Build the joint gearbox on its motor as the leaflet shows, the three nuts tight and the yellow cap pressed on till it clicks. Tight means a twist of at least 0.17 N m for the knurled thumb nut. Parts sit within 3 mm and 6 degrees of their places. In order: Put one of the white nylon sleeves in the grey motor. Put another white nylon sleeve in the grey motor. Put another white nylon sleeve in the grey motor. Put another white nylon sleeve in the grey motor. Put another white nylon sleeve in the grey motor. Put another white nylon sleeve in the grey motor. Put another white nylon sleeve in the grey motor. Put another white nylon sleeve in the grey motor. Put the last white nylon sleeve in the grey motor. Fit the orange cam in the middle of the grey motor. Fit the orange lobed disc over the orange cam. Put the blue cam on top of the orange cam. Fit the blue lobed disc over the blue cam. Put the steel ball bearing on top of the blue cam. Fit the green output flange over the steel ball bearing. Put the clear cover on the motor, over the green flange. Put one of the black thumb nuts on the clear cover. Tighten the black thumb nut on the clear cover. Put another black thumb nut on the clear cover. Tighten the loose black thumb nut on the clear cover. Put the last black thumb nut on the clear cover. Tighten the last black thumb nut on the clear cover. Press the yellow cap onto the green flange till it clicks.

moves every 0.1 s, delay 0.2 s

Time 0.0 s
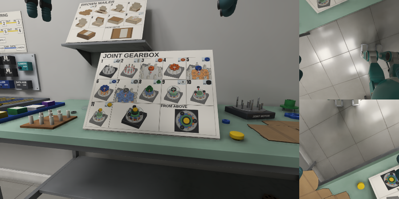C511 R537476280500600499418500557126t500425646i512574647m488574647e597428237 L459465310500600501582500443126t500575645i512426647m488426647e394443308 E534511

hold
E490505
E465516
E432531
E401545
E383554
E382555
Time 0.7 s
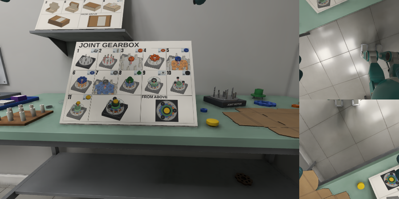C515 R527474286500600499409500542126t500425646i512574647m488574647e594426254 L445463303500600500591500458126t500575645i512426647m488426647e381441289 E524515

E399547
E431532
hold
hold
hold
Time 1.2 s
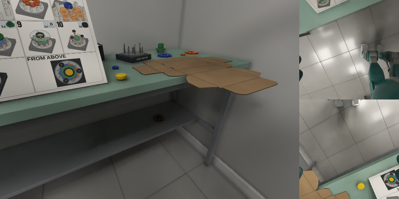C529 R491467293500600499401500490126t500425646i512574647m488574647e565419299 L412457266500600500599500510126t500575645i512426647m488426647e364435222 E494529

hold
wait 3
B502502502
B506506508
B513511515
B519517523
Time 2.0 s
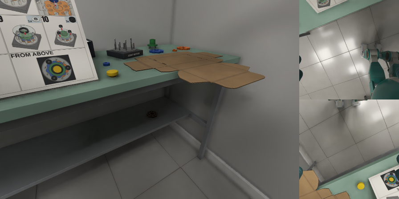C530 R489467293500600499401500487126t500425646i512574647m488574647e563419301 L411457263499600500599500513126t500575645i512426647m488426647e364434218 E492530

B524523529
B528527535
B532530540
B535534544
B537536546
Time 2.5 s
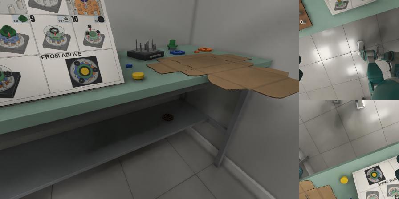C530 R489467293500600499401500487126t500425646i512574647m488574647e563419301 L411457263499600500599500513126t500575645i512426647m488426647e364434218 E492530

B539538548
B539538550
B539539550
B538537548
B536535545
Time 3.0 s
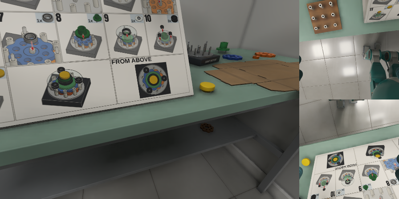C530 R489467293500600499401500487126t500425646i512574647m488574647e563419301 L411457263500600500599500513126t500575645i512426647m488426647e364434218 E492530

B533532542
B530529537
B526525532
B521519526
B515514520
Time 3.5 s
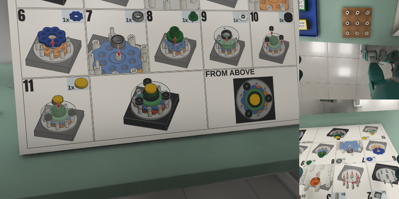C530 R489467293500600499401500487126t500425646i512574647m488574647e563419301 L411457263500600500599500513126t500575645i512426647m488426647e364434218 E492530

B510509512
hold
hold
hold
hold
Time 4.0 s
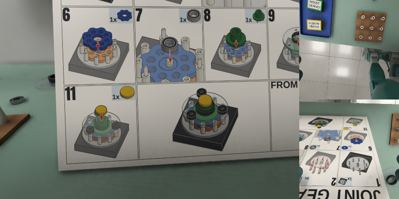C530 R489467293500600499401500487126t500425646i512574647m488574647e563419301 L411457263500600500599500513126t500575645i512426647m488426647e365434218 E492530

hold
hold
hold
hold
E502499
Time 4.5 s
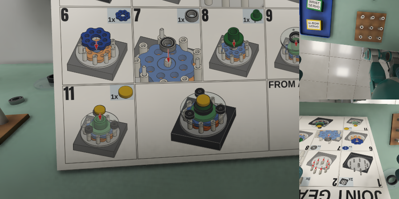C530 R489467293500600499401500487126t500425646i512574647m488574647e563419301 L411457263500600500599500513126t500575645i512426647m488426647e364434218 E492530

E518491
E547478
E581461
E609448
E624441
E623441
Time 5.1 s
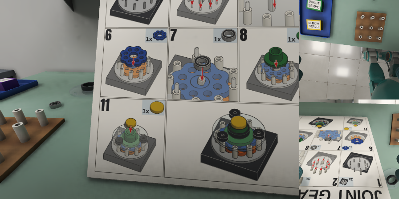C524 R504470292500600499400500508126t500425646i512574647m488574647e578422285 L421459280500600500600500492126t500575645i512426647m488426647e366437246 E504524

E604450
E571466
hold
hold
hold
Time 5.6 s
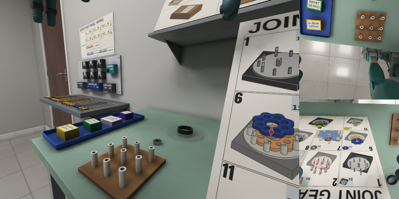C509 R539477278499600499420500560126t500425646i512574647m488574647e598429233 L463466312500600501580500440126t500575645i512426647m488426647e397444312 E536509

hold
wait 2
R499501500t500501500i500499500m500499500 L500500501
R495504502t500509500i500491500m500491500 L500501504500496500500
R490509504500499500500t500512500i500488500m500488500 L499502509500491499500
R480518508t500511500i500489500m500489500 L498503517499485499500e488482479
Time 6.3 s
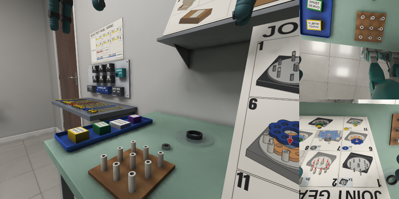C508 R540477277499600499422500562126t500426646i512573647m488573647e598429230 L465467313500600501579500438126t500575645i512426647m488426647e400444315 E538508

R471526511500498500500t500508499i500490499m500490499 L498503522499479499500e493488486
R465532515500498500500t500507500i500489500m500489500 L499505527499475498500e496492491
R461535516501498500500t500506500i500489500m500489500 L498505529499474498500e497494493
R460537515501498500500t500506500i500488500m500488500 L498505528499474498500
R460537515500497500500t500507500i500489500m500489500 L498504527499474499500
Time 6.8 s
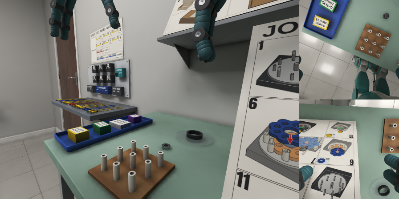C508 R526490283500600499420500560097t500441646i512555647m488555647e590433240 L465468324502600499595497470126t500575645i512426647m488426647e396438308 E538508

R460537516501497500500t500508500i500489500m500489500 L498504528499474499500
R461538516501498500500t500508500i500488500m500488500e466517523 L498505528498474499500
R463538514501498500500t500508500i500488500m500488500e466518520 L498505528498473499500
R466536513501498501500t500509500i500488500m500488500e469521517 L498505527498474499500
R473532511500498501500t500509500i500488500m500488500e474520513 L498506527498474499500
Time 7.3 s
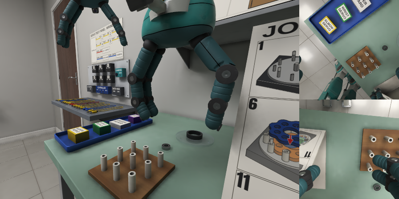C508 R505510291501600499417501556070t500451646i512538647m488538647e573443256 L463471339506600497598495519126t500575645i512426647m488426647e397441311 E538508

R480526508t500509500i500488500m500488500 L498504528498474499500
R488518504501499500500t500512500i500489500m500489500 L498504528498474499500
R494513502t500512500i500494500m500494500 L498506528497474499500e509512511
Rt500512500i500496500m500496500 L498505527497474500500e510505509
R499502500t500510500 L498505527497475500500
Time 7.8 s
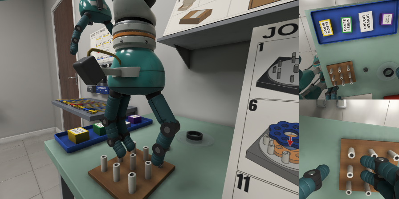C508 R494525295500600500416500554039t500466646i512522647m488522647e559452262 L462474354510599496577495563126t500575645i512426647m488426647e401450318 E538508

Rt500508498i500492498m500492498 L498504525498477500500
Rt500504500i500499500m500499500 L499504521498481500500e508502506
Rt500507498i500495499m500495499 L499502514498486500500
Rt500502501i500503501m500503501 L499501508499491499500
L500501504
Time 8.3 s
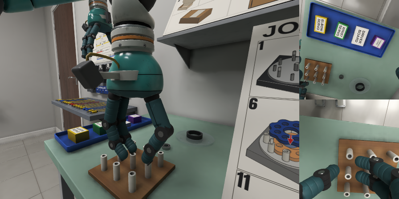C508 R493525295500600500416500554021t500478645i512516646m488516646e559453262 L462476367512599494545500589126t500575645i512426647m488426647e407452323 E538508

Rt500499501
L500500500
hold
R500501500
R500506500
R500512499
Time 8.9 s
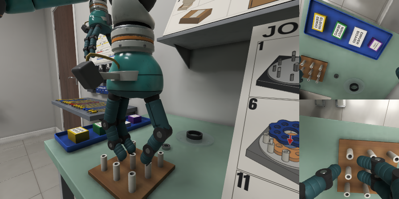C508 R493525295500600500416500554022t500480646i512519647m488519647e559453262 L462476368513599494540500592126t500575645i512426647m488426647e408452324 E538508

R500516499
R500517499
R500514499
R500510500t500505500i500495500m500495500
Rt500506500i500494500m500494500
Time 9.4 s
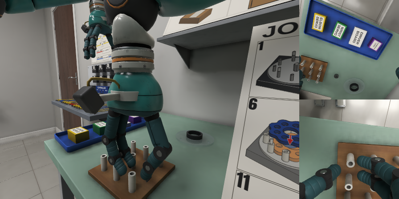C508 R493533295500600500416500554022t500480646i512519647m488519647e559456263 L462476368513599494540500591126t500575645i512426647m488426647e408452324 E538508

R500502500
Rt500506500i500494500m500494500
Rt500506500i500494500m500494500
Rt500506500i500494500m500494500
Rt500501499i500499499m500494499
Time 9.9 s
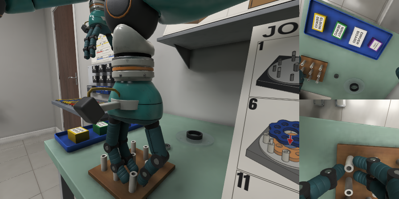C508 R493534295500600500416500554008t500487646i512512647m488512647e559458263 L462476368513599494540500591126t500575645i512426647m488426647e408452324 E538508

Rt500502499i500496498m500498499
Rt500505497i500493497m500497498
Rt500508497i500492497m500497498
R500499500
R500494500t500506498e500493499
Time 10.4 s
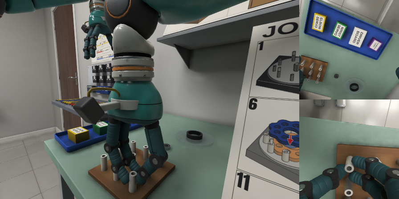C508 R493534295500600500416500554002t500490645i512511647m488506646e559458263 L462476368513599494540500591126t500575645i512426647m488426647e408452324 E538508

R501487500i500492497
R505478497500499500500
R512471491500498500500i500491497
R526466482500497500500
R539466473500495500500e543474480
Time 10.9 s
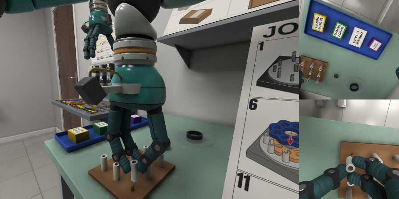C508 R495528294500600500415500553000t500491645i512512647m488504645e560454262 L462476368513599494540500591126t500575645i512426647m488426647e408452324 E538508

R546468468500494500500
R548470466499493500500
R550473464499493500500
R551475464499492499500e548487459
R551477464499492499500e545488454
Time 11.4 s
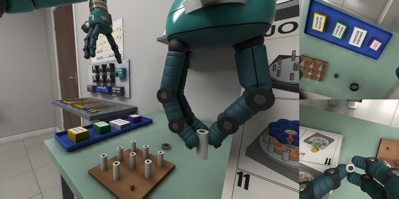C508 R517510278499600501410499544000t500491645i512512648m488504645e582443251 L462476368513599494540500591126t500575645i512426647m488426647e408452324 E538508

R551477462499493499500e543490448
R551479462499493500500e540495443
R552480461499493500500e536498437
R552481461498493499500e531499433
R552481461498493499500e525501428
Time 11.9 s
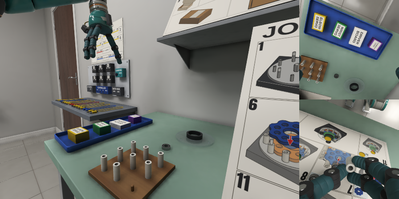C508 R544498259499600501405499532000t500491645i512512648m488504645e607438224 L462476368513599494540500591126t500575645i512426647m488426647e407452324 E538508

R552481460499493500500e517504424
R552482460499493500500e509505422
R552484460499492499500e501506423
R553485461499492499500e493507426
R555487463499493499500e486506431
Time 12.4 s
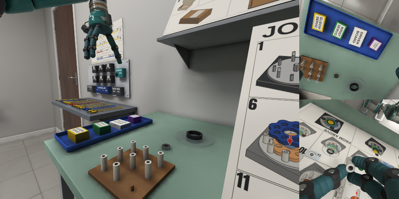C508 R571488238499600501402499519000t500491645i512512648m488504645e618438184 L462476368513599494540500591126t500575645i512426647m488426647e407452324 E538508

R557490465499493500500
R559494468499492500500
R561498471499492499500
R563503476499492499500
R564509481499492499500
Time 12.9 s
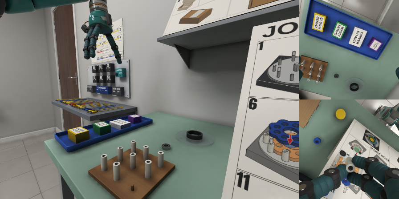C508 R601482219499600501400499505000t500491645i512512648m488504645e611442149 L462476368513599494540500591126t500575645i512426647m488426647e408452324 E538508

R564516487499492499500
R563521493499492499500
R562527499500492499500
R561531503500492499500
R558534504500493499500t500504499i500490496
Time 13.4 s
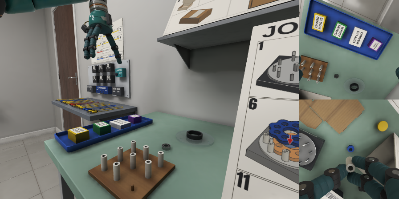C508 R634490212499600500400499491000t500491645i512512648m488504645e607443142 L462476368513599494540500591126t500575645i512426647m488426647e408452324 E538508

R554535504500494499500
R544533503500495498500
R532529502500496498500
R519522501
R509516501
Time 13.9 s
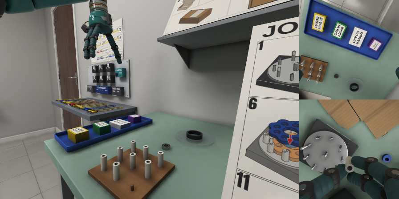C508 R661507213499600500402499479000t500490646i512511647m488504645e615448153 L462476368513599494540500591126t500575645i512426647m488426647e407452324 E538508

hold
R501503501
hold
hold
R500500500500504500500
R501500500500509500500
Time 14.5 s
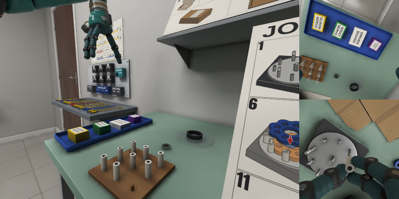C508 R665512214500600500402500478000t500490646i512511647m488504645e617450156 L462476368513599494540500591126t500575645i512426647m488426647e408452324 E538508

R501500501500516500500
R501500501500522501500e501497504
R501502501500523501500
R501503502500519500500
R501507500500512500500
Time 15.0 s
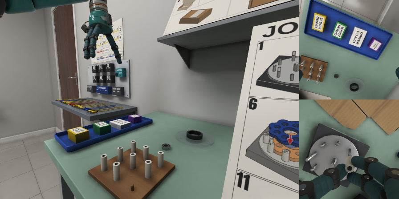C508 R665513214500600500400500501000t500490646i512511647m488504645e617450157 L462476368513599494540500591126t500575645i512426647m488426647e407452324 E538508

R501508500500505500500
hold
R500502500
hold
hold
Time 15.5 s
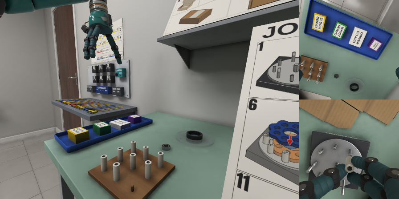C508 R666515214500600500402500520000t500490646i512511647m488504645e617450157 L462476368513599494540500591126t500575645i512426647m488426647e407452324 E538508

R499501500
R499502500
R499503500
R500503500
R500503500
R500503500
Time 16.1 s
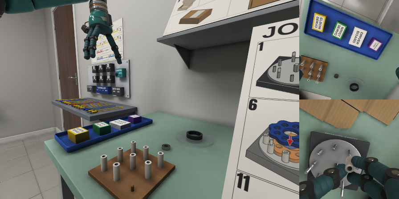C508 R665517214500600500402500520000t500490646i512511647m488504645e617450157 L462476368513599494540500591126t500575645i512426647m488426647e407452324 E538508

R500503500
R500504500
R501506500
R501508500
R500508500500496500500
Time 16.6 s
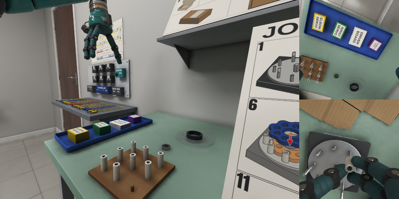C508 R665518214500600500402500520000t500490646i512511647m488504645e617451157 L462476368513599494540500591126t500575645i512426647m488426647e407452324 E538508

R499507500500492499500
R498505501500487499500
R498503500500483500500
R499504500500481501500
R501504501500482500500
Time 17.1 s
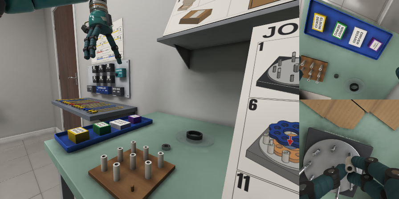C508 R665522214500600500400500506000t500490646i512511647m488504645e617452157 L462476368513599494540500591126t500575645i512426647m488426647e408452324 E538508

R501506501500485500500
R499509500500490500500
R499511500500495500500t500506497i500492497
R500511500
R500509500
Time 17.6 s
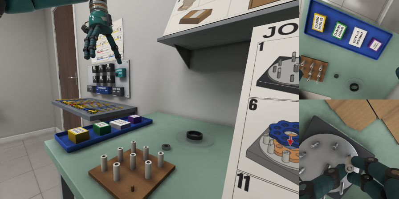C508 R665525214500600500402500479000t500490646i512511647m488504645e618453158 L462476368513599494540500591126t500575645i512426647m488426647e407452324 E538508

R500506499t500504498i500494497
R500503500t500501500i500498499
Rt500499500i500501500m500501500
R500500500t500498500i500502500m500503500
Rt500496500i500503500m500504500
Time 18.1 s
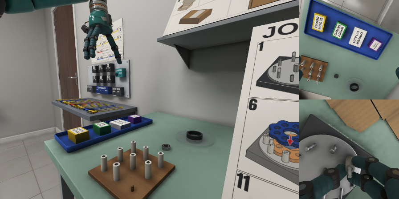C508 R665529214500600500402500479001t500490646i512512647m488504645e618454158 L462476368513599494540500591126t500575645i512426647m488426647e407452324 E538508

Rt500495500i500504500m500505500
Rt500493500i500506499m500509501
Ri500504500m500509502
Rm500508502
Ri500500499
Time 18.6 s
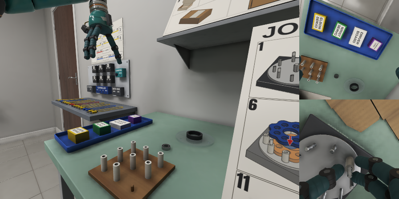C508 R665529214500600500402500479013t500483646i512517647m488511645e618454158 L462476368513599494540500591126t500575645i512426647m488426647e407452324 E538508

R500499500i500499500
R500494500
R500488500
R500480500
R499474500
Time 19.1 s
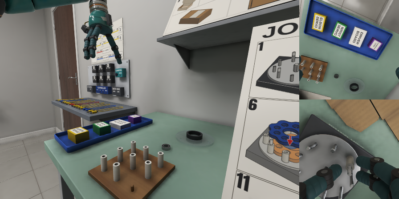C508 R665527214500600500402500479019t500481646i512517647m488517647e618453158 L462476368513599494540500591126t500575645i512426647m488426647e407452324 E538508

R497470500
R493469499t500499500i500502500m500502500
R479466497500502500500
R463463495500504500500
R452463494500506500500t500499500
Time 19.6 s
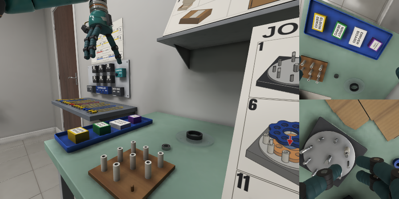C508 R662512214500600500402500479020t500481646i512518647m488518647e616450156 L462476368513599494540500591126t500575645i512426647m488426647e407452324 E538508

R447465494500506501500
R444468494500506501500
R443470495500507501500e487496481
R441474500500507501500
R439479507500507501500
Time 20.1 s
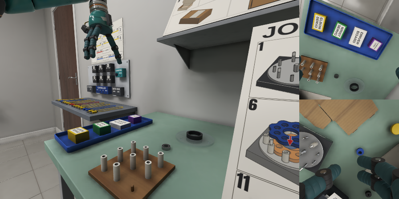C508 R635493211501600500401501490022t500480646i512519647m488519647e608444143 L462476368513599494540500591126t500575645i512426647m488426647e407452324 E538508

R439485513499508501500
R438488518500507501500
R440493523500507502500
R440496528500507502500
R442500531500507502500
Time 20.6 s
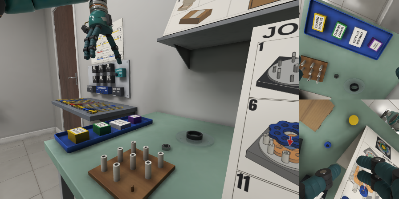C508 R603484216502600500400502503022t500480646i512519647m488519647e607443142 L462477368513599494540500591126t500575645i512426647m488426647e407453324 E538508

R442503534501507501500
R443505537501507501500e514490571
R444507538500507502500e507488575
R445509539500507502500
R446510539501506501500
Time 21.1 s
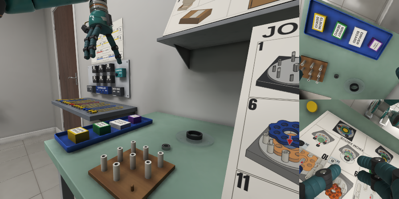C508 R573484233501600500401501516022t500480646i512519647m488519647e617439171 L462476368513599494540500591126t500575645i512426647m488426647e408452324 E538508

R447512540501506501500
R448514540500507502500e475494571
R449516541500507501500e469494566
R451517542501507501500e465498560
R451519542501507501500e462503556
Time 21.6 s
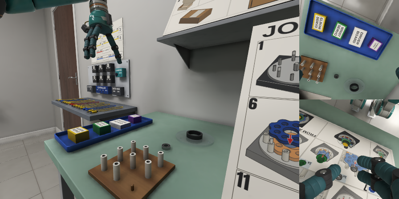C508 R545491254501600499404501528022t500480646i512519647m488519647e611434213 L462476368513599494540500591126t500575645i512426647m488426647e408452324 E538508

R453522542501507501500e460508551
R456525543501506501500e459510545
R459528544501506501500
R461531544501507501500
R464535544501507500500
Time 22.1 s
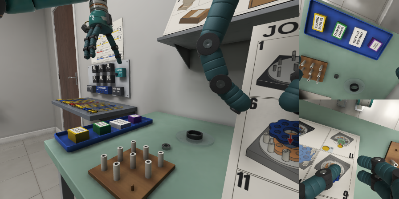C508 R521502276500600499408501540022t500480646i512519647m488519647e590436242 L462476368513599495540500591126t500575645i512426647m488426647e408453324 E538508

R467537542501506500500
R470537538501505501500e462524522
R476535530501504501500e469523516
R483530522501503500500e476520511
R490523513501502500500e486514506
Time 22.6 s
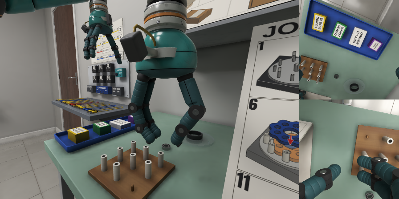C508 R503520298500600499413501550022t500480646i512519647m488519647e568448259 L462476368513599494540500591126t500575645i512426647m488426647e408452324 E538508

R496516506
R499508502
hold
hold
hold
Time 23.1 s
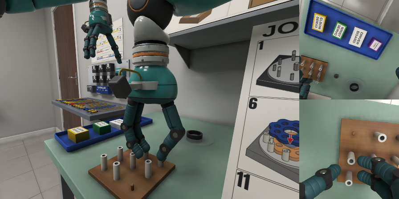C508 R499529302500600500414501552022t500480646i512519647m488519647e560455262 L462476368513599494540500591126t500575645i512426647m488426647e408452324 E538508

R499506501
R499512501
R500513501
R500511500t500505500i500495500m500496500
R500506500t500506500i500494500m500495500
R500502500i500494500m500495500
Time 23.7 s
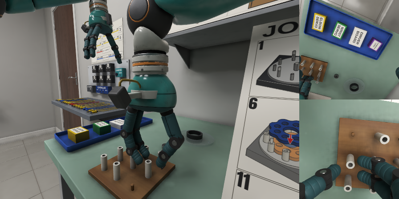C508 R499533303500600500414500552022t500480646i512519647m488519647e560457263 L462476368513599494540500591126t500575645i512426647m488426647e408452324 E538508

Rt500506500i500494500m500495500
Rt500506500i500494500m500495500
Rt500506500i500494500m500495500
Rt500501500i500498499m500495500
Rm500495500
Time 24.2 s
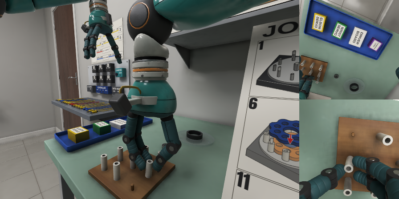C508 R499534303500600500414500552007t500488646i512512647m488512647e560458263 L462476368513599494540500591126t500575645i512426647m488426647e408452324 E538508

Rm500495499
Rt500506498i500495498m500499499
Rt500509497i500492498m500498498
Rt500510496m500498498
R500499500t500507497i500491497m500498499
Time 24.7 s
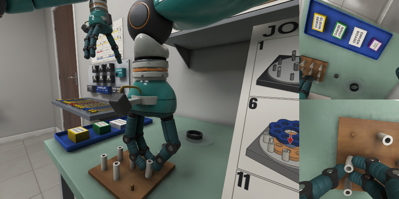C508 R499534303500600500414500552003t500488646i512511647m488506646e560458263 L462476368513599494540500591126t500575645i512426647m488426647e408452324 E538508

R500495500i500490496
R500488499t500505498
R503479496i500491497
R508471491e511479494
R517465480e525474488
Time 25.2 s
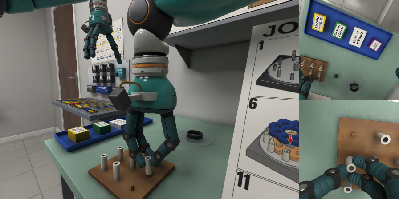C508 R499532303500600500414500552000t500492645i512512648m488504645e560457263 L462476368513599494540500591126t500575645i512426647m488426647e408452324 E538508

R526461469i500489496e536472482
R533462461e543472476
R535463459500499500500e543474471
R536466457e543477467
R538469457e542480463
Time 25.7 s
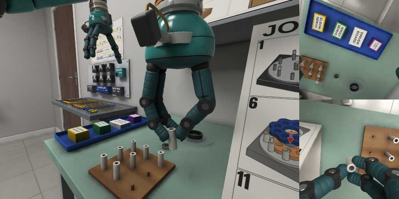C508 R510513290500600500414500552000t500492645i512512648m488504645e575444255 L462476368513599494540500591126t500575645i512426647m488426647e408452324 E538508

R540470458e542483458
R543474457499499500500e540488454
R545477457e539491448
R546479458e536495444
R548482458e534500438
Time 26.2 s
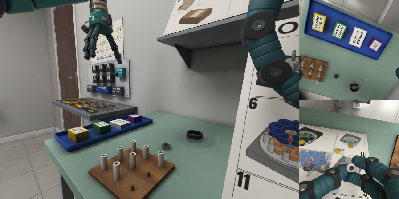C508 R531497267500600501414499551000t500491645i512512648m488504645e598433233 L462476368513599494540500591126t500575645i512426647m488426647e408452324 E538508

R549483459498499500500e529502433
R550485459e524505428
R551487460499499499500e517508425
R552488460e509510422
R553490461
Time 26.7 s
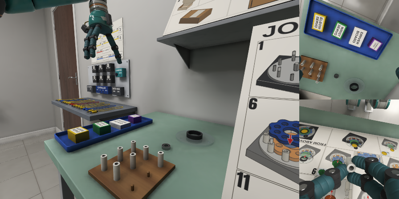C508 R556487245499600501413499550000t500491645i512512648m488504645e615433198 L462476368513599494540500591126t500575645i512426647m488426647e407452324 E538508

R554492462499499500500
R555494463
R557496466
R559499469
R561504474499499499500
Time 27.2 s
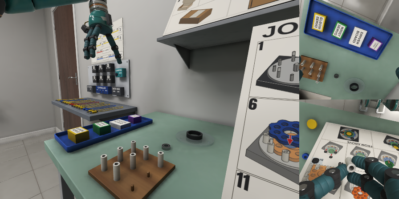C508 R584482225499600501413499548000t500491645i512512648m488504645e614440157 L462476368513599494540500591126t500575645i512426647m488426647e407452324 E538508

R563509479
R563515485499499499500
R563520492
R561526501
R559531508499499499500
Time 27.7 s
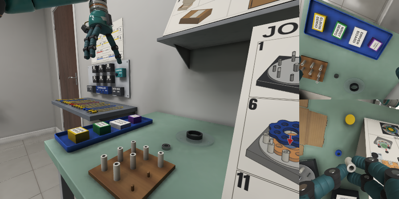C508 R616485212499600501412499547000t500491645i512512648m488504645e605443139 L462476368513599494540500591126t500575645i512426647m488426647e408452324 E538508

R556535513
R554537516
R551539517
R546539515500499499500e516511531
R536536512e511508525
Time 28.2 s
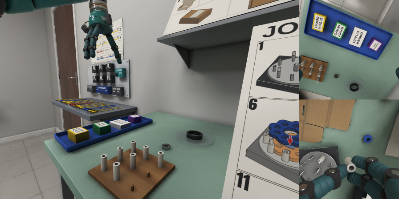C508 R647501216499600500411499547000t500491645i512512648m488504645e613446150 L462476368513599495540500591126t500575645i512426647m488426647e407452324 E538508

R526530509
R515524504
R506516501
R502508500
hold
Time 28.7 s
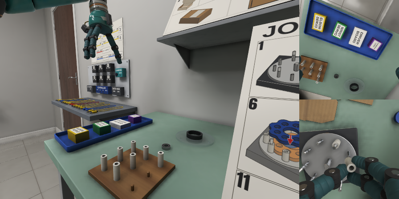C508 R663518221499600500411499546000t500491645i512512648m488504645e619451162 L462476368513599494540500591126t500575645i512426647m488426647e408452324 E538508

hold
R500500501
hold
R499501501
R498503501
R498504500
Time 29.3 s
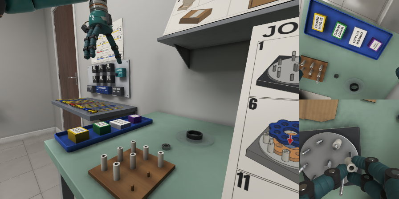C508 R664520221500600500411500546000t500491646i512512648m488504645e619451162 L462476368513599494540500591126t500575645i512426647m488426647e408452324 E538508

R499503500
R500502500
R500503500
R500503500
R501504500
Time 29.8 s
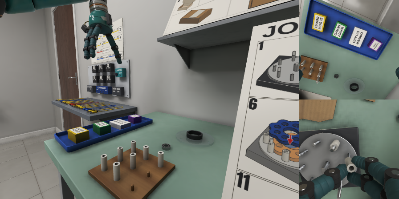C508 R663522222500600500411500546000t500491646i512512648m488504645e619452162 L462476368513599494540500591126t500575645i512426647m488426647e408452324 E538508

R502508500
R503511500
R503512500
R501511500t500504499i500492497
R501507500t500501499i500497499
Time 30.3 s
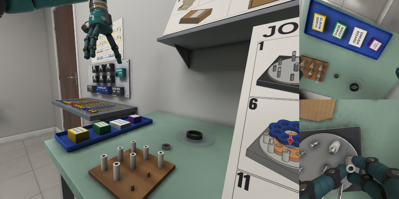C508 R664526222500600500411500546000t500491646i512511648m488504645e619453163 L462476368513599494540500591126t500575645i512426647m488426647e408452324 E538508

Rt500499500i500501500m500501500
Rt500498499i500502500m500503500
Rt500497500i500503500m500504500
Rt500496500i500504500m500505500
Rt500493500i500506499m500509501
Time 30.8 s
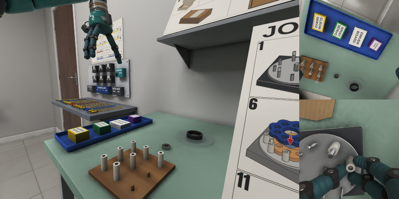C508 R664528222500600500411500546003t500489646i512514648m488505645e620454163 L462476368513599494540500591126t500575645i512426647m488426647e408452324 E538508

Rm500509502
Ri500502499
Rt500498500i500499499m500505501
R499499500
R499494500
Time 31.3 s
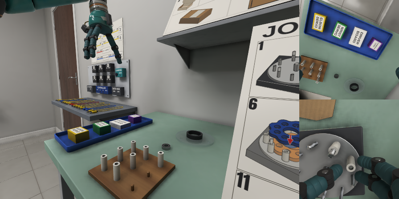C508 R664528222500600500411500546018t500482646i512519647m488515646e620454163 L462476368513599494540500591126t500575645i512426647m488426647e408452324 E538508

R499488500
R497479499
R492471497500501500500t500498500i500501500m500502500
R479464492500503500500
R466460487500505500500
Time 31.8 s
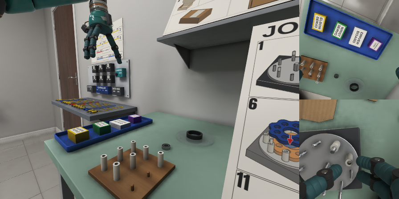C508 R663521221500600500411500546019t500482646i512518646m488518646e619452162 L462476368513599494540500591126t500575645i512426647m488426647e407452324 E538508

R458459483500506500500
R454460482500506501500
R452462483500506501500
R451464484500506501500
R448467488500507501500
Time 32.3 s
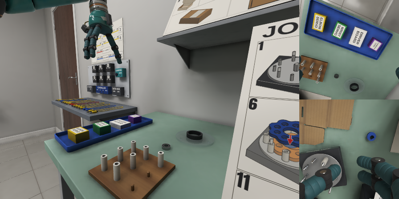C508 R643500214501600500416500554022t500480646i512519646m488519647e611446148 L462476368513599494540500591126t500575645i512426647m488426647e408452324 E538508

R445470494500508501500
R442476502500508501500
R441481509500507501500
R441486517500507501500
R442491523500508502500
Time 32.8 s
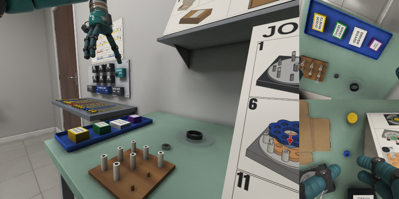C508 R614484211501600501424501565022t500480646i512519646m488519647e604443138 L462476368513599494540500591126t500575645i512426647m488426647e408452324 E538508

R442495528500508502500
R443499532500507502500e522491552
R445502535500507502500
R446503537500507501500
R447506539500507501500
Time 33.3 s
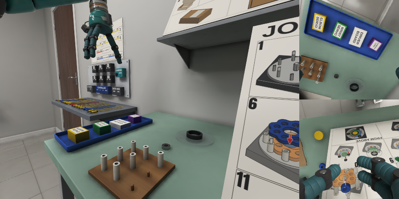C508 R583481224501600500433501575022t500480646i512519646m488519647e613440155 L462476368513599494540500591126t500575645i512426647m488426647e408452324 E538508

R448508541501506501500
R449510542501506501500e492487575
R450511541501507502500e482487572
R451512542501507501500e476491570
R452513543501507501500e471494566
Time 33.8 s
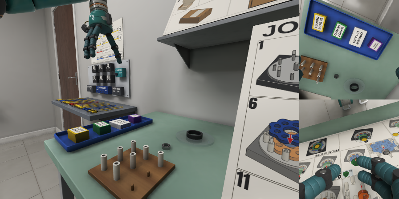C508 R556485244501600500443501582022t500480646i512519646m488519647e615433195 L462476368513599495540500591126t500575645i512426647m488426647e408452324 E538508

R453515544500507501500e467498561
R454516545501506501500e463500556
R457520545501506501500e462506551
R459521546501507501500e460508546
R462526546501507501500e461513541
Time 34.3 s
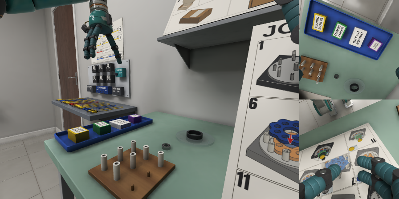C508 R532493267501600499454501589022t500480646i512519646m488519647e599431229 L462476368513599495540500591126t500575645i512426647m488426647e408453324 E538508

R466529547501507501500e460516537
R471534548501507500500
R476537547501506500500
R480540544501506501500
R483540541501506501500
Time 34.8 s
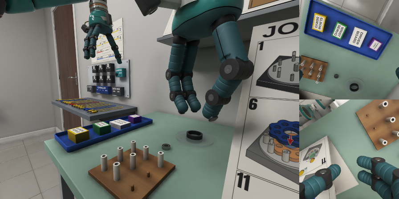C508 R514508292501600499466501594022t500480646i512519646m488519647e578438251 L462476368513599495540500591126t500575645i512426647m488426647e408452324 E538508

R487537532501504500500
R491532523501503500500
R495523514
R498515506e494507503
R500507502e499500500
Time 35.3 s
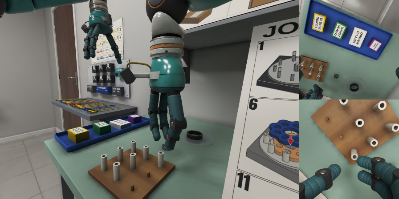C508 R506526308500600499473501596022t500480646i512519646m488519647e563453261 L462476368513599495540500591126t500575645i512426647m488426647e408452324 E538508

hold
R500501500
hold
R500501500
R500506500
R501512501
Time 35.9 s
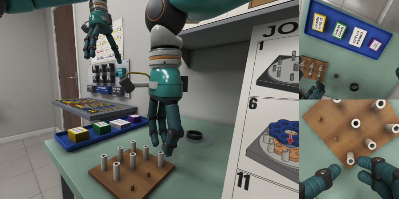C508 R506529309500600500473500596022t500480646i512519646m488519647e562454262 L462476368513599494540500591126t500575645i512426647m488426647e408452324 E538508

R501514501
R500511500t500505500i500496500m500496500
R500506500i500495500m500495500
R500502500t500505500
Rt500505500i500495500m500495500
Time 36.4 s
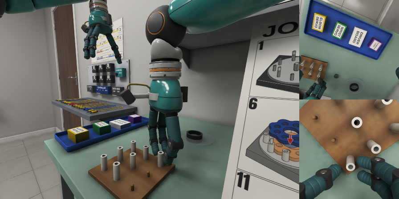C508 R506534309500600500473500596019t500482646i512517646m488518647e562457262 L462476368513599494540500591126t500575645i512426647m488426647e408452324 E538508

Rt500505500i500495500m500495500
Rt500505500i500495500m500495500
Rt500505500i500495500m500495500
Rt500501500i500500499m500495500
Ri500500499m500495500
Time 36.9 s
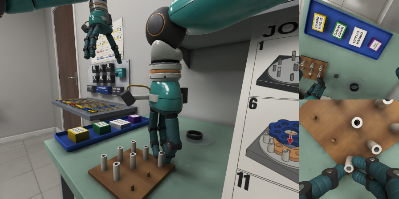C508 R506535309500600500473500596006t500488646i512512647m488511647e562458263 L462476368513599494540500591126t500575645i512426647m488426647e408452324 E538508

Rt500502499i500498499m500497500
Rt500506498i500495499m500499499
Rt500509497i500492498m500497498
R500499500
R500495500t500506497i500491497
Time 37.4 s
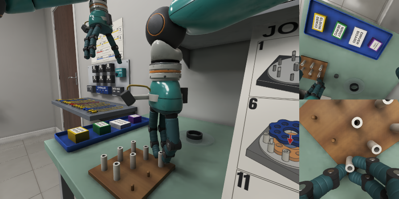C508 R506535309500600500473500596002t500490646i512512647m488506646e562458263 L462476368513599494540500591126t500575645i512426647m488426647e408452324 E538508

R500488499t500505498
R501479496
R503471491
R508463478500499500500e519472489
R513458465e527464483
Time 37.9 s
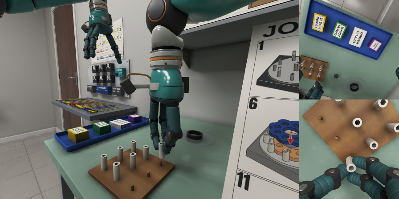C508 R506528308500600500473500596000t500492645i512512647m488504645e563455262 L462476368513599494540500591126t500575645i512426647m488426647e408452324 E538508

R516458456500498500500
R518460453
R522463451499498500500
R526466451499498500500
R532471452499498500500e537479462
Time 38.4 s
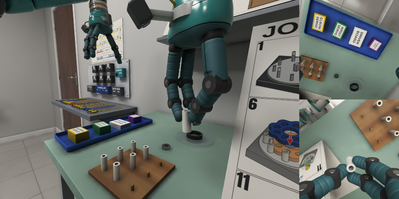C508 R514506288500600501471499596000t500492645i512512647m488504645e577439252 L462476368513599494540500591126t500575645i512426647m488426647e408452324 E538508

R537475453499498499500e538482457
R541477454499498499500
R544480455498498500500
R546482457498498500500
R547484458
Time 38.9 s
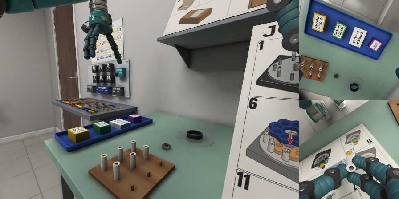C508 R533491263500600501467499595000t500492645i512512647m488504645e598429230 L462476368513599494540500591126t500575645i512426647m488426647e408452324 E538508

R549485458499498500500e528504431
R550487459e523507426
R551488460499498499500e516511424
R552490461499498499500e507514425
R553491462498498500500
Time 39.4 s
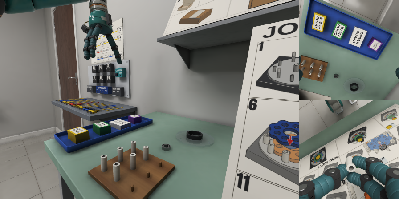C508 R559484240499600501464499593000t500492645i512512647m488504645e614431195 L462476368513599495540500591126t500575645i512426647m488426647e407452324 E538508

R554492463498498500500
R556494465499498499500
R558496468499498499500
R560500471499498499500
R561504475499498500500
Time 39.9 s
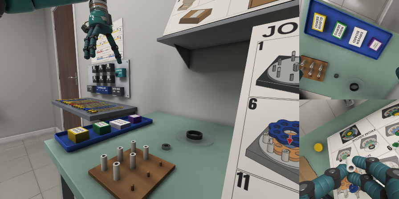C508 R587479221500600501461499592000t500492645i512512647m488504645e613439156 L462476368513599494540500591126t500575645i512426647m488426647e407452324 E538508

R562508482499498500500t500504498i500490496
R563513488499497499500
R563519496
R562524503500498499500
R558529512500498499500
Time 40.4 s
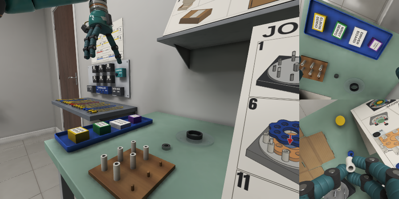C508 R620483211499600500457499590000t500491645i512512647m488504645e606443140 L462476368513599494540500591126t500575645i512426647m488426647e408452324 E538508

R555534519499498499500
R552536522499498499500
R550538523500498499500e518508535
R547539522500498498500
R542538520500498498500
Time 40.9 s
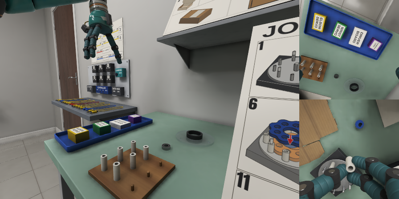C508 R649499219498600500454500589000t500491645i512512647m488504645e613446151 L462476368513599494540500591126t500575645i512426647m488426647e408452324 E538508

R534537516
R525531511
R514523506
R506516503
R502508501
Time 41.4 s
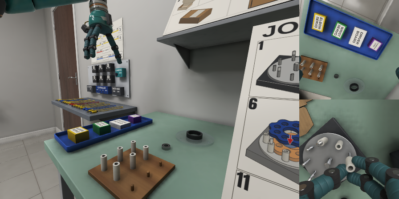C508 R667517227499600500452500588000t500491645i512512647m488504645e620452168 L462476368513599494540500591126t500575645i512426647m488426647e407452324 E538508

hold
hold
hold
R499502500
R499503501
R500503501
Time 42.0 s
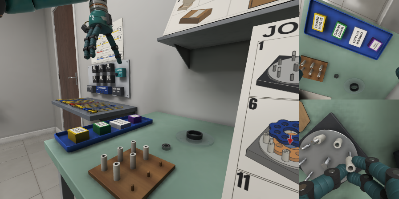C508 R668520228500600500452500588000t500491645i512512647m488504645e621454170 L462476368513599494540500591126t500575645i512426647m488426647e408452324 E538508

R500503500
R500503500
R500502500
R500503500
R500504500
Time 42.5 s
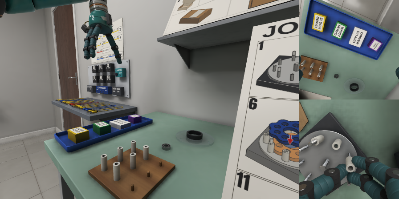C508 R667522228500600500452500588000t500491645i512512647m488504645e621454170 L462476368513599494540500591126t500575645i512426647m488426647e408452324 E538508

R500508500
R501511500
R501512500
R500511500t500504499i500493497
R500506500t500501500i500498499
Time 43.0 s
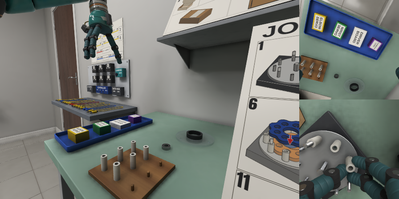C508 R668526228500600500452500588000t500491645i512512647m488504645e621455170 L462476368513599494540500591126t500575645i512426647m488426647e408452324 E538508

Rt500499500i500501500m500501500
Rt500498499i500502500m500503500
Rt500497499i500503500m500504500
Rt500496500i500504500m500505501
Rt500493500i500506500m500510501
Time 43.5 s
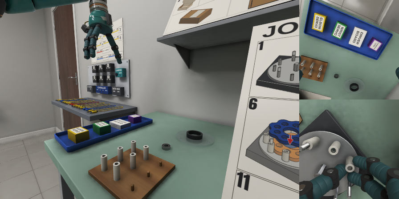C508 R668528228500600500452500588004t500489646i512513647m488505645e622456170 L462476368513599494540500591126t500575645i512426647m488426647e408452324 E538508

Ri500503499m500509501
Rm500508501
hold
hold
R500494500
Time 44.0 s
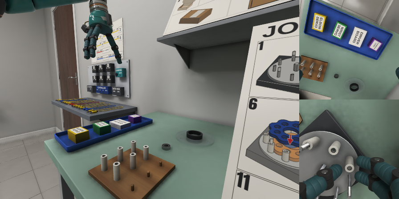C508 R668528228500600500452500588018t500482645i512517646m488516646e622456170 L462476368513599494540500591126t500575645i512426647m488426647e408452324 E538508

R499487499
R495477497
R489467495t500499500i500502500m500502500e494485487
R477459488e490482475
R464455482500501500500e486481466
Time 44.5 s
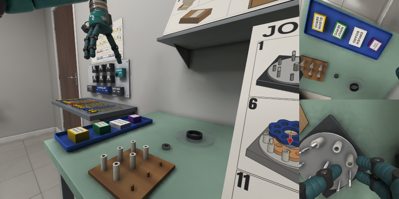C508 R666521227500600500452500588019t500481645i512517646m488517646e621454169 L462476368513599494540500591126t500575645i512426647m488426647e407452324 E538508

R457454477500502500500t500499500
R453456476500502501500
R451458476500502501500
R450460478500502501500
R446463484500502501500
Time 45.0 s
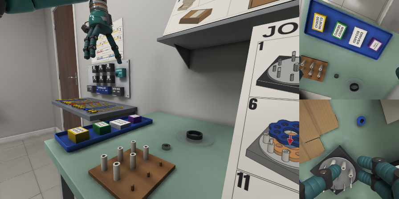C508 R645497217501600500454500589022t500480645i512519646m488519646e613445151 L462476368513599494540500591126t500575645i512426647m488426647e408452324 E538508

R442466491499502501500
R438472500499502502500
R436478509500502502500
R435484517500502501500
R437489523500502501500
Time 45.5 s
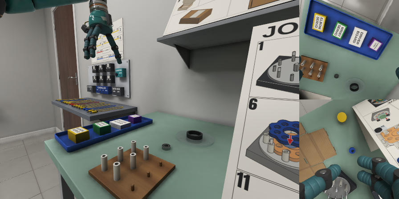C508 R615479212501600500458500591022t500480645i512519646m488519646e606443140 L462476368513599494540500591126t500575645i512426647m488426647e408452324 E538508

R437494529500502502500
R438498534500502502500e518485555
R439501537500502502500e514482566
R441503539500502501500e508480571
R442506541500502501500e501481577
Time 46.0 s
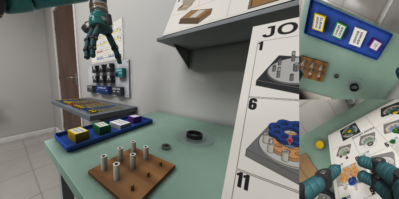C508 R582475226501600500461500592022t500480645i512519646m488519646e614439159 L462476368513599495540500591126t500575645i512426647m488426647e408452324 E538508

R443508543500502502500e492482579
R444509544501502502500e484484576
R445511544501502501500e476487574
R445513544501502501500e470491571
R446514545e464495566
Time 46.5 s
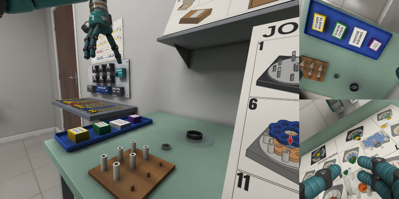C508 R552479247501600500465501594022t500480645i512519646m488519646e612428199 L462476368513599495540500591126t500575645i512426647m488426647e408452324 E538508

R448516546500502501500e460499561
R450519547500502501500e458503555
R452522548501502501500e457508550
R455526548501502501500e457512544
R460530549501502501500
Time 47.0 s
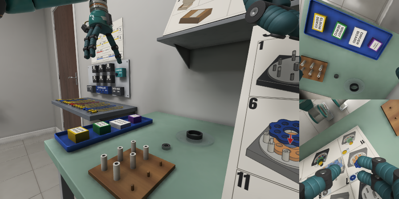C508 R525487271501600499468501595022t500480645i512519646m488519646e593426233 L462476368513599495540500591126t500575645i512426647m488426647e408452324 E538508

R465535550501502501500
R470540550501502501500
R475544548501502501500
R478546546e462531524
R480546543501501501500
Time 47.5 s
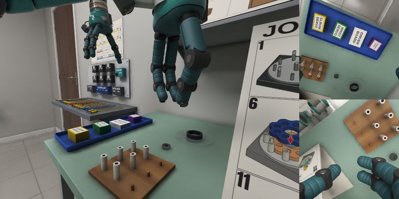C508 R507505297501600499472501596022t500480645i512519646m488519646e570436254 L462476368513599495540500591126t500575645i512426647m488426647e408452324 E538508

R484541533501501500500
R489536524501501500500
R494526514
R497518506
R498509502
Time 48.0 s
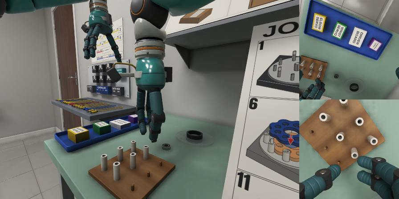C508 R499526315500600499474501597022t500480645i512519646m488519646e552453264 L462476368513599495540500591126t500575645i512426647m488426647e408452324 E538508

hold
hold
hold
R500506500
R500512500
R500514500
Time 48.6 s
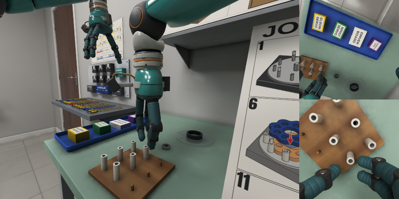C508 R498529316500600500474500597022t500480645i512519646m488519646e551456264 L462476368513599494540500591126t500575645i512426647m488426647e408452324 E538508

R500511501t500504500i500497500m500496500
R500506500t500505500i500496500
Rm500496500
R500500500t500505500i500496500m500496500
Rt500505500i500496500m500496500
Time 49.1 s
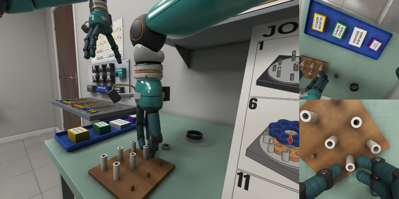C508 R498534316500600500474500597018t500482645i512518646m488516646e551460265 L462476368513599494540500591126t500575645i512426647m488426647e408452324 E538508

Rt500505500i500496500m500496500
Rt500505500i500496500m500495500
Rt500505500i500496500m500495500
Rt500499500i500501500m500495500
Rt500499500m500495500
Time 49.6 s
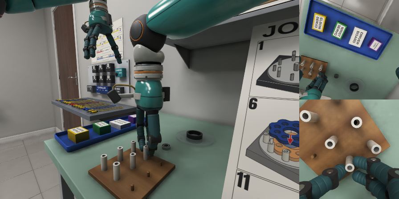C508 R498535316500600500474500597006t500489646i512513647m488511646e551460265 L462476368513599494540500591126t500575645i512426647m488426647e408452324 E538508

Rt500503499i500497499m500499500
Rt500507498i500494499m500498499
R500499500t500509497i500493498m500498498
R500494500t500507497
R500488500i500492497m500498499
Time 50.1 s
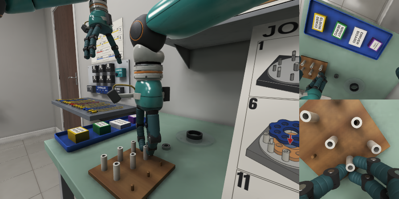C508 R498534316500600500474500597002t500491646i512513647m488506646e551460265 L462476368513599494540500591126t500575645i512426647m488426647e408452324 E538508

R501479498i500491497e502484498
R503470494t500505498
R510461482
R517456469
R522455460e541463481 Le500501500
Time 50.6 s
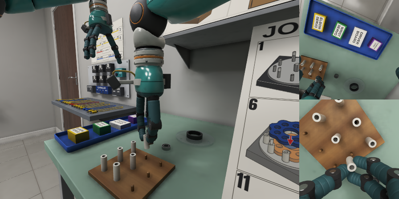C508 R499526315500600500474500597000t500493645i512513647m488504645e552454264 L462476368513599495540500591126t500575645i512426647m488426647e408452324 E538508

R525457454e542464476
R528460451499499500500e544470472
R532465451e544474468
R537470451e544479464
R540472451e546482458
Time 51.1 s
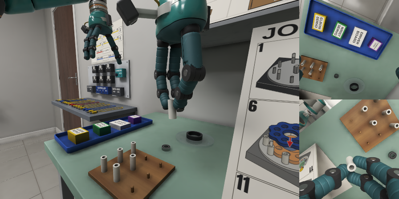C508 R511503293500600501473499596000t500492645i512513647m488504645e573436253 L462477368513599494540500591126t500575645i512426647m488426647e407453324 E538508

R544478451499499500500e545489455
R547480452e544492449
R549484453e542497444
R550486453e539502439
R550486454e534505435
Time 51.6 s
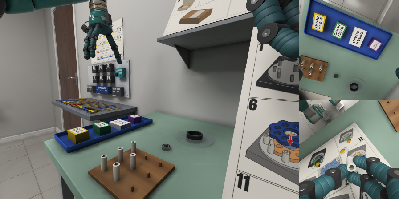C508 R533489268500600501472499596000t500492645i512513647m488504645e597427229 L462476368513599494540500591126t500575645i512426647m488426647e407453324 E538508

R552488454499499499500e529508429
R553490455e522512425
R553492456e514515423
R555493457498499500500e506517421
R556493458
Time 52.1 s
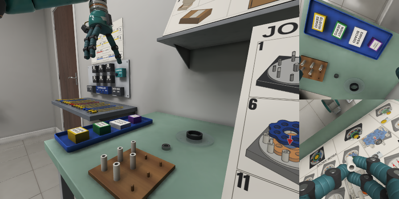C508 R560482243500600501472499596000t500492645i512513647m488504645e615430192 L462476368513599494540500591126t500575645i512426647m488426647e408453324 E538508

R557495460
R559497462
R562500467
R564503471499499499500
R565507478t500504499i500490496
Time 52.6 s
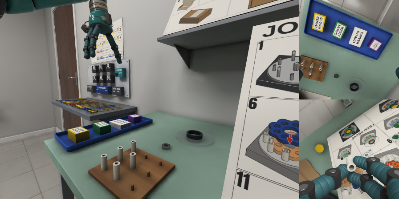C508 R589479222499600501471499596000t500492645i512513647m488504645e612440153 L462476368513599494540500591126t500575645i512426647m488426647e408453324 E538508

R567510484
R568515493
R567520502499499499500
R565525512
R562529520500499499500
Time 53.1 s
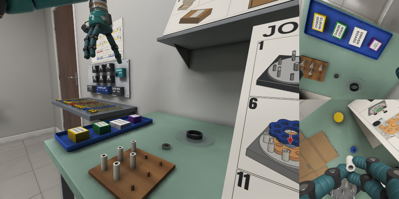C508 R624483212499600500470499595000t500491646i512512647m488504645e607443141 L462476368513599494540500591126t500575645i512426647m488426647e408453324 E538508

R558531525
R556533527e519506542
R553534526
R550533524500499499500
R540533519
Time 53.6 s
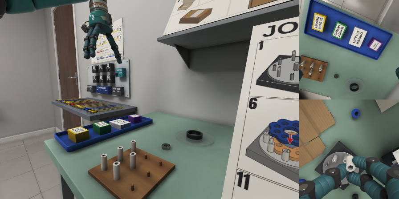C508 R656498222499600500469499595000t500491646i512512647m488504645e616446158 L462476368513599495540500591126t500575645i512426647m488426647e408453324 E538508

R529530515
R517523508500500498500
R508516503
R503508501
hold
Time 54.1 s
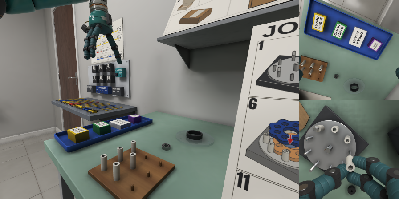C508 R674513231499600500468500595000t500491646i512512647m488504645e622453177 L462476368513599494540500591126t500575645i512426647m488426647e408453324 E538508

hold
hold
R500501500
R501502501
R501503501
R501503501
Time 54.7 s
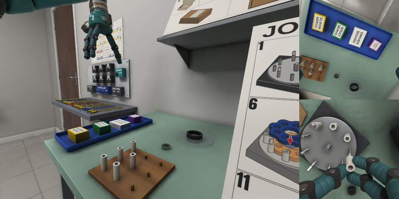C508 R675515231500600500468500595000t500491646i512512647m488504645e622454177 L462476368513599494540500591126t500575645i512426647m488426647e408453324 E538508

R500503500
R500503500
R500503500
R500504500
R500506499
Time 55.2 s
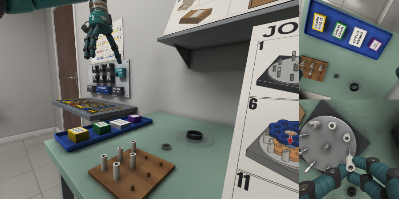C508 R675517231500600500468500595000t500491646i512512647m488504645e622455178 L462476368513599494540500591126t500575645i512426647m488426647e408453324 E538508

R500508499
R500508499500504500500
R500507500500508500500
R500505500500513500500
R500504501500517500500e501498501
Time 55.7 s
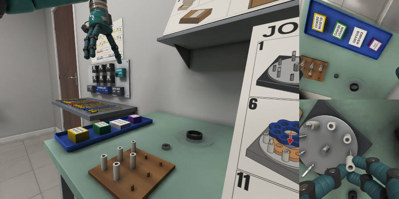C508 R675520231500600500470500595000t500491646i512512647m488504645e623456178 L462476368513599494540500591126t500575645i512426647m488426647e408453324 E538508

R500503499500518500500t500506497i500492497e500497500
R500503497500518500500
R500507498500515500500
R500510500500511500500
R500511500
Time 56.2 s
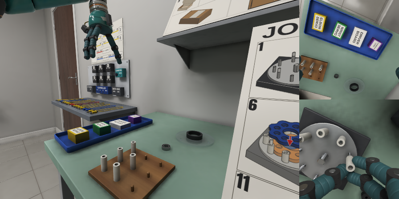C508 R675523230500600500499500600000t500492646i512512647m488504645e623456178 L462476368513599494540500591126t500575645i512426647m488426647e408453324 E538508

R500510500
R500508500
R500506500t500504499i500494498
Rt500501499i500498499
Rt500499500i500501500m500501500
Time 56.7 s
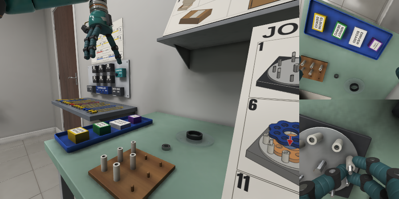C508 R675528230500600500509500600000t500492646i512512647m488504645e623458178 L462477368513599494540500591126t500575645i512426647m488426647e408453324 E538508

Rt500498500i500502500m500503500
Rt500497500i500503500m500504500
Rt500496500i500504500m500505500
Rt500492500i500507500m500510501
Ri500504500m500510502
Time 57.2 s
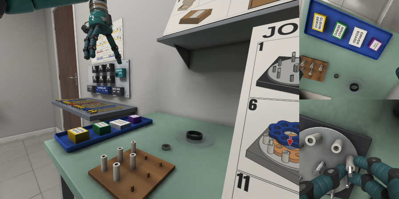C508 R675529230500600500509500600004t500489646i512514647m488505645e623458178 L462477368513599494540500591126t500575645i512426647m488426647e408453324 E538508

Ri500501500
hold
R500499500i500498500
R500494500m500501500
R500487500m500501500
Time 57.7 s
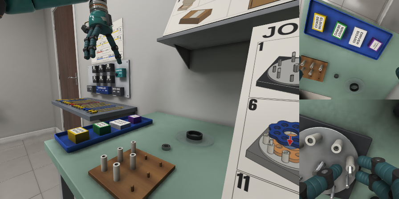C508 R675529230500600500509500600019t500482646i512519647m488516647e623458178 L462476368513599494540500591126t500575645i512426647m488426647e407453324 E538508

R500479500
R499472500
R496468498500501500500
R489466495t500499500i500502500m500502500
R475464488
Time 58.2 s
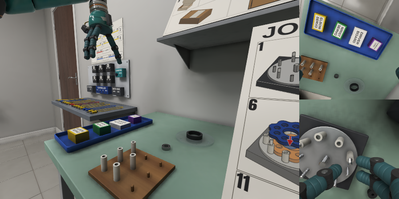C508 R675520230500600500509500600019t500481646i512517647m488517647e622455177 L462476368513599494540500591126t500575645i512426647m488426647e408453324 E538508

R461461482500501500500
R453462477
R449464476500502501500
R447467475
R445468476500502501500
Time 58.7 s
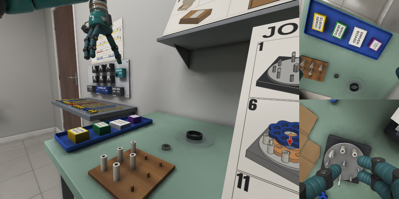C508 R660500223501600500510500599022t500480646i512519647m488519647e617447161 L462476368513599494540500591126t500575645i512426647m488426647e408453324 E538508

R443470479500502501500
R440473485500502501500
R437478493e491501486
R435482501499502502500
R435487510499502502500
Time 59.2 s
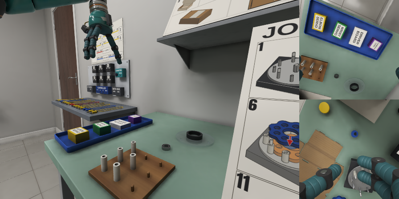C508 R630484212501600501514499599022t500480646i512519647m488519647e607443142 L462476368513599494540500591126t500575645i512426647m488426647e408453324 E538508

R435492517500502501500
R437498524500502501500
R438502530500502502500e517486543
R440505535e517483554
R442508538500502502500e513481565
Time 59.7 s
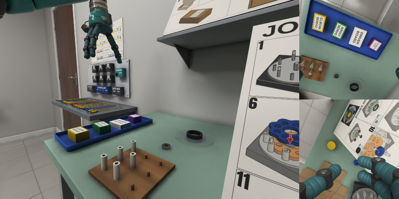C508 R595477218502600500518499598022t500480646i512519647m488519647e610441148 L462476368513599495540500591126t500575645i512426647m488426647e408453324 E538508

R444511541e508482573
R445512543501502501500
R446514543
R446515544501501502500
R447516544500502502500e476490575
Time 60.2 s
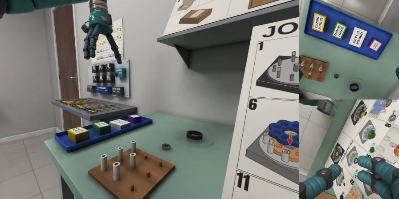C508 R566482237501600500521500598022t500480646i512519647m488519647e616432183 L462476368513599494540500591126t500575645i512426647m488426647e408453324 E538508

R448517544
R448518544501502501500
R448520544
R450522544501501501500e458506555
R451524544501502501500e455509550
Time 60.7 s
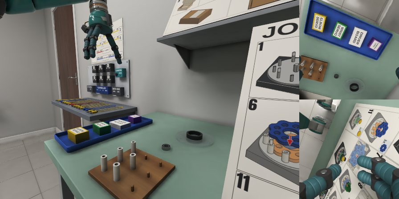C508 R538490260501600499524500597022t500480646i512519647m488519647e602428223 L462476368513599495540500591126t500575645i512426647m488426647e408453324 E538508

R454526544e455513544
R455529545501502501500e453517540
R457533544e453522536
R459536544500502501500e453527532
R462537542e453528527
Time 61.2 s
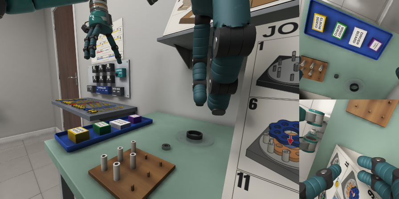C508 R514503284500600500527500596022t500480646i512519647m488519647e579433249 L462476368513599494540500591126t500575645i512426647m488426647e408453324 E538508

R465538537501501500500
R472535530502501500500
R480532521
R488524513
R494516506
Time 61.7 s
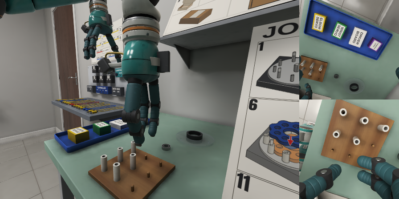C508 R495522304501600499529501596022t500480646i512519647m488519647e555448262 L462477368513599494540500591126t500575645i512426647m488426647e408453324 E538508

R498508502
hold
hold
hold
R500506500
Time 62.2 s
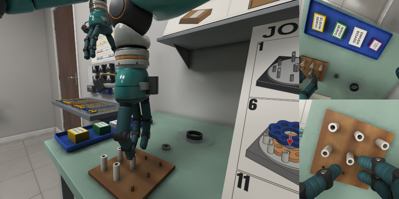C508 R491529307500600500529500596022t500480646i512519647m488519647e550454264 L462476368513599494540500591126t500575645i512426647m488426647e408453324 E538508

R501512500
R501513500
R500510500t500505500i500495500m500496500
R500506500t500506500i500494500m500495500
Rt500506500m500495500
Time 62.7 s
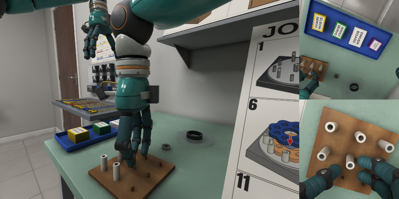C508 R492534307500600500530500596022t500480646i512519647m488519647e550456264 L462476368513599494540500591126t500575645i512426647m488426647e408453324 E538508

Rt500506500i500494500m500495500
Rt500506500i500494500m500495500
Rt500506500i500494500m500495500
Rt500501499i500499499m500495500
Rm500495500
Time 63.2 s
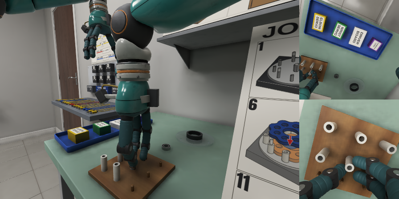C508 R492535307500600500530500596006t500489646i512512648m488512647e550457264 L462476368513599494540500591126t500575645i512426647m488426647e408453324 E538508

Rm500495500
Rt500505499i500495499m500499499
Rt500508497i500493498m500498498
Rt500509497i500492498m500498498
Ri500491497
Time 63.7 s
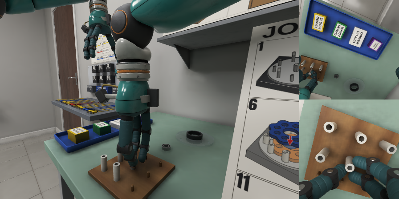C508 R492535307500600500530500596003t500489646i512513647m488506646e550457264 L462476368513599494540500591126t500575645i512426647m488426647e408453324 E538508

R500495500t500506498
R500488499t500505498
R501479498e501484498
R504472495500501500500
R513466485
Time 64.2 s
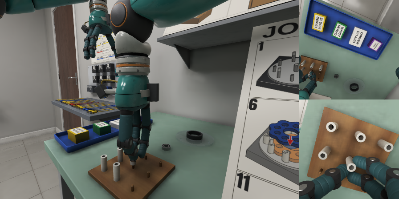C508 R492531307500600500530500596000t500492645i512513648m488505645e551456264 L462476368513599494540500591126t500575645i512426647m488426647e408453324 E538508

R524462473499502500500
R532461464499503500500
R535464460500503500500e544468476
R538467457500503500500e546469470
R539469456499502500500
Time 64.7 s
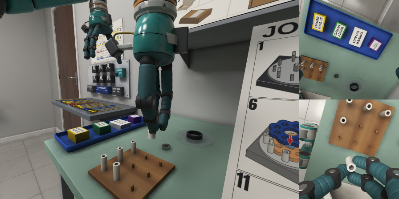C508 R503512294500600501533499594000t500492645i512513648m488505645e564442258 L462476368513599494540500591126t500575645i512426647m488426647e408453324 E538508

R541472456498503500500
R544475457499503500500
R546477457499503500500e544487453
R547479457499503499500e541489448
R548481457499503499500e539494443
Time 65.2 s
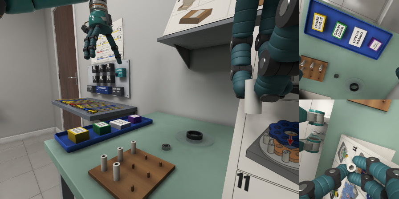C508 R525497271499600501538499593000t500492645i512513648m488505645e589430239 L462476368513599494540500591126t500575645i512426647m488426647e407453324 E538508

R549483458498503500500e537500439
R550484459498503500500e533504434
R552485459499503500500e527507428
R552487459499503500500
R552487459499503499500
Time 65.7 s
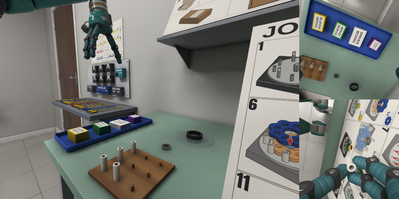C508 R551487248500600501543500590000t500492645i512513648m488505645e610427207 L462476368513599494540500591126t500575645i512426647m488426647e407452324 E538508

R553488459499503499500
R553489461499503500500
R556492463499503500500t500504499i500490496
R558494466499503499500
R560496470499503499500
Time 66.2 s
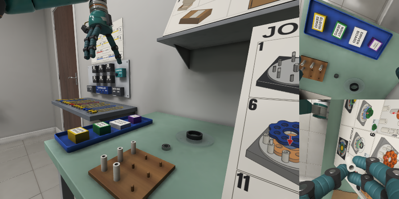C508 R579480227499600501548499588000t500492645i512513648m488505645e615436166 L462476368513599494540500591126t500575645i512426647m488426647e407453324 E538508

R562498474499503500500
R564502479499503500500
R565506483499503499500
R565511490499504499500
R566515498499504499500
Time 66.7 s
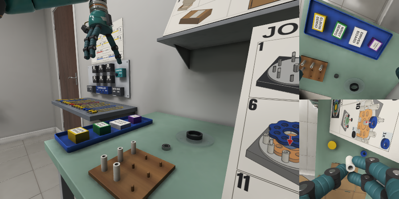C508 R611480213499600501553500585000t500491646i512512647m488504645e607443142 L462476368513599494540500591126t500575645i512426647m488426647e408453324 E538508

R565520506499503499500
R563523511500503499500
R561527516500503499500
R559530520500503498500e518504537
R557532521500503498500e517504541
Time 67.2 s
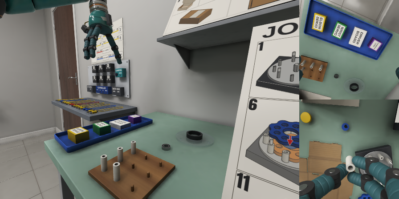C508 R645489214499600500558501581000t500491646i512512647m488504645e611444147 L462476368513599494540500591126t500575645i512426647m488426647e408453324 E538508

R555532521
R551536518500502499500
R545540516500503499500
R534538512
R522534508
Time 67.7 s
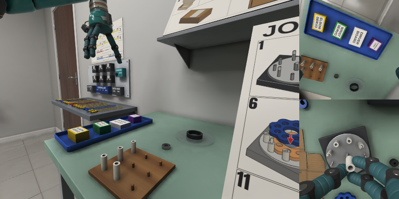C508 R673506224499600500562501578000t500491646i512512647m488504645e620448170 L462476368513599495540500591126t500575645i512426647m488426647e408453324 E538508

R512525504
R505517502
R501508501
hold
hold
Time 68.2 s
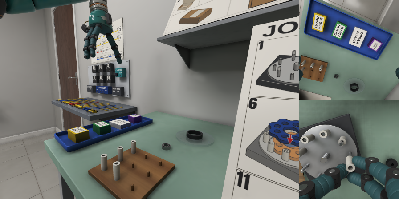C508 R682520227500600500563500578000t500491646i512512647m488504645e623456182 L462476368513599495540500591126t500575645i512426647m488426647e408453324 E538508

R501501500
R502503500
R502503500
R501503500
R500503500
R499503501
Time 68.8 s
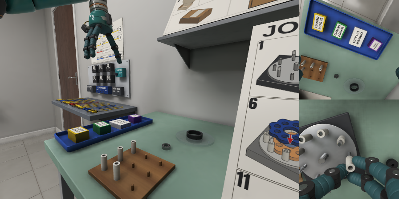C508 R682521227500600500563500578000t500491646i512512647m488504645e623456182 L462476368513599494540500591126t500575645i512426647m488426647e408453324 E538508

R500503501
R500505500
R500508499
R500511499t500506497
R500511500
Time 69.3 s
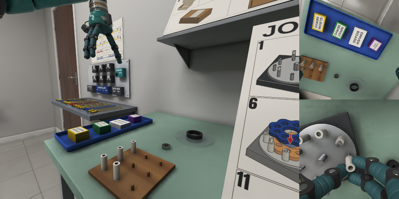C508 R682523228500600500563500578000t500491646i512512647m488504645e623457182 L462476368513599494540500591126t500575645i512426647m488426647e408453324 E538508

R500511500t500504498i500493498
R500507500t500501500i500498499
Rt500499500i500501500m500501500
Rt500498500i500502500m500503500
Rt500497500i500503500m500504500
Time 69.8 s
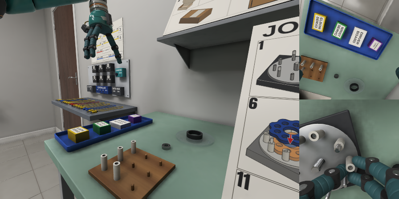C508 R682528227500600500563500578000t500491646i512512647m488504645e623459182 L462476368513599494540500591126t500575645i512426647m488426647e408453324 E538508

Rt500496500i500504500m500505500
Rt500491500i500507499m500509501
Rt500493499i500503499m500509501
Rm500507501
Rt500499500i500499500m500504501
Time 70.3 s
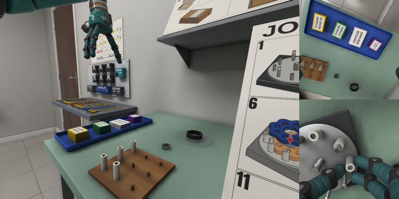C508 R682528227500600500563500578011t500486646i512517647m488510645e623459182 L462476368513599494540500591126t500575645i512426647m488426647e408453324 E538508

R500499500
R500494500
R499487500
R494477498m500501500
R486469495499501500500t500499500i500501500m500502500e495481483
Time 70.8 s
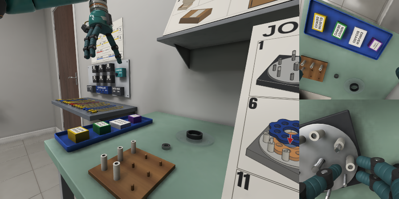C508 R682527227500600500563500578019t500481646i512518647m488517646e623459182 L462476368513599494540500591126t500575645i512426647m488426647e408453324 E538508

R472463489e492475467
R458460485500501500500
R449462481
R446461480500502501500
R444464480500502501500
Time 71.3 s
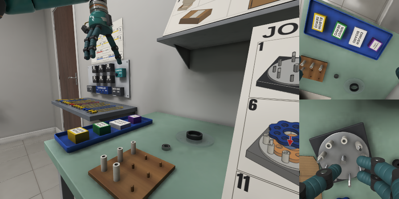C508 R671511223501600500564500577021t500480646i512518647m488518646e620449168 L462477368513599494540500591126t500575645i512426647m488426647e408453324 E538508

R444466481500502501500
R442467482
R440469485500501501500
R438472490500502501500
R436476496
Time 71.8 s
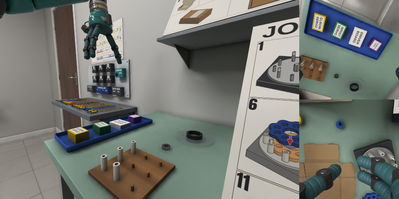C508 R641491213501600500566499575021t500480646i512519647m488519646e610444145 L462476368513599494540500591126t500575645i512426647m488426647e408453324 E538508

R434481505499502502500
R434486512500502502500
R435493520500502502500
R436498526
R439503533500501501500e519485549
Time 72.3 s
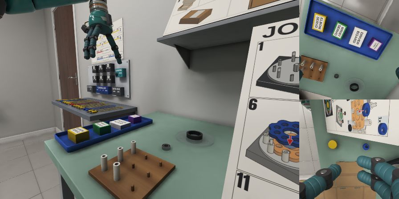C508 R607480213501600500568499573021t500480646i512519647m488519646e607443141 L462476368513599494540500591126t500575645i512426647m488426647e408453324 E538508

R441507538500502501500e517480559
R443511542e513480571
R446515544500501502500e507484578
R447517545501501502500e499486580
R446518545501502502500e490487581
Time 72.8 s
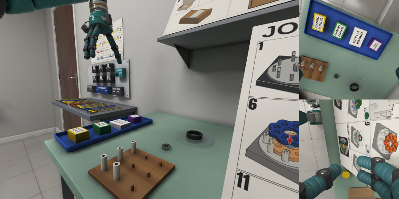C508 R575482230502600500571499571021t500480646i512519647m488519646e615435169 L462476368513599494540500591126t500575645i512426647m488426647e408453324 E538508

R446519544
R446519544500502501500
R446520543
R446522542501501501500
R447523541501501501500e458503559
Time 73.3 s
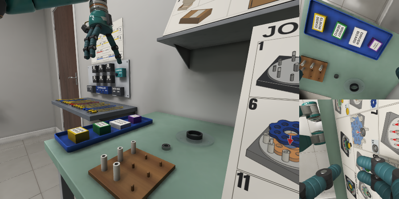C508 R547491253501600499573500569021t500480646i512519647m488519646e609429212 L462476368513599495540500591126t500575645i512426647m488426647e408453324 E538508

R447524541501502501500
R446526540
R446528539501501501500
R447529538501502501500
R447530537e446519533
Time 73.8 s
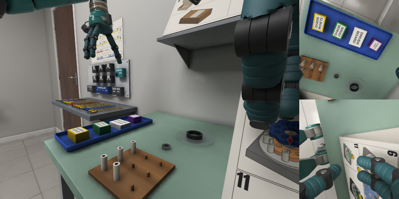C508 R519504274501600499574500567021t500480646i512519647m488519646e586432244 L462476368513599495540500591126t500575645i512426647m488426647e408453324 E538508

R449531535501501501500
R453531533501501501500
R462531526
R471528520501501501500
R483521512
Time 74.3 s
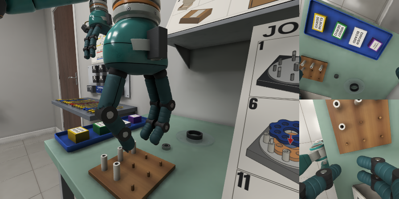C508 R493519293501600499576500565021t500480646i512519647m488519646e558443260 L462476368513599495540500591126t500575645i512426647m488426647e408453324 E538508

R492515506
R497508502
hold
hold
hold
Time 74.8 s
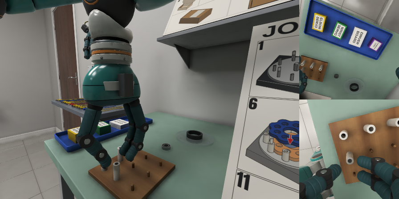C508 R485529299500600500577500564021t500480646i512519647m488519646e548451264 L462476368513599494540500591126t500575645i512426647m488426647e408453324 E538508

R500506500
R500512500
R500514500
R500511500t500505500i500496500m500496500e497503501
R500506500t500506500i500495500
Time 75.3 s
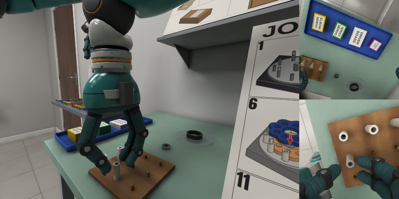C508 R485532299500600500577500564021t500480646i512519647m488519646e548453264 L462476368513599494540500591126t500575645i512426647m488426647e408453324 E538508

Rt500506500i500495500m500495500
Rt500506500i500495500m500495500
R500500500t500506500i500495500m500495500
Rt500506500i500495500m500495500
Rt500501500i500499500m500495500
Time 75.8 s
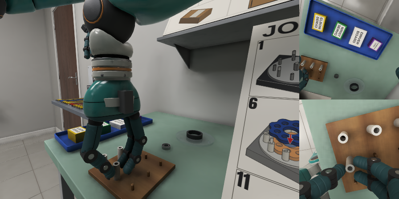C508 R485534299500600500577500564009t500488646i512513647m488513646e548454264 L462476368513599494540500591126t500575645i512426647m488426647e408453324 E538508

Rt500500499m500495500
Rm500495500
Rt500503499i500497499m500500499
Rt500507498i500495498m500499499
Rt500509497i500493497m500498498
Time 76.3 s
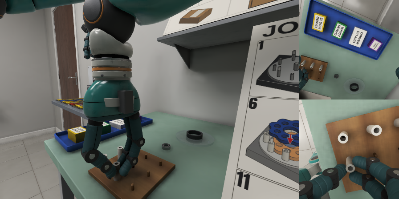C508 R485534299500600500577500564004t500489646i512513647m488506647e548454264 L462476368513599494540500591126t500575645i512426647m488426647e408453324 E538508

R500499500i500492497
R500495500t500506498
R500488499t500505498
R502480498i500491497
R505474496
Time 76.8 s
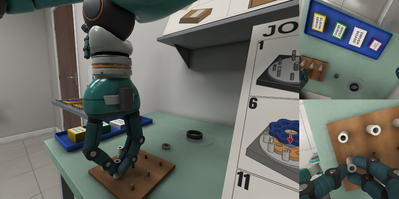C508 R485533299500600500577500564000t500492645i512513647m488505645e548453264 L462476368513599494540500591126t500575645i512426647m488426647e408453324 E538508

R518469487500501500500
R531467476500502500500e537471487 Le500499500
R541468469500503500500e547470481
R545469465499503500500e550473476
R547472463499502500500
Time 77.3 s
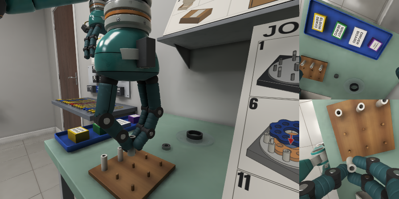C508 R494518291500600501578500563000t500492645i512513647m488505645e558444260 L462476368513599494540500591126t500575645i512426647m488426647e408453324 E538508

R548474463499502499500
R549474463499503499500
R549476462499503500500e546484457
R549477462499503500500
R550478462499503500500
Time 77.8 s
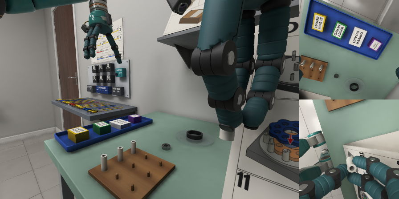C508 R520503272500600501581500559000t500492645i512513647m488505645e585432244 L462476368513599494540500591126t500575645i512426647m488426647e408453324 E538508

R551479462499503500500
R551480462499503499500
R551481462499503499500
R551482462498503500500e524504428
R552484462498503500500
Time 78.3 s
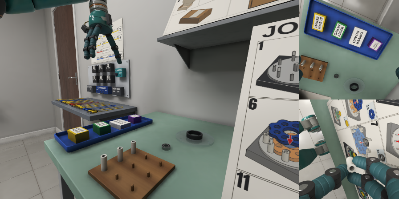C508 R546491251500600501584499554000t500492645i512513647m488505645e607428214 L462476368513599494540500591126t500575645i512426647m488426647e407453324 E538508

R553484462499503499500
R554486462499504499500
R554487462499504500500
R555489464499503500500
R557491466499503499500
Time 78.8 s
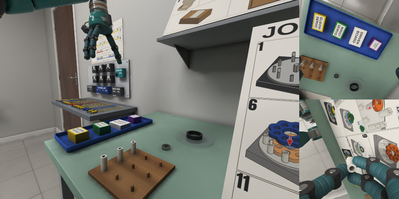C508 R574483231500600501587500549000t500492645i512513647m488505645e616434173 L462477368513599494540500591126t500575645i512426647m488426647e407453324 E538508

R559496470499504499500
R561500474499504500500
R563505479499504500500
R565509484499504499500
R565514489499504499500
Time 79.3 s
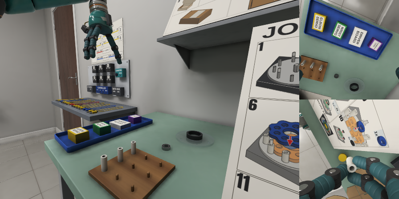C508 R605480216499600501590501543000t500492645i512513647m488505645e609442145 L462476368513599494540500591126t500575645i512426647m488426647e407453324 E538508

R564518495499503499500
R563522501499503499500
R562525505500503499500
R561528508500503499500
R560531510500503499500
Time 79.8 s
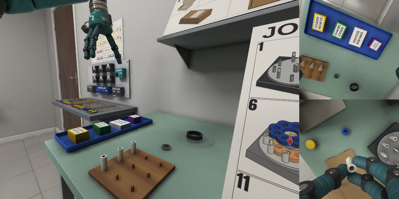C508 R638489212499600500593501537000t500492645i512513647m488505645e609444144 L462476368513599494540500591126t500575645i512426647m488426647e407453324 E538508

R559532511500503499500e516505535
R558533511500503498500e516505540
R555532511500503498500
R549534510500503499500t500504498i500490496
R539532508
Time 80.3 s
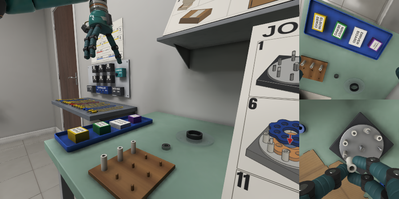C508 R669505218499600500595501531000t500492645i512513647m488505645e617446161 L462476368513599494540500591126t500575645i512426647m488426647e408453324 E538508

R529528506500501498500
R517521503
R507514501
R503507500
hold
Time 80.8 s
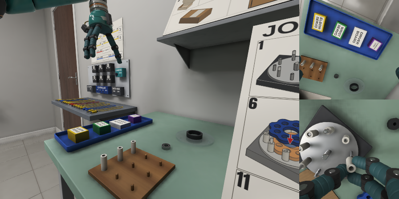C508 R685519220500600500596500529000t500491645i512512647m488505645e622455179 L462476368513599495540500591126t500575645i512426647m488426647e408453324 E538508

R500501501
hold
hold
R500502500
R501504500
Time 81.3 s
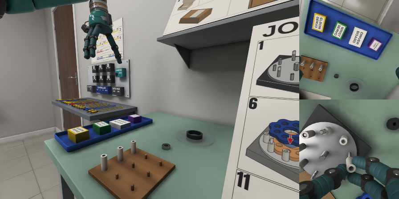C508 R686520221500600500596500529000t500491645i512512647m488505645e623455180 L462476368513599494540500591126t500575645i512426647m488426647e408453324 E538508

R501504501
R500503501
R500502500
R500502499
R500503500
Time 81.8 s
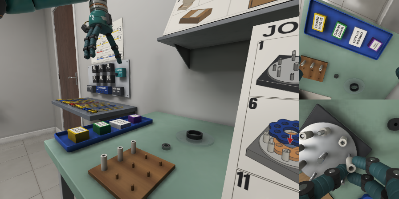C508 R686522221500600500596500529000t500491645i512512647m488505645e623456180 L462476368513599494540500591126t500575645i512426647m488426647e408453324 E538508

R500504500
R500508500
R499511499
R499512499
R500510500t500504498i500493497
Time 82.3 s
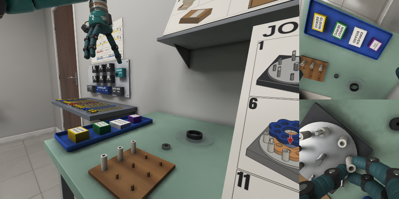C508 R686525221500600500596500529000t500491645i512512647m488505645e623457180 L462476368513599494540500591126t500575645i512426647m488426647e408453324 E538508

R500507500t500501499i500498499
Rt500499500i500501500m500501500
Rt500498500i500502500m500503500
Rt500497500i500503500m500504500
Rt500496500i500504500m500505500
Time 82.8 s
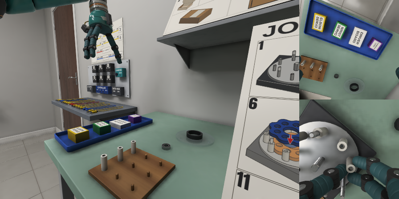C508 R685528221500600500596500529002t500490646i512513647m488505645e623459180 L462476368513599494540500591126t500575645i512426647m488426647e408453324 E538508

Rt500492500i500507500m500509501
Ri500503500m500508502
Rm500507502
Ri500499500m500504501
R500499500
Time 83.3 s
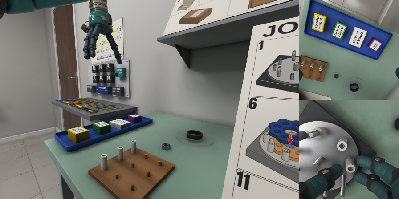C508 R685528221500600500596500529017t500482646i512519647m488514646e623459180 L462476368513599494540500591126t500575645i512426647m488426647e408453324 E538508

R500494500
R499488500m500501500
R495479499
R488471497t500499500i500501500m500502500
R474466494
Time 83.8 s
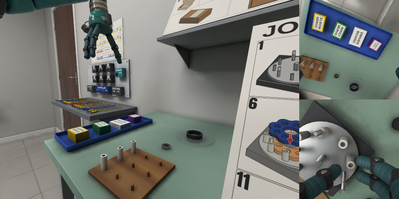C508 R685525221500600500596500529019t500481646i512518647m488517646e623458180 L462476368513599494540500591126t500575645i512426647m488426647e408453324 E538508

R461464491500501500500
R451464489
R447466488
R445467487
R444468487
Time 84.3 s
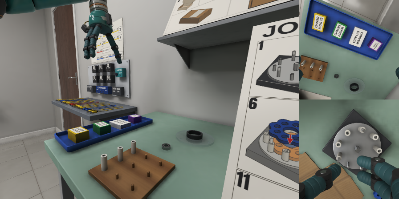C508 R666506217501600501596499528022t500480646i512519647m488519646e618448162 L462476368513599494540500591126t500575645i512426647m488426647e408453324 E538508

R442470489
R441471491
R440473495499499502500
R439476499499498502500
R438479505500497501500
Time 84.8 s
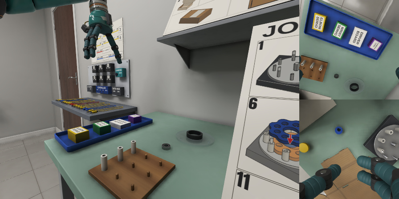C508 R636490211501600501596498528022t500480646i512519647m488519646e608444143 L462476368513599494540500591126t500575645i512426647m488426647e408453324 E538508

R437482510500497501500
R438486516500496502500
R439489521500495502500
R439492526500494502500e516488537
R441495529500493501500e515482546
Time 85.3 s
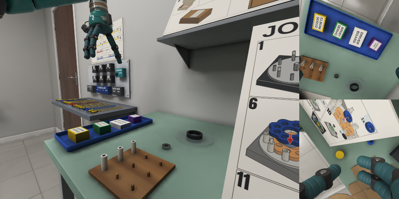C508 R603480216501600500594499534022t500480646i512519647m488519646e607443142 L462476368513599494540500591126t500575645i512426647m488426647e408453324 E538508

R442498533500493501500
R443501536500493502500
R444504539500493502500
R446506540500493501500
R447507541500493501500e489481575
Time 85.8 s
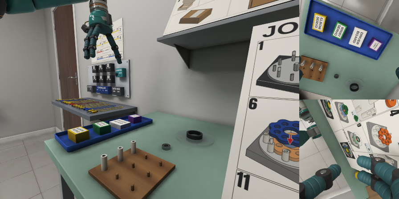C508 R572479232501600500589499545022t500480646i512519647m488519646e615434168 L462476368513599495540500591126t500575645i512426647m488426647e408453324 E538508

R447509542500494502500e481484573
R448511543500496502500e475488570
R449514544500497501500
R451516546
R452518546501500501500
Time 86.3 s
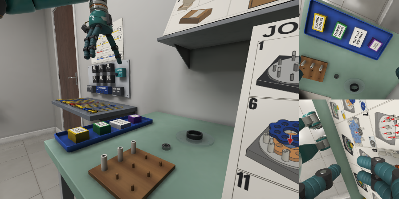C508 R545483253501600499584500554022t500480646i512519647m488519646e608425208 L462476368513599494540500591126t500575645i512426647m488426647e408453324 E538508

R454520546501502501500
R456523546501503501500e458508547
R458526546501505501500e457511542
R460527547501506501500e456515539
R463529547501508501500e457520535
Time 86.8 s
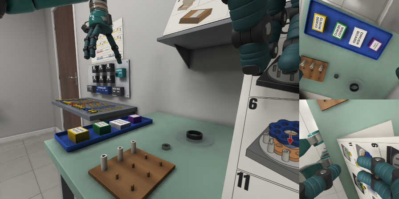C508 R521494278501600499586500552022t500480646i512519647m488519646e587426239 L462476368513599494540500591126t500575645i512426647m488426647e408453324 E538508

R464532548501509501500e455523532
R466534547500510501500e453527529
R467534546501510501500
R469536543501509501500
R471535540501508500500
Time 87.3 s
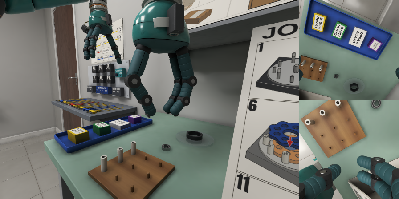C508 R502510302500600499593500537022t500480646i512519647m488519646e563437257 L461477368513599495540500591126t500575645i512426647m488426647e407453324 E538508

R476532532501507500500
R482529524501505500500
R490523515501503500500
R495515507
R498508503501501501500
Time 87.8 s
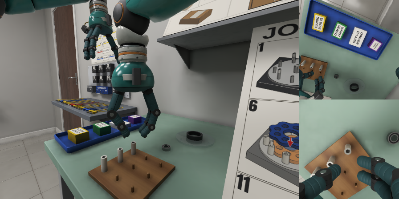C508 R490527319501600499597500526022t500480646i512519647m488519646e540455264 L462477368513599494540500591126t500575645i512426647m488426647e408453324 E538508

hold
hold
hold
R499506501
R499512502
R499514501
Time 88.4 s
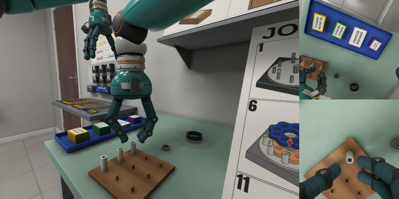C508 R489530320500600500597500525022t500480646i512519647m488519646e537458265 L462477368513599494540500591126t500575645i512426647m488426647e407453324 E538508

R500511500t500504500i500495500m500496500
R500506500t500505500i500494500
Rt500505500m500496500
Rt500505500i500494500m500495500
Rt500505500i500494500m500495500
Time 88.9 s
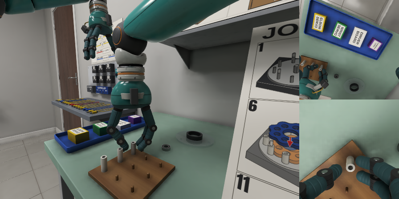C508 R489535321500600500597500525017t500483646i512516647m488517646e536462265 L462477368513599494540500591126t500575645i512426647m488426647e407453324 E538508

Rt500505500i500494500
Rt500505500i500498499m500495500
Rt500500499m500495500
Rt500499499m500495500
Rm500495500
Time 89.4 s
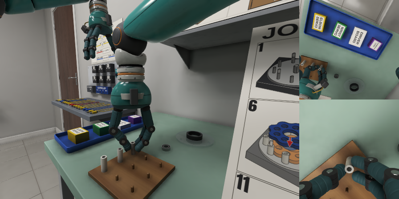C508 R489535321500600500597500525005t500488646i512511648m488511646e536462265 L462477368513599494540500591126t500575645i512426647m488426647e407453324 E538508

Rt500505499i500497499m500499499
Rt500509497i500495498m500498498
Rt500510497i500494498
R500495500t500507498i500493498
R500488500t500505498i500492497e501490499
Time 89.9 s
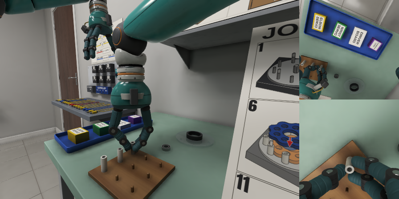C508 R489535321500600500597500525002t500489645i512511647m488505646e536462265 L462477368513599494540500591126t500575645i512426647m488426647e407453324 E538508

R502478498500499500500i500491497e504482499
R505471493
R513466482500496500500
R523465469500494500500
R531465461500492500500
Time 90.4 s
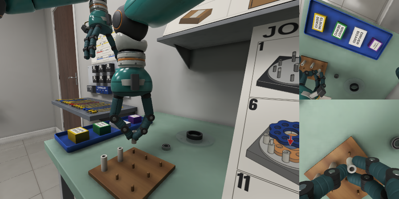C508 R490526320500600500597500526000t500491645i512512648m488504645e539455264 L462476368513599494540500591126t500575645i512426647m488426647e408453324 E538508

R534466456500491500500e553465481
R535468453499491500500e551468476
R536470451499491499500e549472472
R538471451499491499500e548478469
R540472452499492500500e547480464
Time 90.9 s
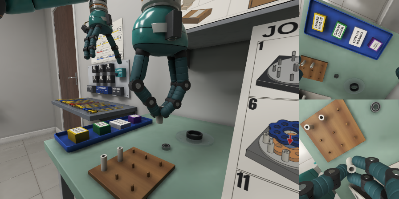C508 R505508299500600501592500539000t500491645i512512648m488504645e566436256 L462476368513599494540500591126t500575645i512426647m488426647e408453324 E538508

R541475452498494500500
R543476453498495500500
R545478453
R547480454
R549482454499501499500e538496438
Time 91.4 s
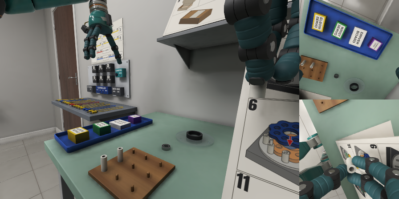C508 R526494273500600501586500551000t500491645i512512648m488504645e591427235 L462477368513599494540500591126t500575645i512426647m488426647e407453324 E538508

R550484455499503499500t500504499i500490496e534500433
R551486456499505500500e529506429
R552488457499506500500e523511427
R553490458499507500500e515515426
R554491459499509500500e508518425
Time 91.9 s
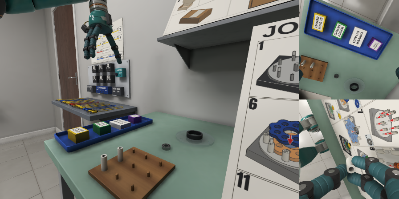C508 R552484249500600501588500548000t500491645i512512647m488504645e611426201 L462476368513599494540500591126t500575645i512426647m488426647e408453324 E538508

R555493461498510499500
R556495463498510499500
R559498465499509500500
R561500467499509500500
R563503471499508499500
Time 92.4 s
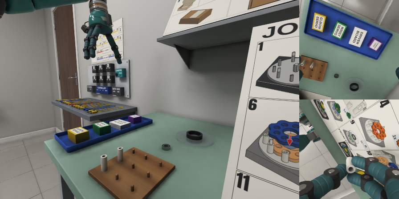C508 R581480228500600500594500533000t500491646i512511647m488504645e614436162 L462476368513599494540500591126t500575645i512426647m488426647e407453324 E538508

R564507475499507499500
R565510480499507499500
R567513484499506499500
R567517489500505499500
R566520494500504499500
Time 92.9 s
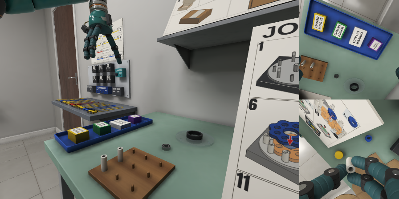C508 R614482213499600500598501520000t500491646i512511647m488504645e607444141 L462476368513599494540500591126t500575645i512426647m488426647e408453324 E538508

R566523498
R565526502499501499500
R565528504
R564530505500501499500e517505534
R561531504e516505537
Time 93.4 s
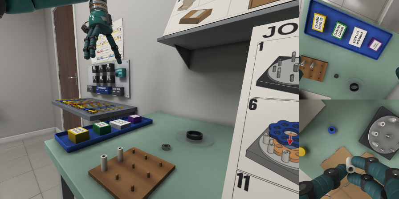C508 R648493210499600500599501514000t500491646i512511647m488504645e611445147 L462476368513599495540500591126t500575645i512426647m488426647e408453324 E538508

R557531504500501498500
R547530504
R535528503
R521522501500501499500
R510516500
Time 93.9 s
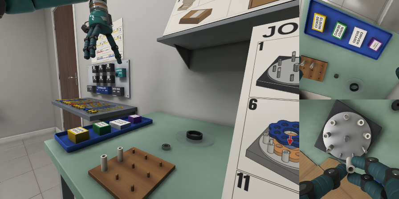C508 R678508213499600500599501512000t500490646i512511647m488504645e619449167 L462476368513599495540500591126t500575645i512426647m488426647e408453324 E538508

R504508500
hold
R500501500500500499500
hold
hold
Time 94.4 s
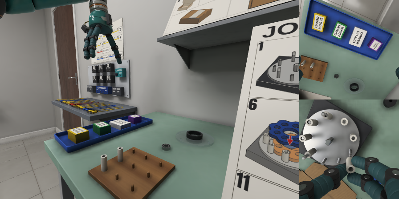C508 R684515213500600500599500512000t500490646i512511647m488504645e621453173 L462476368513599494540500591126t500575645i512426647m488426647e408453324 E538508

R501501500
R501502501
R501503501
R500503500
R500503500
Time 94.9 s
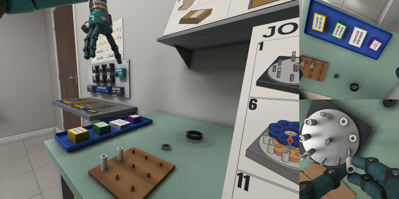C508 R685516213500600500599500512000t500490646i512511647m488504645e621453173 L462476368513599494540500591126t500575645i512426647m488426647e408453324 E538508

R500503500
R500503500
R500504500
R499506500
R498508500
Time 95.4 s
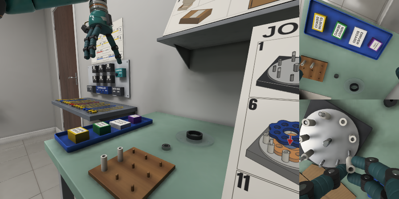C508 R685518213500600500599500512000t500490646i512511647m488504645e622453173 L462476368513599494540500591126t500575645i512426647m488426647e408453324 E538508

R499508500500504500500
R500507500500508500500
R500505500500513500500
R501504500500517500500
R500504501500518500500
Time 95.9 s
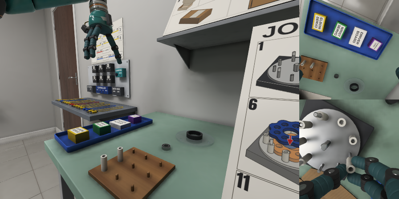C508 R684521213500600500600500506000t500491646i512511647m488504645e622454172 L462476368513599494540500591126t500575645i512426647m488426647e408453324 E538508

R498504501500518500500
R498506500500515500500
R500508500500511500500e500499503
R500511500
R500511500
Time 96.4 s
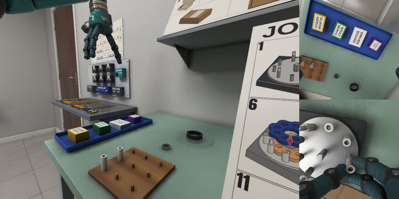C508 R684524213500600500597500475000t500490646i512511647m488504645e622455172 L462476368513599494540500591126t500575645i512426647m488426647e408453324 E538508

R500509499
R500506500t500504498i500493497
Rt500501499i500498499
Rt500499500i500501500m500501500
Rt500498500i500502500m500503500
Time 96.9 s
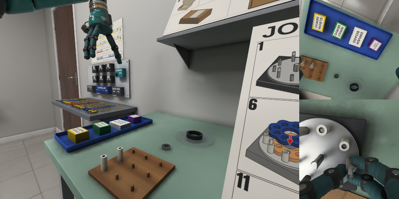C508 R684529213500600500596500471000t500490646i512511647m488504645e622456173 L462476368513599494540500591126t500575645i512426647m488426647e408453324 E538508

Rt500496500i500503500m500504500
Rt500495500i500504500m500505500
Rt500493500i500506500m500509501
Ri500504500m500509502
Ri500502500
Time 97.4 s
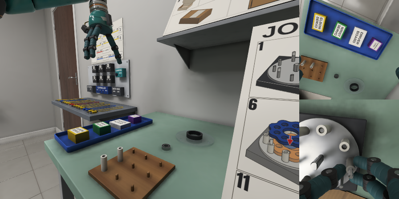C508 R684529213500600500596500471007t500487645i512514647m488508645e622456173 L462476368513599494540500591126t500575645i512426647m488426647e408453324 E538508

Rm500504501
R501499500
R500494500i500499499
R500487500m500501500
R500479500
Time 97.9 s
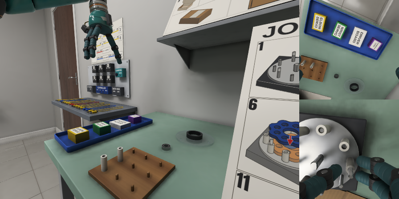C508 R684529213500600500596500471019t500481646i512518647m488516646e622456173 L462476368513599494540500591126t500575645i512426647m488426647e408453324 E538508

R499472500
R494468499
R486467498500498500500t500499500i500502500m500502500
R470466497500495500500
R455466496500492501500
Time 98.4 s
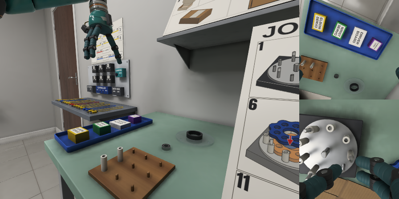C508 R683517213500600500596500471019t500481646i512517646m488517646e621452171 L462476368513599494540500591126t500575645i512426647m488426647e408453324 E538508

R446468495500491501500t500499500
R441471495500490500500
R439473495500490500500
R438474495500490501500
R439476497499489502500
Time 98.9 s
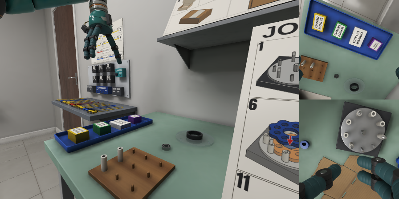C508 R659499211501600500599499484022t500480646i512519646m488519646e613445152 L462476368513599494540500591126t500575645i512426647m488426647e408453324 E538508

R438477499499489502500
R437479503500489501500
R436483507500489501500
R436486512500488502500
R436488517500488502500
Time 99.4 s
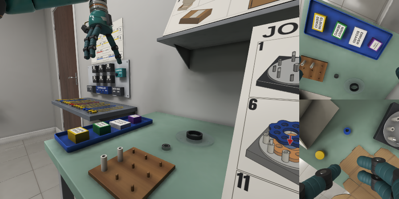C508 R626486210502600500600498504022t500480646i512519646m488519646e606444140 L462476368513599494540500591126t500575645i512426647m488426647e408453324 E538508

R438492521500488502500
R438495526500488501500
R439499530500489501500e516482547
R441502533500489502500e512477556
R442504537500489502500e509476565
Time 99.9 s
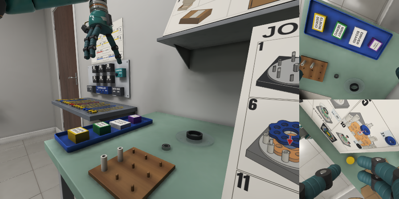C508 R593480219502600500597498526022t500480646i512519646m488519646e611441149 L462476368513599494540500591126t500575645i512426647m488426647e408453324 E538508

R443507539499489502500e504477574
R445509541500489501500
R446511542500489501500
R447512543500489502500
R447514543500489502500e474490573
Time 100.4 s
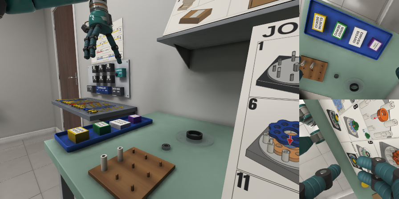C508 R563483238501600500590499544022t500480646i512519646m488519646e614429185 L462476368513599495540500591126t500575645i512426647m488426647e408453324 E538508

R448516543501489501500e468495569
R449517544501489501500e465501565
R451520544500490501500
R452521544500490501500
R452524544500489501500
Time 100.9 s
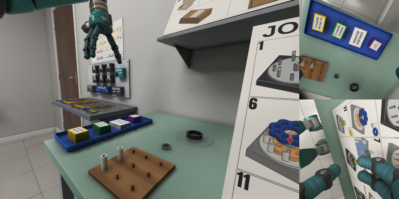C508 R536491261501600500579500561022t500480646i512519646m488519646e600425224 L462476368513599494540500591126t500575645i512426647m488426647e408453324 E538508

R453525544501489501500
R455527544501490501500e453519539
R456529545501490501500e452523535
R457531545501489501500e450525531
R458532544500489501500
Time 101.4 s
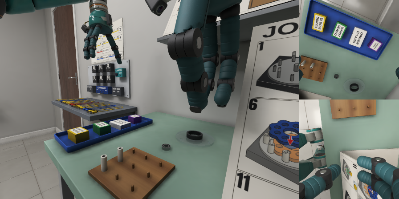C508 R512503284501600499566500575022t500480646i512519646m488519646e577433250 L462476368513599494540500591126t500575645i512426647m488426647e408453324 E538508

R460533542500490501500
R463534538501491501500
R470531531501493500500
R478528523501495500500
R487522514501497500500
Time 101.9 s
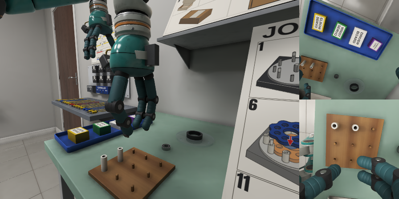C508 R490519306500600499551501586022t500480646i512519646m488519646e550449263 L462477368513599494540500591126t500575645i512426647m488426647e408453324 E538508

R493516507501498501500
R497508503
hold
R499501500
hold
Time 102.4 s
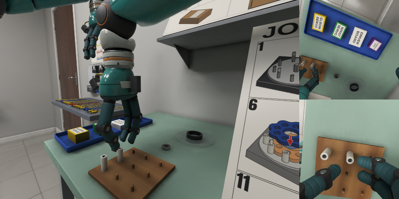C508 R484529313500600500546500589022t500480646i512519646m488519646e539458265 L462476368513599494540500591126t500575645i512426647m488426647e408453324 E538508

R500502500
R500506500
R500512499
R500513499
R500511500t500505500i500496500m500496500
R500506501m500495500
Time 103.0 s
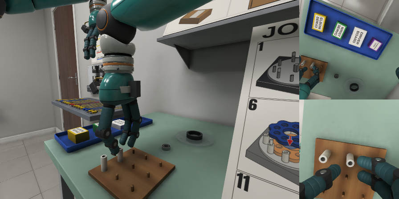C508 R484532313500600500546500589022t500480646i512519646m488519646e539460265 L462476368513599494540500591126t500575645i512426647m488426647e408453324 E538508

Rt500505500i500496500
R500500500t500505500i500496500m500495500
Rt500505500i500496500m500495500
Rt500505500i500496500m500495500
Rt500505500i500495500m500495500
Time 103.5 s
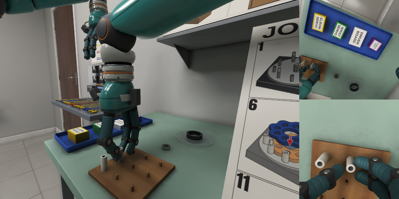C508 R483535313500600500546500589012t500485646i512515646m488514646e539461265 L462476368513599494540500591126t500575645i512426647m488426647e408453324 E538508

Rt500501500i500500501m500495500
Ri500501500m500495500
Rt500502499i500498499m500499500
Rt500506498i500495498m500499499
Rt500508497i500492498m500497498
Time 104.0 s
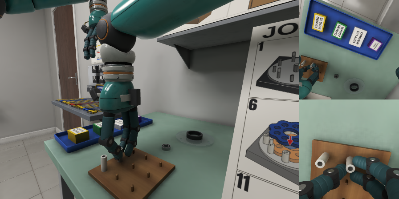C508 R483535313500600500546500589004t500489646i512513647m488507647e539461265 L462476368513599494540500591126t500575645i512426647m488426647e408453324 E538508

R500499500
R500495500e499494500
R500488500i500491497e500489499
R502480498
R505473495500501500500
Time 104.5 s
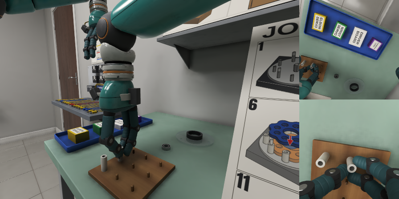C508 R484534313500600500546500589000t500492645i512513648m488504645e539460265 L462476368513599494540500591126t500575645i512426647m488426647e408453324 E538508

R515469484500504500500
R527467473500507500500
R536468465500509500500e551467488
R539471460499510500500e550467482
R541473458499511500500
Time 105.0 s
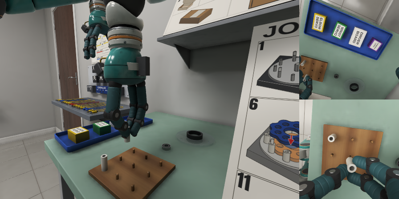C508 R490520307500600501550499586000t500492645i512513648m488504645e550449263 L462476368513599494540500591126t500575645i512426647m488426647e408453324 E538508

R542475458499511500500
R542476458499511500500
R543477457499512500500e545479465
R543479458499512500500e543481461
R545480459499513500500e542484456
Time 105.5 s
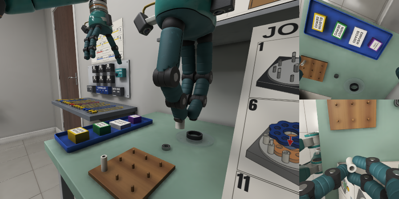C508 R512505285500600501566499575000t500492645i512513648m488504645e578435250 L462477368513599494540500591126t500575645i512426647m488426647e407453324 E538508

R545481460499513500500
R546482459498514500500
R546483460499515500500
R546485461499515499500
R547486461499516499500e526499435
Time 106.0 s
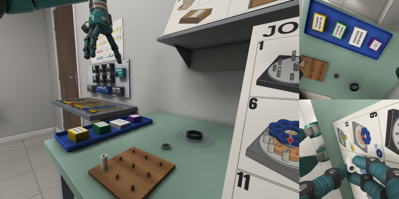C508 R535494263499600501582500557000t500492645i512513648m488504645e600427225 L462476368513599494540500591126t500575645i512426647m488426647e408453324 E538508

R548486462499516500500e522503430
R548487462499517500500e517509429
R548488462499517500500e511513429
R549490464499517500500t500504499i500491496e504516432
R550491465499518500500
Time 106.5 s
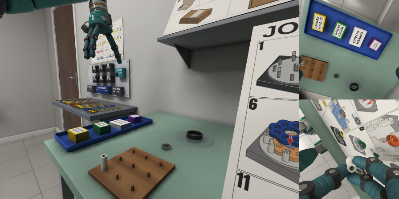C508 R560486242500600501595500531000t500492645i512513648m488504645e614428189 L462476368513599494540500591126t500575645i512426647m488426647e408453324 E538508

R551494466499518500500
R552496468499518500500
R554499471499518499500
R555502473499518499500
R557506476499518500500
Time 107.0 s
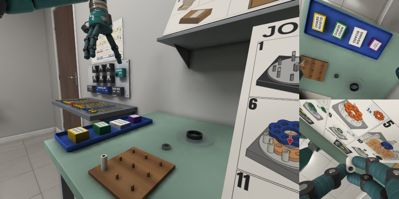C508 R587482224499600501600501498000t500491646i512512647m488504645e612439154 L462476368513599494540500591126t500575645i512426647m488426647e408453324 E538508

R558509479499517500500
R559512483499517499500
R559516486499517499500
R559520490499516499500
R559523493500516499500
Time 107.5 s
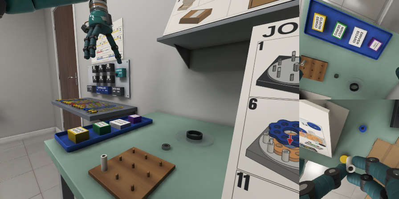C508 R617485212499600500594501467000t500491646i512512647m488504645e606445140 L462476368513599494540500591126t500575645i512426647m488426647e408453324 E538508

R558526497500515499500
R558528499500515499500
R557529500500514499500
R556531500500514499500
R553532500500513499500e515503530
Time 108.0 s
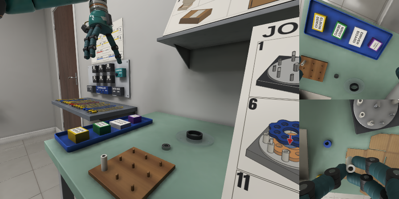C508 R647498209499600500581501441000t500491646i512512647m488504645e610445144 L462476368513599495540500591126t500575645i512426647m488426647e408453324 E538508

R549532500499512499500
R539528501499510498500
R528528500500507498500
R516521500500504499500
R507514500500502499500
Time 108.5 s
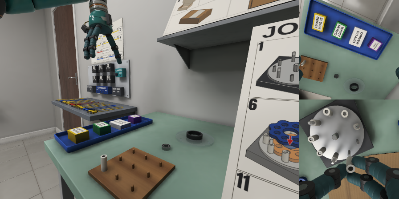C508 R673514208499600500565501424000t500491646i512512647m488504645e617448160 L462476368513599494540500591126t500575645i512426647m488426647e407453324 E538508

R503507500
hold
hold
hold
R500502500
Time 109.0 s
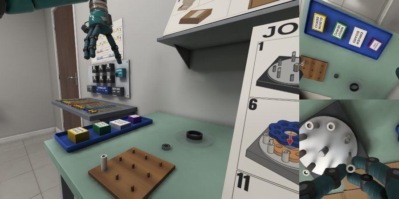C508 R678521208500600500562500422000t500491646i512512647m488504645e619450163 L462476368513599494540500591126t500575645i512426647m488426647e408453324 E538508

R500503500
R500503500
R500503500
R500503500t500506497
R500503500
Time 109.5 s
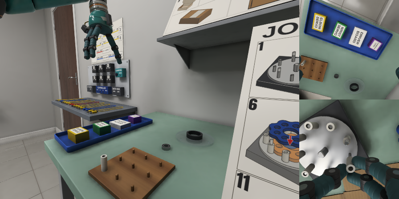C508 R678522208500600500562500422000t500491646i512512647m488504645e619450163 L462476368513599494540500591126t500575645i512426647m488426647e408453324 E538508

R500503500
R500504500
R500507501
R500511501
R500512500
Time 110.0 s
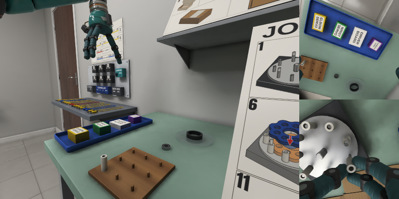C508 R678524208500600500562500422000t500492645i512512647m488504645e619451164 L462476368513599494540500591126t500575645i512426647m488426647e408453324 E538508

R500511499t500504499i500494498
R500506500t500501499i500498499
Rt500499500i500501500m500501500
Rt500498500i500502500m500503500
Rt500497500i500503500m500504500
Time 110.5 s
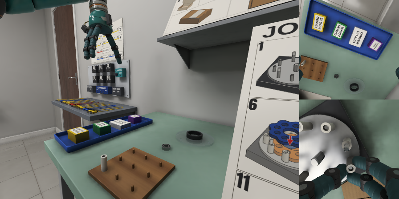C508 R678528208500600500562500422000t500491646i512513647m488504645e620452164 L462476368513599494540500591126t500575645i512426647m488426647e408453324 E538508

Rt500496500i500504500m500505501
Rt500492499i500507499m500510501
Rt500493500i500503500
Ri500501500m500508501
Rt500498500
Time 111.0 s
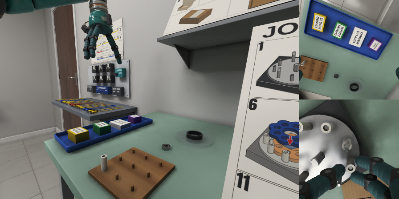C508 R678528208500600500562500422013t500484645i512518647m488511645e620452164 L462476368513599494540500591126t500575645i512426647m488426647e408453324 E538508

hold
R500495500
R499487500
R494478500500499500500
R486470500500497500500t500499500i500501499m500502500
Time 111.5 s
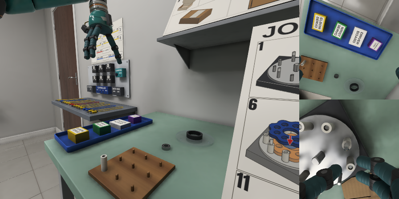C508 R678527208500600500562500422019t500481645i512518647m488517646e620452164 L462476368513599494540500591126t500575645i512426647m488426647e408453324 E538508

R470465500500494500500
R455464501500492500500i500501500
R447466501500491501500t500499500
R443468501500490501500
R441469501499489501500
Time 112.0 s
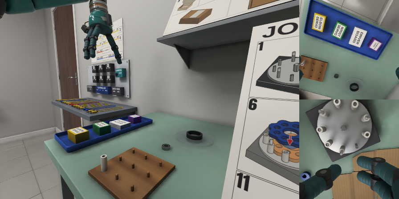C508 R663510209501600500570500428021t500480645i512519646m488518646e615447153 L462476368513599494540500591126t500575645i512426647m488426647e408453324 E538508

R441471502499489501500
R441472503500489501500e491502484
R440474505500488501500
R439476509500486501500
R440480511499486502500
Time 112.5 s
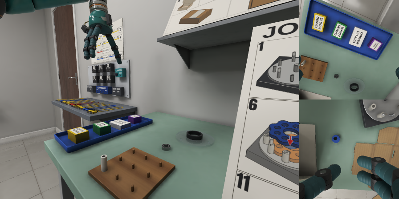C508 R631494210501600500583499444022t500480645i512519647m488519646e607446140 L462476368513599494540500591126t500575645i512426647m488426647e408453324 E538508

R440483516500484502500
R441486519500483501500
R441490523500482501500
R443493526500481501500
R445497530499480502500
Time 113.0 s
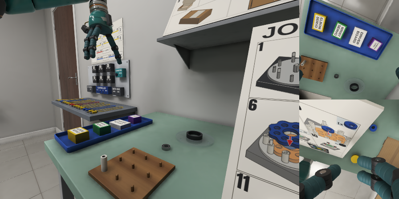C508 R600484217502600500595499469022t500480645i512519647m488519646e608443143 L462477368513599494540500591126t500575645i512426647m488426647e408453324 E538508

R446500533499479502500
R448503535500479501500e506477561
R450506537500479501500e501477564
R451508538500479501500
R451510539500480501500
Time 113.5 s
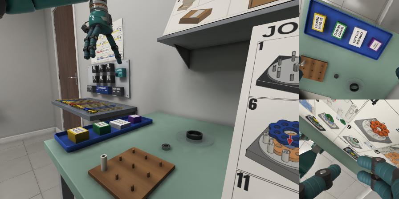C508 R571484234501600500600499506022t500480645i512519647m488519646e615433170 L462476368513599494540500591126t500575645i512426647m488426647e408453324 E538508

R450513540500482501500
R450514540500484502500e478493569
R449515540501486502500
R448516540501487501500
R448519539500489501500
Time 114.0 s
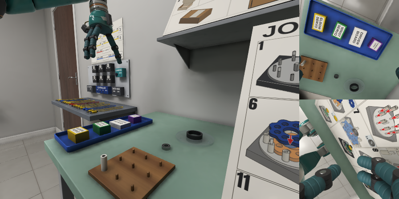C508 R546490254501600499592500539022t500480645i512519647m488519646e608426208 L462476368513599494540500591126t500575645i512426647m488426647e408453324 E538508

R448521540500492501500
R448523539501494501500e454509550
R447524539501496501500e449511546
R447525538e449515541
R448527537e448519536
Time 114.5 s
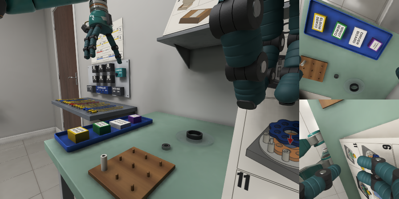C508 R519500275501600499585500553022t500480645i512519647m488519646e587428240 L462476368513599494540500591126t500575645i512426647m488426647e408453324 E538508

R449529537501501501500e447522531
R450530536501502501500e446525526
R452531535501502500500e445528521
R455532532501502500500e447530516
R464529526e455527510
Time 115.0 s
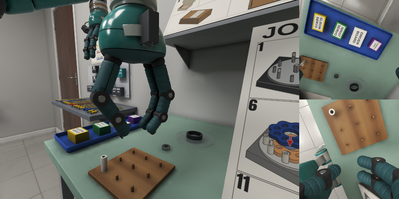C508 R492515294500600499585500552022t500480645i512519647m488519646e559439259 L462477368513599494540500591126t500575645i512426647m488426647e408453324 E538508

R473526519501501501500e466522505
R484521512
R492514506
R497508502
R499503501
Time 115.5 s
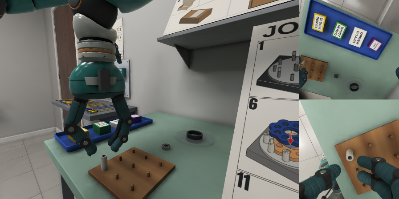C508 R477528305500600500586500551022t500480645i512519647m488519646e537452264 L462476368513599495540500591126t500575645i512426647m488426647e408453324 E538508

hold
hold
R501506500
R501512499
R501513499
R500511500t500504500i500495500m500497500
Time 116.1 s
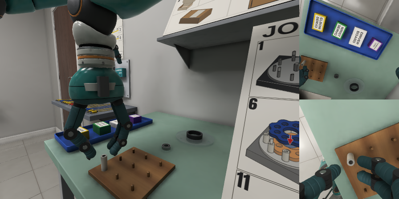C508 R477530305500600500586500551022t500480645i512519647m488519646e537453264 L462476368513599494540500591126t500575645i512426647m488426647e408453324 E538508

R500507500t500505500m500496500
Ri500494500
Rt500505500i500494500m500496500
Rt500505500i500494500m500496500
Ri500494500m500496500
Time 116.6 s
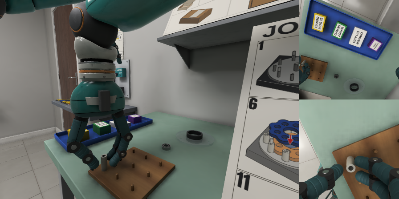C508 R477535305500600500586500551014t500484645i512515647m488516646e537456265 L462476368513599494540500591126t500575645i512426647m488426647e408453324 E538508

Rt500505500i500499499m500496500
Rt500499500m500496500
Rm500496500
Rm500496500
Rm500495500
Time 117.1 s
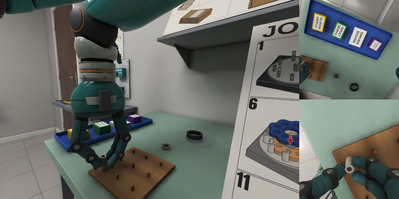C508 R477535305500600500586500551006t500488646i512512647m488510646e537456265 L462476368513599494540500591126t500575645i512426647m488426647e408453324 E538508

Rt500502499m500500499
Rt500506498i500497499m500498499
Rt500508497i500495498m500498498
R500499500t500506498m500498499
R500494500t500504499
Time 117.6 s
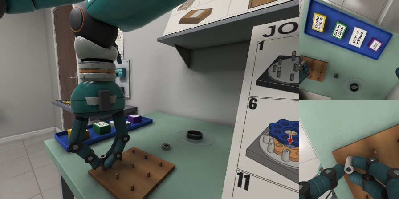C508 R477535305500600500586500551005t500487645i512512646m488506646e537456265 L462476368513599494540500591126t500575645i512426647m488426647e408453324 E538508

R500488500t500503499i500494498
R501480498
R505473495m500499500
R519468486e525473496
R532466477499499500500e541467491
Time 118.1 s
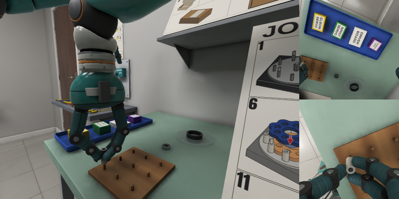C508 R477530305500600500586500551001t500490645i512512646m488505645e538453264 L462476368513599494540500591126t500575645i512426647m488426647e408453324 E538508

R542468470t500504499i500493498
R547470466500498500500
R549472464
R549473463499498500500e554477472
R550475463e552479467
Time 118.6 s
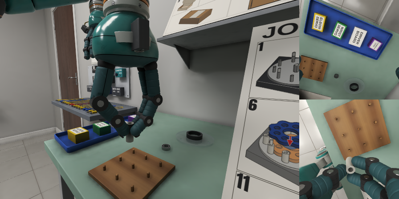C508 R494513292500600501585500552001t500490645i512511647m488504645e559438258 L462477368513599494540500591126t500575645i512426647m488426647e407453324 E538508

R550476463499500499500
R551478463499502499500
R551479463499504500500
R551480462498507500500
R550482462499509499500e539493444
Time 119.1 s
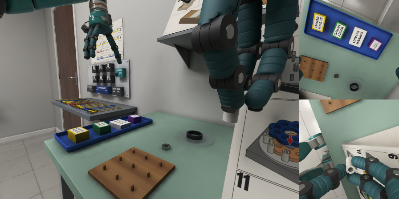C508 R521499273500600501585500553001t500490645i512511647m488504645e587428240 L462476368513599494540500591126t500575645i512426647m488426647e408453324 E538508

R550484463499511499500e534495440
R550484463499513500500e531500435
R549485463499516500500e526504433
R549487463499518500500e520508431
R548489464499519500500e514511431
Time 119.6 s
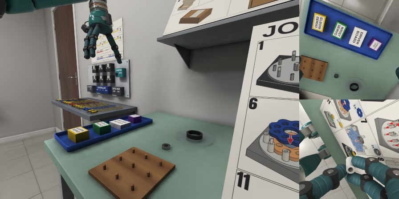C508 R548489253500600501593500537001t500490645i512511647m488504645e608426208 L462476368513599494540500591126t500575645i512426647m488426647e408453324 E538508

R548490465499520500500e508514433
R547492465499522500500e502517436
R547493466499523500500e497518440
R547496468499523499500
R549498470499524499500i500492497m500499500
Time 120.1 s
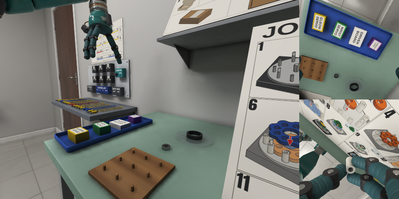C508 R573483233499600501600501502001t500490645i512511647m488504645e615433171 L462476368513599494540500591126t500575645i512426647m488426647e408453324 E538508

R550501473499525500500
R551503475499525500500
R551507478499525500500
R552510481500525499500
R552513485500524499500
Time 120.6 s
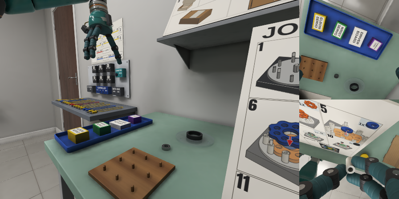C508 R599483218499600500591501459000t500490645i512511647m488503645e609442146 L462477368513599494540500591126t500575645i512426647m488426647e407453324 E538508

R552516487499524499500e498507494
R552519491499524499500
R552522495500524499500
R551525497500524499500
R550527499500524499500
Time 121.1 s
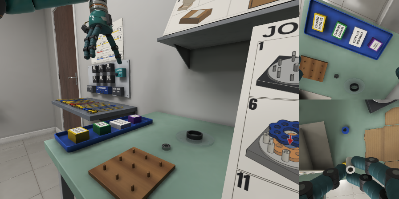C508 R626490210499600500564500423000t500490645i512511647m488503645e607446139 L462476368513599494540500591126t500575645i512426647m488426647e408453324 E538508

R550528501500523499500
R549529501500522499500
R547531501500522499500
R543531501500520499500
R535529501500516499500
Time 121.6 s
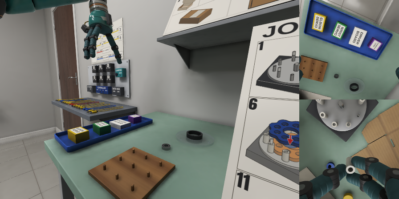C508 R653504209499600500525500403000t500490645i512511647m488503645e611446147 L462476368513599495540500591126t500575645i512426647m488426647e408453324 E538508

R525526501501511499500
R515520502501506499500
R506514501500503499500
R501507501
R500503500500500499500
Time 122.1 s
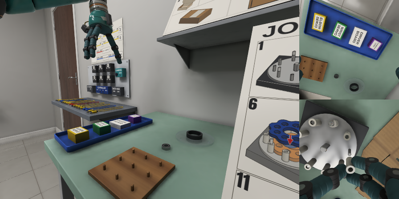C508 R669519209499600500499500400000t500490645i512511647m488503645e617448157 L462476368513599494540500591126t500575645i512426647m488426647e408453324 E538508

hold
R500500500
hold
R500501500
R500502499
R500503499
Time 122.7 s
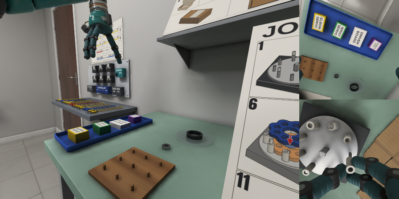C508 R670521209500600500499500400000t500490645i512511647m488503645e617449158 L462476368513599494540500591126t500575645i512426647m488426647e408453324 E538508

R501503500
hold
R500502500
R500503500
R500505500
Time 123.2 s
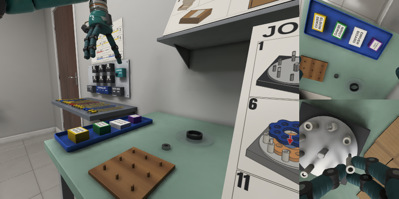C508 R670522209500600500499500400000t500490645i512511647m488503645e617449158 L462476368513599494540500591126t500575645i512426647m488426647e408453324 E538508

R500508500
R500511501
R500512501
R501510500t500503499i500494498
R500506500t500501500i500498499
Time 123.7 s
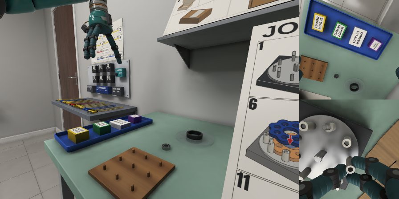C508 R670526209500600500499500400000t500490645i512511647m488503645e617450158 L462476368513599494540500591126t500575645i512426647m488426647e408453324 E538508

Rt500499500i500501500m500501500
Rt500498500i500502500m500503500
R500500500t500496500i500503500m500504500
Rt500495500i500504500m500505501
Rt500494500i500506500m500510501
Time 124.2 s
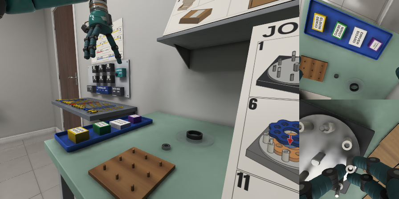C508 R670528209500600500499500400004t500488646i512513647m488504645e618450159 L462476368513599494540500591126t500575645i512426647m488426647e408453324 E538508

Ri500503500m500510502
Rm500509501
hold
R500499500
R500495500
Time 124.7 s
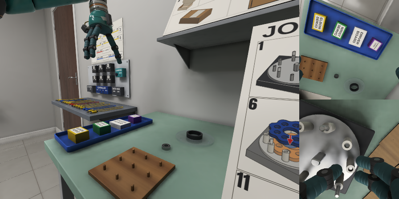C508 R670528209500600500499500400018t500482646i512518647m488516646e618450159 L462476368513599494540500591126t500575645i512426647m488426647e408453324 E538508

R500488500
R500478499500498500500
R498470498500495500500t500496500i500504500m500504500
R496467496500486500500t500493500i500507500m500507500
R494469494500476500500
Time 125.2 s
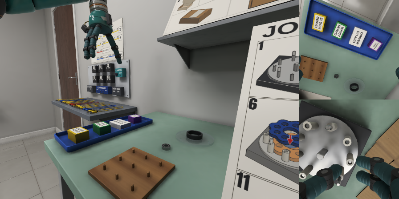C508 R670521209500600500501500400019t500481646i512518647m488517646e617449158 L462476368513599494540500591126t500575645i512426647m488426647e408453324 E538508

R492481492500468500500
R491493491499464500500
R491499491499463500500
R491500492500465501500
R493500493500470501500
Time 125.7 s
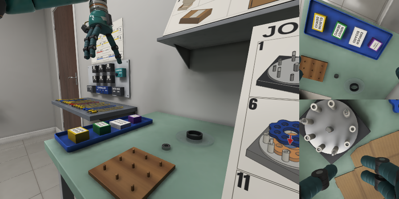C508 R666511205501600500551500414032t500475646i512524647m488524646e614447152 L462476368513599494540500591126t500575645i512426647m488426647e408453324 E538508

R494501494500476500500
R496504496500485500500
R498507498500493500500
hold
R500502500
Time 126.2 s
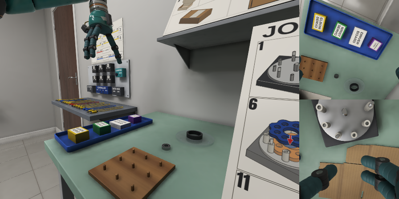C508 R663512202500600500582500443033t500475646i512524647m488524646e612447147 L462476368513599494540500591126t500575645i512426647m488426647e408453324 E538508

R501500500500500500500
hold
hold
E499500
E485500
E460501
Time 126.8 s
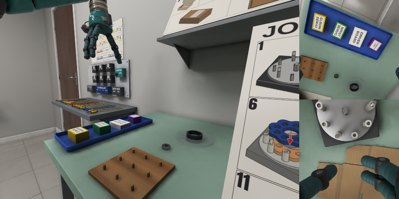C508 R663513202500600500583500444033t500475646i512524647m488524646e612447147 L462476368513599494540500591126t500575645i512426647m488426647e408453324 E538508

E427502
E395503
E369503
E354504
E349504
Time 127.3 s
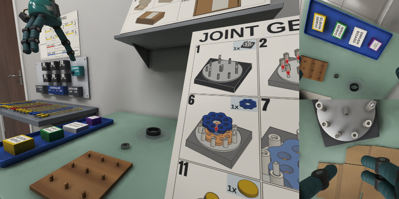C508 R661512255500600500597500474033t500475646i512524647m488524646e630447187 L417476349514599499509500600126t500575645i512426647m488426647e380452289 E519509

E356504
E373504
R499500500 E401503
E435502
R500500500
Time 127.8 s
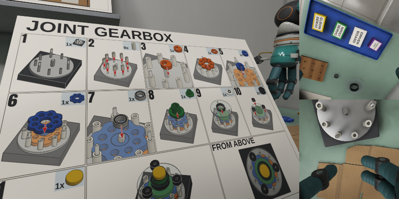C510 R595512358500600500588500548033t500475646i512524647m488524646e619446288 L353475258511599509438500578126t500575645i512426647m488426647e368452189 E476510

hold
hold
hold
hold
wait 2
B500499500
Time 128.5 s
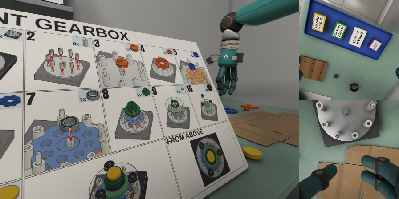C510 R571512372500600500579500562033t500475646i512524647m488524646e606446307 L350475233509599511426500567126t500575645i512426647m488426647e375452168 E466510

B499496501
B499493502
B498489502
B498485503
B498481504
B497478505
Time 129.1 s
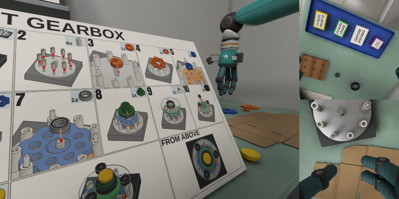C510 R571512372500600500579500562033t500475646i512524647m488524646e606446307 L350475233509599511426500567126t500575645i512426647m488426647e375452168 E466510

B497475506
B496473506
B496470507
B496467507
B496465508
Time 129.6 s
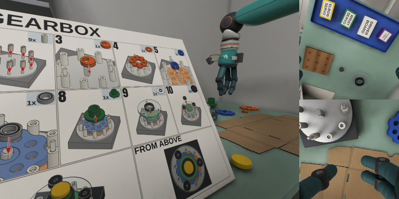C510 R571512372500600500579500562033t500475646i512524647m488524646e605446306 L350475233509599511426500567126t500575645i512426647m488426647e374452168 E466510

B495464508
B495463508
B495462508
B495462509
B495461509
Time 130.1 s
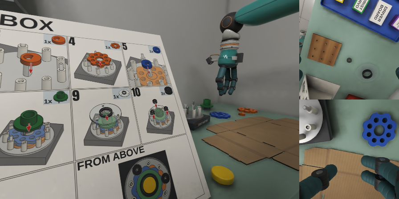C510 R571512372500600500579500562033t500475646i512524647m488524646e605446306 L350475233509599511426500567126t500575645i512426647m488426647e373452167 E466510

B495461509
B495461508
B495463508
B495464508
B496466508
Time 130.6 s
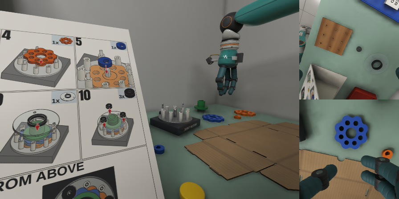C510 R571512372500600500579500562033t500475646i512524647m488524646e605446306 L350475233509599511426500567126t500575645i512426647m488426647e373452167 E466510

B496467507
B496469507
B496472506
B497475506
B497478505
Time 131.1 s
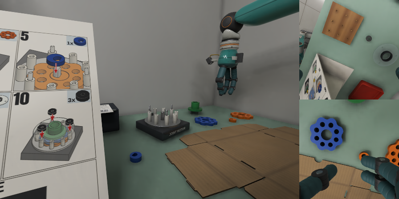C510 R571512372500600500579500562033t500475646i512524647m488524646e605446306 L350475233509599511426500567126t500575645i512426647m488426647e374452167 E466510

R499500500 B497481504
B498484503
B499488503
B499492502
B499495501
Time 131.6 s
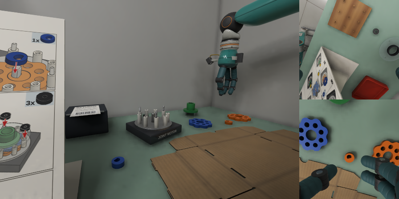C510 R571512373500600500579500562033t500475646i512524647m488524646e606446307 L350475233509599511426500567126t500575645i512426647m488426647e374452168 E466510

hold
hold
hold
R500494500
R500490499500498500500
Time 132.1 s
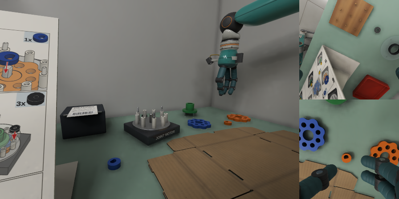C510 R571512372500600500579500562033t500475646i512524647m488524646e606446307 L350475233509599511426500567126t500575645i512426647m488426647e375452168 E466510

R501492498500488500500
R502497496500476500500
R503500494500467500500
R503500493500461500500
R503500493500459499500
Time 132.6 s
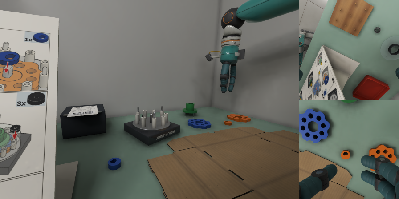C510 R571509371500600500561500579033t500475646i512524647m488524646e607446306 L350475233509599511426500567126t500575645i512426647m488426647e375452168 E466510

R503501493500459499500
R503505493500459500500
R503510493500460500500
R502524494500465499500
R502536496500472499500
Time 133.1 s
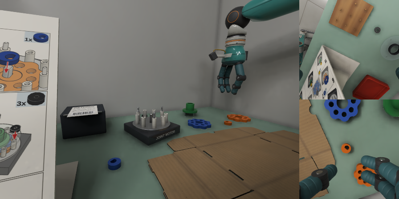C510 R573510367500600500490500600033t500475646i512524647m488524646e610445303 L350475233509599511426500567126t500575645i512426647m488426647e375452168 E466510

R501541497499481500500
R501537499500490500500
R500528500
R500516500500499500500
R500507500
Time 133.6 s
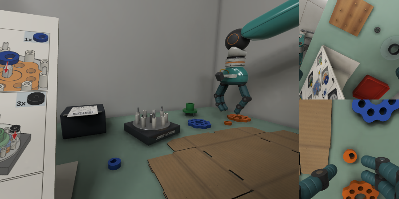C510 R573529365501600500454500589033t500475646i512524647m488524646e609446304 L350475233509599511426500567126t500575645i512426647m488426647e375452168 E466510

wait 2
R500500500
R500501500
R500506500
R500511500501500501500
R500515500
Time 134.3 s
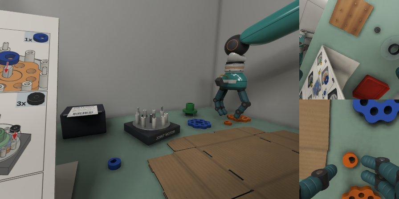C510 R573532365500600500454500589033t500475646i512524647m488524646e609447305 L350475233509599511426500567126t500575645i512426647m488426647e375452168 E466510

R500515500
R499512500
R500508500t500505500i500495500m500496500
Ri500494500m500495500
hold
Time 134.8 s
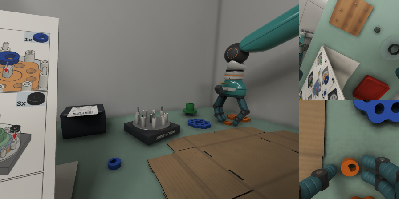C510 R573538365500600501454499589033t500475646i512524647m488524646e608448306 L350475233509599511426500567126t500575645i512426647m488426647e375452168 E466510

R500503501t500506499i500494499m500495500
Ri500494499m500495500
Ri500494499
Rt500506500i500495500m500495500
Ri500496500m500495500
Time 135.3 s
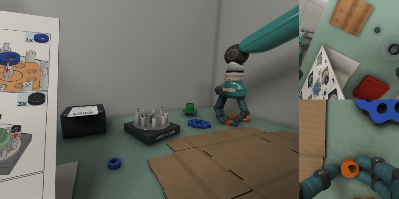C510 R573539365500600500454500589024t500477646i512517647m488518646e608448307 L350475233509599511426500567126t500575645i512426647m488426647e375452168 E466510

Rt500501500i500499500m500495500
Rt500504498m500499499
Rt500507497i500497498m500498498
Ri500497499
Rm500498499
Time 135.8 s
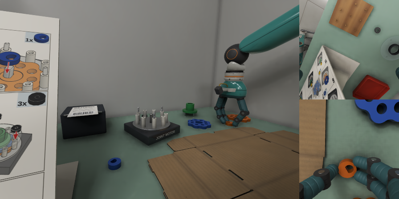C510 R573539365500600500454500589020t500476646i512513647m488514647e608448307 L350475233509599511426500567126t500575645i512426647m488426647e375452168 E466510

R499499502
R499494502
R499483500m500497499
R497471498500498500500t500505499
R489461497500494500500t500503499m500497499
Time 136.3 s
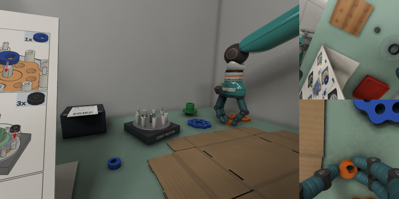C510 R573538365500600500454500589018t500479645i512513646m488515646e608448306 L350475233509599511426500567126t500575645i512426647m488426647e375452168 E466510

R480457495500489500500
R469465493500482500500
R460478491500477500500t500504499
R455490490500475500500
R454497490500475500500
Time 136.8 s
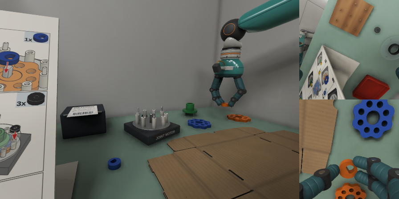C510 R565519363499600501440499580019t500478645i512513647m488515646e609446304 L350475233509599511426500567126t500575645i512426647m488426647e375452168 E466510

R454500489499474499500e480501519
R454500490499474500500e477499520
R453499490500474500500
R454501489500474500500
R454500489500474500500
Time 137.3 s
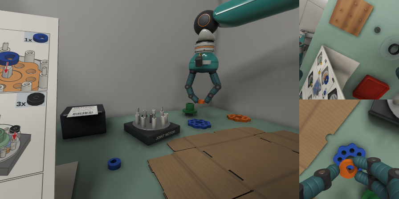C510 R540517358499600500410499543019t500478645i512513647m488515646e600446313 L350475233509599511426500567126t500575645i512426647m488426647e375452168 E466510

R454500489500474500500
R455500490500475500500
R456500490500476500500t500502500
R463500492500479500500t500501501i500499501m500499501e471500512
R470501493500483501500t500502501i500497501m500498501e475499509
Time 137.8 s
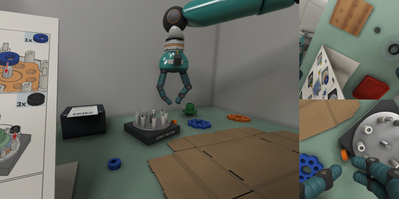C510 R515517352500600500400500495013t500482644i512511646m488512645e584448324 L350476233509599511426500567126t500575645i512426647m488426647e375452168 E466510

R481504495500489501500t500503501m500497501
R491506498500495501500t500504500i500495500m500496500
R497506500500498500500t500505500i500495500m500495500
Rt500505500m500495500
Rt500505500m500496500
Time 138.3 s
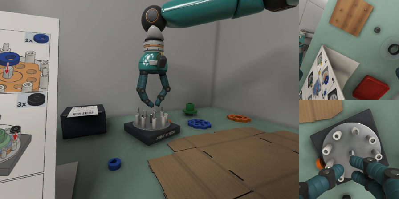C510 R502518349499600500405499469007t500485645i512508647m488510646e574449328 L350476233509599511426500567126t500575645i512426647m488426647e375452168 E466510

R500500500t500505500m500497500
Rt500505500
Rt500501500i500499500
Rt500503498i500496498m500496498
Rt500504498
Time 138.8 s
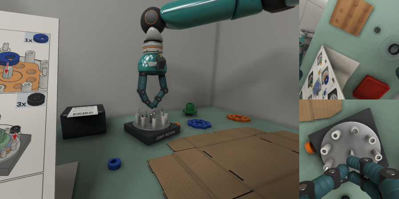C510 R501519349499600500405499468000t500492645i512504647m488505647e573449328 L350476233509599511426500567126t500575645i512426647m488426647e375452168 E466510

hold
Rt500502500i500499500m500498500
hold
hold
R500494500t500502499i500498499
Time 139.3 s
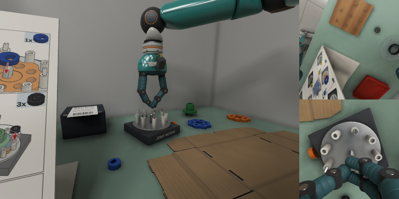C510 R501519349499600500405499468000t500494645i512503646m488503646e573449328 L350476233509599511426500567126t500575645i512426647m488426647e375452168 E466510

R501489500500501500500t500501499i500499499m500499499
R504488501500508501500t500497500i500504500m500504500
R508490503499517501500t500488501i500514501m500514501
R512494504498527501500t500483500i500518500m500518500
R515498505497534502500t500485500i500517500m500518500
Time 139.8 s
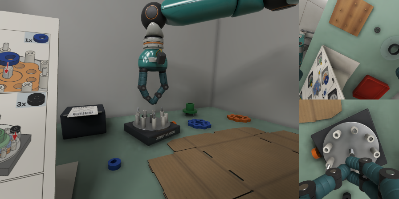C510 R502515349499600500404499473000t500493645i512504646m488503646e574448328 L350476233509599511426500567126t500575645i512426647m488426647e375452168 E466510

R517500506497538502500
R517500506497538501500t500496500m500506500e514495493
R517500506496538501500
R517500507496538501500
R518502506496538501500
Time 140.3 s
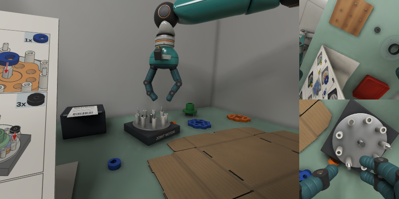C510 R510514352496600497406497533030t500476645i512523646m488523646e581447325 L350476233509599511426500567126t500575645i512426647m488426647e375452168 E466510

R517503506496537501500
R516512505496535500500
R513523505496530500500
R509530504497520500500
R505531502498510500500
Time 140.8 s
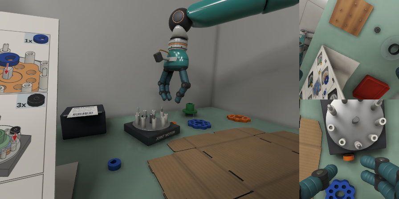C510 R519516355491599494449501586032t500475645i512524646m488524646e588448321 L350476233509599511426500567126t500575645i512426647m488426647e375452168 E466510

R502525500500504500500
R500516500
R500507500500500500500
hold
hold
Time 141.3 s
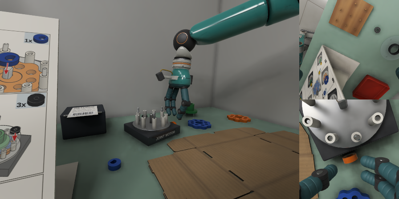C510 R521530356490599493467503594032t500475645i512524646m488524646e589451322 L350476233509599511426500567126t500575645i512426647m488426647e375452168 E466510

hold
R500506501
R500512501e496500502
R500515501
R499514501
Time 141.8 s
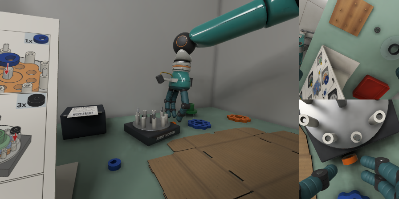C510 R522532356490599493467504594032t500475645i512524646m488524646e589452322 L350476233509599511426500567126t500575645i512426647m488426647e375452168 E466510

R500513500
R500509500
R500504500
hold
hold
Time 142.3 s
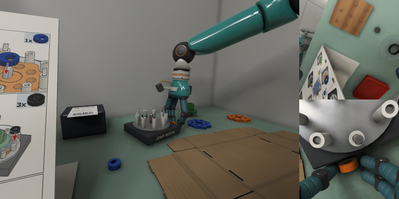C510 R521538356490599493467504594032t500475645i512524646m488524646e587453323 L350476233509599511426500567126t500575645i512426647m488426647e375452168 E466510

Rt500505500i500495500m500495500
hold
Rt500505500
Rt500505500i500495500m500495500
Rt500505500i500495500m500495500
Rt500499500i500500499
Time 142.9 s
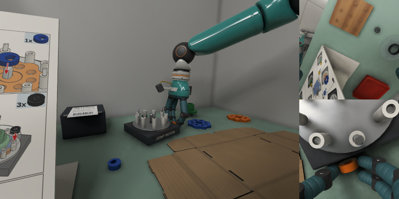C510 R521538356490599493467504594023t500480646i512520647m488519646e587453324 L350476233509599511426500567126t500575645i512426647m488426647e375452168 E466510

Rt500499500i500500499m500495500
Rm500495500
Rm500495500
Rm500495500
Rm500495500
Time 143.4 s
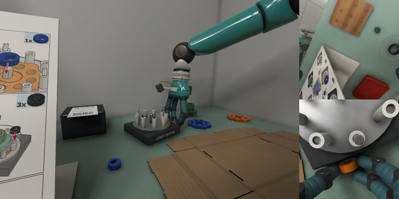C510 R521538356490599493467504594020t500479646i512520646m488513647e587453324 L350476233509599511426500567126t500575645i512426647m488426647e375452168 E466510

Rm500495500
Rm500495500
Rt500504499i500498500m500499499
Rt500507498i500496499m500498498
hold
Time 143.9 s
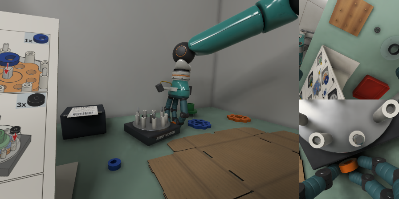C510 R521538356490599493467504594016t500479646i512520646m488506647e587453324 L350476233509599511426500567126t500575645i512426647m488426647e375452168 E466510

R500499500t500506498i500495498m500498499
R500496500i500494499
R501492500
R501490501t500504499i500494498
R502488502i500493498
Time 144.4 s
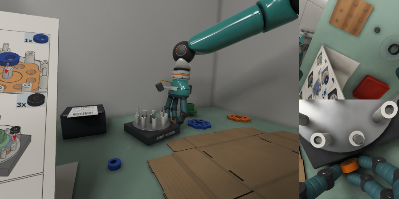C510 R521537356490599493467504594012t500483645i512520647m488504645e587453323 L350476233509599511426500567126t500575645i512426647m488426647e375452168 E466510

R504487503
R506488504
R506491504
R505494503
R502497501
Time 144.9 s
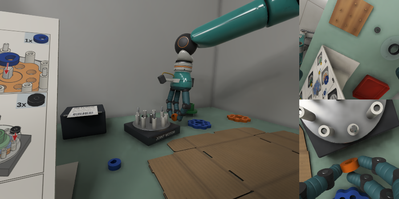C510 R523531358490599493467504594012t500483645i512520647m488504645e589451322 L350476233509599511426500567126t500575645i512426647m488426647e375452168 E466510

hold
hold
hold
R500500503503497500500
R500500506507492501500
R501501509512485501500
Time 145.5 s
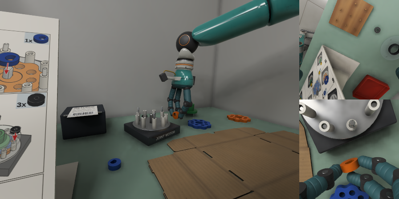C510 R524530358490599493467504594012t500483645i512520647m488504645e590451322 L350476233509599511426500567126t500575645i512426647m488426647e375452168 E466510

R502502512516481501500
R502502513517479501500
R501501513518478499500
R501501514519478498500
R501501514519479497500
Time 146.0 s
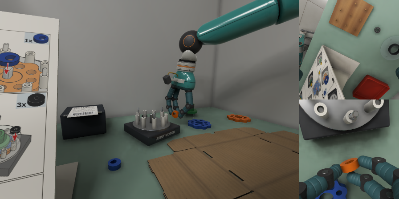C510 R525530364487598512443483580012t500483645i512520647m488504645e593450319 L350476233509599511426500567126t500575645i512426647m488426647e375452168 E466510

R502502514519479495500
R501502513519480494500
R501502513519481493500
R501501514519481492500
R501502514519481491500
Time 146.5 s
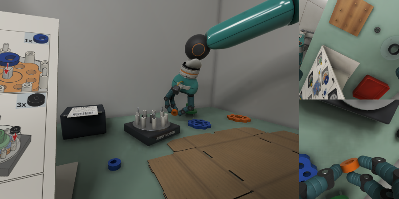C510 R525531372483590540416466542012t500483645i512520647m488504645e597451317 L350476233509599511426500567126t500575645i512426647m488426647e375452168 E466510

R501503514519483490500
R501506512517485491500
R500510510514488492500e495503504
R500512505508494495500e494503505
R500510502504498498500
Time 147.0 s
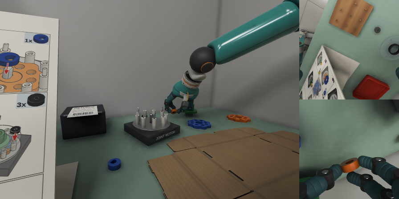C510 R525533379480576562403474500012t500483645i512520647m488504645e598453317 L350476233509599511426500567126t500575645i512426647m488426647e375452168 E466510

R501509500
R501506500t500503499i500494498
R500503500t500501500i500498500
Rt500499500i500501500m500501500
Rt500498500i500502500m500503500
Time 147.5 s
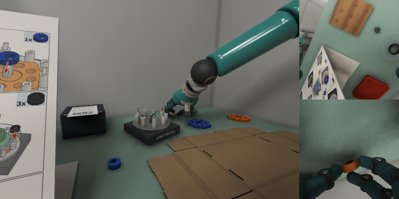C510 R526537381479572567403479493012t500483645i512520647m488504645e596454318 L350475233509599511426500567126t500575645i512426647m488426647e375452168 E466510

Rt500497500i500504500m500504500
Rt500496500i500504500m500505501
Rt500493500i500507500m500517502
Rt500495500i500503500m500517502
Ri500500499
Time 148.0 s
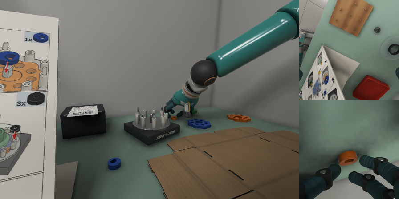C510 R526538381479572567403479493019t500479646i512523647m488507645e596455318 L350475233509599511426500567126t500575645i512426647m488426647e375452168 E466510

Rm500508500
Ri500499500
R501496498
R501491497499500500500
R501487497498500500500
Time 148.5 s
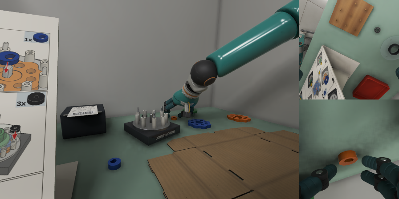C510 R526538381479572567403479493033t500474646i512525646m488524647e596455318 L350475233509599511426500567126t500575645i512426647m488426647e375452168 E466510

R501486497496500499500
R501490499489500496500
R500495501481501494500
R498498501477500493500
R497499501477500493500
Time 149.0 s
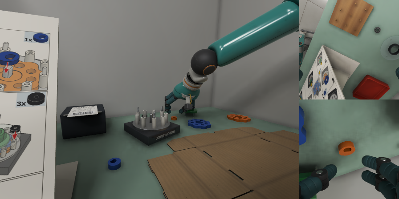C510 R526532379481577561402481495034t500474646i512526647m488525646e597452317 L350475233509599511426500567126t500575645i512426647m488426647e375452168 E466510

R497499501477500493500
R497499501476500493500
R498499501477500493500
R498500501480500494500
R498500500486500496500
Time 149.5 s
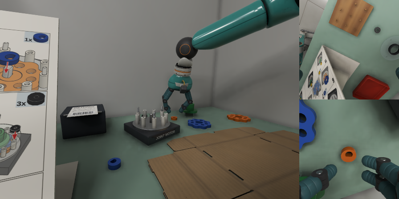C510 R526532380493597524400493501034t500474646i512526647m488525646e587451323 L350475233509599511426500567126t500575645i512426647m488426647e375452168 E466510

R499500500491500497500
hold
R500500500499500500500
hold
R500500500500500500500
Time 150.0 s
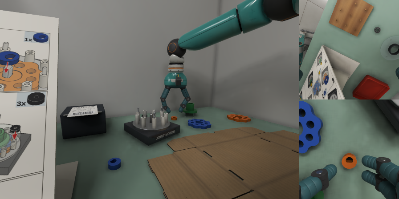C510 R525531380500600500400500501034t500474646i512526647m488525646e577454328 L350475233509599511426500567126t500575645i512426647m488426647e375452168 E466510

R500501500500501500500
R500502501500504500500
R501504501500509500500e499498501
R501506501500516500500e498498501
R501508502500520501500
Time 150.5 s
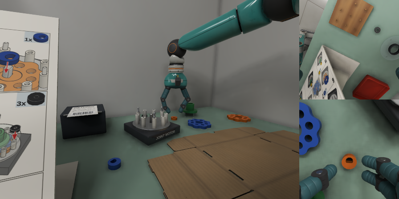C510 R525532380500600500400500506034t500474646i512526647m488525646e577454328 L350475233509599511426500567126t500575645i512426647m488426647e375452168 E466510

R501513502500516501500
R500515501500509500500
R500513500500504500500
R500508500t500505500i500495500m500496500
R500504500t500506500
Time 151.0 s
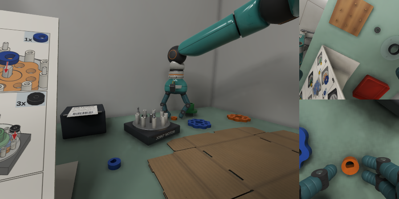C510 R525538380500600500405500531034t500474646i512526647m488525646e575455329 L350475233509599511426500567126t500575645i512426647m488426647e375452168 E466510

Ri500494500m500495500
Rt500506499i500494499m500495500
Rt500507499i500494500m500495500
Ri500495500m500495500
Ri500495500m500495500
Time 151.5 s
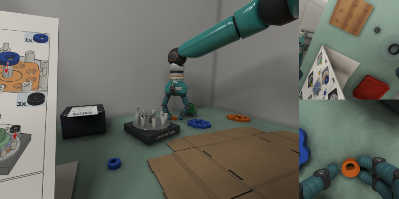C510 R526539380500600500405500531026t500477646i512519647m488519646e575456329 L350475233509599511426500567126t500575645i512426647m488426647e375452168 E466510

Rt500506500i500495500m500495500
Rt500501500i500497500m500501500
Rt500505498i500498499m500499499
R499503500t500507497i500497498m500497498
R499500500
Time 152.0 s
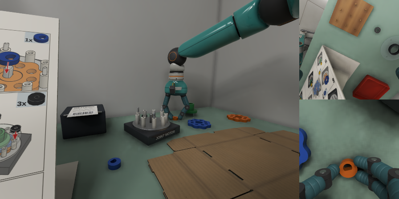C510 R526539380500600500405500531020t500478647i512514647m488516647e575456329 L350475233509599511426500567126t500575645i512426647m488426647e375452168 E466510

R499496500t500507498
R500491500m500496499
R500490500
R500493500
hold
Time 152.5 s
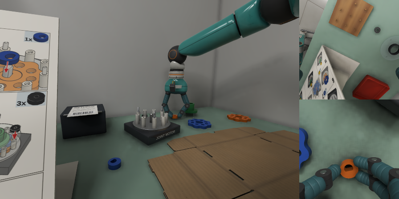C510 R526537380499600500405499531018t500480645i512514646m488516646e576455329 L350475233509599511426500567126t500575645i512426647m488426647e375452168 E466510

hold
hold
R500497500
R500493500
R499485499
R498477497500502500500
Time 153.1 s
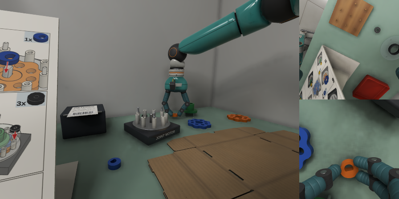C510 R526535380499600500405499531018t500480645i512514646m488516646e576455329 L350475233509599511426500567126t500575645i512426647m488426647e375452168 E466510

R494467491500506500500
R488463484500510500500e503482495
R481471475501516499500
R476484468501521499500
R473494465501523500500
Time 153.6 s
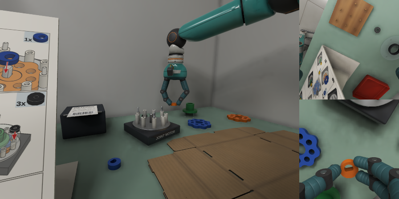C510 R523521376499600501408499539018t500480645i512514646m488516646e578449327 L350475233509599511426500567126t500575645i512426647m488426647e375452168 E466510

R472497465501524500500
R473500465501523500500
R474501467501522500500e488493502
R478501472500519500500
R483501478500515501500
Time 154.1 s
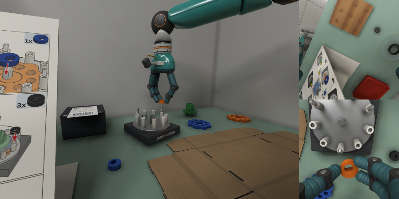C510 R509517358501600503431498572018t500480645i512514646m488516646e576446326 L350476233509599511426500567126t500575645i512426647m488426647e375452168 E466510

R490504486500509501500
R495506494500504500500
R498505498500502500500
hold
hold
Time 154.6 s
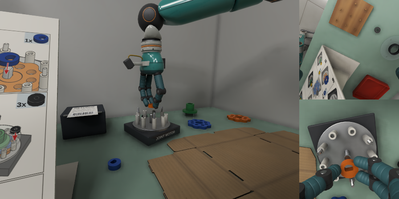C510 R501519348502600504449498586018t500480645i512514646m488516646e571444328 L350476233509599511426500567126t500575645i512426647m488426647e375452168 E466510

hold
R501504500m500494498
R501507500
R501508499
R500506500
R500505500
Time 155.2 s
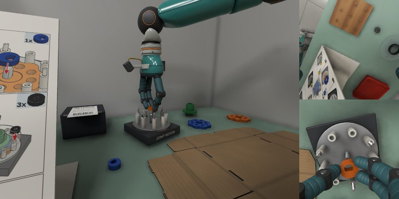C510 R501520348502600504450497587018t500480645i512514646m488516646e571445328 L350476233509599511426500567126t500575645i512426647m488426647e375452168 E466510

R500504500
R500503500
R500502500
R500503500
R500503500
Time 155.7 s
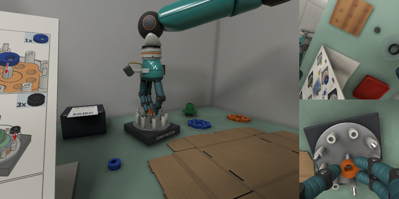C510 R501523348502600504450498587018t500480645i512514646m488516646e571446328 L350476233509599511426500567126t500575645i512426647m488426647e375452168 E466510

R500503500
R500502500
hold
hold
R500505500
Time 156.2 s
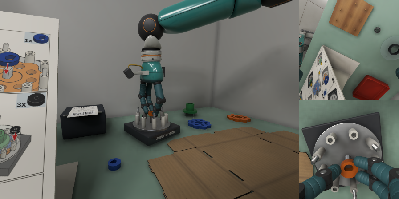C510 R501525348502600504450498587018t500480645i512514646m488516646e571446328 L350476233509599511426500567126t500575645i512426647m488426647e375452168 E466510

R500509500
R500512500
R500512500
R500510500
R500506500t500504499i500498500m500495499
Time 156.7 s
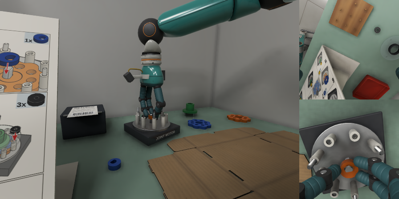C510 R501528348502600504450498587018t500480645i512514646m488516646e570448329 L350476233509599511426500567126t500575645i512426647m488426647e375452168 E466510

R500503500t500501500i500499500m500498500
Rt500499500i500501500m500501500
Rt500498500i500502500m500502500
Rt500498500
R500501500t500498500
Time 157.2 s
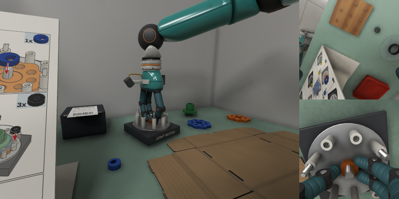C510 R501531348502600504450498587019t500480645i512515647m488517647e570449329 L350476233509599511426500567126t500575645i512426647m488426647e375452168 E466510

R500500500
R500495500t500498501
R500489500t500498501e499492498
R500481500t500500501i500503500m500501500
R502475500t500498500i500506500m500505500
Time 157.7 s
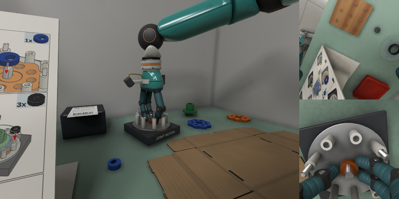C510 R501530348502600504450498587022t500478645i512517647m488518647e570449329 L350476233509599511426500567126t500575645i512426647m488426647e375452168 E466510

R511471504500501500500t500490500i500515500m500513500
R523473508t500481500i500521500m500521500
R539483514499502500500t500475500i500526500m500526500
R551495519499503500500t500479500i500522500m500522500
R558501522499503500500t500486499
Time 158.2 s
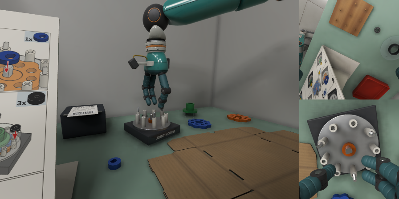C510 R506517350502600504451497587042t500469646i512529647m488529647e576443326 L350475233509599511426500567126t500575645i512426647m488426647e375452168 E466510

R557501521499503500500m500507499
R557500521499503500500
R557500521500503500500
R558500521500503500500
R557500521499503500500
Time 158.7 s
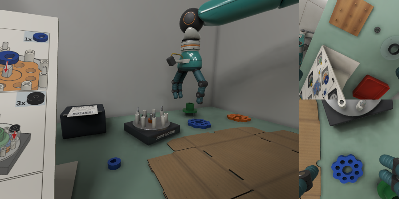C510 R535515360501600502456498590085t500448645i512550647m488550647e595445316 L350475233509599511426500567126t500575645i512426647m488426647e375452168 E466510

R556500521499503500500
R557500521499503500500
R557500520500503500500
R555502520500503500500
R552511519499503500500
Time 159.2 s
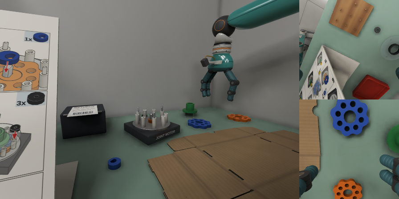C510 R566515372500600501461499592086t500448645i512550647m488551646e605446308 L350475233509599511426500567126t500575645i512426647m488426647e375452168 E466510

R546522518499503499500
R532529513500502499500
R517531507e493503507
R507525502
R501515501
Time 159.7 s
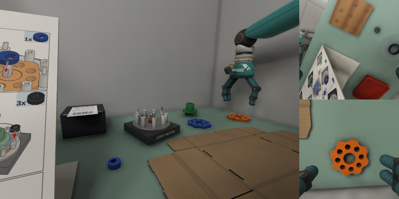C510 R591523381500600499466501594086t500448645i512550647m488551646e605449310 L350475233509599511426500567126t500575645i512426647m488426647e375452168 E466510

hold
R500502500
hold
R500500500
R500501500
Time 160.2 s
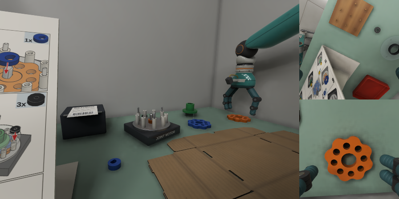C510 R593531382500600500466500594086t500448645i512550647m488551646e603450311 L350476233509599511426500567126t500575645i512426647m488426647e375452168 E466510

R499505500501500500500
R498511500502500501500
R499515500
R499516500
R499513500
R500508500t500506500i500497499m500495500
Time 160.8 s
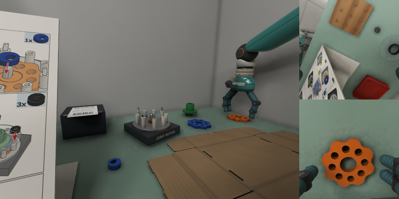C510 R593535382499600502466498594086t500448645i512550647m488551646e603450312 L350476233509599511426500567126t500575645i512426647m488426647e375452168 E466510

Rt500507500i500496499
R500501500i500496500m500495500
Rt500504500i500494500m500495500
Rt500498500i500494500m500499500
Ri500495500
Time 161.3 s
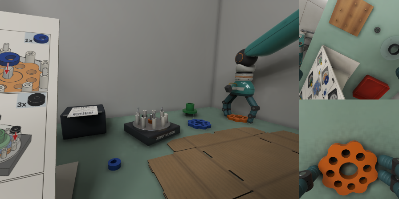C510 R593539382500600501466499594079t500451645i512547646m488547646e602451313 L350476233509599511426500567126t500575645i512426647m488426647e375452168 E466510

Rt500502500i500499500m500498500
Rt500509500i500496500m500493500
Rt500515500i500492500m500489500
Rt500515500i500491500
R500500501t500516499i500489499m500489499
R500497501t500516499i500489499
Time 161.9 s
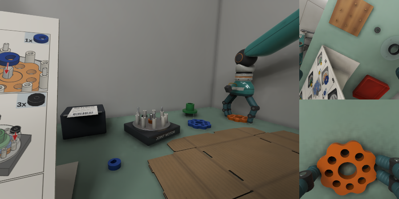C510 R593539382500600501466499594074t500452645i512543646m488544646e602451313 L350476233509599511426500567126t500575645i512426647m488426647e375452168 E466510

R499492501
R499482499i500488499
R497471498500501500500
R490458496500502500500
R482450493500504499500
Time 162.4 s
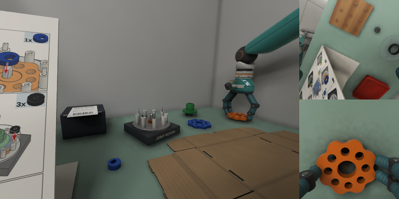C510 R593535382499600501466498594072t500453645i512542647m488543646e603450311 L350476233509599511426500567126t500575645i512426647m488426647e375452168 E466510

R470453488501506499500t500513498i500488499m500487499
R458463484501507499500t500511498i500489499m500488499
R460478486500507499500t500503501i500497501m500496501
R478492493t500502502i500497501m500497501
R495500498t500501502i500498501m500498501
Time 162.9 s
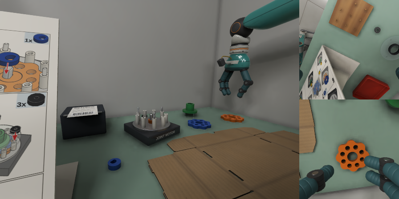C510 R580513377501600503473497596038t500472644i512527645m488528645e607446306 L350476233509599511426500567126t500575645i512426647m488426647e375452168 E466510

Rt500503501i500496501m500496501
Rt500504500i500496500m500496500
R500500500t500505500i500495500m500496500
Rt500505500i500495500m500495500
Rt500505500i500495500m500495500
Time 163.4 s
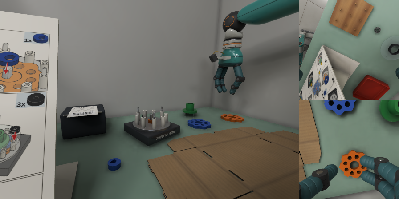C510 R574511375501600503477498597030t500476645i512522647m488524647e607446306 L350476233509599511426500567126t500575645i512426647m488426647e375452168 E466510

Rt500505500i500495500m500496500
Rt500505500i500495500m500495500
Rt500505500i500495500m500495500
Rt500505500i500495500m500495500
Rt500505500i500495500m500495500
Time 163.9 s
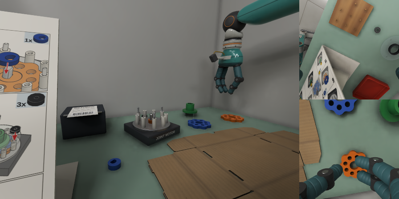C510 R574511375501600503477498597016t500483645i512515647m488518646e607446306 L350476233509599511426500567126t500575645i512426647m488426647e375452168 E466510

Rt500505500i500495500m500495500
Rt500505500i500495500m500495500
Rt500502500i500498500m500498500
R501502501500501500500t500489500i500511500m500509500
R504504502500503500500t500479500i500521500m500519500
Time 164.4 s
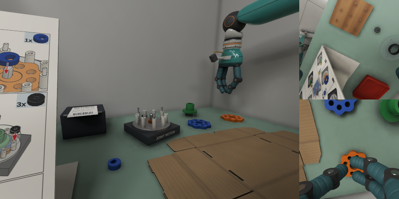C510 R574511375501600503477498597002t500491645i512509647m488511647e607446306 L350476233509599511426500567126t500575645i512426647m488426647e375452168 E466510

R507507504500505500500t500473500i500526500m500526500
R508509505500505500500t500471500i500529500m500528500
R508509505499505500500t500474500i500527500m500527500
R508509505499506501500
R508510505500506501500
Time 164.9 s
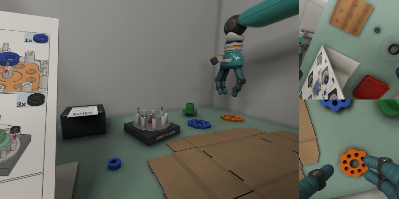C510 R577513376501600502482498598050t500466646i512532647m488533647e606446307 L350476233509599511426500567126t500575645i512426647m488426647e375452168 E466510

R508510505500505500500
R508510505500505500500
R508511505500505500500
R508511504500505500500
R507512504499505501500
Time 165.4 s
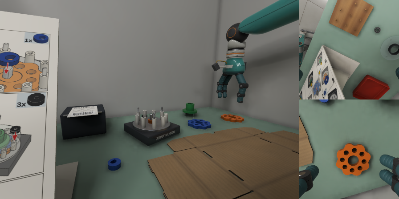C510 R581519379501600501493499600085t500448646i512550647m488551647e605447309 L350476233509599511426500567126t500575645i512426647m488426647e375452168 E466510

R507512504499505501500
R506512505500504500500
R506513504500504500500
R505513503500504500500
R504513502
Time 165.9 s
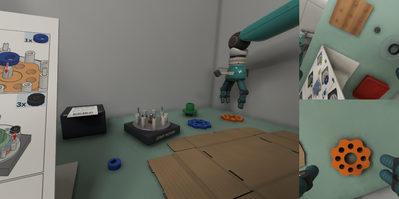C510 R585525381500600500502500600086t500448646i512551647m488551647e603449311 L350476233509599511426500567126t500575645i512426647m488426647e375452168 E466510

R502511501500501500500
R501508501
hold
hold
R500500500
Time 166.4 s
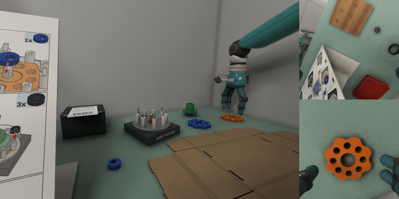C510 R587531382500600500506500600086t500448646i512551647m488551647e602450313 L350476233509599511426500567126t500575645i512426647m488426647e375452168 E466510

R500505500501500500500
R500511500
R500516500501501500500
R500517500
R500513500501500500500
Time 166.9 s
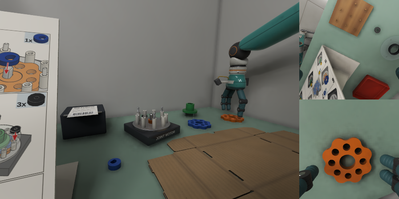C510 R587534382500600501506499600086t500448646i512551647m488551647e602451313 L350476233509599511426500567126t500575645i512426647m488426647e375452168 E466510

R500508500
R500504500
hold
hold
Rt500506500i500497500m500496500
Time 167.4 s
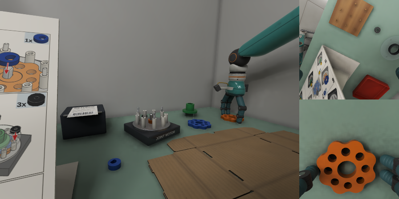C510 R587539383500600502506498600086t500448646i512551647m488551647e601452314 L350476233509599511426500567126t500575645i512426647m488426647e375452168 E466510

Rt500507500i500496500
Rm500495500
Rt500505500i500496500m500495500
Ri500496500m500495500
Ri500496500m500495500
Rt500500501i500496500m500501500
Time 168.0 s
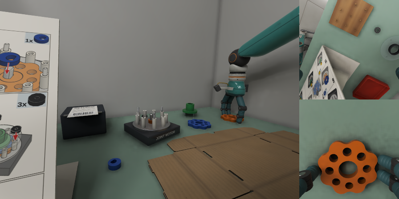C510 R587539382500600501506499600079t500450645i512547647m488546647e601452314 L350476233509599511426500567126t500575645i512426647m488426647e375452168 E466510

Ri500495500
Ri500495500
Ri500495500
Rt500504500i500499500m500498500
Rt500509500i500497500m500494500
Rt500513499i500494499m500491499
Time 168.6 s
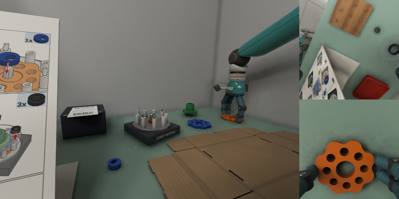C510 R587539382500600501506499600077t500449646i512542647m488546647e601452314 L350476233509599511426500567126t500575645i512426647m488426647e375452168 E466510

Ri500493499
R500501501t500513499i500491499m500493499
R500499501t500513499i500490499
R500496501
R500492500m500493500
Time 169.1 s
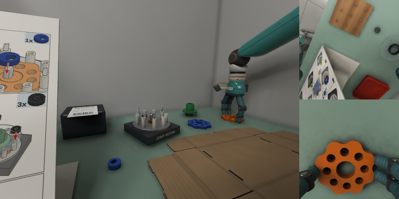C510 R587539382500600501506499600073t500452645i512541647m488542646e601452314 L350476233509599511426500567126t500575645i512426647m488426647e375452168 E466510

R500491500
R500494500
hold
hold
hold
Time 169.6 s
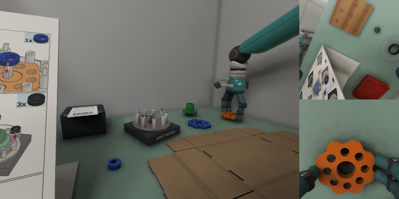C510 R587536382500600502506498600072t500452645i512542647m488542647e602451313 L350476233509599511426500567126t500575645i512426647m488426647e375452168 E466510

R500496500t500514499i500489499m500491499
R500491500i500488499
R499483499
R497475498500501500500
R490463496500503500500
R482455492500506499500
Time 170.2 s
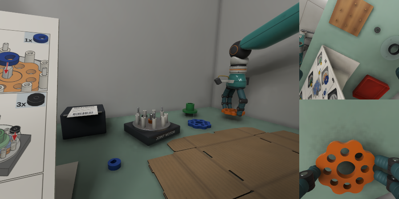C510 R586531382500600502506498600072t500452645i512541647m488542646e603450312 L350476233509599511426500567126t500575645i512426647m488426647e375452168 E466510

R469460487500509499500
R460472484500511499500
R452484482501513499500
R449493480501515499500
R448499479501515499500
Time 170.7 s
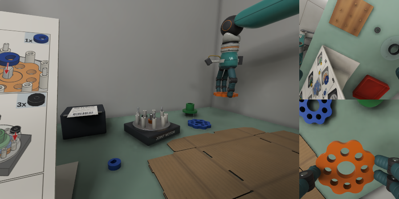C510 R571512376502600503521497598072t500452645i512541647m488542646e605447308 L350476233509599511426500567126t500575645i512426647m488426647e375452168 E466510

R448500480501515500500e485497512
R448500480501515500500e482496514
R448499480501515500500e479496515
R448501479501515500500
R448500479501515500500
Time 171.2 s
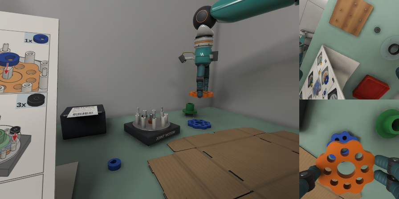C510 R543511365505600505547494588072t500452645i512541647m488542646e599445314 L350476233509599511426500567126t500575645i512426647m488426647e375452168 E466510

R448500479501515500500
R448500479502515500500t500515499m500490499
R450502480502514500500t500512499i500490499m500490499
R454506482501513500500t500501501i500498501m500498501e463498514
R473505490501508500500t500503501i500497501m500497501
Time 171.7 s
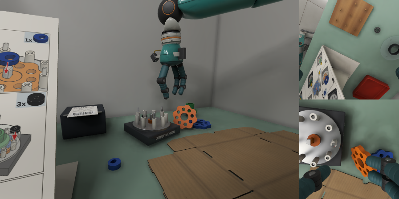C510 R515511354507600506569491572048t500467644i512530646m488533646e583444323 L350475233509599511426500567126t500575645i512426647m488426647e375452168 E466510

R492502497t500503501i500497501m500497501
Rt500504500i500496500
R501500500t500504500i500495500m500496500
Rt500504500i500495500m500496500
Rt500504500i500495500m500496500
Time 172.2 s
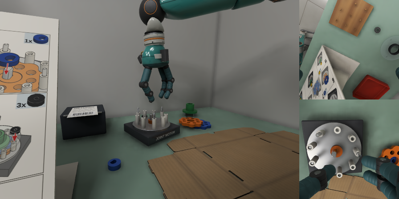C510 R506513350508599507576490565036t500473645i512525646m488527646e573444327 L350476233509599511426500567126t500575645i512426647m488426647e375452168 E466510

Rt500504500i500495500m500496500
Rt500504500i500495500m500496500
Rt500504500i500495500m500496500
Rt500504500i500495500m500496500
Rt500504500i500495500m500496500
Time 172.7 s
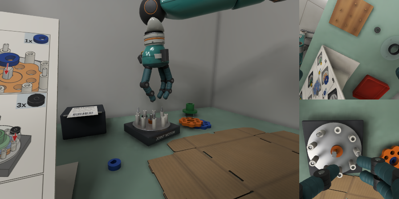C510 R506513350508599507575490565024t500479645i512518646m488522646e573444327 L350476233509599511426500567126t500575645i512426647m488426647e375452168 E466510

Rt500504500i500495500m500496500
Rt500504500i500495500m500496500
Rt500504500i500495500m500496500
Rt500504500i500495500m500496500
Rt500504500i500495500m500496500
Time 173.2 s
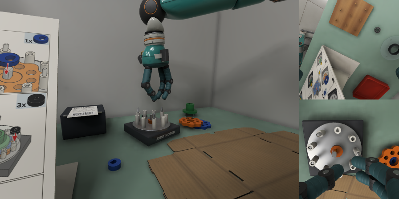C510 R506513350508599507575490565012t500484645i512511647m488516646e573444327 L350476233509599511426500567126t500575645i512426647m488426647e375452168 E466510

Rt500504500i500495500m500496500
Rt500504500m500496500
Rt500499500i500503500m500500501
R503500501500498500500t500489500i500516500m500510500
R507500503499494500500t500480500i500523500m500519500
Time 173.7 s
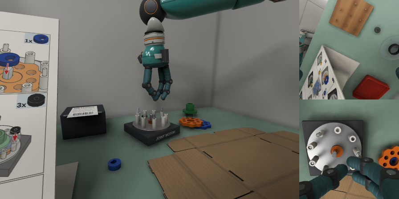C510 R506513350508599507575490565000t500490645i512505647m488511646e573444327 L350476233509599511426500567126t500575645i512426647m488426647e375452168 E466510

R512500505498489500500t500474500i500526500m500525499
R515501507498485500500t500472500i500530500m500528500
R517501508498484500500t500475500i500527500m500525500
R518501507498483500500
R518502507498483500500
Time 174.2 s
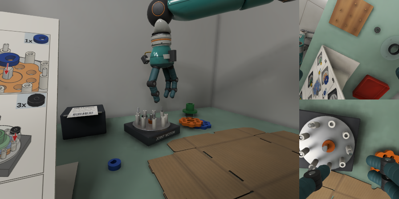C510 R511513352507600505562492578060t500460645i512536647m488538647e577445326 L350476233509599511426500567126t500575645i512426647m488426647e375452168 E466510

R518502507498483500500
R517502508498484500500
R517503508498484501500m500501500
R517504507499484501500
R517504507499485501500
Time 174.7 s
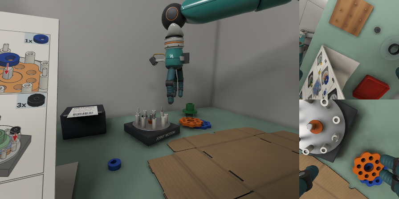C510 R521514356505600503536495593085t500448645i512550647m488550647e585446323 L350476233509599511426500567126t500575645i512426647m488426647e375452168 E466510

R516505507499485500500
R515506507498485500500
R515508506498486500500
R515509506499486501500
R514511506500486501500
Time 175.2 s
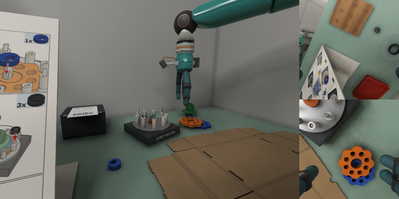C510 R530517360502600501508499600085t500448645i512550647m488551647e591447320 L350476233509599511426500567126t500575645i512426647m488426647e375452168 E466510

R514513506499488501500
R511516505499490501500
R509519504500491500500
R506518503500494500500
R503514502
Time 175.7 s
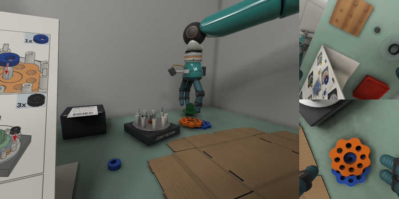C510 R536524363500600500485500599085t500448645i512550647m488551647e594449318 L350476233509599511426500567126t500575645i512426647m488426647e375452168 E466510

R501508500500499500500
hold
hold
R499505501e498499501
R498511502501501500500e496498502
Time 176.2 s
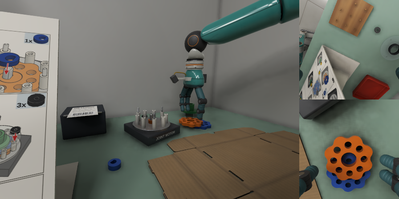C510 R538529363500600500481500598085t500448645i512550647m488551647e594450319 L350476233509599511426500567126t500575645i512426647m488426647e375452168 E466510

R498515502e496502503
R499516501501500500500
R500514500
R500508500t500505500i500496500m500496500
Rm500495500
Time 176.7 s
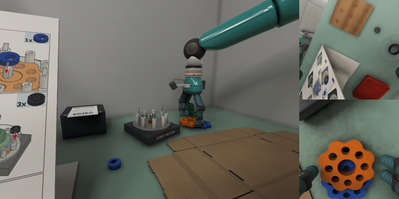C510 R537536364500600501481499598085t500448645i512550647m488551647e592451320 L350476233509599511426500567126t500575645i512426647m488426647e375452168 E466510

R500501500t500505500i500496500
Ri500496500m500495500
Ri500495500m500495500
Rt500502500m500495500
Rt500498500i500500499m500499500
Rt500503500i500498500m500498500
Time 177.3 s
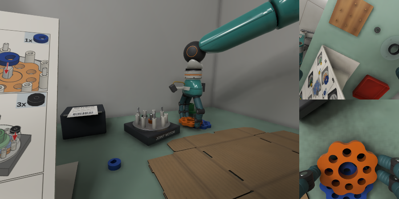C510 R537537364500600502481498598076t500453645i512545647m488545647e592452320 L350476233509599511426500567126t500575645i512426647m488426647e375452168 E466510

Rt500508500i500495500m500495500
Rt500512500i500492500m500492500
R500499500
R500496500t500512499i500490499m500490499
R500491500
R499481500500501501500
R497471499500502500500
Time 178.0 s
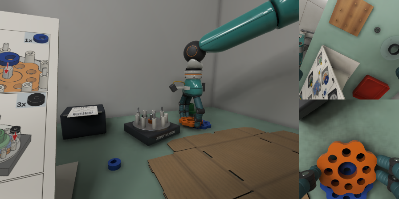C510 R537537364500600501481499598073t500454646i512544647m488544647e592451320 L350476233509599511426500567126t500575645i512426647m488426647e375452168 E466510

R494465497500506499500
R489462494501510500500
R483468492501515500500
R479475490501519499500
R475485489501522498500
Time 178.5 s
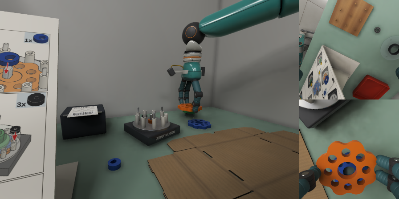C510 R534521363500600502490498599072t500454645i512543646m488543647e594448318 L350476233509599511426500567126t500575645i512426647m488426647e375452168 E466510

R473493488501523499500e482495509
R473498488501524499500e481495509
R473499488502524499500
R473500488502524500500
R472500488502524500500
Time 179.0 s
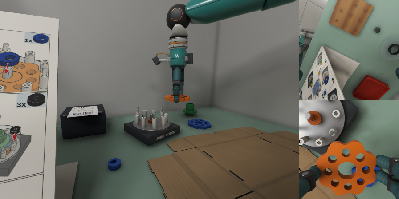C510 R521514357504600504530495595072t500454645i512543646m488543647e586445322 L350476233509599511426500567126t500575645i512426647m488426647e375452168 E466510

R472500488502524500500
R473502488503524500500
R478510490502520500500
R483518492502515500500
R491519496501509500500e488503504
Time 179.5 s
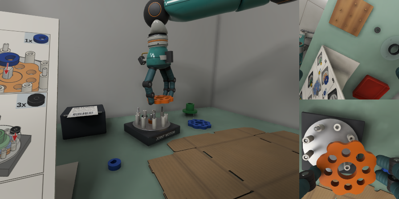C510 R507514351507600506568491573072t500454645i512543646m488543647e574445327 L350476233509599511426500567126t500575645i512426647m488426647e375452168 E466510

R497514498
R499507499
R500503500500500500500
hold
R500500500
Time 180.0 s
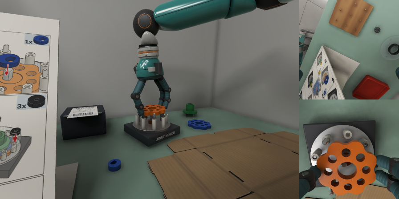C510 R502522348508599506578490562072t500454645i512543646m488543647e569447329 L350476233509599511426500567126t500575645i512426647m488426647e375452168 E466510

hold
R501502500
R501504501499500500500
R500504501
R500504500
R500504500
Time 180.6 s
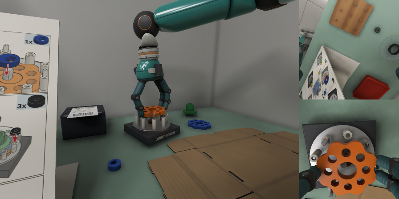C510 R502523348508599506578490562072t500454645i512543646m488543647e569448329 L350476233509599511426500567126t500575645i512426647m488426647e375452168 E466510

R500504500
R499502500
R499501499
R499500499499499501500
R500500500499499502500
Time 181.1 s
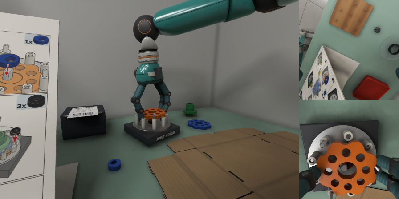C510 R502525348508600505578490562072t500454645i512543646m488543647e568449329 L350476233509599511426500567126t500575645i512426647m488426647e375452168 E466510

R501501501498500503500
R501502501497500504500
hold
hold
hold
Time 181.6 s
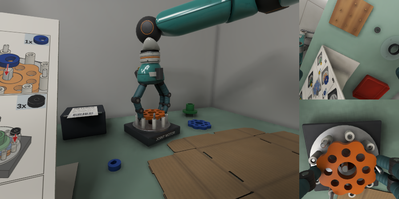C510 R502526348504600503578495563072t500454645i512543646m488543647e570449329 L350476233509599511426500567126t500575645i512426647m488426647e375452168 E466510

R500501500499501501500
R501503501498502502500
R501504501498502502500
R500505500
R500507500
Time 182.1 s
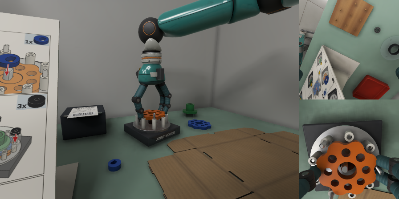C510 R502526349502600501579498562072t500454645i512543646m488543646e571450329 L350476233509599511426500567126t500575645i512426647m488426647e375452168 E466510

R501508499
R501507499
R500505500
R500505500
R500505500
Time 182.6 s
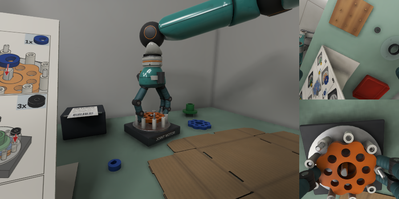C510 R502528348501600500579499561072t500454645i512543646m488543646e571451329 L350476233509599511426500567126t500575645i512426647m488426647e375452168 E466510

R500505500
R500506500
R500507500
R500506500
R500504500
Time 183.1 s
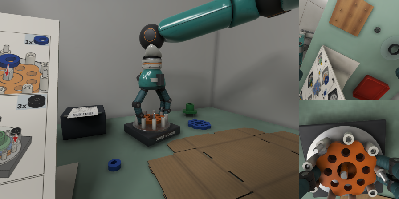C510 R502530349501600500579499561072t500454645i512543646m488543646e571452329 L350476233509599511426500567126t500575645i512426647m488426647e375452168 E466510

R500504500
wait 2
R500502500
Rt500509500i500493500m500493500
R500501500t500503500i500498500m500498500
Rt500499500i500501500m500501500
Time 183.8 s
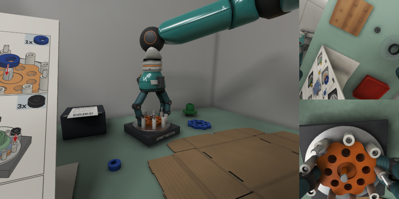C510 R502531349501600500579499561072t500454645i512543646m488543646e571452330 L350476233509599511426500567126t500575645i512426647m488426647e375452168 E466510

Rt500498500i500502500m500502500
Rt500497500i500503500m500503500
Rt500496500i500504500m500504500
Rt500493500i500508500m500508500
R500501500t500492500i500509500m500509500
Rt500493500i500505500m500505500
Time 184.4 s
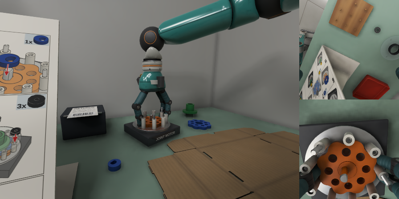C510 R502531348501600500579499561078t500451645i512546646m488546646e571452330 L350476233509599511426500567126t500575645i512426647m488426647e375452168 E466510

Ri500501500m500501500
R500500500
R500495500t500499500
R500488500
R500480499t500503500
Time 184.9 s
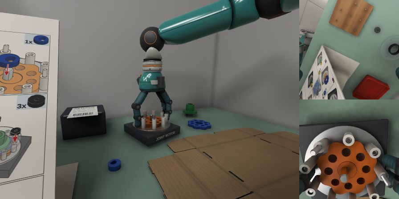C510 R502531348501600500579499561093t500443645i512553646m488553646e571452329 L350476233509599511426500567126t500575645i512426647m488426647e375452168 E466510

R500475499t500504500
R500470499500499500500e503487496
R499470498500495500500t500504500i500495500m500495500e501486496
R495477491500483500500t500511500i500488500m500488500
R492487483500471499500t500511500i500488500m500488500
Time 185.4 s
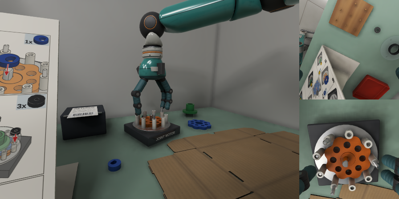C510 R502520348501600500579499561090t500446645i512553646m488553646e572448328 L350476233509599511426500567126t500575645i512426647m488426647e375452168 E466510

R489494480500464500500t500509500i500488500m500488500
R489499479499463500500t500505500i500488500m500488500
R489501479499462499500t500504500i500488500m500488500
R489500479499461499500t500505500i500488500m500488500e491498502
R489500479499462500500t500511500i500494500m500494500
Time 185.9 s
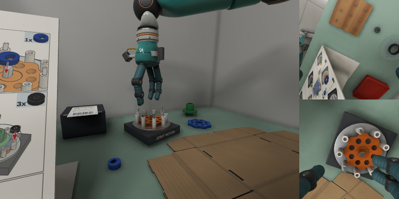C510 R498513340501600500539499592064t500457645i512538646m488538646e571445328 L350475233509599511426500567126t500575645i512426647m488426647e375452168 E466510

R489500478500462500500t500512500i500495500m500495500
R490501479500462500500t500512500i500496500m500496500
R489500479499462500500t500501500
R488500479499462500500t500504499i500493499m500493499e489499502
R489500479500462500500t500502500i500499500m500499500
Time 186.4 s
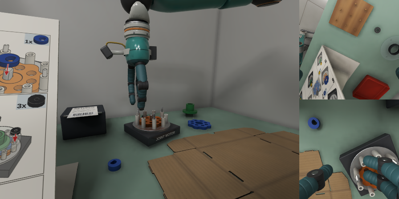C510 R492513328501600501468500595040t500470646i512527646m488527647e566446329 L350476233509599511426500567126t500575645i512426647m488426647e375452168 E466510

R489500478500461500500t500507498i500497499m500497499
R489501478500462500500t500501500i500501500m500501500
R489502479500462500500t500501500i500502500m500502500
R489505480500463499500t500499501i500502501m500502501e484502502
R490516481500466499500e484507503
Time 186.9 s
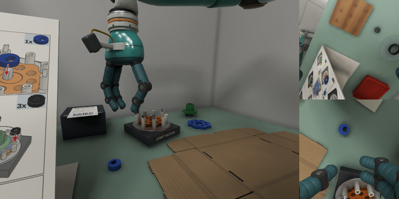C510 R486513317500600500413500550030t500475644i512522646m488522646e559447331 L350476233509599511426500567126t500575645i512426647m488426647e375452168 E466510

R491528484500471500500e485514504
R495535490500480500500e488519504
R497534495500490500500e491517503
R499526498500496500500e495512502
R500518499
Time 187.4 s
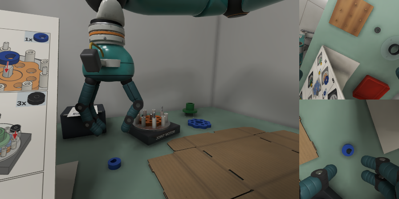C510 R481524308500600500400500495033t500474645i512524647m488524647e551452332 L350475233509599511426500567126t500575645i512426647m488426647e375452168 E466510

R500508500
hold
R500500500
hold
R500500500
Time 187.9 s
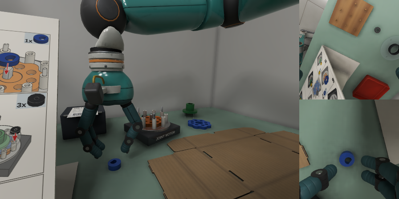C510 R481532307500600500400500492033t500474645i512524647m488524647e549456333 L350476233509599511426500567126t500575645i512426647m488426647e375452168 E466510

R502505499
R503510499500501501500
R503514499
R502516499
R501513499
R500508500t500504500i500495500m500495500
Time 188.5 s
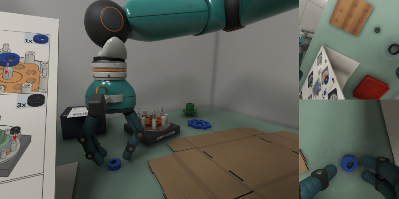C510 R482537307499600500400499493033t500474645i512524647m488524647e550458333 L350476233509599511426500567126t500575645i512426647m488426647e375452168 E466510

Rt500505500
Ri500495500m500494500
Rt500505500i500494500m500494500
Rt500505500i500494500m500494500
Rt500506500m500494500
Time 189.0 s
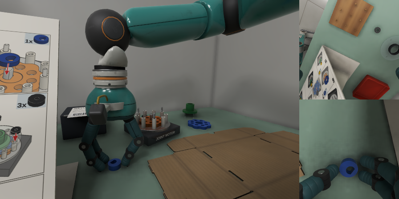C510 R482539307499600500400499493027t500477646i512523647m488519647e549460334 L350476233509599511426500567126t500575645i512426647m488426647e375452168 E466510

Rt500506500i500493499m500494500
Rt500501499i500492499m500499499
Ri500493499
Rt500504499i500497499m500497499
R501503500500500500500t500508498i500497499m500495499
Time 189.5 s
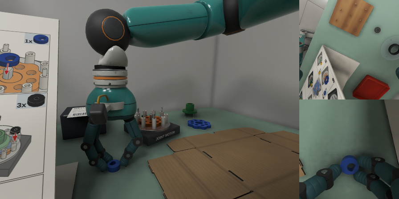C510 R482539307499600500400499493019t500480646i512519647m488514647e549460334 L350476233509599511426500567126t500575645i512426647m488426647e375452168 E466510

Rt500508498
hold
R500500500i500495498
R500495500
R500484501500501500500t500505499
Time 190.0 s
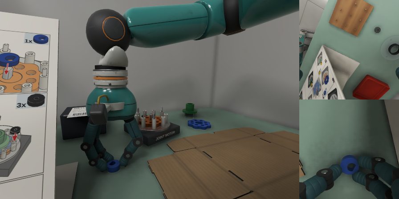C510 R482539307499600500400499493017t500482645i512519647m488511646e550460334 L350476233509599511426500567126t500575645i512426647m488426647e375452168 E466510

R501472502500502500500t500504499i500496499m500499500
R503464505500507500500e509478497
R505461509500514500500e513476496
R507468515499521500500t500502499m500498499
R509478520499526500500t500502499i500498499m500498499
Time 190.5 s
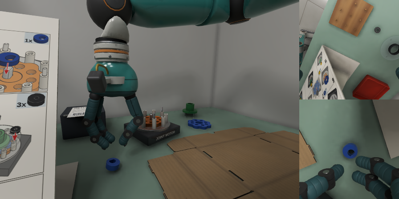C510 R483526308499600500400499500012t500485645i512516646m488511646e552454333 L350476233509599511426500567126t500575645i512426647m488426647e375452168 E466510

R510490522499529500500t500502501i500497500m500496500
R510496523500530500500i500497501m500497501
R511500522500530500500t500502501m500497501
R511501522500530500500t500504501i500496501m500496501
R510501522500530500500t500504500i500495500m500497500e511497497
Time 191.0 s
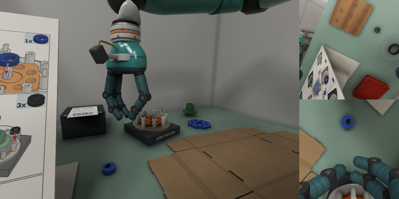C510 R488518319499600500413499549006t500487645i512513646m488508646e561449331 L350476233509599511426500567126t500575645i512426647m488426647e375452168 E466510

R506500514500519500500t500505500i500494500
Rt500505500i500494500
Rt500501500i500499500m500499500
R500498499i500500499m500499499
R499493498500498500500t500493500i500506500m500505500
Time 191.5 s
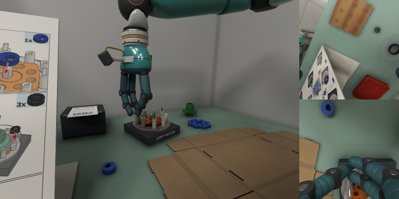C510 R491518326499600500434499575000t500493646i512507647m488505647e566448330 L350476233509599511426500567126t500575645i512426647m488426647e375452168 E466510

R497490496500493500500t500486500i500513500m500515500
R493493488500483500500t500483500i500516500m500520500
R490498481500474499500i500513500m500516500
R488500477500468499500
R487500475500465499500
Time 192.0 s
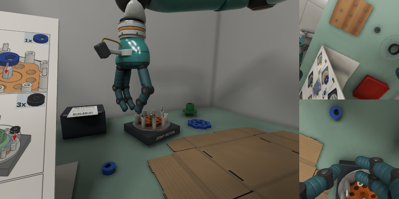C510 R489515323499600500422499562022t500479646i512519646m488518647e564447330 L350476233509599511426500567126t500575645i512426647m488426647e375452168 E466510

R487501475500464500500e481500502
R487506475500465500500e480500502
R488517478500469500500
R490528482500474499500
R494532489500484500500
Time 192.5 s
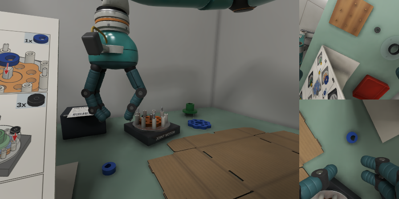C510 R482517309500600500400500503032t500475646i512524647m488524647e554448331 L350476233509599511426500567126t500575645i512426647m488426647e375452168 E466510

R497531495500492500500
R499524498
R500515499500499500500
R500506500
hold
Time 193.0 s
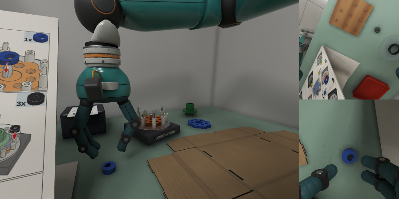C510 R480531305500600500402500481033t500475646i512524647m488524647e547456333 L350475233509599511426500567126t500575645i512426647m488426647e375452168 E466510

hold
R501504498499500501500
R501509497498500502500
R501513497498500502500
R501515498
R501512499
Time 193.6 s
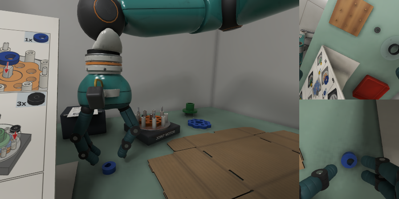C510 R480534304499600498402499481033t500475646i512524647m488524647e548458333 L350475233509599511426500567126t500575645i512426647m488426647e375452168 E466510

R500507500
R500504500
hold
hold
Rt500504500i500495500m500495500
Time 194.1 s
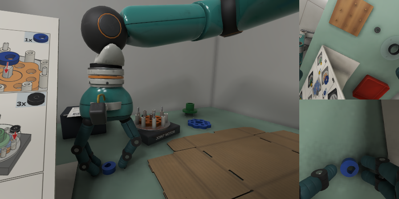C510 R480539304498600498402498481033t500475645i512524647m488524647e548461334 L350475233509599511426500567126t500575645i512426647m488426647e375452168 E466510

hold
Ri500495500m500495500
Rt500505500i500495500m500495500
Ri500495500m500495500
Rt500505500i500495500m500495500
Rt500506500i500495500m500495500
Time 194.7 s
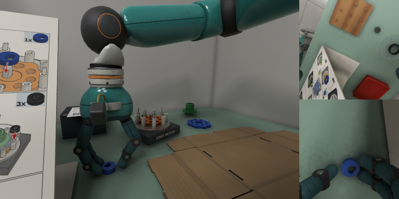C510 R480539304498600498402498481026t500476646i512519647m488519647e548461334 L350475233509599511426500567126t500575645i512426647m488426647e375452168 E466510

Ri500495500m500495500
Rt500507499i500495500m500495500
Rt500503499i500499500m500499500
Rt500506498i500498499m500498499
Rt500508497i500497498m500497498
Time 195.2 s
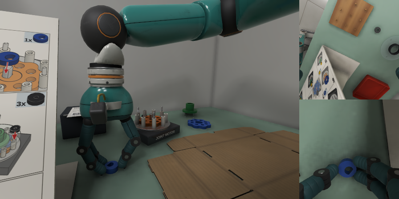C510 R481538304499600498402498481019t500476647i512513647m488513647e548461334 L350475233509599511426500567126t500575645i512426647m488426647e375452168 E466510

hold
R499504500t500508498
R499505500
hold
Rm500497499
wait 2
R499502500
R499499500
R499496500
R499492500e501492499
R500491500
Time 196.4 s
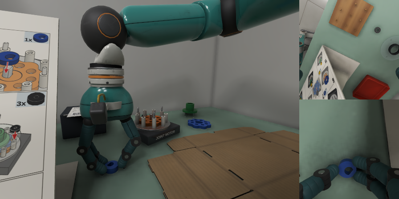C510 R481538304499600498402498481018t500478646i512513646m488513646e548461334 L350475233509599511426500567126t500575645i512426647m488426647e375452168 E466510

R500492500
R500496500
R500498500
hold
hold
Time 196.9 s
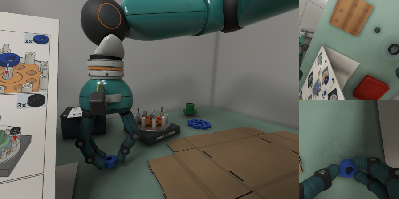C510 R480535304498600498402497481018t500478646i512513646m488514647e549459333 L350476233509599511426500567126t500575645i512426647m488426647e375452168 E466510

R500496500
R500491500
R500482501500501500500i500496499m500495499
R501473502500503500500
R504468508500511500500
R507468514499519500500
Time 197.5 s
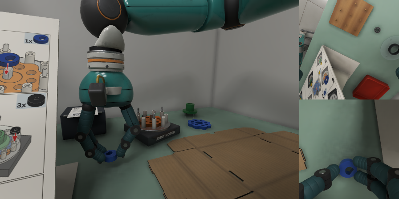C510 R480531304498600498402497481018t500478646i512513646m488514647e549457333 L350476233509599511426500567126t500575645i512426647m488426647e375452168 E466510

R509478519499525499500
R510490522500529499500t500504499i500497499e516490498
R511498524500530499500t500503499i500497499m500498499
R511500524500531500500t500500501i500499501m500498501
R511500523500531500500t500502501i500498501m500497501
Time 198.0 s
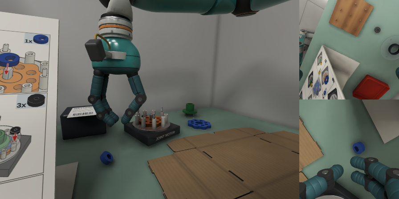C510 R484518312498600498402498518009t500484644i512510646m488509646e557449331 L350476233509599511426500567126t500575645i512426647m488426647e375452168 E466510

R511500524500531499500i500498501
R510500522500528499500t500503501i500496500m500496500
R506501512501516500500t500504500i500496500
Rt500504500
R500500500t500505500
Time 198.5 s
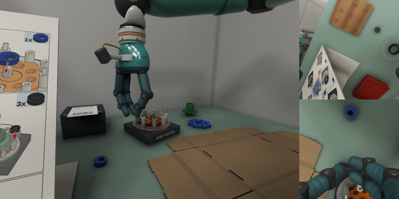C510 R490518324499600499426500568003t500486645i512507646m488506647e565449330 L350475233509599511426500567126t500575645i512426647m488426647e375452168 E466510

R500500500500500500500
Rt500495503i500508503m500508503
Rt500476507i500530507m500530507
Rt500454506i500551505m500551505
Rt500445500i500550501m500560498
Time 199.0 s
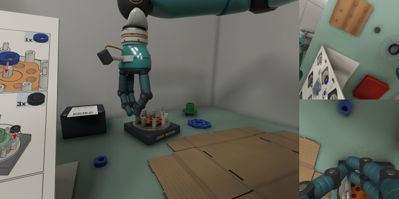C510 R490518325498600500430499571000t500491646i512505647m488505647e565449330 L350475233509599511426500567126t500575645i512426647m488426647e375452168 E466510

Rt500459496i500545494
Rt500475493i500528493m500526493
Rt500486495m500511496
hold
Rt500500498i500499499m500498499
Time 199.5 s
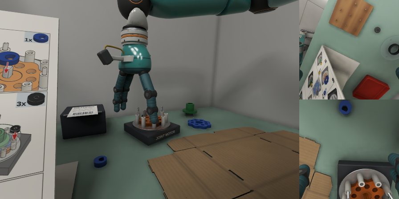C510 R490518325498600500430499571119t500432649i512567649m488569649e565449330 L350475233509599511426500567126t500575645i512426647m488426647e375452168 E466510

R498500498500504500500t500512500i500489500m500489500
R496500496500509500500i500488500m500489500
R494500494499514500500t500511500i500489500m500489500
R493500493499517500500t500508499i500490499m500490499
R493500493500519500500i500489499m500489499
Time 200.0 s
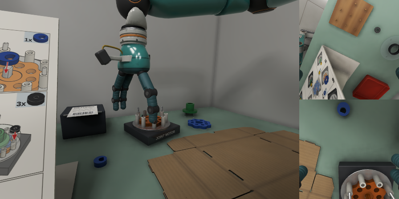C510 R490518325498600500434499575112t500434646i512564647m488564647e565449330 L350475233509599511426500567126t500575645i512426647m488426647e375452168 E466510

R493500493500519500500t500505500i500489500m500489500
R492500492499519500500t500506500i500488498m500488498
R492500492499519500500t500507500i500487493m500487494
R492500493499519500500t500508500i500487490m500487490
R493500493499519500500t500509500i500487486m500487486e492497501
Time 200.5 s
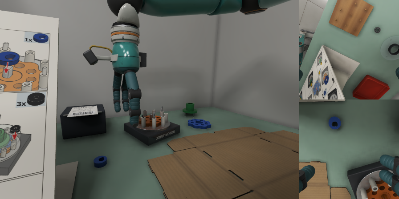C510 R486518321499600499463500593088t500444646i512548646m488549646e560449331 L350475233509599511426500567126t500575645i512426647m488426647e375452168 E466510

R493500492500519501500t500509496i500489490m500489489e492495500
R492500492500519500500t500509493i500490494m500490494e491497501
R492500492499518500500t500509489i500498498m500497498e491499501
R493500493499518500500t500512487i500496500m500496500e491498500
R493501493499519500500t500511490i500498500
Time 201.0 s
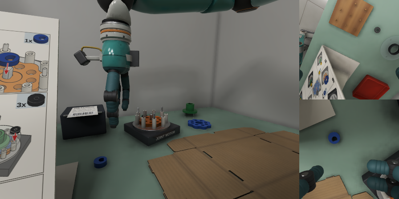C510 R482518317499600499499501600054t500457643i512529631m488529631e555448331 L350476233509599511426500567126t500575645i512426647m488426647e375452168 E466510

R493504492499519500500t500509494
R493508492500518500500t500503501i500498499m500498499
R493512493500517500500t500502502i500493497m500494497
R494517495499514500500t500499500i500500499m500500499
R495522496499512500500t500502498i500501500m500501500
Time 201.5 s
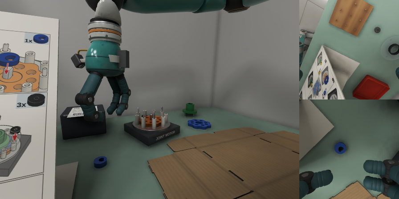C510 R478520312499600498533502594037t500472630i512525631m488525631e550448332 L350476233509599511426500567126t500575645i512426647m488426647e375452168 E466510

R497526497500509500500t500502498
R498527498500505500500i500502501
R499523499500502500500m500501501e494508501
R499516500
R500508500
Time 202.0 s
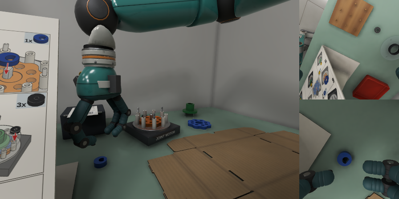C510 R476532310499600498551503586034t500473629i512525630m488524630e546454333 L350476233509599511426500567126t500575645i512426647m488426647e375452168 E466510

R500502500
hold
R500500500500501500500
hold
hold
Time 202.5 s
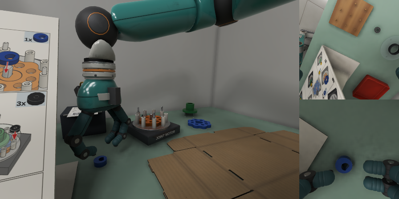C510 R475536310499600498551503586034t500474629i512525630m488525631e545455333 L350475233509599511426500567126t500575645i512426647m488426647e375452168 E466510

R498504497501500500500
R496509495502501499500
R497513495
R498515497
R499513499
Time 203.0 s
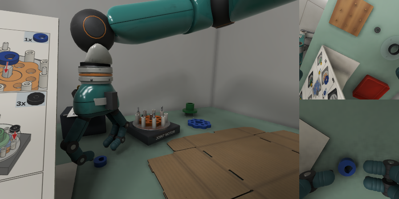C510 R474538309500600499553501585034t500474629i512525630m488525631e542456333 L350475233509599511426500567126t500575645i512426647m488426647e375452168 E466510

R500508500
R500504500
hold
Rt500504500i500496500m500496500
Rt500505500i500495500m500495500
hold
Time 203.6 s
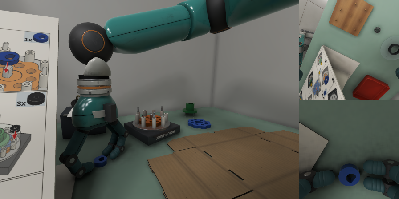C510 R474543308500600499553501585035t500474629i512525630m488525630e541459333 L350475233509599511426500567126t500575645i512426647m488426647e375452168 E466510

Rt500503500i500495500m500495500
Rt500502500i500495500m500495500
Rt500502500i500495500
Rt500503500i500495500m500495500
Rt500504500i500495500m500495500
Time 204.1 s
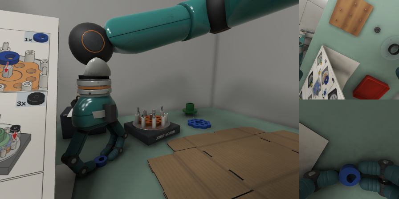C510 R474543308500600499553501585023t500479629i512519630m488519630e541459333 L350475233509599511426500567126t500575645i512426647m488426647e375452168 E466510

Rt500499500i500499500m500500501
Rt500501499i500499499m500500499
Rt500503498i500498498m500498498
hold
R500500500t500505498i500497499m500497499
R500496500
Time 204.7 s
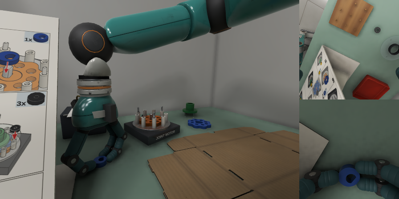C510 R474543308500600499553501585019t500480629i512515630m488516630e541459333 L350475233509599511426500567126t500575645i512426647m488426647e375452168 E466510

R500492500t500504499
R501489502i500496499m500496499
R501489502
R500493501
hold
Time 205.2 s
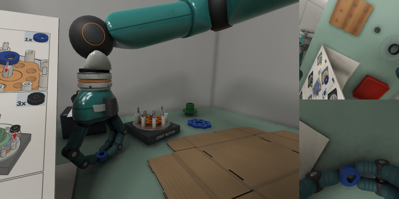C510 R474540309500600499553501585018t500481629i512516631m488516631e541458333 L350475233509599511426500567126t500575645i512426647m488426647e375452168 E466510

hold
R500497500
R501493501
R501485502
R503478504
R509472512500497500500
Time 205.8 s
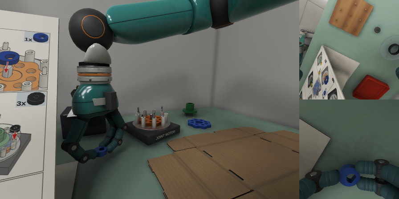C510 R474537309500600499553501585018t500481629i512515631m488516631e542456333 L350475233509599511426500567126t500575645i512426647m488426647e375452168 E466510

R516472522501494500500e525483498
R522481532501492500500e530486498
R525492537501491500500
R526498539501491500500
R527499539502491500500
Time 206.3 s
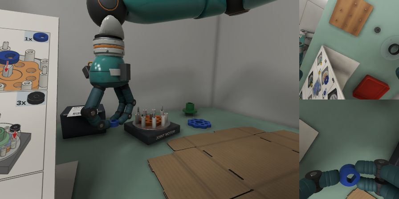C510 R481524318499600501546500589018t500481629i512515631m488516631e553449332 L350475233509599511426500567126t500575645i512426647m488426647e375452168 E466510

R527500539502490499500
R526500537502490499500
R523500533502492500500
R518501527501494500500
R511504517501496500500e507499498
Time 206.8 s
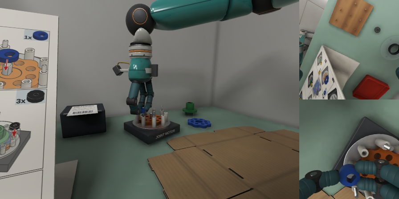C510 R495523339499600503530498595018t500481629i512515631m488516631e568450330 L350475233509599511426500567126t500575645i512426647m488426647e375452168 E466510

R506507508
R502505503501499500500
hold
R499500500
hold
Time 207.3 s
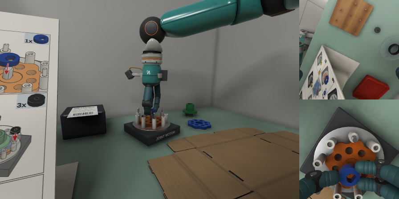C510 R500527347498600504523496597018t500481629i512515631m488516631e573451329 L350476233509599511426500567126t500575645i512426647m488426647e375452168 E466510

hold
R500501500500499500500
R499502500500498500500
R499503500t500503499i500496497m500496498
R500503500
R501503500
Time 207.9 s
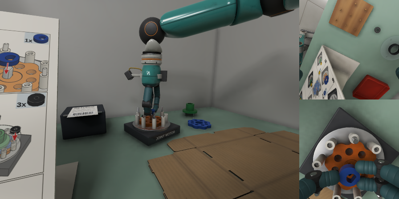C510 R500527347498600505522496598018t500481629i512515631m488516631e572451329 L350476233509599511426500567126t500575645i512426647m488426647e375452168 E466510

R500503500
R500503500
R500502500
R500501500
hold
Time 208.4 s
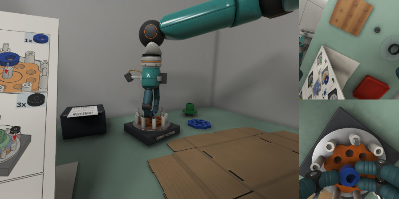C510 R500529347498600504521496598018t500480629i512515630m488516631e572452329 L350476233509599511426500567126t500575645i512426647m488426647e375452168 E466510

hold
R500501500
R500502500
R500502500
R500502500t500502500i500497499m500497499
Rt500501500i500499500m500499500
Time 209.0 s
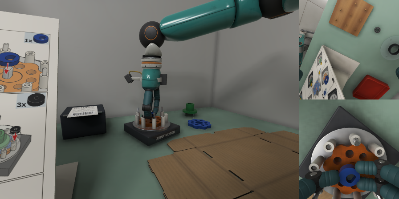C510 R500529347498600504521496598018t500480629i512515630m488516631e572452329 L350476233509599511426500567126t500575645i512426647m488426647e375452168 E466510

Rt500499500i500501500m500501500
Rt500498500i500502500m500502500
Rt500496500i500504500m500504500
Rt500496500i500504500m500504500
Rt500496500
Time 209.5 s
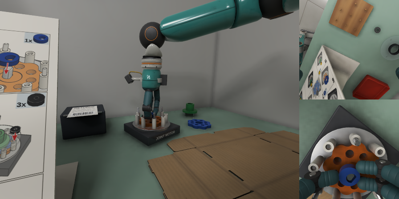C510 R500530347498600504521496598021t500479630i512517631m488518631e572452329 L350476233509599511426500567126t500575645i512426647m488426647e375452168 E466510

hold
hold
Rt500498500
hold
hold
R499499500
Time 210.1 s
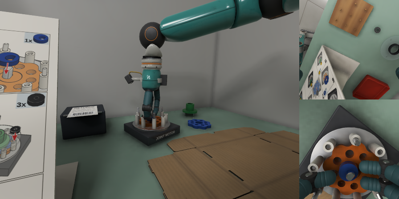C510 R500530347498600504521496598028t500475629i512520631m488521631e572452329 L350476233509599511426500567126t500575645i512426647m488426647e375452168 E466510

R499495500
R499489500
R500481500498500499500t500501501i500502500m500501500
R501476500497500499500t500502501
R500479500497500499500t500503500
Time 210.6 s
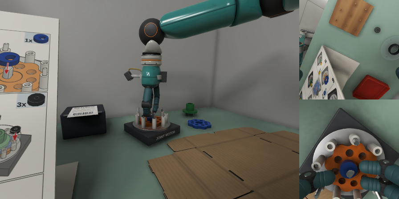C510 R500526347498600504521496598029t500474629i512520631m488521631e572452329 L350476233509599511426500567126t500575645i512426647m488426647e375452168 E466510

R500485500498500499500
R500492500
hold
hold
hold
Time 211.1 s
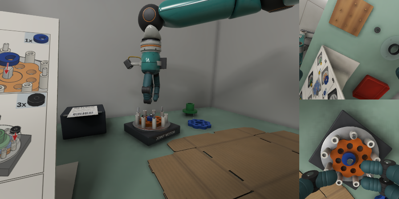C510 R500518347500600501521500598028t500477629i512522631m488522631e572449329 L350476233509599511426500567126t500575645i512426647m488426647e375452168 E466510

Rt500498503i500502502m500502502
Rt500488511i500513510m500513510
Rt500471517i500532517m500532517
Rt500458514i500540514m500540514
Rt500461506i500536506m500536506
hold
Rt500487498i500513498m500513498
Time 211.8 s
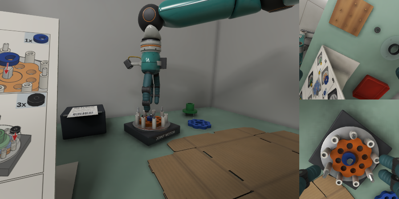C510 R500518347500600501521500598095t500444647i512556648m488556648e572449328 L350476233509599511426500567126t500575645i512426647m488426647e375452168 E466510

Rt500495499i500507499
hold
hold
R500495500
R501489500499499500500t500504500i500495500m500496500
R507487503500493500500t500512500i500488500m500488500
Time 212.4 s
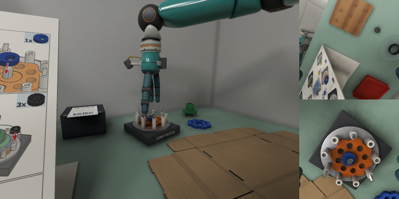C510 R500518347500600501521500598126t500425646i512574646m488573647e572449329 L350476233509599511426500567126t500575645i512426647m488426647e375452168 E466510

R515490506500485499500i500488500m500488500
R524495509500477499500t500510500i500489500m500489500
R530499511500471500500t500507500i500489500m500489500e524497490
R533500512500468500500t500506500i500489500m500489500
R533499512500467499500t500506500i500496500m500496500
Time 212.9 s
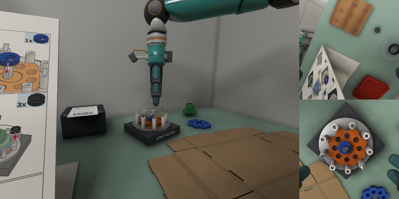C510 R506513349500600500500500600107t500437646i512561647m488561647e577448327 L350476233509599511426500567126t500575645i512426647m488426647e375452168 E466510

R533500513500467499500t500506499i500496500m500496500
R533500513500468499500t500502500i500499500m500499500
R533500512500468499500t500499500i500495500m500495500
R533500512500467500500t500500499i500498500m500498500
R533502512500467500500t500501500i500500499m500499500
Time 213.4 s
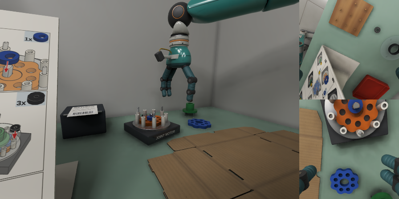C510 R524513356500600500444500583089t500446646i512552647m488552647e589447321 L350475233509599511426500567126t500575645i512426647m488426647e375452168 E466510

R532506512500468499500t500506500i500498500m500497500
R528518511500472499500t500504500i500500499m500501500
R524529509500476499500t500504500i500497500m500498500
R516534506500484500500t500501500i500501500m500502500
R508533504500492500500m500501500
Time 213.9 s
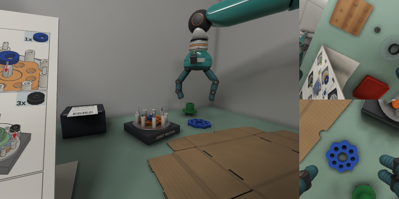C510 R541516363500600500408500539084t500448646i512549646m488548647e598448315 L350475233509599511426500567126t500575645i512426647m488426647e375452168 E466510

R503525501500496500500
R501516500
R499507500
hold
hold
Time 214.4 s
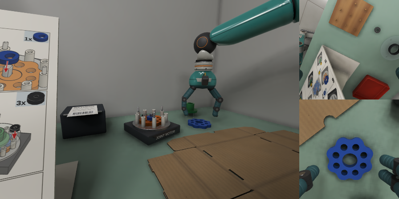C510 R546531364500600500403500523084t500449646i512550646m488549647e598451316 L350475233509599511426500567126t500575645i512426647m488426647e375452168 E466510

hold
R499505501e497499502
R499511503499501500500e496500503
R499515503e493503506
R500517502
R500513500500500501500
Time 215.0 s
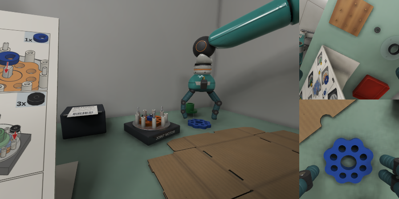C510 R545534365500600499403500523084t500449646i512550646m488549647e597451317 L350475233509599511426500567126t500575645i512426647m488426647e375452168 E466510

R500508500
R500503500
hold
Rt500504500i500496500m500496500
Rt500505500i500495500m500495500
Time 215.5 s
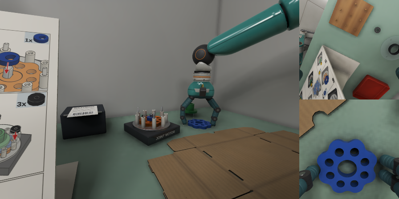C510 R545539365499600499403499524084t500449646i512550646m488549647e596453318 L350476233509599511426500567126t500575645i512426647m488426647e375452168 E466510

Ri500495500
Rt500505500i500495500m500495500
Ri500495500m500495500
Rt500501500i500495500
Rt500499500i500500501m500495500
Rm500495500
Ri500501500m500495500
Rm500495500
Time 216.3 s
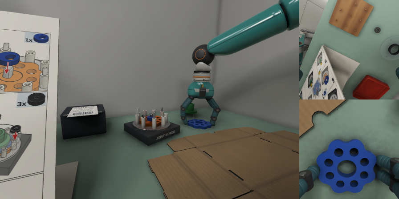C510 R545539365499600499403499524078t500450645i512544647m488546646e596453318 L350476233509599511426500567126t500575645i512426647m488426647e375452168 E466510

Rt500502500i500499500m500499500
Rt500507500i500496500m500496500
Rt500511500i500493500m500493500
Rt500514500i500491500m500491500
Rt500512500m500490500
R501500500t500513499i500489499m500489499
R501497500
R501493500
R499490500
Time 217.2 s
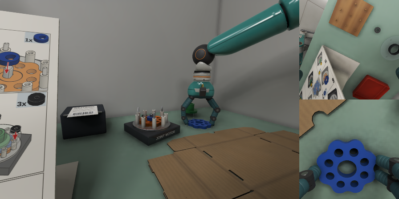C510 R545539365499600499403499524073t500453646i512543647m488543647e596452318 L350476233509599511426500567126t500575645i512426647m488426647e375452168 E466510

R499490500
R500492500
hold
R500499500
hold
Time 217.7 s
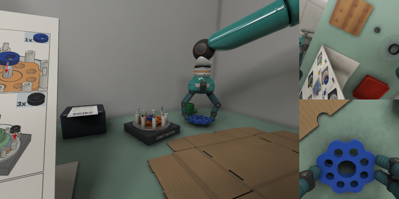C510 R545535365499600499403499524073t500453645i512543646m488542646e597451317 L350475233509599511426500567126t500575645i512426647m488426647e375452168 E466510

hold
R500496500
R500491499
R499482499t500511499i500491499
R498472499
R494462498499498500500
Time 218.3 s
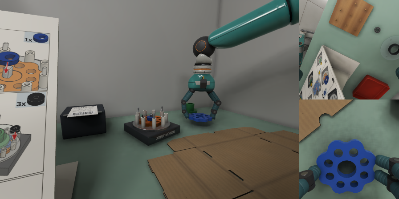C510 R545532365499600499403499524073t500453645i512543646m488542646e597451317 L350475233509599511426500567126t500575645i512426647m488426647e375452168 E466510

R489458495499496500500
R481460492499493501500
R473465489499491501500
R467474487499489501500
R463483486499487502500
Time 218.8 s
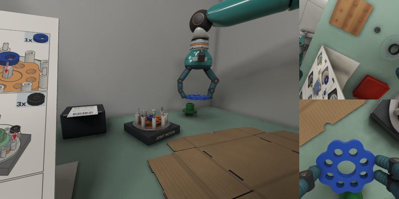C510 R538512362498600498401498516073t500452645i512542646m488542646e597448315 L350475233509599511426500567126t500575645i512426647m488426647e375452168 E466510

R461491485499486502500e480495511
R460497484499486502500
R459499484500487503500
R460503484499487503500
R462511486499487503500
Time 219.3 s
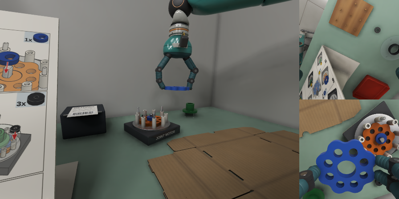C510 R518505354496600496400495491073t500452645i512542646m488542646e588446321 L350475233509599511426500567126t500575645i512426647m488426647e375452168 E466510

R466521487500488502500
R476528491500491502500
R486532495500495501500
R494526498500498501500
R498517499
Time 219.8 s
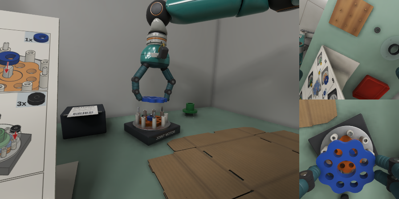C510 R501515348493600494405491472073t500452645i512542646m488542646e577449327 L350475233509599511426500567126t500575645i512426647m488426647e375452168 E466510

R500508500
R500502500
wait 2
R499501500
R498503499
R499504499
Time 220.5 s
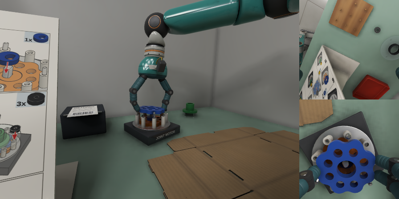C510 R500521347492599494405491471073t500452645i512542646m488542646e575452328 L350475233509599511426500567126t500575645i512426647m488426647e375452168 E466510

R500504500
R500504500
R500504500
R501503500
R501501501
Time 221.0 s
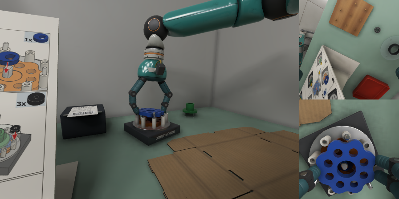C510 R499523347492599494405491471073t500452645i512542646m488542646e575453329 L350475233509599511426500567126t500575645i512426647m488426647e375452168 E466510

R501500501501500499500e498497501
R500500500501500498500e496497501
R499500499502500497500e495498502
R499501499503500497500e495499502
R499501500502500498500
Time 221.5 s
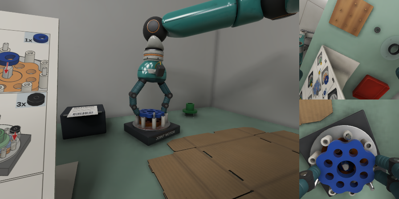C510 R500524347494600495405493471073t500452645i512542646m488542646e574453329 L350475233509599511426500567126t500575645i512426647m488426647e375452168 E466510

hold
hold
hold
R499501499501499499500
R499502499502499498500
R499503500502499498500
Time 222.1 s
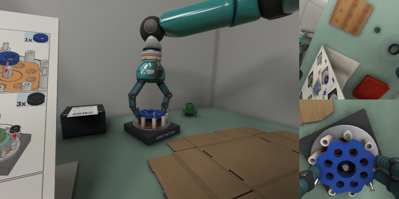C510 R500524347497600497405496470073t500452645i512542646m488542646e573453329 L350475233509599511426500567126t500575645i512426647m488426647e375452168 E466510

R500503500i500492500m500491499
R500503500
R500504500
R500506500
R500507500
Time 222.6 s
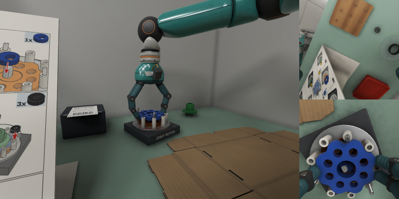C510 R499525347499600499405498469073t500452645i512542646m488542646e571453330 L350475233509599511426500567126t500575645i512426647m488426647e375452168 E466510

R500507500
R501508500
R501508501
R501508501
hold
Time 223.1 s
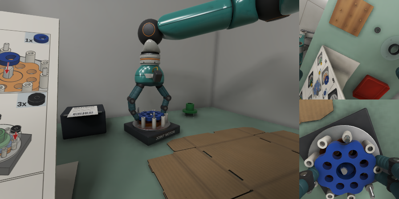C510 R499527347498600500405498469073t500452645i512542646m488542646e571453330 L350476233509599511426500567126t500575645i512426647m488426647e375452168 E466510

R500503500
hold
hold
R500500500
Rt500508500i500495500m500493500
R500500500t500503500i500498500m500498500
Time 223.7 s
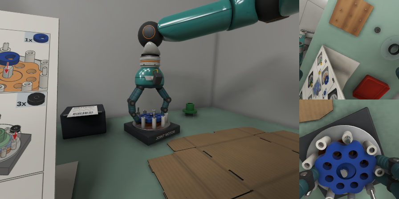C510 R499528347498600499405498469073t500452645i512542647m488542646e571454330 L350475233509599511426500567126t500575645i512426647m488426647e375452168 E466510

Rt500499500i500501500m500501500
Rt500498500i500502500m500502500
Rt500497500i500504500m500503500
Rt500496500i500505500m500504500
Rt500494500i500509500m500510500
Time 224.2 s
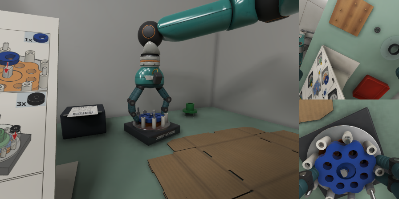C510 R499528347499600499405499469076t500451645i512543647m488543646e571454330 L350475233509599511426500567126t500575645i512426647m488426647e375452168 E466510

Rt500497500i500509499m500510500
Ri500505500m500506501
Rt500501500i500501500m500501500
hold
hold
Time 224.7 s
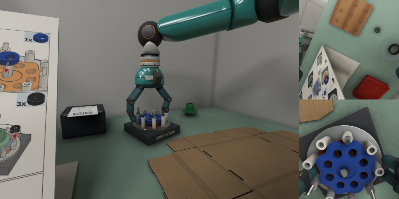C510 R499528347499600499405499469089t500447645i512552647m488552646e571454330 L350475233509599511426500567126t500575645i512426647m488426647e375452168 E466510

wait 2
R500494500
R500487500
R500480500
R502476502t500505500i500496500m500495500
R511476511t500513500i500488500m500487500
R522480522i500488500m500487500e512490494
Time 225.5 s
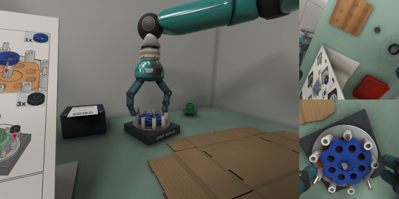C510 R499522347499600500405499469089t500447645i512552647m488552646e572452329 L350475233509599511426500567126t500575645i512426647m488426647e375452168 E466510

R532489532499501500500i500488500m500487500
R539496540t500504500i500489500m500495500
R543500544500501499500t500503500i500495500m500495500
R543501544501501499500t500504500i500495500m500496500
R543500544501501499500t500504500
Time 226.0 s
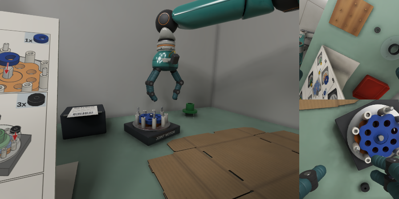C510 R514515363499600499405498470061t500459645i512537647m488537646e579450326 L350476233509599511426500567126t500575645i512426647m488426647e375452168 E466510

R543500544t500505500
R542500543t500502500i500498500m500498500e497503502
R540501541501501499500t500506500i500495500m500495500e492502504
R532506533t500501500i500499500m500499500
R523512525t500505500i500496500m500496500
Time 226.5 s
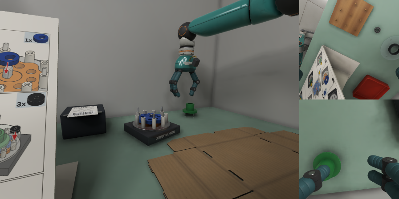C510 R538515386500600499404499471052t500465645i512533647m488534646e582452326 L350476233509599511426500567126t500575645i512426647m488426647e375452168 E466510

R513515514t500499500i500502500m500502500
R504513505
R501507501m500502500
R500502500
hold
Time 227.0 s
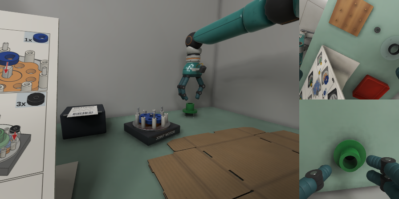C510 R546521396500600500404500472049t500467645i512532647m488532646e578456328 L350475233509599511426500567126t500575645i512426647m488426647e375452168 E466510

hold
R499506501
R499511501
R499516501
R499517501
R499513500
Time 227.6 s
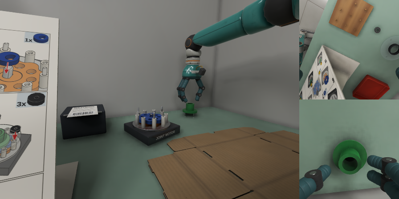C510 R546524396500600500404500472050t500466645i512533647m488533646e578457328 L350475233509599511426500567126t500575645i512426647m488426647e375452168 E466510

R500508500
hold
hold
Rt500504500i500496500m500496500
Ri500495500
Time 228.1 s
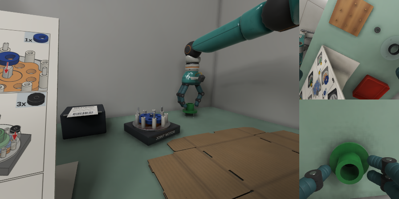C510 R546529396500600500404500472050t500466645i512533647m488533646e577459329 L350475233509599511426500567126t500575645i512426647m488426647e375452168 E466510

Rt500504500i500495500m500495500
Rt500504500i500495500m500495500
Rt500504500i500495500m500496500
Rt500504500i500495500m500496500
Rt500504500i500495500m500496500
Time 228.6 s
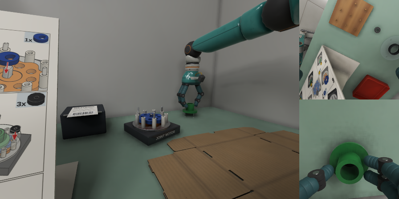C510 R546529396500600500404500472039t500471645i512527647m488527646e577459329 L350475233509599511426500567126t500575645i512426647m488426647e375452168 E466510

Rt500504500i500495500m500496500
Rt500504500i500495500m500496500
Rt500499500i500499500m500496500
Rt500506498i500494498m500496499
Rt500514495i500489496m500491497
Rt500518494i500487495m500489496
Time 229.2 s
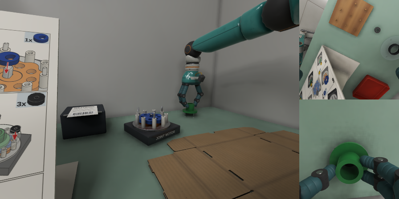C510 R546529396500600500404500472031t500474646i512522647m488523647e577459329 L350475233509599511426500567126t500575645i512426647m488426647e375452168 E466510

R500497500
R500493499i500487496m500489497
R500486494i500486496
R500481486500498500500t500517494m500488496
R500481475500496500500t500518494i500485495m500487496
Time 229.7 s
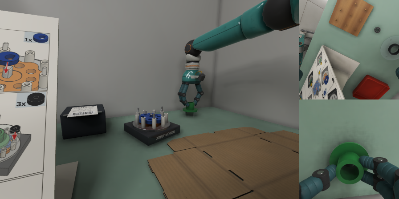C510 R546527395500600500404500472028t500476645i512521646m488521646e577459329 L350475233509599511426500567126t500575645i512426647m488426647e375452168 E466510

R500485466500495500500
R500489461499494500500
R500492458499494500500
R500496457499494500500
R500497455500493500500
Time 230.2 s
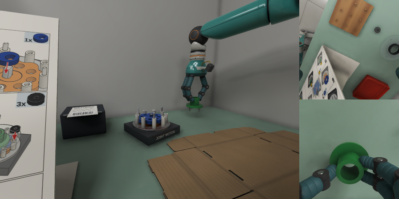C510 R546519379500600500407501464028t500477645i512521647m488521646e590452322 L350475233509599511426500567126t500575645i512426647m488426647e375452168 E466510

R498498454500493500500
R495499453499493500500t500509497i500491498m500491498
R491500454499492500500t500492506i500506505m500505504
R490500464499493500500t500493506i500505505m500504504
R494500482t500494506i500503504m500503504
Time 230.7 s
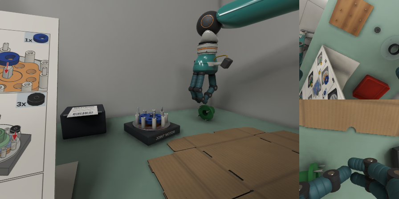C510 R544518354501600501412501452000t500495639i512506642m488508642e603447311 L350475233509599511426500567126t500575645i512426647m488426647e375452168 E466510

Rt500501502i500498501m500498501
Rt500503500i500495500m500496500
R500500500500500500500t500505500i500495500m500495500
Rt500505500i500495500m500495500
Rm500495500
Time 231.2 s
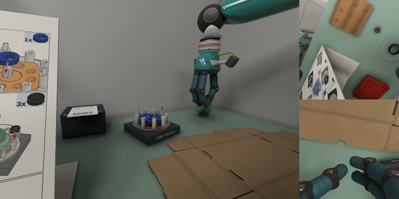C510 R542518347501600500414501448002t500490645i512508647m488510646e605446308 L350475233509599511426500567126t500575645i512426647m488426647e375452168 E466510

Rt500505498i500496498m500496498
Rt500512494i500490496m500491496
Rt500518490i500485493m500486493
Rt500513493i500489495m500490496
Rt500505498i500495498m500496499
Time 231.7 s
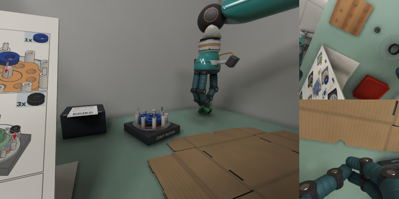C510 R542518347501600501414501448000t500496644i512503646m488504645e605446308 L350475233509599511426500567126t500575645i512426647m488426647e375452168 E466510

R499500499t500501499i500499499m500500501
R497500494500497500500t500492501i500508501m500508501
R493500487500494500500t500476502i500524502m500523502
R485500478500490500500t500471501i500529501m500530501
R478499470500487500500t500471500i500527500m500527500
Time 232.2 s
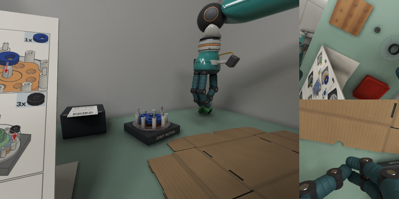C510 R541518345501600501416501446000t500493644i512505646m488506646e605446308 L350475233509599511426500567126t500575645i512426647m488426647e375452168 E466510

R471499467500485500500i500518499m500518499
R467500468500485500500
R464500470499486500500t500497500i500505500
R463500473499488500500
R464500477500489500500
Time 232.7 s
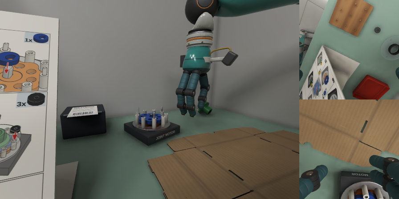C510 R527518330501600501432501427059t500461645i512536647m488537647e601447313 L350475233509599511426500567126t500575645i512426647m488426647e375452168 E466510

R468500481500490500500e469503519
R476500486500493500500
R485500491
R494500496499499500500
hold
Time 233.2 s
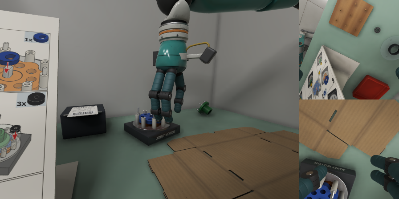C510 R511517319501600501446501416060t500461645i512538647m488538647e586450323 L350475233509599511426500567126t500575645i512426647m488426647e375452168 E466510

hold
hold
B499502500
B495508500
B490516499
B486524499
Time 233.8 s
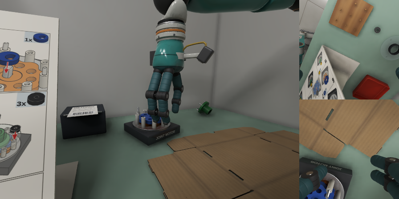C510 R510517319501600500446501416060t500461645i512538647m488538647e584450324 L350475233509599511426500567126t500575645i512426647m488426647e375452168 E466510

B483529499
B481530499
B482529498
B485525498
B489519499
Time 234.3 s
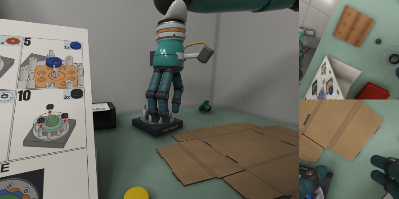C510 R510517319501600500446501416060t500461645i512538647m488538647e584450324 L350476233509599511426500567126t500575645i512426647m488426647e375452168 E466510

B493511500
hold
R501501502
hold
hold
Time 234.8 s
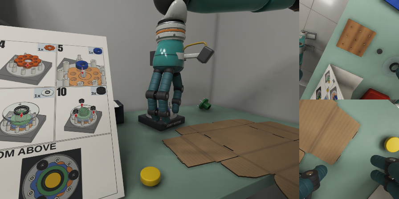C510 R510517319501600501446501416060t500461645i512538647m488538647e584450325 L350476233509599511426500567126t500575645i512426647m488426647e375452168 E466510

hold
hold
hold
hold
hold
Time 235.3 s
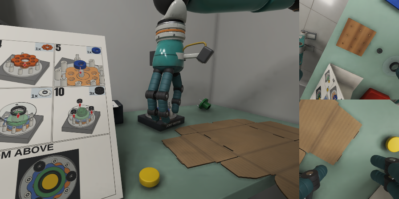C510 R510517319501600500446501416060t500461645i512538647m488538647e584450324 L350475233509599511426500567126t500575645i512426647m488426647e375452168 E466510

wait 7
L499504504500503501500t500497500i500503500m500503500
L497510508500506501500t500488500i500512500m500512500
L496516514500510502500t500488500i500512500m500512500e497503509
L495521518500513502500t500489500i500511500m500511500
L494522519500515503500t500493500i500511500m500511500
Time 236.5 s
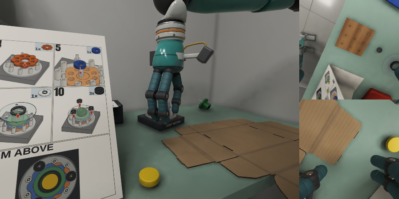C510 R510517319501600500446501416060t500461645i512538647m488538647e584450324 L349477235509599510429499570124t500571646i512430647m488430647e375453169 E466510

L494524519499515503500t500494500i500511500m500511500
L494522519499514503500t500495500i500511500m500511500
L494522519500514503500t500494500i500511500m500511500
L494523518500514502500t500493499i500511495m500511495
L495523517499513502500t500492499i500511491m500511491
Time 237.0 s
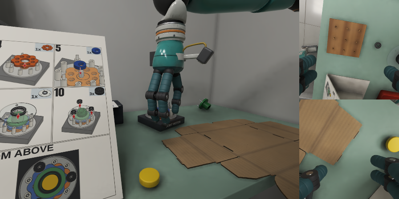C510 R510518319501600500446501416060t500461645i512538647m488538647e584450324 L346489245507600507449497586092t500557646i512448647m488448647e372458177 E466510

L495522517499513502500t500491499i500513485m500513485
L495522517500513502500t500491497i500512488m500512488
L495522517500513502500t500491493i500511492m500511492
L495523516499513503500t500491490i500509497m500509497
L495523516499512502500t500488487i500503499m500503499
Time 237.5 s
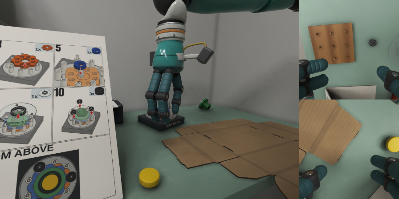C510 R510518319501600500446501416060t500461645i512538647m488538647e584450324 L343501254505600505473497596061t500546645i512467634m488467634e371465187 E466510

L495522516500512502500t500489490i500503499m500503499
L495522516500512502500t500491494i500502500m500502500
L495523515499511502500t500494498
L496524514499510501500t500504504i500502500m500502500
L496523513499510501500t500495499i500507497m500507497
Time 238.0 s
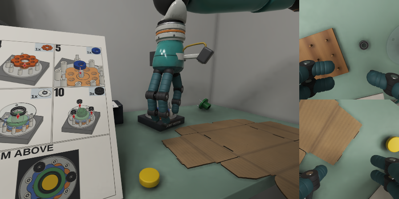C510 R510518319501600500446501416060t500461645i512538647m488538647e584450324 L340514263502600503496498600037t500529630i512475630m488475630e372470195 E466510

L496524512500510502500t500497500i500500499m500500499
L496524512500509502500i500499500m500499500
L497525510499507501500
L498524508499506501500i500498501m500498501
L499520505500504501500
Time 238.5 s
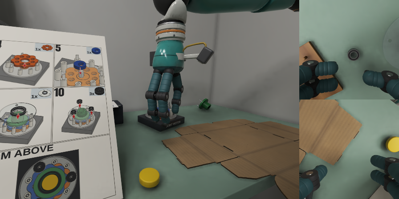C510 R510518319501600500446501416060t500461645i512538647m488538647e584450324 L338527270501600501515499599030t500525630i512478629m488478629e373476204 E466510

L499514502t500500499
L500507500500501500500
L500502500
hold
hold
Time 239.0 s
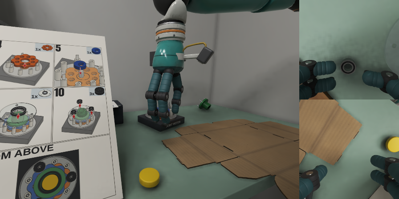C510 R510518319501600500446501416060t500461645i512538647m488538647e584450324 L338536272500600500521500598031t500525629i512476630m488476630e374480207 E466510

Le499496499
Le498489499
L500500501e498484500
Le499484500
Le499485500
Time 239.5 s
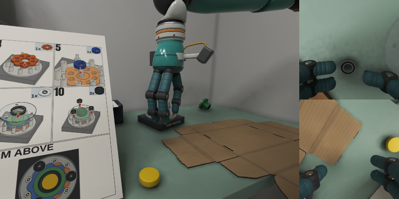C510 R510517319501600500446501416060t500461645i512538647m488538647e584450324 L338536272500600500521500598032t500525629i512476630m488476630e374478207 E466510

Le500484500
L500500499e500484501
Le500484502
Le501485502
L500500500e501486503
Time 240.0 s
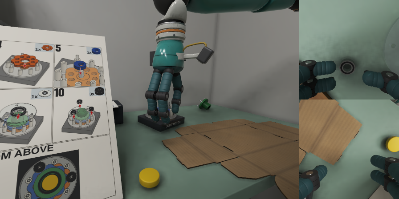C510 R510518319501600500446501416060t500461645i512538647m488538647e584450324 L337536272500600500521500598032t500525629i512476630m488476630e374469207 E466510

Le502485504
Le502487505
Le503486504
Le503486507
Le504486506
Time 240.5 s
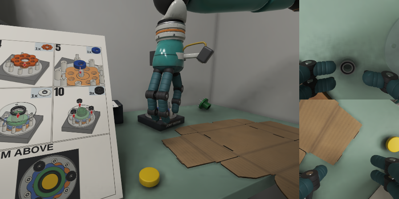C510 R510517319501600500446501416060t500461645i512538647m488538647e584450324 L337535272500600500521500598032t500525629i512476630m488476630e374461209 E466510

Le504487507
Le505486507
L500501499
hold
hold
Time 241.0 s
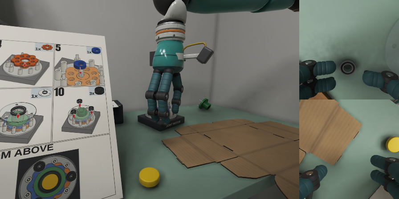C510 R510517319501600500446501416060t500461645i512538647m488538647e584450324 L337535272500600500521500598032t500525629i512476630m488476630e376454213 E466510

L500500500
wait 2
L500501500500503500500
L500501500500508500500
L501502500500516500500
L501504499500521500500
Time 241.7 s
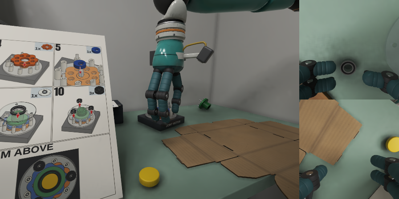C510 R510517319501600500446501416060t500461645i512538647m488538647e584450324 L337536272500600500525500597032t500525629i512476630m488476630e376453213 E466510

L501509499500517499500
L500514499500510499500
L500513500500505500500
L500508500t500497500i500503500m500503500
L500504500t500495500i500505500m500505500
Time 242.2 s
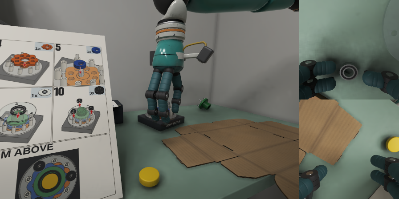C510 R510517319501600500446501416060t500461645i512538647m488538647e584450324 L338540272501600500550500587032t500525629i512476630m488476630e376456213 E466510

hold
Li500505500m500505500
L501501501t500498500i500504500m500504500
Lt500498500i500504500m500504500
Lt500497501i500504501m500504501
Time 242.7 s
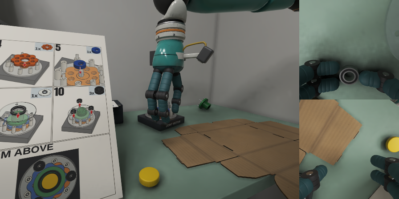C510 R510517319501600500446501416060t500461645i512538647m488538647e584450324 L338541272500600500550500587022t500520629i512481630m488481630e376457213 E466510

Lt500497501i500504501m500504501
Lt500499500i500505500m500505500
Li500501499m500501499
Lt500498498i500502498m500502498
Lt500496497i500502498m500502498
L500501500t500496498
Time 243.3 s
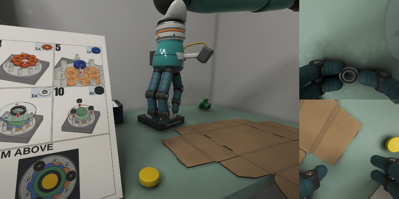C510 R510517319501600500446501416060t500461645i512538647m488538647e584450324 L338541272500600500550500587017t500519630i512485631m488485631e376457213 E466510

L500499500t500496498i500504499m500504499
L500496500t500496499
L500492500
L500490500
L500491500
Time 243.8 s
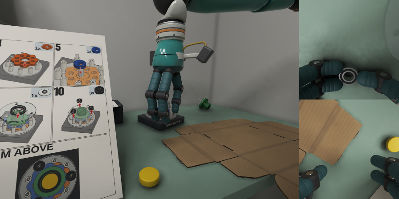C510 R510517319501600500446501416060t500461645i512538647m488538647e584450324 L338541272500600500550500587016t500518629i512485630m488485630e376457213 E466510

L499493500
L499495500
L500498500
hold
hold
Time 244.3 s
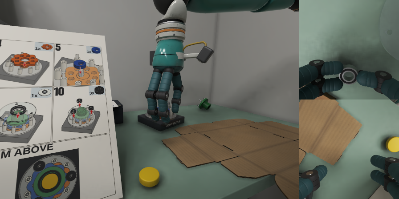C510 R510517319501600500446501416060t500461645i512538647m488538647e584450324 L338537272500600500550500587015t500518629i512485631m488485631e376455212 E466510

L505499496500502500500
L512497491500505500500
L520495484500509500500e497482476
L526494479500512500500
L529494477500513499500
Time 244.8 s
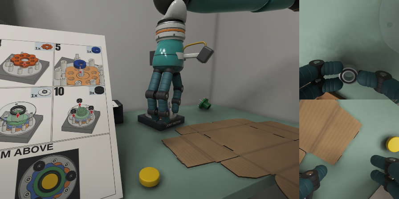C510 R510517319501600500446501416060t500461645i512538647m488538647e584450324 L340536270500600500553500585015t500518629i512485631m488485631e375453209 E466510

L530495476500513499500
L530495476500513499500
L530497476500513500500
L530498476500513500500
L530498476500513499500
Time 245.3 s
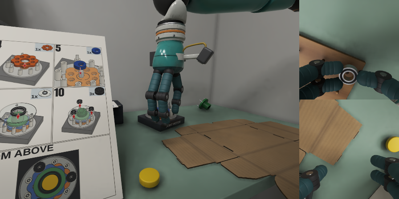C510 R510518319501600500446501416060t500461645i512538647m488538647e584450324 L355534258500600500571500570015t500518629i512485631m488485631e374445192 E466510

L531499477500513499500e503497476
L533500479499512499500e504495479
L536499483499511499500
L538499488500510499500
L540500494500508500500
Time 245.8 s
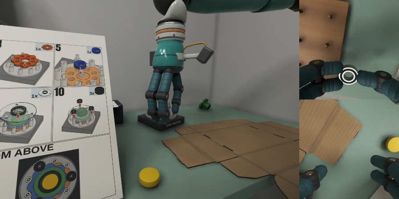C510 R510517319501600500446501416060t500461645i512538647m488538647e584450324 L372533245500600500586500551015t500518629i512485631m488485631e376443178 E466510

L541500500500506500500
L542500506500504499500
L542500510499502499500
L542500513e499492533
L541500515e501493538
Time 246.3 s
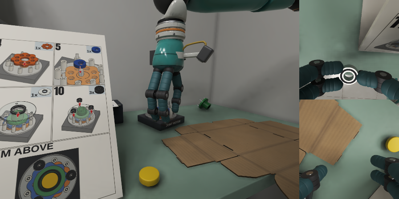C510 R510517319501600500446501416060t500461645i512538647m488538647e584450324 L393532243500600500592500539015t500518629i512485631m488485631e376442178 E466510

L540500516e503494540
L540500516e504494539
L539499516500498499500e508494541
L539500516e510495542
L540500516500498500500e513497544
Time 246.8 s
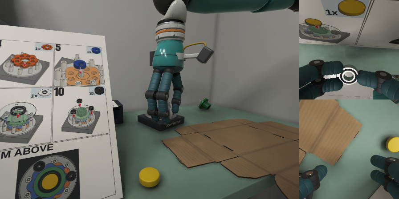C510 R510517319501600500446501416060t500461645i512538647m488538647e584450324 L416533251500600500592500538015t500518629i512485631m488485631e377439198 E466510

L540500516500497500500e515498543
L539500516500497500500e518498542
L539500517500497499500e522497541
L540500516500496499500e523500539
L540500516500496500500t500497499i500505497m500504497e524500537
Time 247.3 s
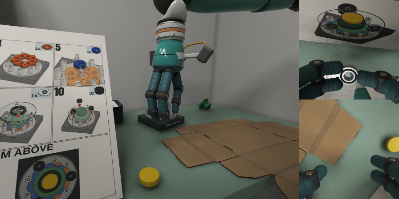C510 R510517319501600500446501416060t500461645i512538647m488538647e584450324 L437533260500600499590501543015t500518629i512485631m488485631e385437222 E466510

L536500515501496500500e526501533
L533500514501497500500e524501528
L525500510500498499500e517501519
L515499506500498499500
L506500503
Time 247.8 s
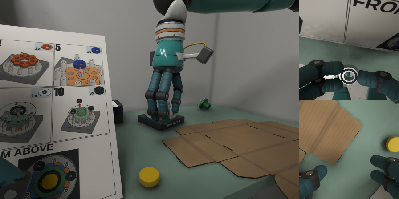C510 R510517319501600500446501416060t500461645i512538647m488538647e584450324 L457533268500600500587500549015t500518629i512486630m488486630e399437241 E466510

L502500501
hold
hold
L500504499500503500500
L500508498500505500500
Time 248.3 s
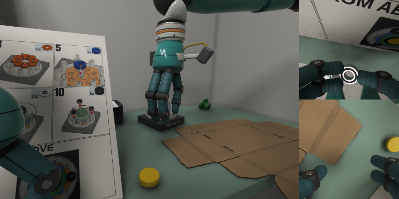C510 R510518319501600500446501416060t500461645i512538647m488538647e584450324 L462533270501600500586500550015t500518629i512486630m488486630e402437244 E466510

L500512497500507500500
L500514497500508500500
L500512497500507500500
L500508498500505500500
L500504499
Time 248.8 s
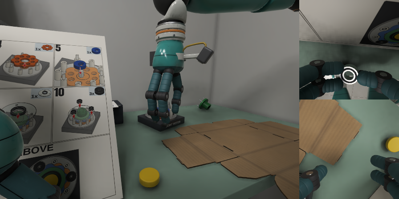C510 R510518319501600500446501416060t500461645i512538647m488538647e584450324 L462538268501600500591500541015t500518629i512486630m488486630e402441245 E466510

hold
hold
L501496501500498500500
L501491502500496500500
L500487504500493500500
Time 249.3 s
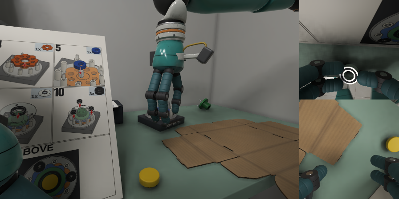C510 R510518319501600500446501416060t500461645i512538647m488538647e584450324 L462540268501600500593500538015t500518629i512486630m488486630e402442246 E466510

L500485504500492501500
L501487503500493500500
L501492502500495500500
L500496501
hold
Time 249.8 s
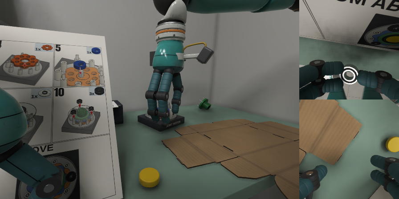C510 R510518319501600500446501416060t500461645i512538647m488538647e584450324 L462533270501600500587500549015t500518629i512486630m488486630e402438245 E466510

hold
hold
B500498496
B499493484
B497485467
L502500501 B495478452
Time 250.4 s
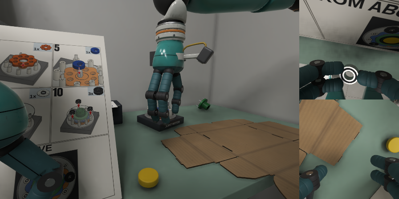C510 R510518319501600500446501416060t500461645i512538647m488538647e583450325 L462532270500600500587500550015t500518629i512486630m488486630e402438244 E466510

B493473440
B493471434
B493472434
B493474439
B494478449
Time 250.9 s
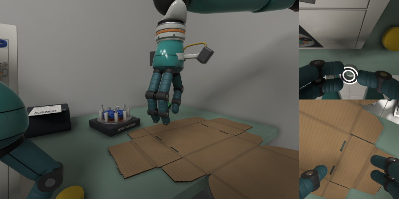C510 R510518319501600500446501416060t500461645i512538647m488538647e579450325 L462532270500600500587500550015t500518629i512486630m488486630e399438241 E466510

B496483463
B498491479
B504498492
B517503494
B533504489
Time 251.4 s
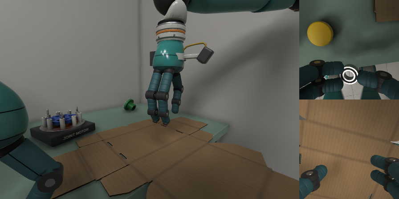C510 R510518319500600500446500416060t500461645i512538647m488538647e583450324 L462532270500600500587500550015t500518629i512486630m488486630e401438244 E466510

B542504484
B542504484
B531503488
B514501494
hold
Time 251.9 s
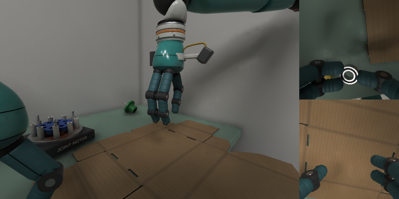C510 R510518319501600500446500416060t500461645i512538647m488538647e585450322 L462533270500600499587500550015t500518629i512486630m488486630e403438242 E466510

hold
Lt500496499m500503499
hold
hold
hold
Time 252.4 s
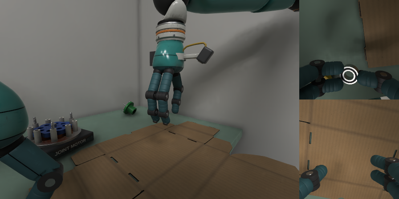C510 R510518319501600500446501416060t500461645i512538647m488538647e584450324 L462532270500600500587500550015t500518629i512486630m488486630e402438245 E466510

hold
L498495504500501501500
L496489510500503501500
L494481518500505502500
L492476525500506503500
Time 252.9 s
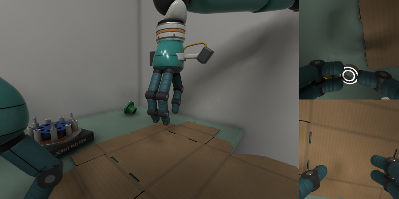C510 R510518319501600500446501416060t500461645i512538647m488538647e584450324 L462531271499600500587501548015t500518629i512486630m488486630e402437244 E466510

L490475529500507504500
L489477531500507504500
L488480533500508504500
L487483534500508504500e510496506
L486487535500508504500
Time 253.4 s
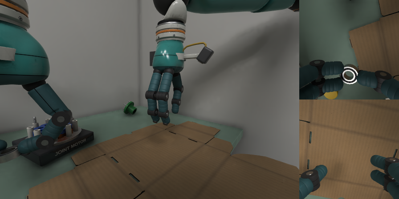C510 R510518319501600500446501416060t500461645i512538647m488538647e584450324 L456519285493600500592506538015t500518629i512486630m488486630e404434244 E466510

L486490536500508504500
L486495537500509504500
L485498537500509504500
L485500536500508503500
L485502535500507503500
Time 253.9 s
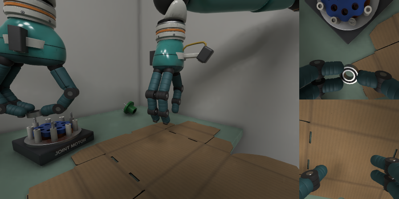C510 R510517319501600500446501416060t500461645i512538647m488538647e584450324 L449513305486599500597513522015t500518629i512486630m488486630e409435249 E466510

L486504533500507503500
L487506532499507503500
L489510528499506503500
L491512523500505503500
L494512515
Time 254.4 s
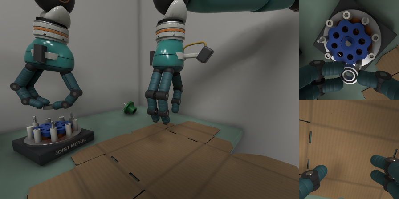C510 R510517319501600500446501416060t500461645i512538647m488538647e584450324 L441515323482598500598518509015t500518629i512486630m488486630e417442257 E466510

L497510508501502501500
L499507503
hold
hold
hold
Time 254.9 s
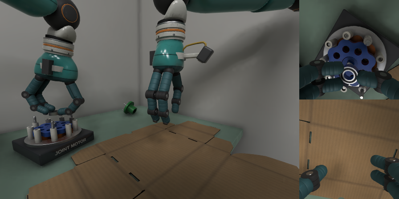C510 R510517319501600500446501416060t500461645i512538647m488538647e584450324 L439520329480598501598520505015t500518629i512486630m488486630e422448261 E466510

L498504499
L496508499
L497510499
L499508500e502500501
L500506500e502500501
L500503500
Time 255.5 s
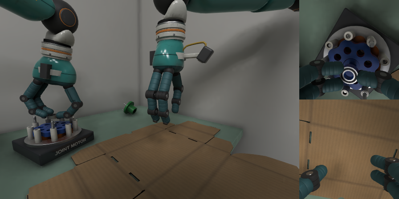C510 R510517319501600500446501416060t500461645i512538647m488538647e584450324 L438522328479598501598520505015t500518629i512486630m488486630e421450261 E466510

L500504500
L500503500
L500503500
L500503500
L500503500
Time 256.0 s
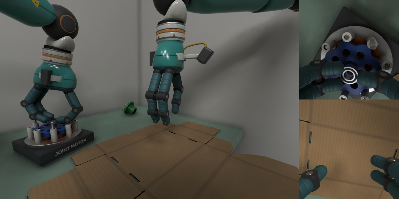C510 R510518319501600500446501416060t500461645i512538647m488538647e584450324 L438525328480598501598520505015t500518629i512486630m488486630e421450261 E466510

L500502500
hold
hold
hold
L500501500500500499500
L500501500500500497500
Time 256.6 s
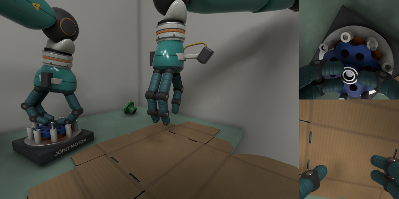C510 R510518319501600500446501416060t500461645i512538647m488538647e584450324 L438526328480598501598520505015t500518629i512486630m488486630e421451261 E466510

L499501500500500496500
L499501500500500497500t500497499i500503499
Lt500499500i500501500m500501500
Lt500501500i500499500m500499500
Lt500502500i500498500m500498500
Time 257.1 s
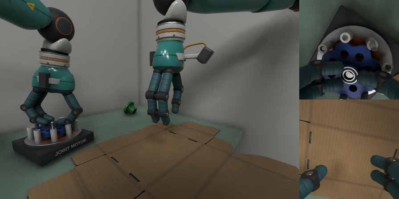C510 R510518319501600500446501416060t500461645i512538647m488538647e584450324 L438527328484599501599516505015t500518629i512486630m488486630e419452260 E466510

Lt500502500
Lm500498500
hold
hold
L500499500500500499500
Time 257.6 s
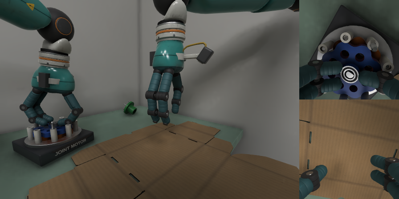C510 R510518319501600500446501416060t500461645i512538647m488538647e584450324 L438527328484599501599516505019t500520630i512484630m488484630e419452260 E466510

L500495500
L500489500
L500481500500500498500
L499474499500499496500t500499500i500499500m500499500
L493470491500495495500
L488471480500492495500
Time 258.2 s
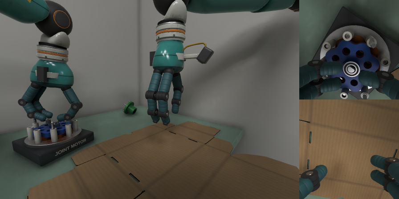C510 R510518319501600500446501416060t500461645i512538647m488538647e584450324 L438522328486599501599514505019t500520630i512484630m488483630e419450260 E466510

L481479470500487495500i500499500
L476488463500484495500
L473495459500482496500
L473498459500483497500e467487462
L471500458500483497500
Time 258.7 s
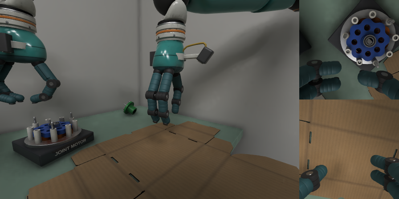C510 R510518319501600500446501416060t500461645i512538647m488538647e584450324 L430510316495600500597505523020t500519630i512482631m488482630e404441248 E466510

L469500459500484498500
L467502459499485499500
L467503460499486499500
L467503461499487499500
L466503462499487499500e484499458
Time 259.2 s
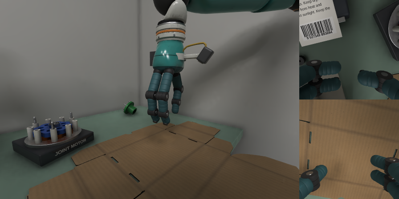C510 R510518319501600500446501416060t500461645i512538647m488538647e584450324 L414510294499600501586501551020t500519630i512482631m488482630e387437226 E466510

L470503467500489500500e488499462
L476502473500491500500e492500470
L483502481499494500500
L489501489499497500500
hold
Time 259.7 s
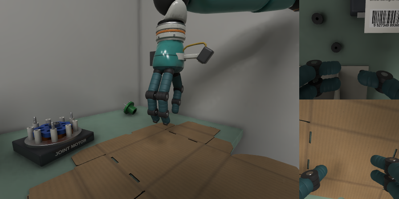C510 R510518319501600500446501416060t500461645i512538647m488538647e584450324 L398512275500600501573500569020t500519630i512482631m488482630e379437205 E466510

L499500499500499500500
L500500500
hold
Ri500499500
R498500502503497500500t500506499i500495499m500495499
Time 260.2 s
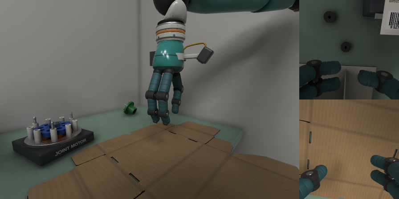C510 R510518319501600500446501416060t500461645i512538647m488538647e584450324 L395512272500600500570500571020t500519630i512482631m488482630e378437201 E466510

R495500505507494499500t500502500i500498500m500498500
R491501509512490498500t500508499i500494499m500494499
R489501512515486497500t500499500i500501500m500501500
R488501513516485496500
R488501514516485495500t500497501m500502501
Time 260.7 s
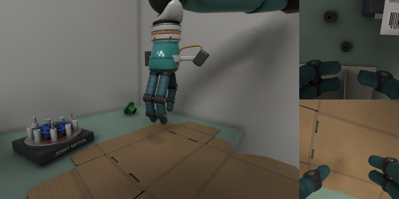C510 R508518322502599513456513411051t500466645i512534646m488534646e581451326 L395512272500600500570500571020t500519630i512482631m488482630e378437201 E466510

R488502514516484495500
R489502514516484494500
R489502513516485493500
R489501514516485493500
R489502514516485492500
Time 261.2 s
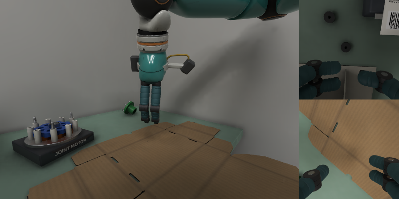C510 R502519330503591542486542410056t500463646i512535646m488536647e571453330 L395512272500600500570500571020t500519630i512482631m488482630e378437201 E466510

R490502515515486491500
R490502515515487491500
R490502515515487491500e485502503
R490503515514486490500e486501502
R491502516514487489500
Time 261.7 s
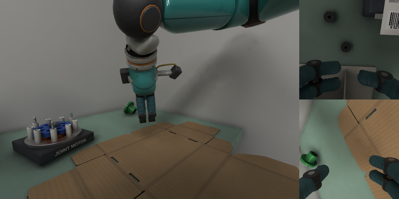C510 R496519339501575566517565426056t500463646i512536646m488536647e561456332 L395512272500600500570500571020t500519630i512482631m488482630e378437201 E466510

R492503516514487489500
R492503516514487489500
R492502517513488489500
R493502517513488489500
R494502517513488489500
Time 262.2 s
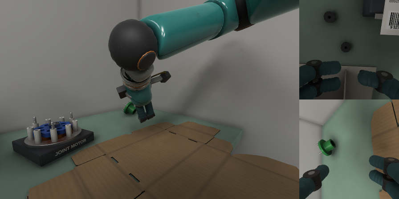C510 R491521348496556583547575452056t500463646i512536646m488536647e554458333 L395512272500600500570500571020t500519630i512482631m488482630e378437201 E466510

R494503517512488489500
R495503518511489489500
R496503518511489490500
R497503518511488490500
R499502518510488490500
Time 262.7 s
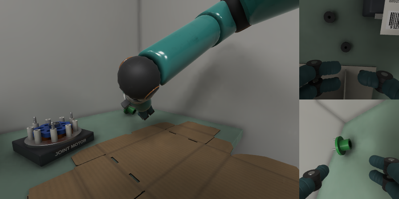C510 R488522358486538592569570482056t500463646i512536646m488536647e552459333 L395512272500600500570500571020t500519630i512482631m488482630e378437201 E466510

R500502518509488491500
R500503518508489492500
R501503517508489492500e509495499
R501502517508488492500
R501502517507488492500
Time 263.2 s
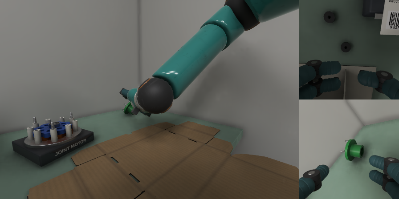C510 R486523367471525592581558510056t500463646i512536646m488536647e555458333 L395512272500600500570500571020t500519630i512482631m488482630e378437201 E466510

R501503517506489492500e515500498
R501503517506489491500e519504498
R502503517506489491500e520504498
R502503516505490492500e521506497
R501499516505490492500
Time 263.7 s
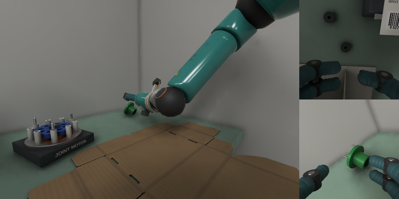C510 R487525377455520587584542534056t500463646i512536646m488536647e562457332 L395512272500600500570500571020t500519630i512482631m488482630e378437201 E466510

R502501515505489492500
R502506514505488492500
R501502514505489492500
R501502514504489492500e513504497
R501502514504489493500
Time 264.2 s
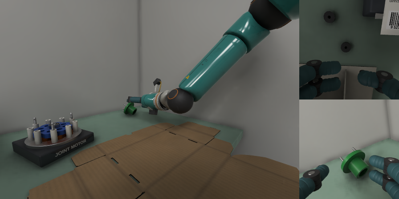C510 R487526385441519578580526554056t500463646i512536646m488536647e570458331 L395513272500600500570500571020t500519630i512482631m488482630e378437201 E466510

R503503513504489493500
R501501513504488494500
R501503512503488494500
R502503512503488494500
R502502512504488495500
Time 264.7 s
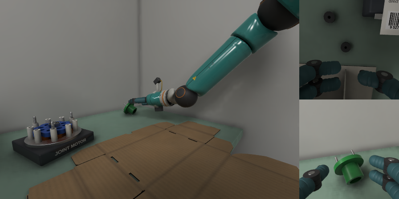C510 R487527392428522566569511572056t500463646i512536646m488536647e575459329 L395512272500600500570500571020t500519630i512482631m488482630e378437201 E466510

R502502511504488496500
R502503510503489496500
R501502507502491497500
R500502504501494498500
R500500502501497499500
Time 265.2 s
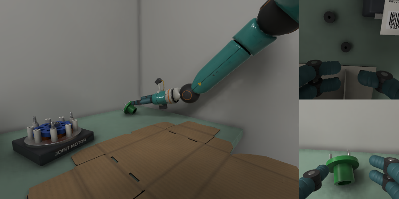C510 R488528397418525551553501585056t500463646i512536646m488536647e576462330 L395512272500600500570500571020t500519630i512482631m488482630e378437201 E466510

hold
R500500500
hold
R499501499
R498504498499499499500
R497509497499498498500
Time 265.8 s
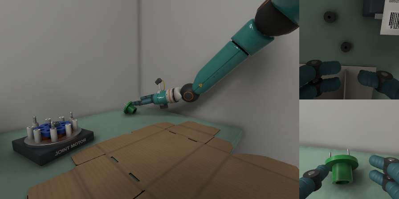C510 R488529398416526548550500587056t500463646i512536646m488536647e574462330 L395512272500600500570500571020t500519630i512482631m488482630e378437201 E466510

R496512496499497498500
R495514496498497497500
R493513498498497498500
R491510500499498499500
R492508502500499499500
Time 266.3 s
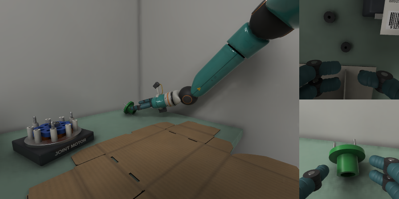C510 R486534396415530544546500589056t500463646i512536646m488536647e572463331 L395512272500600500570500571020t500519630i512482631m488482630e378437201 E466510

R492505503
R493504504
R493503503
R496502502
hold
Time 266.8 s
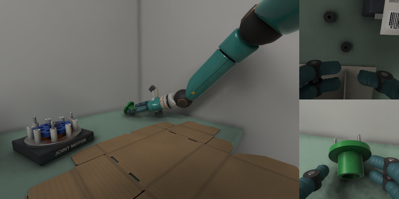C510 R482538398415531542544500590056t500463646i512536646m488536647e567467332 L395512272500600500570500571020t500519630i512482631m488482630e378437201 E466510

hold
Rt500504500i500496500m500496500
Rt500505500i500495500m500495500
Rt500505500m500495500
Rt500505500i500499500m500495500
Rt500505500i500501500m500494500
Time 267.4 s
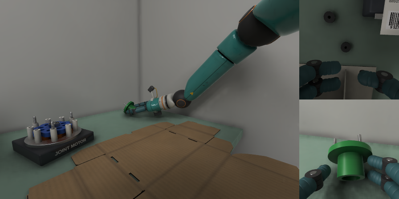C510 R481538398415531542544500590049t500466646i512532646m488533647e566467332 L395512272500600500570500571020t500519630i512482631m488482630e378437201 E466510

Rt500505500i500502500m500494500
Rt500506500m500494500
Rt500506500m500494500
Rt500506500m500494500
Rt500501499m500498499
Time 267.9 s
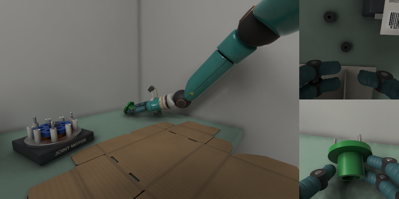C510 R481538398415531542544500590038t500474646i512533646m488525647e566467332 L395512272500600500570500571020t500519630i512482631m488482630e378437201 E466510

Rt500505498i500496500m500495498
Rt500510496i500492499m500491497
R500499500t500514495i500490498m500489496
R500496500t500512496
R500492500t500511497i500494499m500486496
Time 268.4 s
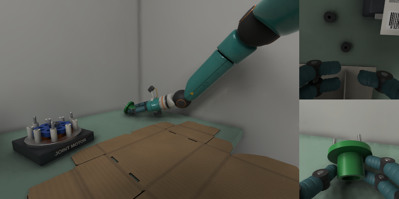C510 R481538398415531542544500590032t500477645i512529646m488524647e566467332 L395512272500600500570500571020t500519630i512482631m488482630e378437201 E466510

R500490500
R500490500
R500494500
hold
hold
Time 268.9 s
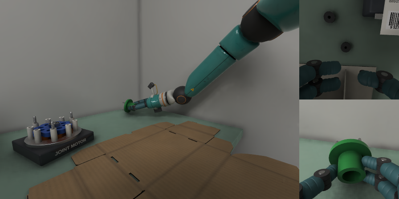C510 R481534398415531542544500590029t500478645i512525645m488524646e567465332 L395512272500600500570500571020t500519630i512482631m488482630e378437201 E466510

R499498498498502502500t500516494i500493498m500483495
R497496495495505505500t500517494i500492498m500482495e502499500
R495494493492507507500t500518493i500491498m500481494
R493493491489508509500
R492492490487509510500
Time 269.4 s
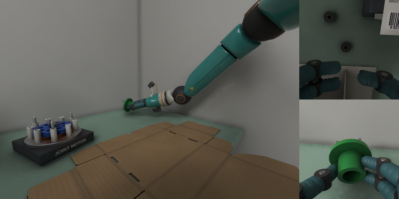C510 R480533396416529545549507587028t500479645i512525645m488524646e568464332 L395512272500600500570500571020t500519630i512482631m488482630e378437201 E466510

R492492490486510510500
R492491489485509510500
R493491489484509510500
R493491490483509511500
R493491489483509511500e498492500
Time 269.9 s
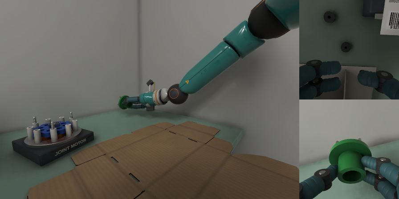C510 R476529391419527552559537572028t500479645i512524645m488524646e571463331 L395512272500600500570500571020t500519630i512482631m488482630e378437201 E466510

R492491489482509510500
R492490489482510510500
R493491489481510510500
R493491489480510510500
R493490488480511510500
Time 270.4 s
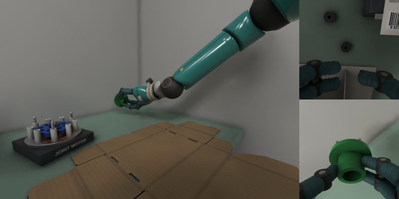C510 R472524385424530557559568543028t500479645i512524645m488524646e571459331 L395512272500600500570500571020t500519630i512482631m488482630e378437201 E466510

R493490488479511510500
R493490489479512510500
R493490489479513511500
R493491488479513511500
R493491487479513510500e492486499 Le500500500
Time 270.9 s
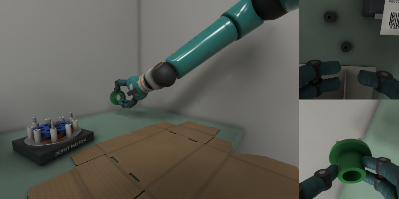C510 R469519379430539560549587500028t500479645i512524645m488524647e569453330 L395512272500600500570500571020t500519630i512482631m488482630e378437201 E466510

R493489487480514510500
R494490487480515510500
R494491486480515510500
R494490486480516510500
R494489484480517510500
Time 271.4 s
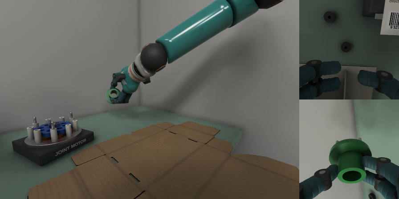C510 R466514372438550561526586456028t500479645i512524645m488524647e566447330 L395512272500600500570500571020t500519630i512482631m488482630e378437201 E466510

R495489484481517510500
R495490483481517510500
R495490482481517509500
R496489480481517509500e491488497
R497489479481518508500e493487497
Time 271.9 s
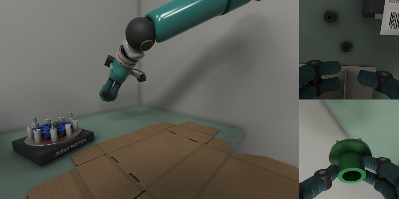C510 R463509364447561559492565425028t500479645i512524645m488524647e562442329 L395512272500600500570500571020t500519630i512482631m488482630e378437201 E466510

R497490478481518507500
R496491476481518507500
R494493476482519506500
R491492477483519505500
R488494477484520505500
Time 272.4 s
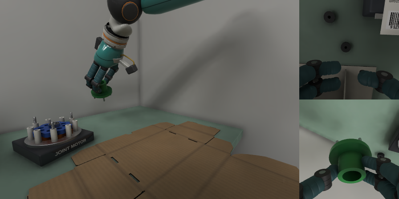C510 R461504351457574551457533416028t500479645i512524645m488524647e558437328 L395512272500600500570500571020t500519630i512482631m488482630e378437201 E466510

R486496477486520504500
R483498478488521503500e467493496
R481499479489521502500
R480500480490521502500
R479501481491520502500
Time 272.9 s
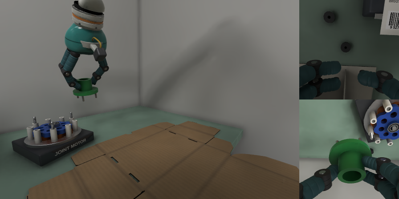C510 R454502339470584545425508434028t500479645i512524645m488524647e545434327 L395512272500600500570500571020t500519630i512482631m488482630e378437201 E466510

R479503482493519501500
R481505484494518500500
R482507485495517501500
R485510487496514501500e474503491
R491511492498509500500
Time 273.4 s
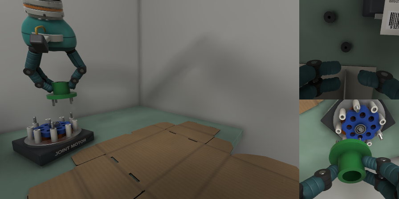C510 R444504330484590541406500465028t500479645i512524645m488524647e526434323 L395512272500600500570500571020t500519630i512482631m488482630e378437201 E466510

R495510496499505500500
hold
R500502500
hold
R500500500
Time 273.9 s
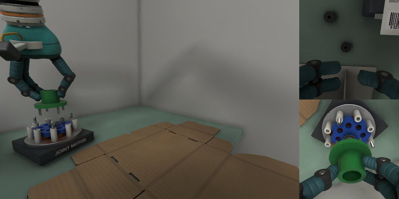C510 R440508327489591540403499477028t500479645i512524645m488524647e517436321 L395512272500600500570500571020t500519630i512482631m488482630e378437201 E466510

hold
R499504500500500501500
R499509500
R500514500
R499515500
R499513500
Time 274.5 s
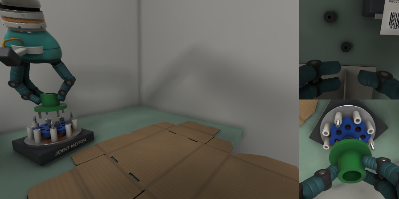C510 R440511327488591539403498477028t500479645i512524645m488524647e517437321 L395512272500600500570500571020t500519630i512482631m488482630e378437201 E466510

R500509500t500517494i500491497m500480494
hold
hold
hold
R500502500501499500500
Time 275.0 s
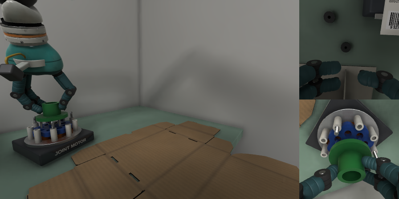C510 R440516327488591540403498477028t500479645i512524645m488523647e516441322 L395512272500600500570500571020t500519630i512482631m488482630e378437201 E466510

R500505499502499500500
R500506499502500500500
R500506500501501500500
R501505501
R501504501500501500500
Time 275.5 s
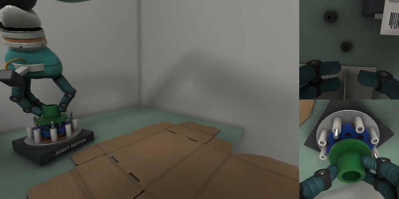C510 R440518326488590542403498476028t500479645i512524645m488523647e515441322 L395512272500600500570500571020t500519630i512482631m488482630e378437201 E466510

R500503500500501500500
R500503500
R500502500
R500502500
hold
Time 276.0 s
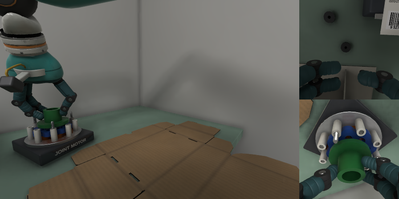C510 R440520327489590542403498478028t500479645i512524645m488523647e515443322 L395512272500600500570500571020t500519630i512482631m488482630e378437201 E466510

hold
hold
R500502500
R500505500t500513495i500494498m500485495
Rt500505499i500498500m500495499
Rt500499500i500501500m500501500
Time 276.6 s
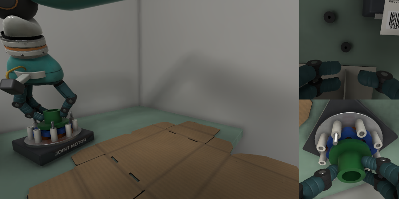C510 R440521327489590542403498477028t500479645i512524645m488523647e514443322 L395512272500600500570500571020t500519630i512482631m488482630e378437201 E466510

Rt500498500i500502500m500502500
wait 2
R500500500
R500496500e499494498
R500492500
R500487500
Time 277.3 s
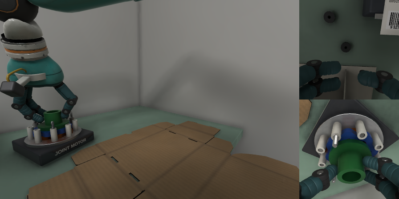C510 R440522327489590542403498478033t500476645i512526645m488526647e514444322 L395512272500600500570500571020t500519630i512482631m488482630e378437201 E466510

R500485500
R500486500
R500490500t500498500m500501500
Ri500499501
Rt500498500m500500499
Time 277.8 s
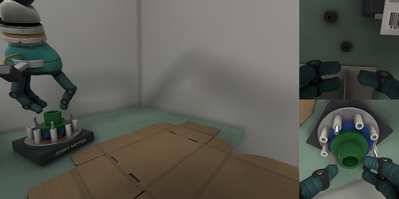C510 R440515327489590542403498477033t500476645i512526645m488526647e515440321 L395512272500600500570500571020t500519630i512482631m488482630e378437201 E466510

R500500500
Rt500499500
hold
Lt500506506i500493506m500493506
Lt500523516i500476516m500476516
Lt500541517i500457517m500456517
Lt500544511i500452510m500452510
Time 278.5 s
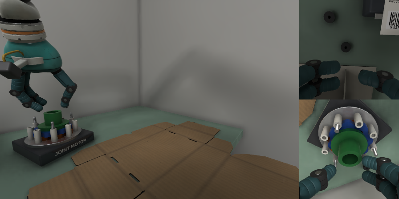C510 R440515327489590542403498478035t500473645i512525646m488525646e515439321 L395512272500600500570500571025t500522633i512479634m488479634e378437201 E466510

Lt500532502
Lt500520498i500482498m500482498
Lt500510498
hold
R500499500 L499500499t500496500i500503500m500504500
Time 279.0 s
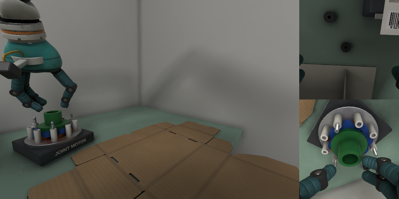C510 R440515327489590542403498478035t500473645i512525646m488525646e515439321 L395512272500600500570500571126t500572646i512428647m488427647e378437201 E466510

R501493500 L495501496502500501500t500488500i500511500m500512500
R504486503499499500500 L488503492504499503500
R515484511496498499500 L478506484507497505500t500490499i500510499m500510499
R527486520494498497500 L469508477509497505500t500493499i500509499m500510499
R536493526492498496500e537497512 L464508473510497505500t500494499i500510499m500511499
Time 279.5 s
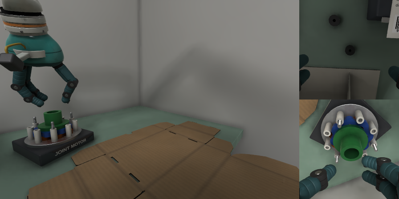C510 R441511327488591540403498476035t500473645i512525646m488525646e517438321 L391513270497600504569499572109t500564646i512437647m488437647e377438198 E466510

R539498529491497496500e539501512 L461507470510496504500t500495500i500511500m500512500
R541501530490497496500e539505511 L461505468508496502500t500494500i500512500m500513500
R541502530490497496500e537507509 L461503467506497501500t500493500i500512500m500513500
R541502530490497496500e534508507 L461502466505497499500t500492500i500512500m500505500
R540501530490497496500e532506504 L461500465504497498500t500492500i500505500m500505500
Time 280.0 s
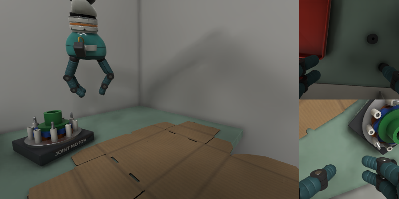C510 R461508342493597525404500472035t500473645i512525646m488525646e537438327 L371516255490597520565491576084t500555645i512452647m488454646e377442172 E466510

R540502530490497496500e528505502 L462500464502497497500t500491500i500504500m500504500
R540503529491497497500 L464501464501497496500t500491500i500502500
R536501526492497497500 L465501465501498497500t500501500i500503500m500502500
R530501522493497497500 L467502464500498498500t500497500i500506500m500505500
R520500516495498498500 L468503464499497499500t500499500i500501500m500501500
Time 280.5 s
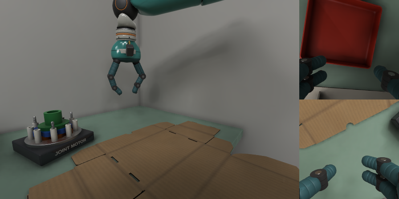C510 R483509357498600507406500466035t500473645i512525646m488525646e554441330 L351517236494597525560483578064t500542645i512461647m488461646e382446154 E466510

R513501509497499499500 L469505464498497499500t500494500i500502500m500503500
R506501504 L470506464498498500500t500497500i500498500m500498500
L472507465498498500500
L473507467497498501500
L472508469497497501500m500499500
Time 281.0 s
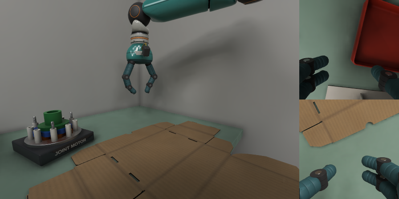C510 R491509363500600500407500464035t500473645i512525646m488525646e558444330 L334519216495597523556483581059t500539646i512463647m488463646e385447148 E466510

L472509472497497501500
L472510475496498502500
L472511477496498502500
L473511481496497502500
L474511484496497502500
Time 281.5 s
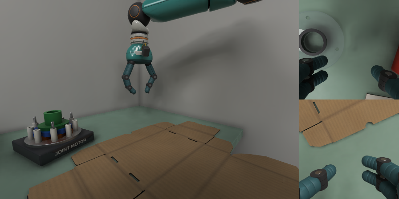C510 R491510363500600500407500464035t500473645i512525646m488525646e558444330 L319524201493598518553489584060t500539646i512462647m488462646e384447150 E466510

L475511488496498502500
L480509492497498502500
L487506495
L494503497499499501500
hold
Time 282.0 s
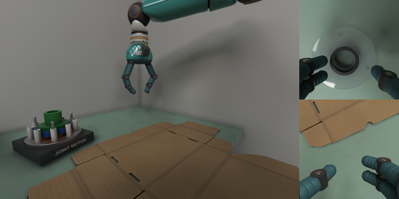C510 R491510363500600500407500464035t500473645i512525646m488525646e558444330 L306529194490599511550495587060t500539646i512462647m488462646e379449159 E466510

L500500500
hold
L500500500499500499500
L499503501497499497500
L499506501495498494500
R500500501 L498510501493497492500
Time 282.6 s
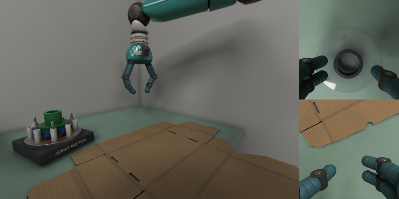C510 R491509363500600500407500464035t500473645i512525646m488525646e558444330 L305530193490599510549496587060t500539646i512462647m488462646e378450161 E466510

L498512501493497492500
L499511501495498495500
L500508500
L500504500
hold
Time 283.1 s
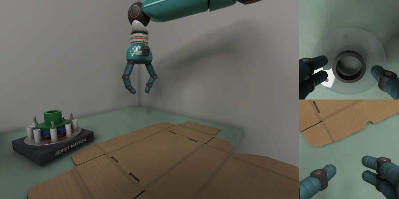C510 R491509363500600500407500464035t500473645i512525646m488525646e558444330 L305535194501600500545500589060t500539646i512462647m488462646e373456173 E466510

L500500500
Lt500496500i500504500m500504500
L500500500t500495500i500505500m500505500
Lt500495500i500505500
Lt500495500i500505500m500505500
Lt500495500i500505500m500505500
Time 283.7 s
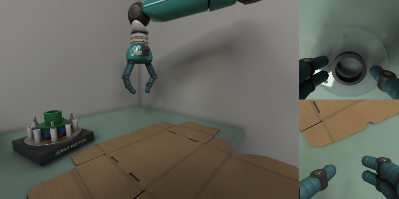C510 R491509363500600500407500464035t500473645i512525646m488525646e558444330 L305536194501600500545500589055t500537646i512465647m488464646e373456174 E466510

Lt500495500i500505500m500505500
Lt500495500i500505500m500505500
Lt500500499i500505500m500505500
Lt500499500i500501500m500501500
Lt500493498i500505499m500504499
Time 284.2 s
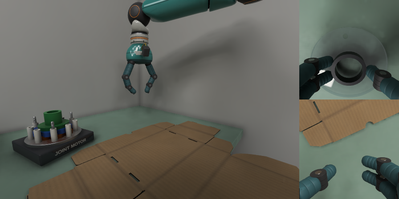C510 R491509363500600500407500464035t500473645i512525646m488525646e558444330 L305536194501600499545500589043t500531646i512471647m488471647e373456174 E466510

Lt500485497i500509498m500508498
Lt500481495i500513497m500512497
hold
L500497500i500514496m500513497
L502492499t500483495
L510488499503500502500
L521485500506500504500
L531482502508500505500
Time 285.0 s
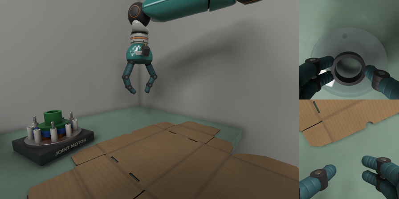C510 R491509363500600500407500464035t500473645i512525646m488525646e558444330 L305534194501600499545500589040t500529645i512472647m488472646e373455173 E466510

L537481506510500506500
L536482516510500504500
L533484527509500502500
L529486536507500500500
L524488539506499498500
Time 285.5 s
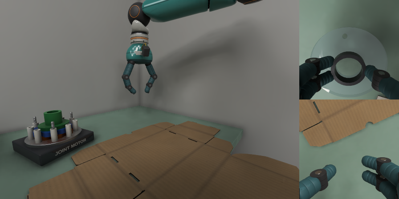C510 R491509363500600500407500464035t500473645i512525646m488525646e558444330 L320525197492599514545491589040t500529645i512472647m488472646e385447148 E466510

L522490541505499498500
L523491542504499498500
L525493540
L527494539501499499500
L530495538501498500500
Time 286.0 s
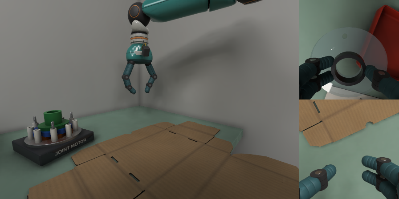C510 R491509363500600500407500464035t500473645i512525646m488525646e558444330 L334519218492597524543482588040t500529645i512472647m488472646e385446147 E466510

L532496536500498501500
L534498535499498502500
L535499534499498502500
L536499533499498502500
L536498532498498502500e491496528
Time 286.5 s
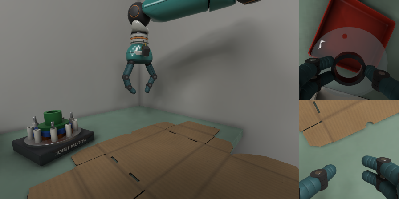C510 R491509363500600500407500464035t500473645i512525646m488525646e558444330 L351517238490597523541482590040t500529645i512472647m488472646e381446155 E466510

L536497532497498502500e491493533
L536495533497497502500
L536496533497497501500
L534493533498497500500
L532491533497496500500
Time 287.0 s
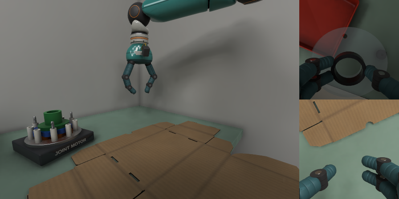C510 R491509363500600500407500464035t500473645i512525646m488525646e558444330 L370515255485597519537488592040t500529645i512472647m488472646e376444171 E466510

L532488534497496499500
L531486534497496498500e505489546
L529484534497496497500
L529485535497495497500
L529488535497495497500
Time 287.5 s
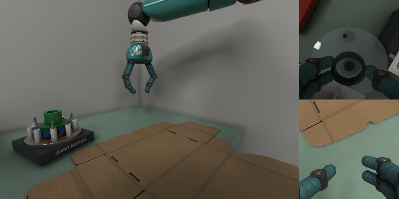C510 R491509363500600500407500464035t500473645i512525646m488525646e558444330 L388510273484598513531493595040t500529645i512472647m488472646e376440195 E466510

L530491535497496497500
L531493535498496496500
L532496536499496496500
L532498536499497497500e522498540
L531501535498497497500
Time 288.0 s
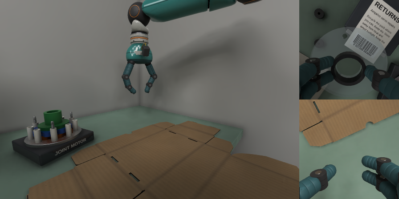C510 R491509363500600500407500464035t500473645i512525646m488525646e558444330 L404504292490599506522497597040t500529645i512472647m488472646e383438219 E466510

L532502535499497497500
L531505534499498497500
L531504534499498497500
L529505532499498498500
L528506530500498498500
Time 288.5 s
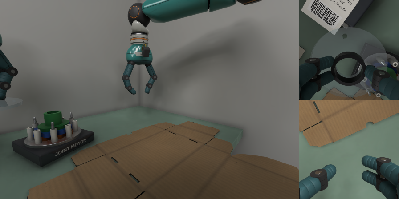C510 R491510363500600500407500464035t500473645i512525646m488525646e558444330 L422505311495600502517499599040t500529645i512472647m488472646e396440240 E466510

L525507527500498498500
L521508523500498498500
L515508517
L509507510500499499500
L504504504
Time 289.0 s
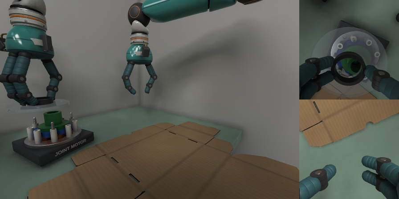C510 R491510363500600500407500464035t500473645i512525646m488525646e558444330 L436508326499600500513500599040t500529645i512472647m488472646e412446255 E466510

hold
hold
L500501500
L500503500
L500505500
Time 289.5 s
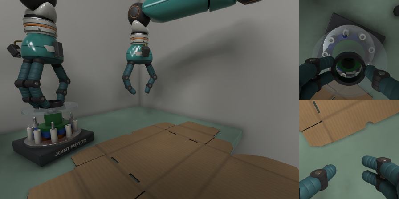C510 R491510363500600500407500464035t500473645i512525646m488525646e558444330 L438510328500600500512500599040t500529645i512472647m488472646e415448257 E466510

L500506500499499500500
L500506500
L500506500500500500500
L500506500
L500506499
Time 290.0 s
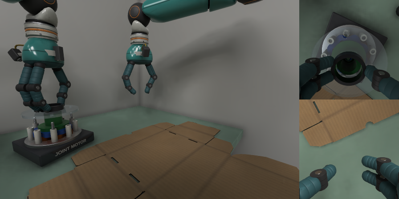C510 R491510363500600500407500464035t500473645i512525646m488525646e558444330 L438513328500600499511501599040t500529645i512472647m488472646e415450258 E466510

L500505500
L500503500
L500503500
L500503500
L500502500
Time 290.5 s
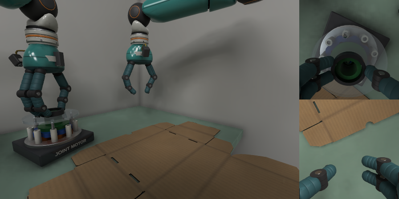C510 R491510363500600500407500464035t500473645i512525646m488525646e558444330 L438516328500600500511500599040t500529645i512472647m488472646e415451258 E466510

hold
hold
L500504500
L500508500
L500509500
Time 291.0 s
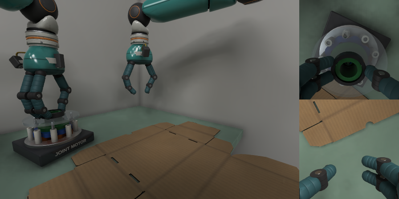C510 R491510363500600500407500464035t500473645i512525646m488525646e558444330 L438517328500600500511500599040t500529645i512472647m488472646e415451258 E466510

L500507500t500487497i500510498m500510498
Lt500496499i500504499m500503499
Lt500501500i500499500m500499500
Lt500502500i500498500m500498500
Lt500502500i500498500m500497500
Li500498500m500498500
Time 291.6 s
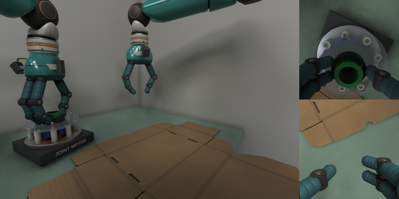C510 R491510363500600500407500464035t500473645i512525646m488525646e558444330 L438520328500600500511500599043t500531646i512470647m488471646e415453258 E466510

hold
L500497500
L500492500i500498500
L500486500i500499500
L500484500
L500487500
L500491500
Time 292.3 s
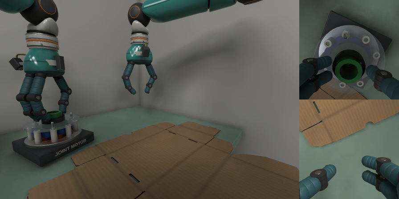C510 R491510363500600500407500464035t500473645i512525646m488525646e558444330 L438517328500600500511500599046t500532645i512468647m488469646e415452258 E466510

hold
hold
L500500500
hold
Le501497500
Le504490500
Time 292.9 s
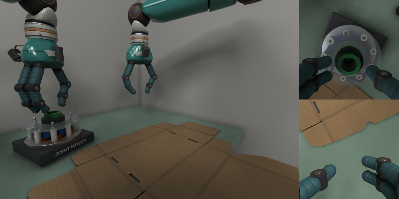C510 R491510363500600500407500464035t500473645i512525646m488525646e558444330 L438513328500600500511500599047t500532645i512468647m488469646e415450258 E466510

Le508484501
Le510482501
Le510482500
Le512486500
Re500500500 Le512485500
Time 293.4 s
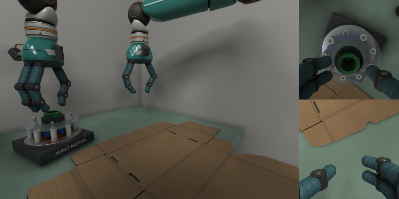C510 R491509363500600500407500464035t500473645i512525646m488525646e558444330 L439513328500600500512500599047t500532645i512468647m488469646e418444258 E466510

Le513485500
Le511488500
hold
hold
L499501500
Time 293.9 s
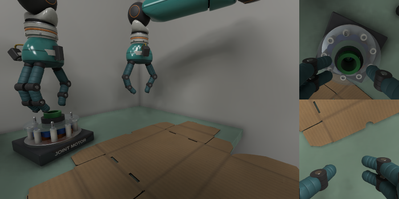C510 R491509363500600500407500464035t500473645i512525646m488525646e558444330 L439512328500600500512500599047t500532645i512468647m488469646e424436258 E466510

hold
hold
L500495500
L499490499t500496500i500504500m500504500
L493487491500503500500t500495500i500505500m500505500
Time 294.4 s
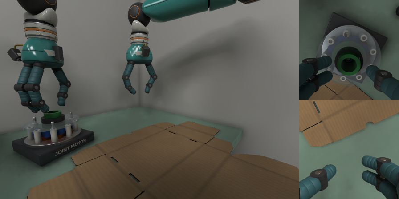C510 R491510363500600500407500464035t500473645i512525646m488525646e558444330 L438512328500600500512500599047t500532645i512468647m488469646e424436258 E466510

L485489481500507500500t500495500i500505500
L476493470500511500500t500499500i500501500m500501500
L470498462500514500500t500495499i500504499m500504499e467481469
L467500458500516500500t500498500i500502500m500501500e465483464
L466500457500516500500t500494498i500504499m500504499e466487463
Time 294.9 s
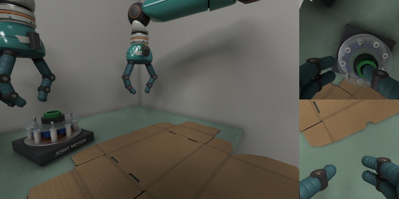C510 R491510363500600500407500464035t500473645i512525646m488525646e558444330 L431508319500600500523500597038t500528645i512473647m488473646e416430251 E466510

L467499458500516500500t500501501i500501501m500500501e468490461
L466500457499516500500e469494459
L466500458499516500500t500502501e471498459
L467500458500516500500e474500458
L468505458500515500500e473508458
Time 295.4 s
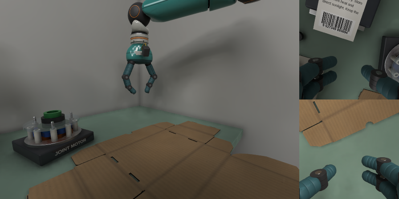C510 R491509363500600500407500464035t500473645i512525646m488525646e558444330 L412507296500600500551500586034t500526646i512475647m488475647e398423230 E466510

L468512460499515500500e472517459
L472524466499513500500e478518468
L478535473500510500500e485517480
L487537484500506500500
L494534492
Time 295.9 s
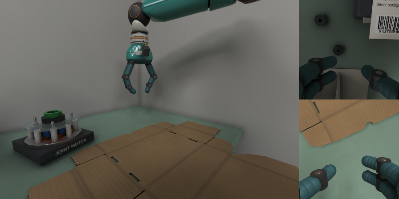C510 R491509363500600500407500464035t500473645i512525646m488525646e558444330 L396515275500600500572500569034t500526646i512475647m488475647e384428208 E466510

L498525497500501500500
L500515499
L500507499
hold
L500500500
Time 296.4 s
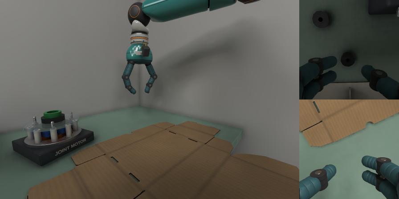C510 R491509363500600500407500464035t500473645i512525646m488525646e558444330 L393529272500600500575500566034t500526646i512475647m488475647e381434207 E466510

hold
L500500501
L500505501
L500511501
L499516500
L499516500
L500512500
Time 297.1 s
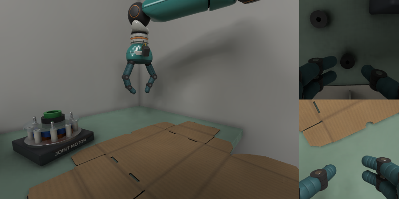C510 R491509363500600500407500464035t500473645i512525646m488525646e558443330 L393531272500600500575500566034t500526646i512475647m488475647e380436209 E466510

L500508500
L500504500
hold
hold
Lt500496500i500505500m500505500
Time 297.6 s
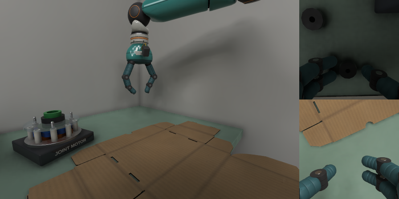C510 R491509363500600500407500464035t500473645i512525646m488525646e558444330 L393537272500600500575500566034t500526646i512475647m488475647e380438211 E466510

Lt500495500i500506500m500506500
Lt500495500i500506500
Lt500495500i500506500m500506500
Lt500495500i500506500m500506500
Lt500495500i500506500m500506500
Lt500499500i500507500m500503500
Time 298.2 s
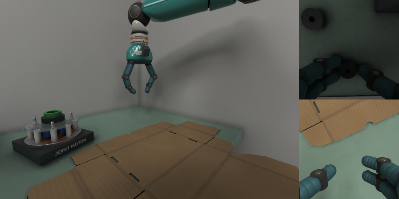C510 R491509363500600500407500464035t500473645i512525646m488525646e558444330 L393537272500600500575500566022t500520646i512481647m488481647e380438211 E466510

Lt500495498i500504498m500504498
Lt500490496i500507497m500508497
Lt500487495i500508496m500509496
Lt500490496i500506497m500507497
L500497500i500507497m500508497
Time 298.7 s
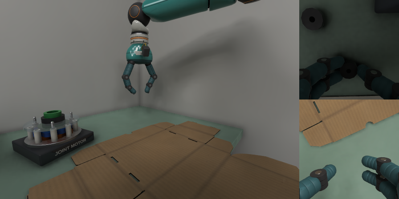C510 R491509363500600500407500464035t500473645i512525646m488525646e558444330 L393537272500600500575500566017t500518646i512485647m488484647e380438211 E466510

L500492500
L501483501e503489496
L502474502500499500500
L504466507500496500500
L506463512499493500500
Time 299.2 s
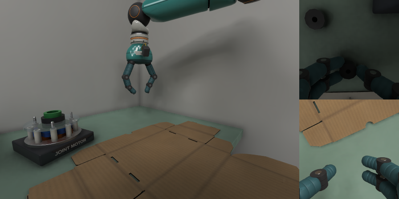C510 R491509363500600500407500464035t500473645i512525646m488525646e558443330 L393533272500600500575500566016t500517645i512485647m488484647e380436210 E466510

L510466518499489500500
L515473524500486500500
L517483529500483500500
L518491531500482500500t500490497i500507498e517493531
L519497532500482500500
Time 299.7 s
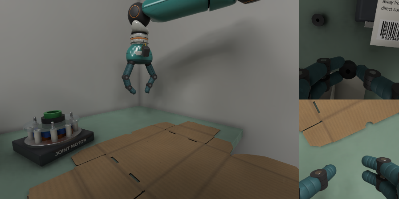C510 R491510363500600500407500464035t500473645i512525646m488525646e558444330 L398516280500600500564500577014t500517645i512486646m488485646e384429212 E466510

L519499532500482500500i500508497m500508497
L519500531500481500500t500490496
L519501531500481500500m500509497
L519500532500481500500t500489496
L518500532500481500500
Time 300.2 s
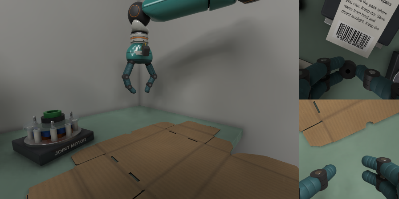C510 R491509363500600500407500464035t500473645i512525646m488525646e558443330 L408513297500600500534500594014t500517645i512486646m488485646e394428229 E466510

L518500532500482500500i500509497
L519501531500482500500e526506528
L519501532501481501500t500488495m500510497
L518500532501481501500
L517500528500483500500
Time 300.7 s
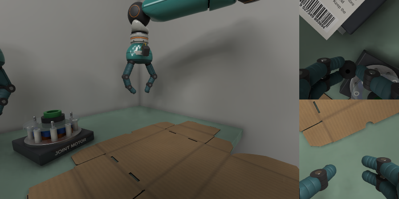C510 R491509363500600500407500464035t500473645i512525646m488525646e558443330 L418513314501600499499501600014t500516645i512486646m488485646e406431245 E466510

L515501524500486500500
L509504516500491500500
L505507508501496500500
L501505503501498500500
hold
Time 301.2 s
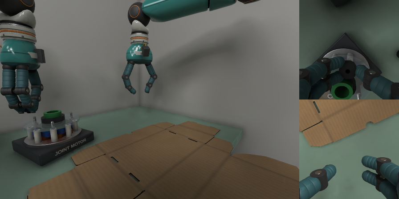C510 R491509363500600500407500464035t500473645i512525646m488525646e558443330 L426514328500600499472501596014t500516645i512486646m488485647e418438256 E466510

L500500500
hold
hold
L500501499
L500502499
L500502499
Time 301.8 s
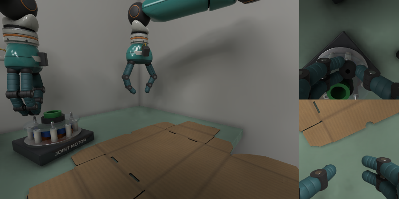C510 R491509363500600500407500464035t500473645i512525646m488525646e558444330 L427515328500600500470500595014t500516645i512486646m488485647e419439256 E466510

L500503500
L500503500
L500503500
L500503500
L500504500
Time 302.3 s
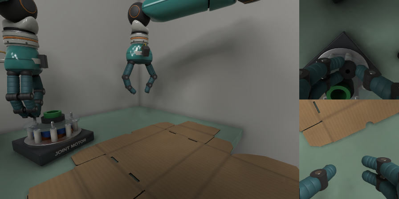C510 R491509363500600500407500464035t500473645i512525646m488525646e558443330 L427517328500600500470500595014t500516645i512486646m488485647e418439256 E466510

L500504500
L500503500500504500500
L500502500500520500500
L500500500500537500500
L501500500500545500500
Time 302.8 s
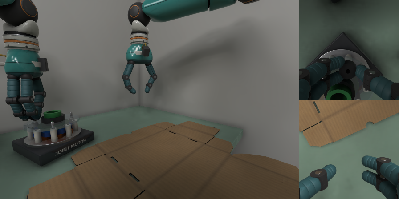C510 R491509363500600500407500464035t500473645i512525646m488525646e558444330 L427518328500600500476500597014t500516645i512486646m488485647e418440257 E466510

L501501500500546500500
L501501500501547500500e496503499
L500500500501543500500
L500500500500527500500
L500500500500510500500
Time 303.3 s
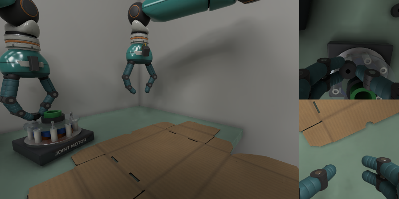C510 R491509363500600500407500464035t500473645i512525646m488525646e558443330 L427518328500600500555500584014t500517645i512486646m488485647e416443257 E466510

hold
hold
Lt500494498i500505499m500505499
Lt500499500i500501500m500501500
Lt500501500i500498500m500498500
Lt500502500i500498500m500498500
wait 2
L500498500
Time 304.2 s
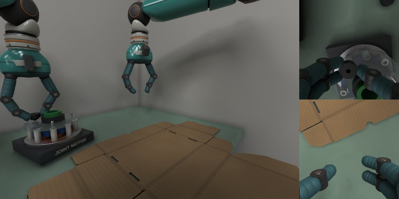C510 R491509363500600500407500464035t500473645i512525646m488525646e558443330 L427518328500600500567500574018t500519646i512484647m488483647e415443256 E466510

L500495500
L501491500
L501489500
L500491500500489500500t500495500i500505500m500506500
L499496501500467500500
L499499501500452500500t500495500
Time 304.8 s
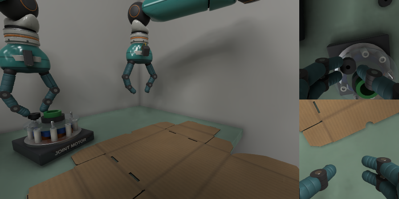C510 R491509363500600500407500464035t500473645i512525646m488525646e558443330 L427515328500600500567500574019t500519646i512484647m488483647e415442256 E466510

L500500500500447500500t500494498i500505498m500505498
L500499500499447500500t500483492i500514494m500513494e508493501
L499500500499447500500t500499500i500501500m500500499
L499500500500446500500i500497502m500497502
L499500499500447500500t500507504m500494503
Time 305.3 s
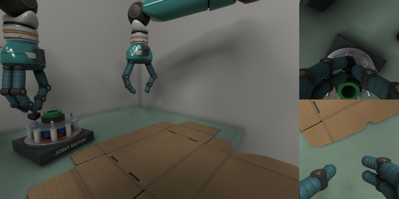C510 R491509363500600500407500464035t500473645i512525646m488525646e558443330 L427514328500600500493500600001t500510644i512492645m488492645e418439256 E466510

L499500499500447500500i500496501e509491501
L500500500500447500500e505495500
L500500500500446500500
L499500499499446500500e500500499
L500500499499446500500
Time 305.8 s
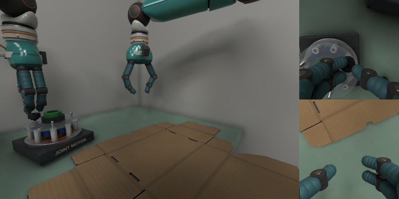C510 R491509363500600500407500464035t500473645i512525646m488525646e558443330 L427514328500600500412500548006t500512646i512489647m488489647e421435256 E466510

L500500499500447500500e498500500
L501499499500447500500
L500500499500447500500
L500503500500458500500
L501506500500479500500
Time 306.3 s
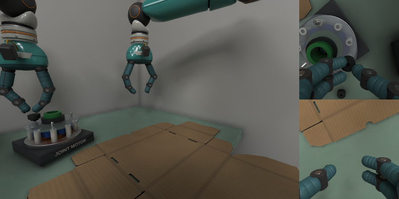C510 R491510363500600500407500464035t500473645i512525646m488525646e558444330 L427514327500600500412500453006t500512646i512489647m488489647e421435256 E466510

L500508500500508500500
L499505500500537500500
L499504500500555500500
L499504500500561500500m500498501
L499504499499561500500
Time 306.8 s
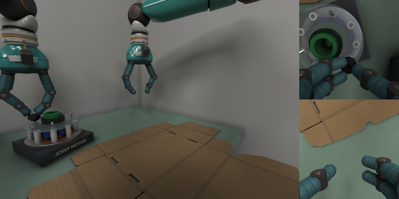C510 R491510363500600500407500464035t500473645i512525646m488525646e558444330 L427516328500600500419500441006t500512646i512488646m488490646e422436256 E466510

L499504500500561500500m500497501
L499504500500562501500i500501501
L499504500500562501500m500496501
L499504500500562501500
L499504500500562500500m500498501e495508500
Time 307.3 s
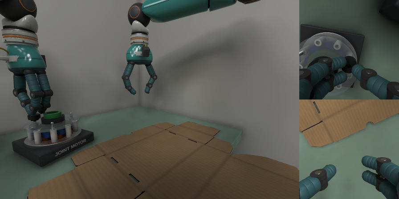C510 R491510363500600500407500464035t500473645i512525646m488525646e558444330 L427516328500600500411500546006t500512646i512488646m488490646e417441256 E466510

L498504500500562500500i500501501m500501500e496506499
L499504501501561500500
L499504501501562500500
L499505501501561500500
L500505501501561500500
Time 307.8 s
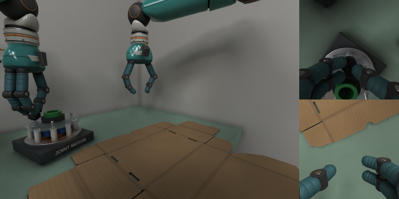C510 R491509363500600500407500464035t500473645i512525646m488525646e558443330 L427515328500600500503500600007t500512646i512488647m488488647e414443256 E466510

L500505500501562500500
L500505500500562500500e496506498
L500505500500561500500e497507500
L501505500500562499500e496508499
L501505500500562499500e496507499
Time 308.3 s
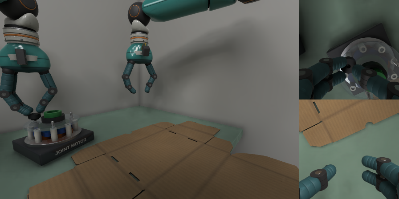C510 R491509363500600500407500464035t500473645i512525646m488525646e558443330 L427515328499600500591501541007t500512646i512489647m488488647e412447256 E466510

L501505499500562499500
L501504499500562500500
L501504499500562500500
L500504499499561500500
L500504499499548499500
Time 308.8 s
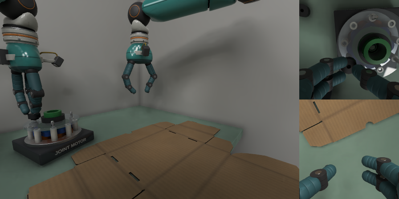C510 R491509363500600500407500464035t500473645i512525646m488525646e558443330 L427515328499600501577501436006t500512646i512489647m488488647e410449255 E466510

L501504499499525499500
Li500499501
hold
hold
L501500499
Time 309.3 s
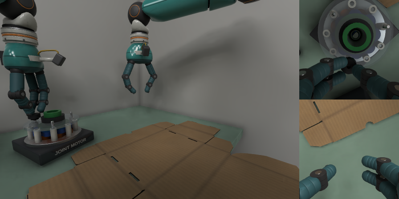C510 R491509363500600500407500464035t500473645i512525646m488525646e558443330 L427515328500600501521500402006t500512646i512490647m488488647e409452255 E466510

L501496499499497500500
L501496500499476500500i500499500m500502499e504493501
L500496500500453500500
L500499500500442500500i500500499m500501500
L500500501499440500500
L500500502499440500500
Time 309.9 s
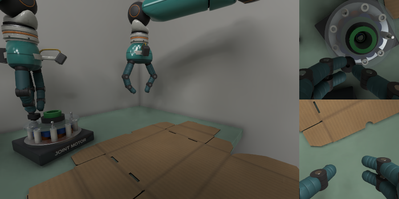C510 R491509363500600500407500464035t500473645i512525646m488525646e558443330 L427514327500600500554500416007t500512646i512488647m488489646e410450255 E466510

L501500501500439500500
L501501500500440500500e503492500
L500500501500440500500
L499500501499440500500
L499500501499439500500
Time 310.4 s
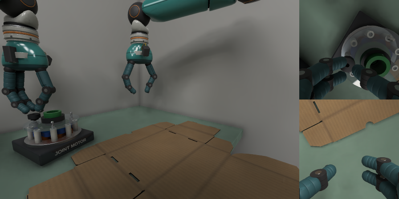C510 R491509363500600500407500464035t500473645i512525646m488525646e558443330 L428514328500600500599500511006t500512646i512489647m488489647e411447255 E466510

L499500500499440500500
L499500500500440500500
L499500500500439500500e505490500
L499500500499439500500
L500500500499439500500
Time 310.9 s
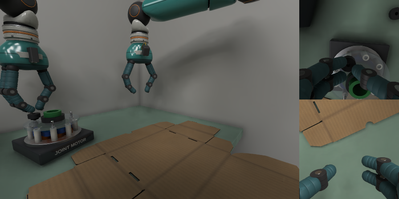C510 R491509363500600500407500464035t500473645i512525646m488525646e558443330 L427514328500600500533500594006t500512646i512489647m488489647e413444256 E466510

L500501500499440500500
L499499500500440501500
L499500499500440500500
L499500499500440500500
L499500499499440500500
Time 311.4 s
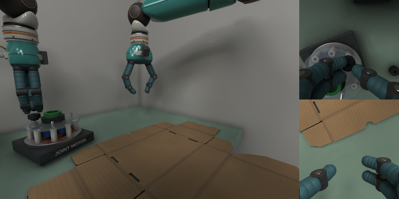C510 R491510363500600500407500464035t500473645i512525646m488525646e558444330 L427514328500600500430500571006t500512646i512489647m488489647e416440256 E466510

L500500499499440500500e509491500
L500500499500439500500
L501500499500440500500
L501501499499444500500
L500504500500465500500
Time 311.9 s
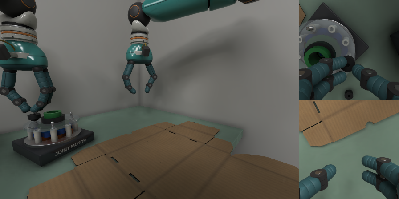C510 R491509363500600500407500464035t500473645i512525646m488525646e558443330 L427514328500600500405500467006t500512646i512489647m488489647e420436256 E466510

L500507500500491500500
L500507500500523500500
L499504501500547500500m500499500
L499504500500558500500
L499504500500562500500m500497501e493508500
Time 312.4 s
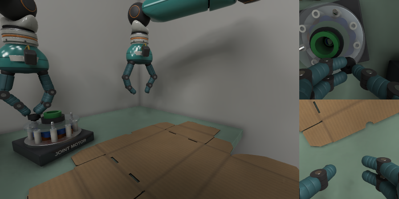C510 R491510363500600500407500464035t500473645i512525646m488525646e558444330 L427516328500600500425500434006t500512646i512489646m488491646e421436256 E466510

L499504500500562500500m500497501
L500504500500562501500
L500504499500561501500i500501501m500497501
L499504500500562500500
L499504500500562500500
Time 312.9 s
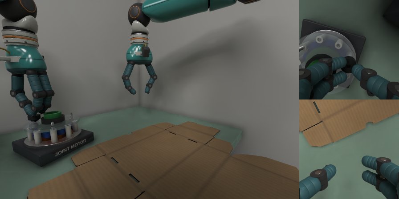C510 R491510363500600500407500464035t500473645i512525646m488525646e558444330 L427516328500600500407500536006t500512646i512488646m488490646e417440256 E466510

L499504500500562501500
L499504500501561501500m500501500
L499504501501561500500e495507500
L499504501500561500500e497507500
L500504500500562500500e497507501
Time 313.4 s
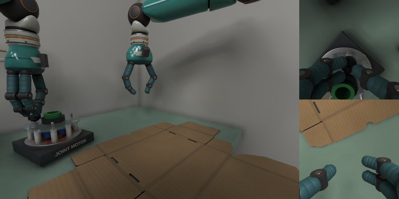C510 R491510363500600500407500464035t500473645i512525646m488525646e558444330 L427516328500600500492500600007t500512646i512489646m488488647e414444256 E466510

L500504500501562500500i500500501
L500505500501562499500
L500504500500562499500
L500504500500562500500
L501504500500562500500
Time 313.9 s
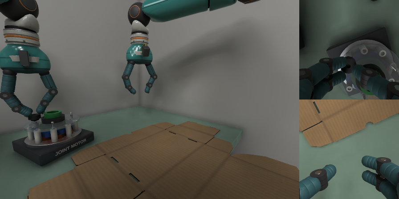C510 R491509363500600500407500464035t500473645i512525646m488525646e558444330 L427516328500600500586500551007t500512646i512489647m488488647e412447256 E466510

L501504500500562499500e497506499
L500504500500562499500e497506499
L501504499500562500500e497505499
L501504499500561500500
L501504499499557499500i500499501
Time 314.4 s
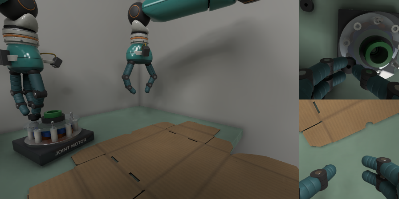C510 R491509363500600500407500464035t500473645i512525646m488525646e558444330 L427516328500600500583500445006t500512646i512490646m488488647e410450255 E466510

L500504499499537499500
hold
L501504499i500498502
R500500500
L501503499
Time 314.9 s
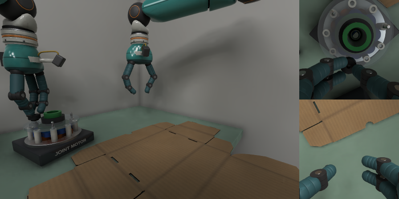C510 R491510363500600500407500464035t500473645i512525646m488525646e558444330 L427516328500600500522500402006t500512646i512490646m488488647e409452255 E466510

L501500499i500497501
L501496499499497500500m500501499
L501496500500476500500
L501497501500453500500i500500499
L500499500499443500500i500501499
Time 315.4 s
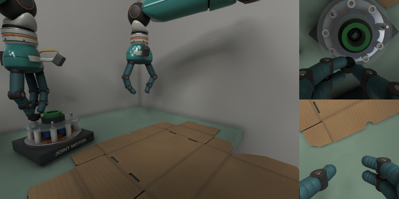C510 R491510363500600500407500464035t500473645i512525646m488525646e558443330 L427515327500600500523500403007t500512646i512488647m488488647e409451255 E466510

L500500501499441500500e504493500
L500500501500439500500i500501500
L500500501500439500500
L500500501499439500500
L500500501499440500500
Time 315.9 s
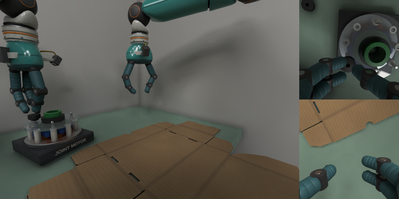C510 R491509363500600500407500464035t500473645i512525646m488525646e558443330 L427514328500600500594500467007t500512646i512488647m488489646e411448255 E466510

L500500501500440500500e505492502
L500500500500439500500
L499500500499440500500
L499501500499440500500
L499500501500440500500
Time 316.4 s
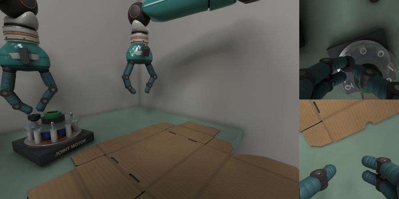C510 R491510363500600500407500464035t500473645i512525646m488525646e558443330 L427515328500600500570500571006t500512646i512489647m488489646e413445255 E466510

L499500500500440500500
L499500500499440500500e506492501
L499500500499440500500
L500500499499439500500
L500500499500439500500
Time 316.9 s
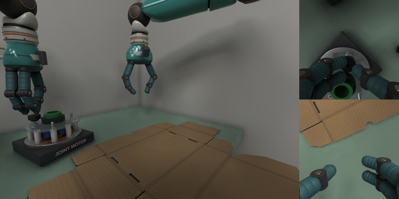C510 R491510363500600500407500464035t500473645i512525646m488525646e558444330 L427515328500600500467500595006t500512646i512489647m488489646e415442256 E466510

L499500499500440500500
L500500499499440500500
L500500499499440500500e510490500
L500500499500440500500
L500500499500440500500
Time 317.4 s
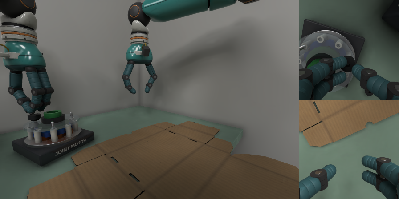C510 R491509363500600500407500464035t500473645i512525646m488525646e558443330 L427515328500600500401500511006t500512646i512489647m488489646e418439256 E466510

L500501500500444500500
L500504500500465500500
L500507500500491500500
L500507500500523500500
L500504500500547500500
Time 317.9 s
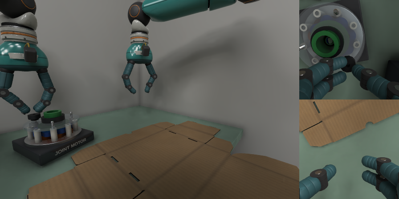C510 R491509363500600500407500464035t500473645i512525646m488525646e558443330 L427515328500600500434500425006t500512646i512489647m488489646e422434256 E466510

L499504500499559500500
L499504500499561500500i500499501m500499501
L499504499500561500500i500498501
L499504499500561501500
L499504499500562501500e495507500
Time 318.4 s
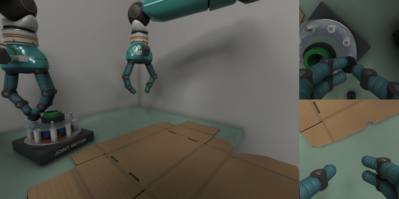C510 R491509363500600500407500464035t500473645i512525646m488525646e558443330 L427516328500600500400500492006t500512646i512490646m488489646e419439256 E466510

L499504500500562500500e495507500
L499504500500561500500e494507500
L499504500501562500500
L499504500501562500500
L499504500501561501500i500498502
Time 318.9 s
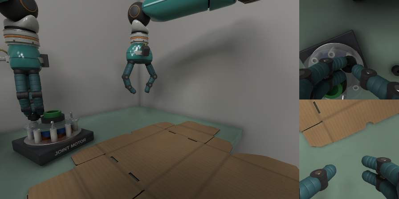C510 R491509363500600500407500464035t500473645i512525646m488525646e558443330 L427516328500600500449500586007t500512646i512489646m488488647e416442256 E466510

L499504500500562501500
L499504500500562500500i500499502
L499504500500561500500e497506500
L499505500501561500500
L500505500501562499500
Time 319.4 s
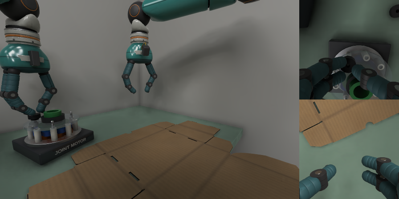C510 R491509363500600500407500464035t500473645i512525646m488525646e558443330 L427516328500600500556501583007t500512646i512488647m488488647e413446256 E466510

L500505500500562499500
L500505500500562500500
L500505500500561500500
L500504499500561499500
L500504499500562499500e497505500
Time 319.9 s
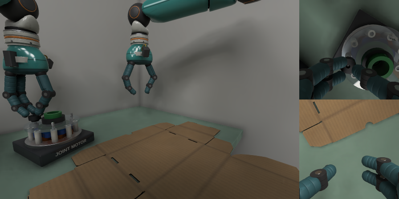C510 R491510363500600500407500464035t500473645i512525646m488525646e558444330 L427516328499600500599501486006t500512646i512489647m488488647e411449255 E466510

L500504500500562500500
L500504500500558500500
L501504499499537500500i500497502
L501504499499514500500
hold
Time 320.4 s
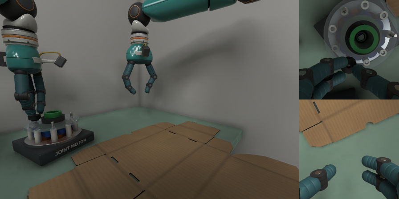C510 R491509363500600500407500464035t500473645i512525646m488525646e558444330 L427516328500600501532501405006t500512646i512490647m488488647e409452255 E466510

Li500496501
hold
L501500500
L501496500499497500500
L501495500500476500500
L501496500500453500500i500501500m500501499
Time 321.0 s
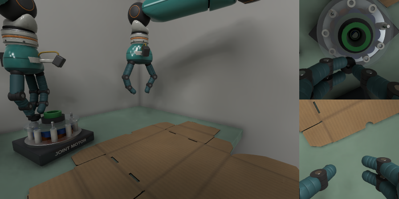C510 R491510363500600500407500464035t500473645i512525646m488525646e558444330 L427516327500600500521500402007t500512646i512489646m488488647e409452255 E466510

L500499500500442500500i500502499
L500500501499440500500e504494500
L500500501499439500500
L501500501500440500500i500501500
L500501501500440500500
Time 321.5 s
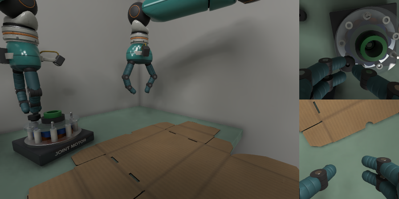C510 R491509363500600500407500464035t500473645i512525646m488525646e558443330 L427515327500600500585500447007t500512646i512488647m488489646e410449255 E466510

L499500501500440500500e504493501
L500500501500440500500
L500500501500440500500
L499500500499439500500
L499500500499439500500
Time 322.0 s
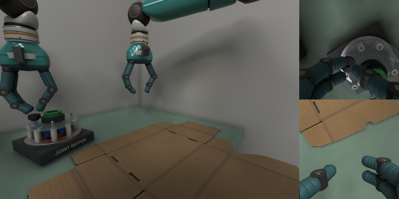C510 R491509363500600500407500464035t500473645i512525646m488525646e558443330 L427514328500600500585500553007t500512646i512489647m488489646e412446255 E466510

L499501500500439500500e505491501
L499500500500440500500
L499499500500440500500
L499500500499439500500
L499501499499439500500
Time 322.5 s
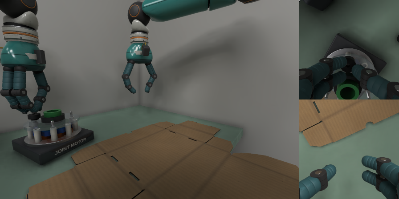C510 R491509363500600500407500464035t500473645i512525646m488525646e558443330 L427514328500600500489500599006t500512646i512489647m488489646e415442256 E466510

L500501499500440500500
L500500499500440500500
L500500499499440500500e509492502
L500500500499440500500
L500499500500440500500
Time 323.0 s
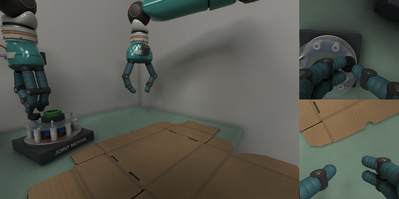C510 R491509363500600500407500464035t500473645i512525646m488525646e558443330 L427514328500600500406500534006t500512646i512489647m488489646e417439256 E466510

L500501499500440500500
L500500499500444500500
L500504499500464500500
L500507500500491500500
L500507500500523500500
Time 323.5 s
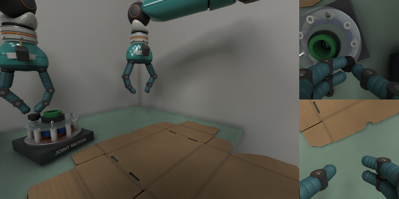C510 R491509363500600500407500464035t500473645i512525646m488525646e558443330 L427515328500600500427500431006t500512646i512489647m488489646e421435256 E466510

L499504500500547500500
L499504500500559500500e493508500
L499504500500562500500
L499504500500561501500
L499504499500561501500i500499501
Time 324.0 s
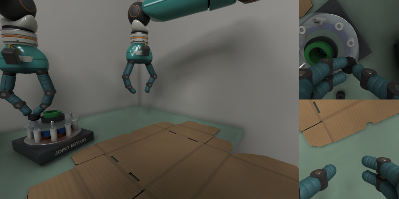C510 R491509363500600500407500464035t500473645i512525646m488525646e558443330 L427516328500600501405501470006t500512646i512489646m488489646e419437256 E466510

L499504500500561501500
L499504500500562501500
L498504500500561500500
L498504500500562500500i500499501e496507500
L499504500501562500500
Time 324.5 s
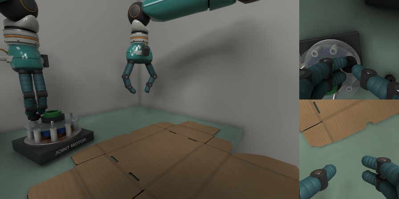C510 R491509363500600500407500464035t500473645i512525646m488525646e558443330 L427516328500600500431500573006t500512646i512489646m488489646e416442256 E466510

L500504500501562501500
L499504500501562500500
L499504501500562500500
L499504500500561500500
L500504500501561500500
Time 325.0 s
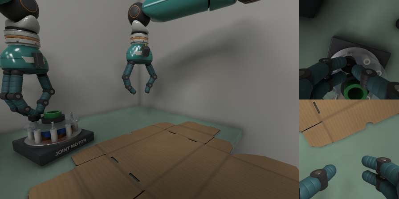C510 R491510363500600500407500464035t500473645i512525646m488525646e558444330 L427516328500600500536500593007t500512646i512488646m488489646e413445256 E466510

L500504500501562500500
L500504500500562500500e497506499
L500504500500561499500e498504500
L500504500500562499500
L500504499500562500500m500500501
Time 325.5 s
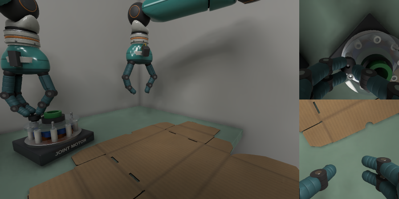C510 R491509363500600500407500464035t500473645i512525646m488525646e558444330 L427516328499600500600501509006t500512646i512489646m488489646e411449256 E466510

L500504499500562500500i500499502
L500504500500561500500m500499501
L500504500500558499500
L500504499499537499500
L501504499499515500500
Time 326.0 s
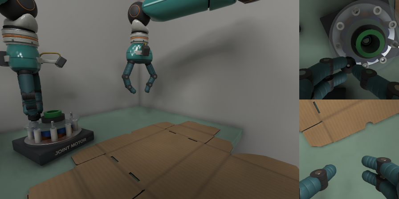C510 R491509363500600500407500464035t500473645i512525646m488525646e558443330 L427516328499600501552501414006t500512646i512490647m488490646e409451255 E466510

Li500498501
Lm500498501
Li500497501
L500500500
L500497500499496500500
L501496500500475500500m500499500
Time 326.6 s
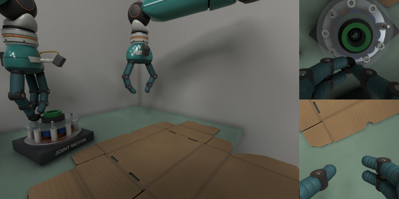C510 R491509363500600500407500464035t500473645i512525646m488525646e558443330 L427516328500600500521501402006t500512646i512490647m488489647e409452255 E466510

L501496500500453500500i500500499m500500499e503492501
L500498500500443500500i500501499m500501499e503493501
L500500501499440500500
L500501501499440500500
L500500501500440500500e504492501
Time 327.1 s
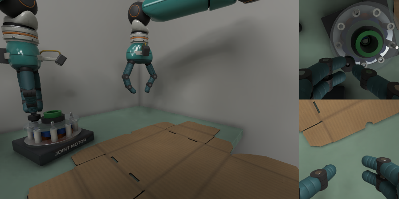C510 R491509363500600500407500464035t500473645i512525646m488525646e558443330 L427515328500600500571500429007t500512646i512488647m488488647e410450255 E466510

L501500501500440500500
L500500501500439500500
L500500501500439500500
L499500501500439500500
L499501500499440500500
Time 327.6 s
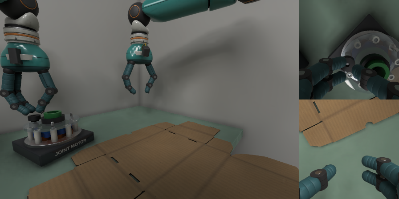C510 R491510363500600500407500464035t500473645i512525646m488525646e558444330 L428515328500600500595500533007t500512646i512488647m488488647e412447256 E466510

L499500500499440500500e506492501
L499500500500439500500
L499500500500439500500
L499500500500440500500
L499500500499440500500
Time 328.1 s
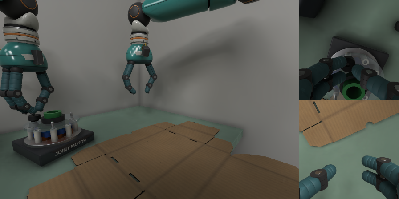C510 R491510363500600500407500464035t500473645i512525646m488525646e558444330 L427515328500600500511500599007t500512646i512488647m488488647e414444256 E466510

L500500499499440500500
L500500499500440500500
L500500499500440500500e507490500
L499500499499440500500
L500500500499439500500
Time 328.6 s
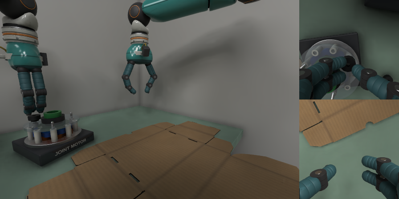C510 R491510363500600500407500464035t500473645i512525646m488525646e558443330 L427515328500600500416500554007t500512646i512488647m488488647e416440256 E466510

L500501499500440500500
L500500499500440500500
L500500499500444500500
L500503500500464500500
L500507500500491500500
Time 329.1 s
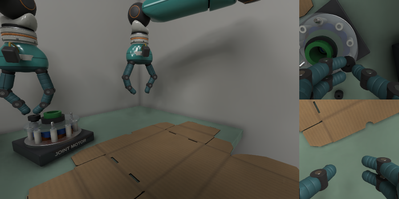C510 R491510363500600500407500464035t500473645i512525646m488525646e558444330 L427515327500600500415500448007t500512646i512488647m488488647e420436256 E466510

L500507500500523500500
L500504500500547500500e494507500
L499504500500558500500e494507500
L499504500499561500500
L499504500499562500500
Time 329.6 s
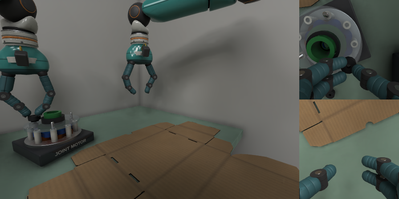C510 R491510363500600500407500464035t500473645i512525646m488525646e558444330 L427516328500600501414500450006t500512646i512489646m488489646e420437256 E466510

L499504500500562500500m500499501
L499504499501561501500
L499504499501561501500i500500501
L499504500500562501500
L499504500500562500500
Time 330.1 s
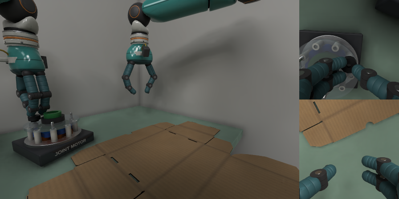C510 R491510363500600500407500464035t500473645i512525646m488525646e558444330 L427517328500600500417500556007t500512646i512489646m488489647e416441256 E466510

L499504500500562500500
L499504501501562500500i500500502e497506501
L499504501501562500500
L500504500501561500500
L500504500501561500500i500500501
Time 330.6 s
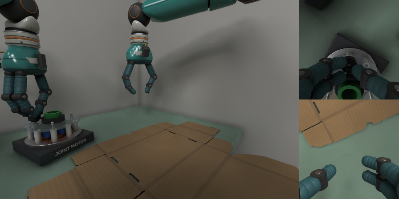C510 R491510363500600500407500464035t500473645i512525646m488525646e558444330 L427517328500600500514500599007t500512646i512488646m488488647e414445256 E466510

L500505500500562500500
L500505500500562500500
L500505500500562500500
L500505500500562499500e497505499
L500504500500561499500
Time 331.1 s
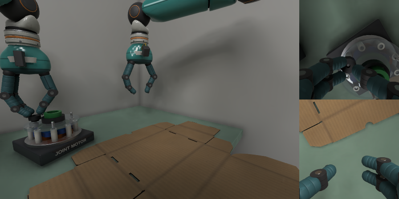C510 R491509363500600500407500464035t500473645i512525646m488525646e558444330 L427516328499600500595501531007t500512646i512488647m488488647e412448256 E466510

L501504500500561499500i500500501
L501504500500562499500i500499500
L500504499500562500500i500499500
L501504500500558500500
L501504500500537500500
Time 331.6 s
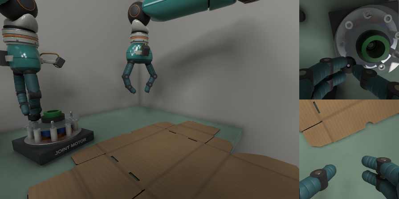C510 R491509363500600500407500464035t500473645i512525646m488525646e558443330 L427516328500600500569500428006t500512646i512489647m488488647e410450255 E466510

L501504499499514499500i500500501
hold
L501503499499501500500
Li500500501
L501503499
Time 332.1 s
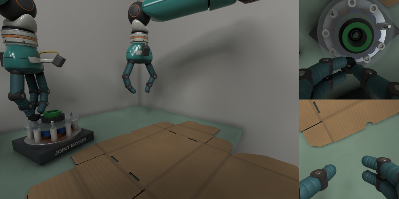C510 R491509363500600500407500464035t500473645i512525646m488525646e558443330 L427516328500600500522500402007t500512646i512489646m488489647e409452255 E466510

L501499499
L501494499499497500500t500504500i500495501m500496500
L501492500500478500500t500508500i500491500m500492499
L501493501500458500500i500492500e503491499
L500498500499448500500i500495499m500495500e504491499
L500499501499446500500i500499499
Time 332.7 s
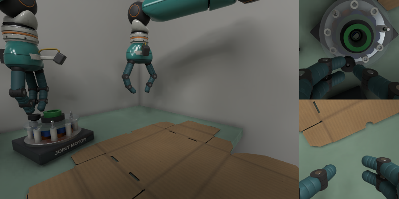C510 R491509363500600500407500464035t500473645i512525646m488525646e558443330 L427514327500600500534500406013t500515646i512485647m488486647e409451255 E466510

L500500501500445500500
L501500501500445500500
L500501500500445500500
L500500501500445500500
L500500501500446500500
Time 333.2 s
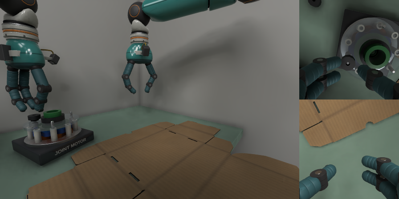C510 R491509363500600500407500464035t500473645i512525646m488525646e558443330 L427514328500600500597500477022t500520646i512481646m488481647e411448255 E466510

L500500501499446500500e506493501
L499500500499445500500
L499500501500445500500
L499501500500446500500
L500500500500445500500
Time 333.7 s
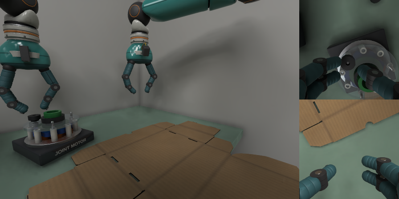C510 R491509363500600500407500464035t500473645i512525646m488525646e558443330 L427514328500600500570500571022t500520646i512481646m488481647e413445256 E466510

L499500500500446500500
L499501500499449500500
L499505500499467500500
L500510500
L499512500
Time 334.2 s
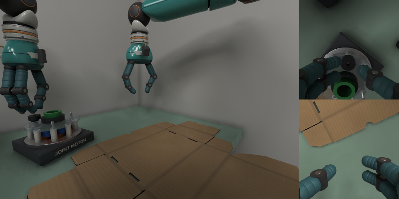C510 R491509363500600500407500464035t500473645i512525646m488525646e558443330 L427514328500600500479500598022t500520646i512481646m488481647e414443256 E466510

L499511500
L500507500
L501504500t500495500i500503501m500505500
Li500504501
L500501500t500494500i500505500m500506500
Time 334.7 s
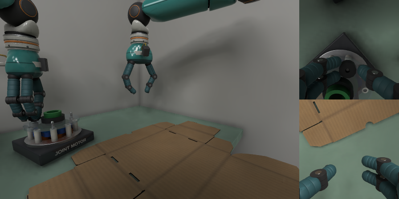C510 R491509363500600500407500464035t500473645i512525646m488525646e558443330 L427519328500600500469500595022t500520646i512481646m488481647e414445256 E466510

Lt500499499i500501499m500501499
Lt500488495i500509496m500510496
Lt500477488i500518492m500518492
L500500500500502500500t500469482i500524489m500525488
L500500500500514500500t500470483m500524489
L500500500500527500500e500500499
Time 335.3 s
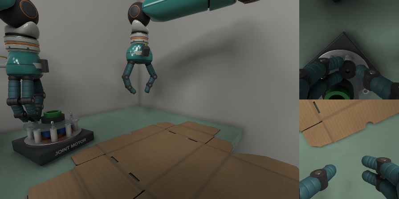C510 R491509363500600500407500464035t500473645i512525646m488525646e558443330 L427519328500600500469500595014t500516645i512485646m488485646e414445256 E466510

L501500500501533500500
L501500500501534500500i500521490
L501500500500534500500
L500500500500532500500
L500500500500521500500
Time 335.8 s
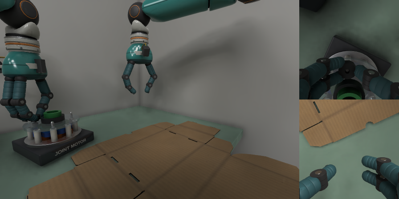C510 R491509363500600500407500464035t500473645i512525646m488525646e558443330 L427520328500600500514500599012t500515645i512486646m488486646e414446256 E466510

hold
hold
hold
L500499500501511500500
L500499500501522500500
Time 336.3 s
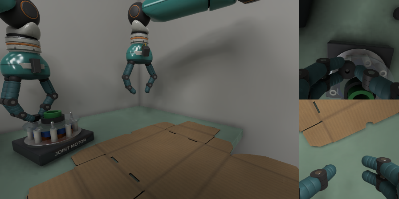C510 R491509363500600500407500464035t500473645i512525646m488525646e558443330 L427520328500600499543501590012t500515644i512486646m488486646e413448256 E466510

L500500500500526500500
L500500500500524500500
L500499500500515500500
hold
hold
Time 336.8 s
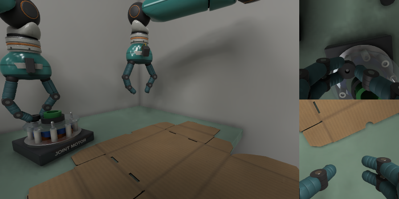C510 R491509363500600500407500464035t500473645i512525646m488525646e558443330 L427520328500600500570500571012t500515644i512486646m488486646e413449256 E466510

L500500500501501500500t500478489i500517493m500517493
Lt500492497i500506498m500506498
Lt500501500i500499500m500499500
Lt500502500i500498500m500498500
Lt500503500i500497500m500497500
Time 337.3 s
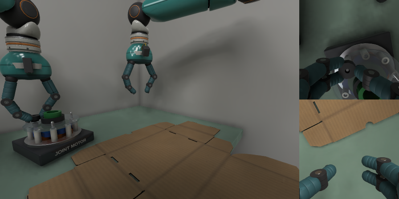C510 R491509363500600500407500464035t500473645i512525646m488525646e558443330 L427520328500600500574500568012t500515645i512485646m488486646e412449256 E466510

hold
hold
L500500500m500499500
L500500500500497500500t500501500
L500500500499479500500
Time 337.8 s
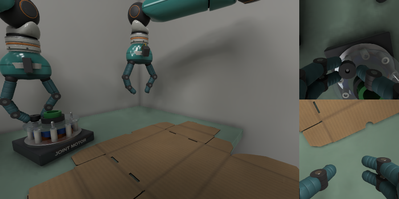C510 R491509363500600500407500464035t500473645i512525646m488525646e558443330 L427520328500600500574500567019t500518645i512482646m488482646e412449256 E466510

L499499500499459500500
L499499500500450500500m500499500e504492501
L499500500500449500500t500501500
L499500500500448500500
L499500500500452500500t500497500i500503500m500504500
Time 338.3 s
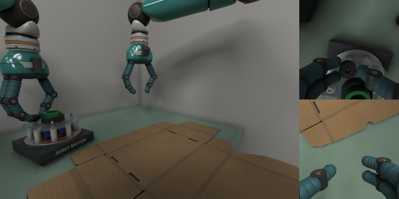C510 R491509363500600500407500464035t500473645i512525646m488525646e558443330 L427519328500600500524500597021t500519645i512481646m488481646e413447256 E466510

L500501500500470500500i500504500
Lm500505500
L500500500500498500500t500497499i500503499m500504499
Lt500485494i500511496m500512495
L500500500t500474487i500520491m500520491
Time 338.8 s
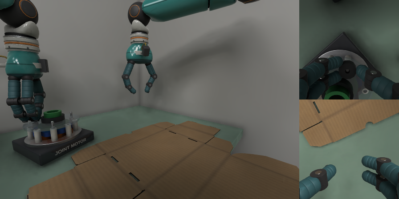C510 R491509363500600500407500464035t500473645i512525646m488525646e558443330 L427519328500600500469500595018t500518645i512483647m488483647e414445256 E466510

L500500500500503500500t500471484i500522490m500523489
L501500500500515500500i500522490m500524489
L501500500500527500500
L501500500500532500500
L500499500500534500500t500478489i500517493m500517493
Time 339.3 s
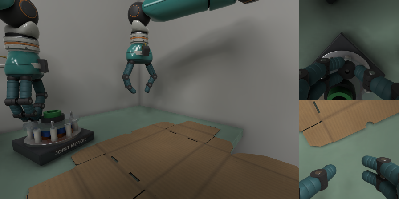C510 R491509363500600500407500464035t500473645i512525646m488525646e558443330 L427519328500600500483500598012t500515644i512486645m488485646e414445256 E466510

L500499500500534500500
L500500500500533500500t500475487i500521491m500517492e500501500
L499500500501521500500t500473485i500524489m500519491
hold
hold
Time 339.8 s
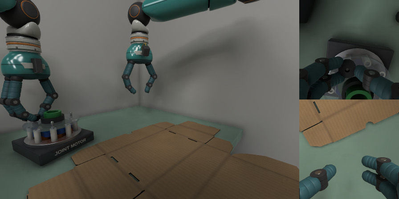C510 R491509363500600500407500464035t500473645i512525646m488525646e558444330 L428520328500600499541501591012t500515644i512484646m488487645e413448256 E466510

hold
L498499500500511500500
L499499500500522500500
L499500500500526500500
L499500500501525500500
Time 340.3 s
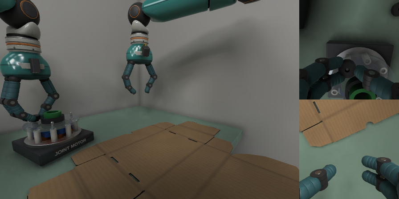C510 R491510363500600500407500464035t500473645i512525646m488525646e558443330 L428520328500600500552500586012t500515644i512484646m488487645e413447256 E466510

L498499501501517500500
Li500527488m500515493
hold
hold
Lt500486494i500514495m500508497
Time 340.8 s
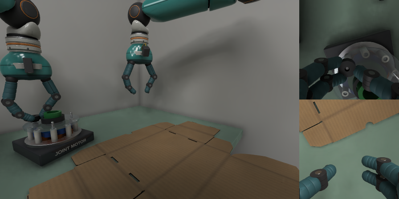C510 R491509363500600500407500464035t500473645i512525646m488525646e558444330 L428520328500600500573500568011t500515644i512483646m488490645e412449256 E466510

Lt500501500i500501500m500501500
Lt500502500i500499500m500499500
Lt500503500i500498500m500497500
L498500502
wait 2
Lt500503501
L498496502m500499500
L498490502
L498484502t500503501
L499481502m500501499
L500488500t500500501m500497500
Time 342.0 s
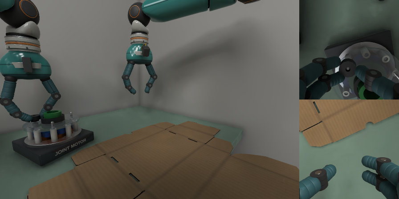C510 R491510363500600500407500464035t500473645i512525646m488525646e558443330 L428519328500600499574500567018t500518644i512480647m488485646e412448256 E466510

Lt500501501m500496501
Lm500495501
Lt500502500
hold
L501500500t500501500e504494501
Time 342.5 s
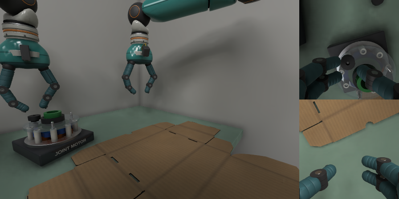C510 R491510363500600500407500464035t500473645i512525646m488525646e558444330 L427513328500600500574500567021t500519645i512480647m488482646e413446255 E466510

Le508487501
Le511486502
Lm500499500e512487502
Le514486501
Le518481503
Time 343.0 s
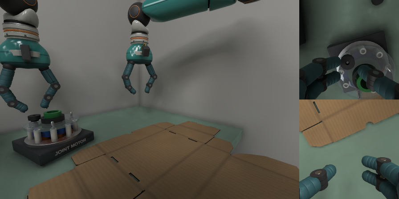C510 R491509363500600500407500464035t500473645i512525646m488525646e558443330 L427513328500600500574500567023t500521645i512480647m488481646e415442256 E466510

Le517484503
Le513489501
L499499500
hold
L499500500
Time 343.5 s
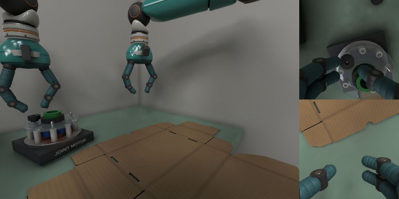C510 R491509363500600500407500464035t500473645i512525646m488525646e558443330 L428513328500600500574500567023t500521645i512480647m488480646e422435256 E466510

hold
hold
L500495500
L499489499500499500500t500505500i500495500m500495500
L492487492500496500500e490491491
L482490482499493500500i500495500e479489483
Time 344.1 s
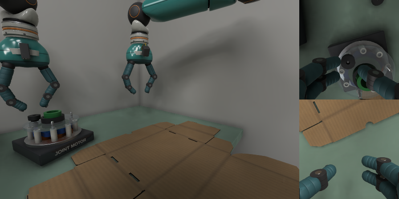C510 R491509363500600500407500464035t500473645i512525646m488525646e558443330 L427511328500600500574500567024t500521645i512480647m488480646e422434256 E466510

L471494471500489500500e469485475
L464497465500485500500e465485469
L462499462500484500500e464489466
L461500461499484500500e463496464
L461500461499484500500e466498463
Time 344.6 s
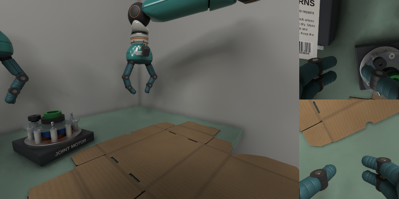C510 R491510363500600500407500464035t500473645i512525646m488525646e558444330 L414508315500600500559500580033t500526645i512475647m488475646e411428246 E466510

L461500462499484500500e469500462
L461499461500483500500e473499462
L461501461500483500500e474503461
L461504462499484500500e476508462
L462510463499485500500e480510466
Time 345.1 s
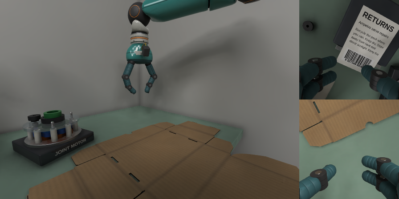C510 R491509363500600500407500464035t500473645i512525646m488525646e558443330 L392508294500600500532500595034t500526645i512475647m488475646e393426225 E466510

L468522468499487500500e481517472
L474533475500489501500
L483537484500493501500
L491535491500497500500
L497525497500499500500
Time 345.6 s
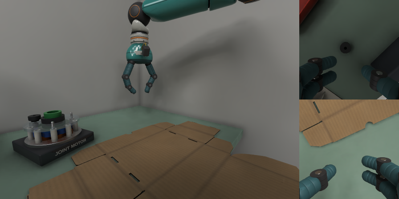C510 R491509363500600500407500464035t500473645i512525646m488525646e558443330 L375519278499600500508500600034t500526645i512475647m488475646e382433209 E466510

L500516499
L500507500
L500502500
hold
hold
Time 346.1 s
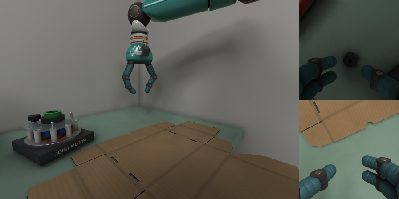C510 R491509363500600500407500464035t500473645i512525646m488525646e558443330 L374529276500600500507500600034t500526645i512475647m488475646e380438209 E466510

L500505501
L500511502
L499516502
L499517502
L500513501
L500508500
hold
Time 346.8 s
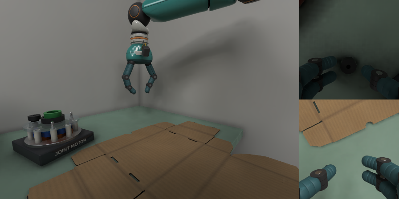C510 R491510363500600500407500464035t500473645i512525646m488525646e558443330 L374535277500600500507500600034t500526645i512475647m488475646e379441212 E466510

hold
Lt500497500i500504500m500504500
Lt500496500i500505500
Li500505500m500504500
Lt500496500i500505500m500504500
Lt500496500i500505500m500504500
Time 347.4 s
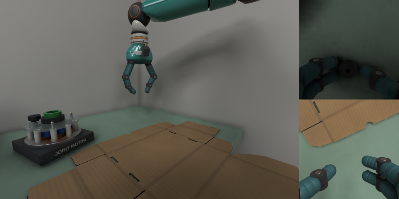C510 R491509363500600500407500464035t500473645i512525646m488525646e558443330 L374537277499600500507500600029t500524645i512477647m488477646e379442212 E466510

Lt500496500i500505500m500504500
Lt500496500i500505500m500504500
Lt500499500i500505500m500504500
Lt500501500i500500499m500504500
Li500500499m500505500
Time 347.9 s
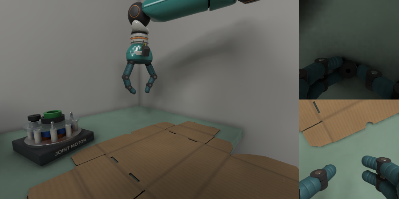C510 R491509363500600500407500464035t500473645i512525646m488525646e558443330 L374537277500600500507500600019t500519645i512483647m488483646e379442212 E466510

Lt500495498i500504498m500502499
Lt500489497i500508498m500504498
Lt500491497i500507498m500502498
L500497500t500492497i500507498m500504498
L500492500i500507498m500506498
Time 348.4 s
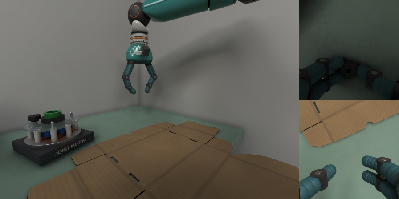C510 R491509363500600500407500464035t500473645i512525646m488525646e558443330 L374537277500600500507500600016t500518645i512485646m488485646e379442212 E466510

L500482500t500493498
L501472501t500492498
L505463503e505482494
L510459506e507481499
L520464512499501499500e509483505
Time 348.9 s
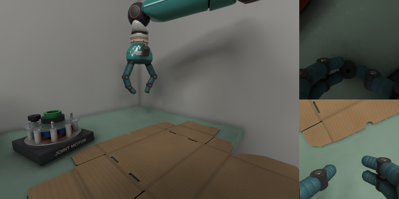C510 R491509363500600500407500464035t500473645i512525646m488525646e558443330 L374529277500600500507500600015t500517645i512486646m488485646e379439210 E466510

L530474518499502499500
L537486523500503500500
L539495524500503500500
L541500524500503500500
L541500524500502500500e517495529
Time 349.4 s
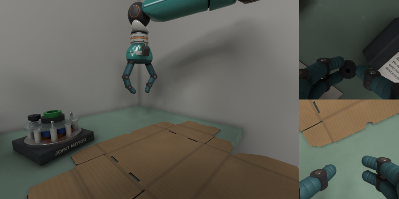C510 R491509363500600500407500464035t500473645i512525646m488525646e558443330 L386513285500600500509500600014t500517645i512485647m488485646e384431214 E466510

L541500525500502500500e519495529
L540500525500502500500e519498529
L541500524500503499500e520500529
L540500524500503499500
L541500524501503500500
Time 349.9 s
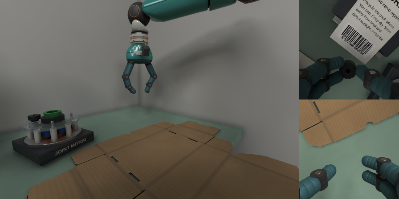C510 R491509363500600500407500464035t500473645i512525646m488525646e558443330 L408513298499600499514501599014t500517645i512485647m488485646e394429230 E466510

L541500524501502500500
L540500524500502500500
L539501524500503500500
L537501522
L532501519501502499500
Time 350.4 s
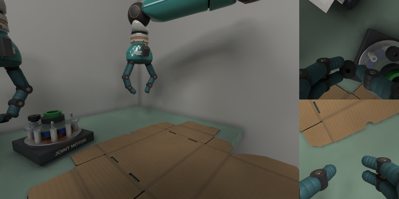C510 R491509363500600500407500464035t500473645i512525646m488525646e558443330 L430513311500600499519501598014t500517645i512485647m488485646e406431245 E466510

L521504512
L511506506500501500500t500492497i500508497
L503505502
L501502501
hold
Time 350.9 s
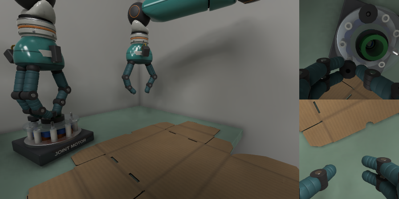C510 R491510363500600500407500464035t500473645i512525646m488525646e558443330 L445515319500600500522500598014t500517645i512485647m488485646e416434253 E466510

hold
L499501500
L499502500
L499503500
L500503500e503497500
L500503500e504497501
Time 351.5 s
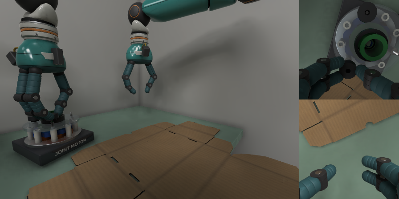C510 R491509363500600500407500464035t500473645i512525646m488525646e558443330 L445516319500600500522500598014t500517645i512486646m488485646e416435254 E466510

L500502500
L500503500
L500503500
L500504500
L500503500500503500500
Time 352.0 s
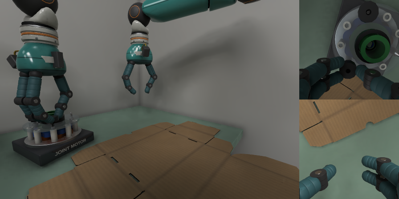C510 R491510363500600500407500464035t500473645i512525646m488525646e558444330 L445517319500600500522500598014t500517645i512486646m488485646e417435254 E466510

L501502500500519500500
L501501500500537500500
L501501500501545500500t500491496i500509497
L501501500501547500500t500490496i500510496m500506498
L501501500500547500500t500489495i500511496m500507497
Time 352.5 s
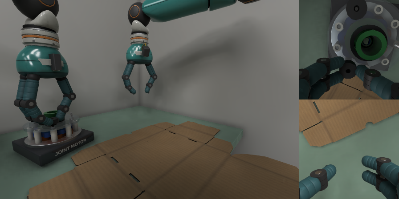C510 R491510363500600500407500464035t500473645i512525646m488525646e558444330 L445519319500600500548500588014t500517645i512486646m488485646e416437254 E466510

L501501499500544500500
L501501500500528499500
Lm500507498
hold
hold
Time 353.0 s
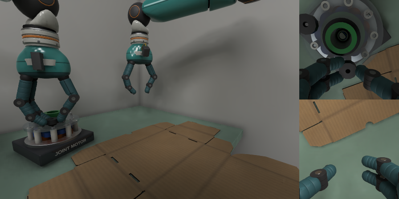C510 R491510363500600500407500464035t500473645i512525646m488525646e558444330 L445519319500600500595500531014t500516645i512486646m488485646e413441254 E466510

Lt500495498i500506498m500504499
Lt500501500i500501500m500501500
L501498500t500501500i500499500m500499500
L501495499
L501491499
L500488500
L500491500500488500500t500497501i500501500m500499501e503491498
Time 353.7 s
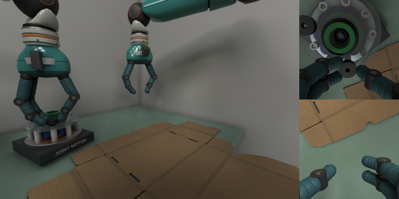C510 R491510363500600500407500464035t500473645i512525646m488525646e558443330 L445518319500600500595500530017t500518645i512483647m488483646e413441254 E466510

L499495501500465500500e505490499
L499499501499448501500t500496500m500499500e507490499
L499500501499443500500t500495499i500504499m500505499
L499499500500443500500t500484493i500514495m500515495
L499500500500443500500t500499500i500504500m500505500e509488500
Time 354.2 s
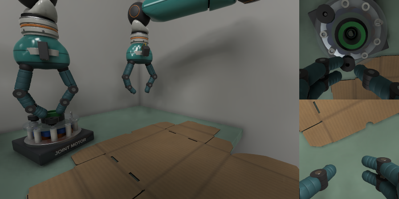C510 R491509363500600500407500464035t500473645i512525646m488525646e558443330 L445514319500600500573500568015t500515646i512484647m488483647e415436253 E466510

L499500500499443500500t500497499i500503499m500502499
L500500500499443500500t500491496i500507497m500507497
L499500500499443500500t500504502i500498501m500498501
L499500500499442500500i500497502m500498502
L499500500500442501500e515487500
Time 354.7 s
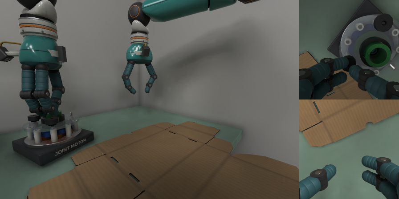C510 R491509363500600500407500464035t500473645i512525646m488525646e558443330 L445514319500600500476500597000t500507643i512492645m488491645e419431253 E466510

L499500499499442501500
L500499499500444500500
L500500499500445500500
L500500499499445500500e509494500
L500500499499446500500e504498500
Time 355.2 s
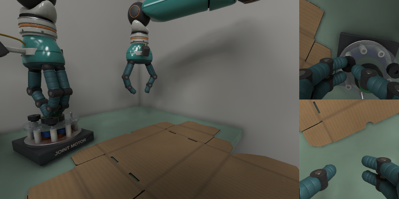C510 R491509363500600500407500464035t500473645i512525646m488525646e558443330 L444514319500600500403500526006t500512645i512489646m488489646e426425253 E466510

L500502500500454500500e500500500
L500506499500475500500
L500506500500502500500e489509501
L500506500500531500500
L499504500500552500500
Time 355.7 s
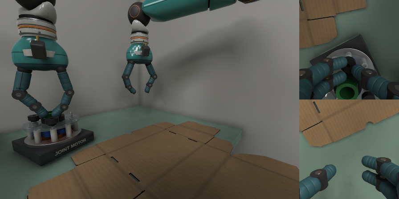C510 R491509363500600500407500464035t500473645i512525646m488525646e558443330 L444515318500600500415500447006t500512645i512489646m488489646e428424253 E466510

L499504500500560500500m500498501
L499504500500562500500
L499504500500562500500
L500504500500562500500i500499501m500497501
L500504500501561501500e492511501
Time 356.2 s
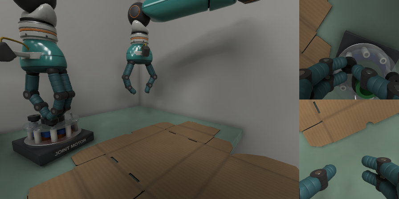C510 R491510363500600500407500464035t500473645i512525646m488525646e558444330 L444516319500600500404500528005t500512645i512489646m488490646e420431253 E466510

L499504500501561501500e493510501
L499504500500562500500e492512500
L499504501500562500500i500499502m500501500e493512501
L499504500501561500500m500501500
L500504501501561500500
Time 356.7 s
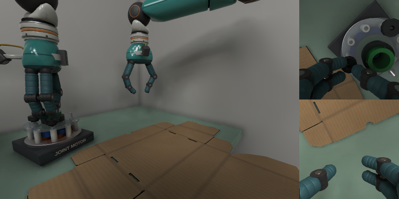C510 R491509363500600500407500464035t500473645i512525646m488525646e558443330 L445516319500600500484500599007t500512645i512488646m488488647e415436254 E466510

L500505500501562500500i500500501
L500505500501562499500
L500505500500562499500i500500501e494510499
L500505500500562500500e497507500
L501505500501562500500
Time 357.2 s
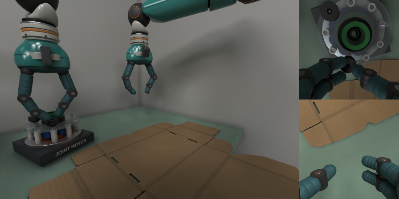C510 R491510363500600500407500464035t500473645i512525646m488525646e558444330 L445516319500600500582500558007t500512645i512488647m488489647e411443254 E466510

L501505500500561499500
L501505499500561499500
L501505499500561499500
L501505499500562500500
L501505499500562500500e498508501
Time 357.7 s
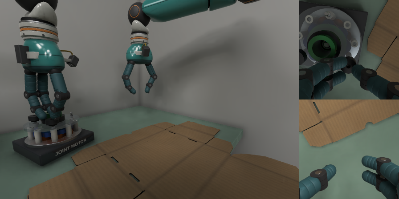C510 R491509363500600500407500464035t500473645i512525646m488525646e558444330 L445516319500600500588501452006t500512645i512489647m488488647e409446254 E466510

L501504499499562500500e499507501
L500504499499552500500m500501499e499507501
L501504499499529499500
L501504499499510499500i500498501
hold
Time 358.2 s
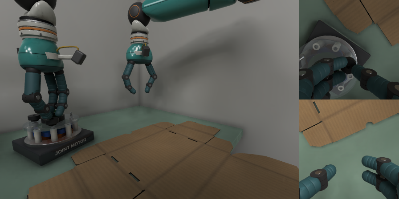C510 R491509363500600500407500464035t500473645i512525646m488525646e558443330 L444516318500600501500501400006t500512645i512489647m488488647e408450253 E466510

Lm500502500
L501503499
L501499499
L501496499499491500500i500497501
L502495499499469500500
L501497500500449501500i500500499m500501499
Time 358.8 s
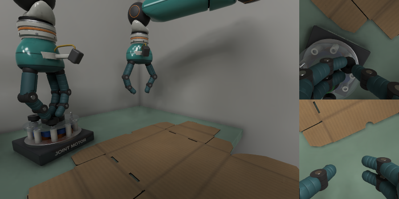C510 R491509363500600500407500464035t500473645i512525646m488525646e558443330 L445515318500600500493500400007t500512645i512488647m488488647e408450253 E466510

L501500500500441501500i500501499m500499500e503492500
L501500501499440500500m500499500
L500500501499440500500i500501500
L500500501500440500500e505490501
L500500501500439500500
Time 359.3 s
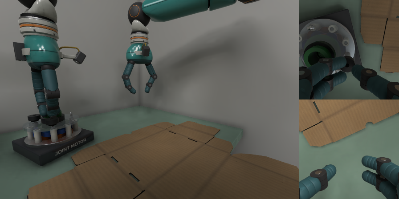C510 R491509363500600500407500464035t500473645i512525646m488525646e558443330 L445514318500600500577500437006t500512645i512488647m488489646e409447253 E466510

L501500501500439500500
L500500501499440500500
L500500500499440500500e505490500
L499500500500440500500
L499500501500440500500
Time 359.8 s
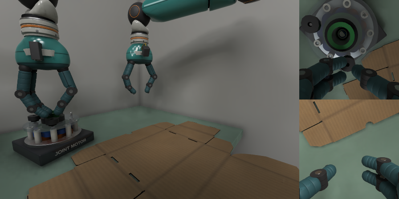C510 R491510363500600500407500464035t500473645i512525646m488525646e558444330 L445514319500600500591500542006t500512645i512489647m488489646e411443254 E466510

L499502500499440500500
L499500501499439500500e508489500
L499499501500439500500
L499499500499440500500
L500498500499440500500
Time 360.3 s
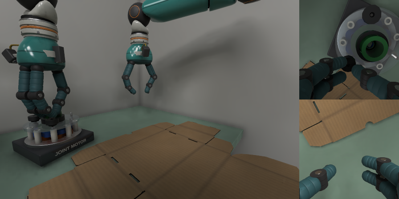C510 R491510363500600500407500464035t500473645i512525646m488525646e558443330 L445514319500600500501500600006t500512645i512489647m488489646e414437253 E466510

L499501499499440500500
L499501499500440501500e511486499
L499500499499440501500
L500500499499440500500
L500501499500440500500
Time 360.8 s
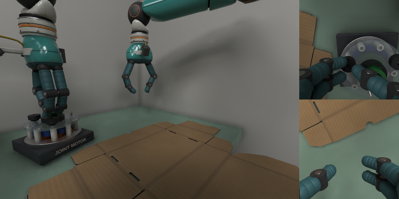C510 R491509363500600500407500464035t500473645i512525646m488525646e558443330 L444514319500600500410500545006t500512645i512489647m488489646e419431253 E466510

L500500499500440500500
L500501499499449500500
L500505500499472500500
L500507500500501500500
L500506500501531500500
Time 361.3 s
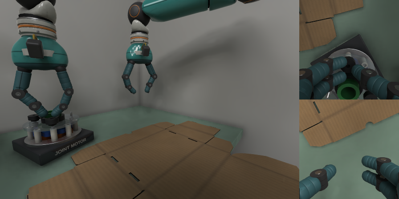C510 R491509363500600500407500464035t500473645i512525646m488525646e558443330 L444515318500600500414500448006t500512645i512489647m488489646e425426253 E466510

L499504500500552500500
L499504500500560500500e488512501
L499504500500561500500e489511500
L499504499500561500500m500498501
L499504500500562500500
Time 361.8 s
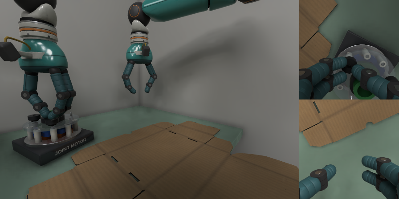C510 R491509363500600500407500464035t500473645i512525646m488525646e558443330 L445516319500600500402500518006t500512645i512489646m488490646e421429254 E466510

L499504500501562501500i500499501
L499504500501561501500
L499504501501562500500m500501500
L499504501501562500500m500501500e493511501
L500504501501562500500e495509501
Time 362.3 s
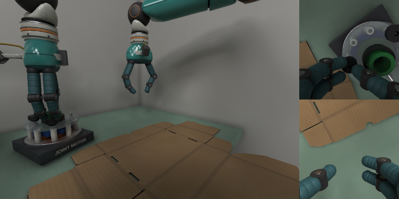C510 R491509363500600500407500464035t500473645i512525646m488525646e558443330 L445516319500600500472500596006t500512645i512489646m488488647e416436254 E466510

L500504500501561500500
L500504500501561500500i500500501
L500504500501561500500
L500504500500562500500
L500504500500562499500i500501501e495510500
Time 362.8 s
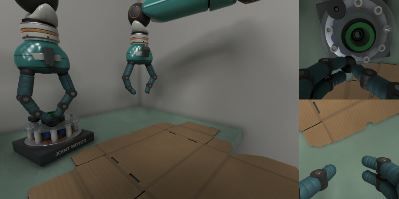C510 R491510363500600500407500464035t500473645i512525646m488525646e558444330 L445516319500600500575500567007t500512645i512488646m488489647e412441254 E466510

L500504500500561499500e496510501
L501504500501562499500e494510499
L501504500501562499500e495510500
L501504499500561500500e496510500
L501504499500561500500m500501499e497510501
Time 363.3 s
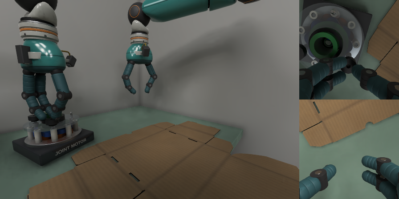C510 R491509363500600500407500464035t500473645i512525646m488525646e558443330 L445516319500600501592500461006t500512645i512489646m488488647e410445254 E466510

L501504499500562500500e497508500
L500504499500562499500i500500501
L500504499499553500500
L500504499499530500500m500502499
L501504499i500499501
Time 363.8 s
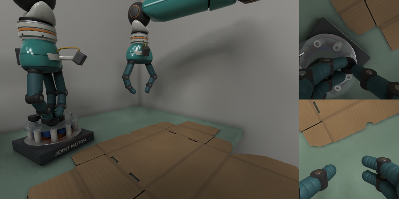C510 R491509363500600500407500464035t500473645i512525646m488525646e558443330 L445516318500600501507501400006t500512645i512489647m488488647e408449253 E466510

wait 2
Li500498501m500502499
L501502499
L501498499
L501496499499492500500i500497501
L500496500500469500500i500499500m500501500
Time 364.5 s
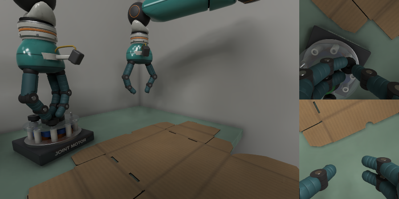C510 R491509363500600500407500464035t500473645i512525646m488525646e558443330 L445516318500600500492500400006t500512645i512490647m488488646e408450253 E466510

L500498500500449500500m500500501
L500499500499441500500i500501499m500499501e503490499
L501499501499440500500
L501499501499439500500
L500500501499439500500
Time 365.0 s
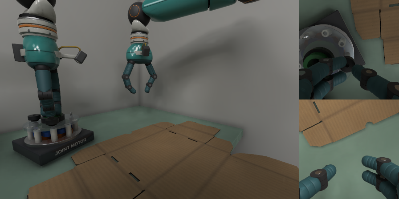C510 R491509363500600500407500464035t500473645i512525646m488525646e558443330 L445514318500600500561500421006t500512645i512488647m488489647e408447253 E466510

L500501501500440500500
L500501501500440501500e505490500
L500500501499440500500
L500499500499439500500
L500501500499440500500
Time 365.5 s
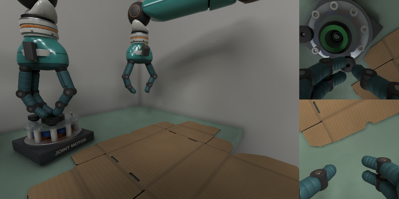C510 R491509363500600500407500464035t500473645i512525646m488525646e558443330 L445514319500600500598500521006t500512645i512489646m488489647e411443253 E466510

L499500501500440500500e507488500
L499500501500440500500
L499499500499440500500
L499501500499439500500
L499500500499439500500
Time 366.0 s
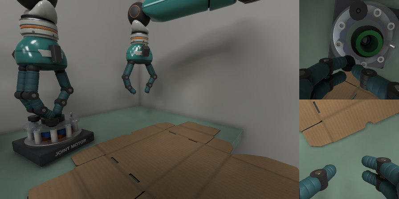C510 R491510363500600500407500464035t500473645i512525646m488525646e558443330 L445515319500600500524500597006t500512645i512489646m488489647e414438253 E466510

L499500500499440500500e509489500
L499500499499440500500
L500500499500440501500
L500500499500440501500
L500500499499440500500
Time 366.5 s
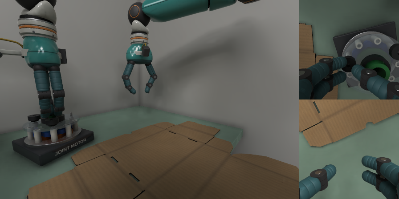C510 R491509363500600500407500464035t500473645i512525646m488525646e558443330 L444515319500600500422500563006t500512645i512489646m488489647e418433253 E466510

L500500499499440500500e514488500
L500500499499440500500
L500501500500449500500
L500505500500472500500
L500507500500501500500
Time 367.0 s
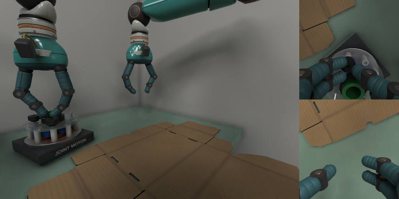C510 R491509363500600500407500464035t500473645i512525646m488525646e558443330 L444515318500600500409500459006t500512645i512489646m488489647e424426253 E466510

L500506500500531500500
L499504500500552500500
L499504500500561500500
L499504500500561500500i500500501m500497501
L499504500500562500500e490512501
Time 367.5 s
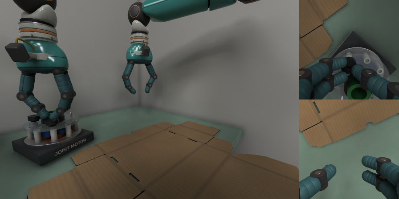C510 R491509363500600500407500464035t500473645i512525646m488525646e558443330 L444516319500600500400500495005t500512645i512489646m488491646e423428254 E466510

L500504500500562500500
L500504500501561500500i500500501m500497501
L499504500501561500500m500499500
L498504500501562501500
L498504501501562501500m500501500
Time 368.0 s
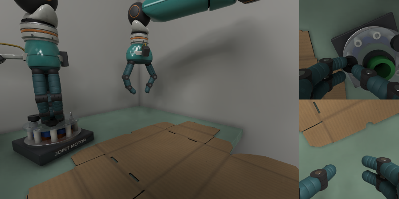C510 R491509363500600500407500464035t500473645i512525646m488525646e558443330 L445516319501600500452500588006t500512645i512489646m488488647e417434254 E466510

L499504501501561500500e495510502
L499504501501562500500i500500501
L500504500501562500500
L500504500501561500500
L500504500500561499500
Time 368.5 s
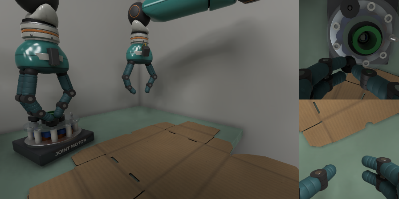C510 R491509363500600500407500464035t500473645i512525646m488525646e558443330 L445516319500600500559500581007t500512645i512488647m488489647e413440254 E466510

L500504500500561499500i500501501
L500504500501562499500e495509500
L501504500501562500500e497506500
L501505500500562500500
L501505499500562500500
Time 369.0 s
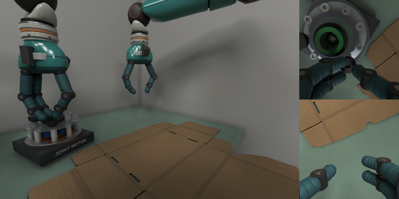C510 R491509363500600500407500464035t500473645i512525646m488525646e558444330 L445516319500600500599500483006t500512645i512489647m488488647e410445254 E466510

L500504499500562499500
L500504499499561499500
L500504499499561500500e498508500
L500504499500552500500e499506501
L500504499500530500500e499503500
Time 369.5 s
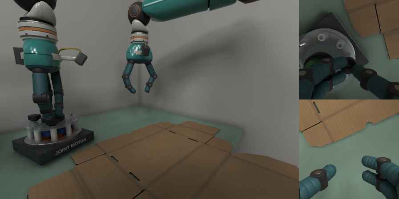C510 R491509363500600500407500464035t500473645i512525646m488525646e558443330 L445516318500600500528500404006t500512645i512489647m488488647e408449254 E466510

Le499503500
L501504499499502500500
Li500498501
hold
hold
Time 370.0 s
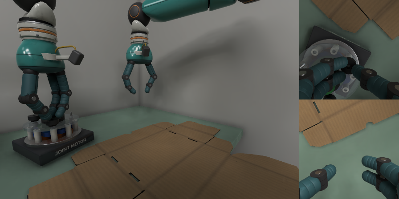C510 R491509363500600500407500464035t500473645i512525646m488525646e558443330 L445516319500600501491501400006t500512645i512490647m488488647e407450253 E466510

L500500499
L500496499499497500500i500497501
L501495500499476500500m500502499
L501497500500453500500i500499499
L500499500500442500500i500501499m500501500
L500500500499440500500e504490500
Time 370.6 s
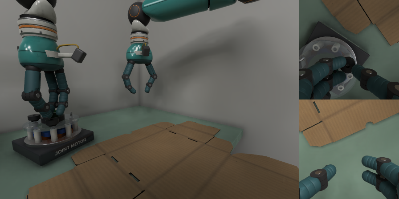C510 R491509363500600500407500464035t500473645i512525646m488525646e558443330 L445515318500600500515500401007t500512645i512487647m488489647e408449254 E466510

L500500501499439500500
L501500501499439500500
L501500501500440500500
L500500501500440500500
L500500501499440500500e505490500
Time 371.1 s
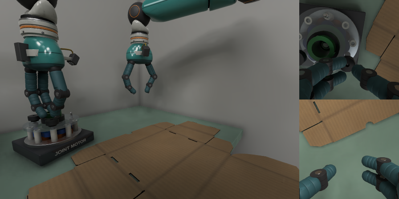C510 R491509363500600500407500464035t500473645i512525646m488525646e558443330 L445515318500600500596500471006t500512645i512488647m488489647e410445254 E466510

L500500501499440500500
L500500501499439500500
L499500500500439500500
L499500500500440500500e506489500
L499500500499440500500
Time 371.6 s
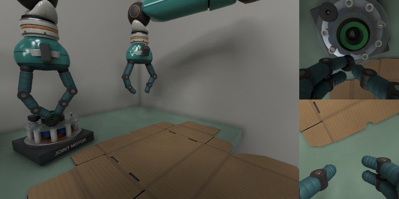C510 R491509363500600500407500464035t500473645i512525646m488525646e558443330 L445515319500600500568500573006t500512645i512488647m488489647e412441254 E466510

L499500501499440500500
L498500500499440501500
L499500500499440500500e509489500
L500500499500440500500
L500500499500440500500
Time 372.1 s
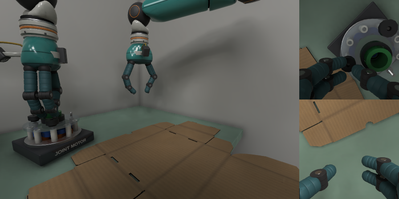C510 R491509363500600500407500464035t500473645i512525646m488525646e558443330 L444515319500600500464500593006t500512645i512488647m488489647e415436253 E466510

L499499499499440500500
L499501499499440500500
L500500500499440500500e514487500
L501500499499440500500
L500500500500444500500
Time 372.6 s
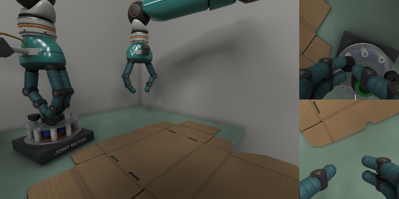C510 R491509363500600500407500464035t500473645i512525646m488525646e558443330 L444514319500600500400500508006t500512645i512488647m488489647e420429253 E466510

L500505499500464500500
L500507500500491500500
L500506500500523500500
L499504500500548500500m500499500
L499504500500559500500
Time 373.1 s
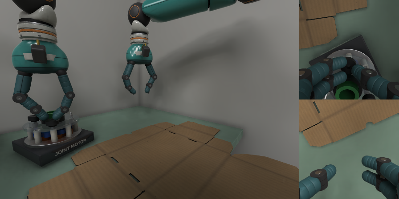C510 R491510363500600500407500464035t500473645i512525646m488525646e558444330 L445516319500600500413500451005t500512645i512489646m488490646e426426253 E466510

L499504500500561500500m500497501
L499504500500562500500i500500501m500497501
L499504500500562501500m500497501e492511501
L499504500501561501500m500496501
L500504500501561500500
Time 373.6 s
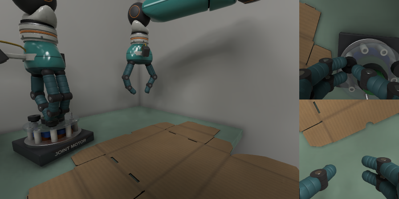C510 R491510363500600500407500464035t500473645i512525646m488525646e558444330 L445516319501600500415501553005t500512645i512489646m488490646e419432254 E466510

L499504500500562500500m500498501
L498504501501562500500m500501500
L499504501501562500500i500500501
L499504500501561500500e494509500
L499504501501561500500i500501501
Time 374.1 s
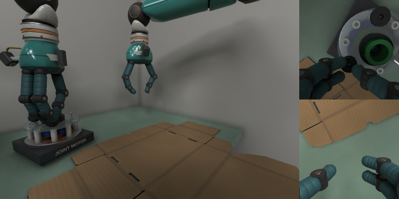C510 R491509363500600500407500464035t500473645i512525646m488525646e558443330 L445516319501600500511500599007t500512645i512488646m488487647e414438254 E466510

L500504501501562500500
L500504500501561500500
L500504500501561499500
L500504500500562499500e495510500
L501505500500562499500m500501500e497509501
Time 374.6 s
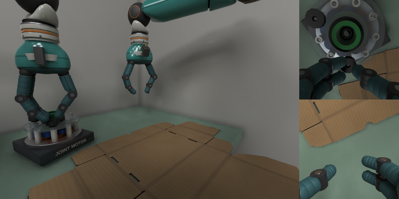C510 R491510363500600500407500464035t500473645i512525646m488525646e558444330 L445516319499600500594501534007t500512645i512488647m488488647e411443254 E466510

L501504500500562500500i500501501e497508500
L501504499500562499500
L501504499500561499500m500502499
L501505499500562499500i500501500
L500505499500562500500
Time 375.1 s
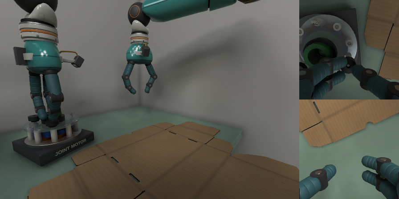C510 R491510363500600500407500464035t500473645i512525646m488525646e558443330 L445516318500600500572500430007t500512645i512489647m488488647e409447254 E466510

L500504499500557500500
L501504499499537500500m500503499e499503499
Li500499500
hold
L500504498499501500500i500498501
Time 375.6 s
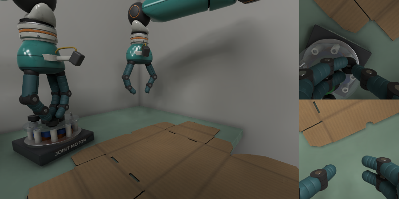C510 R491510363500600500407500464035t500473645i512525646m488525646e558443330 L445516319500600501492501400006t500512645i512490646m488488647e408450253 E466510

L500503498
L500499498
L501496498499497500500
L501495499499476500500i500498501m500504499
L500496500500453500500i500500499m500502500
L500499501500442500500m500499500
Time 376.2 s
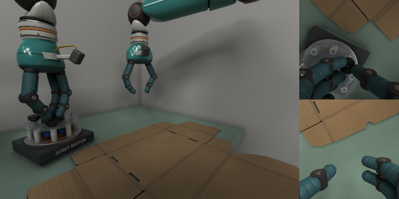C510 R491509363500600500407500464035t500473645i512525646m488525646e558443330 L445515318500600500498500400006t500512645i512488647m488489646e408450253 E466510

L501500501499440500500
L501500501499440500500e504492500
L500500501500440500500
L500500501500439500500
L500500500499439500500e505490500
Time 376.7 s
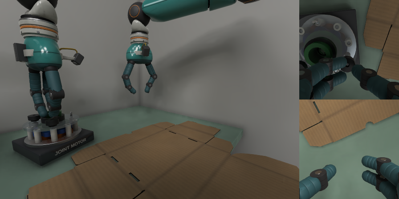C510 R491509363500600500407500464035t500473645i512525646m488525646e558443330 L445515318500600500586500450006t500512645i512489646m488489646e409446254 E466510

L500501501499439500500
L500500501500440500500
L500501500499440500500
Re500500500 L499499501499440500500e507489500
L499500501499439500500
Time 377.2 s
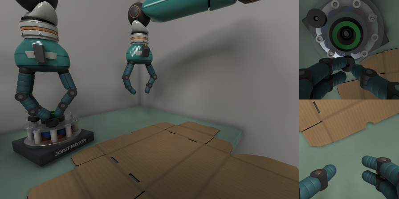C510 R491510363500600500407500464035t500473645i512525646m488525646e558444330 L445515319500600500583500556006t500512645i512489646m488489646e411442254 E466510

L499500500500439501500
L499500500500440501500
L499500500499440500500
L499500500499440500500e509489500
L499500500500439500500
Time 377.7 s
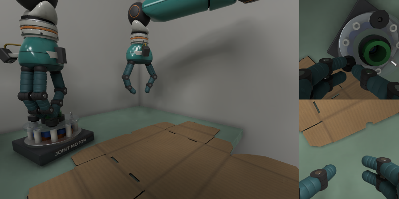C510 R491509363500600500407500464035t500473645i512525646m488525646e558443330 L445515319500600500486500599006t500512645i512489646m488489646e415437253 E466510

L500500500500440500500
L500501499499440500500
L499500499499439500500e513488501
L500500499500440500500
L500499499500440500500
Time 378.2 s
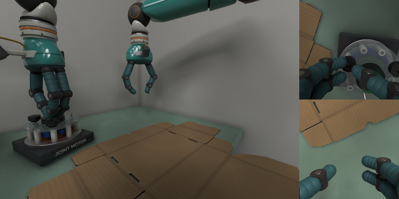C510 R491510363500600500407500464035t500473645i512525646m488525646e558443330 L444515319500600500405500530006t500512645i512489646m488489646e419431253 E466510

L500501498499443500500
L500504499499464500500
L500507500500491500500
L500507501500523500500
L500504500500548500500
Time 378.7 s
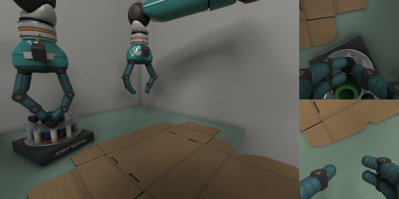C510 R491510363500600500407500464035t500473645i512525646m488525646e558443330 L444516318500600500416500446006t500512645i512489646m488489646e426426253 E466510

L499504500500559500500i500500501m500499501
L499503500500561500500m500498501
L499503500500562500500m500497502e489512500
L499504500500562500500
L499504500501562500500i500500501
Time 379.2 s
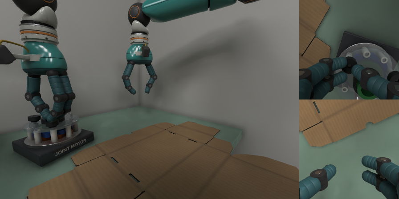C510 R491510363500600500407500464035t500473645i512525646m488525646e558443330 L445517319500600500405500532005t500512645i512489646m488490646e420431254 E466510

L499504500501561500500i500499502m500501500
L498504500501561501500m500501499
L499504501501561501500e494510501
L499504501501561500500e494510501
L500504500500562500500e494510500
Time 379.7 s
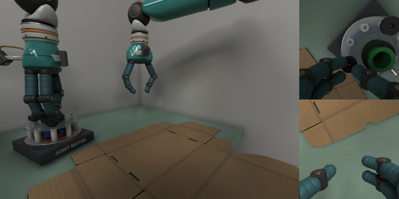C510 R491509363500600500407500464035t500473645i512525646m488525646e558443330 L445516319500600500488500599006t500512645i512489647m488489647e415437254 E466510

L499505500501562500500
L500505500501562500500
L500505500501561499500
L500505500500561499500
L500505500500562500500e495511500
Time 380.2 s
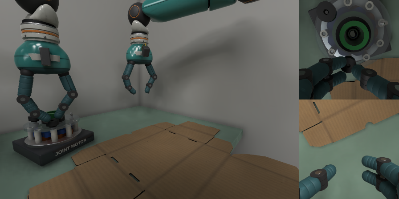C510 R491510363500600500407500464035t500473645i512525646m488525646e558443330 L445516319499600500584501554006t500512645i512488647m488489646e412442254 E466510

L501505500500561500500i500501500e497508500
L501504500500562499500e496509500
L500504500500562499500e495511500
L500504500500561499500e496510500
L500504499500562499500
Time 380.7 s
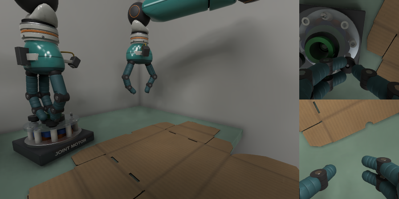C510 R491509363500600500407500464035t500473645i512525646m488525646e558443330 L445516318500600500585500448006t500512645i512489646m488489646e410446254 E466510

L500504499500562500500m500499501
L500504499500557500500
L500504499500537500500
L500504499499515500500
Lm500498501
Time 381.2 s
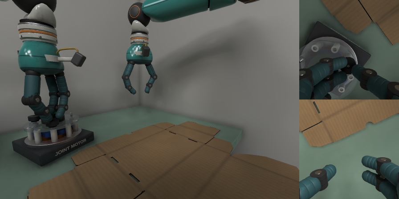C510 R491510363500600500407500464035t500473645i512525646m488525646e558443330 L445517318500600501497501400005t500512645i512489646m488490646e408450253 E466510

L501504499i500500501m500497501
L501503499
L501499499
L501494499499497500500t500504500i500495501m500493501
L501492500500476500500t500508500i500490500m500491500
L500493501500454500500i500492500m500493500e503488499
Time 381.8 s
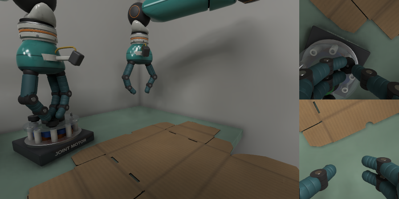C510 R491510363500600500407500464035t500473645i512525646m488525646e558443330 L445516318500600500492500400007t500512645i512489647m488488647e408451254 E466510

L500497500499444500500i500495499m500497499
L501499501499443500500m500499500
L501500501500442500500
L500500501500442500500
L500500500499441500500e505491501
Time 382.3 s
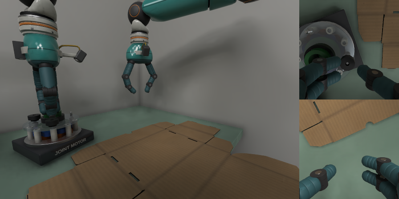C510 R491509363500600500407500464035t500473645i512525646m488525646e558443330 L445514318500600500571500429022t500520645i512481647m488481647e409446253 E466510

L500501501499442500500
L500500501500442500500
L500501500500442500500
L500500500499441500500
L500500501499442500500e509489502
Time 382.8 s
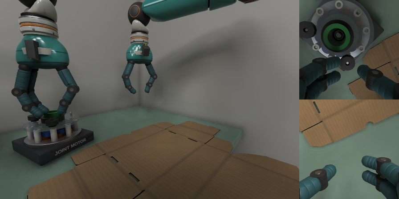C510 R491509363500600500407500464035t500473645i512525646m488525646e558443330 L445514319500600500596500529022t500520645i512481646m488481647e411442253 E466510

L499500501499442500500
L499500501500446500500
L499506500500466500500
L499510501500487501500
L499512500
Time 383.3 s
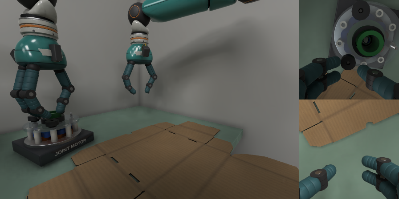C510 R491510363500600500407500464035t500473645i512525646m488525646e558443330 L445514319500600500525500597022t500520645i512481646m488481647e414438253 E466510

L500510500
L500507500
L500505500t500496500i500504500m500505500
Lt500495500
Li500505500m500506500
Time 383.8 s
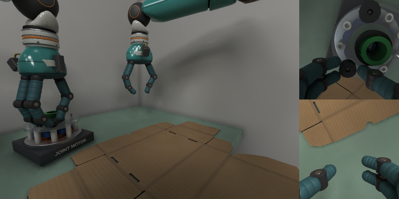C510 R491510363500600500407500464035t500473645i512525646m488525646e558443330 L445519319500600500520500598022t500520645i512481646m488481647e414440254 E466510

Lt500501500i500505500m500500499
Lt500494498i500504499m500506498
Lt500482492i500512495m500515494
Lt500472486i500519491m500523491
Lt500478489i500515493m500518492
L500500500500502500500t500476487i500517492m500520491
L500500500500514500500t500474486i500519491m500522490
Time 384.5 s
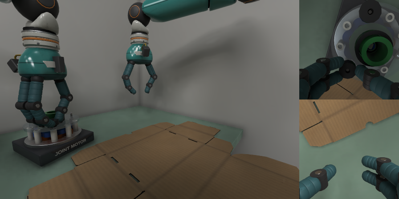C510 R491510363500600500407500464035t500473645i512525646m488525646e558443330 L445520319500600500520500598013t500516645i512485646m488485647e414440254 E466510

L501500499500527500500t500471484i500522490m500524489
L501500499500534499500t500473485i500520491m500522490
L501500499500535499500t500478489i500516493m500518492
L501500499501535500500t500475487i500518492m500520491
L501500499501532500500t500473485i500520491m500522490
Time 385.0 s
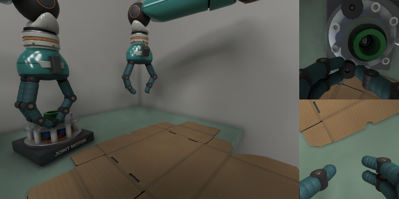C510 R491510363500600500407500464035t500473645i512525646m488525646e558443330 L445520319500600500551500586012t500515645i512486646m488485646e413442254 E466510

L500500500500520500500t500471484i500522490m500523489
L500500500
Le502496500
hold
hold
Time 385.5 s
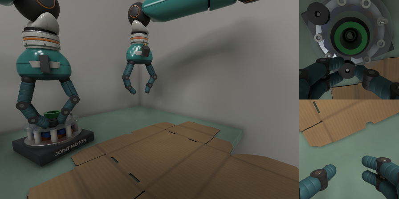C510 R491510363500600500407500464035t500473645i512525646m488525646e558443330 L445520319500600500582500557012t500515645i512486646m488485646e412444254 E466510

L500500500500511500500
L500500499501522500500
L500500499501526500500
L500500499500524500500
L500500500500516500500
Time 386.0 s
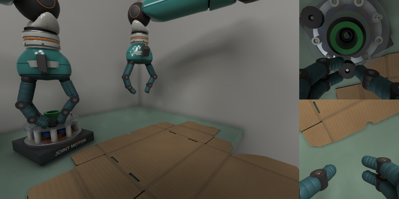C510 R491509363500600500407500464035t500473645i512525646m488525646e558443330 L445520319500600500590500543013t500515645i512486646m488485646e412444254 E466510

hold
hold
Lt500478489i500517493m500518493
Lt500492497i500506498m500506498
Lt500501500i500499500m500499500
L500500500t500502500i500498500m500498500
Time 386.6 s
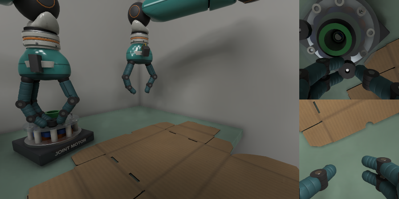C510 R491509363500600500407500464035t500473645i512525646m488525646e558443330 L445520319500600500598500522013t500516645i512485646m488485647e411445254 E466510

Lt500503500i500497500m500497500
hold
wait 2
L500500500500497500500i500499500
L500500500500479500500
L500499501499459500500i500499500
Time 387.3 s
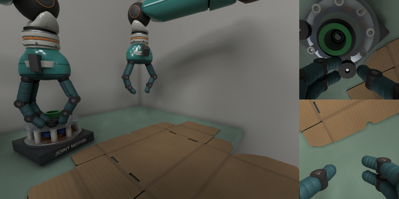C510 R491509363500600500407500464035t500473645i512525646m488525646e558443330 L445520319500600500598500521021t500519645i512482646m488481647e411445254 E466510

L499499501499450500500m500499500
L499500500500449500500e505490500
Re500503501 L499500500500449500500
L500500501500452500500t500496500i500503500m500505500
L499503500499469500500i500504501
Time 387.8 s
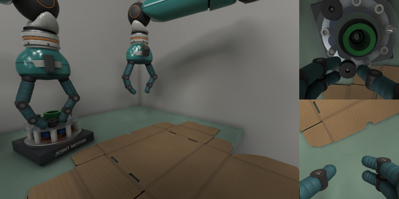C510 R491510363500600500407500464035t500473645i512525646m488525646e558443330 L445520319500600500562500579022t500520645i512481646m488481647e413443254 E466510

Lm500506500
L500500499t500499500i500501500m500501500
Lt500489495i500508496m500509496
L500500500t500477489i500517492m500518492
L500500500500502500500t500469482i500523489m500524488
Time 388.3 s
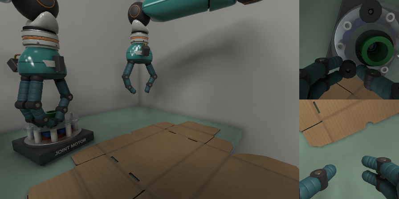C510 R491509363500600500407500464035t500473645i512525646m488525646e558444330 L445519319500600500520500598017t500518646i512483647m488484647e414440254 E466510

L500499500500514500500t500471483i500521490m500522489e500500500
L500500500500527500500t500471484m500523490
L501499499501533500500i500521491
L500499499501535500500t500472485m500522490
L500499499500535500500i500522490
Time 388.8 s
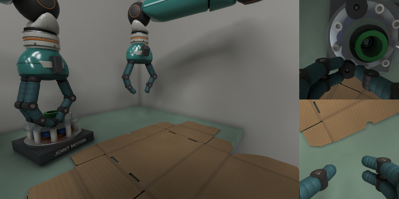C510 R491509363500600500407500464035t500473645i512525646m488525646e558444330 L445520319500600500545500589012t500515644i512485646m488486646e414441255 E466510

L500499500500533500500
L500500500500521500500
hold
hold
L499499500501512499500
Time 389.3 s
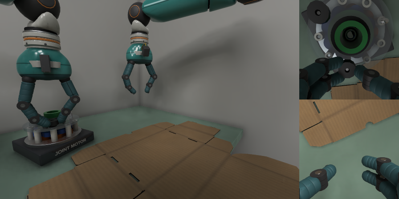C510 R491509363500600500407500464035t500473645i512525646m488525646e558444330 L445520319500600499582501557012t500515644i512484646m488487646e412444255 E466510

L499499500501522499500e498501500
L499500500500526500500
L500500500500525500500
L500499501501517500500
L499499502i500525488m500518491
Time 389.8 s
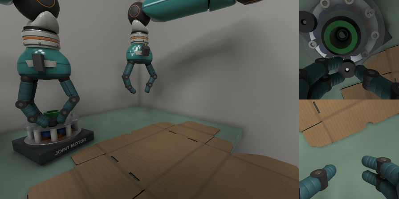C510 R491509363500600500407500464035t500473645i512525646m488525646e558444330 L445519319500600499595500531012t500515644i512484646m488488646e411444254 E466510

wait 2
Lt500485493i500514495m500508496
Lt500501500i500501500m500501500
Lt500502500i500499500m500499500
Lt500503500i500498500m500498500
Li500497500m500498500
Li500498500
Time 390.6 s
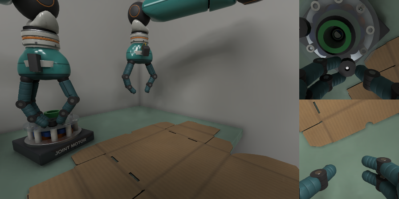C510 R491509363500600500407500464035t500473645i512525646m488525646e558444330 L445519318500600500598500521015t500517645i512481646m488488646e411445254 E466510

Lm500498500
Li500501500
L499499503500488500500i500502500m500498499
L499499503500468500500
L499499503500453500500e504491499
L499499502500448500500
L499500501499449500500
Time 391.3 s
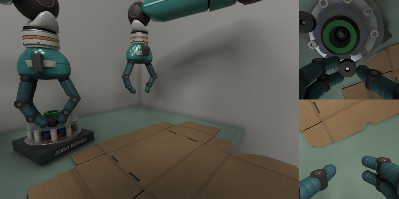C510 R491509363500600500407500464035t500473645i512525646m488525646e558444330 L445519319500600500591500541019t500518644i512480646m488485645e411444254 E466510

L499501500499449500500m500502499
L499500500500459500500t500502501i500505500m500498501
L500500500500480500500
L500500500500495500500
Li500502500
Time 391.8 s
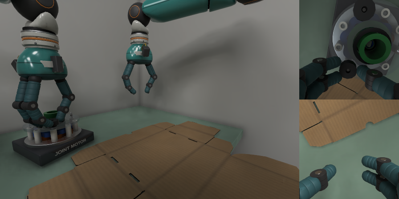C510 R491510363500600500407500464035t500473645i512525646m488525646e558444330 L445520319500600500525500597019t500519645i512481646m488483645e413441254 E466510

Lt500489496i500508497m500508498
Lt500478490i500517493m500517494
Lt500471484i500523489m500523490
Lt500478489i500519491m500516493
L500499500500508500500t500481492i500517493m500513495
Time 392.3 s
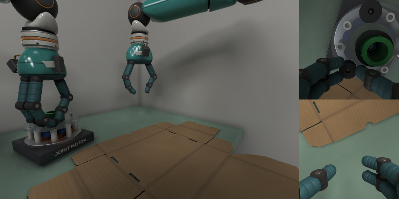C510 R491510363500600500407500464035t500473645i512525646m488525646e558444330 L445520319500600500520500598013t500516644i512486646m488485645e413441254 E466510

L501499500500521500500e500501500
L501500500500530500500t500480491i500518493m500514494
L501500500501534500500t500477489i500521491m500516493
L500500500501535500500t500474486i500524489m500518492
L499500501501535500500t500473485i500528486
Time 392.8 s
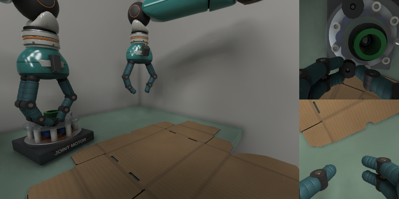C510 R491509363500600500407500464035t500473645i512525646m488525646e558444330 L445519319500600500550500587013t500516644i512484647m488487645e413441255 E466510

L498500502500527500500t500473485i500530485
L497500503501514500500t500474486i500532485m500512495
hold
Li500533484m500509496
hold
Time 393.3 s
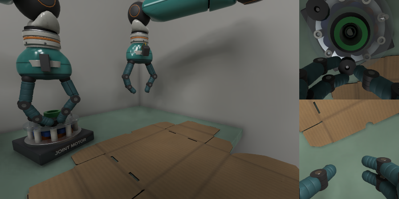C510 R491509363500600500407500464035t500473645i512525646m488525646e558444330 L446519318500600500582500557010t500514644i512481647m488493643e412444255 E466510

Lt500486494i500518494m500504498
Lt500501500i500501500m500501500
Lt500502500i500499500m500499500
Lt500503500i500498500m500497500
Li500498500
hold
Lt500499500m500498500
hold
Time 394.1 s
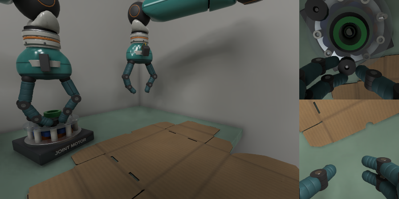C510 R491509363500600500407500464035t500473645i512525646m488525646e558444330 L446519318500600500583500556016t500518644i512478648m488491644e411444255 E466510

L496497503m500498500
L496491503
L495482502500499500500i500500499
L495474499500498500500i500501500e500484494
L492473493500496500500t500501500i500501499m500496500
L486479486500493500500t500503501i500502500m500494502
L483487485499492500500m500494502
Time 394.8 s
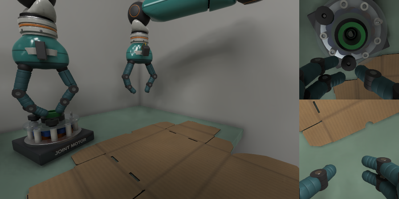C510 R491509363500600500407500464035t500473645i512525646m488525646e558444330 L444512319500600500582500557017t500517644i512478647m488488644e411440253 E466510

L487492489499493500500t500503501i500501500m500495502
L493496494500496500500t500502501
hold
hold
Lt500501500m500499500
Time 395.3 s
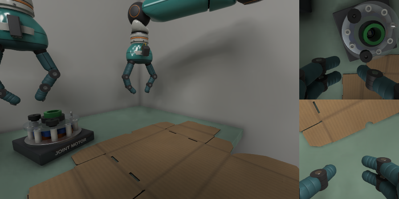C510 R491509363500600500407500464035t500473645i512525646m488525646e558444330 L438505313500600500575500566022t500520645i512479647m488481646e406435246 E466510

hold
B500500504
B500501516
B499502533
B499503549
B499504560
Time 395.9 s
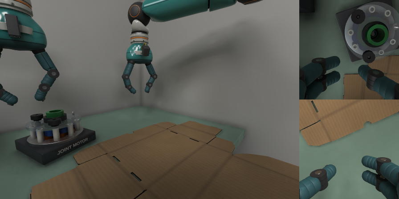C510 R491509363500600500407500464035t500473645i512525646m488525646e558444330 L438505313500600500575500566024t500521645i512479647m488480646e405434246 E466510

B500505566
B500505568
B499504565
B499503557
B500503543
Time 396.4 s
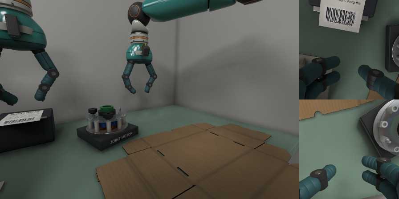C510 R491509363500600500407500464035t500473645i512525646m488525646e558444330 L438505313500600500575500566024t500521645i512479647m488480646e406434246 E466510

L501500500 B500502527
hold
hold
hold
hold
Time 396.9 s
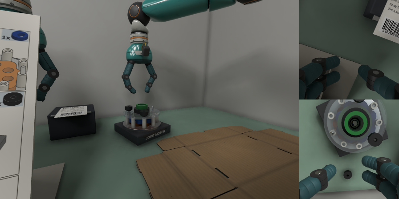C510 R491509363500600500407500464035t500473645i512525646m488525646e558444330 L438505313500600500575500566024t500521645i512479647m488480646e406434246 E466510

hold
hold
hold
R500499500
R500495500
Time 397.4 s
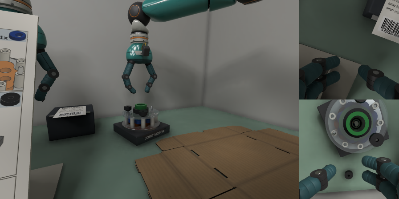C510 R491509363500600500407500464035t500473645i512525646m488525646e558444330 L438505313500600500575500566024t500521645i512479647m488480646e406435246 E466510

R499490501500501500500i500501500m500501500
R498488507500506500500t500504499i500498500m500498500
R495489515500511500500t500500501i500501500m500501500
R492494526500518500500t500506499i500496500m500496500
R490501533500524500500t500499501i500500501m500500501
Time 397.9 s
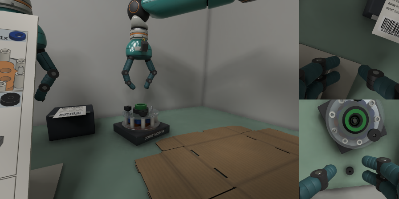C510 R490505365500600500405500469033t500475645i512525646m488525646e557443330 L438505313500600500575500566024t500521645i512479647m488480646e405434246 E466510

R490512534500526500500t500499500
R491524531500523500500
R494537522500516500500e477520502
R497546512500508500500e486522503
R499543505501503500500e496521503
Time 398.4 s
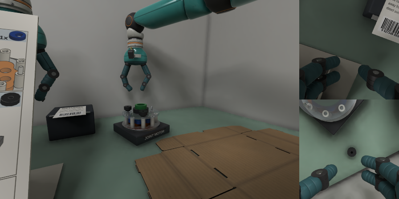C510 R485511381500600499400500510033t500474645i512525647m488525647e542448331 L438505313500600500575500566024t500521645i512479647m488480646e406434246 E466510

R499535501e499515502
R499524500
R500514500
R500506500
hold
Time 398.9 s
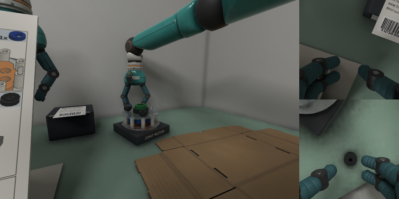C510 R485530383500600500401500515034t500474645i512525647m488525647e538458333 L438505313500600500575500566024t500521645i512479647m488480646e406434246 E466510

hold
R500506500
R500512501
R500516501
R500516501
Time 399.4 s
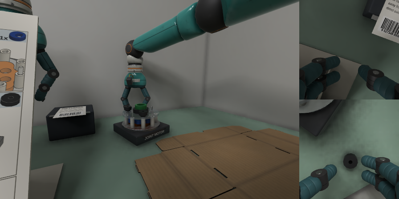C510 R485532383500600500401500514034t500474645i512525647m488525647e538459333 L438505313500600500575500566024t500521645i512479647m488480646e406435246 E466510

R500513500
R499507500
R499503500
hold
hold
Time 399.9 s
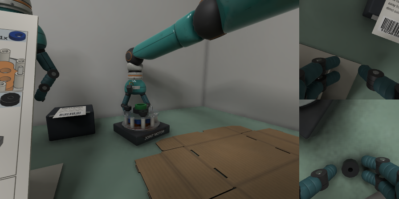C510 R485539384500600500401500514034t500474645i512525647m488525647e537463333 L438505313500600500575500566024t500521645i512479647m488480646e406435246 E466510

Rt500505500i500494500m500494500
hold
Rt500505500i500494500
Rt500505500i500494500m500494500
Rt500505500i500494500m500494500
Rt500505500i500494500m500494500
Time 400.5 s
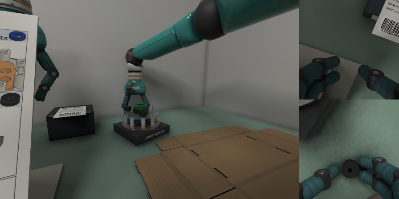C510 R485539384500600500401500514024t500479645i512520647m488520647e537463333 L438505313500600500575500566024t500521645i512479647m488480646e406435246 E466510

Rt500499500i500499500m500494500
Rt500503499i500496499m500497499
Rt500508497i500493497m500495498
Rt500514495i500490496m500493497
R500498500t500511496i500492497m500495497
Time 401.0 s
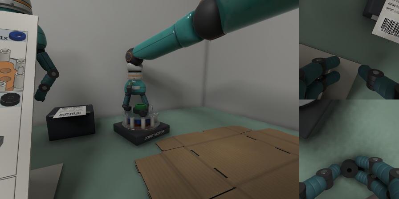C510 R485539384500600500401500514018t500480646i512516648m488514647e537463333 L438505313500600500575500566024t500521645i512479647m488480646e406435246 E466510

R500495500i500492497m500494497
R501486499i500491497
R502476498500501500500m500493498
R504467493500503500500t500510496
R507462487500506500500e519473499
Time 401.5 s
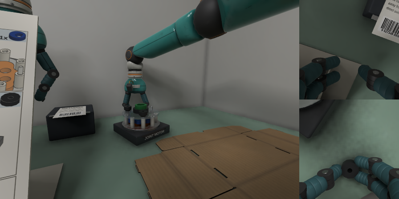C510 R485536383500600500401500514014t500483645i512515647m488514646e538462333 L438505313500600500575500566024t500521645i512479647m488480646e406435246 E466510

R512465479500510500500e528472498
R517474471500513500500i500491497m500492497e536476497
R521485467499515500500t500511496e538481495 Le500500500
R521494465499516500500t500512495i500489496m500491496e537487494
R520499465499516500500t500513495m500491497e534490493
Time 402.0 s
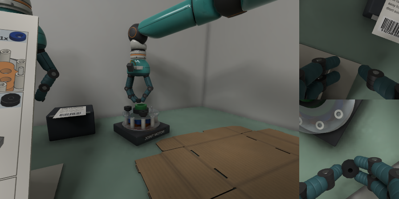C510 R490519374500600501404500528014t500483645i512515647m488514646e551449332 L438506313500600500575500566024t500521645i512479647m488480646e406435246 E466510

R519500468499515500500e529492493
R515500475499512500500
R510500483500508500500
R505501490499504500500
hold
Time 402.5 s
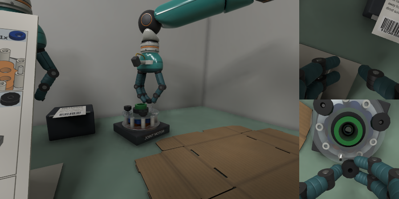C510 R500517357500600500415500553014t500483645i512514647m488514646e568443328 L438505313500600500575500566024t500521645i512479647m488480646e405434246 E466510

hold
hold
R501501501
R501502501
R500503501
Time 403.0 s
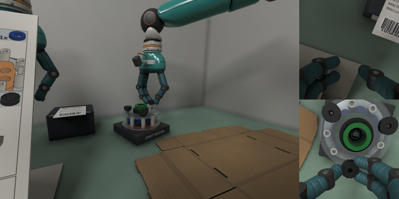C510 R501517355500600500417500556014t500483645i512514647m488514646e570443328 L438505313500600500575500566024t500521645i512479647m488480646e405434246 E466510

R500503501
R500503500
R500503500
R500503500
R500504500
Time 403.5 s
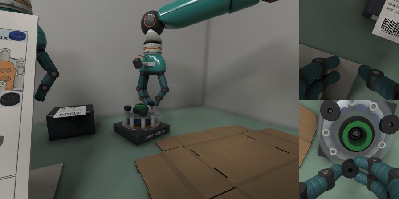C510 R502519355500600499417500556014t500483645i512514647m488514646e570444328 L438505313500600500575500566024t500521645i512479647m488480646e405434246 E466510

R500504500
R500503500501503500500
R500501500501520500500
R500500500500537500500e498495499
R500500500500545500500
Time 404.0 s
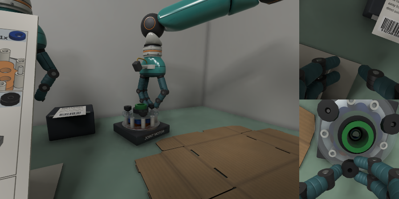C510 R502520355500600500420500560014t500483645i512514647m488513646e570445328 L438505313500600500575500566024t500521645i512479647m488480646e405434246 E466510

R499500500500546500500
R499500500500547501500
R499500500500544501500
R500500500500527500500e499496499
R500500501500510500500
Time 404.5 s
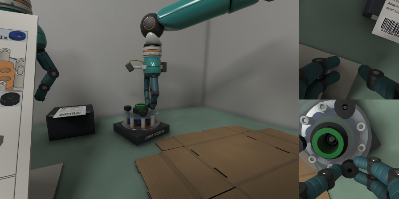C510 R501520355500600500491500600014t500483645i512514647m488513646e569443328 L438505313500600500575500566024t500521645i512479647m488480646e405434246 E466510

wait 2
Rt500510497i500493498m500494498
Rt500503499i500498499m500498499
Rt500499500i500501500m500501500
Rt500498500i500502500m500502500
Ri500502500m500502500
hold
Rt500500499i500501500m500501500
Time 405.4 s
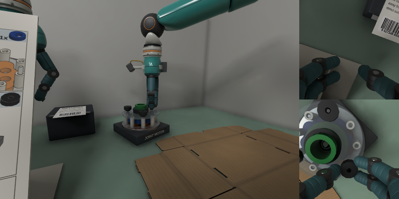C510 R501520355500600500507500600018t500480646i512515647m488514646e569442328 L438505313500600500575500566024t500521645i512479647m488480646e405434246 E466510

R500496499
R500492499
R499490499
R500491500500496500500t500503500i500496500m500496500
R501494500500478499500t500504500i500495500
R501497500500458499500m500496500
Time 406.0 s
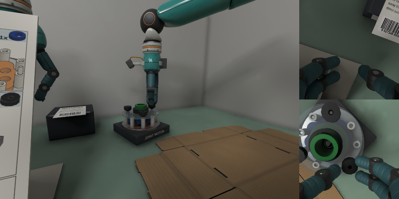C510 R501517355500600500507500600019t500480645i512516647m488516646e569441327 L438505313500600500575500566024t500521645i512479647m488480646e405434246 E466510

R501499500499447499500t500504500e501501500
R501500501499445500500t500504500
R500500501500445500500
R501500501500446500500t500505498i500495498m500495498
R500500500500446499500t500501500i500499500m500500501e501501500
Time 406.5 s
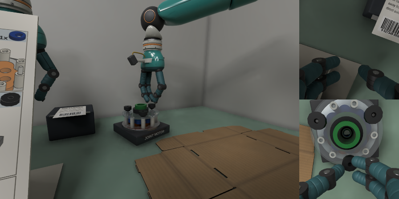C510 R502516355500600500431500573009t500486645i512512647m488511646e570442327 L438505313500600500575500566024t500521645i512479647m488480646e406434246 E466510

R500500501500446499500t500505498i500495498m500496498
R500500501500445500500t500510496i500492497m500493497
R501501501500446500500t500499501i500502500m500501500
R500500501500446500500i500504502e500501500
R499500501500446499500
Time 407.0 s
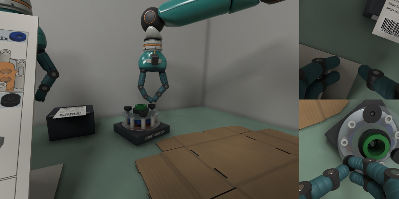C510 R502516355500600500402500480000t500494642i512505644m488506644e570445328 L438506313500600500575500566024t500521645i512479647m488480646e406435246 E466510

R499499500501446500500
R499500500500445500500e499502501
R500500500500445499500i500501500
R499500500500446499500
R499501500500446500500
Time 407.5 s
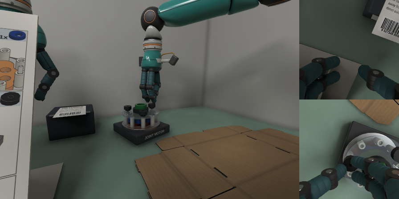C510 R501516356500600500465500406006t500488645i512511647m488510646e571446328 L438505313500600500575500566024t500521645i512479647m488480646e405434246 E466510

R499500501500446500500e500500500
R500500500500445500500
R499500499500449500500
R500505499500468499500
R500507500500492500500
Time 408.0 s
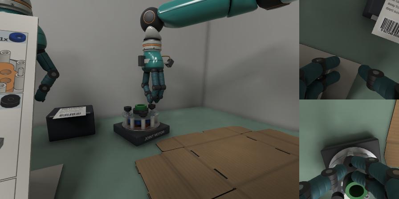C510 R501516356500600500560500420006t500488645i512511647m488510646e570447329 L438506313500600500575500566024t500521645i512479647m488480646e406435246 E466510

R500506500500523500500
R500504501500547500500e500498499
R500504501500558501500m500501501e499495499
R500504501500562501500e500496499
R500504501500562500500e499498500
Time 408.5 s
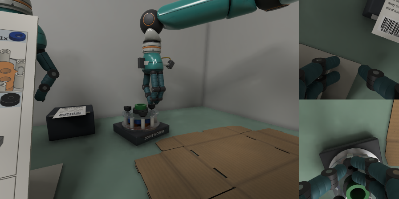C510 R501517356500600500538500407006t500488645i512510646m488511646e570448329 L438505313500600500575500566024t500521645i512479647m488480646e405434246 E466510

R500504500500562500500e499499500
R500504501501561500500i500502501e501498499
R500504501501562500500e500497499
R500504501500561501500e500496499
R500504501500561501500
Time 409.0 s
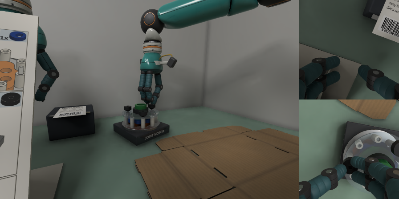C510 R502517355500600500433500426006t500488645i512510646m488510646e570446329 L438505313500600500575500566024t500521645i512479647m488480646e405435246 E466510

R501504501500562500500i500503502m500502502
R501504500500562500500m500502502
R501504500500561500500m500503502e499496499
R500504500500562500500i500504502e498495499
R500504500499562500500e499496499
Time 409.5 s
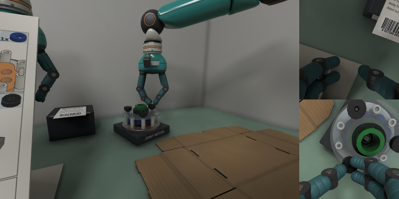C510 R502518355500600500404500528005t500488645i512510646m488510646e570445328 L438506313500600500575500566024t500521645i512479647m488480646e406435246 E466510

R500504500499562500500i500505502e497498500
R501505500500561500500m500504502e498496499
R501505500500561500500i500505502
R500505500499562500500
R500505500499561500500m500504501
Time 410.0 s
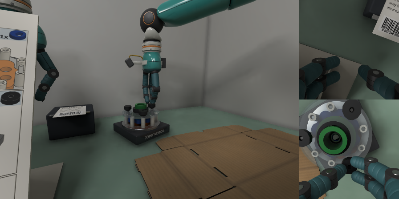C510 R501517355500600501484499599006t500488645i512510647m488510647e569442328 L438505313500600500575500566024t500521645i512479647m488480646e405434246 E466510

R501505500500561500500i500505501e499496499
R501505500500561501500e497494499
R501505500499562501500e497495499
R500505500499558501500i500501500
R500504500499537500500i500497499m500502502
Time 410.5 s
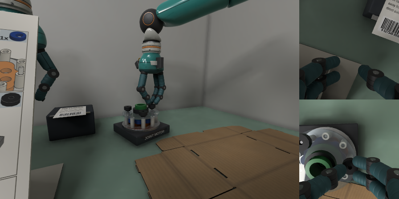C510 R501518355500600501581500558008t500488645i512514647m488512646e568440327 L438505313500600500575500566024t500521645i512479647m488480646e406434246 E466510

hold
R501504499500503500500m500501502
hold
hold
R500500500m500501502
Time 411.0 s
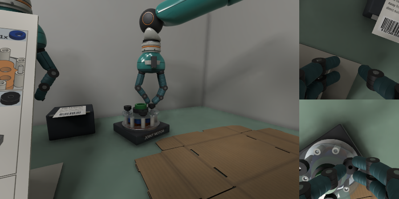C510 R501517355500600501598500518008t500488645i512512647m488512647e567439327 L438505313500600500575500566024t500521645i512479647m488480646e405434246 E466510

R500497499499497500500
R500496499500476500500m500501501
R501497500500453500500m500499499
R501499500500443499500e503502500
R501500499500440499500
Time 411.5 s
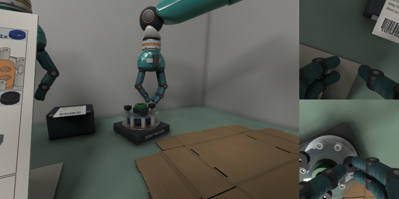C510 R501516355500600500591500541008t500488645i512512647m488513648e568439327 L438505313500600500575500566024t500521645i512479647m488480646e405434246 E466510

R500500499500439500500
R501501500500440500500e502504501
R501500500500440499500
R501500500500440499500
R501501500500439499500e502502500
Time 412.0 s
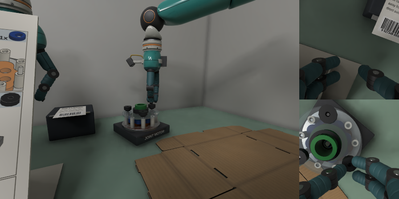C510 R501516355500600500503500600007t500488645i512512647m488512647e569442327 L438505313500600500575500566024t500521645i512479647m488480646e405435246 E466510

R501500501500439500500
R500499501500440500500
R501501501500440499500
R501501501500440499500e499502501
R500500501500440499500
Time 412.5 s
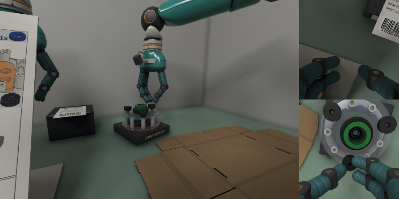C510 R502516355500600500411500546007t500488645i512512647m488512647e570444328 L438506313500600500575500566024t500521645i512479647m488480646e406435246 E466510

R499499501500439499500
R500501500500440499500e499503501
R500500501500440500500
R499500501500439500500
R499500501500440499500e499503501
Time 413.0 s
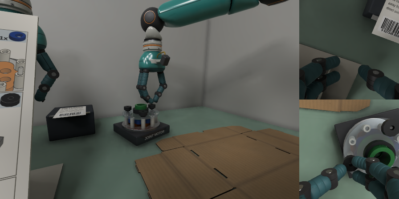C510 R502516355500600500420500441007t500488645i512512647m488512647e570445328 L438506313500600500575500566024t500521645i512479647m488480646e406434246 E466510

R499501500500440499500
R499500500500440499500
R500500500500440499500e500500500
R499500500500440500500
R499500499500444500500
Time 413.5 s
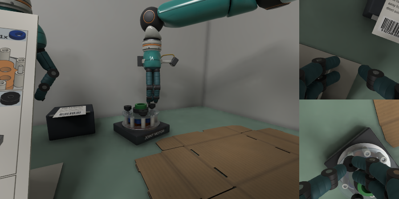C510 R501516356500600500519500402007t500488645i512512647m488512647e570447329 L438505313500600500575500566024t500521645i512479647m488480646e405434246 E466510

R500505499500464500500
R500507500500491500500
R500506501500523500500
R500505501500547500500e497497500
R500505501500558500500e499496499
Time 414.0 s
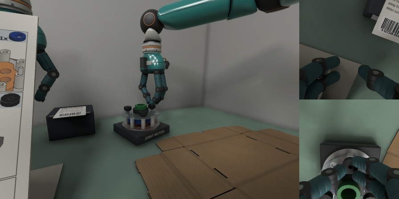C510 R501518355500600500570500428007t500488645i512512647m488512647e571449329 L438506313500600500575500566024t500521645i512479647m488480646e405435246 E466510

R500504501500561500500e501498499
R501504501500562500500i500499500e501498499
R501504501500562500500m500500501e500496499
R501504501500562500500e500496499
R501504501501562500500
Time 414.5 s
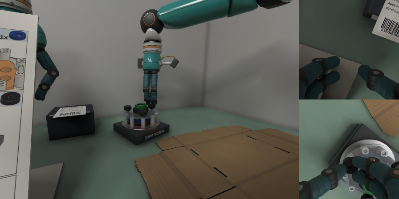C510 R501517355500600500472500404007t500488645i512512647m488511646e570447329 L438505313500600500575500566024t500521645i512479647m488480646e405434246 E466510

R501504501501562500500
R501504501500562500500m500501501
R501504500500561500500e499496499
R501503500500562500500e499496499
R501503500500562500500m500503502
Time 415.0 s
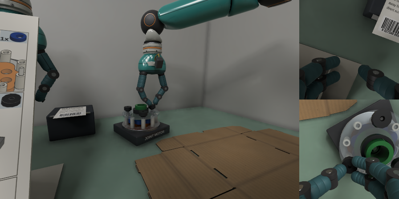C510 R501518355500600500401500484006t500488645i512512647m488510646e570446329 L438506313500600500575500566024t500521645i512479647m488480646e406435246 E466510

R501503500499562500500e500497499
R501503500499561500500
R501504500500562500500m500503502e498495499
R501504500500562500500e499496499
R501504500499561500500e500497499
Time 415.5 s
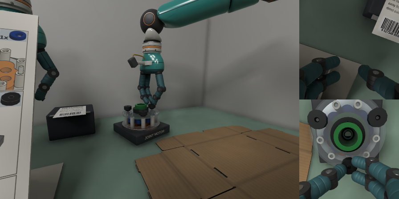C510 R501518355500600500443500582006t500488645i512512647m488510646e570444328 L438505313500600500575500566024t500521645i512479647m488480646e405434246 E466510

R501504500499562500500m500503502e498498500
R501504500499562500500e499496499
R500504499500561500500e498496499
R500504499500561500500m500504502e498496499
R500504500499561501500e498496499
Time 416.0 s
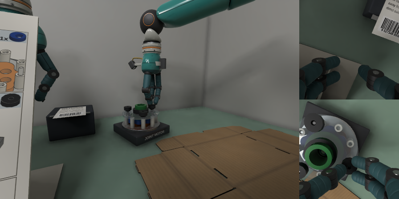C510 R501518355500600500549500587007t500488645i512512647m488511647e569442328 L438506313500600500575500566024t500521645i512479647m488480646e406435246 E466510

R500504500499558501500
R500505499499537500500
Rm500502501
R501505499500503500500
Rm500501501
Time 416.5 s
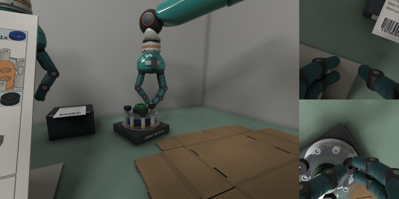C510 R501517355500600500598500519007t500488645i512512647m488512647e567439327 L438505313500600500575500566024t500521645i512479647m488480646e405434246 E466510

hold
R500503500m500501502
R500500499
R500497499500497500500
R500496499500476500500
R500497500500453500500m500500499
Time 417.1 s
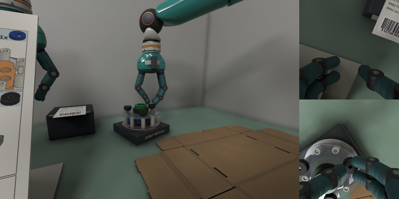C510 R501517355500600500598500519007t500488645i512512647m488512648e568439327 L438505313500600500575500566024t500521645i512479647m488480646e405434246 E466510

R501499499500443500500m500498499e501503501
R501500499500440499500
R501500500500439499500m500499499
R501501500500439499500e502505501
R501500500500439500500
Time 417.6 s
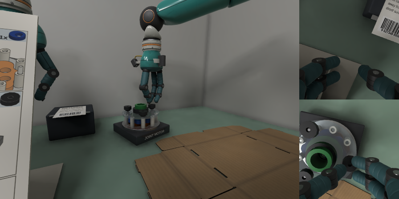C510 R501516355500600500546500589007t500488645i512512647m488511647e569441327 L438505313500600500575500566024t500521645i512479647m488480646e405434246 E466510

R501500500499440500500e502502500
R501500500500440499500
R501500500500440499500
R501500501500439499500e501503501
R501500502500440500500
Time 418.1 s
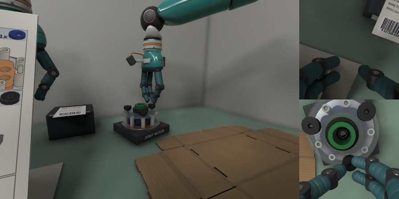C510 R502516355500600500440500580007t500488645i512512647m488511646e570442328 L438505313500600500575500566024t500521645i512479647m488480646e405434246 E466510

R500500501500440500500
R500502501500439499500e499503501
R499500501500440499500
R499499500500440499500
R500500500500440500500e500503501
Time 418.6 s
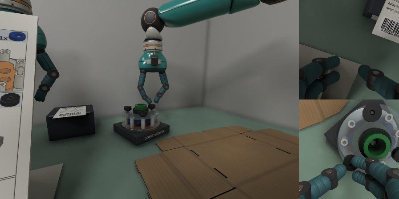C510 R502516355500600500402500481007t500488645i512512647m488511646e571445328 L438506313500600500575500566024t500521645i512479647m488480646e406434246 E466510

R500501501500440500500
R500501501500440499500
R499500500500439499500e498502501
R499500500500440500500
R499500500500440500500
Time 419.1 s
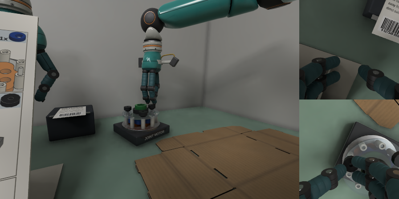C510 R502517356500600500474500403007t500488645i512512647m488511646e571447329 L438506313500600500575500566024t500521645i512479647m488480646e406435246 E466510

R500500500500439499500e501502500
R499500500500443499500
R499504500500465500500
R500507500500491500500
R500506500500523500500
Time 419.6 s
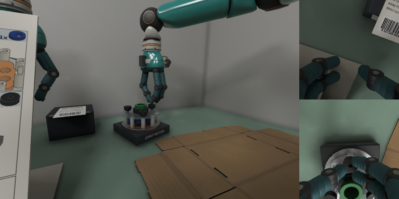C510 R501516356500600500571500430007t500488645i512512647m488511646e570448329 L438505313500600500575500566024t500521645i512479647m488480646e406434246 E466510

R500504500500547501500e498498500
R500504500500558501500e500496499
R500504501500561500500e500496499
R500503501500562500500
R500503501500562500500m500501502
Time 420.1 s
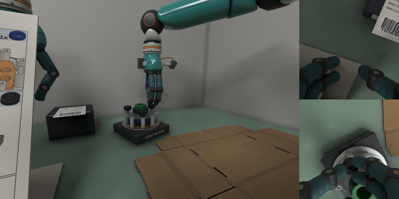C510 R501518356500600500516500401006t500488645i512512647m488511646e570448329 L438505313500600500575500566024t500521645i512479647m488480646e405435246 E466510

R500503500500562500500
R501503501500562500500e500497499
R501503501501561500500
R501504501501561500500m500503502e499496499
R501504501500561500500e499495499
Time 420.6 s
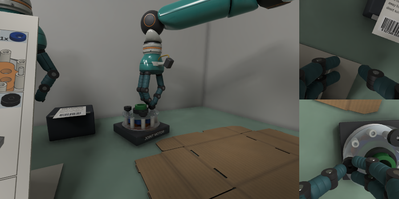C510 R502518355500600500418500443006t500488645i512512647m488510646e570447329 L438506313500600500575500566024t500521645i512479647m488480646e406434246 E466510

R501503500500562500500m500504502e499498500
R501504500500562500500i500499499m500505502
R501504500500562501500m500505502e499496499
R501504500499561501500
R501503500499562500500
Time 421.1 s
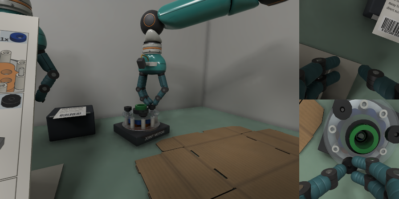C510 R501518355500600500413500548006t500488645i512512647m488510646e570445328 L438506313500600500575500566024t500521645i512479647m488480646e406435246 E466510

R501504501499562500500
R501504501500562500500m500505502e498495499
R501504500500562500500
R501504500499562500500m500505503
R501504500499561500500
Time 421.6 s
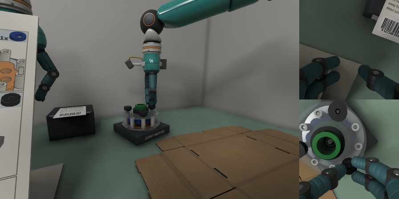C510 R501518355500600501506499600006t500488645i512511646m488511646e569443328 L438505313500600500575500566024t500521645i512479647m488480646e406435246 E466510

R501504500499561500500e497495499
R501504500499561501500e496494499
R500505500500558501500
R500505499500537500500
R500505499499514500500
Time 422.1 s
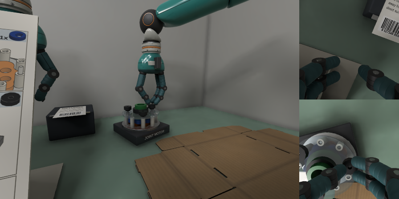C510 R501518356500600500592500539007t500488645i512511646m488512647e568440327 L438505313500600500575500566024t500521645i512479647m488480646e406434246 E466510

hold
hold
R501501499m500502501
R501497499500496500500
R500496499500476500500
R500497500500454500500m500499499
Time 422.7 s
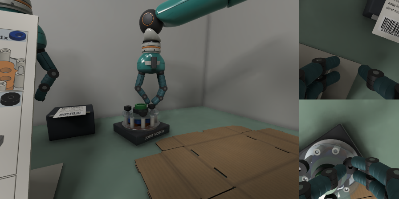C510 R501517355500600500598500518007t500488645i512511646m488512647e568440327 L438505313500600500575500566024t500521645i512479647m488480646e405434246 E466510

R501499499500443500500m500498499e503502500
R501500499500439500500
R500500500500439499500m500498499
R501501500500440499500e500503501
R501500500500439500500
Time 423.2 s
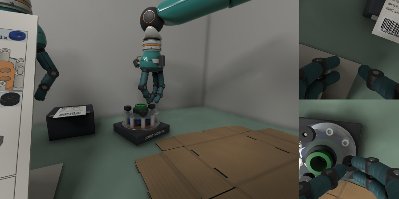C510 R501516355500600500556500583007t500488645i512511646m488513647e569441327 L438505313500600500575500566024t500521645i512479647m488480646e405434246 E466510

R501500500500440500500
R501501500500440499500e501504501
R501500500500439499500
R501500501500439500500e502502500
R501501501500440500500
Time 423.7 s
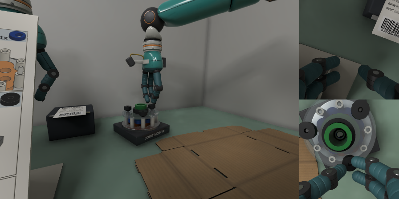C510 R502517355500600500450500587007t500488645i512511646m488511647e570443328 L438505313500600500575500566024t500521645i512479647m488480646e405434246 E466510

R500500501500440499500
R500500501500440499500e499503501
R500500501500440499500
R500500501500440500500
R500500501500440500500e500503501
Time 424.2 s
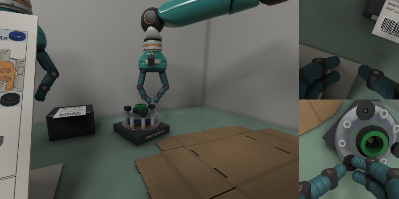C510 R502516355500600500400500492007t500488645i512511646m488511646e570445328 L438505313500600500575500566024t500521645i512479647m488480646e405434246 E466510

R499500501500440499500
R499500500500440499500e498502501
R499501500500439499500
R499500500500439500500e500500500
R499500500500440500500
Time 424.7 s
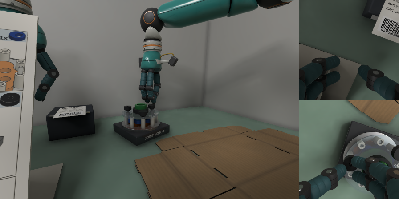C510 R502516356500600500463500407007t500488645i512511646m488511646e570447329 L438505313500600500575500566024t500521645i512479647m488480646e405434246 E466510

R499500500500440500500
R500502500500443499500
R500503500500464500500
R500506499500491500500
R500505500500523500500e498498500
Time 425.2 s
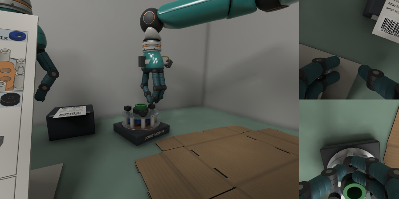C510 R501517356500600500566500425007t500488645i512511646m488511646e571449329 L438505313500600500575500566024t500521645i512479647m488480646e406435246 E466510

R500504501500547500500e499495499
R500503501500558501500
R500503500500561501500i500500501m500500501
R500503500500562500500
R500503500500562500500e498495499
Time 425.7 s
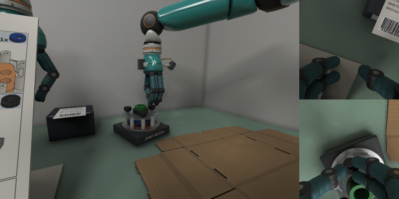C510 R501518356500600500527500404007t500488645i512511646m488511646e570449329 L438506313500600500575500566024t500521645i512479647m488480646e406435246 E466510

R500503501500562500500
R500503501500561500500
R501503501500562500500
R501503501500561501500i500499499m500502501e500496499
R501503501500561500500m500503502
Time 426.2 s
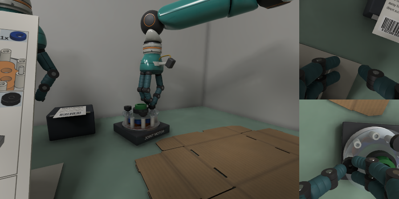C510 R502518355500600500425500434006t500488645i512512647m488510646e570447329 L438505313500600500575500566024t500521645i512479647m488480646e405434246 E466510

R501503500500561500500
R501503500500562500500e499496499
R501503500500562500500m500504502
R501503500500562500500
R501503500500562500500m500504502
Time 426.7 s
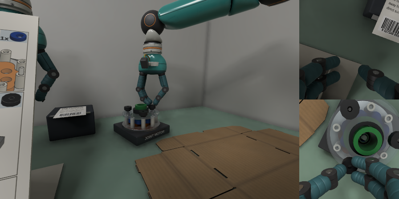C510 R502518355500600500408500538006t500488645i512512647m488510646e570445328 L438506313500600500575500566024t500521645i512479647m488480646e406435246 E466510

R501503501499562500500m500504502e498495499
R501503500499562500500
R501504500500561500500m500504502
R500504500500561500500m500504502e497498500
R500504500499561500500e497495499
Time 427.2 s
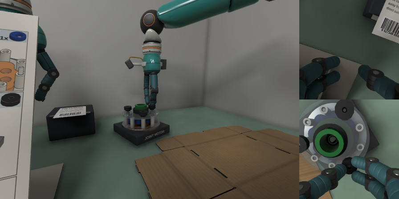C510 R501518355500600500495500600006t500488645i512511646m488511646e569443328 L438505313500600500575500566024t500521645i512479647m488480646e406434246 E466510

R501504500499561501500e499496499
R501504500500562501500e499496499
R501504500499558500500
R500504499499536500500
R500504499500514500500
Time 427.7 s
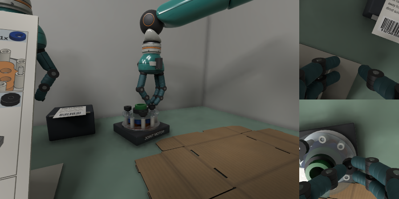C510 R501518355500600501588500548007t500488645i512511646m488512647e568441327 L438505313500600500575500566024t500521645i512479647m488480646e406434246 E466510

R500504499500503500500
hold
hold
R501500499m500502501
R501497499499497500500
R500496499500476500500m500501501
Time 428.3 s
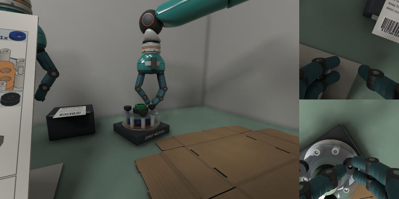C510 R501518355500600500598500518007t500488645i512511646m488512647e568440327 L438505313500600500575500566024t500521645i512479647m488480646e405434246 E466510

R500497500500453500500m500499499
R501499499500442500500m500498499e502501500
R501500500500440500500
R500500500500440500500
R501501500500440499500
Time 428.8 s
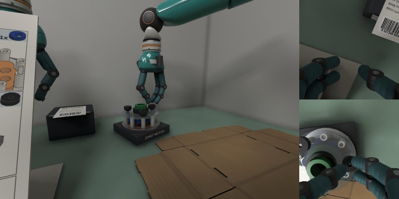C510 R501517355500600500573500569007t500488645i512511646m488513647e569441327 L438505313500600500575500566024t500521645i512479647m488480646e405434246 E466510

R501500500500439499500e502502500
R501500500500440499500
R501500500500440500500
R501501500500439500500e503503500
R501500501500439499500
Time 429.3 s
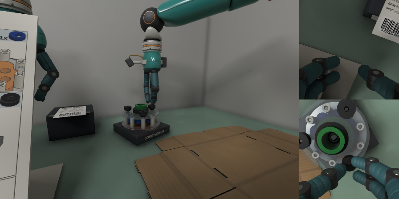C510 R501517355500600500470500596007t500488645i512511646m488512647e570443328 L438505313500600500575500566024t500521645i512479647m488480646e406435246 E466510

R500499501500440499500
R500501501500440499500e500504501
R500501501500440500500
R500500501500440500500e499502501
R500500501500440499500
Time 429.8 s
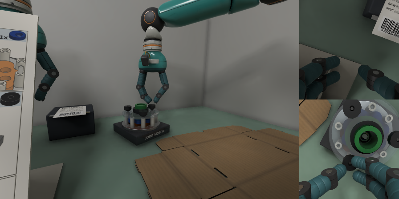C510 R502516355500600500401500514007t500488645i512511646m488512647e570445328 L438505313500600500575500566024t500521645i512479647m488480646e405434246 E466510

R499500500500440499500
R500501500500440499500e500504501
R500500501500439500500
R499500501500439500500e500500500
R499500500500440499500
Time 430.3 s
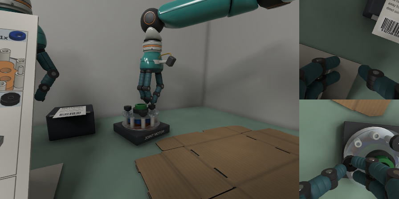C510 R502517355500600500443500418007t500488645i512511646m488512647e571447329 L438505313500600500575500566024t500521645i512479647m488480646e406434246 E466510

R498499500500440499500
R499501500500440499500
R500501500500443500500e501502500
R500504499500464500500
R500506499500491500500
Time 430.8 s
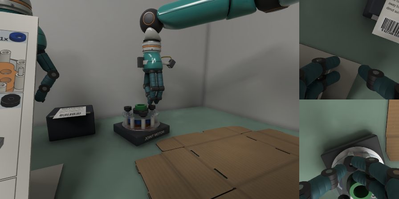C510 R501517356500600500549500413007t500488645i512511646m488512647e570449329 L438506313500600500575500566024t500521645i512479647m488480646e406435246 E466510

R500506500500523500500
R500504501500547501500m500499500
R500504501500559501500e500497499
R500504501500561500500e499495499
R500504501500562500500e498498500
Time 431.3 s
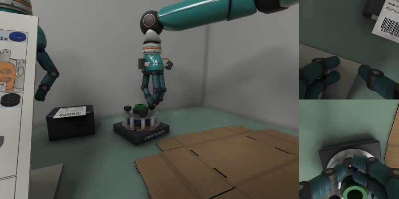C510 R501518356500600500547500412007t500488645i512511646m488512646e571449329 L438505313500600500575500566024t500521645i512479647m488480646e405435246 E466510

R501503501500562500500e499499500
R501503501500562500500i500501501
R501503501500561500500
R501503501501562500500e500496499
R501503500501562500500
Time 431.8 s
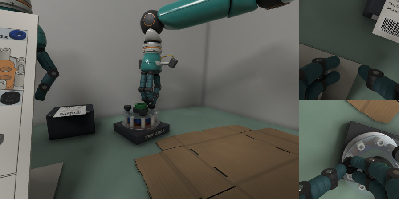C510 R501518355500600500442500419006t500488645i512511646m488511646e570447329 L438505313500600500575500566024t500521645i512479647m488480646e405434246 E466510

R501503500500561500500
R501504500500562501500m500500501e500497499
R501503500500562501500i500503501e499495499
R501503500500562500500
R500503500499562500500i500503501
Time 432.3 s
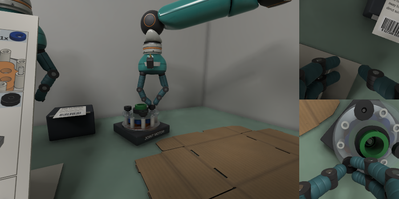C510 R502518355500600500401500517005t500488645i512509646m488510646e570446328 L438505313500600500575500566024t500521645i512479647m488480646e405435246 E466510

R500504500499561500500e497498500
R501504500499561500500i500501500e498495499
R501503499500561500500i500499500m500501501e499496499
R501504499500561500500
R501504499499561500500m500501501e497497500
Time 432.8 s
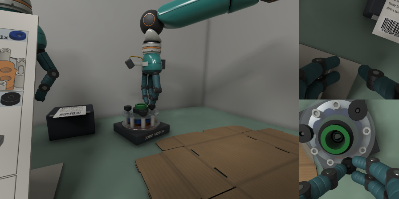C510 R501518355500600500473500596007t500488645i512512647m488510646e569444328 L438505313500600500575500566024t500521645i512479647m488480646e406435246 E466510

R500504499499562501500e498495499
R500504500499562501500e498496499
R500504499499561500500
R500504500499557500500
R499504500500536500500
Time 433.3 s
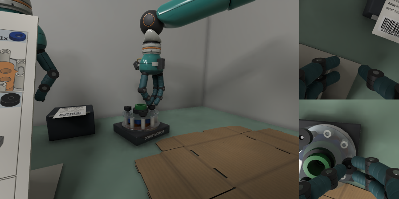C510 R501518355500600500575500567007t500488645i512511647m488511647e568441328 L438506313500600500575500566024t500521645i512479647m488480646e405435246 E466510

R499504499500514500500
hold
R500504499
R500503499m500499500
R500499499
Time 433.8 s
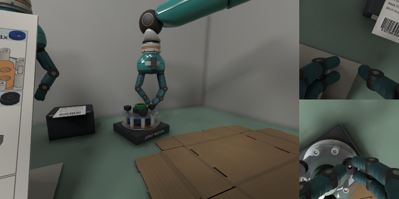C510 R501518355501600500598499518007t500488645i512511647m488512647e568441328 L438505313500600500575500566024t500521645i512479647m488480646e405434246 E466510

R500495499500497501500t500496501i500504500m500503500
R500493500500479501500t500492500i500508499m500508499
R500494499500459500500m500507499e501500500
R501497499500449499500i500505500m500505500e500499500
R500499500500447499500
R500501500500447500500
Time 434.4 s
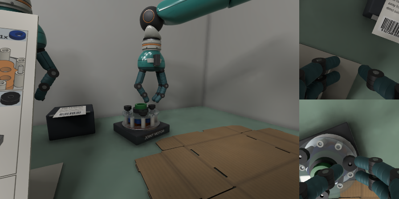C510 R501516355500600500588500547018t500482645i512517646m488517646e569441327 L438505313500600500575500566024t500521645i512479647m488480646e405434246 E466510

R501501500500446500500
R502500500500447499500e502502500
R501500499500447499500
R500499500500447500500
R501500500500446500500e502502500
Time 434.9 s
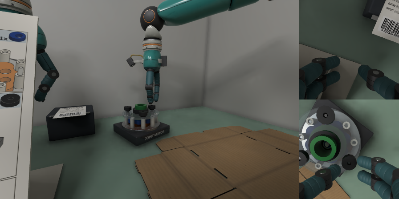C510 R502516355500600500509500600022t500480645i512519647m488519647e570443328 L438506313500600500575500566024t500521645i512479647m488480646e406435246 E466510

R501501501500447499500
R501501501500451499500
R501505501500468500500
R501510500
R500512500500498500500
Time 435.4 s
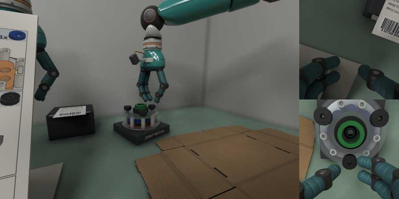C510 R502515355500600500423500564022t500480645i512519647m488519647e570444328 L438505313500600500575500566024t500521645i512479647m488480646e405434246 E466510

R500511500
R500507500
R500504500t500504500i500496500m500495500
Ri500495500
Rt500504500i500495500m500494500
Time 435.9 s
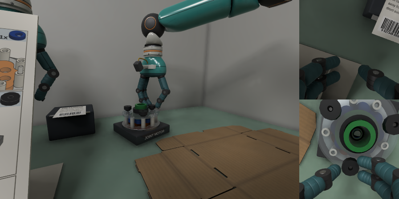C510 R502520355500600500417500555022t500480645i512519647m488519647e571446328 L438505313500600500575500566024t500521645i512479647m488480646e405434246 E466510

Rt500499500i500500499m500497500
Rt500511496i500491497m500491497
Rt500523489i500482492m500483492
R500500500500502500500t500525488i500480492m500482491
R500500500500514500500t500521490i500483493m500486493e497497500
R499500499500527500500t500521490i500482493m500486494
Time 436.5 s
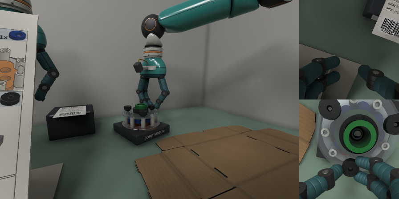C510 R502521355500600500417500556014t500484645i512516646m488513646e570446329 L438505313500600500575500566024t500521645i512479647m488480646e405434246 E466510

R499500499500533500500
R499500500500535500500m500485494
R499500500500535500500e498495499
R500500500500532501500t500525487i500480491m500482492
R500500500500520501500t500528485i500479490m500480490
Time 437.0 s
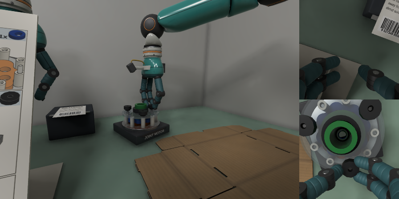C510 R502521355500600500456500590013t500484645i512515646m488513646e570445329 L438505313500600500575500566024t500521645i512479647m488480646e405434246 E466510

Rt500529484i500478490m500478490
hold
hold
R500500500500511500500
R500500500500522500500
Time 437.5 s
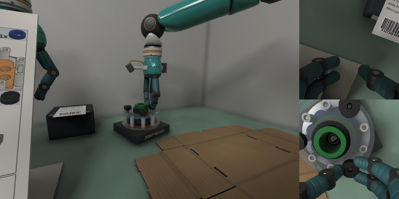C510 R502521355500600500478500597012t500485645i512514646m488513646e570444328 L438505313500600500575500566024t500521645i512479647m488480646e405434246 E466510

R500500500500526500500
R500500500500525500500
R500500500500516500500
hold
hold
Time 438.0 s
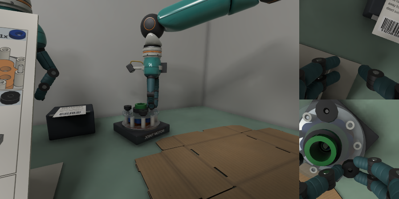C510 R501521355500600500514500599012t500485644i512514646m488513646e570444328 L438505313500600500575500566024t500521645i512479647m488480646e405434246 E466510

Rt500522489i500484493m500482492
Rt500508497i500494498m500494498
Rt500499500i500501500m500501500
Rt500498500i500502500m500502500
Rt500497500i500503500m500503500
hold
Ri500502500
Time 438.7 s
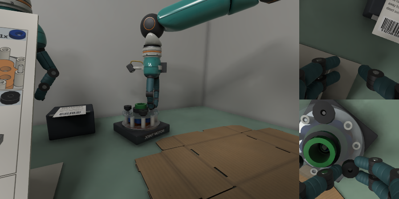C510 R501521355500600500516500599018t500481645i512516646m488516647e569444328 L438505313500600500575500566024t500521645i512479647m488480646e405434246 E466510

R500500500
R500500500500497500500t500501500
R500500500500479500500
R501499500500460499500e500500500
R501499501500451499500
R500499501500448500500
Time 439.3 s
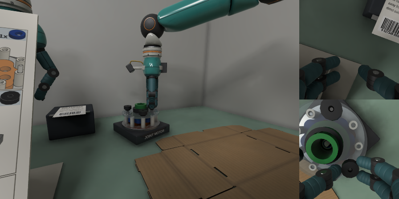C510 R502521355500600500495500600020t500481645i512518646m488518647e570445328 L438505313500600500575500566024t500521645i512479647m488480646e405434246 E466510

R501501501500448500500e502502500
R501500501500452499500t500503500i500496500m500496500
R500499500500470499500t500504500i500501500m500495500
R500500500500489500500t500499500i500501500
Rt500504499i500496499m500496499
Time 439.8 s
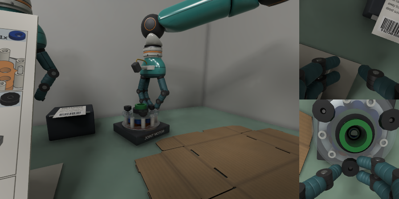C510 R502521355500600500419500559018t500482645i512518647m488516647e570446328 L438505313500600500575500566024t500521645i512479647m488480646e405434246 E466510

Rt500514494i500488496m500489495
Rt500516494i500487496
R500500500500502500500t500517493i500487496m500488495
R499500500500514500500t500519491i500485494m500487494
R499500499500527500500t500520490i500484494m500486494
R499500500500533500500t500521490i500483494m500485494
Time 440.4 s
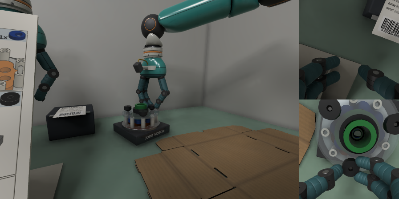C510 R502521355500600500417500556014t500484645i512517646m488514646e570446328 L438505313500600500575500566024t500521645i512479647m488480646e405434246 E466510

R500500500500534500500t500522489i500483493m500483493e499496499
R500500500500535501500t500525487i500482492m500480491
R500500501500533501500t500528485i500481491m500477489
R501500501500521500500t500528484m500476488
Ri500481491
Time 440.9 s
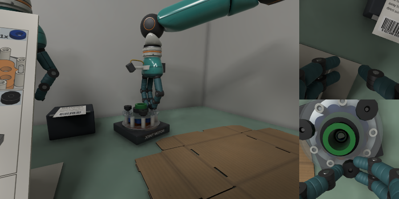C510 R502521355500600500461500592013t500484644i512514646m488515646e570445329 L438505313500600500575500566024t500521645i512479647m488480646e405434246 E466510

hold
hold
R501500501500512500500
R501500501500523500500
R501500501500527500500e500496499
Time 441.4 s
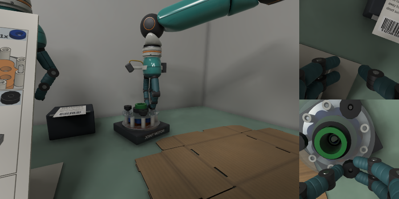C510 R501521355500600500477500597012t500485644i512513645m488515646e570445328 L438505313500600500575500566024t500521645i512479647m488480646e405434246 E466510

R501500501500526500500
R501500501500517500500
Ri500483492m500473487
Ri500486493m500472487
hold
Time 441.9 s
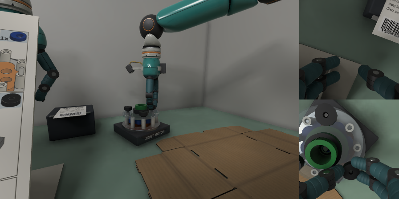C510 R501521354500600500515500599012t500485644i512511645m488517646e569444328 L438506313500600500575500566024t500521645i512479647m488480646e406435246 E466510

Rt500521489i500489495m500478491
Rt500508498i500496499m500492498
Rt500499500i500501500m500501500
Rt500498500i500502500m500502500
Rt500498499i500502499m500503499
Rm500502500
Rt500498500m500501500
hold
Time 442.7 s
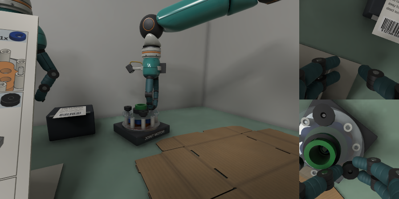C510 R501521355500600500516500599017t500482644i512513645m488519646e569444328 L438506313500600500575500566024t500521645i512479647m488480646e406435246 E466510

R502500499
R502495499
R501488498t500496500i500506500m500504500
R500478493500498500500t500486501i500516500m500512500
R499472485500496500500t500488501i500516501m500511500
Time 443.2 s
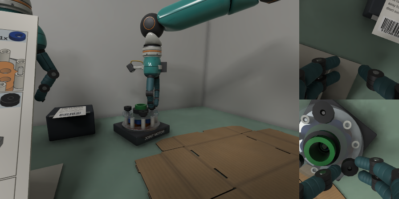C510 R502520355500600500517500599020t500480644i512516645m488520647e569444328 L438506313500600500575500566024t500521645i512479647m488480646e406435246 E466510

R498480469500492500500t500491501
R497493453499488500500e508490494
R497499446499486500500
R497500444500486500500
R497500444500486500500
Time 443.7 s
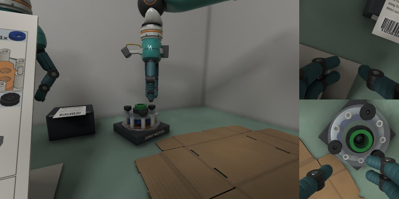C510 R501511339500600500502500600046t500468645i512531646m488531647e573439326 L438505313500600500575500566024t500521645i512479647m488480646e405434246 E466510

R497500444499485500500
R496500445499485500500
R496501445500486500500e483490501
R496501445500486500500
R494503446499486500500
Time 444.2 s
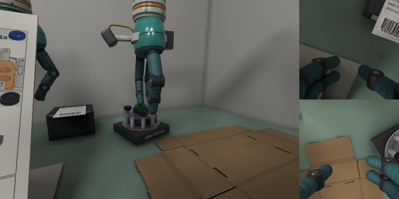C510 R499510308500600501476499597046t500468645i512531646m488531647e571437325 L438505313500600500575500566024t500521645i512479647m488480646e405434246 E466510

R487509451499488500500
R480516457499490500500
R475522465499493500500
R473525473499495500500e445508499
R476527480499496500500
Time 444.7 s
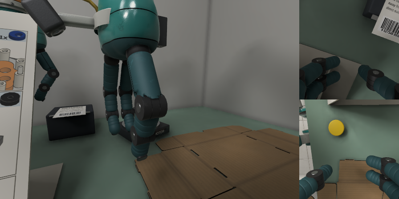C510 R493515282500600501455500589046t500468645i512531646m488531647e551433327 L438505313500600500575500566024t500521645i512479647m488480646e406434246 E466510

R482527485
R490523492500499501500
R496515497
R499507499
R500502500
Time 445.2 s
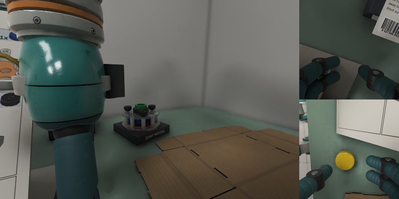C510 R483529274500600500451500587046t500468645i512531646m488531647e528440326 L438506313500600500575500566024t500521645i512479647m488480646e406435246 E466510

hold
hold
R503504499
R506509497
R506515497
R503517499
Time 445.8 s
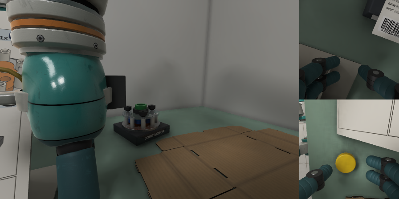C510 R484531273500600500451500587046t500468645i512531646m488531647e527442327 L438505313500600500575500566024t500521645i512479647m488480646e406434246 E466510

R502514500
R501508500
R500503500
hold
hold
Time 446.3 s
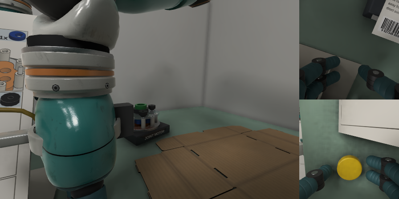C510 R485537273500600500450500587046t500468645i512531646m488531647e526447328 L438505313500600500575500566024t500521645i512479647m488480646e406434246 E466510

Rt500505500i500496501m500495500
hold
Rt500505500m500495500
Rt500505500i500495500m500495500
Rt500505500i500494500m500495500
Rt500505500i500494500m500495500
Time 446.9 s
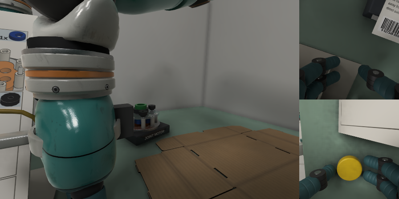C510 R485538273500600500450500587037t500473645i512528647m488526647e525447328 L438505313500600500575500566024t500521645i512479647m488480646e406434246 E466510

Rt500505500i500494500m500495500
Rt500502500i500498500m500495500
Rt500501500m500499500
Rt500510496i500491497m500493497
Rt500520492i500484494m500486495
Rt500527487i500478491m500480492
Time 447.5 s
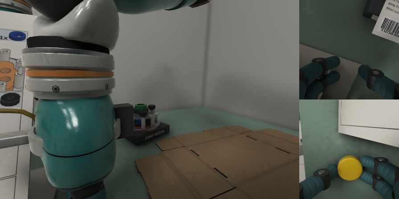C510 R485537273500600500450500587028t500477646i512523647m488521647e525447328 L438505313500600500575500566024t500521645i512479647m488480646e406435246 E466510

R500499499t500526488i500479492
R500496499
R501489501
R502481503e510483498 Le500500500
R509476507500499500500
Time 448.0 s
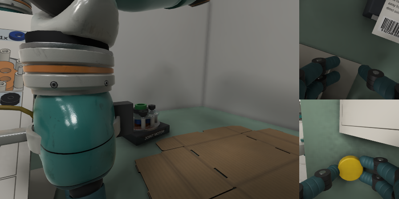C510 R485536273500600500451500587024t500479645i512521646m488520646e525446327 L438505313500600500575500566024t500521645i512479647m488480646e406434246 E466510

R518474515
R521477519500499499500
R516485516500498499500
R511490513e525492500
R509491512e520482494
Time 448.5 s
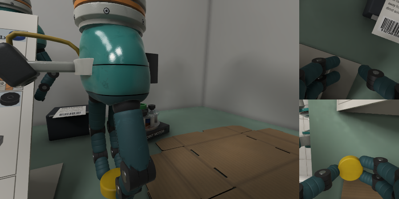C510 R492524279500600500449500586024t500479645i512521646m488520646e540438328 L438505313500600500575500566024t500521645i512479647m488480646e405434246 E466510

R509491512500499499500e514462483
R509490517500498500500e519461481
R508486529500497500500e532481489
R507485538500497500500
R503487542500497499500
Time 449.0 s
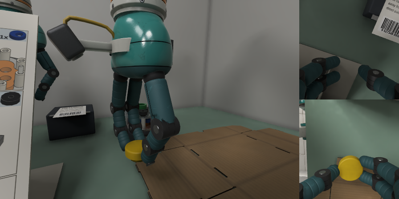C510 R497519288500600500447500584024t500479645i512521646m488520646e551425323 L438505313500600500575500566024t500521645i512479647m488480646e406434246 E466510

R499488543500496499500
R496488543500496500500
R496489543501496500500
R497490543501496499500e505501500
R496491543501496499500e501501501
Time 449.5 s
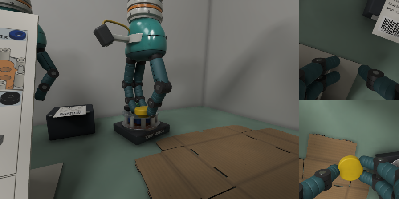C510 R497512310500600499441500581024t500479645i512521646m488520646e567427322 L438505313500600500575500566024t500521645i512479647m488480646e405434246 E466510

R495492543500497500500e499503502
R495496543500498500500e496506504
R495499543e491504504
R495503539501499500500
R495507535
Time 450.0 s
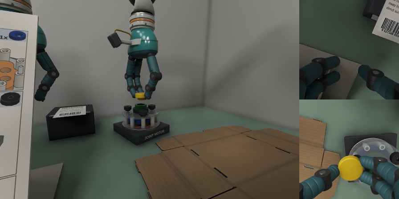C510 R495508334500600499437501577024t500479645i512521646m488520646e567430323 L438505313500600500575500566024t500521645i512479647m488480646e405434246 E466510

R496509526
R498510513
R499509504
hold
hold
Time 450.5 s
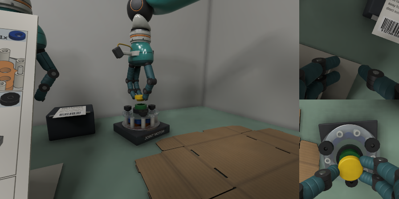C510 R493513347500600500436500577024t500479645i512521646m488520646e562433326 L438505313500600500575500566024t500521645i512479647m488480646e406434246 E466510

hold
R501501500t500527487i500476490m500478491
R501503500t500529486i500474490m500476490
R501504500i500474489
R500503500t500530485
R500503500
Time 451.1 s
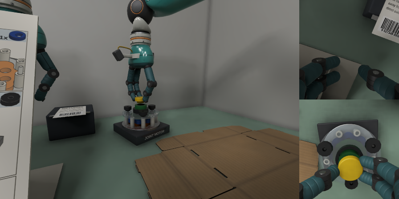C510 R493514347500600500436500577024t500480644i512521646m488520646e562434326 L438505313500600500575500566024t500521645i512479647m488480646e406434246 E466510

R500503500
R500502500
R500502500
hold
hold
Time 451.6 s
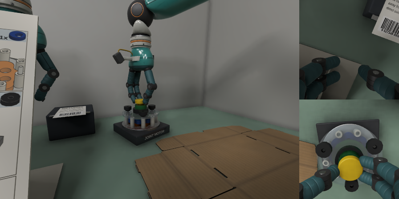C510 R493515347500600500436500577024t500480644i512521646m488520646e562434326 L438505313500600500575500566024t500521645i512479647m488480646e406434246 E466510

hold
R500503500
R500506500
R500507500
R500507500
R500508500
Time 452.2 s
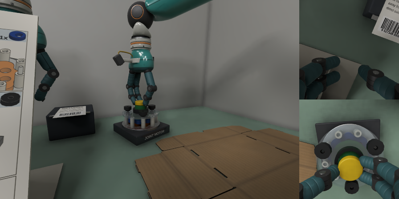C510 R493517347500600500436500577024t500479645i512521646m488519646e562435327 L438505313500600500575500566024t500521645i512479647m488480646e406434246 E466510

R500508500
hold
R500507500
R500504500
R500500500
R500497500
R499495500
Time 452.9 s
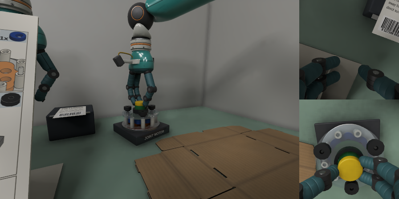C510 R493517348500600501436499577024t500479645i512521646m488519646e562435327 L438506313500600500575500566024t500521645i512479647m488480646e405435246 E466510

R499495500
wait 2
R499498500
R499501500t500523490i500481493m500482493
Rt500508497i500493498m500494498
Rt500499500i500501500m500501500
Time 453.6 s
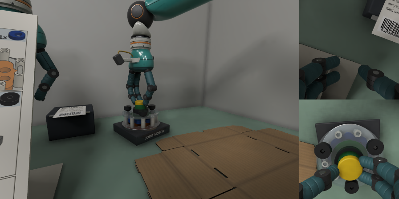C510 R493516347500600500436500577024t500479645i512521646m488519646e562435327 L438505313500600500575500566024t500521645i512479647m488480646e406434246 E466510

Rt500498500i500502500m500502500
Rt500498500i500502500m500502500
hold
R501500500
R501495500e499495498
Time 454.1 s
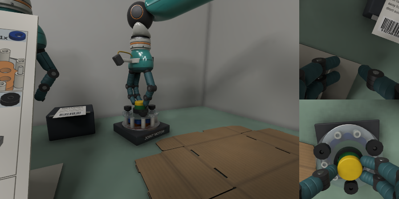C510 R493517347500600500436500577029t500476645i512523646m488522646e561435327 L438505313500600500575500566024t500521645i512479647m488480646e406434246 E466510

R500488499t500497500i500504500m500504500
R500479499t500487500i500512500m500514500
R500472499t500481500i500518500m500520500
R498465495
R495462489t500490500i500510500
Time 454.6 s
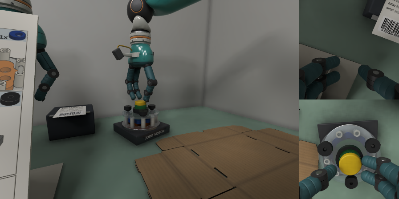C510 R493511347500600500436500577037t500472645i512527647m488526646e562433326 L438505313500600500575500566024t500521645i512479647m488480646e406434246 E466510

R491468484e496485493
R490479481
R491487484
R495493490
R498497496
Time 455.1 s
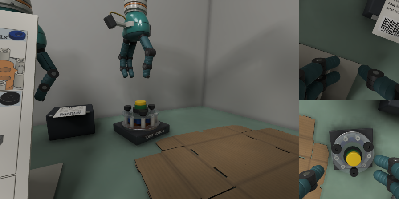C510 R490495341500600501436500577069t500456645i512542647m488542646e562426322 L438505313500600500575500566024t500521645i512479647m488480646e405434246 E466510

hold
hold
hold
hold
hold
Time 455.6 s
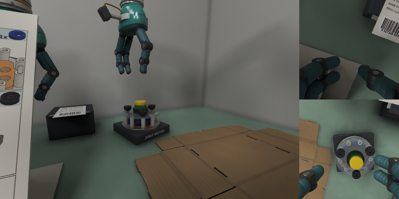C510 R488493339500600500436500577069t500456645i512542647m488542646e561425322 L438505313500600500575500566024t500521645i512479647m488480646e405434246 E466510

hold
hold
hold
hold
hold
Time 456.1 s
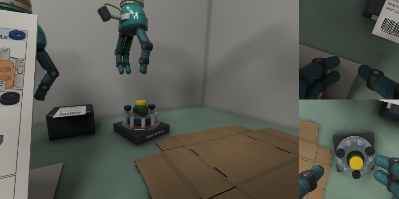C510 R488493339500600500436500577069t500456645i512542647m488542646e561425322 L438505313500600500575500566024t500521645i512479647m488480646e405434246 E466510

done
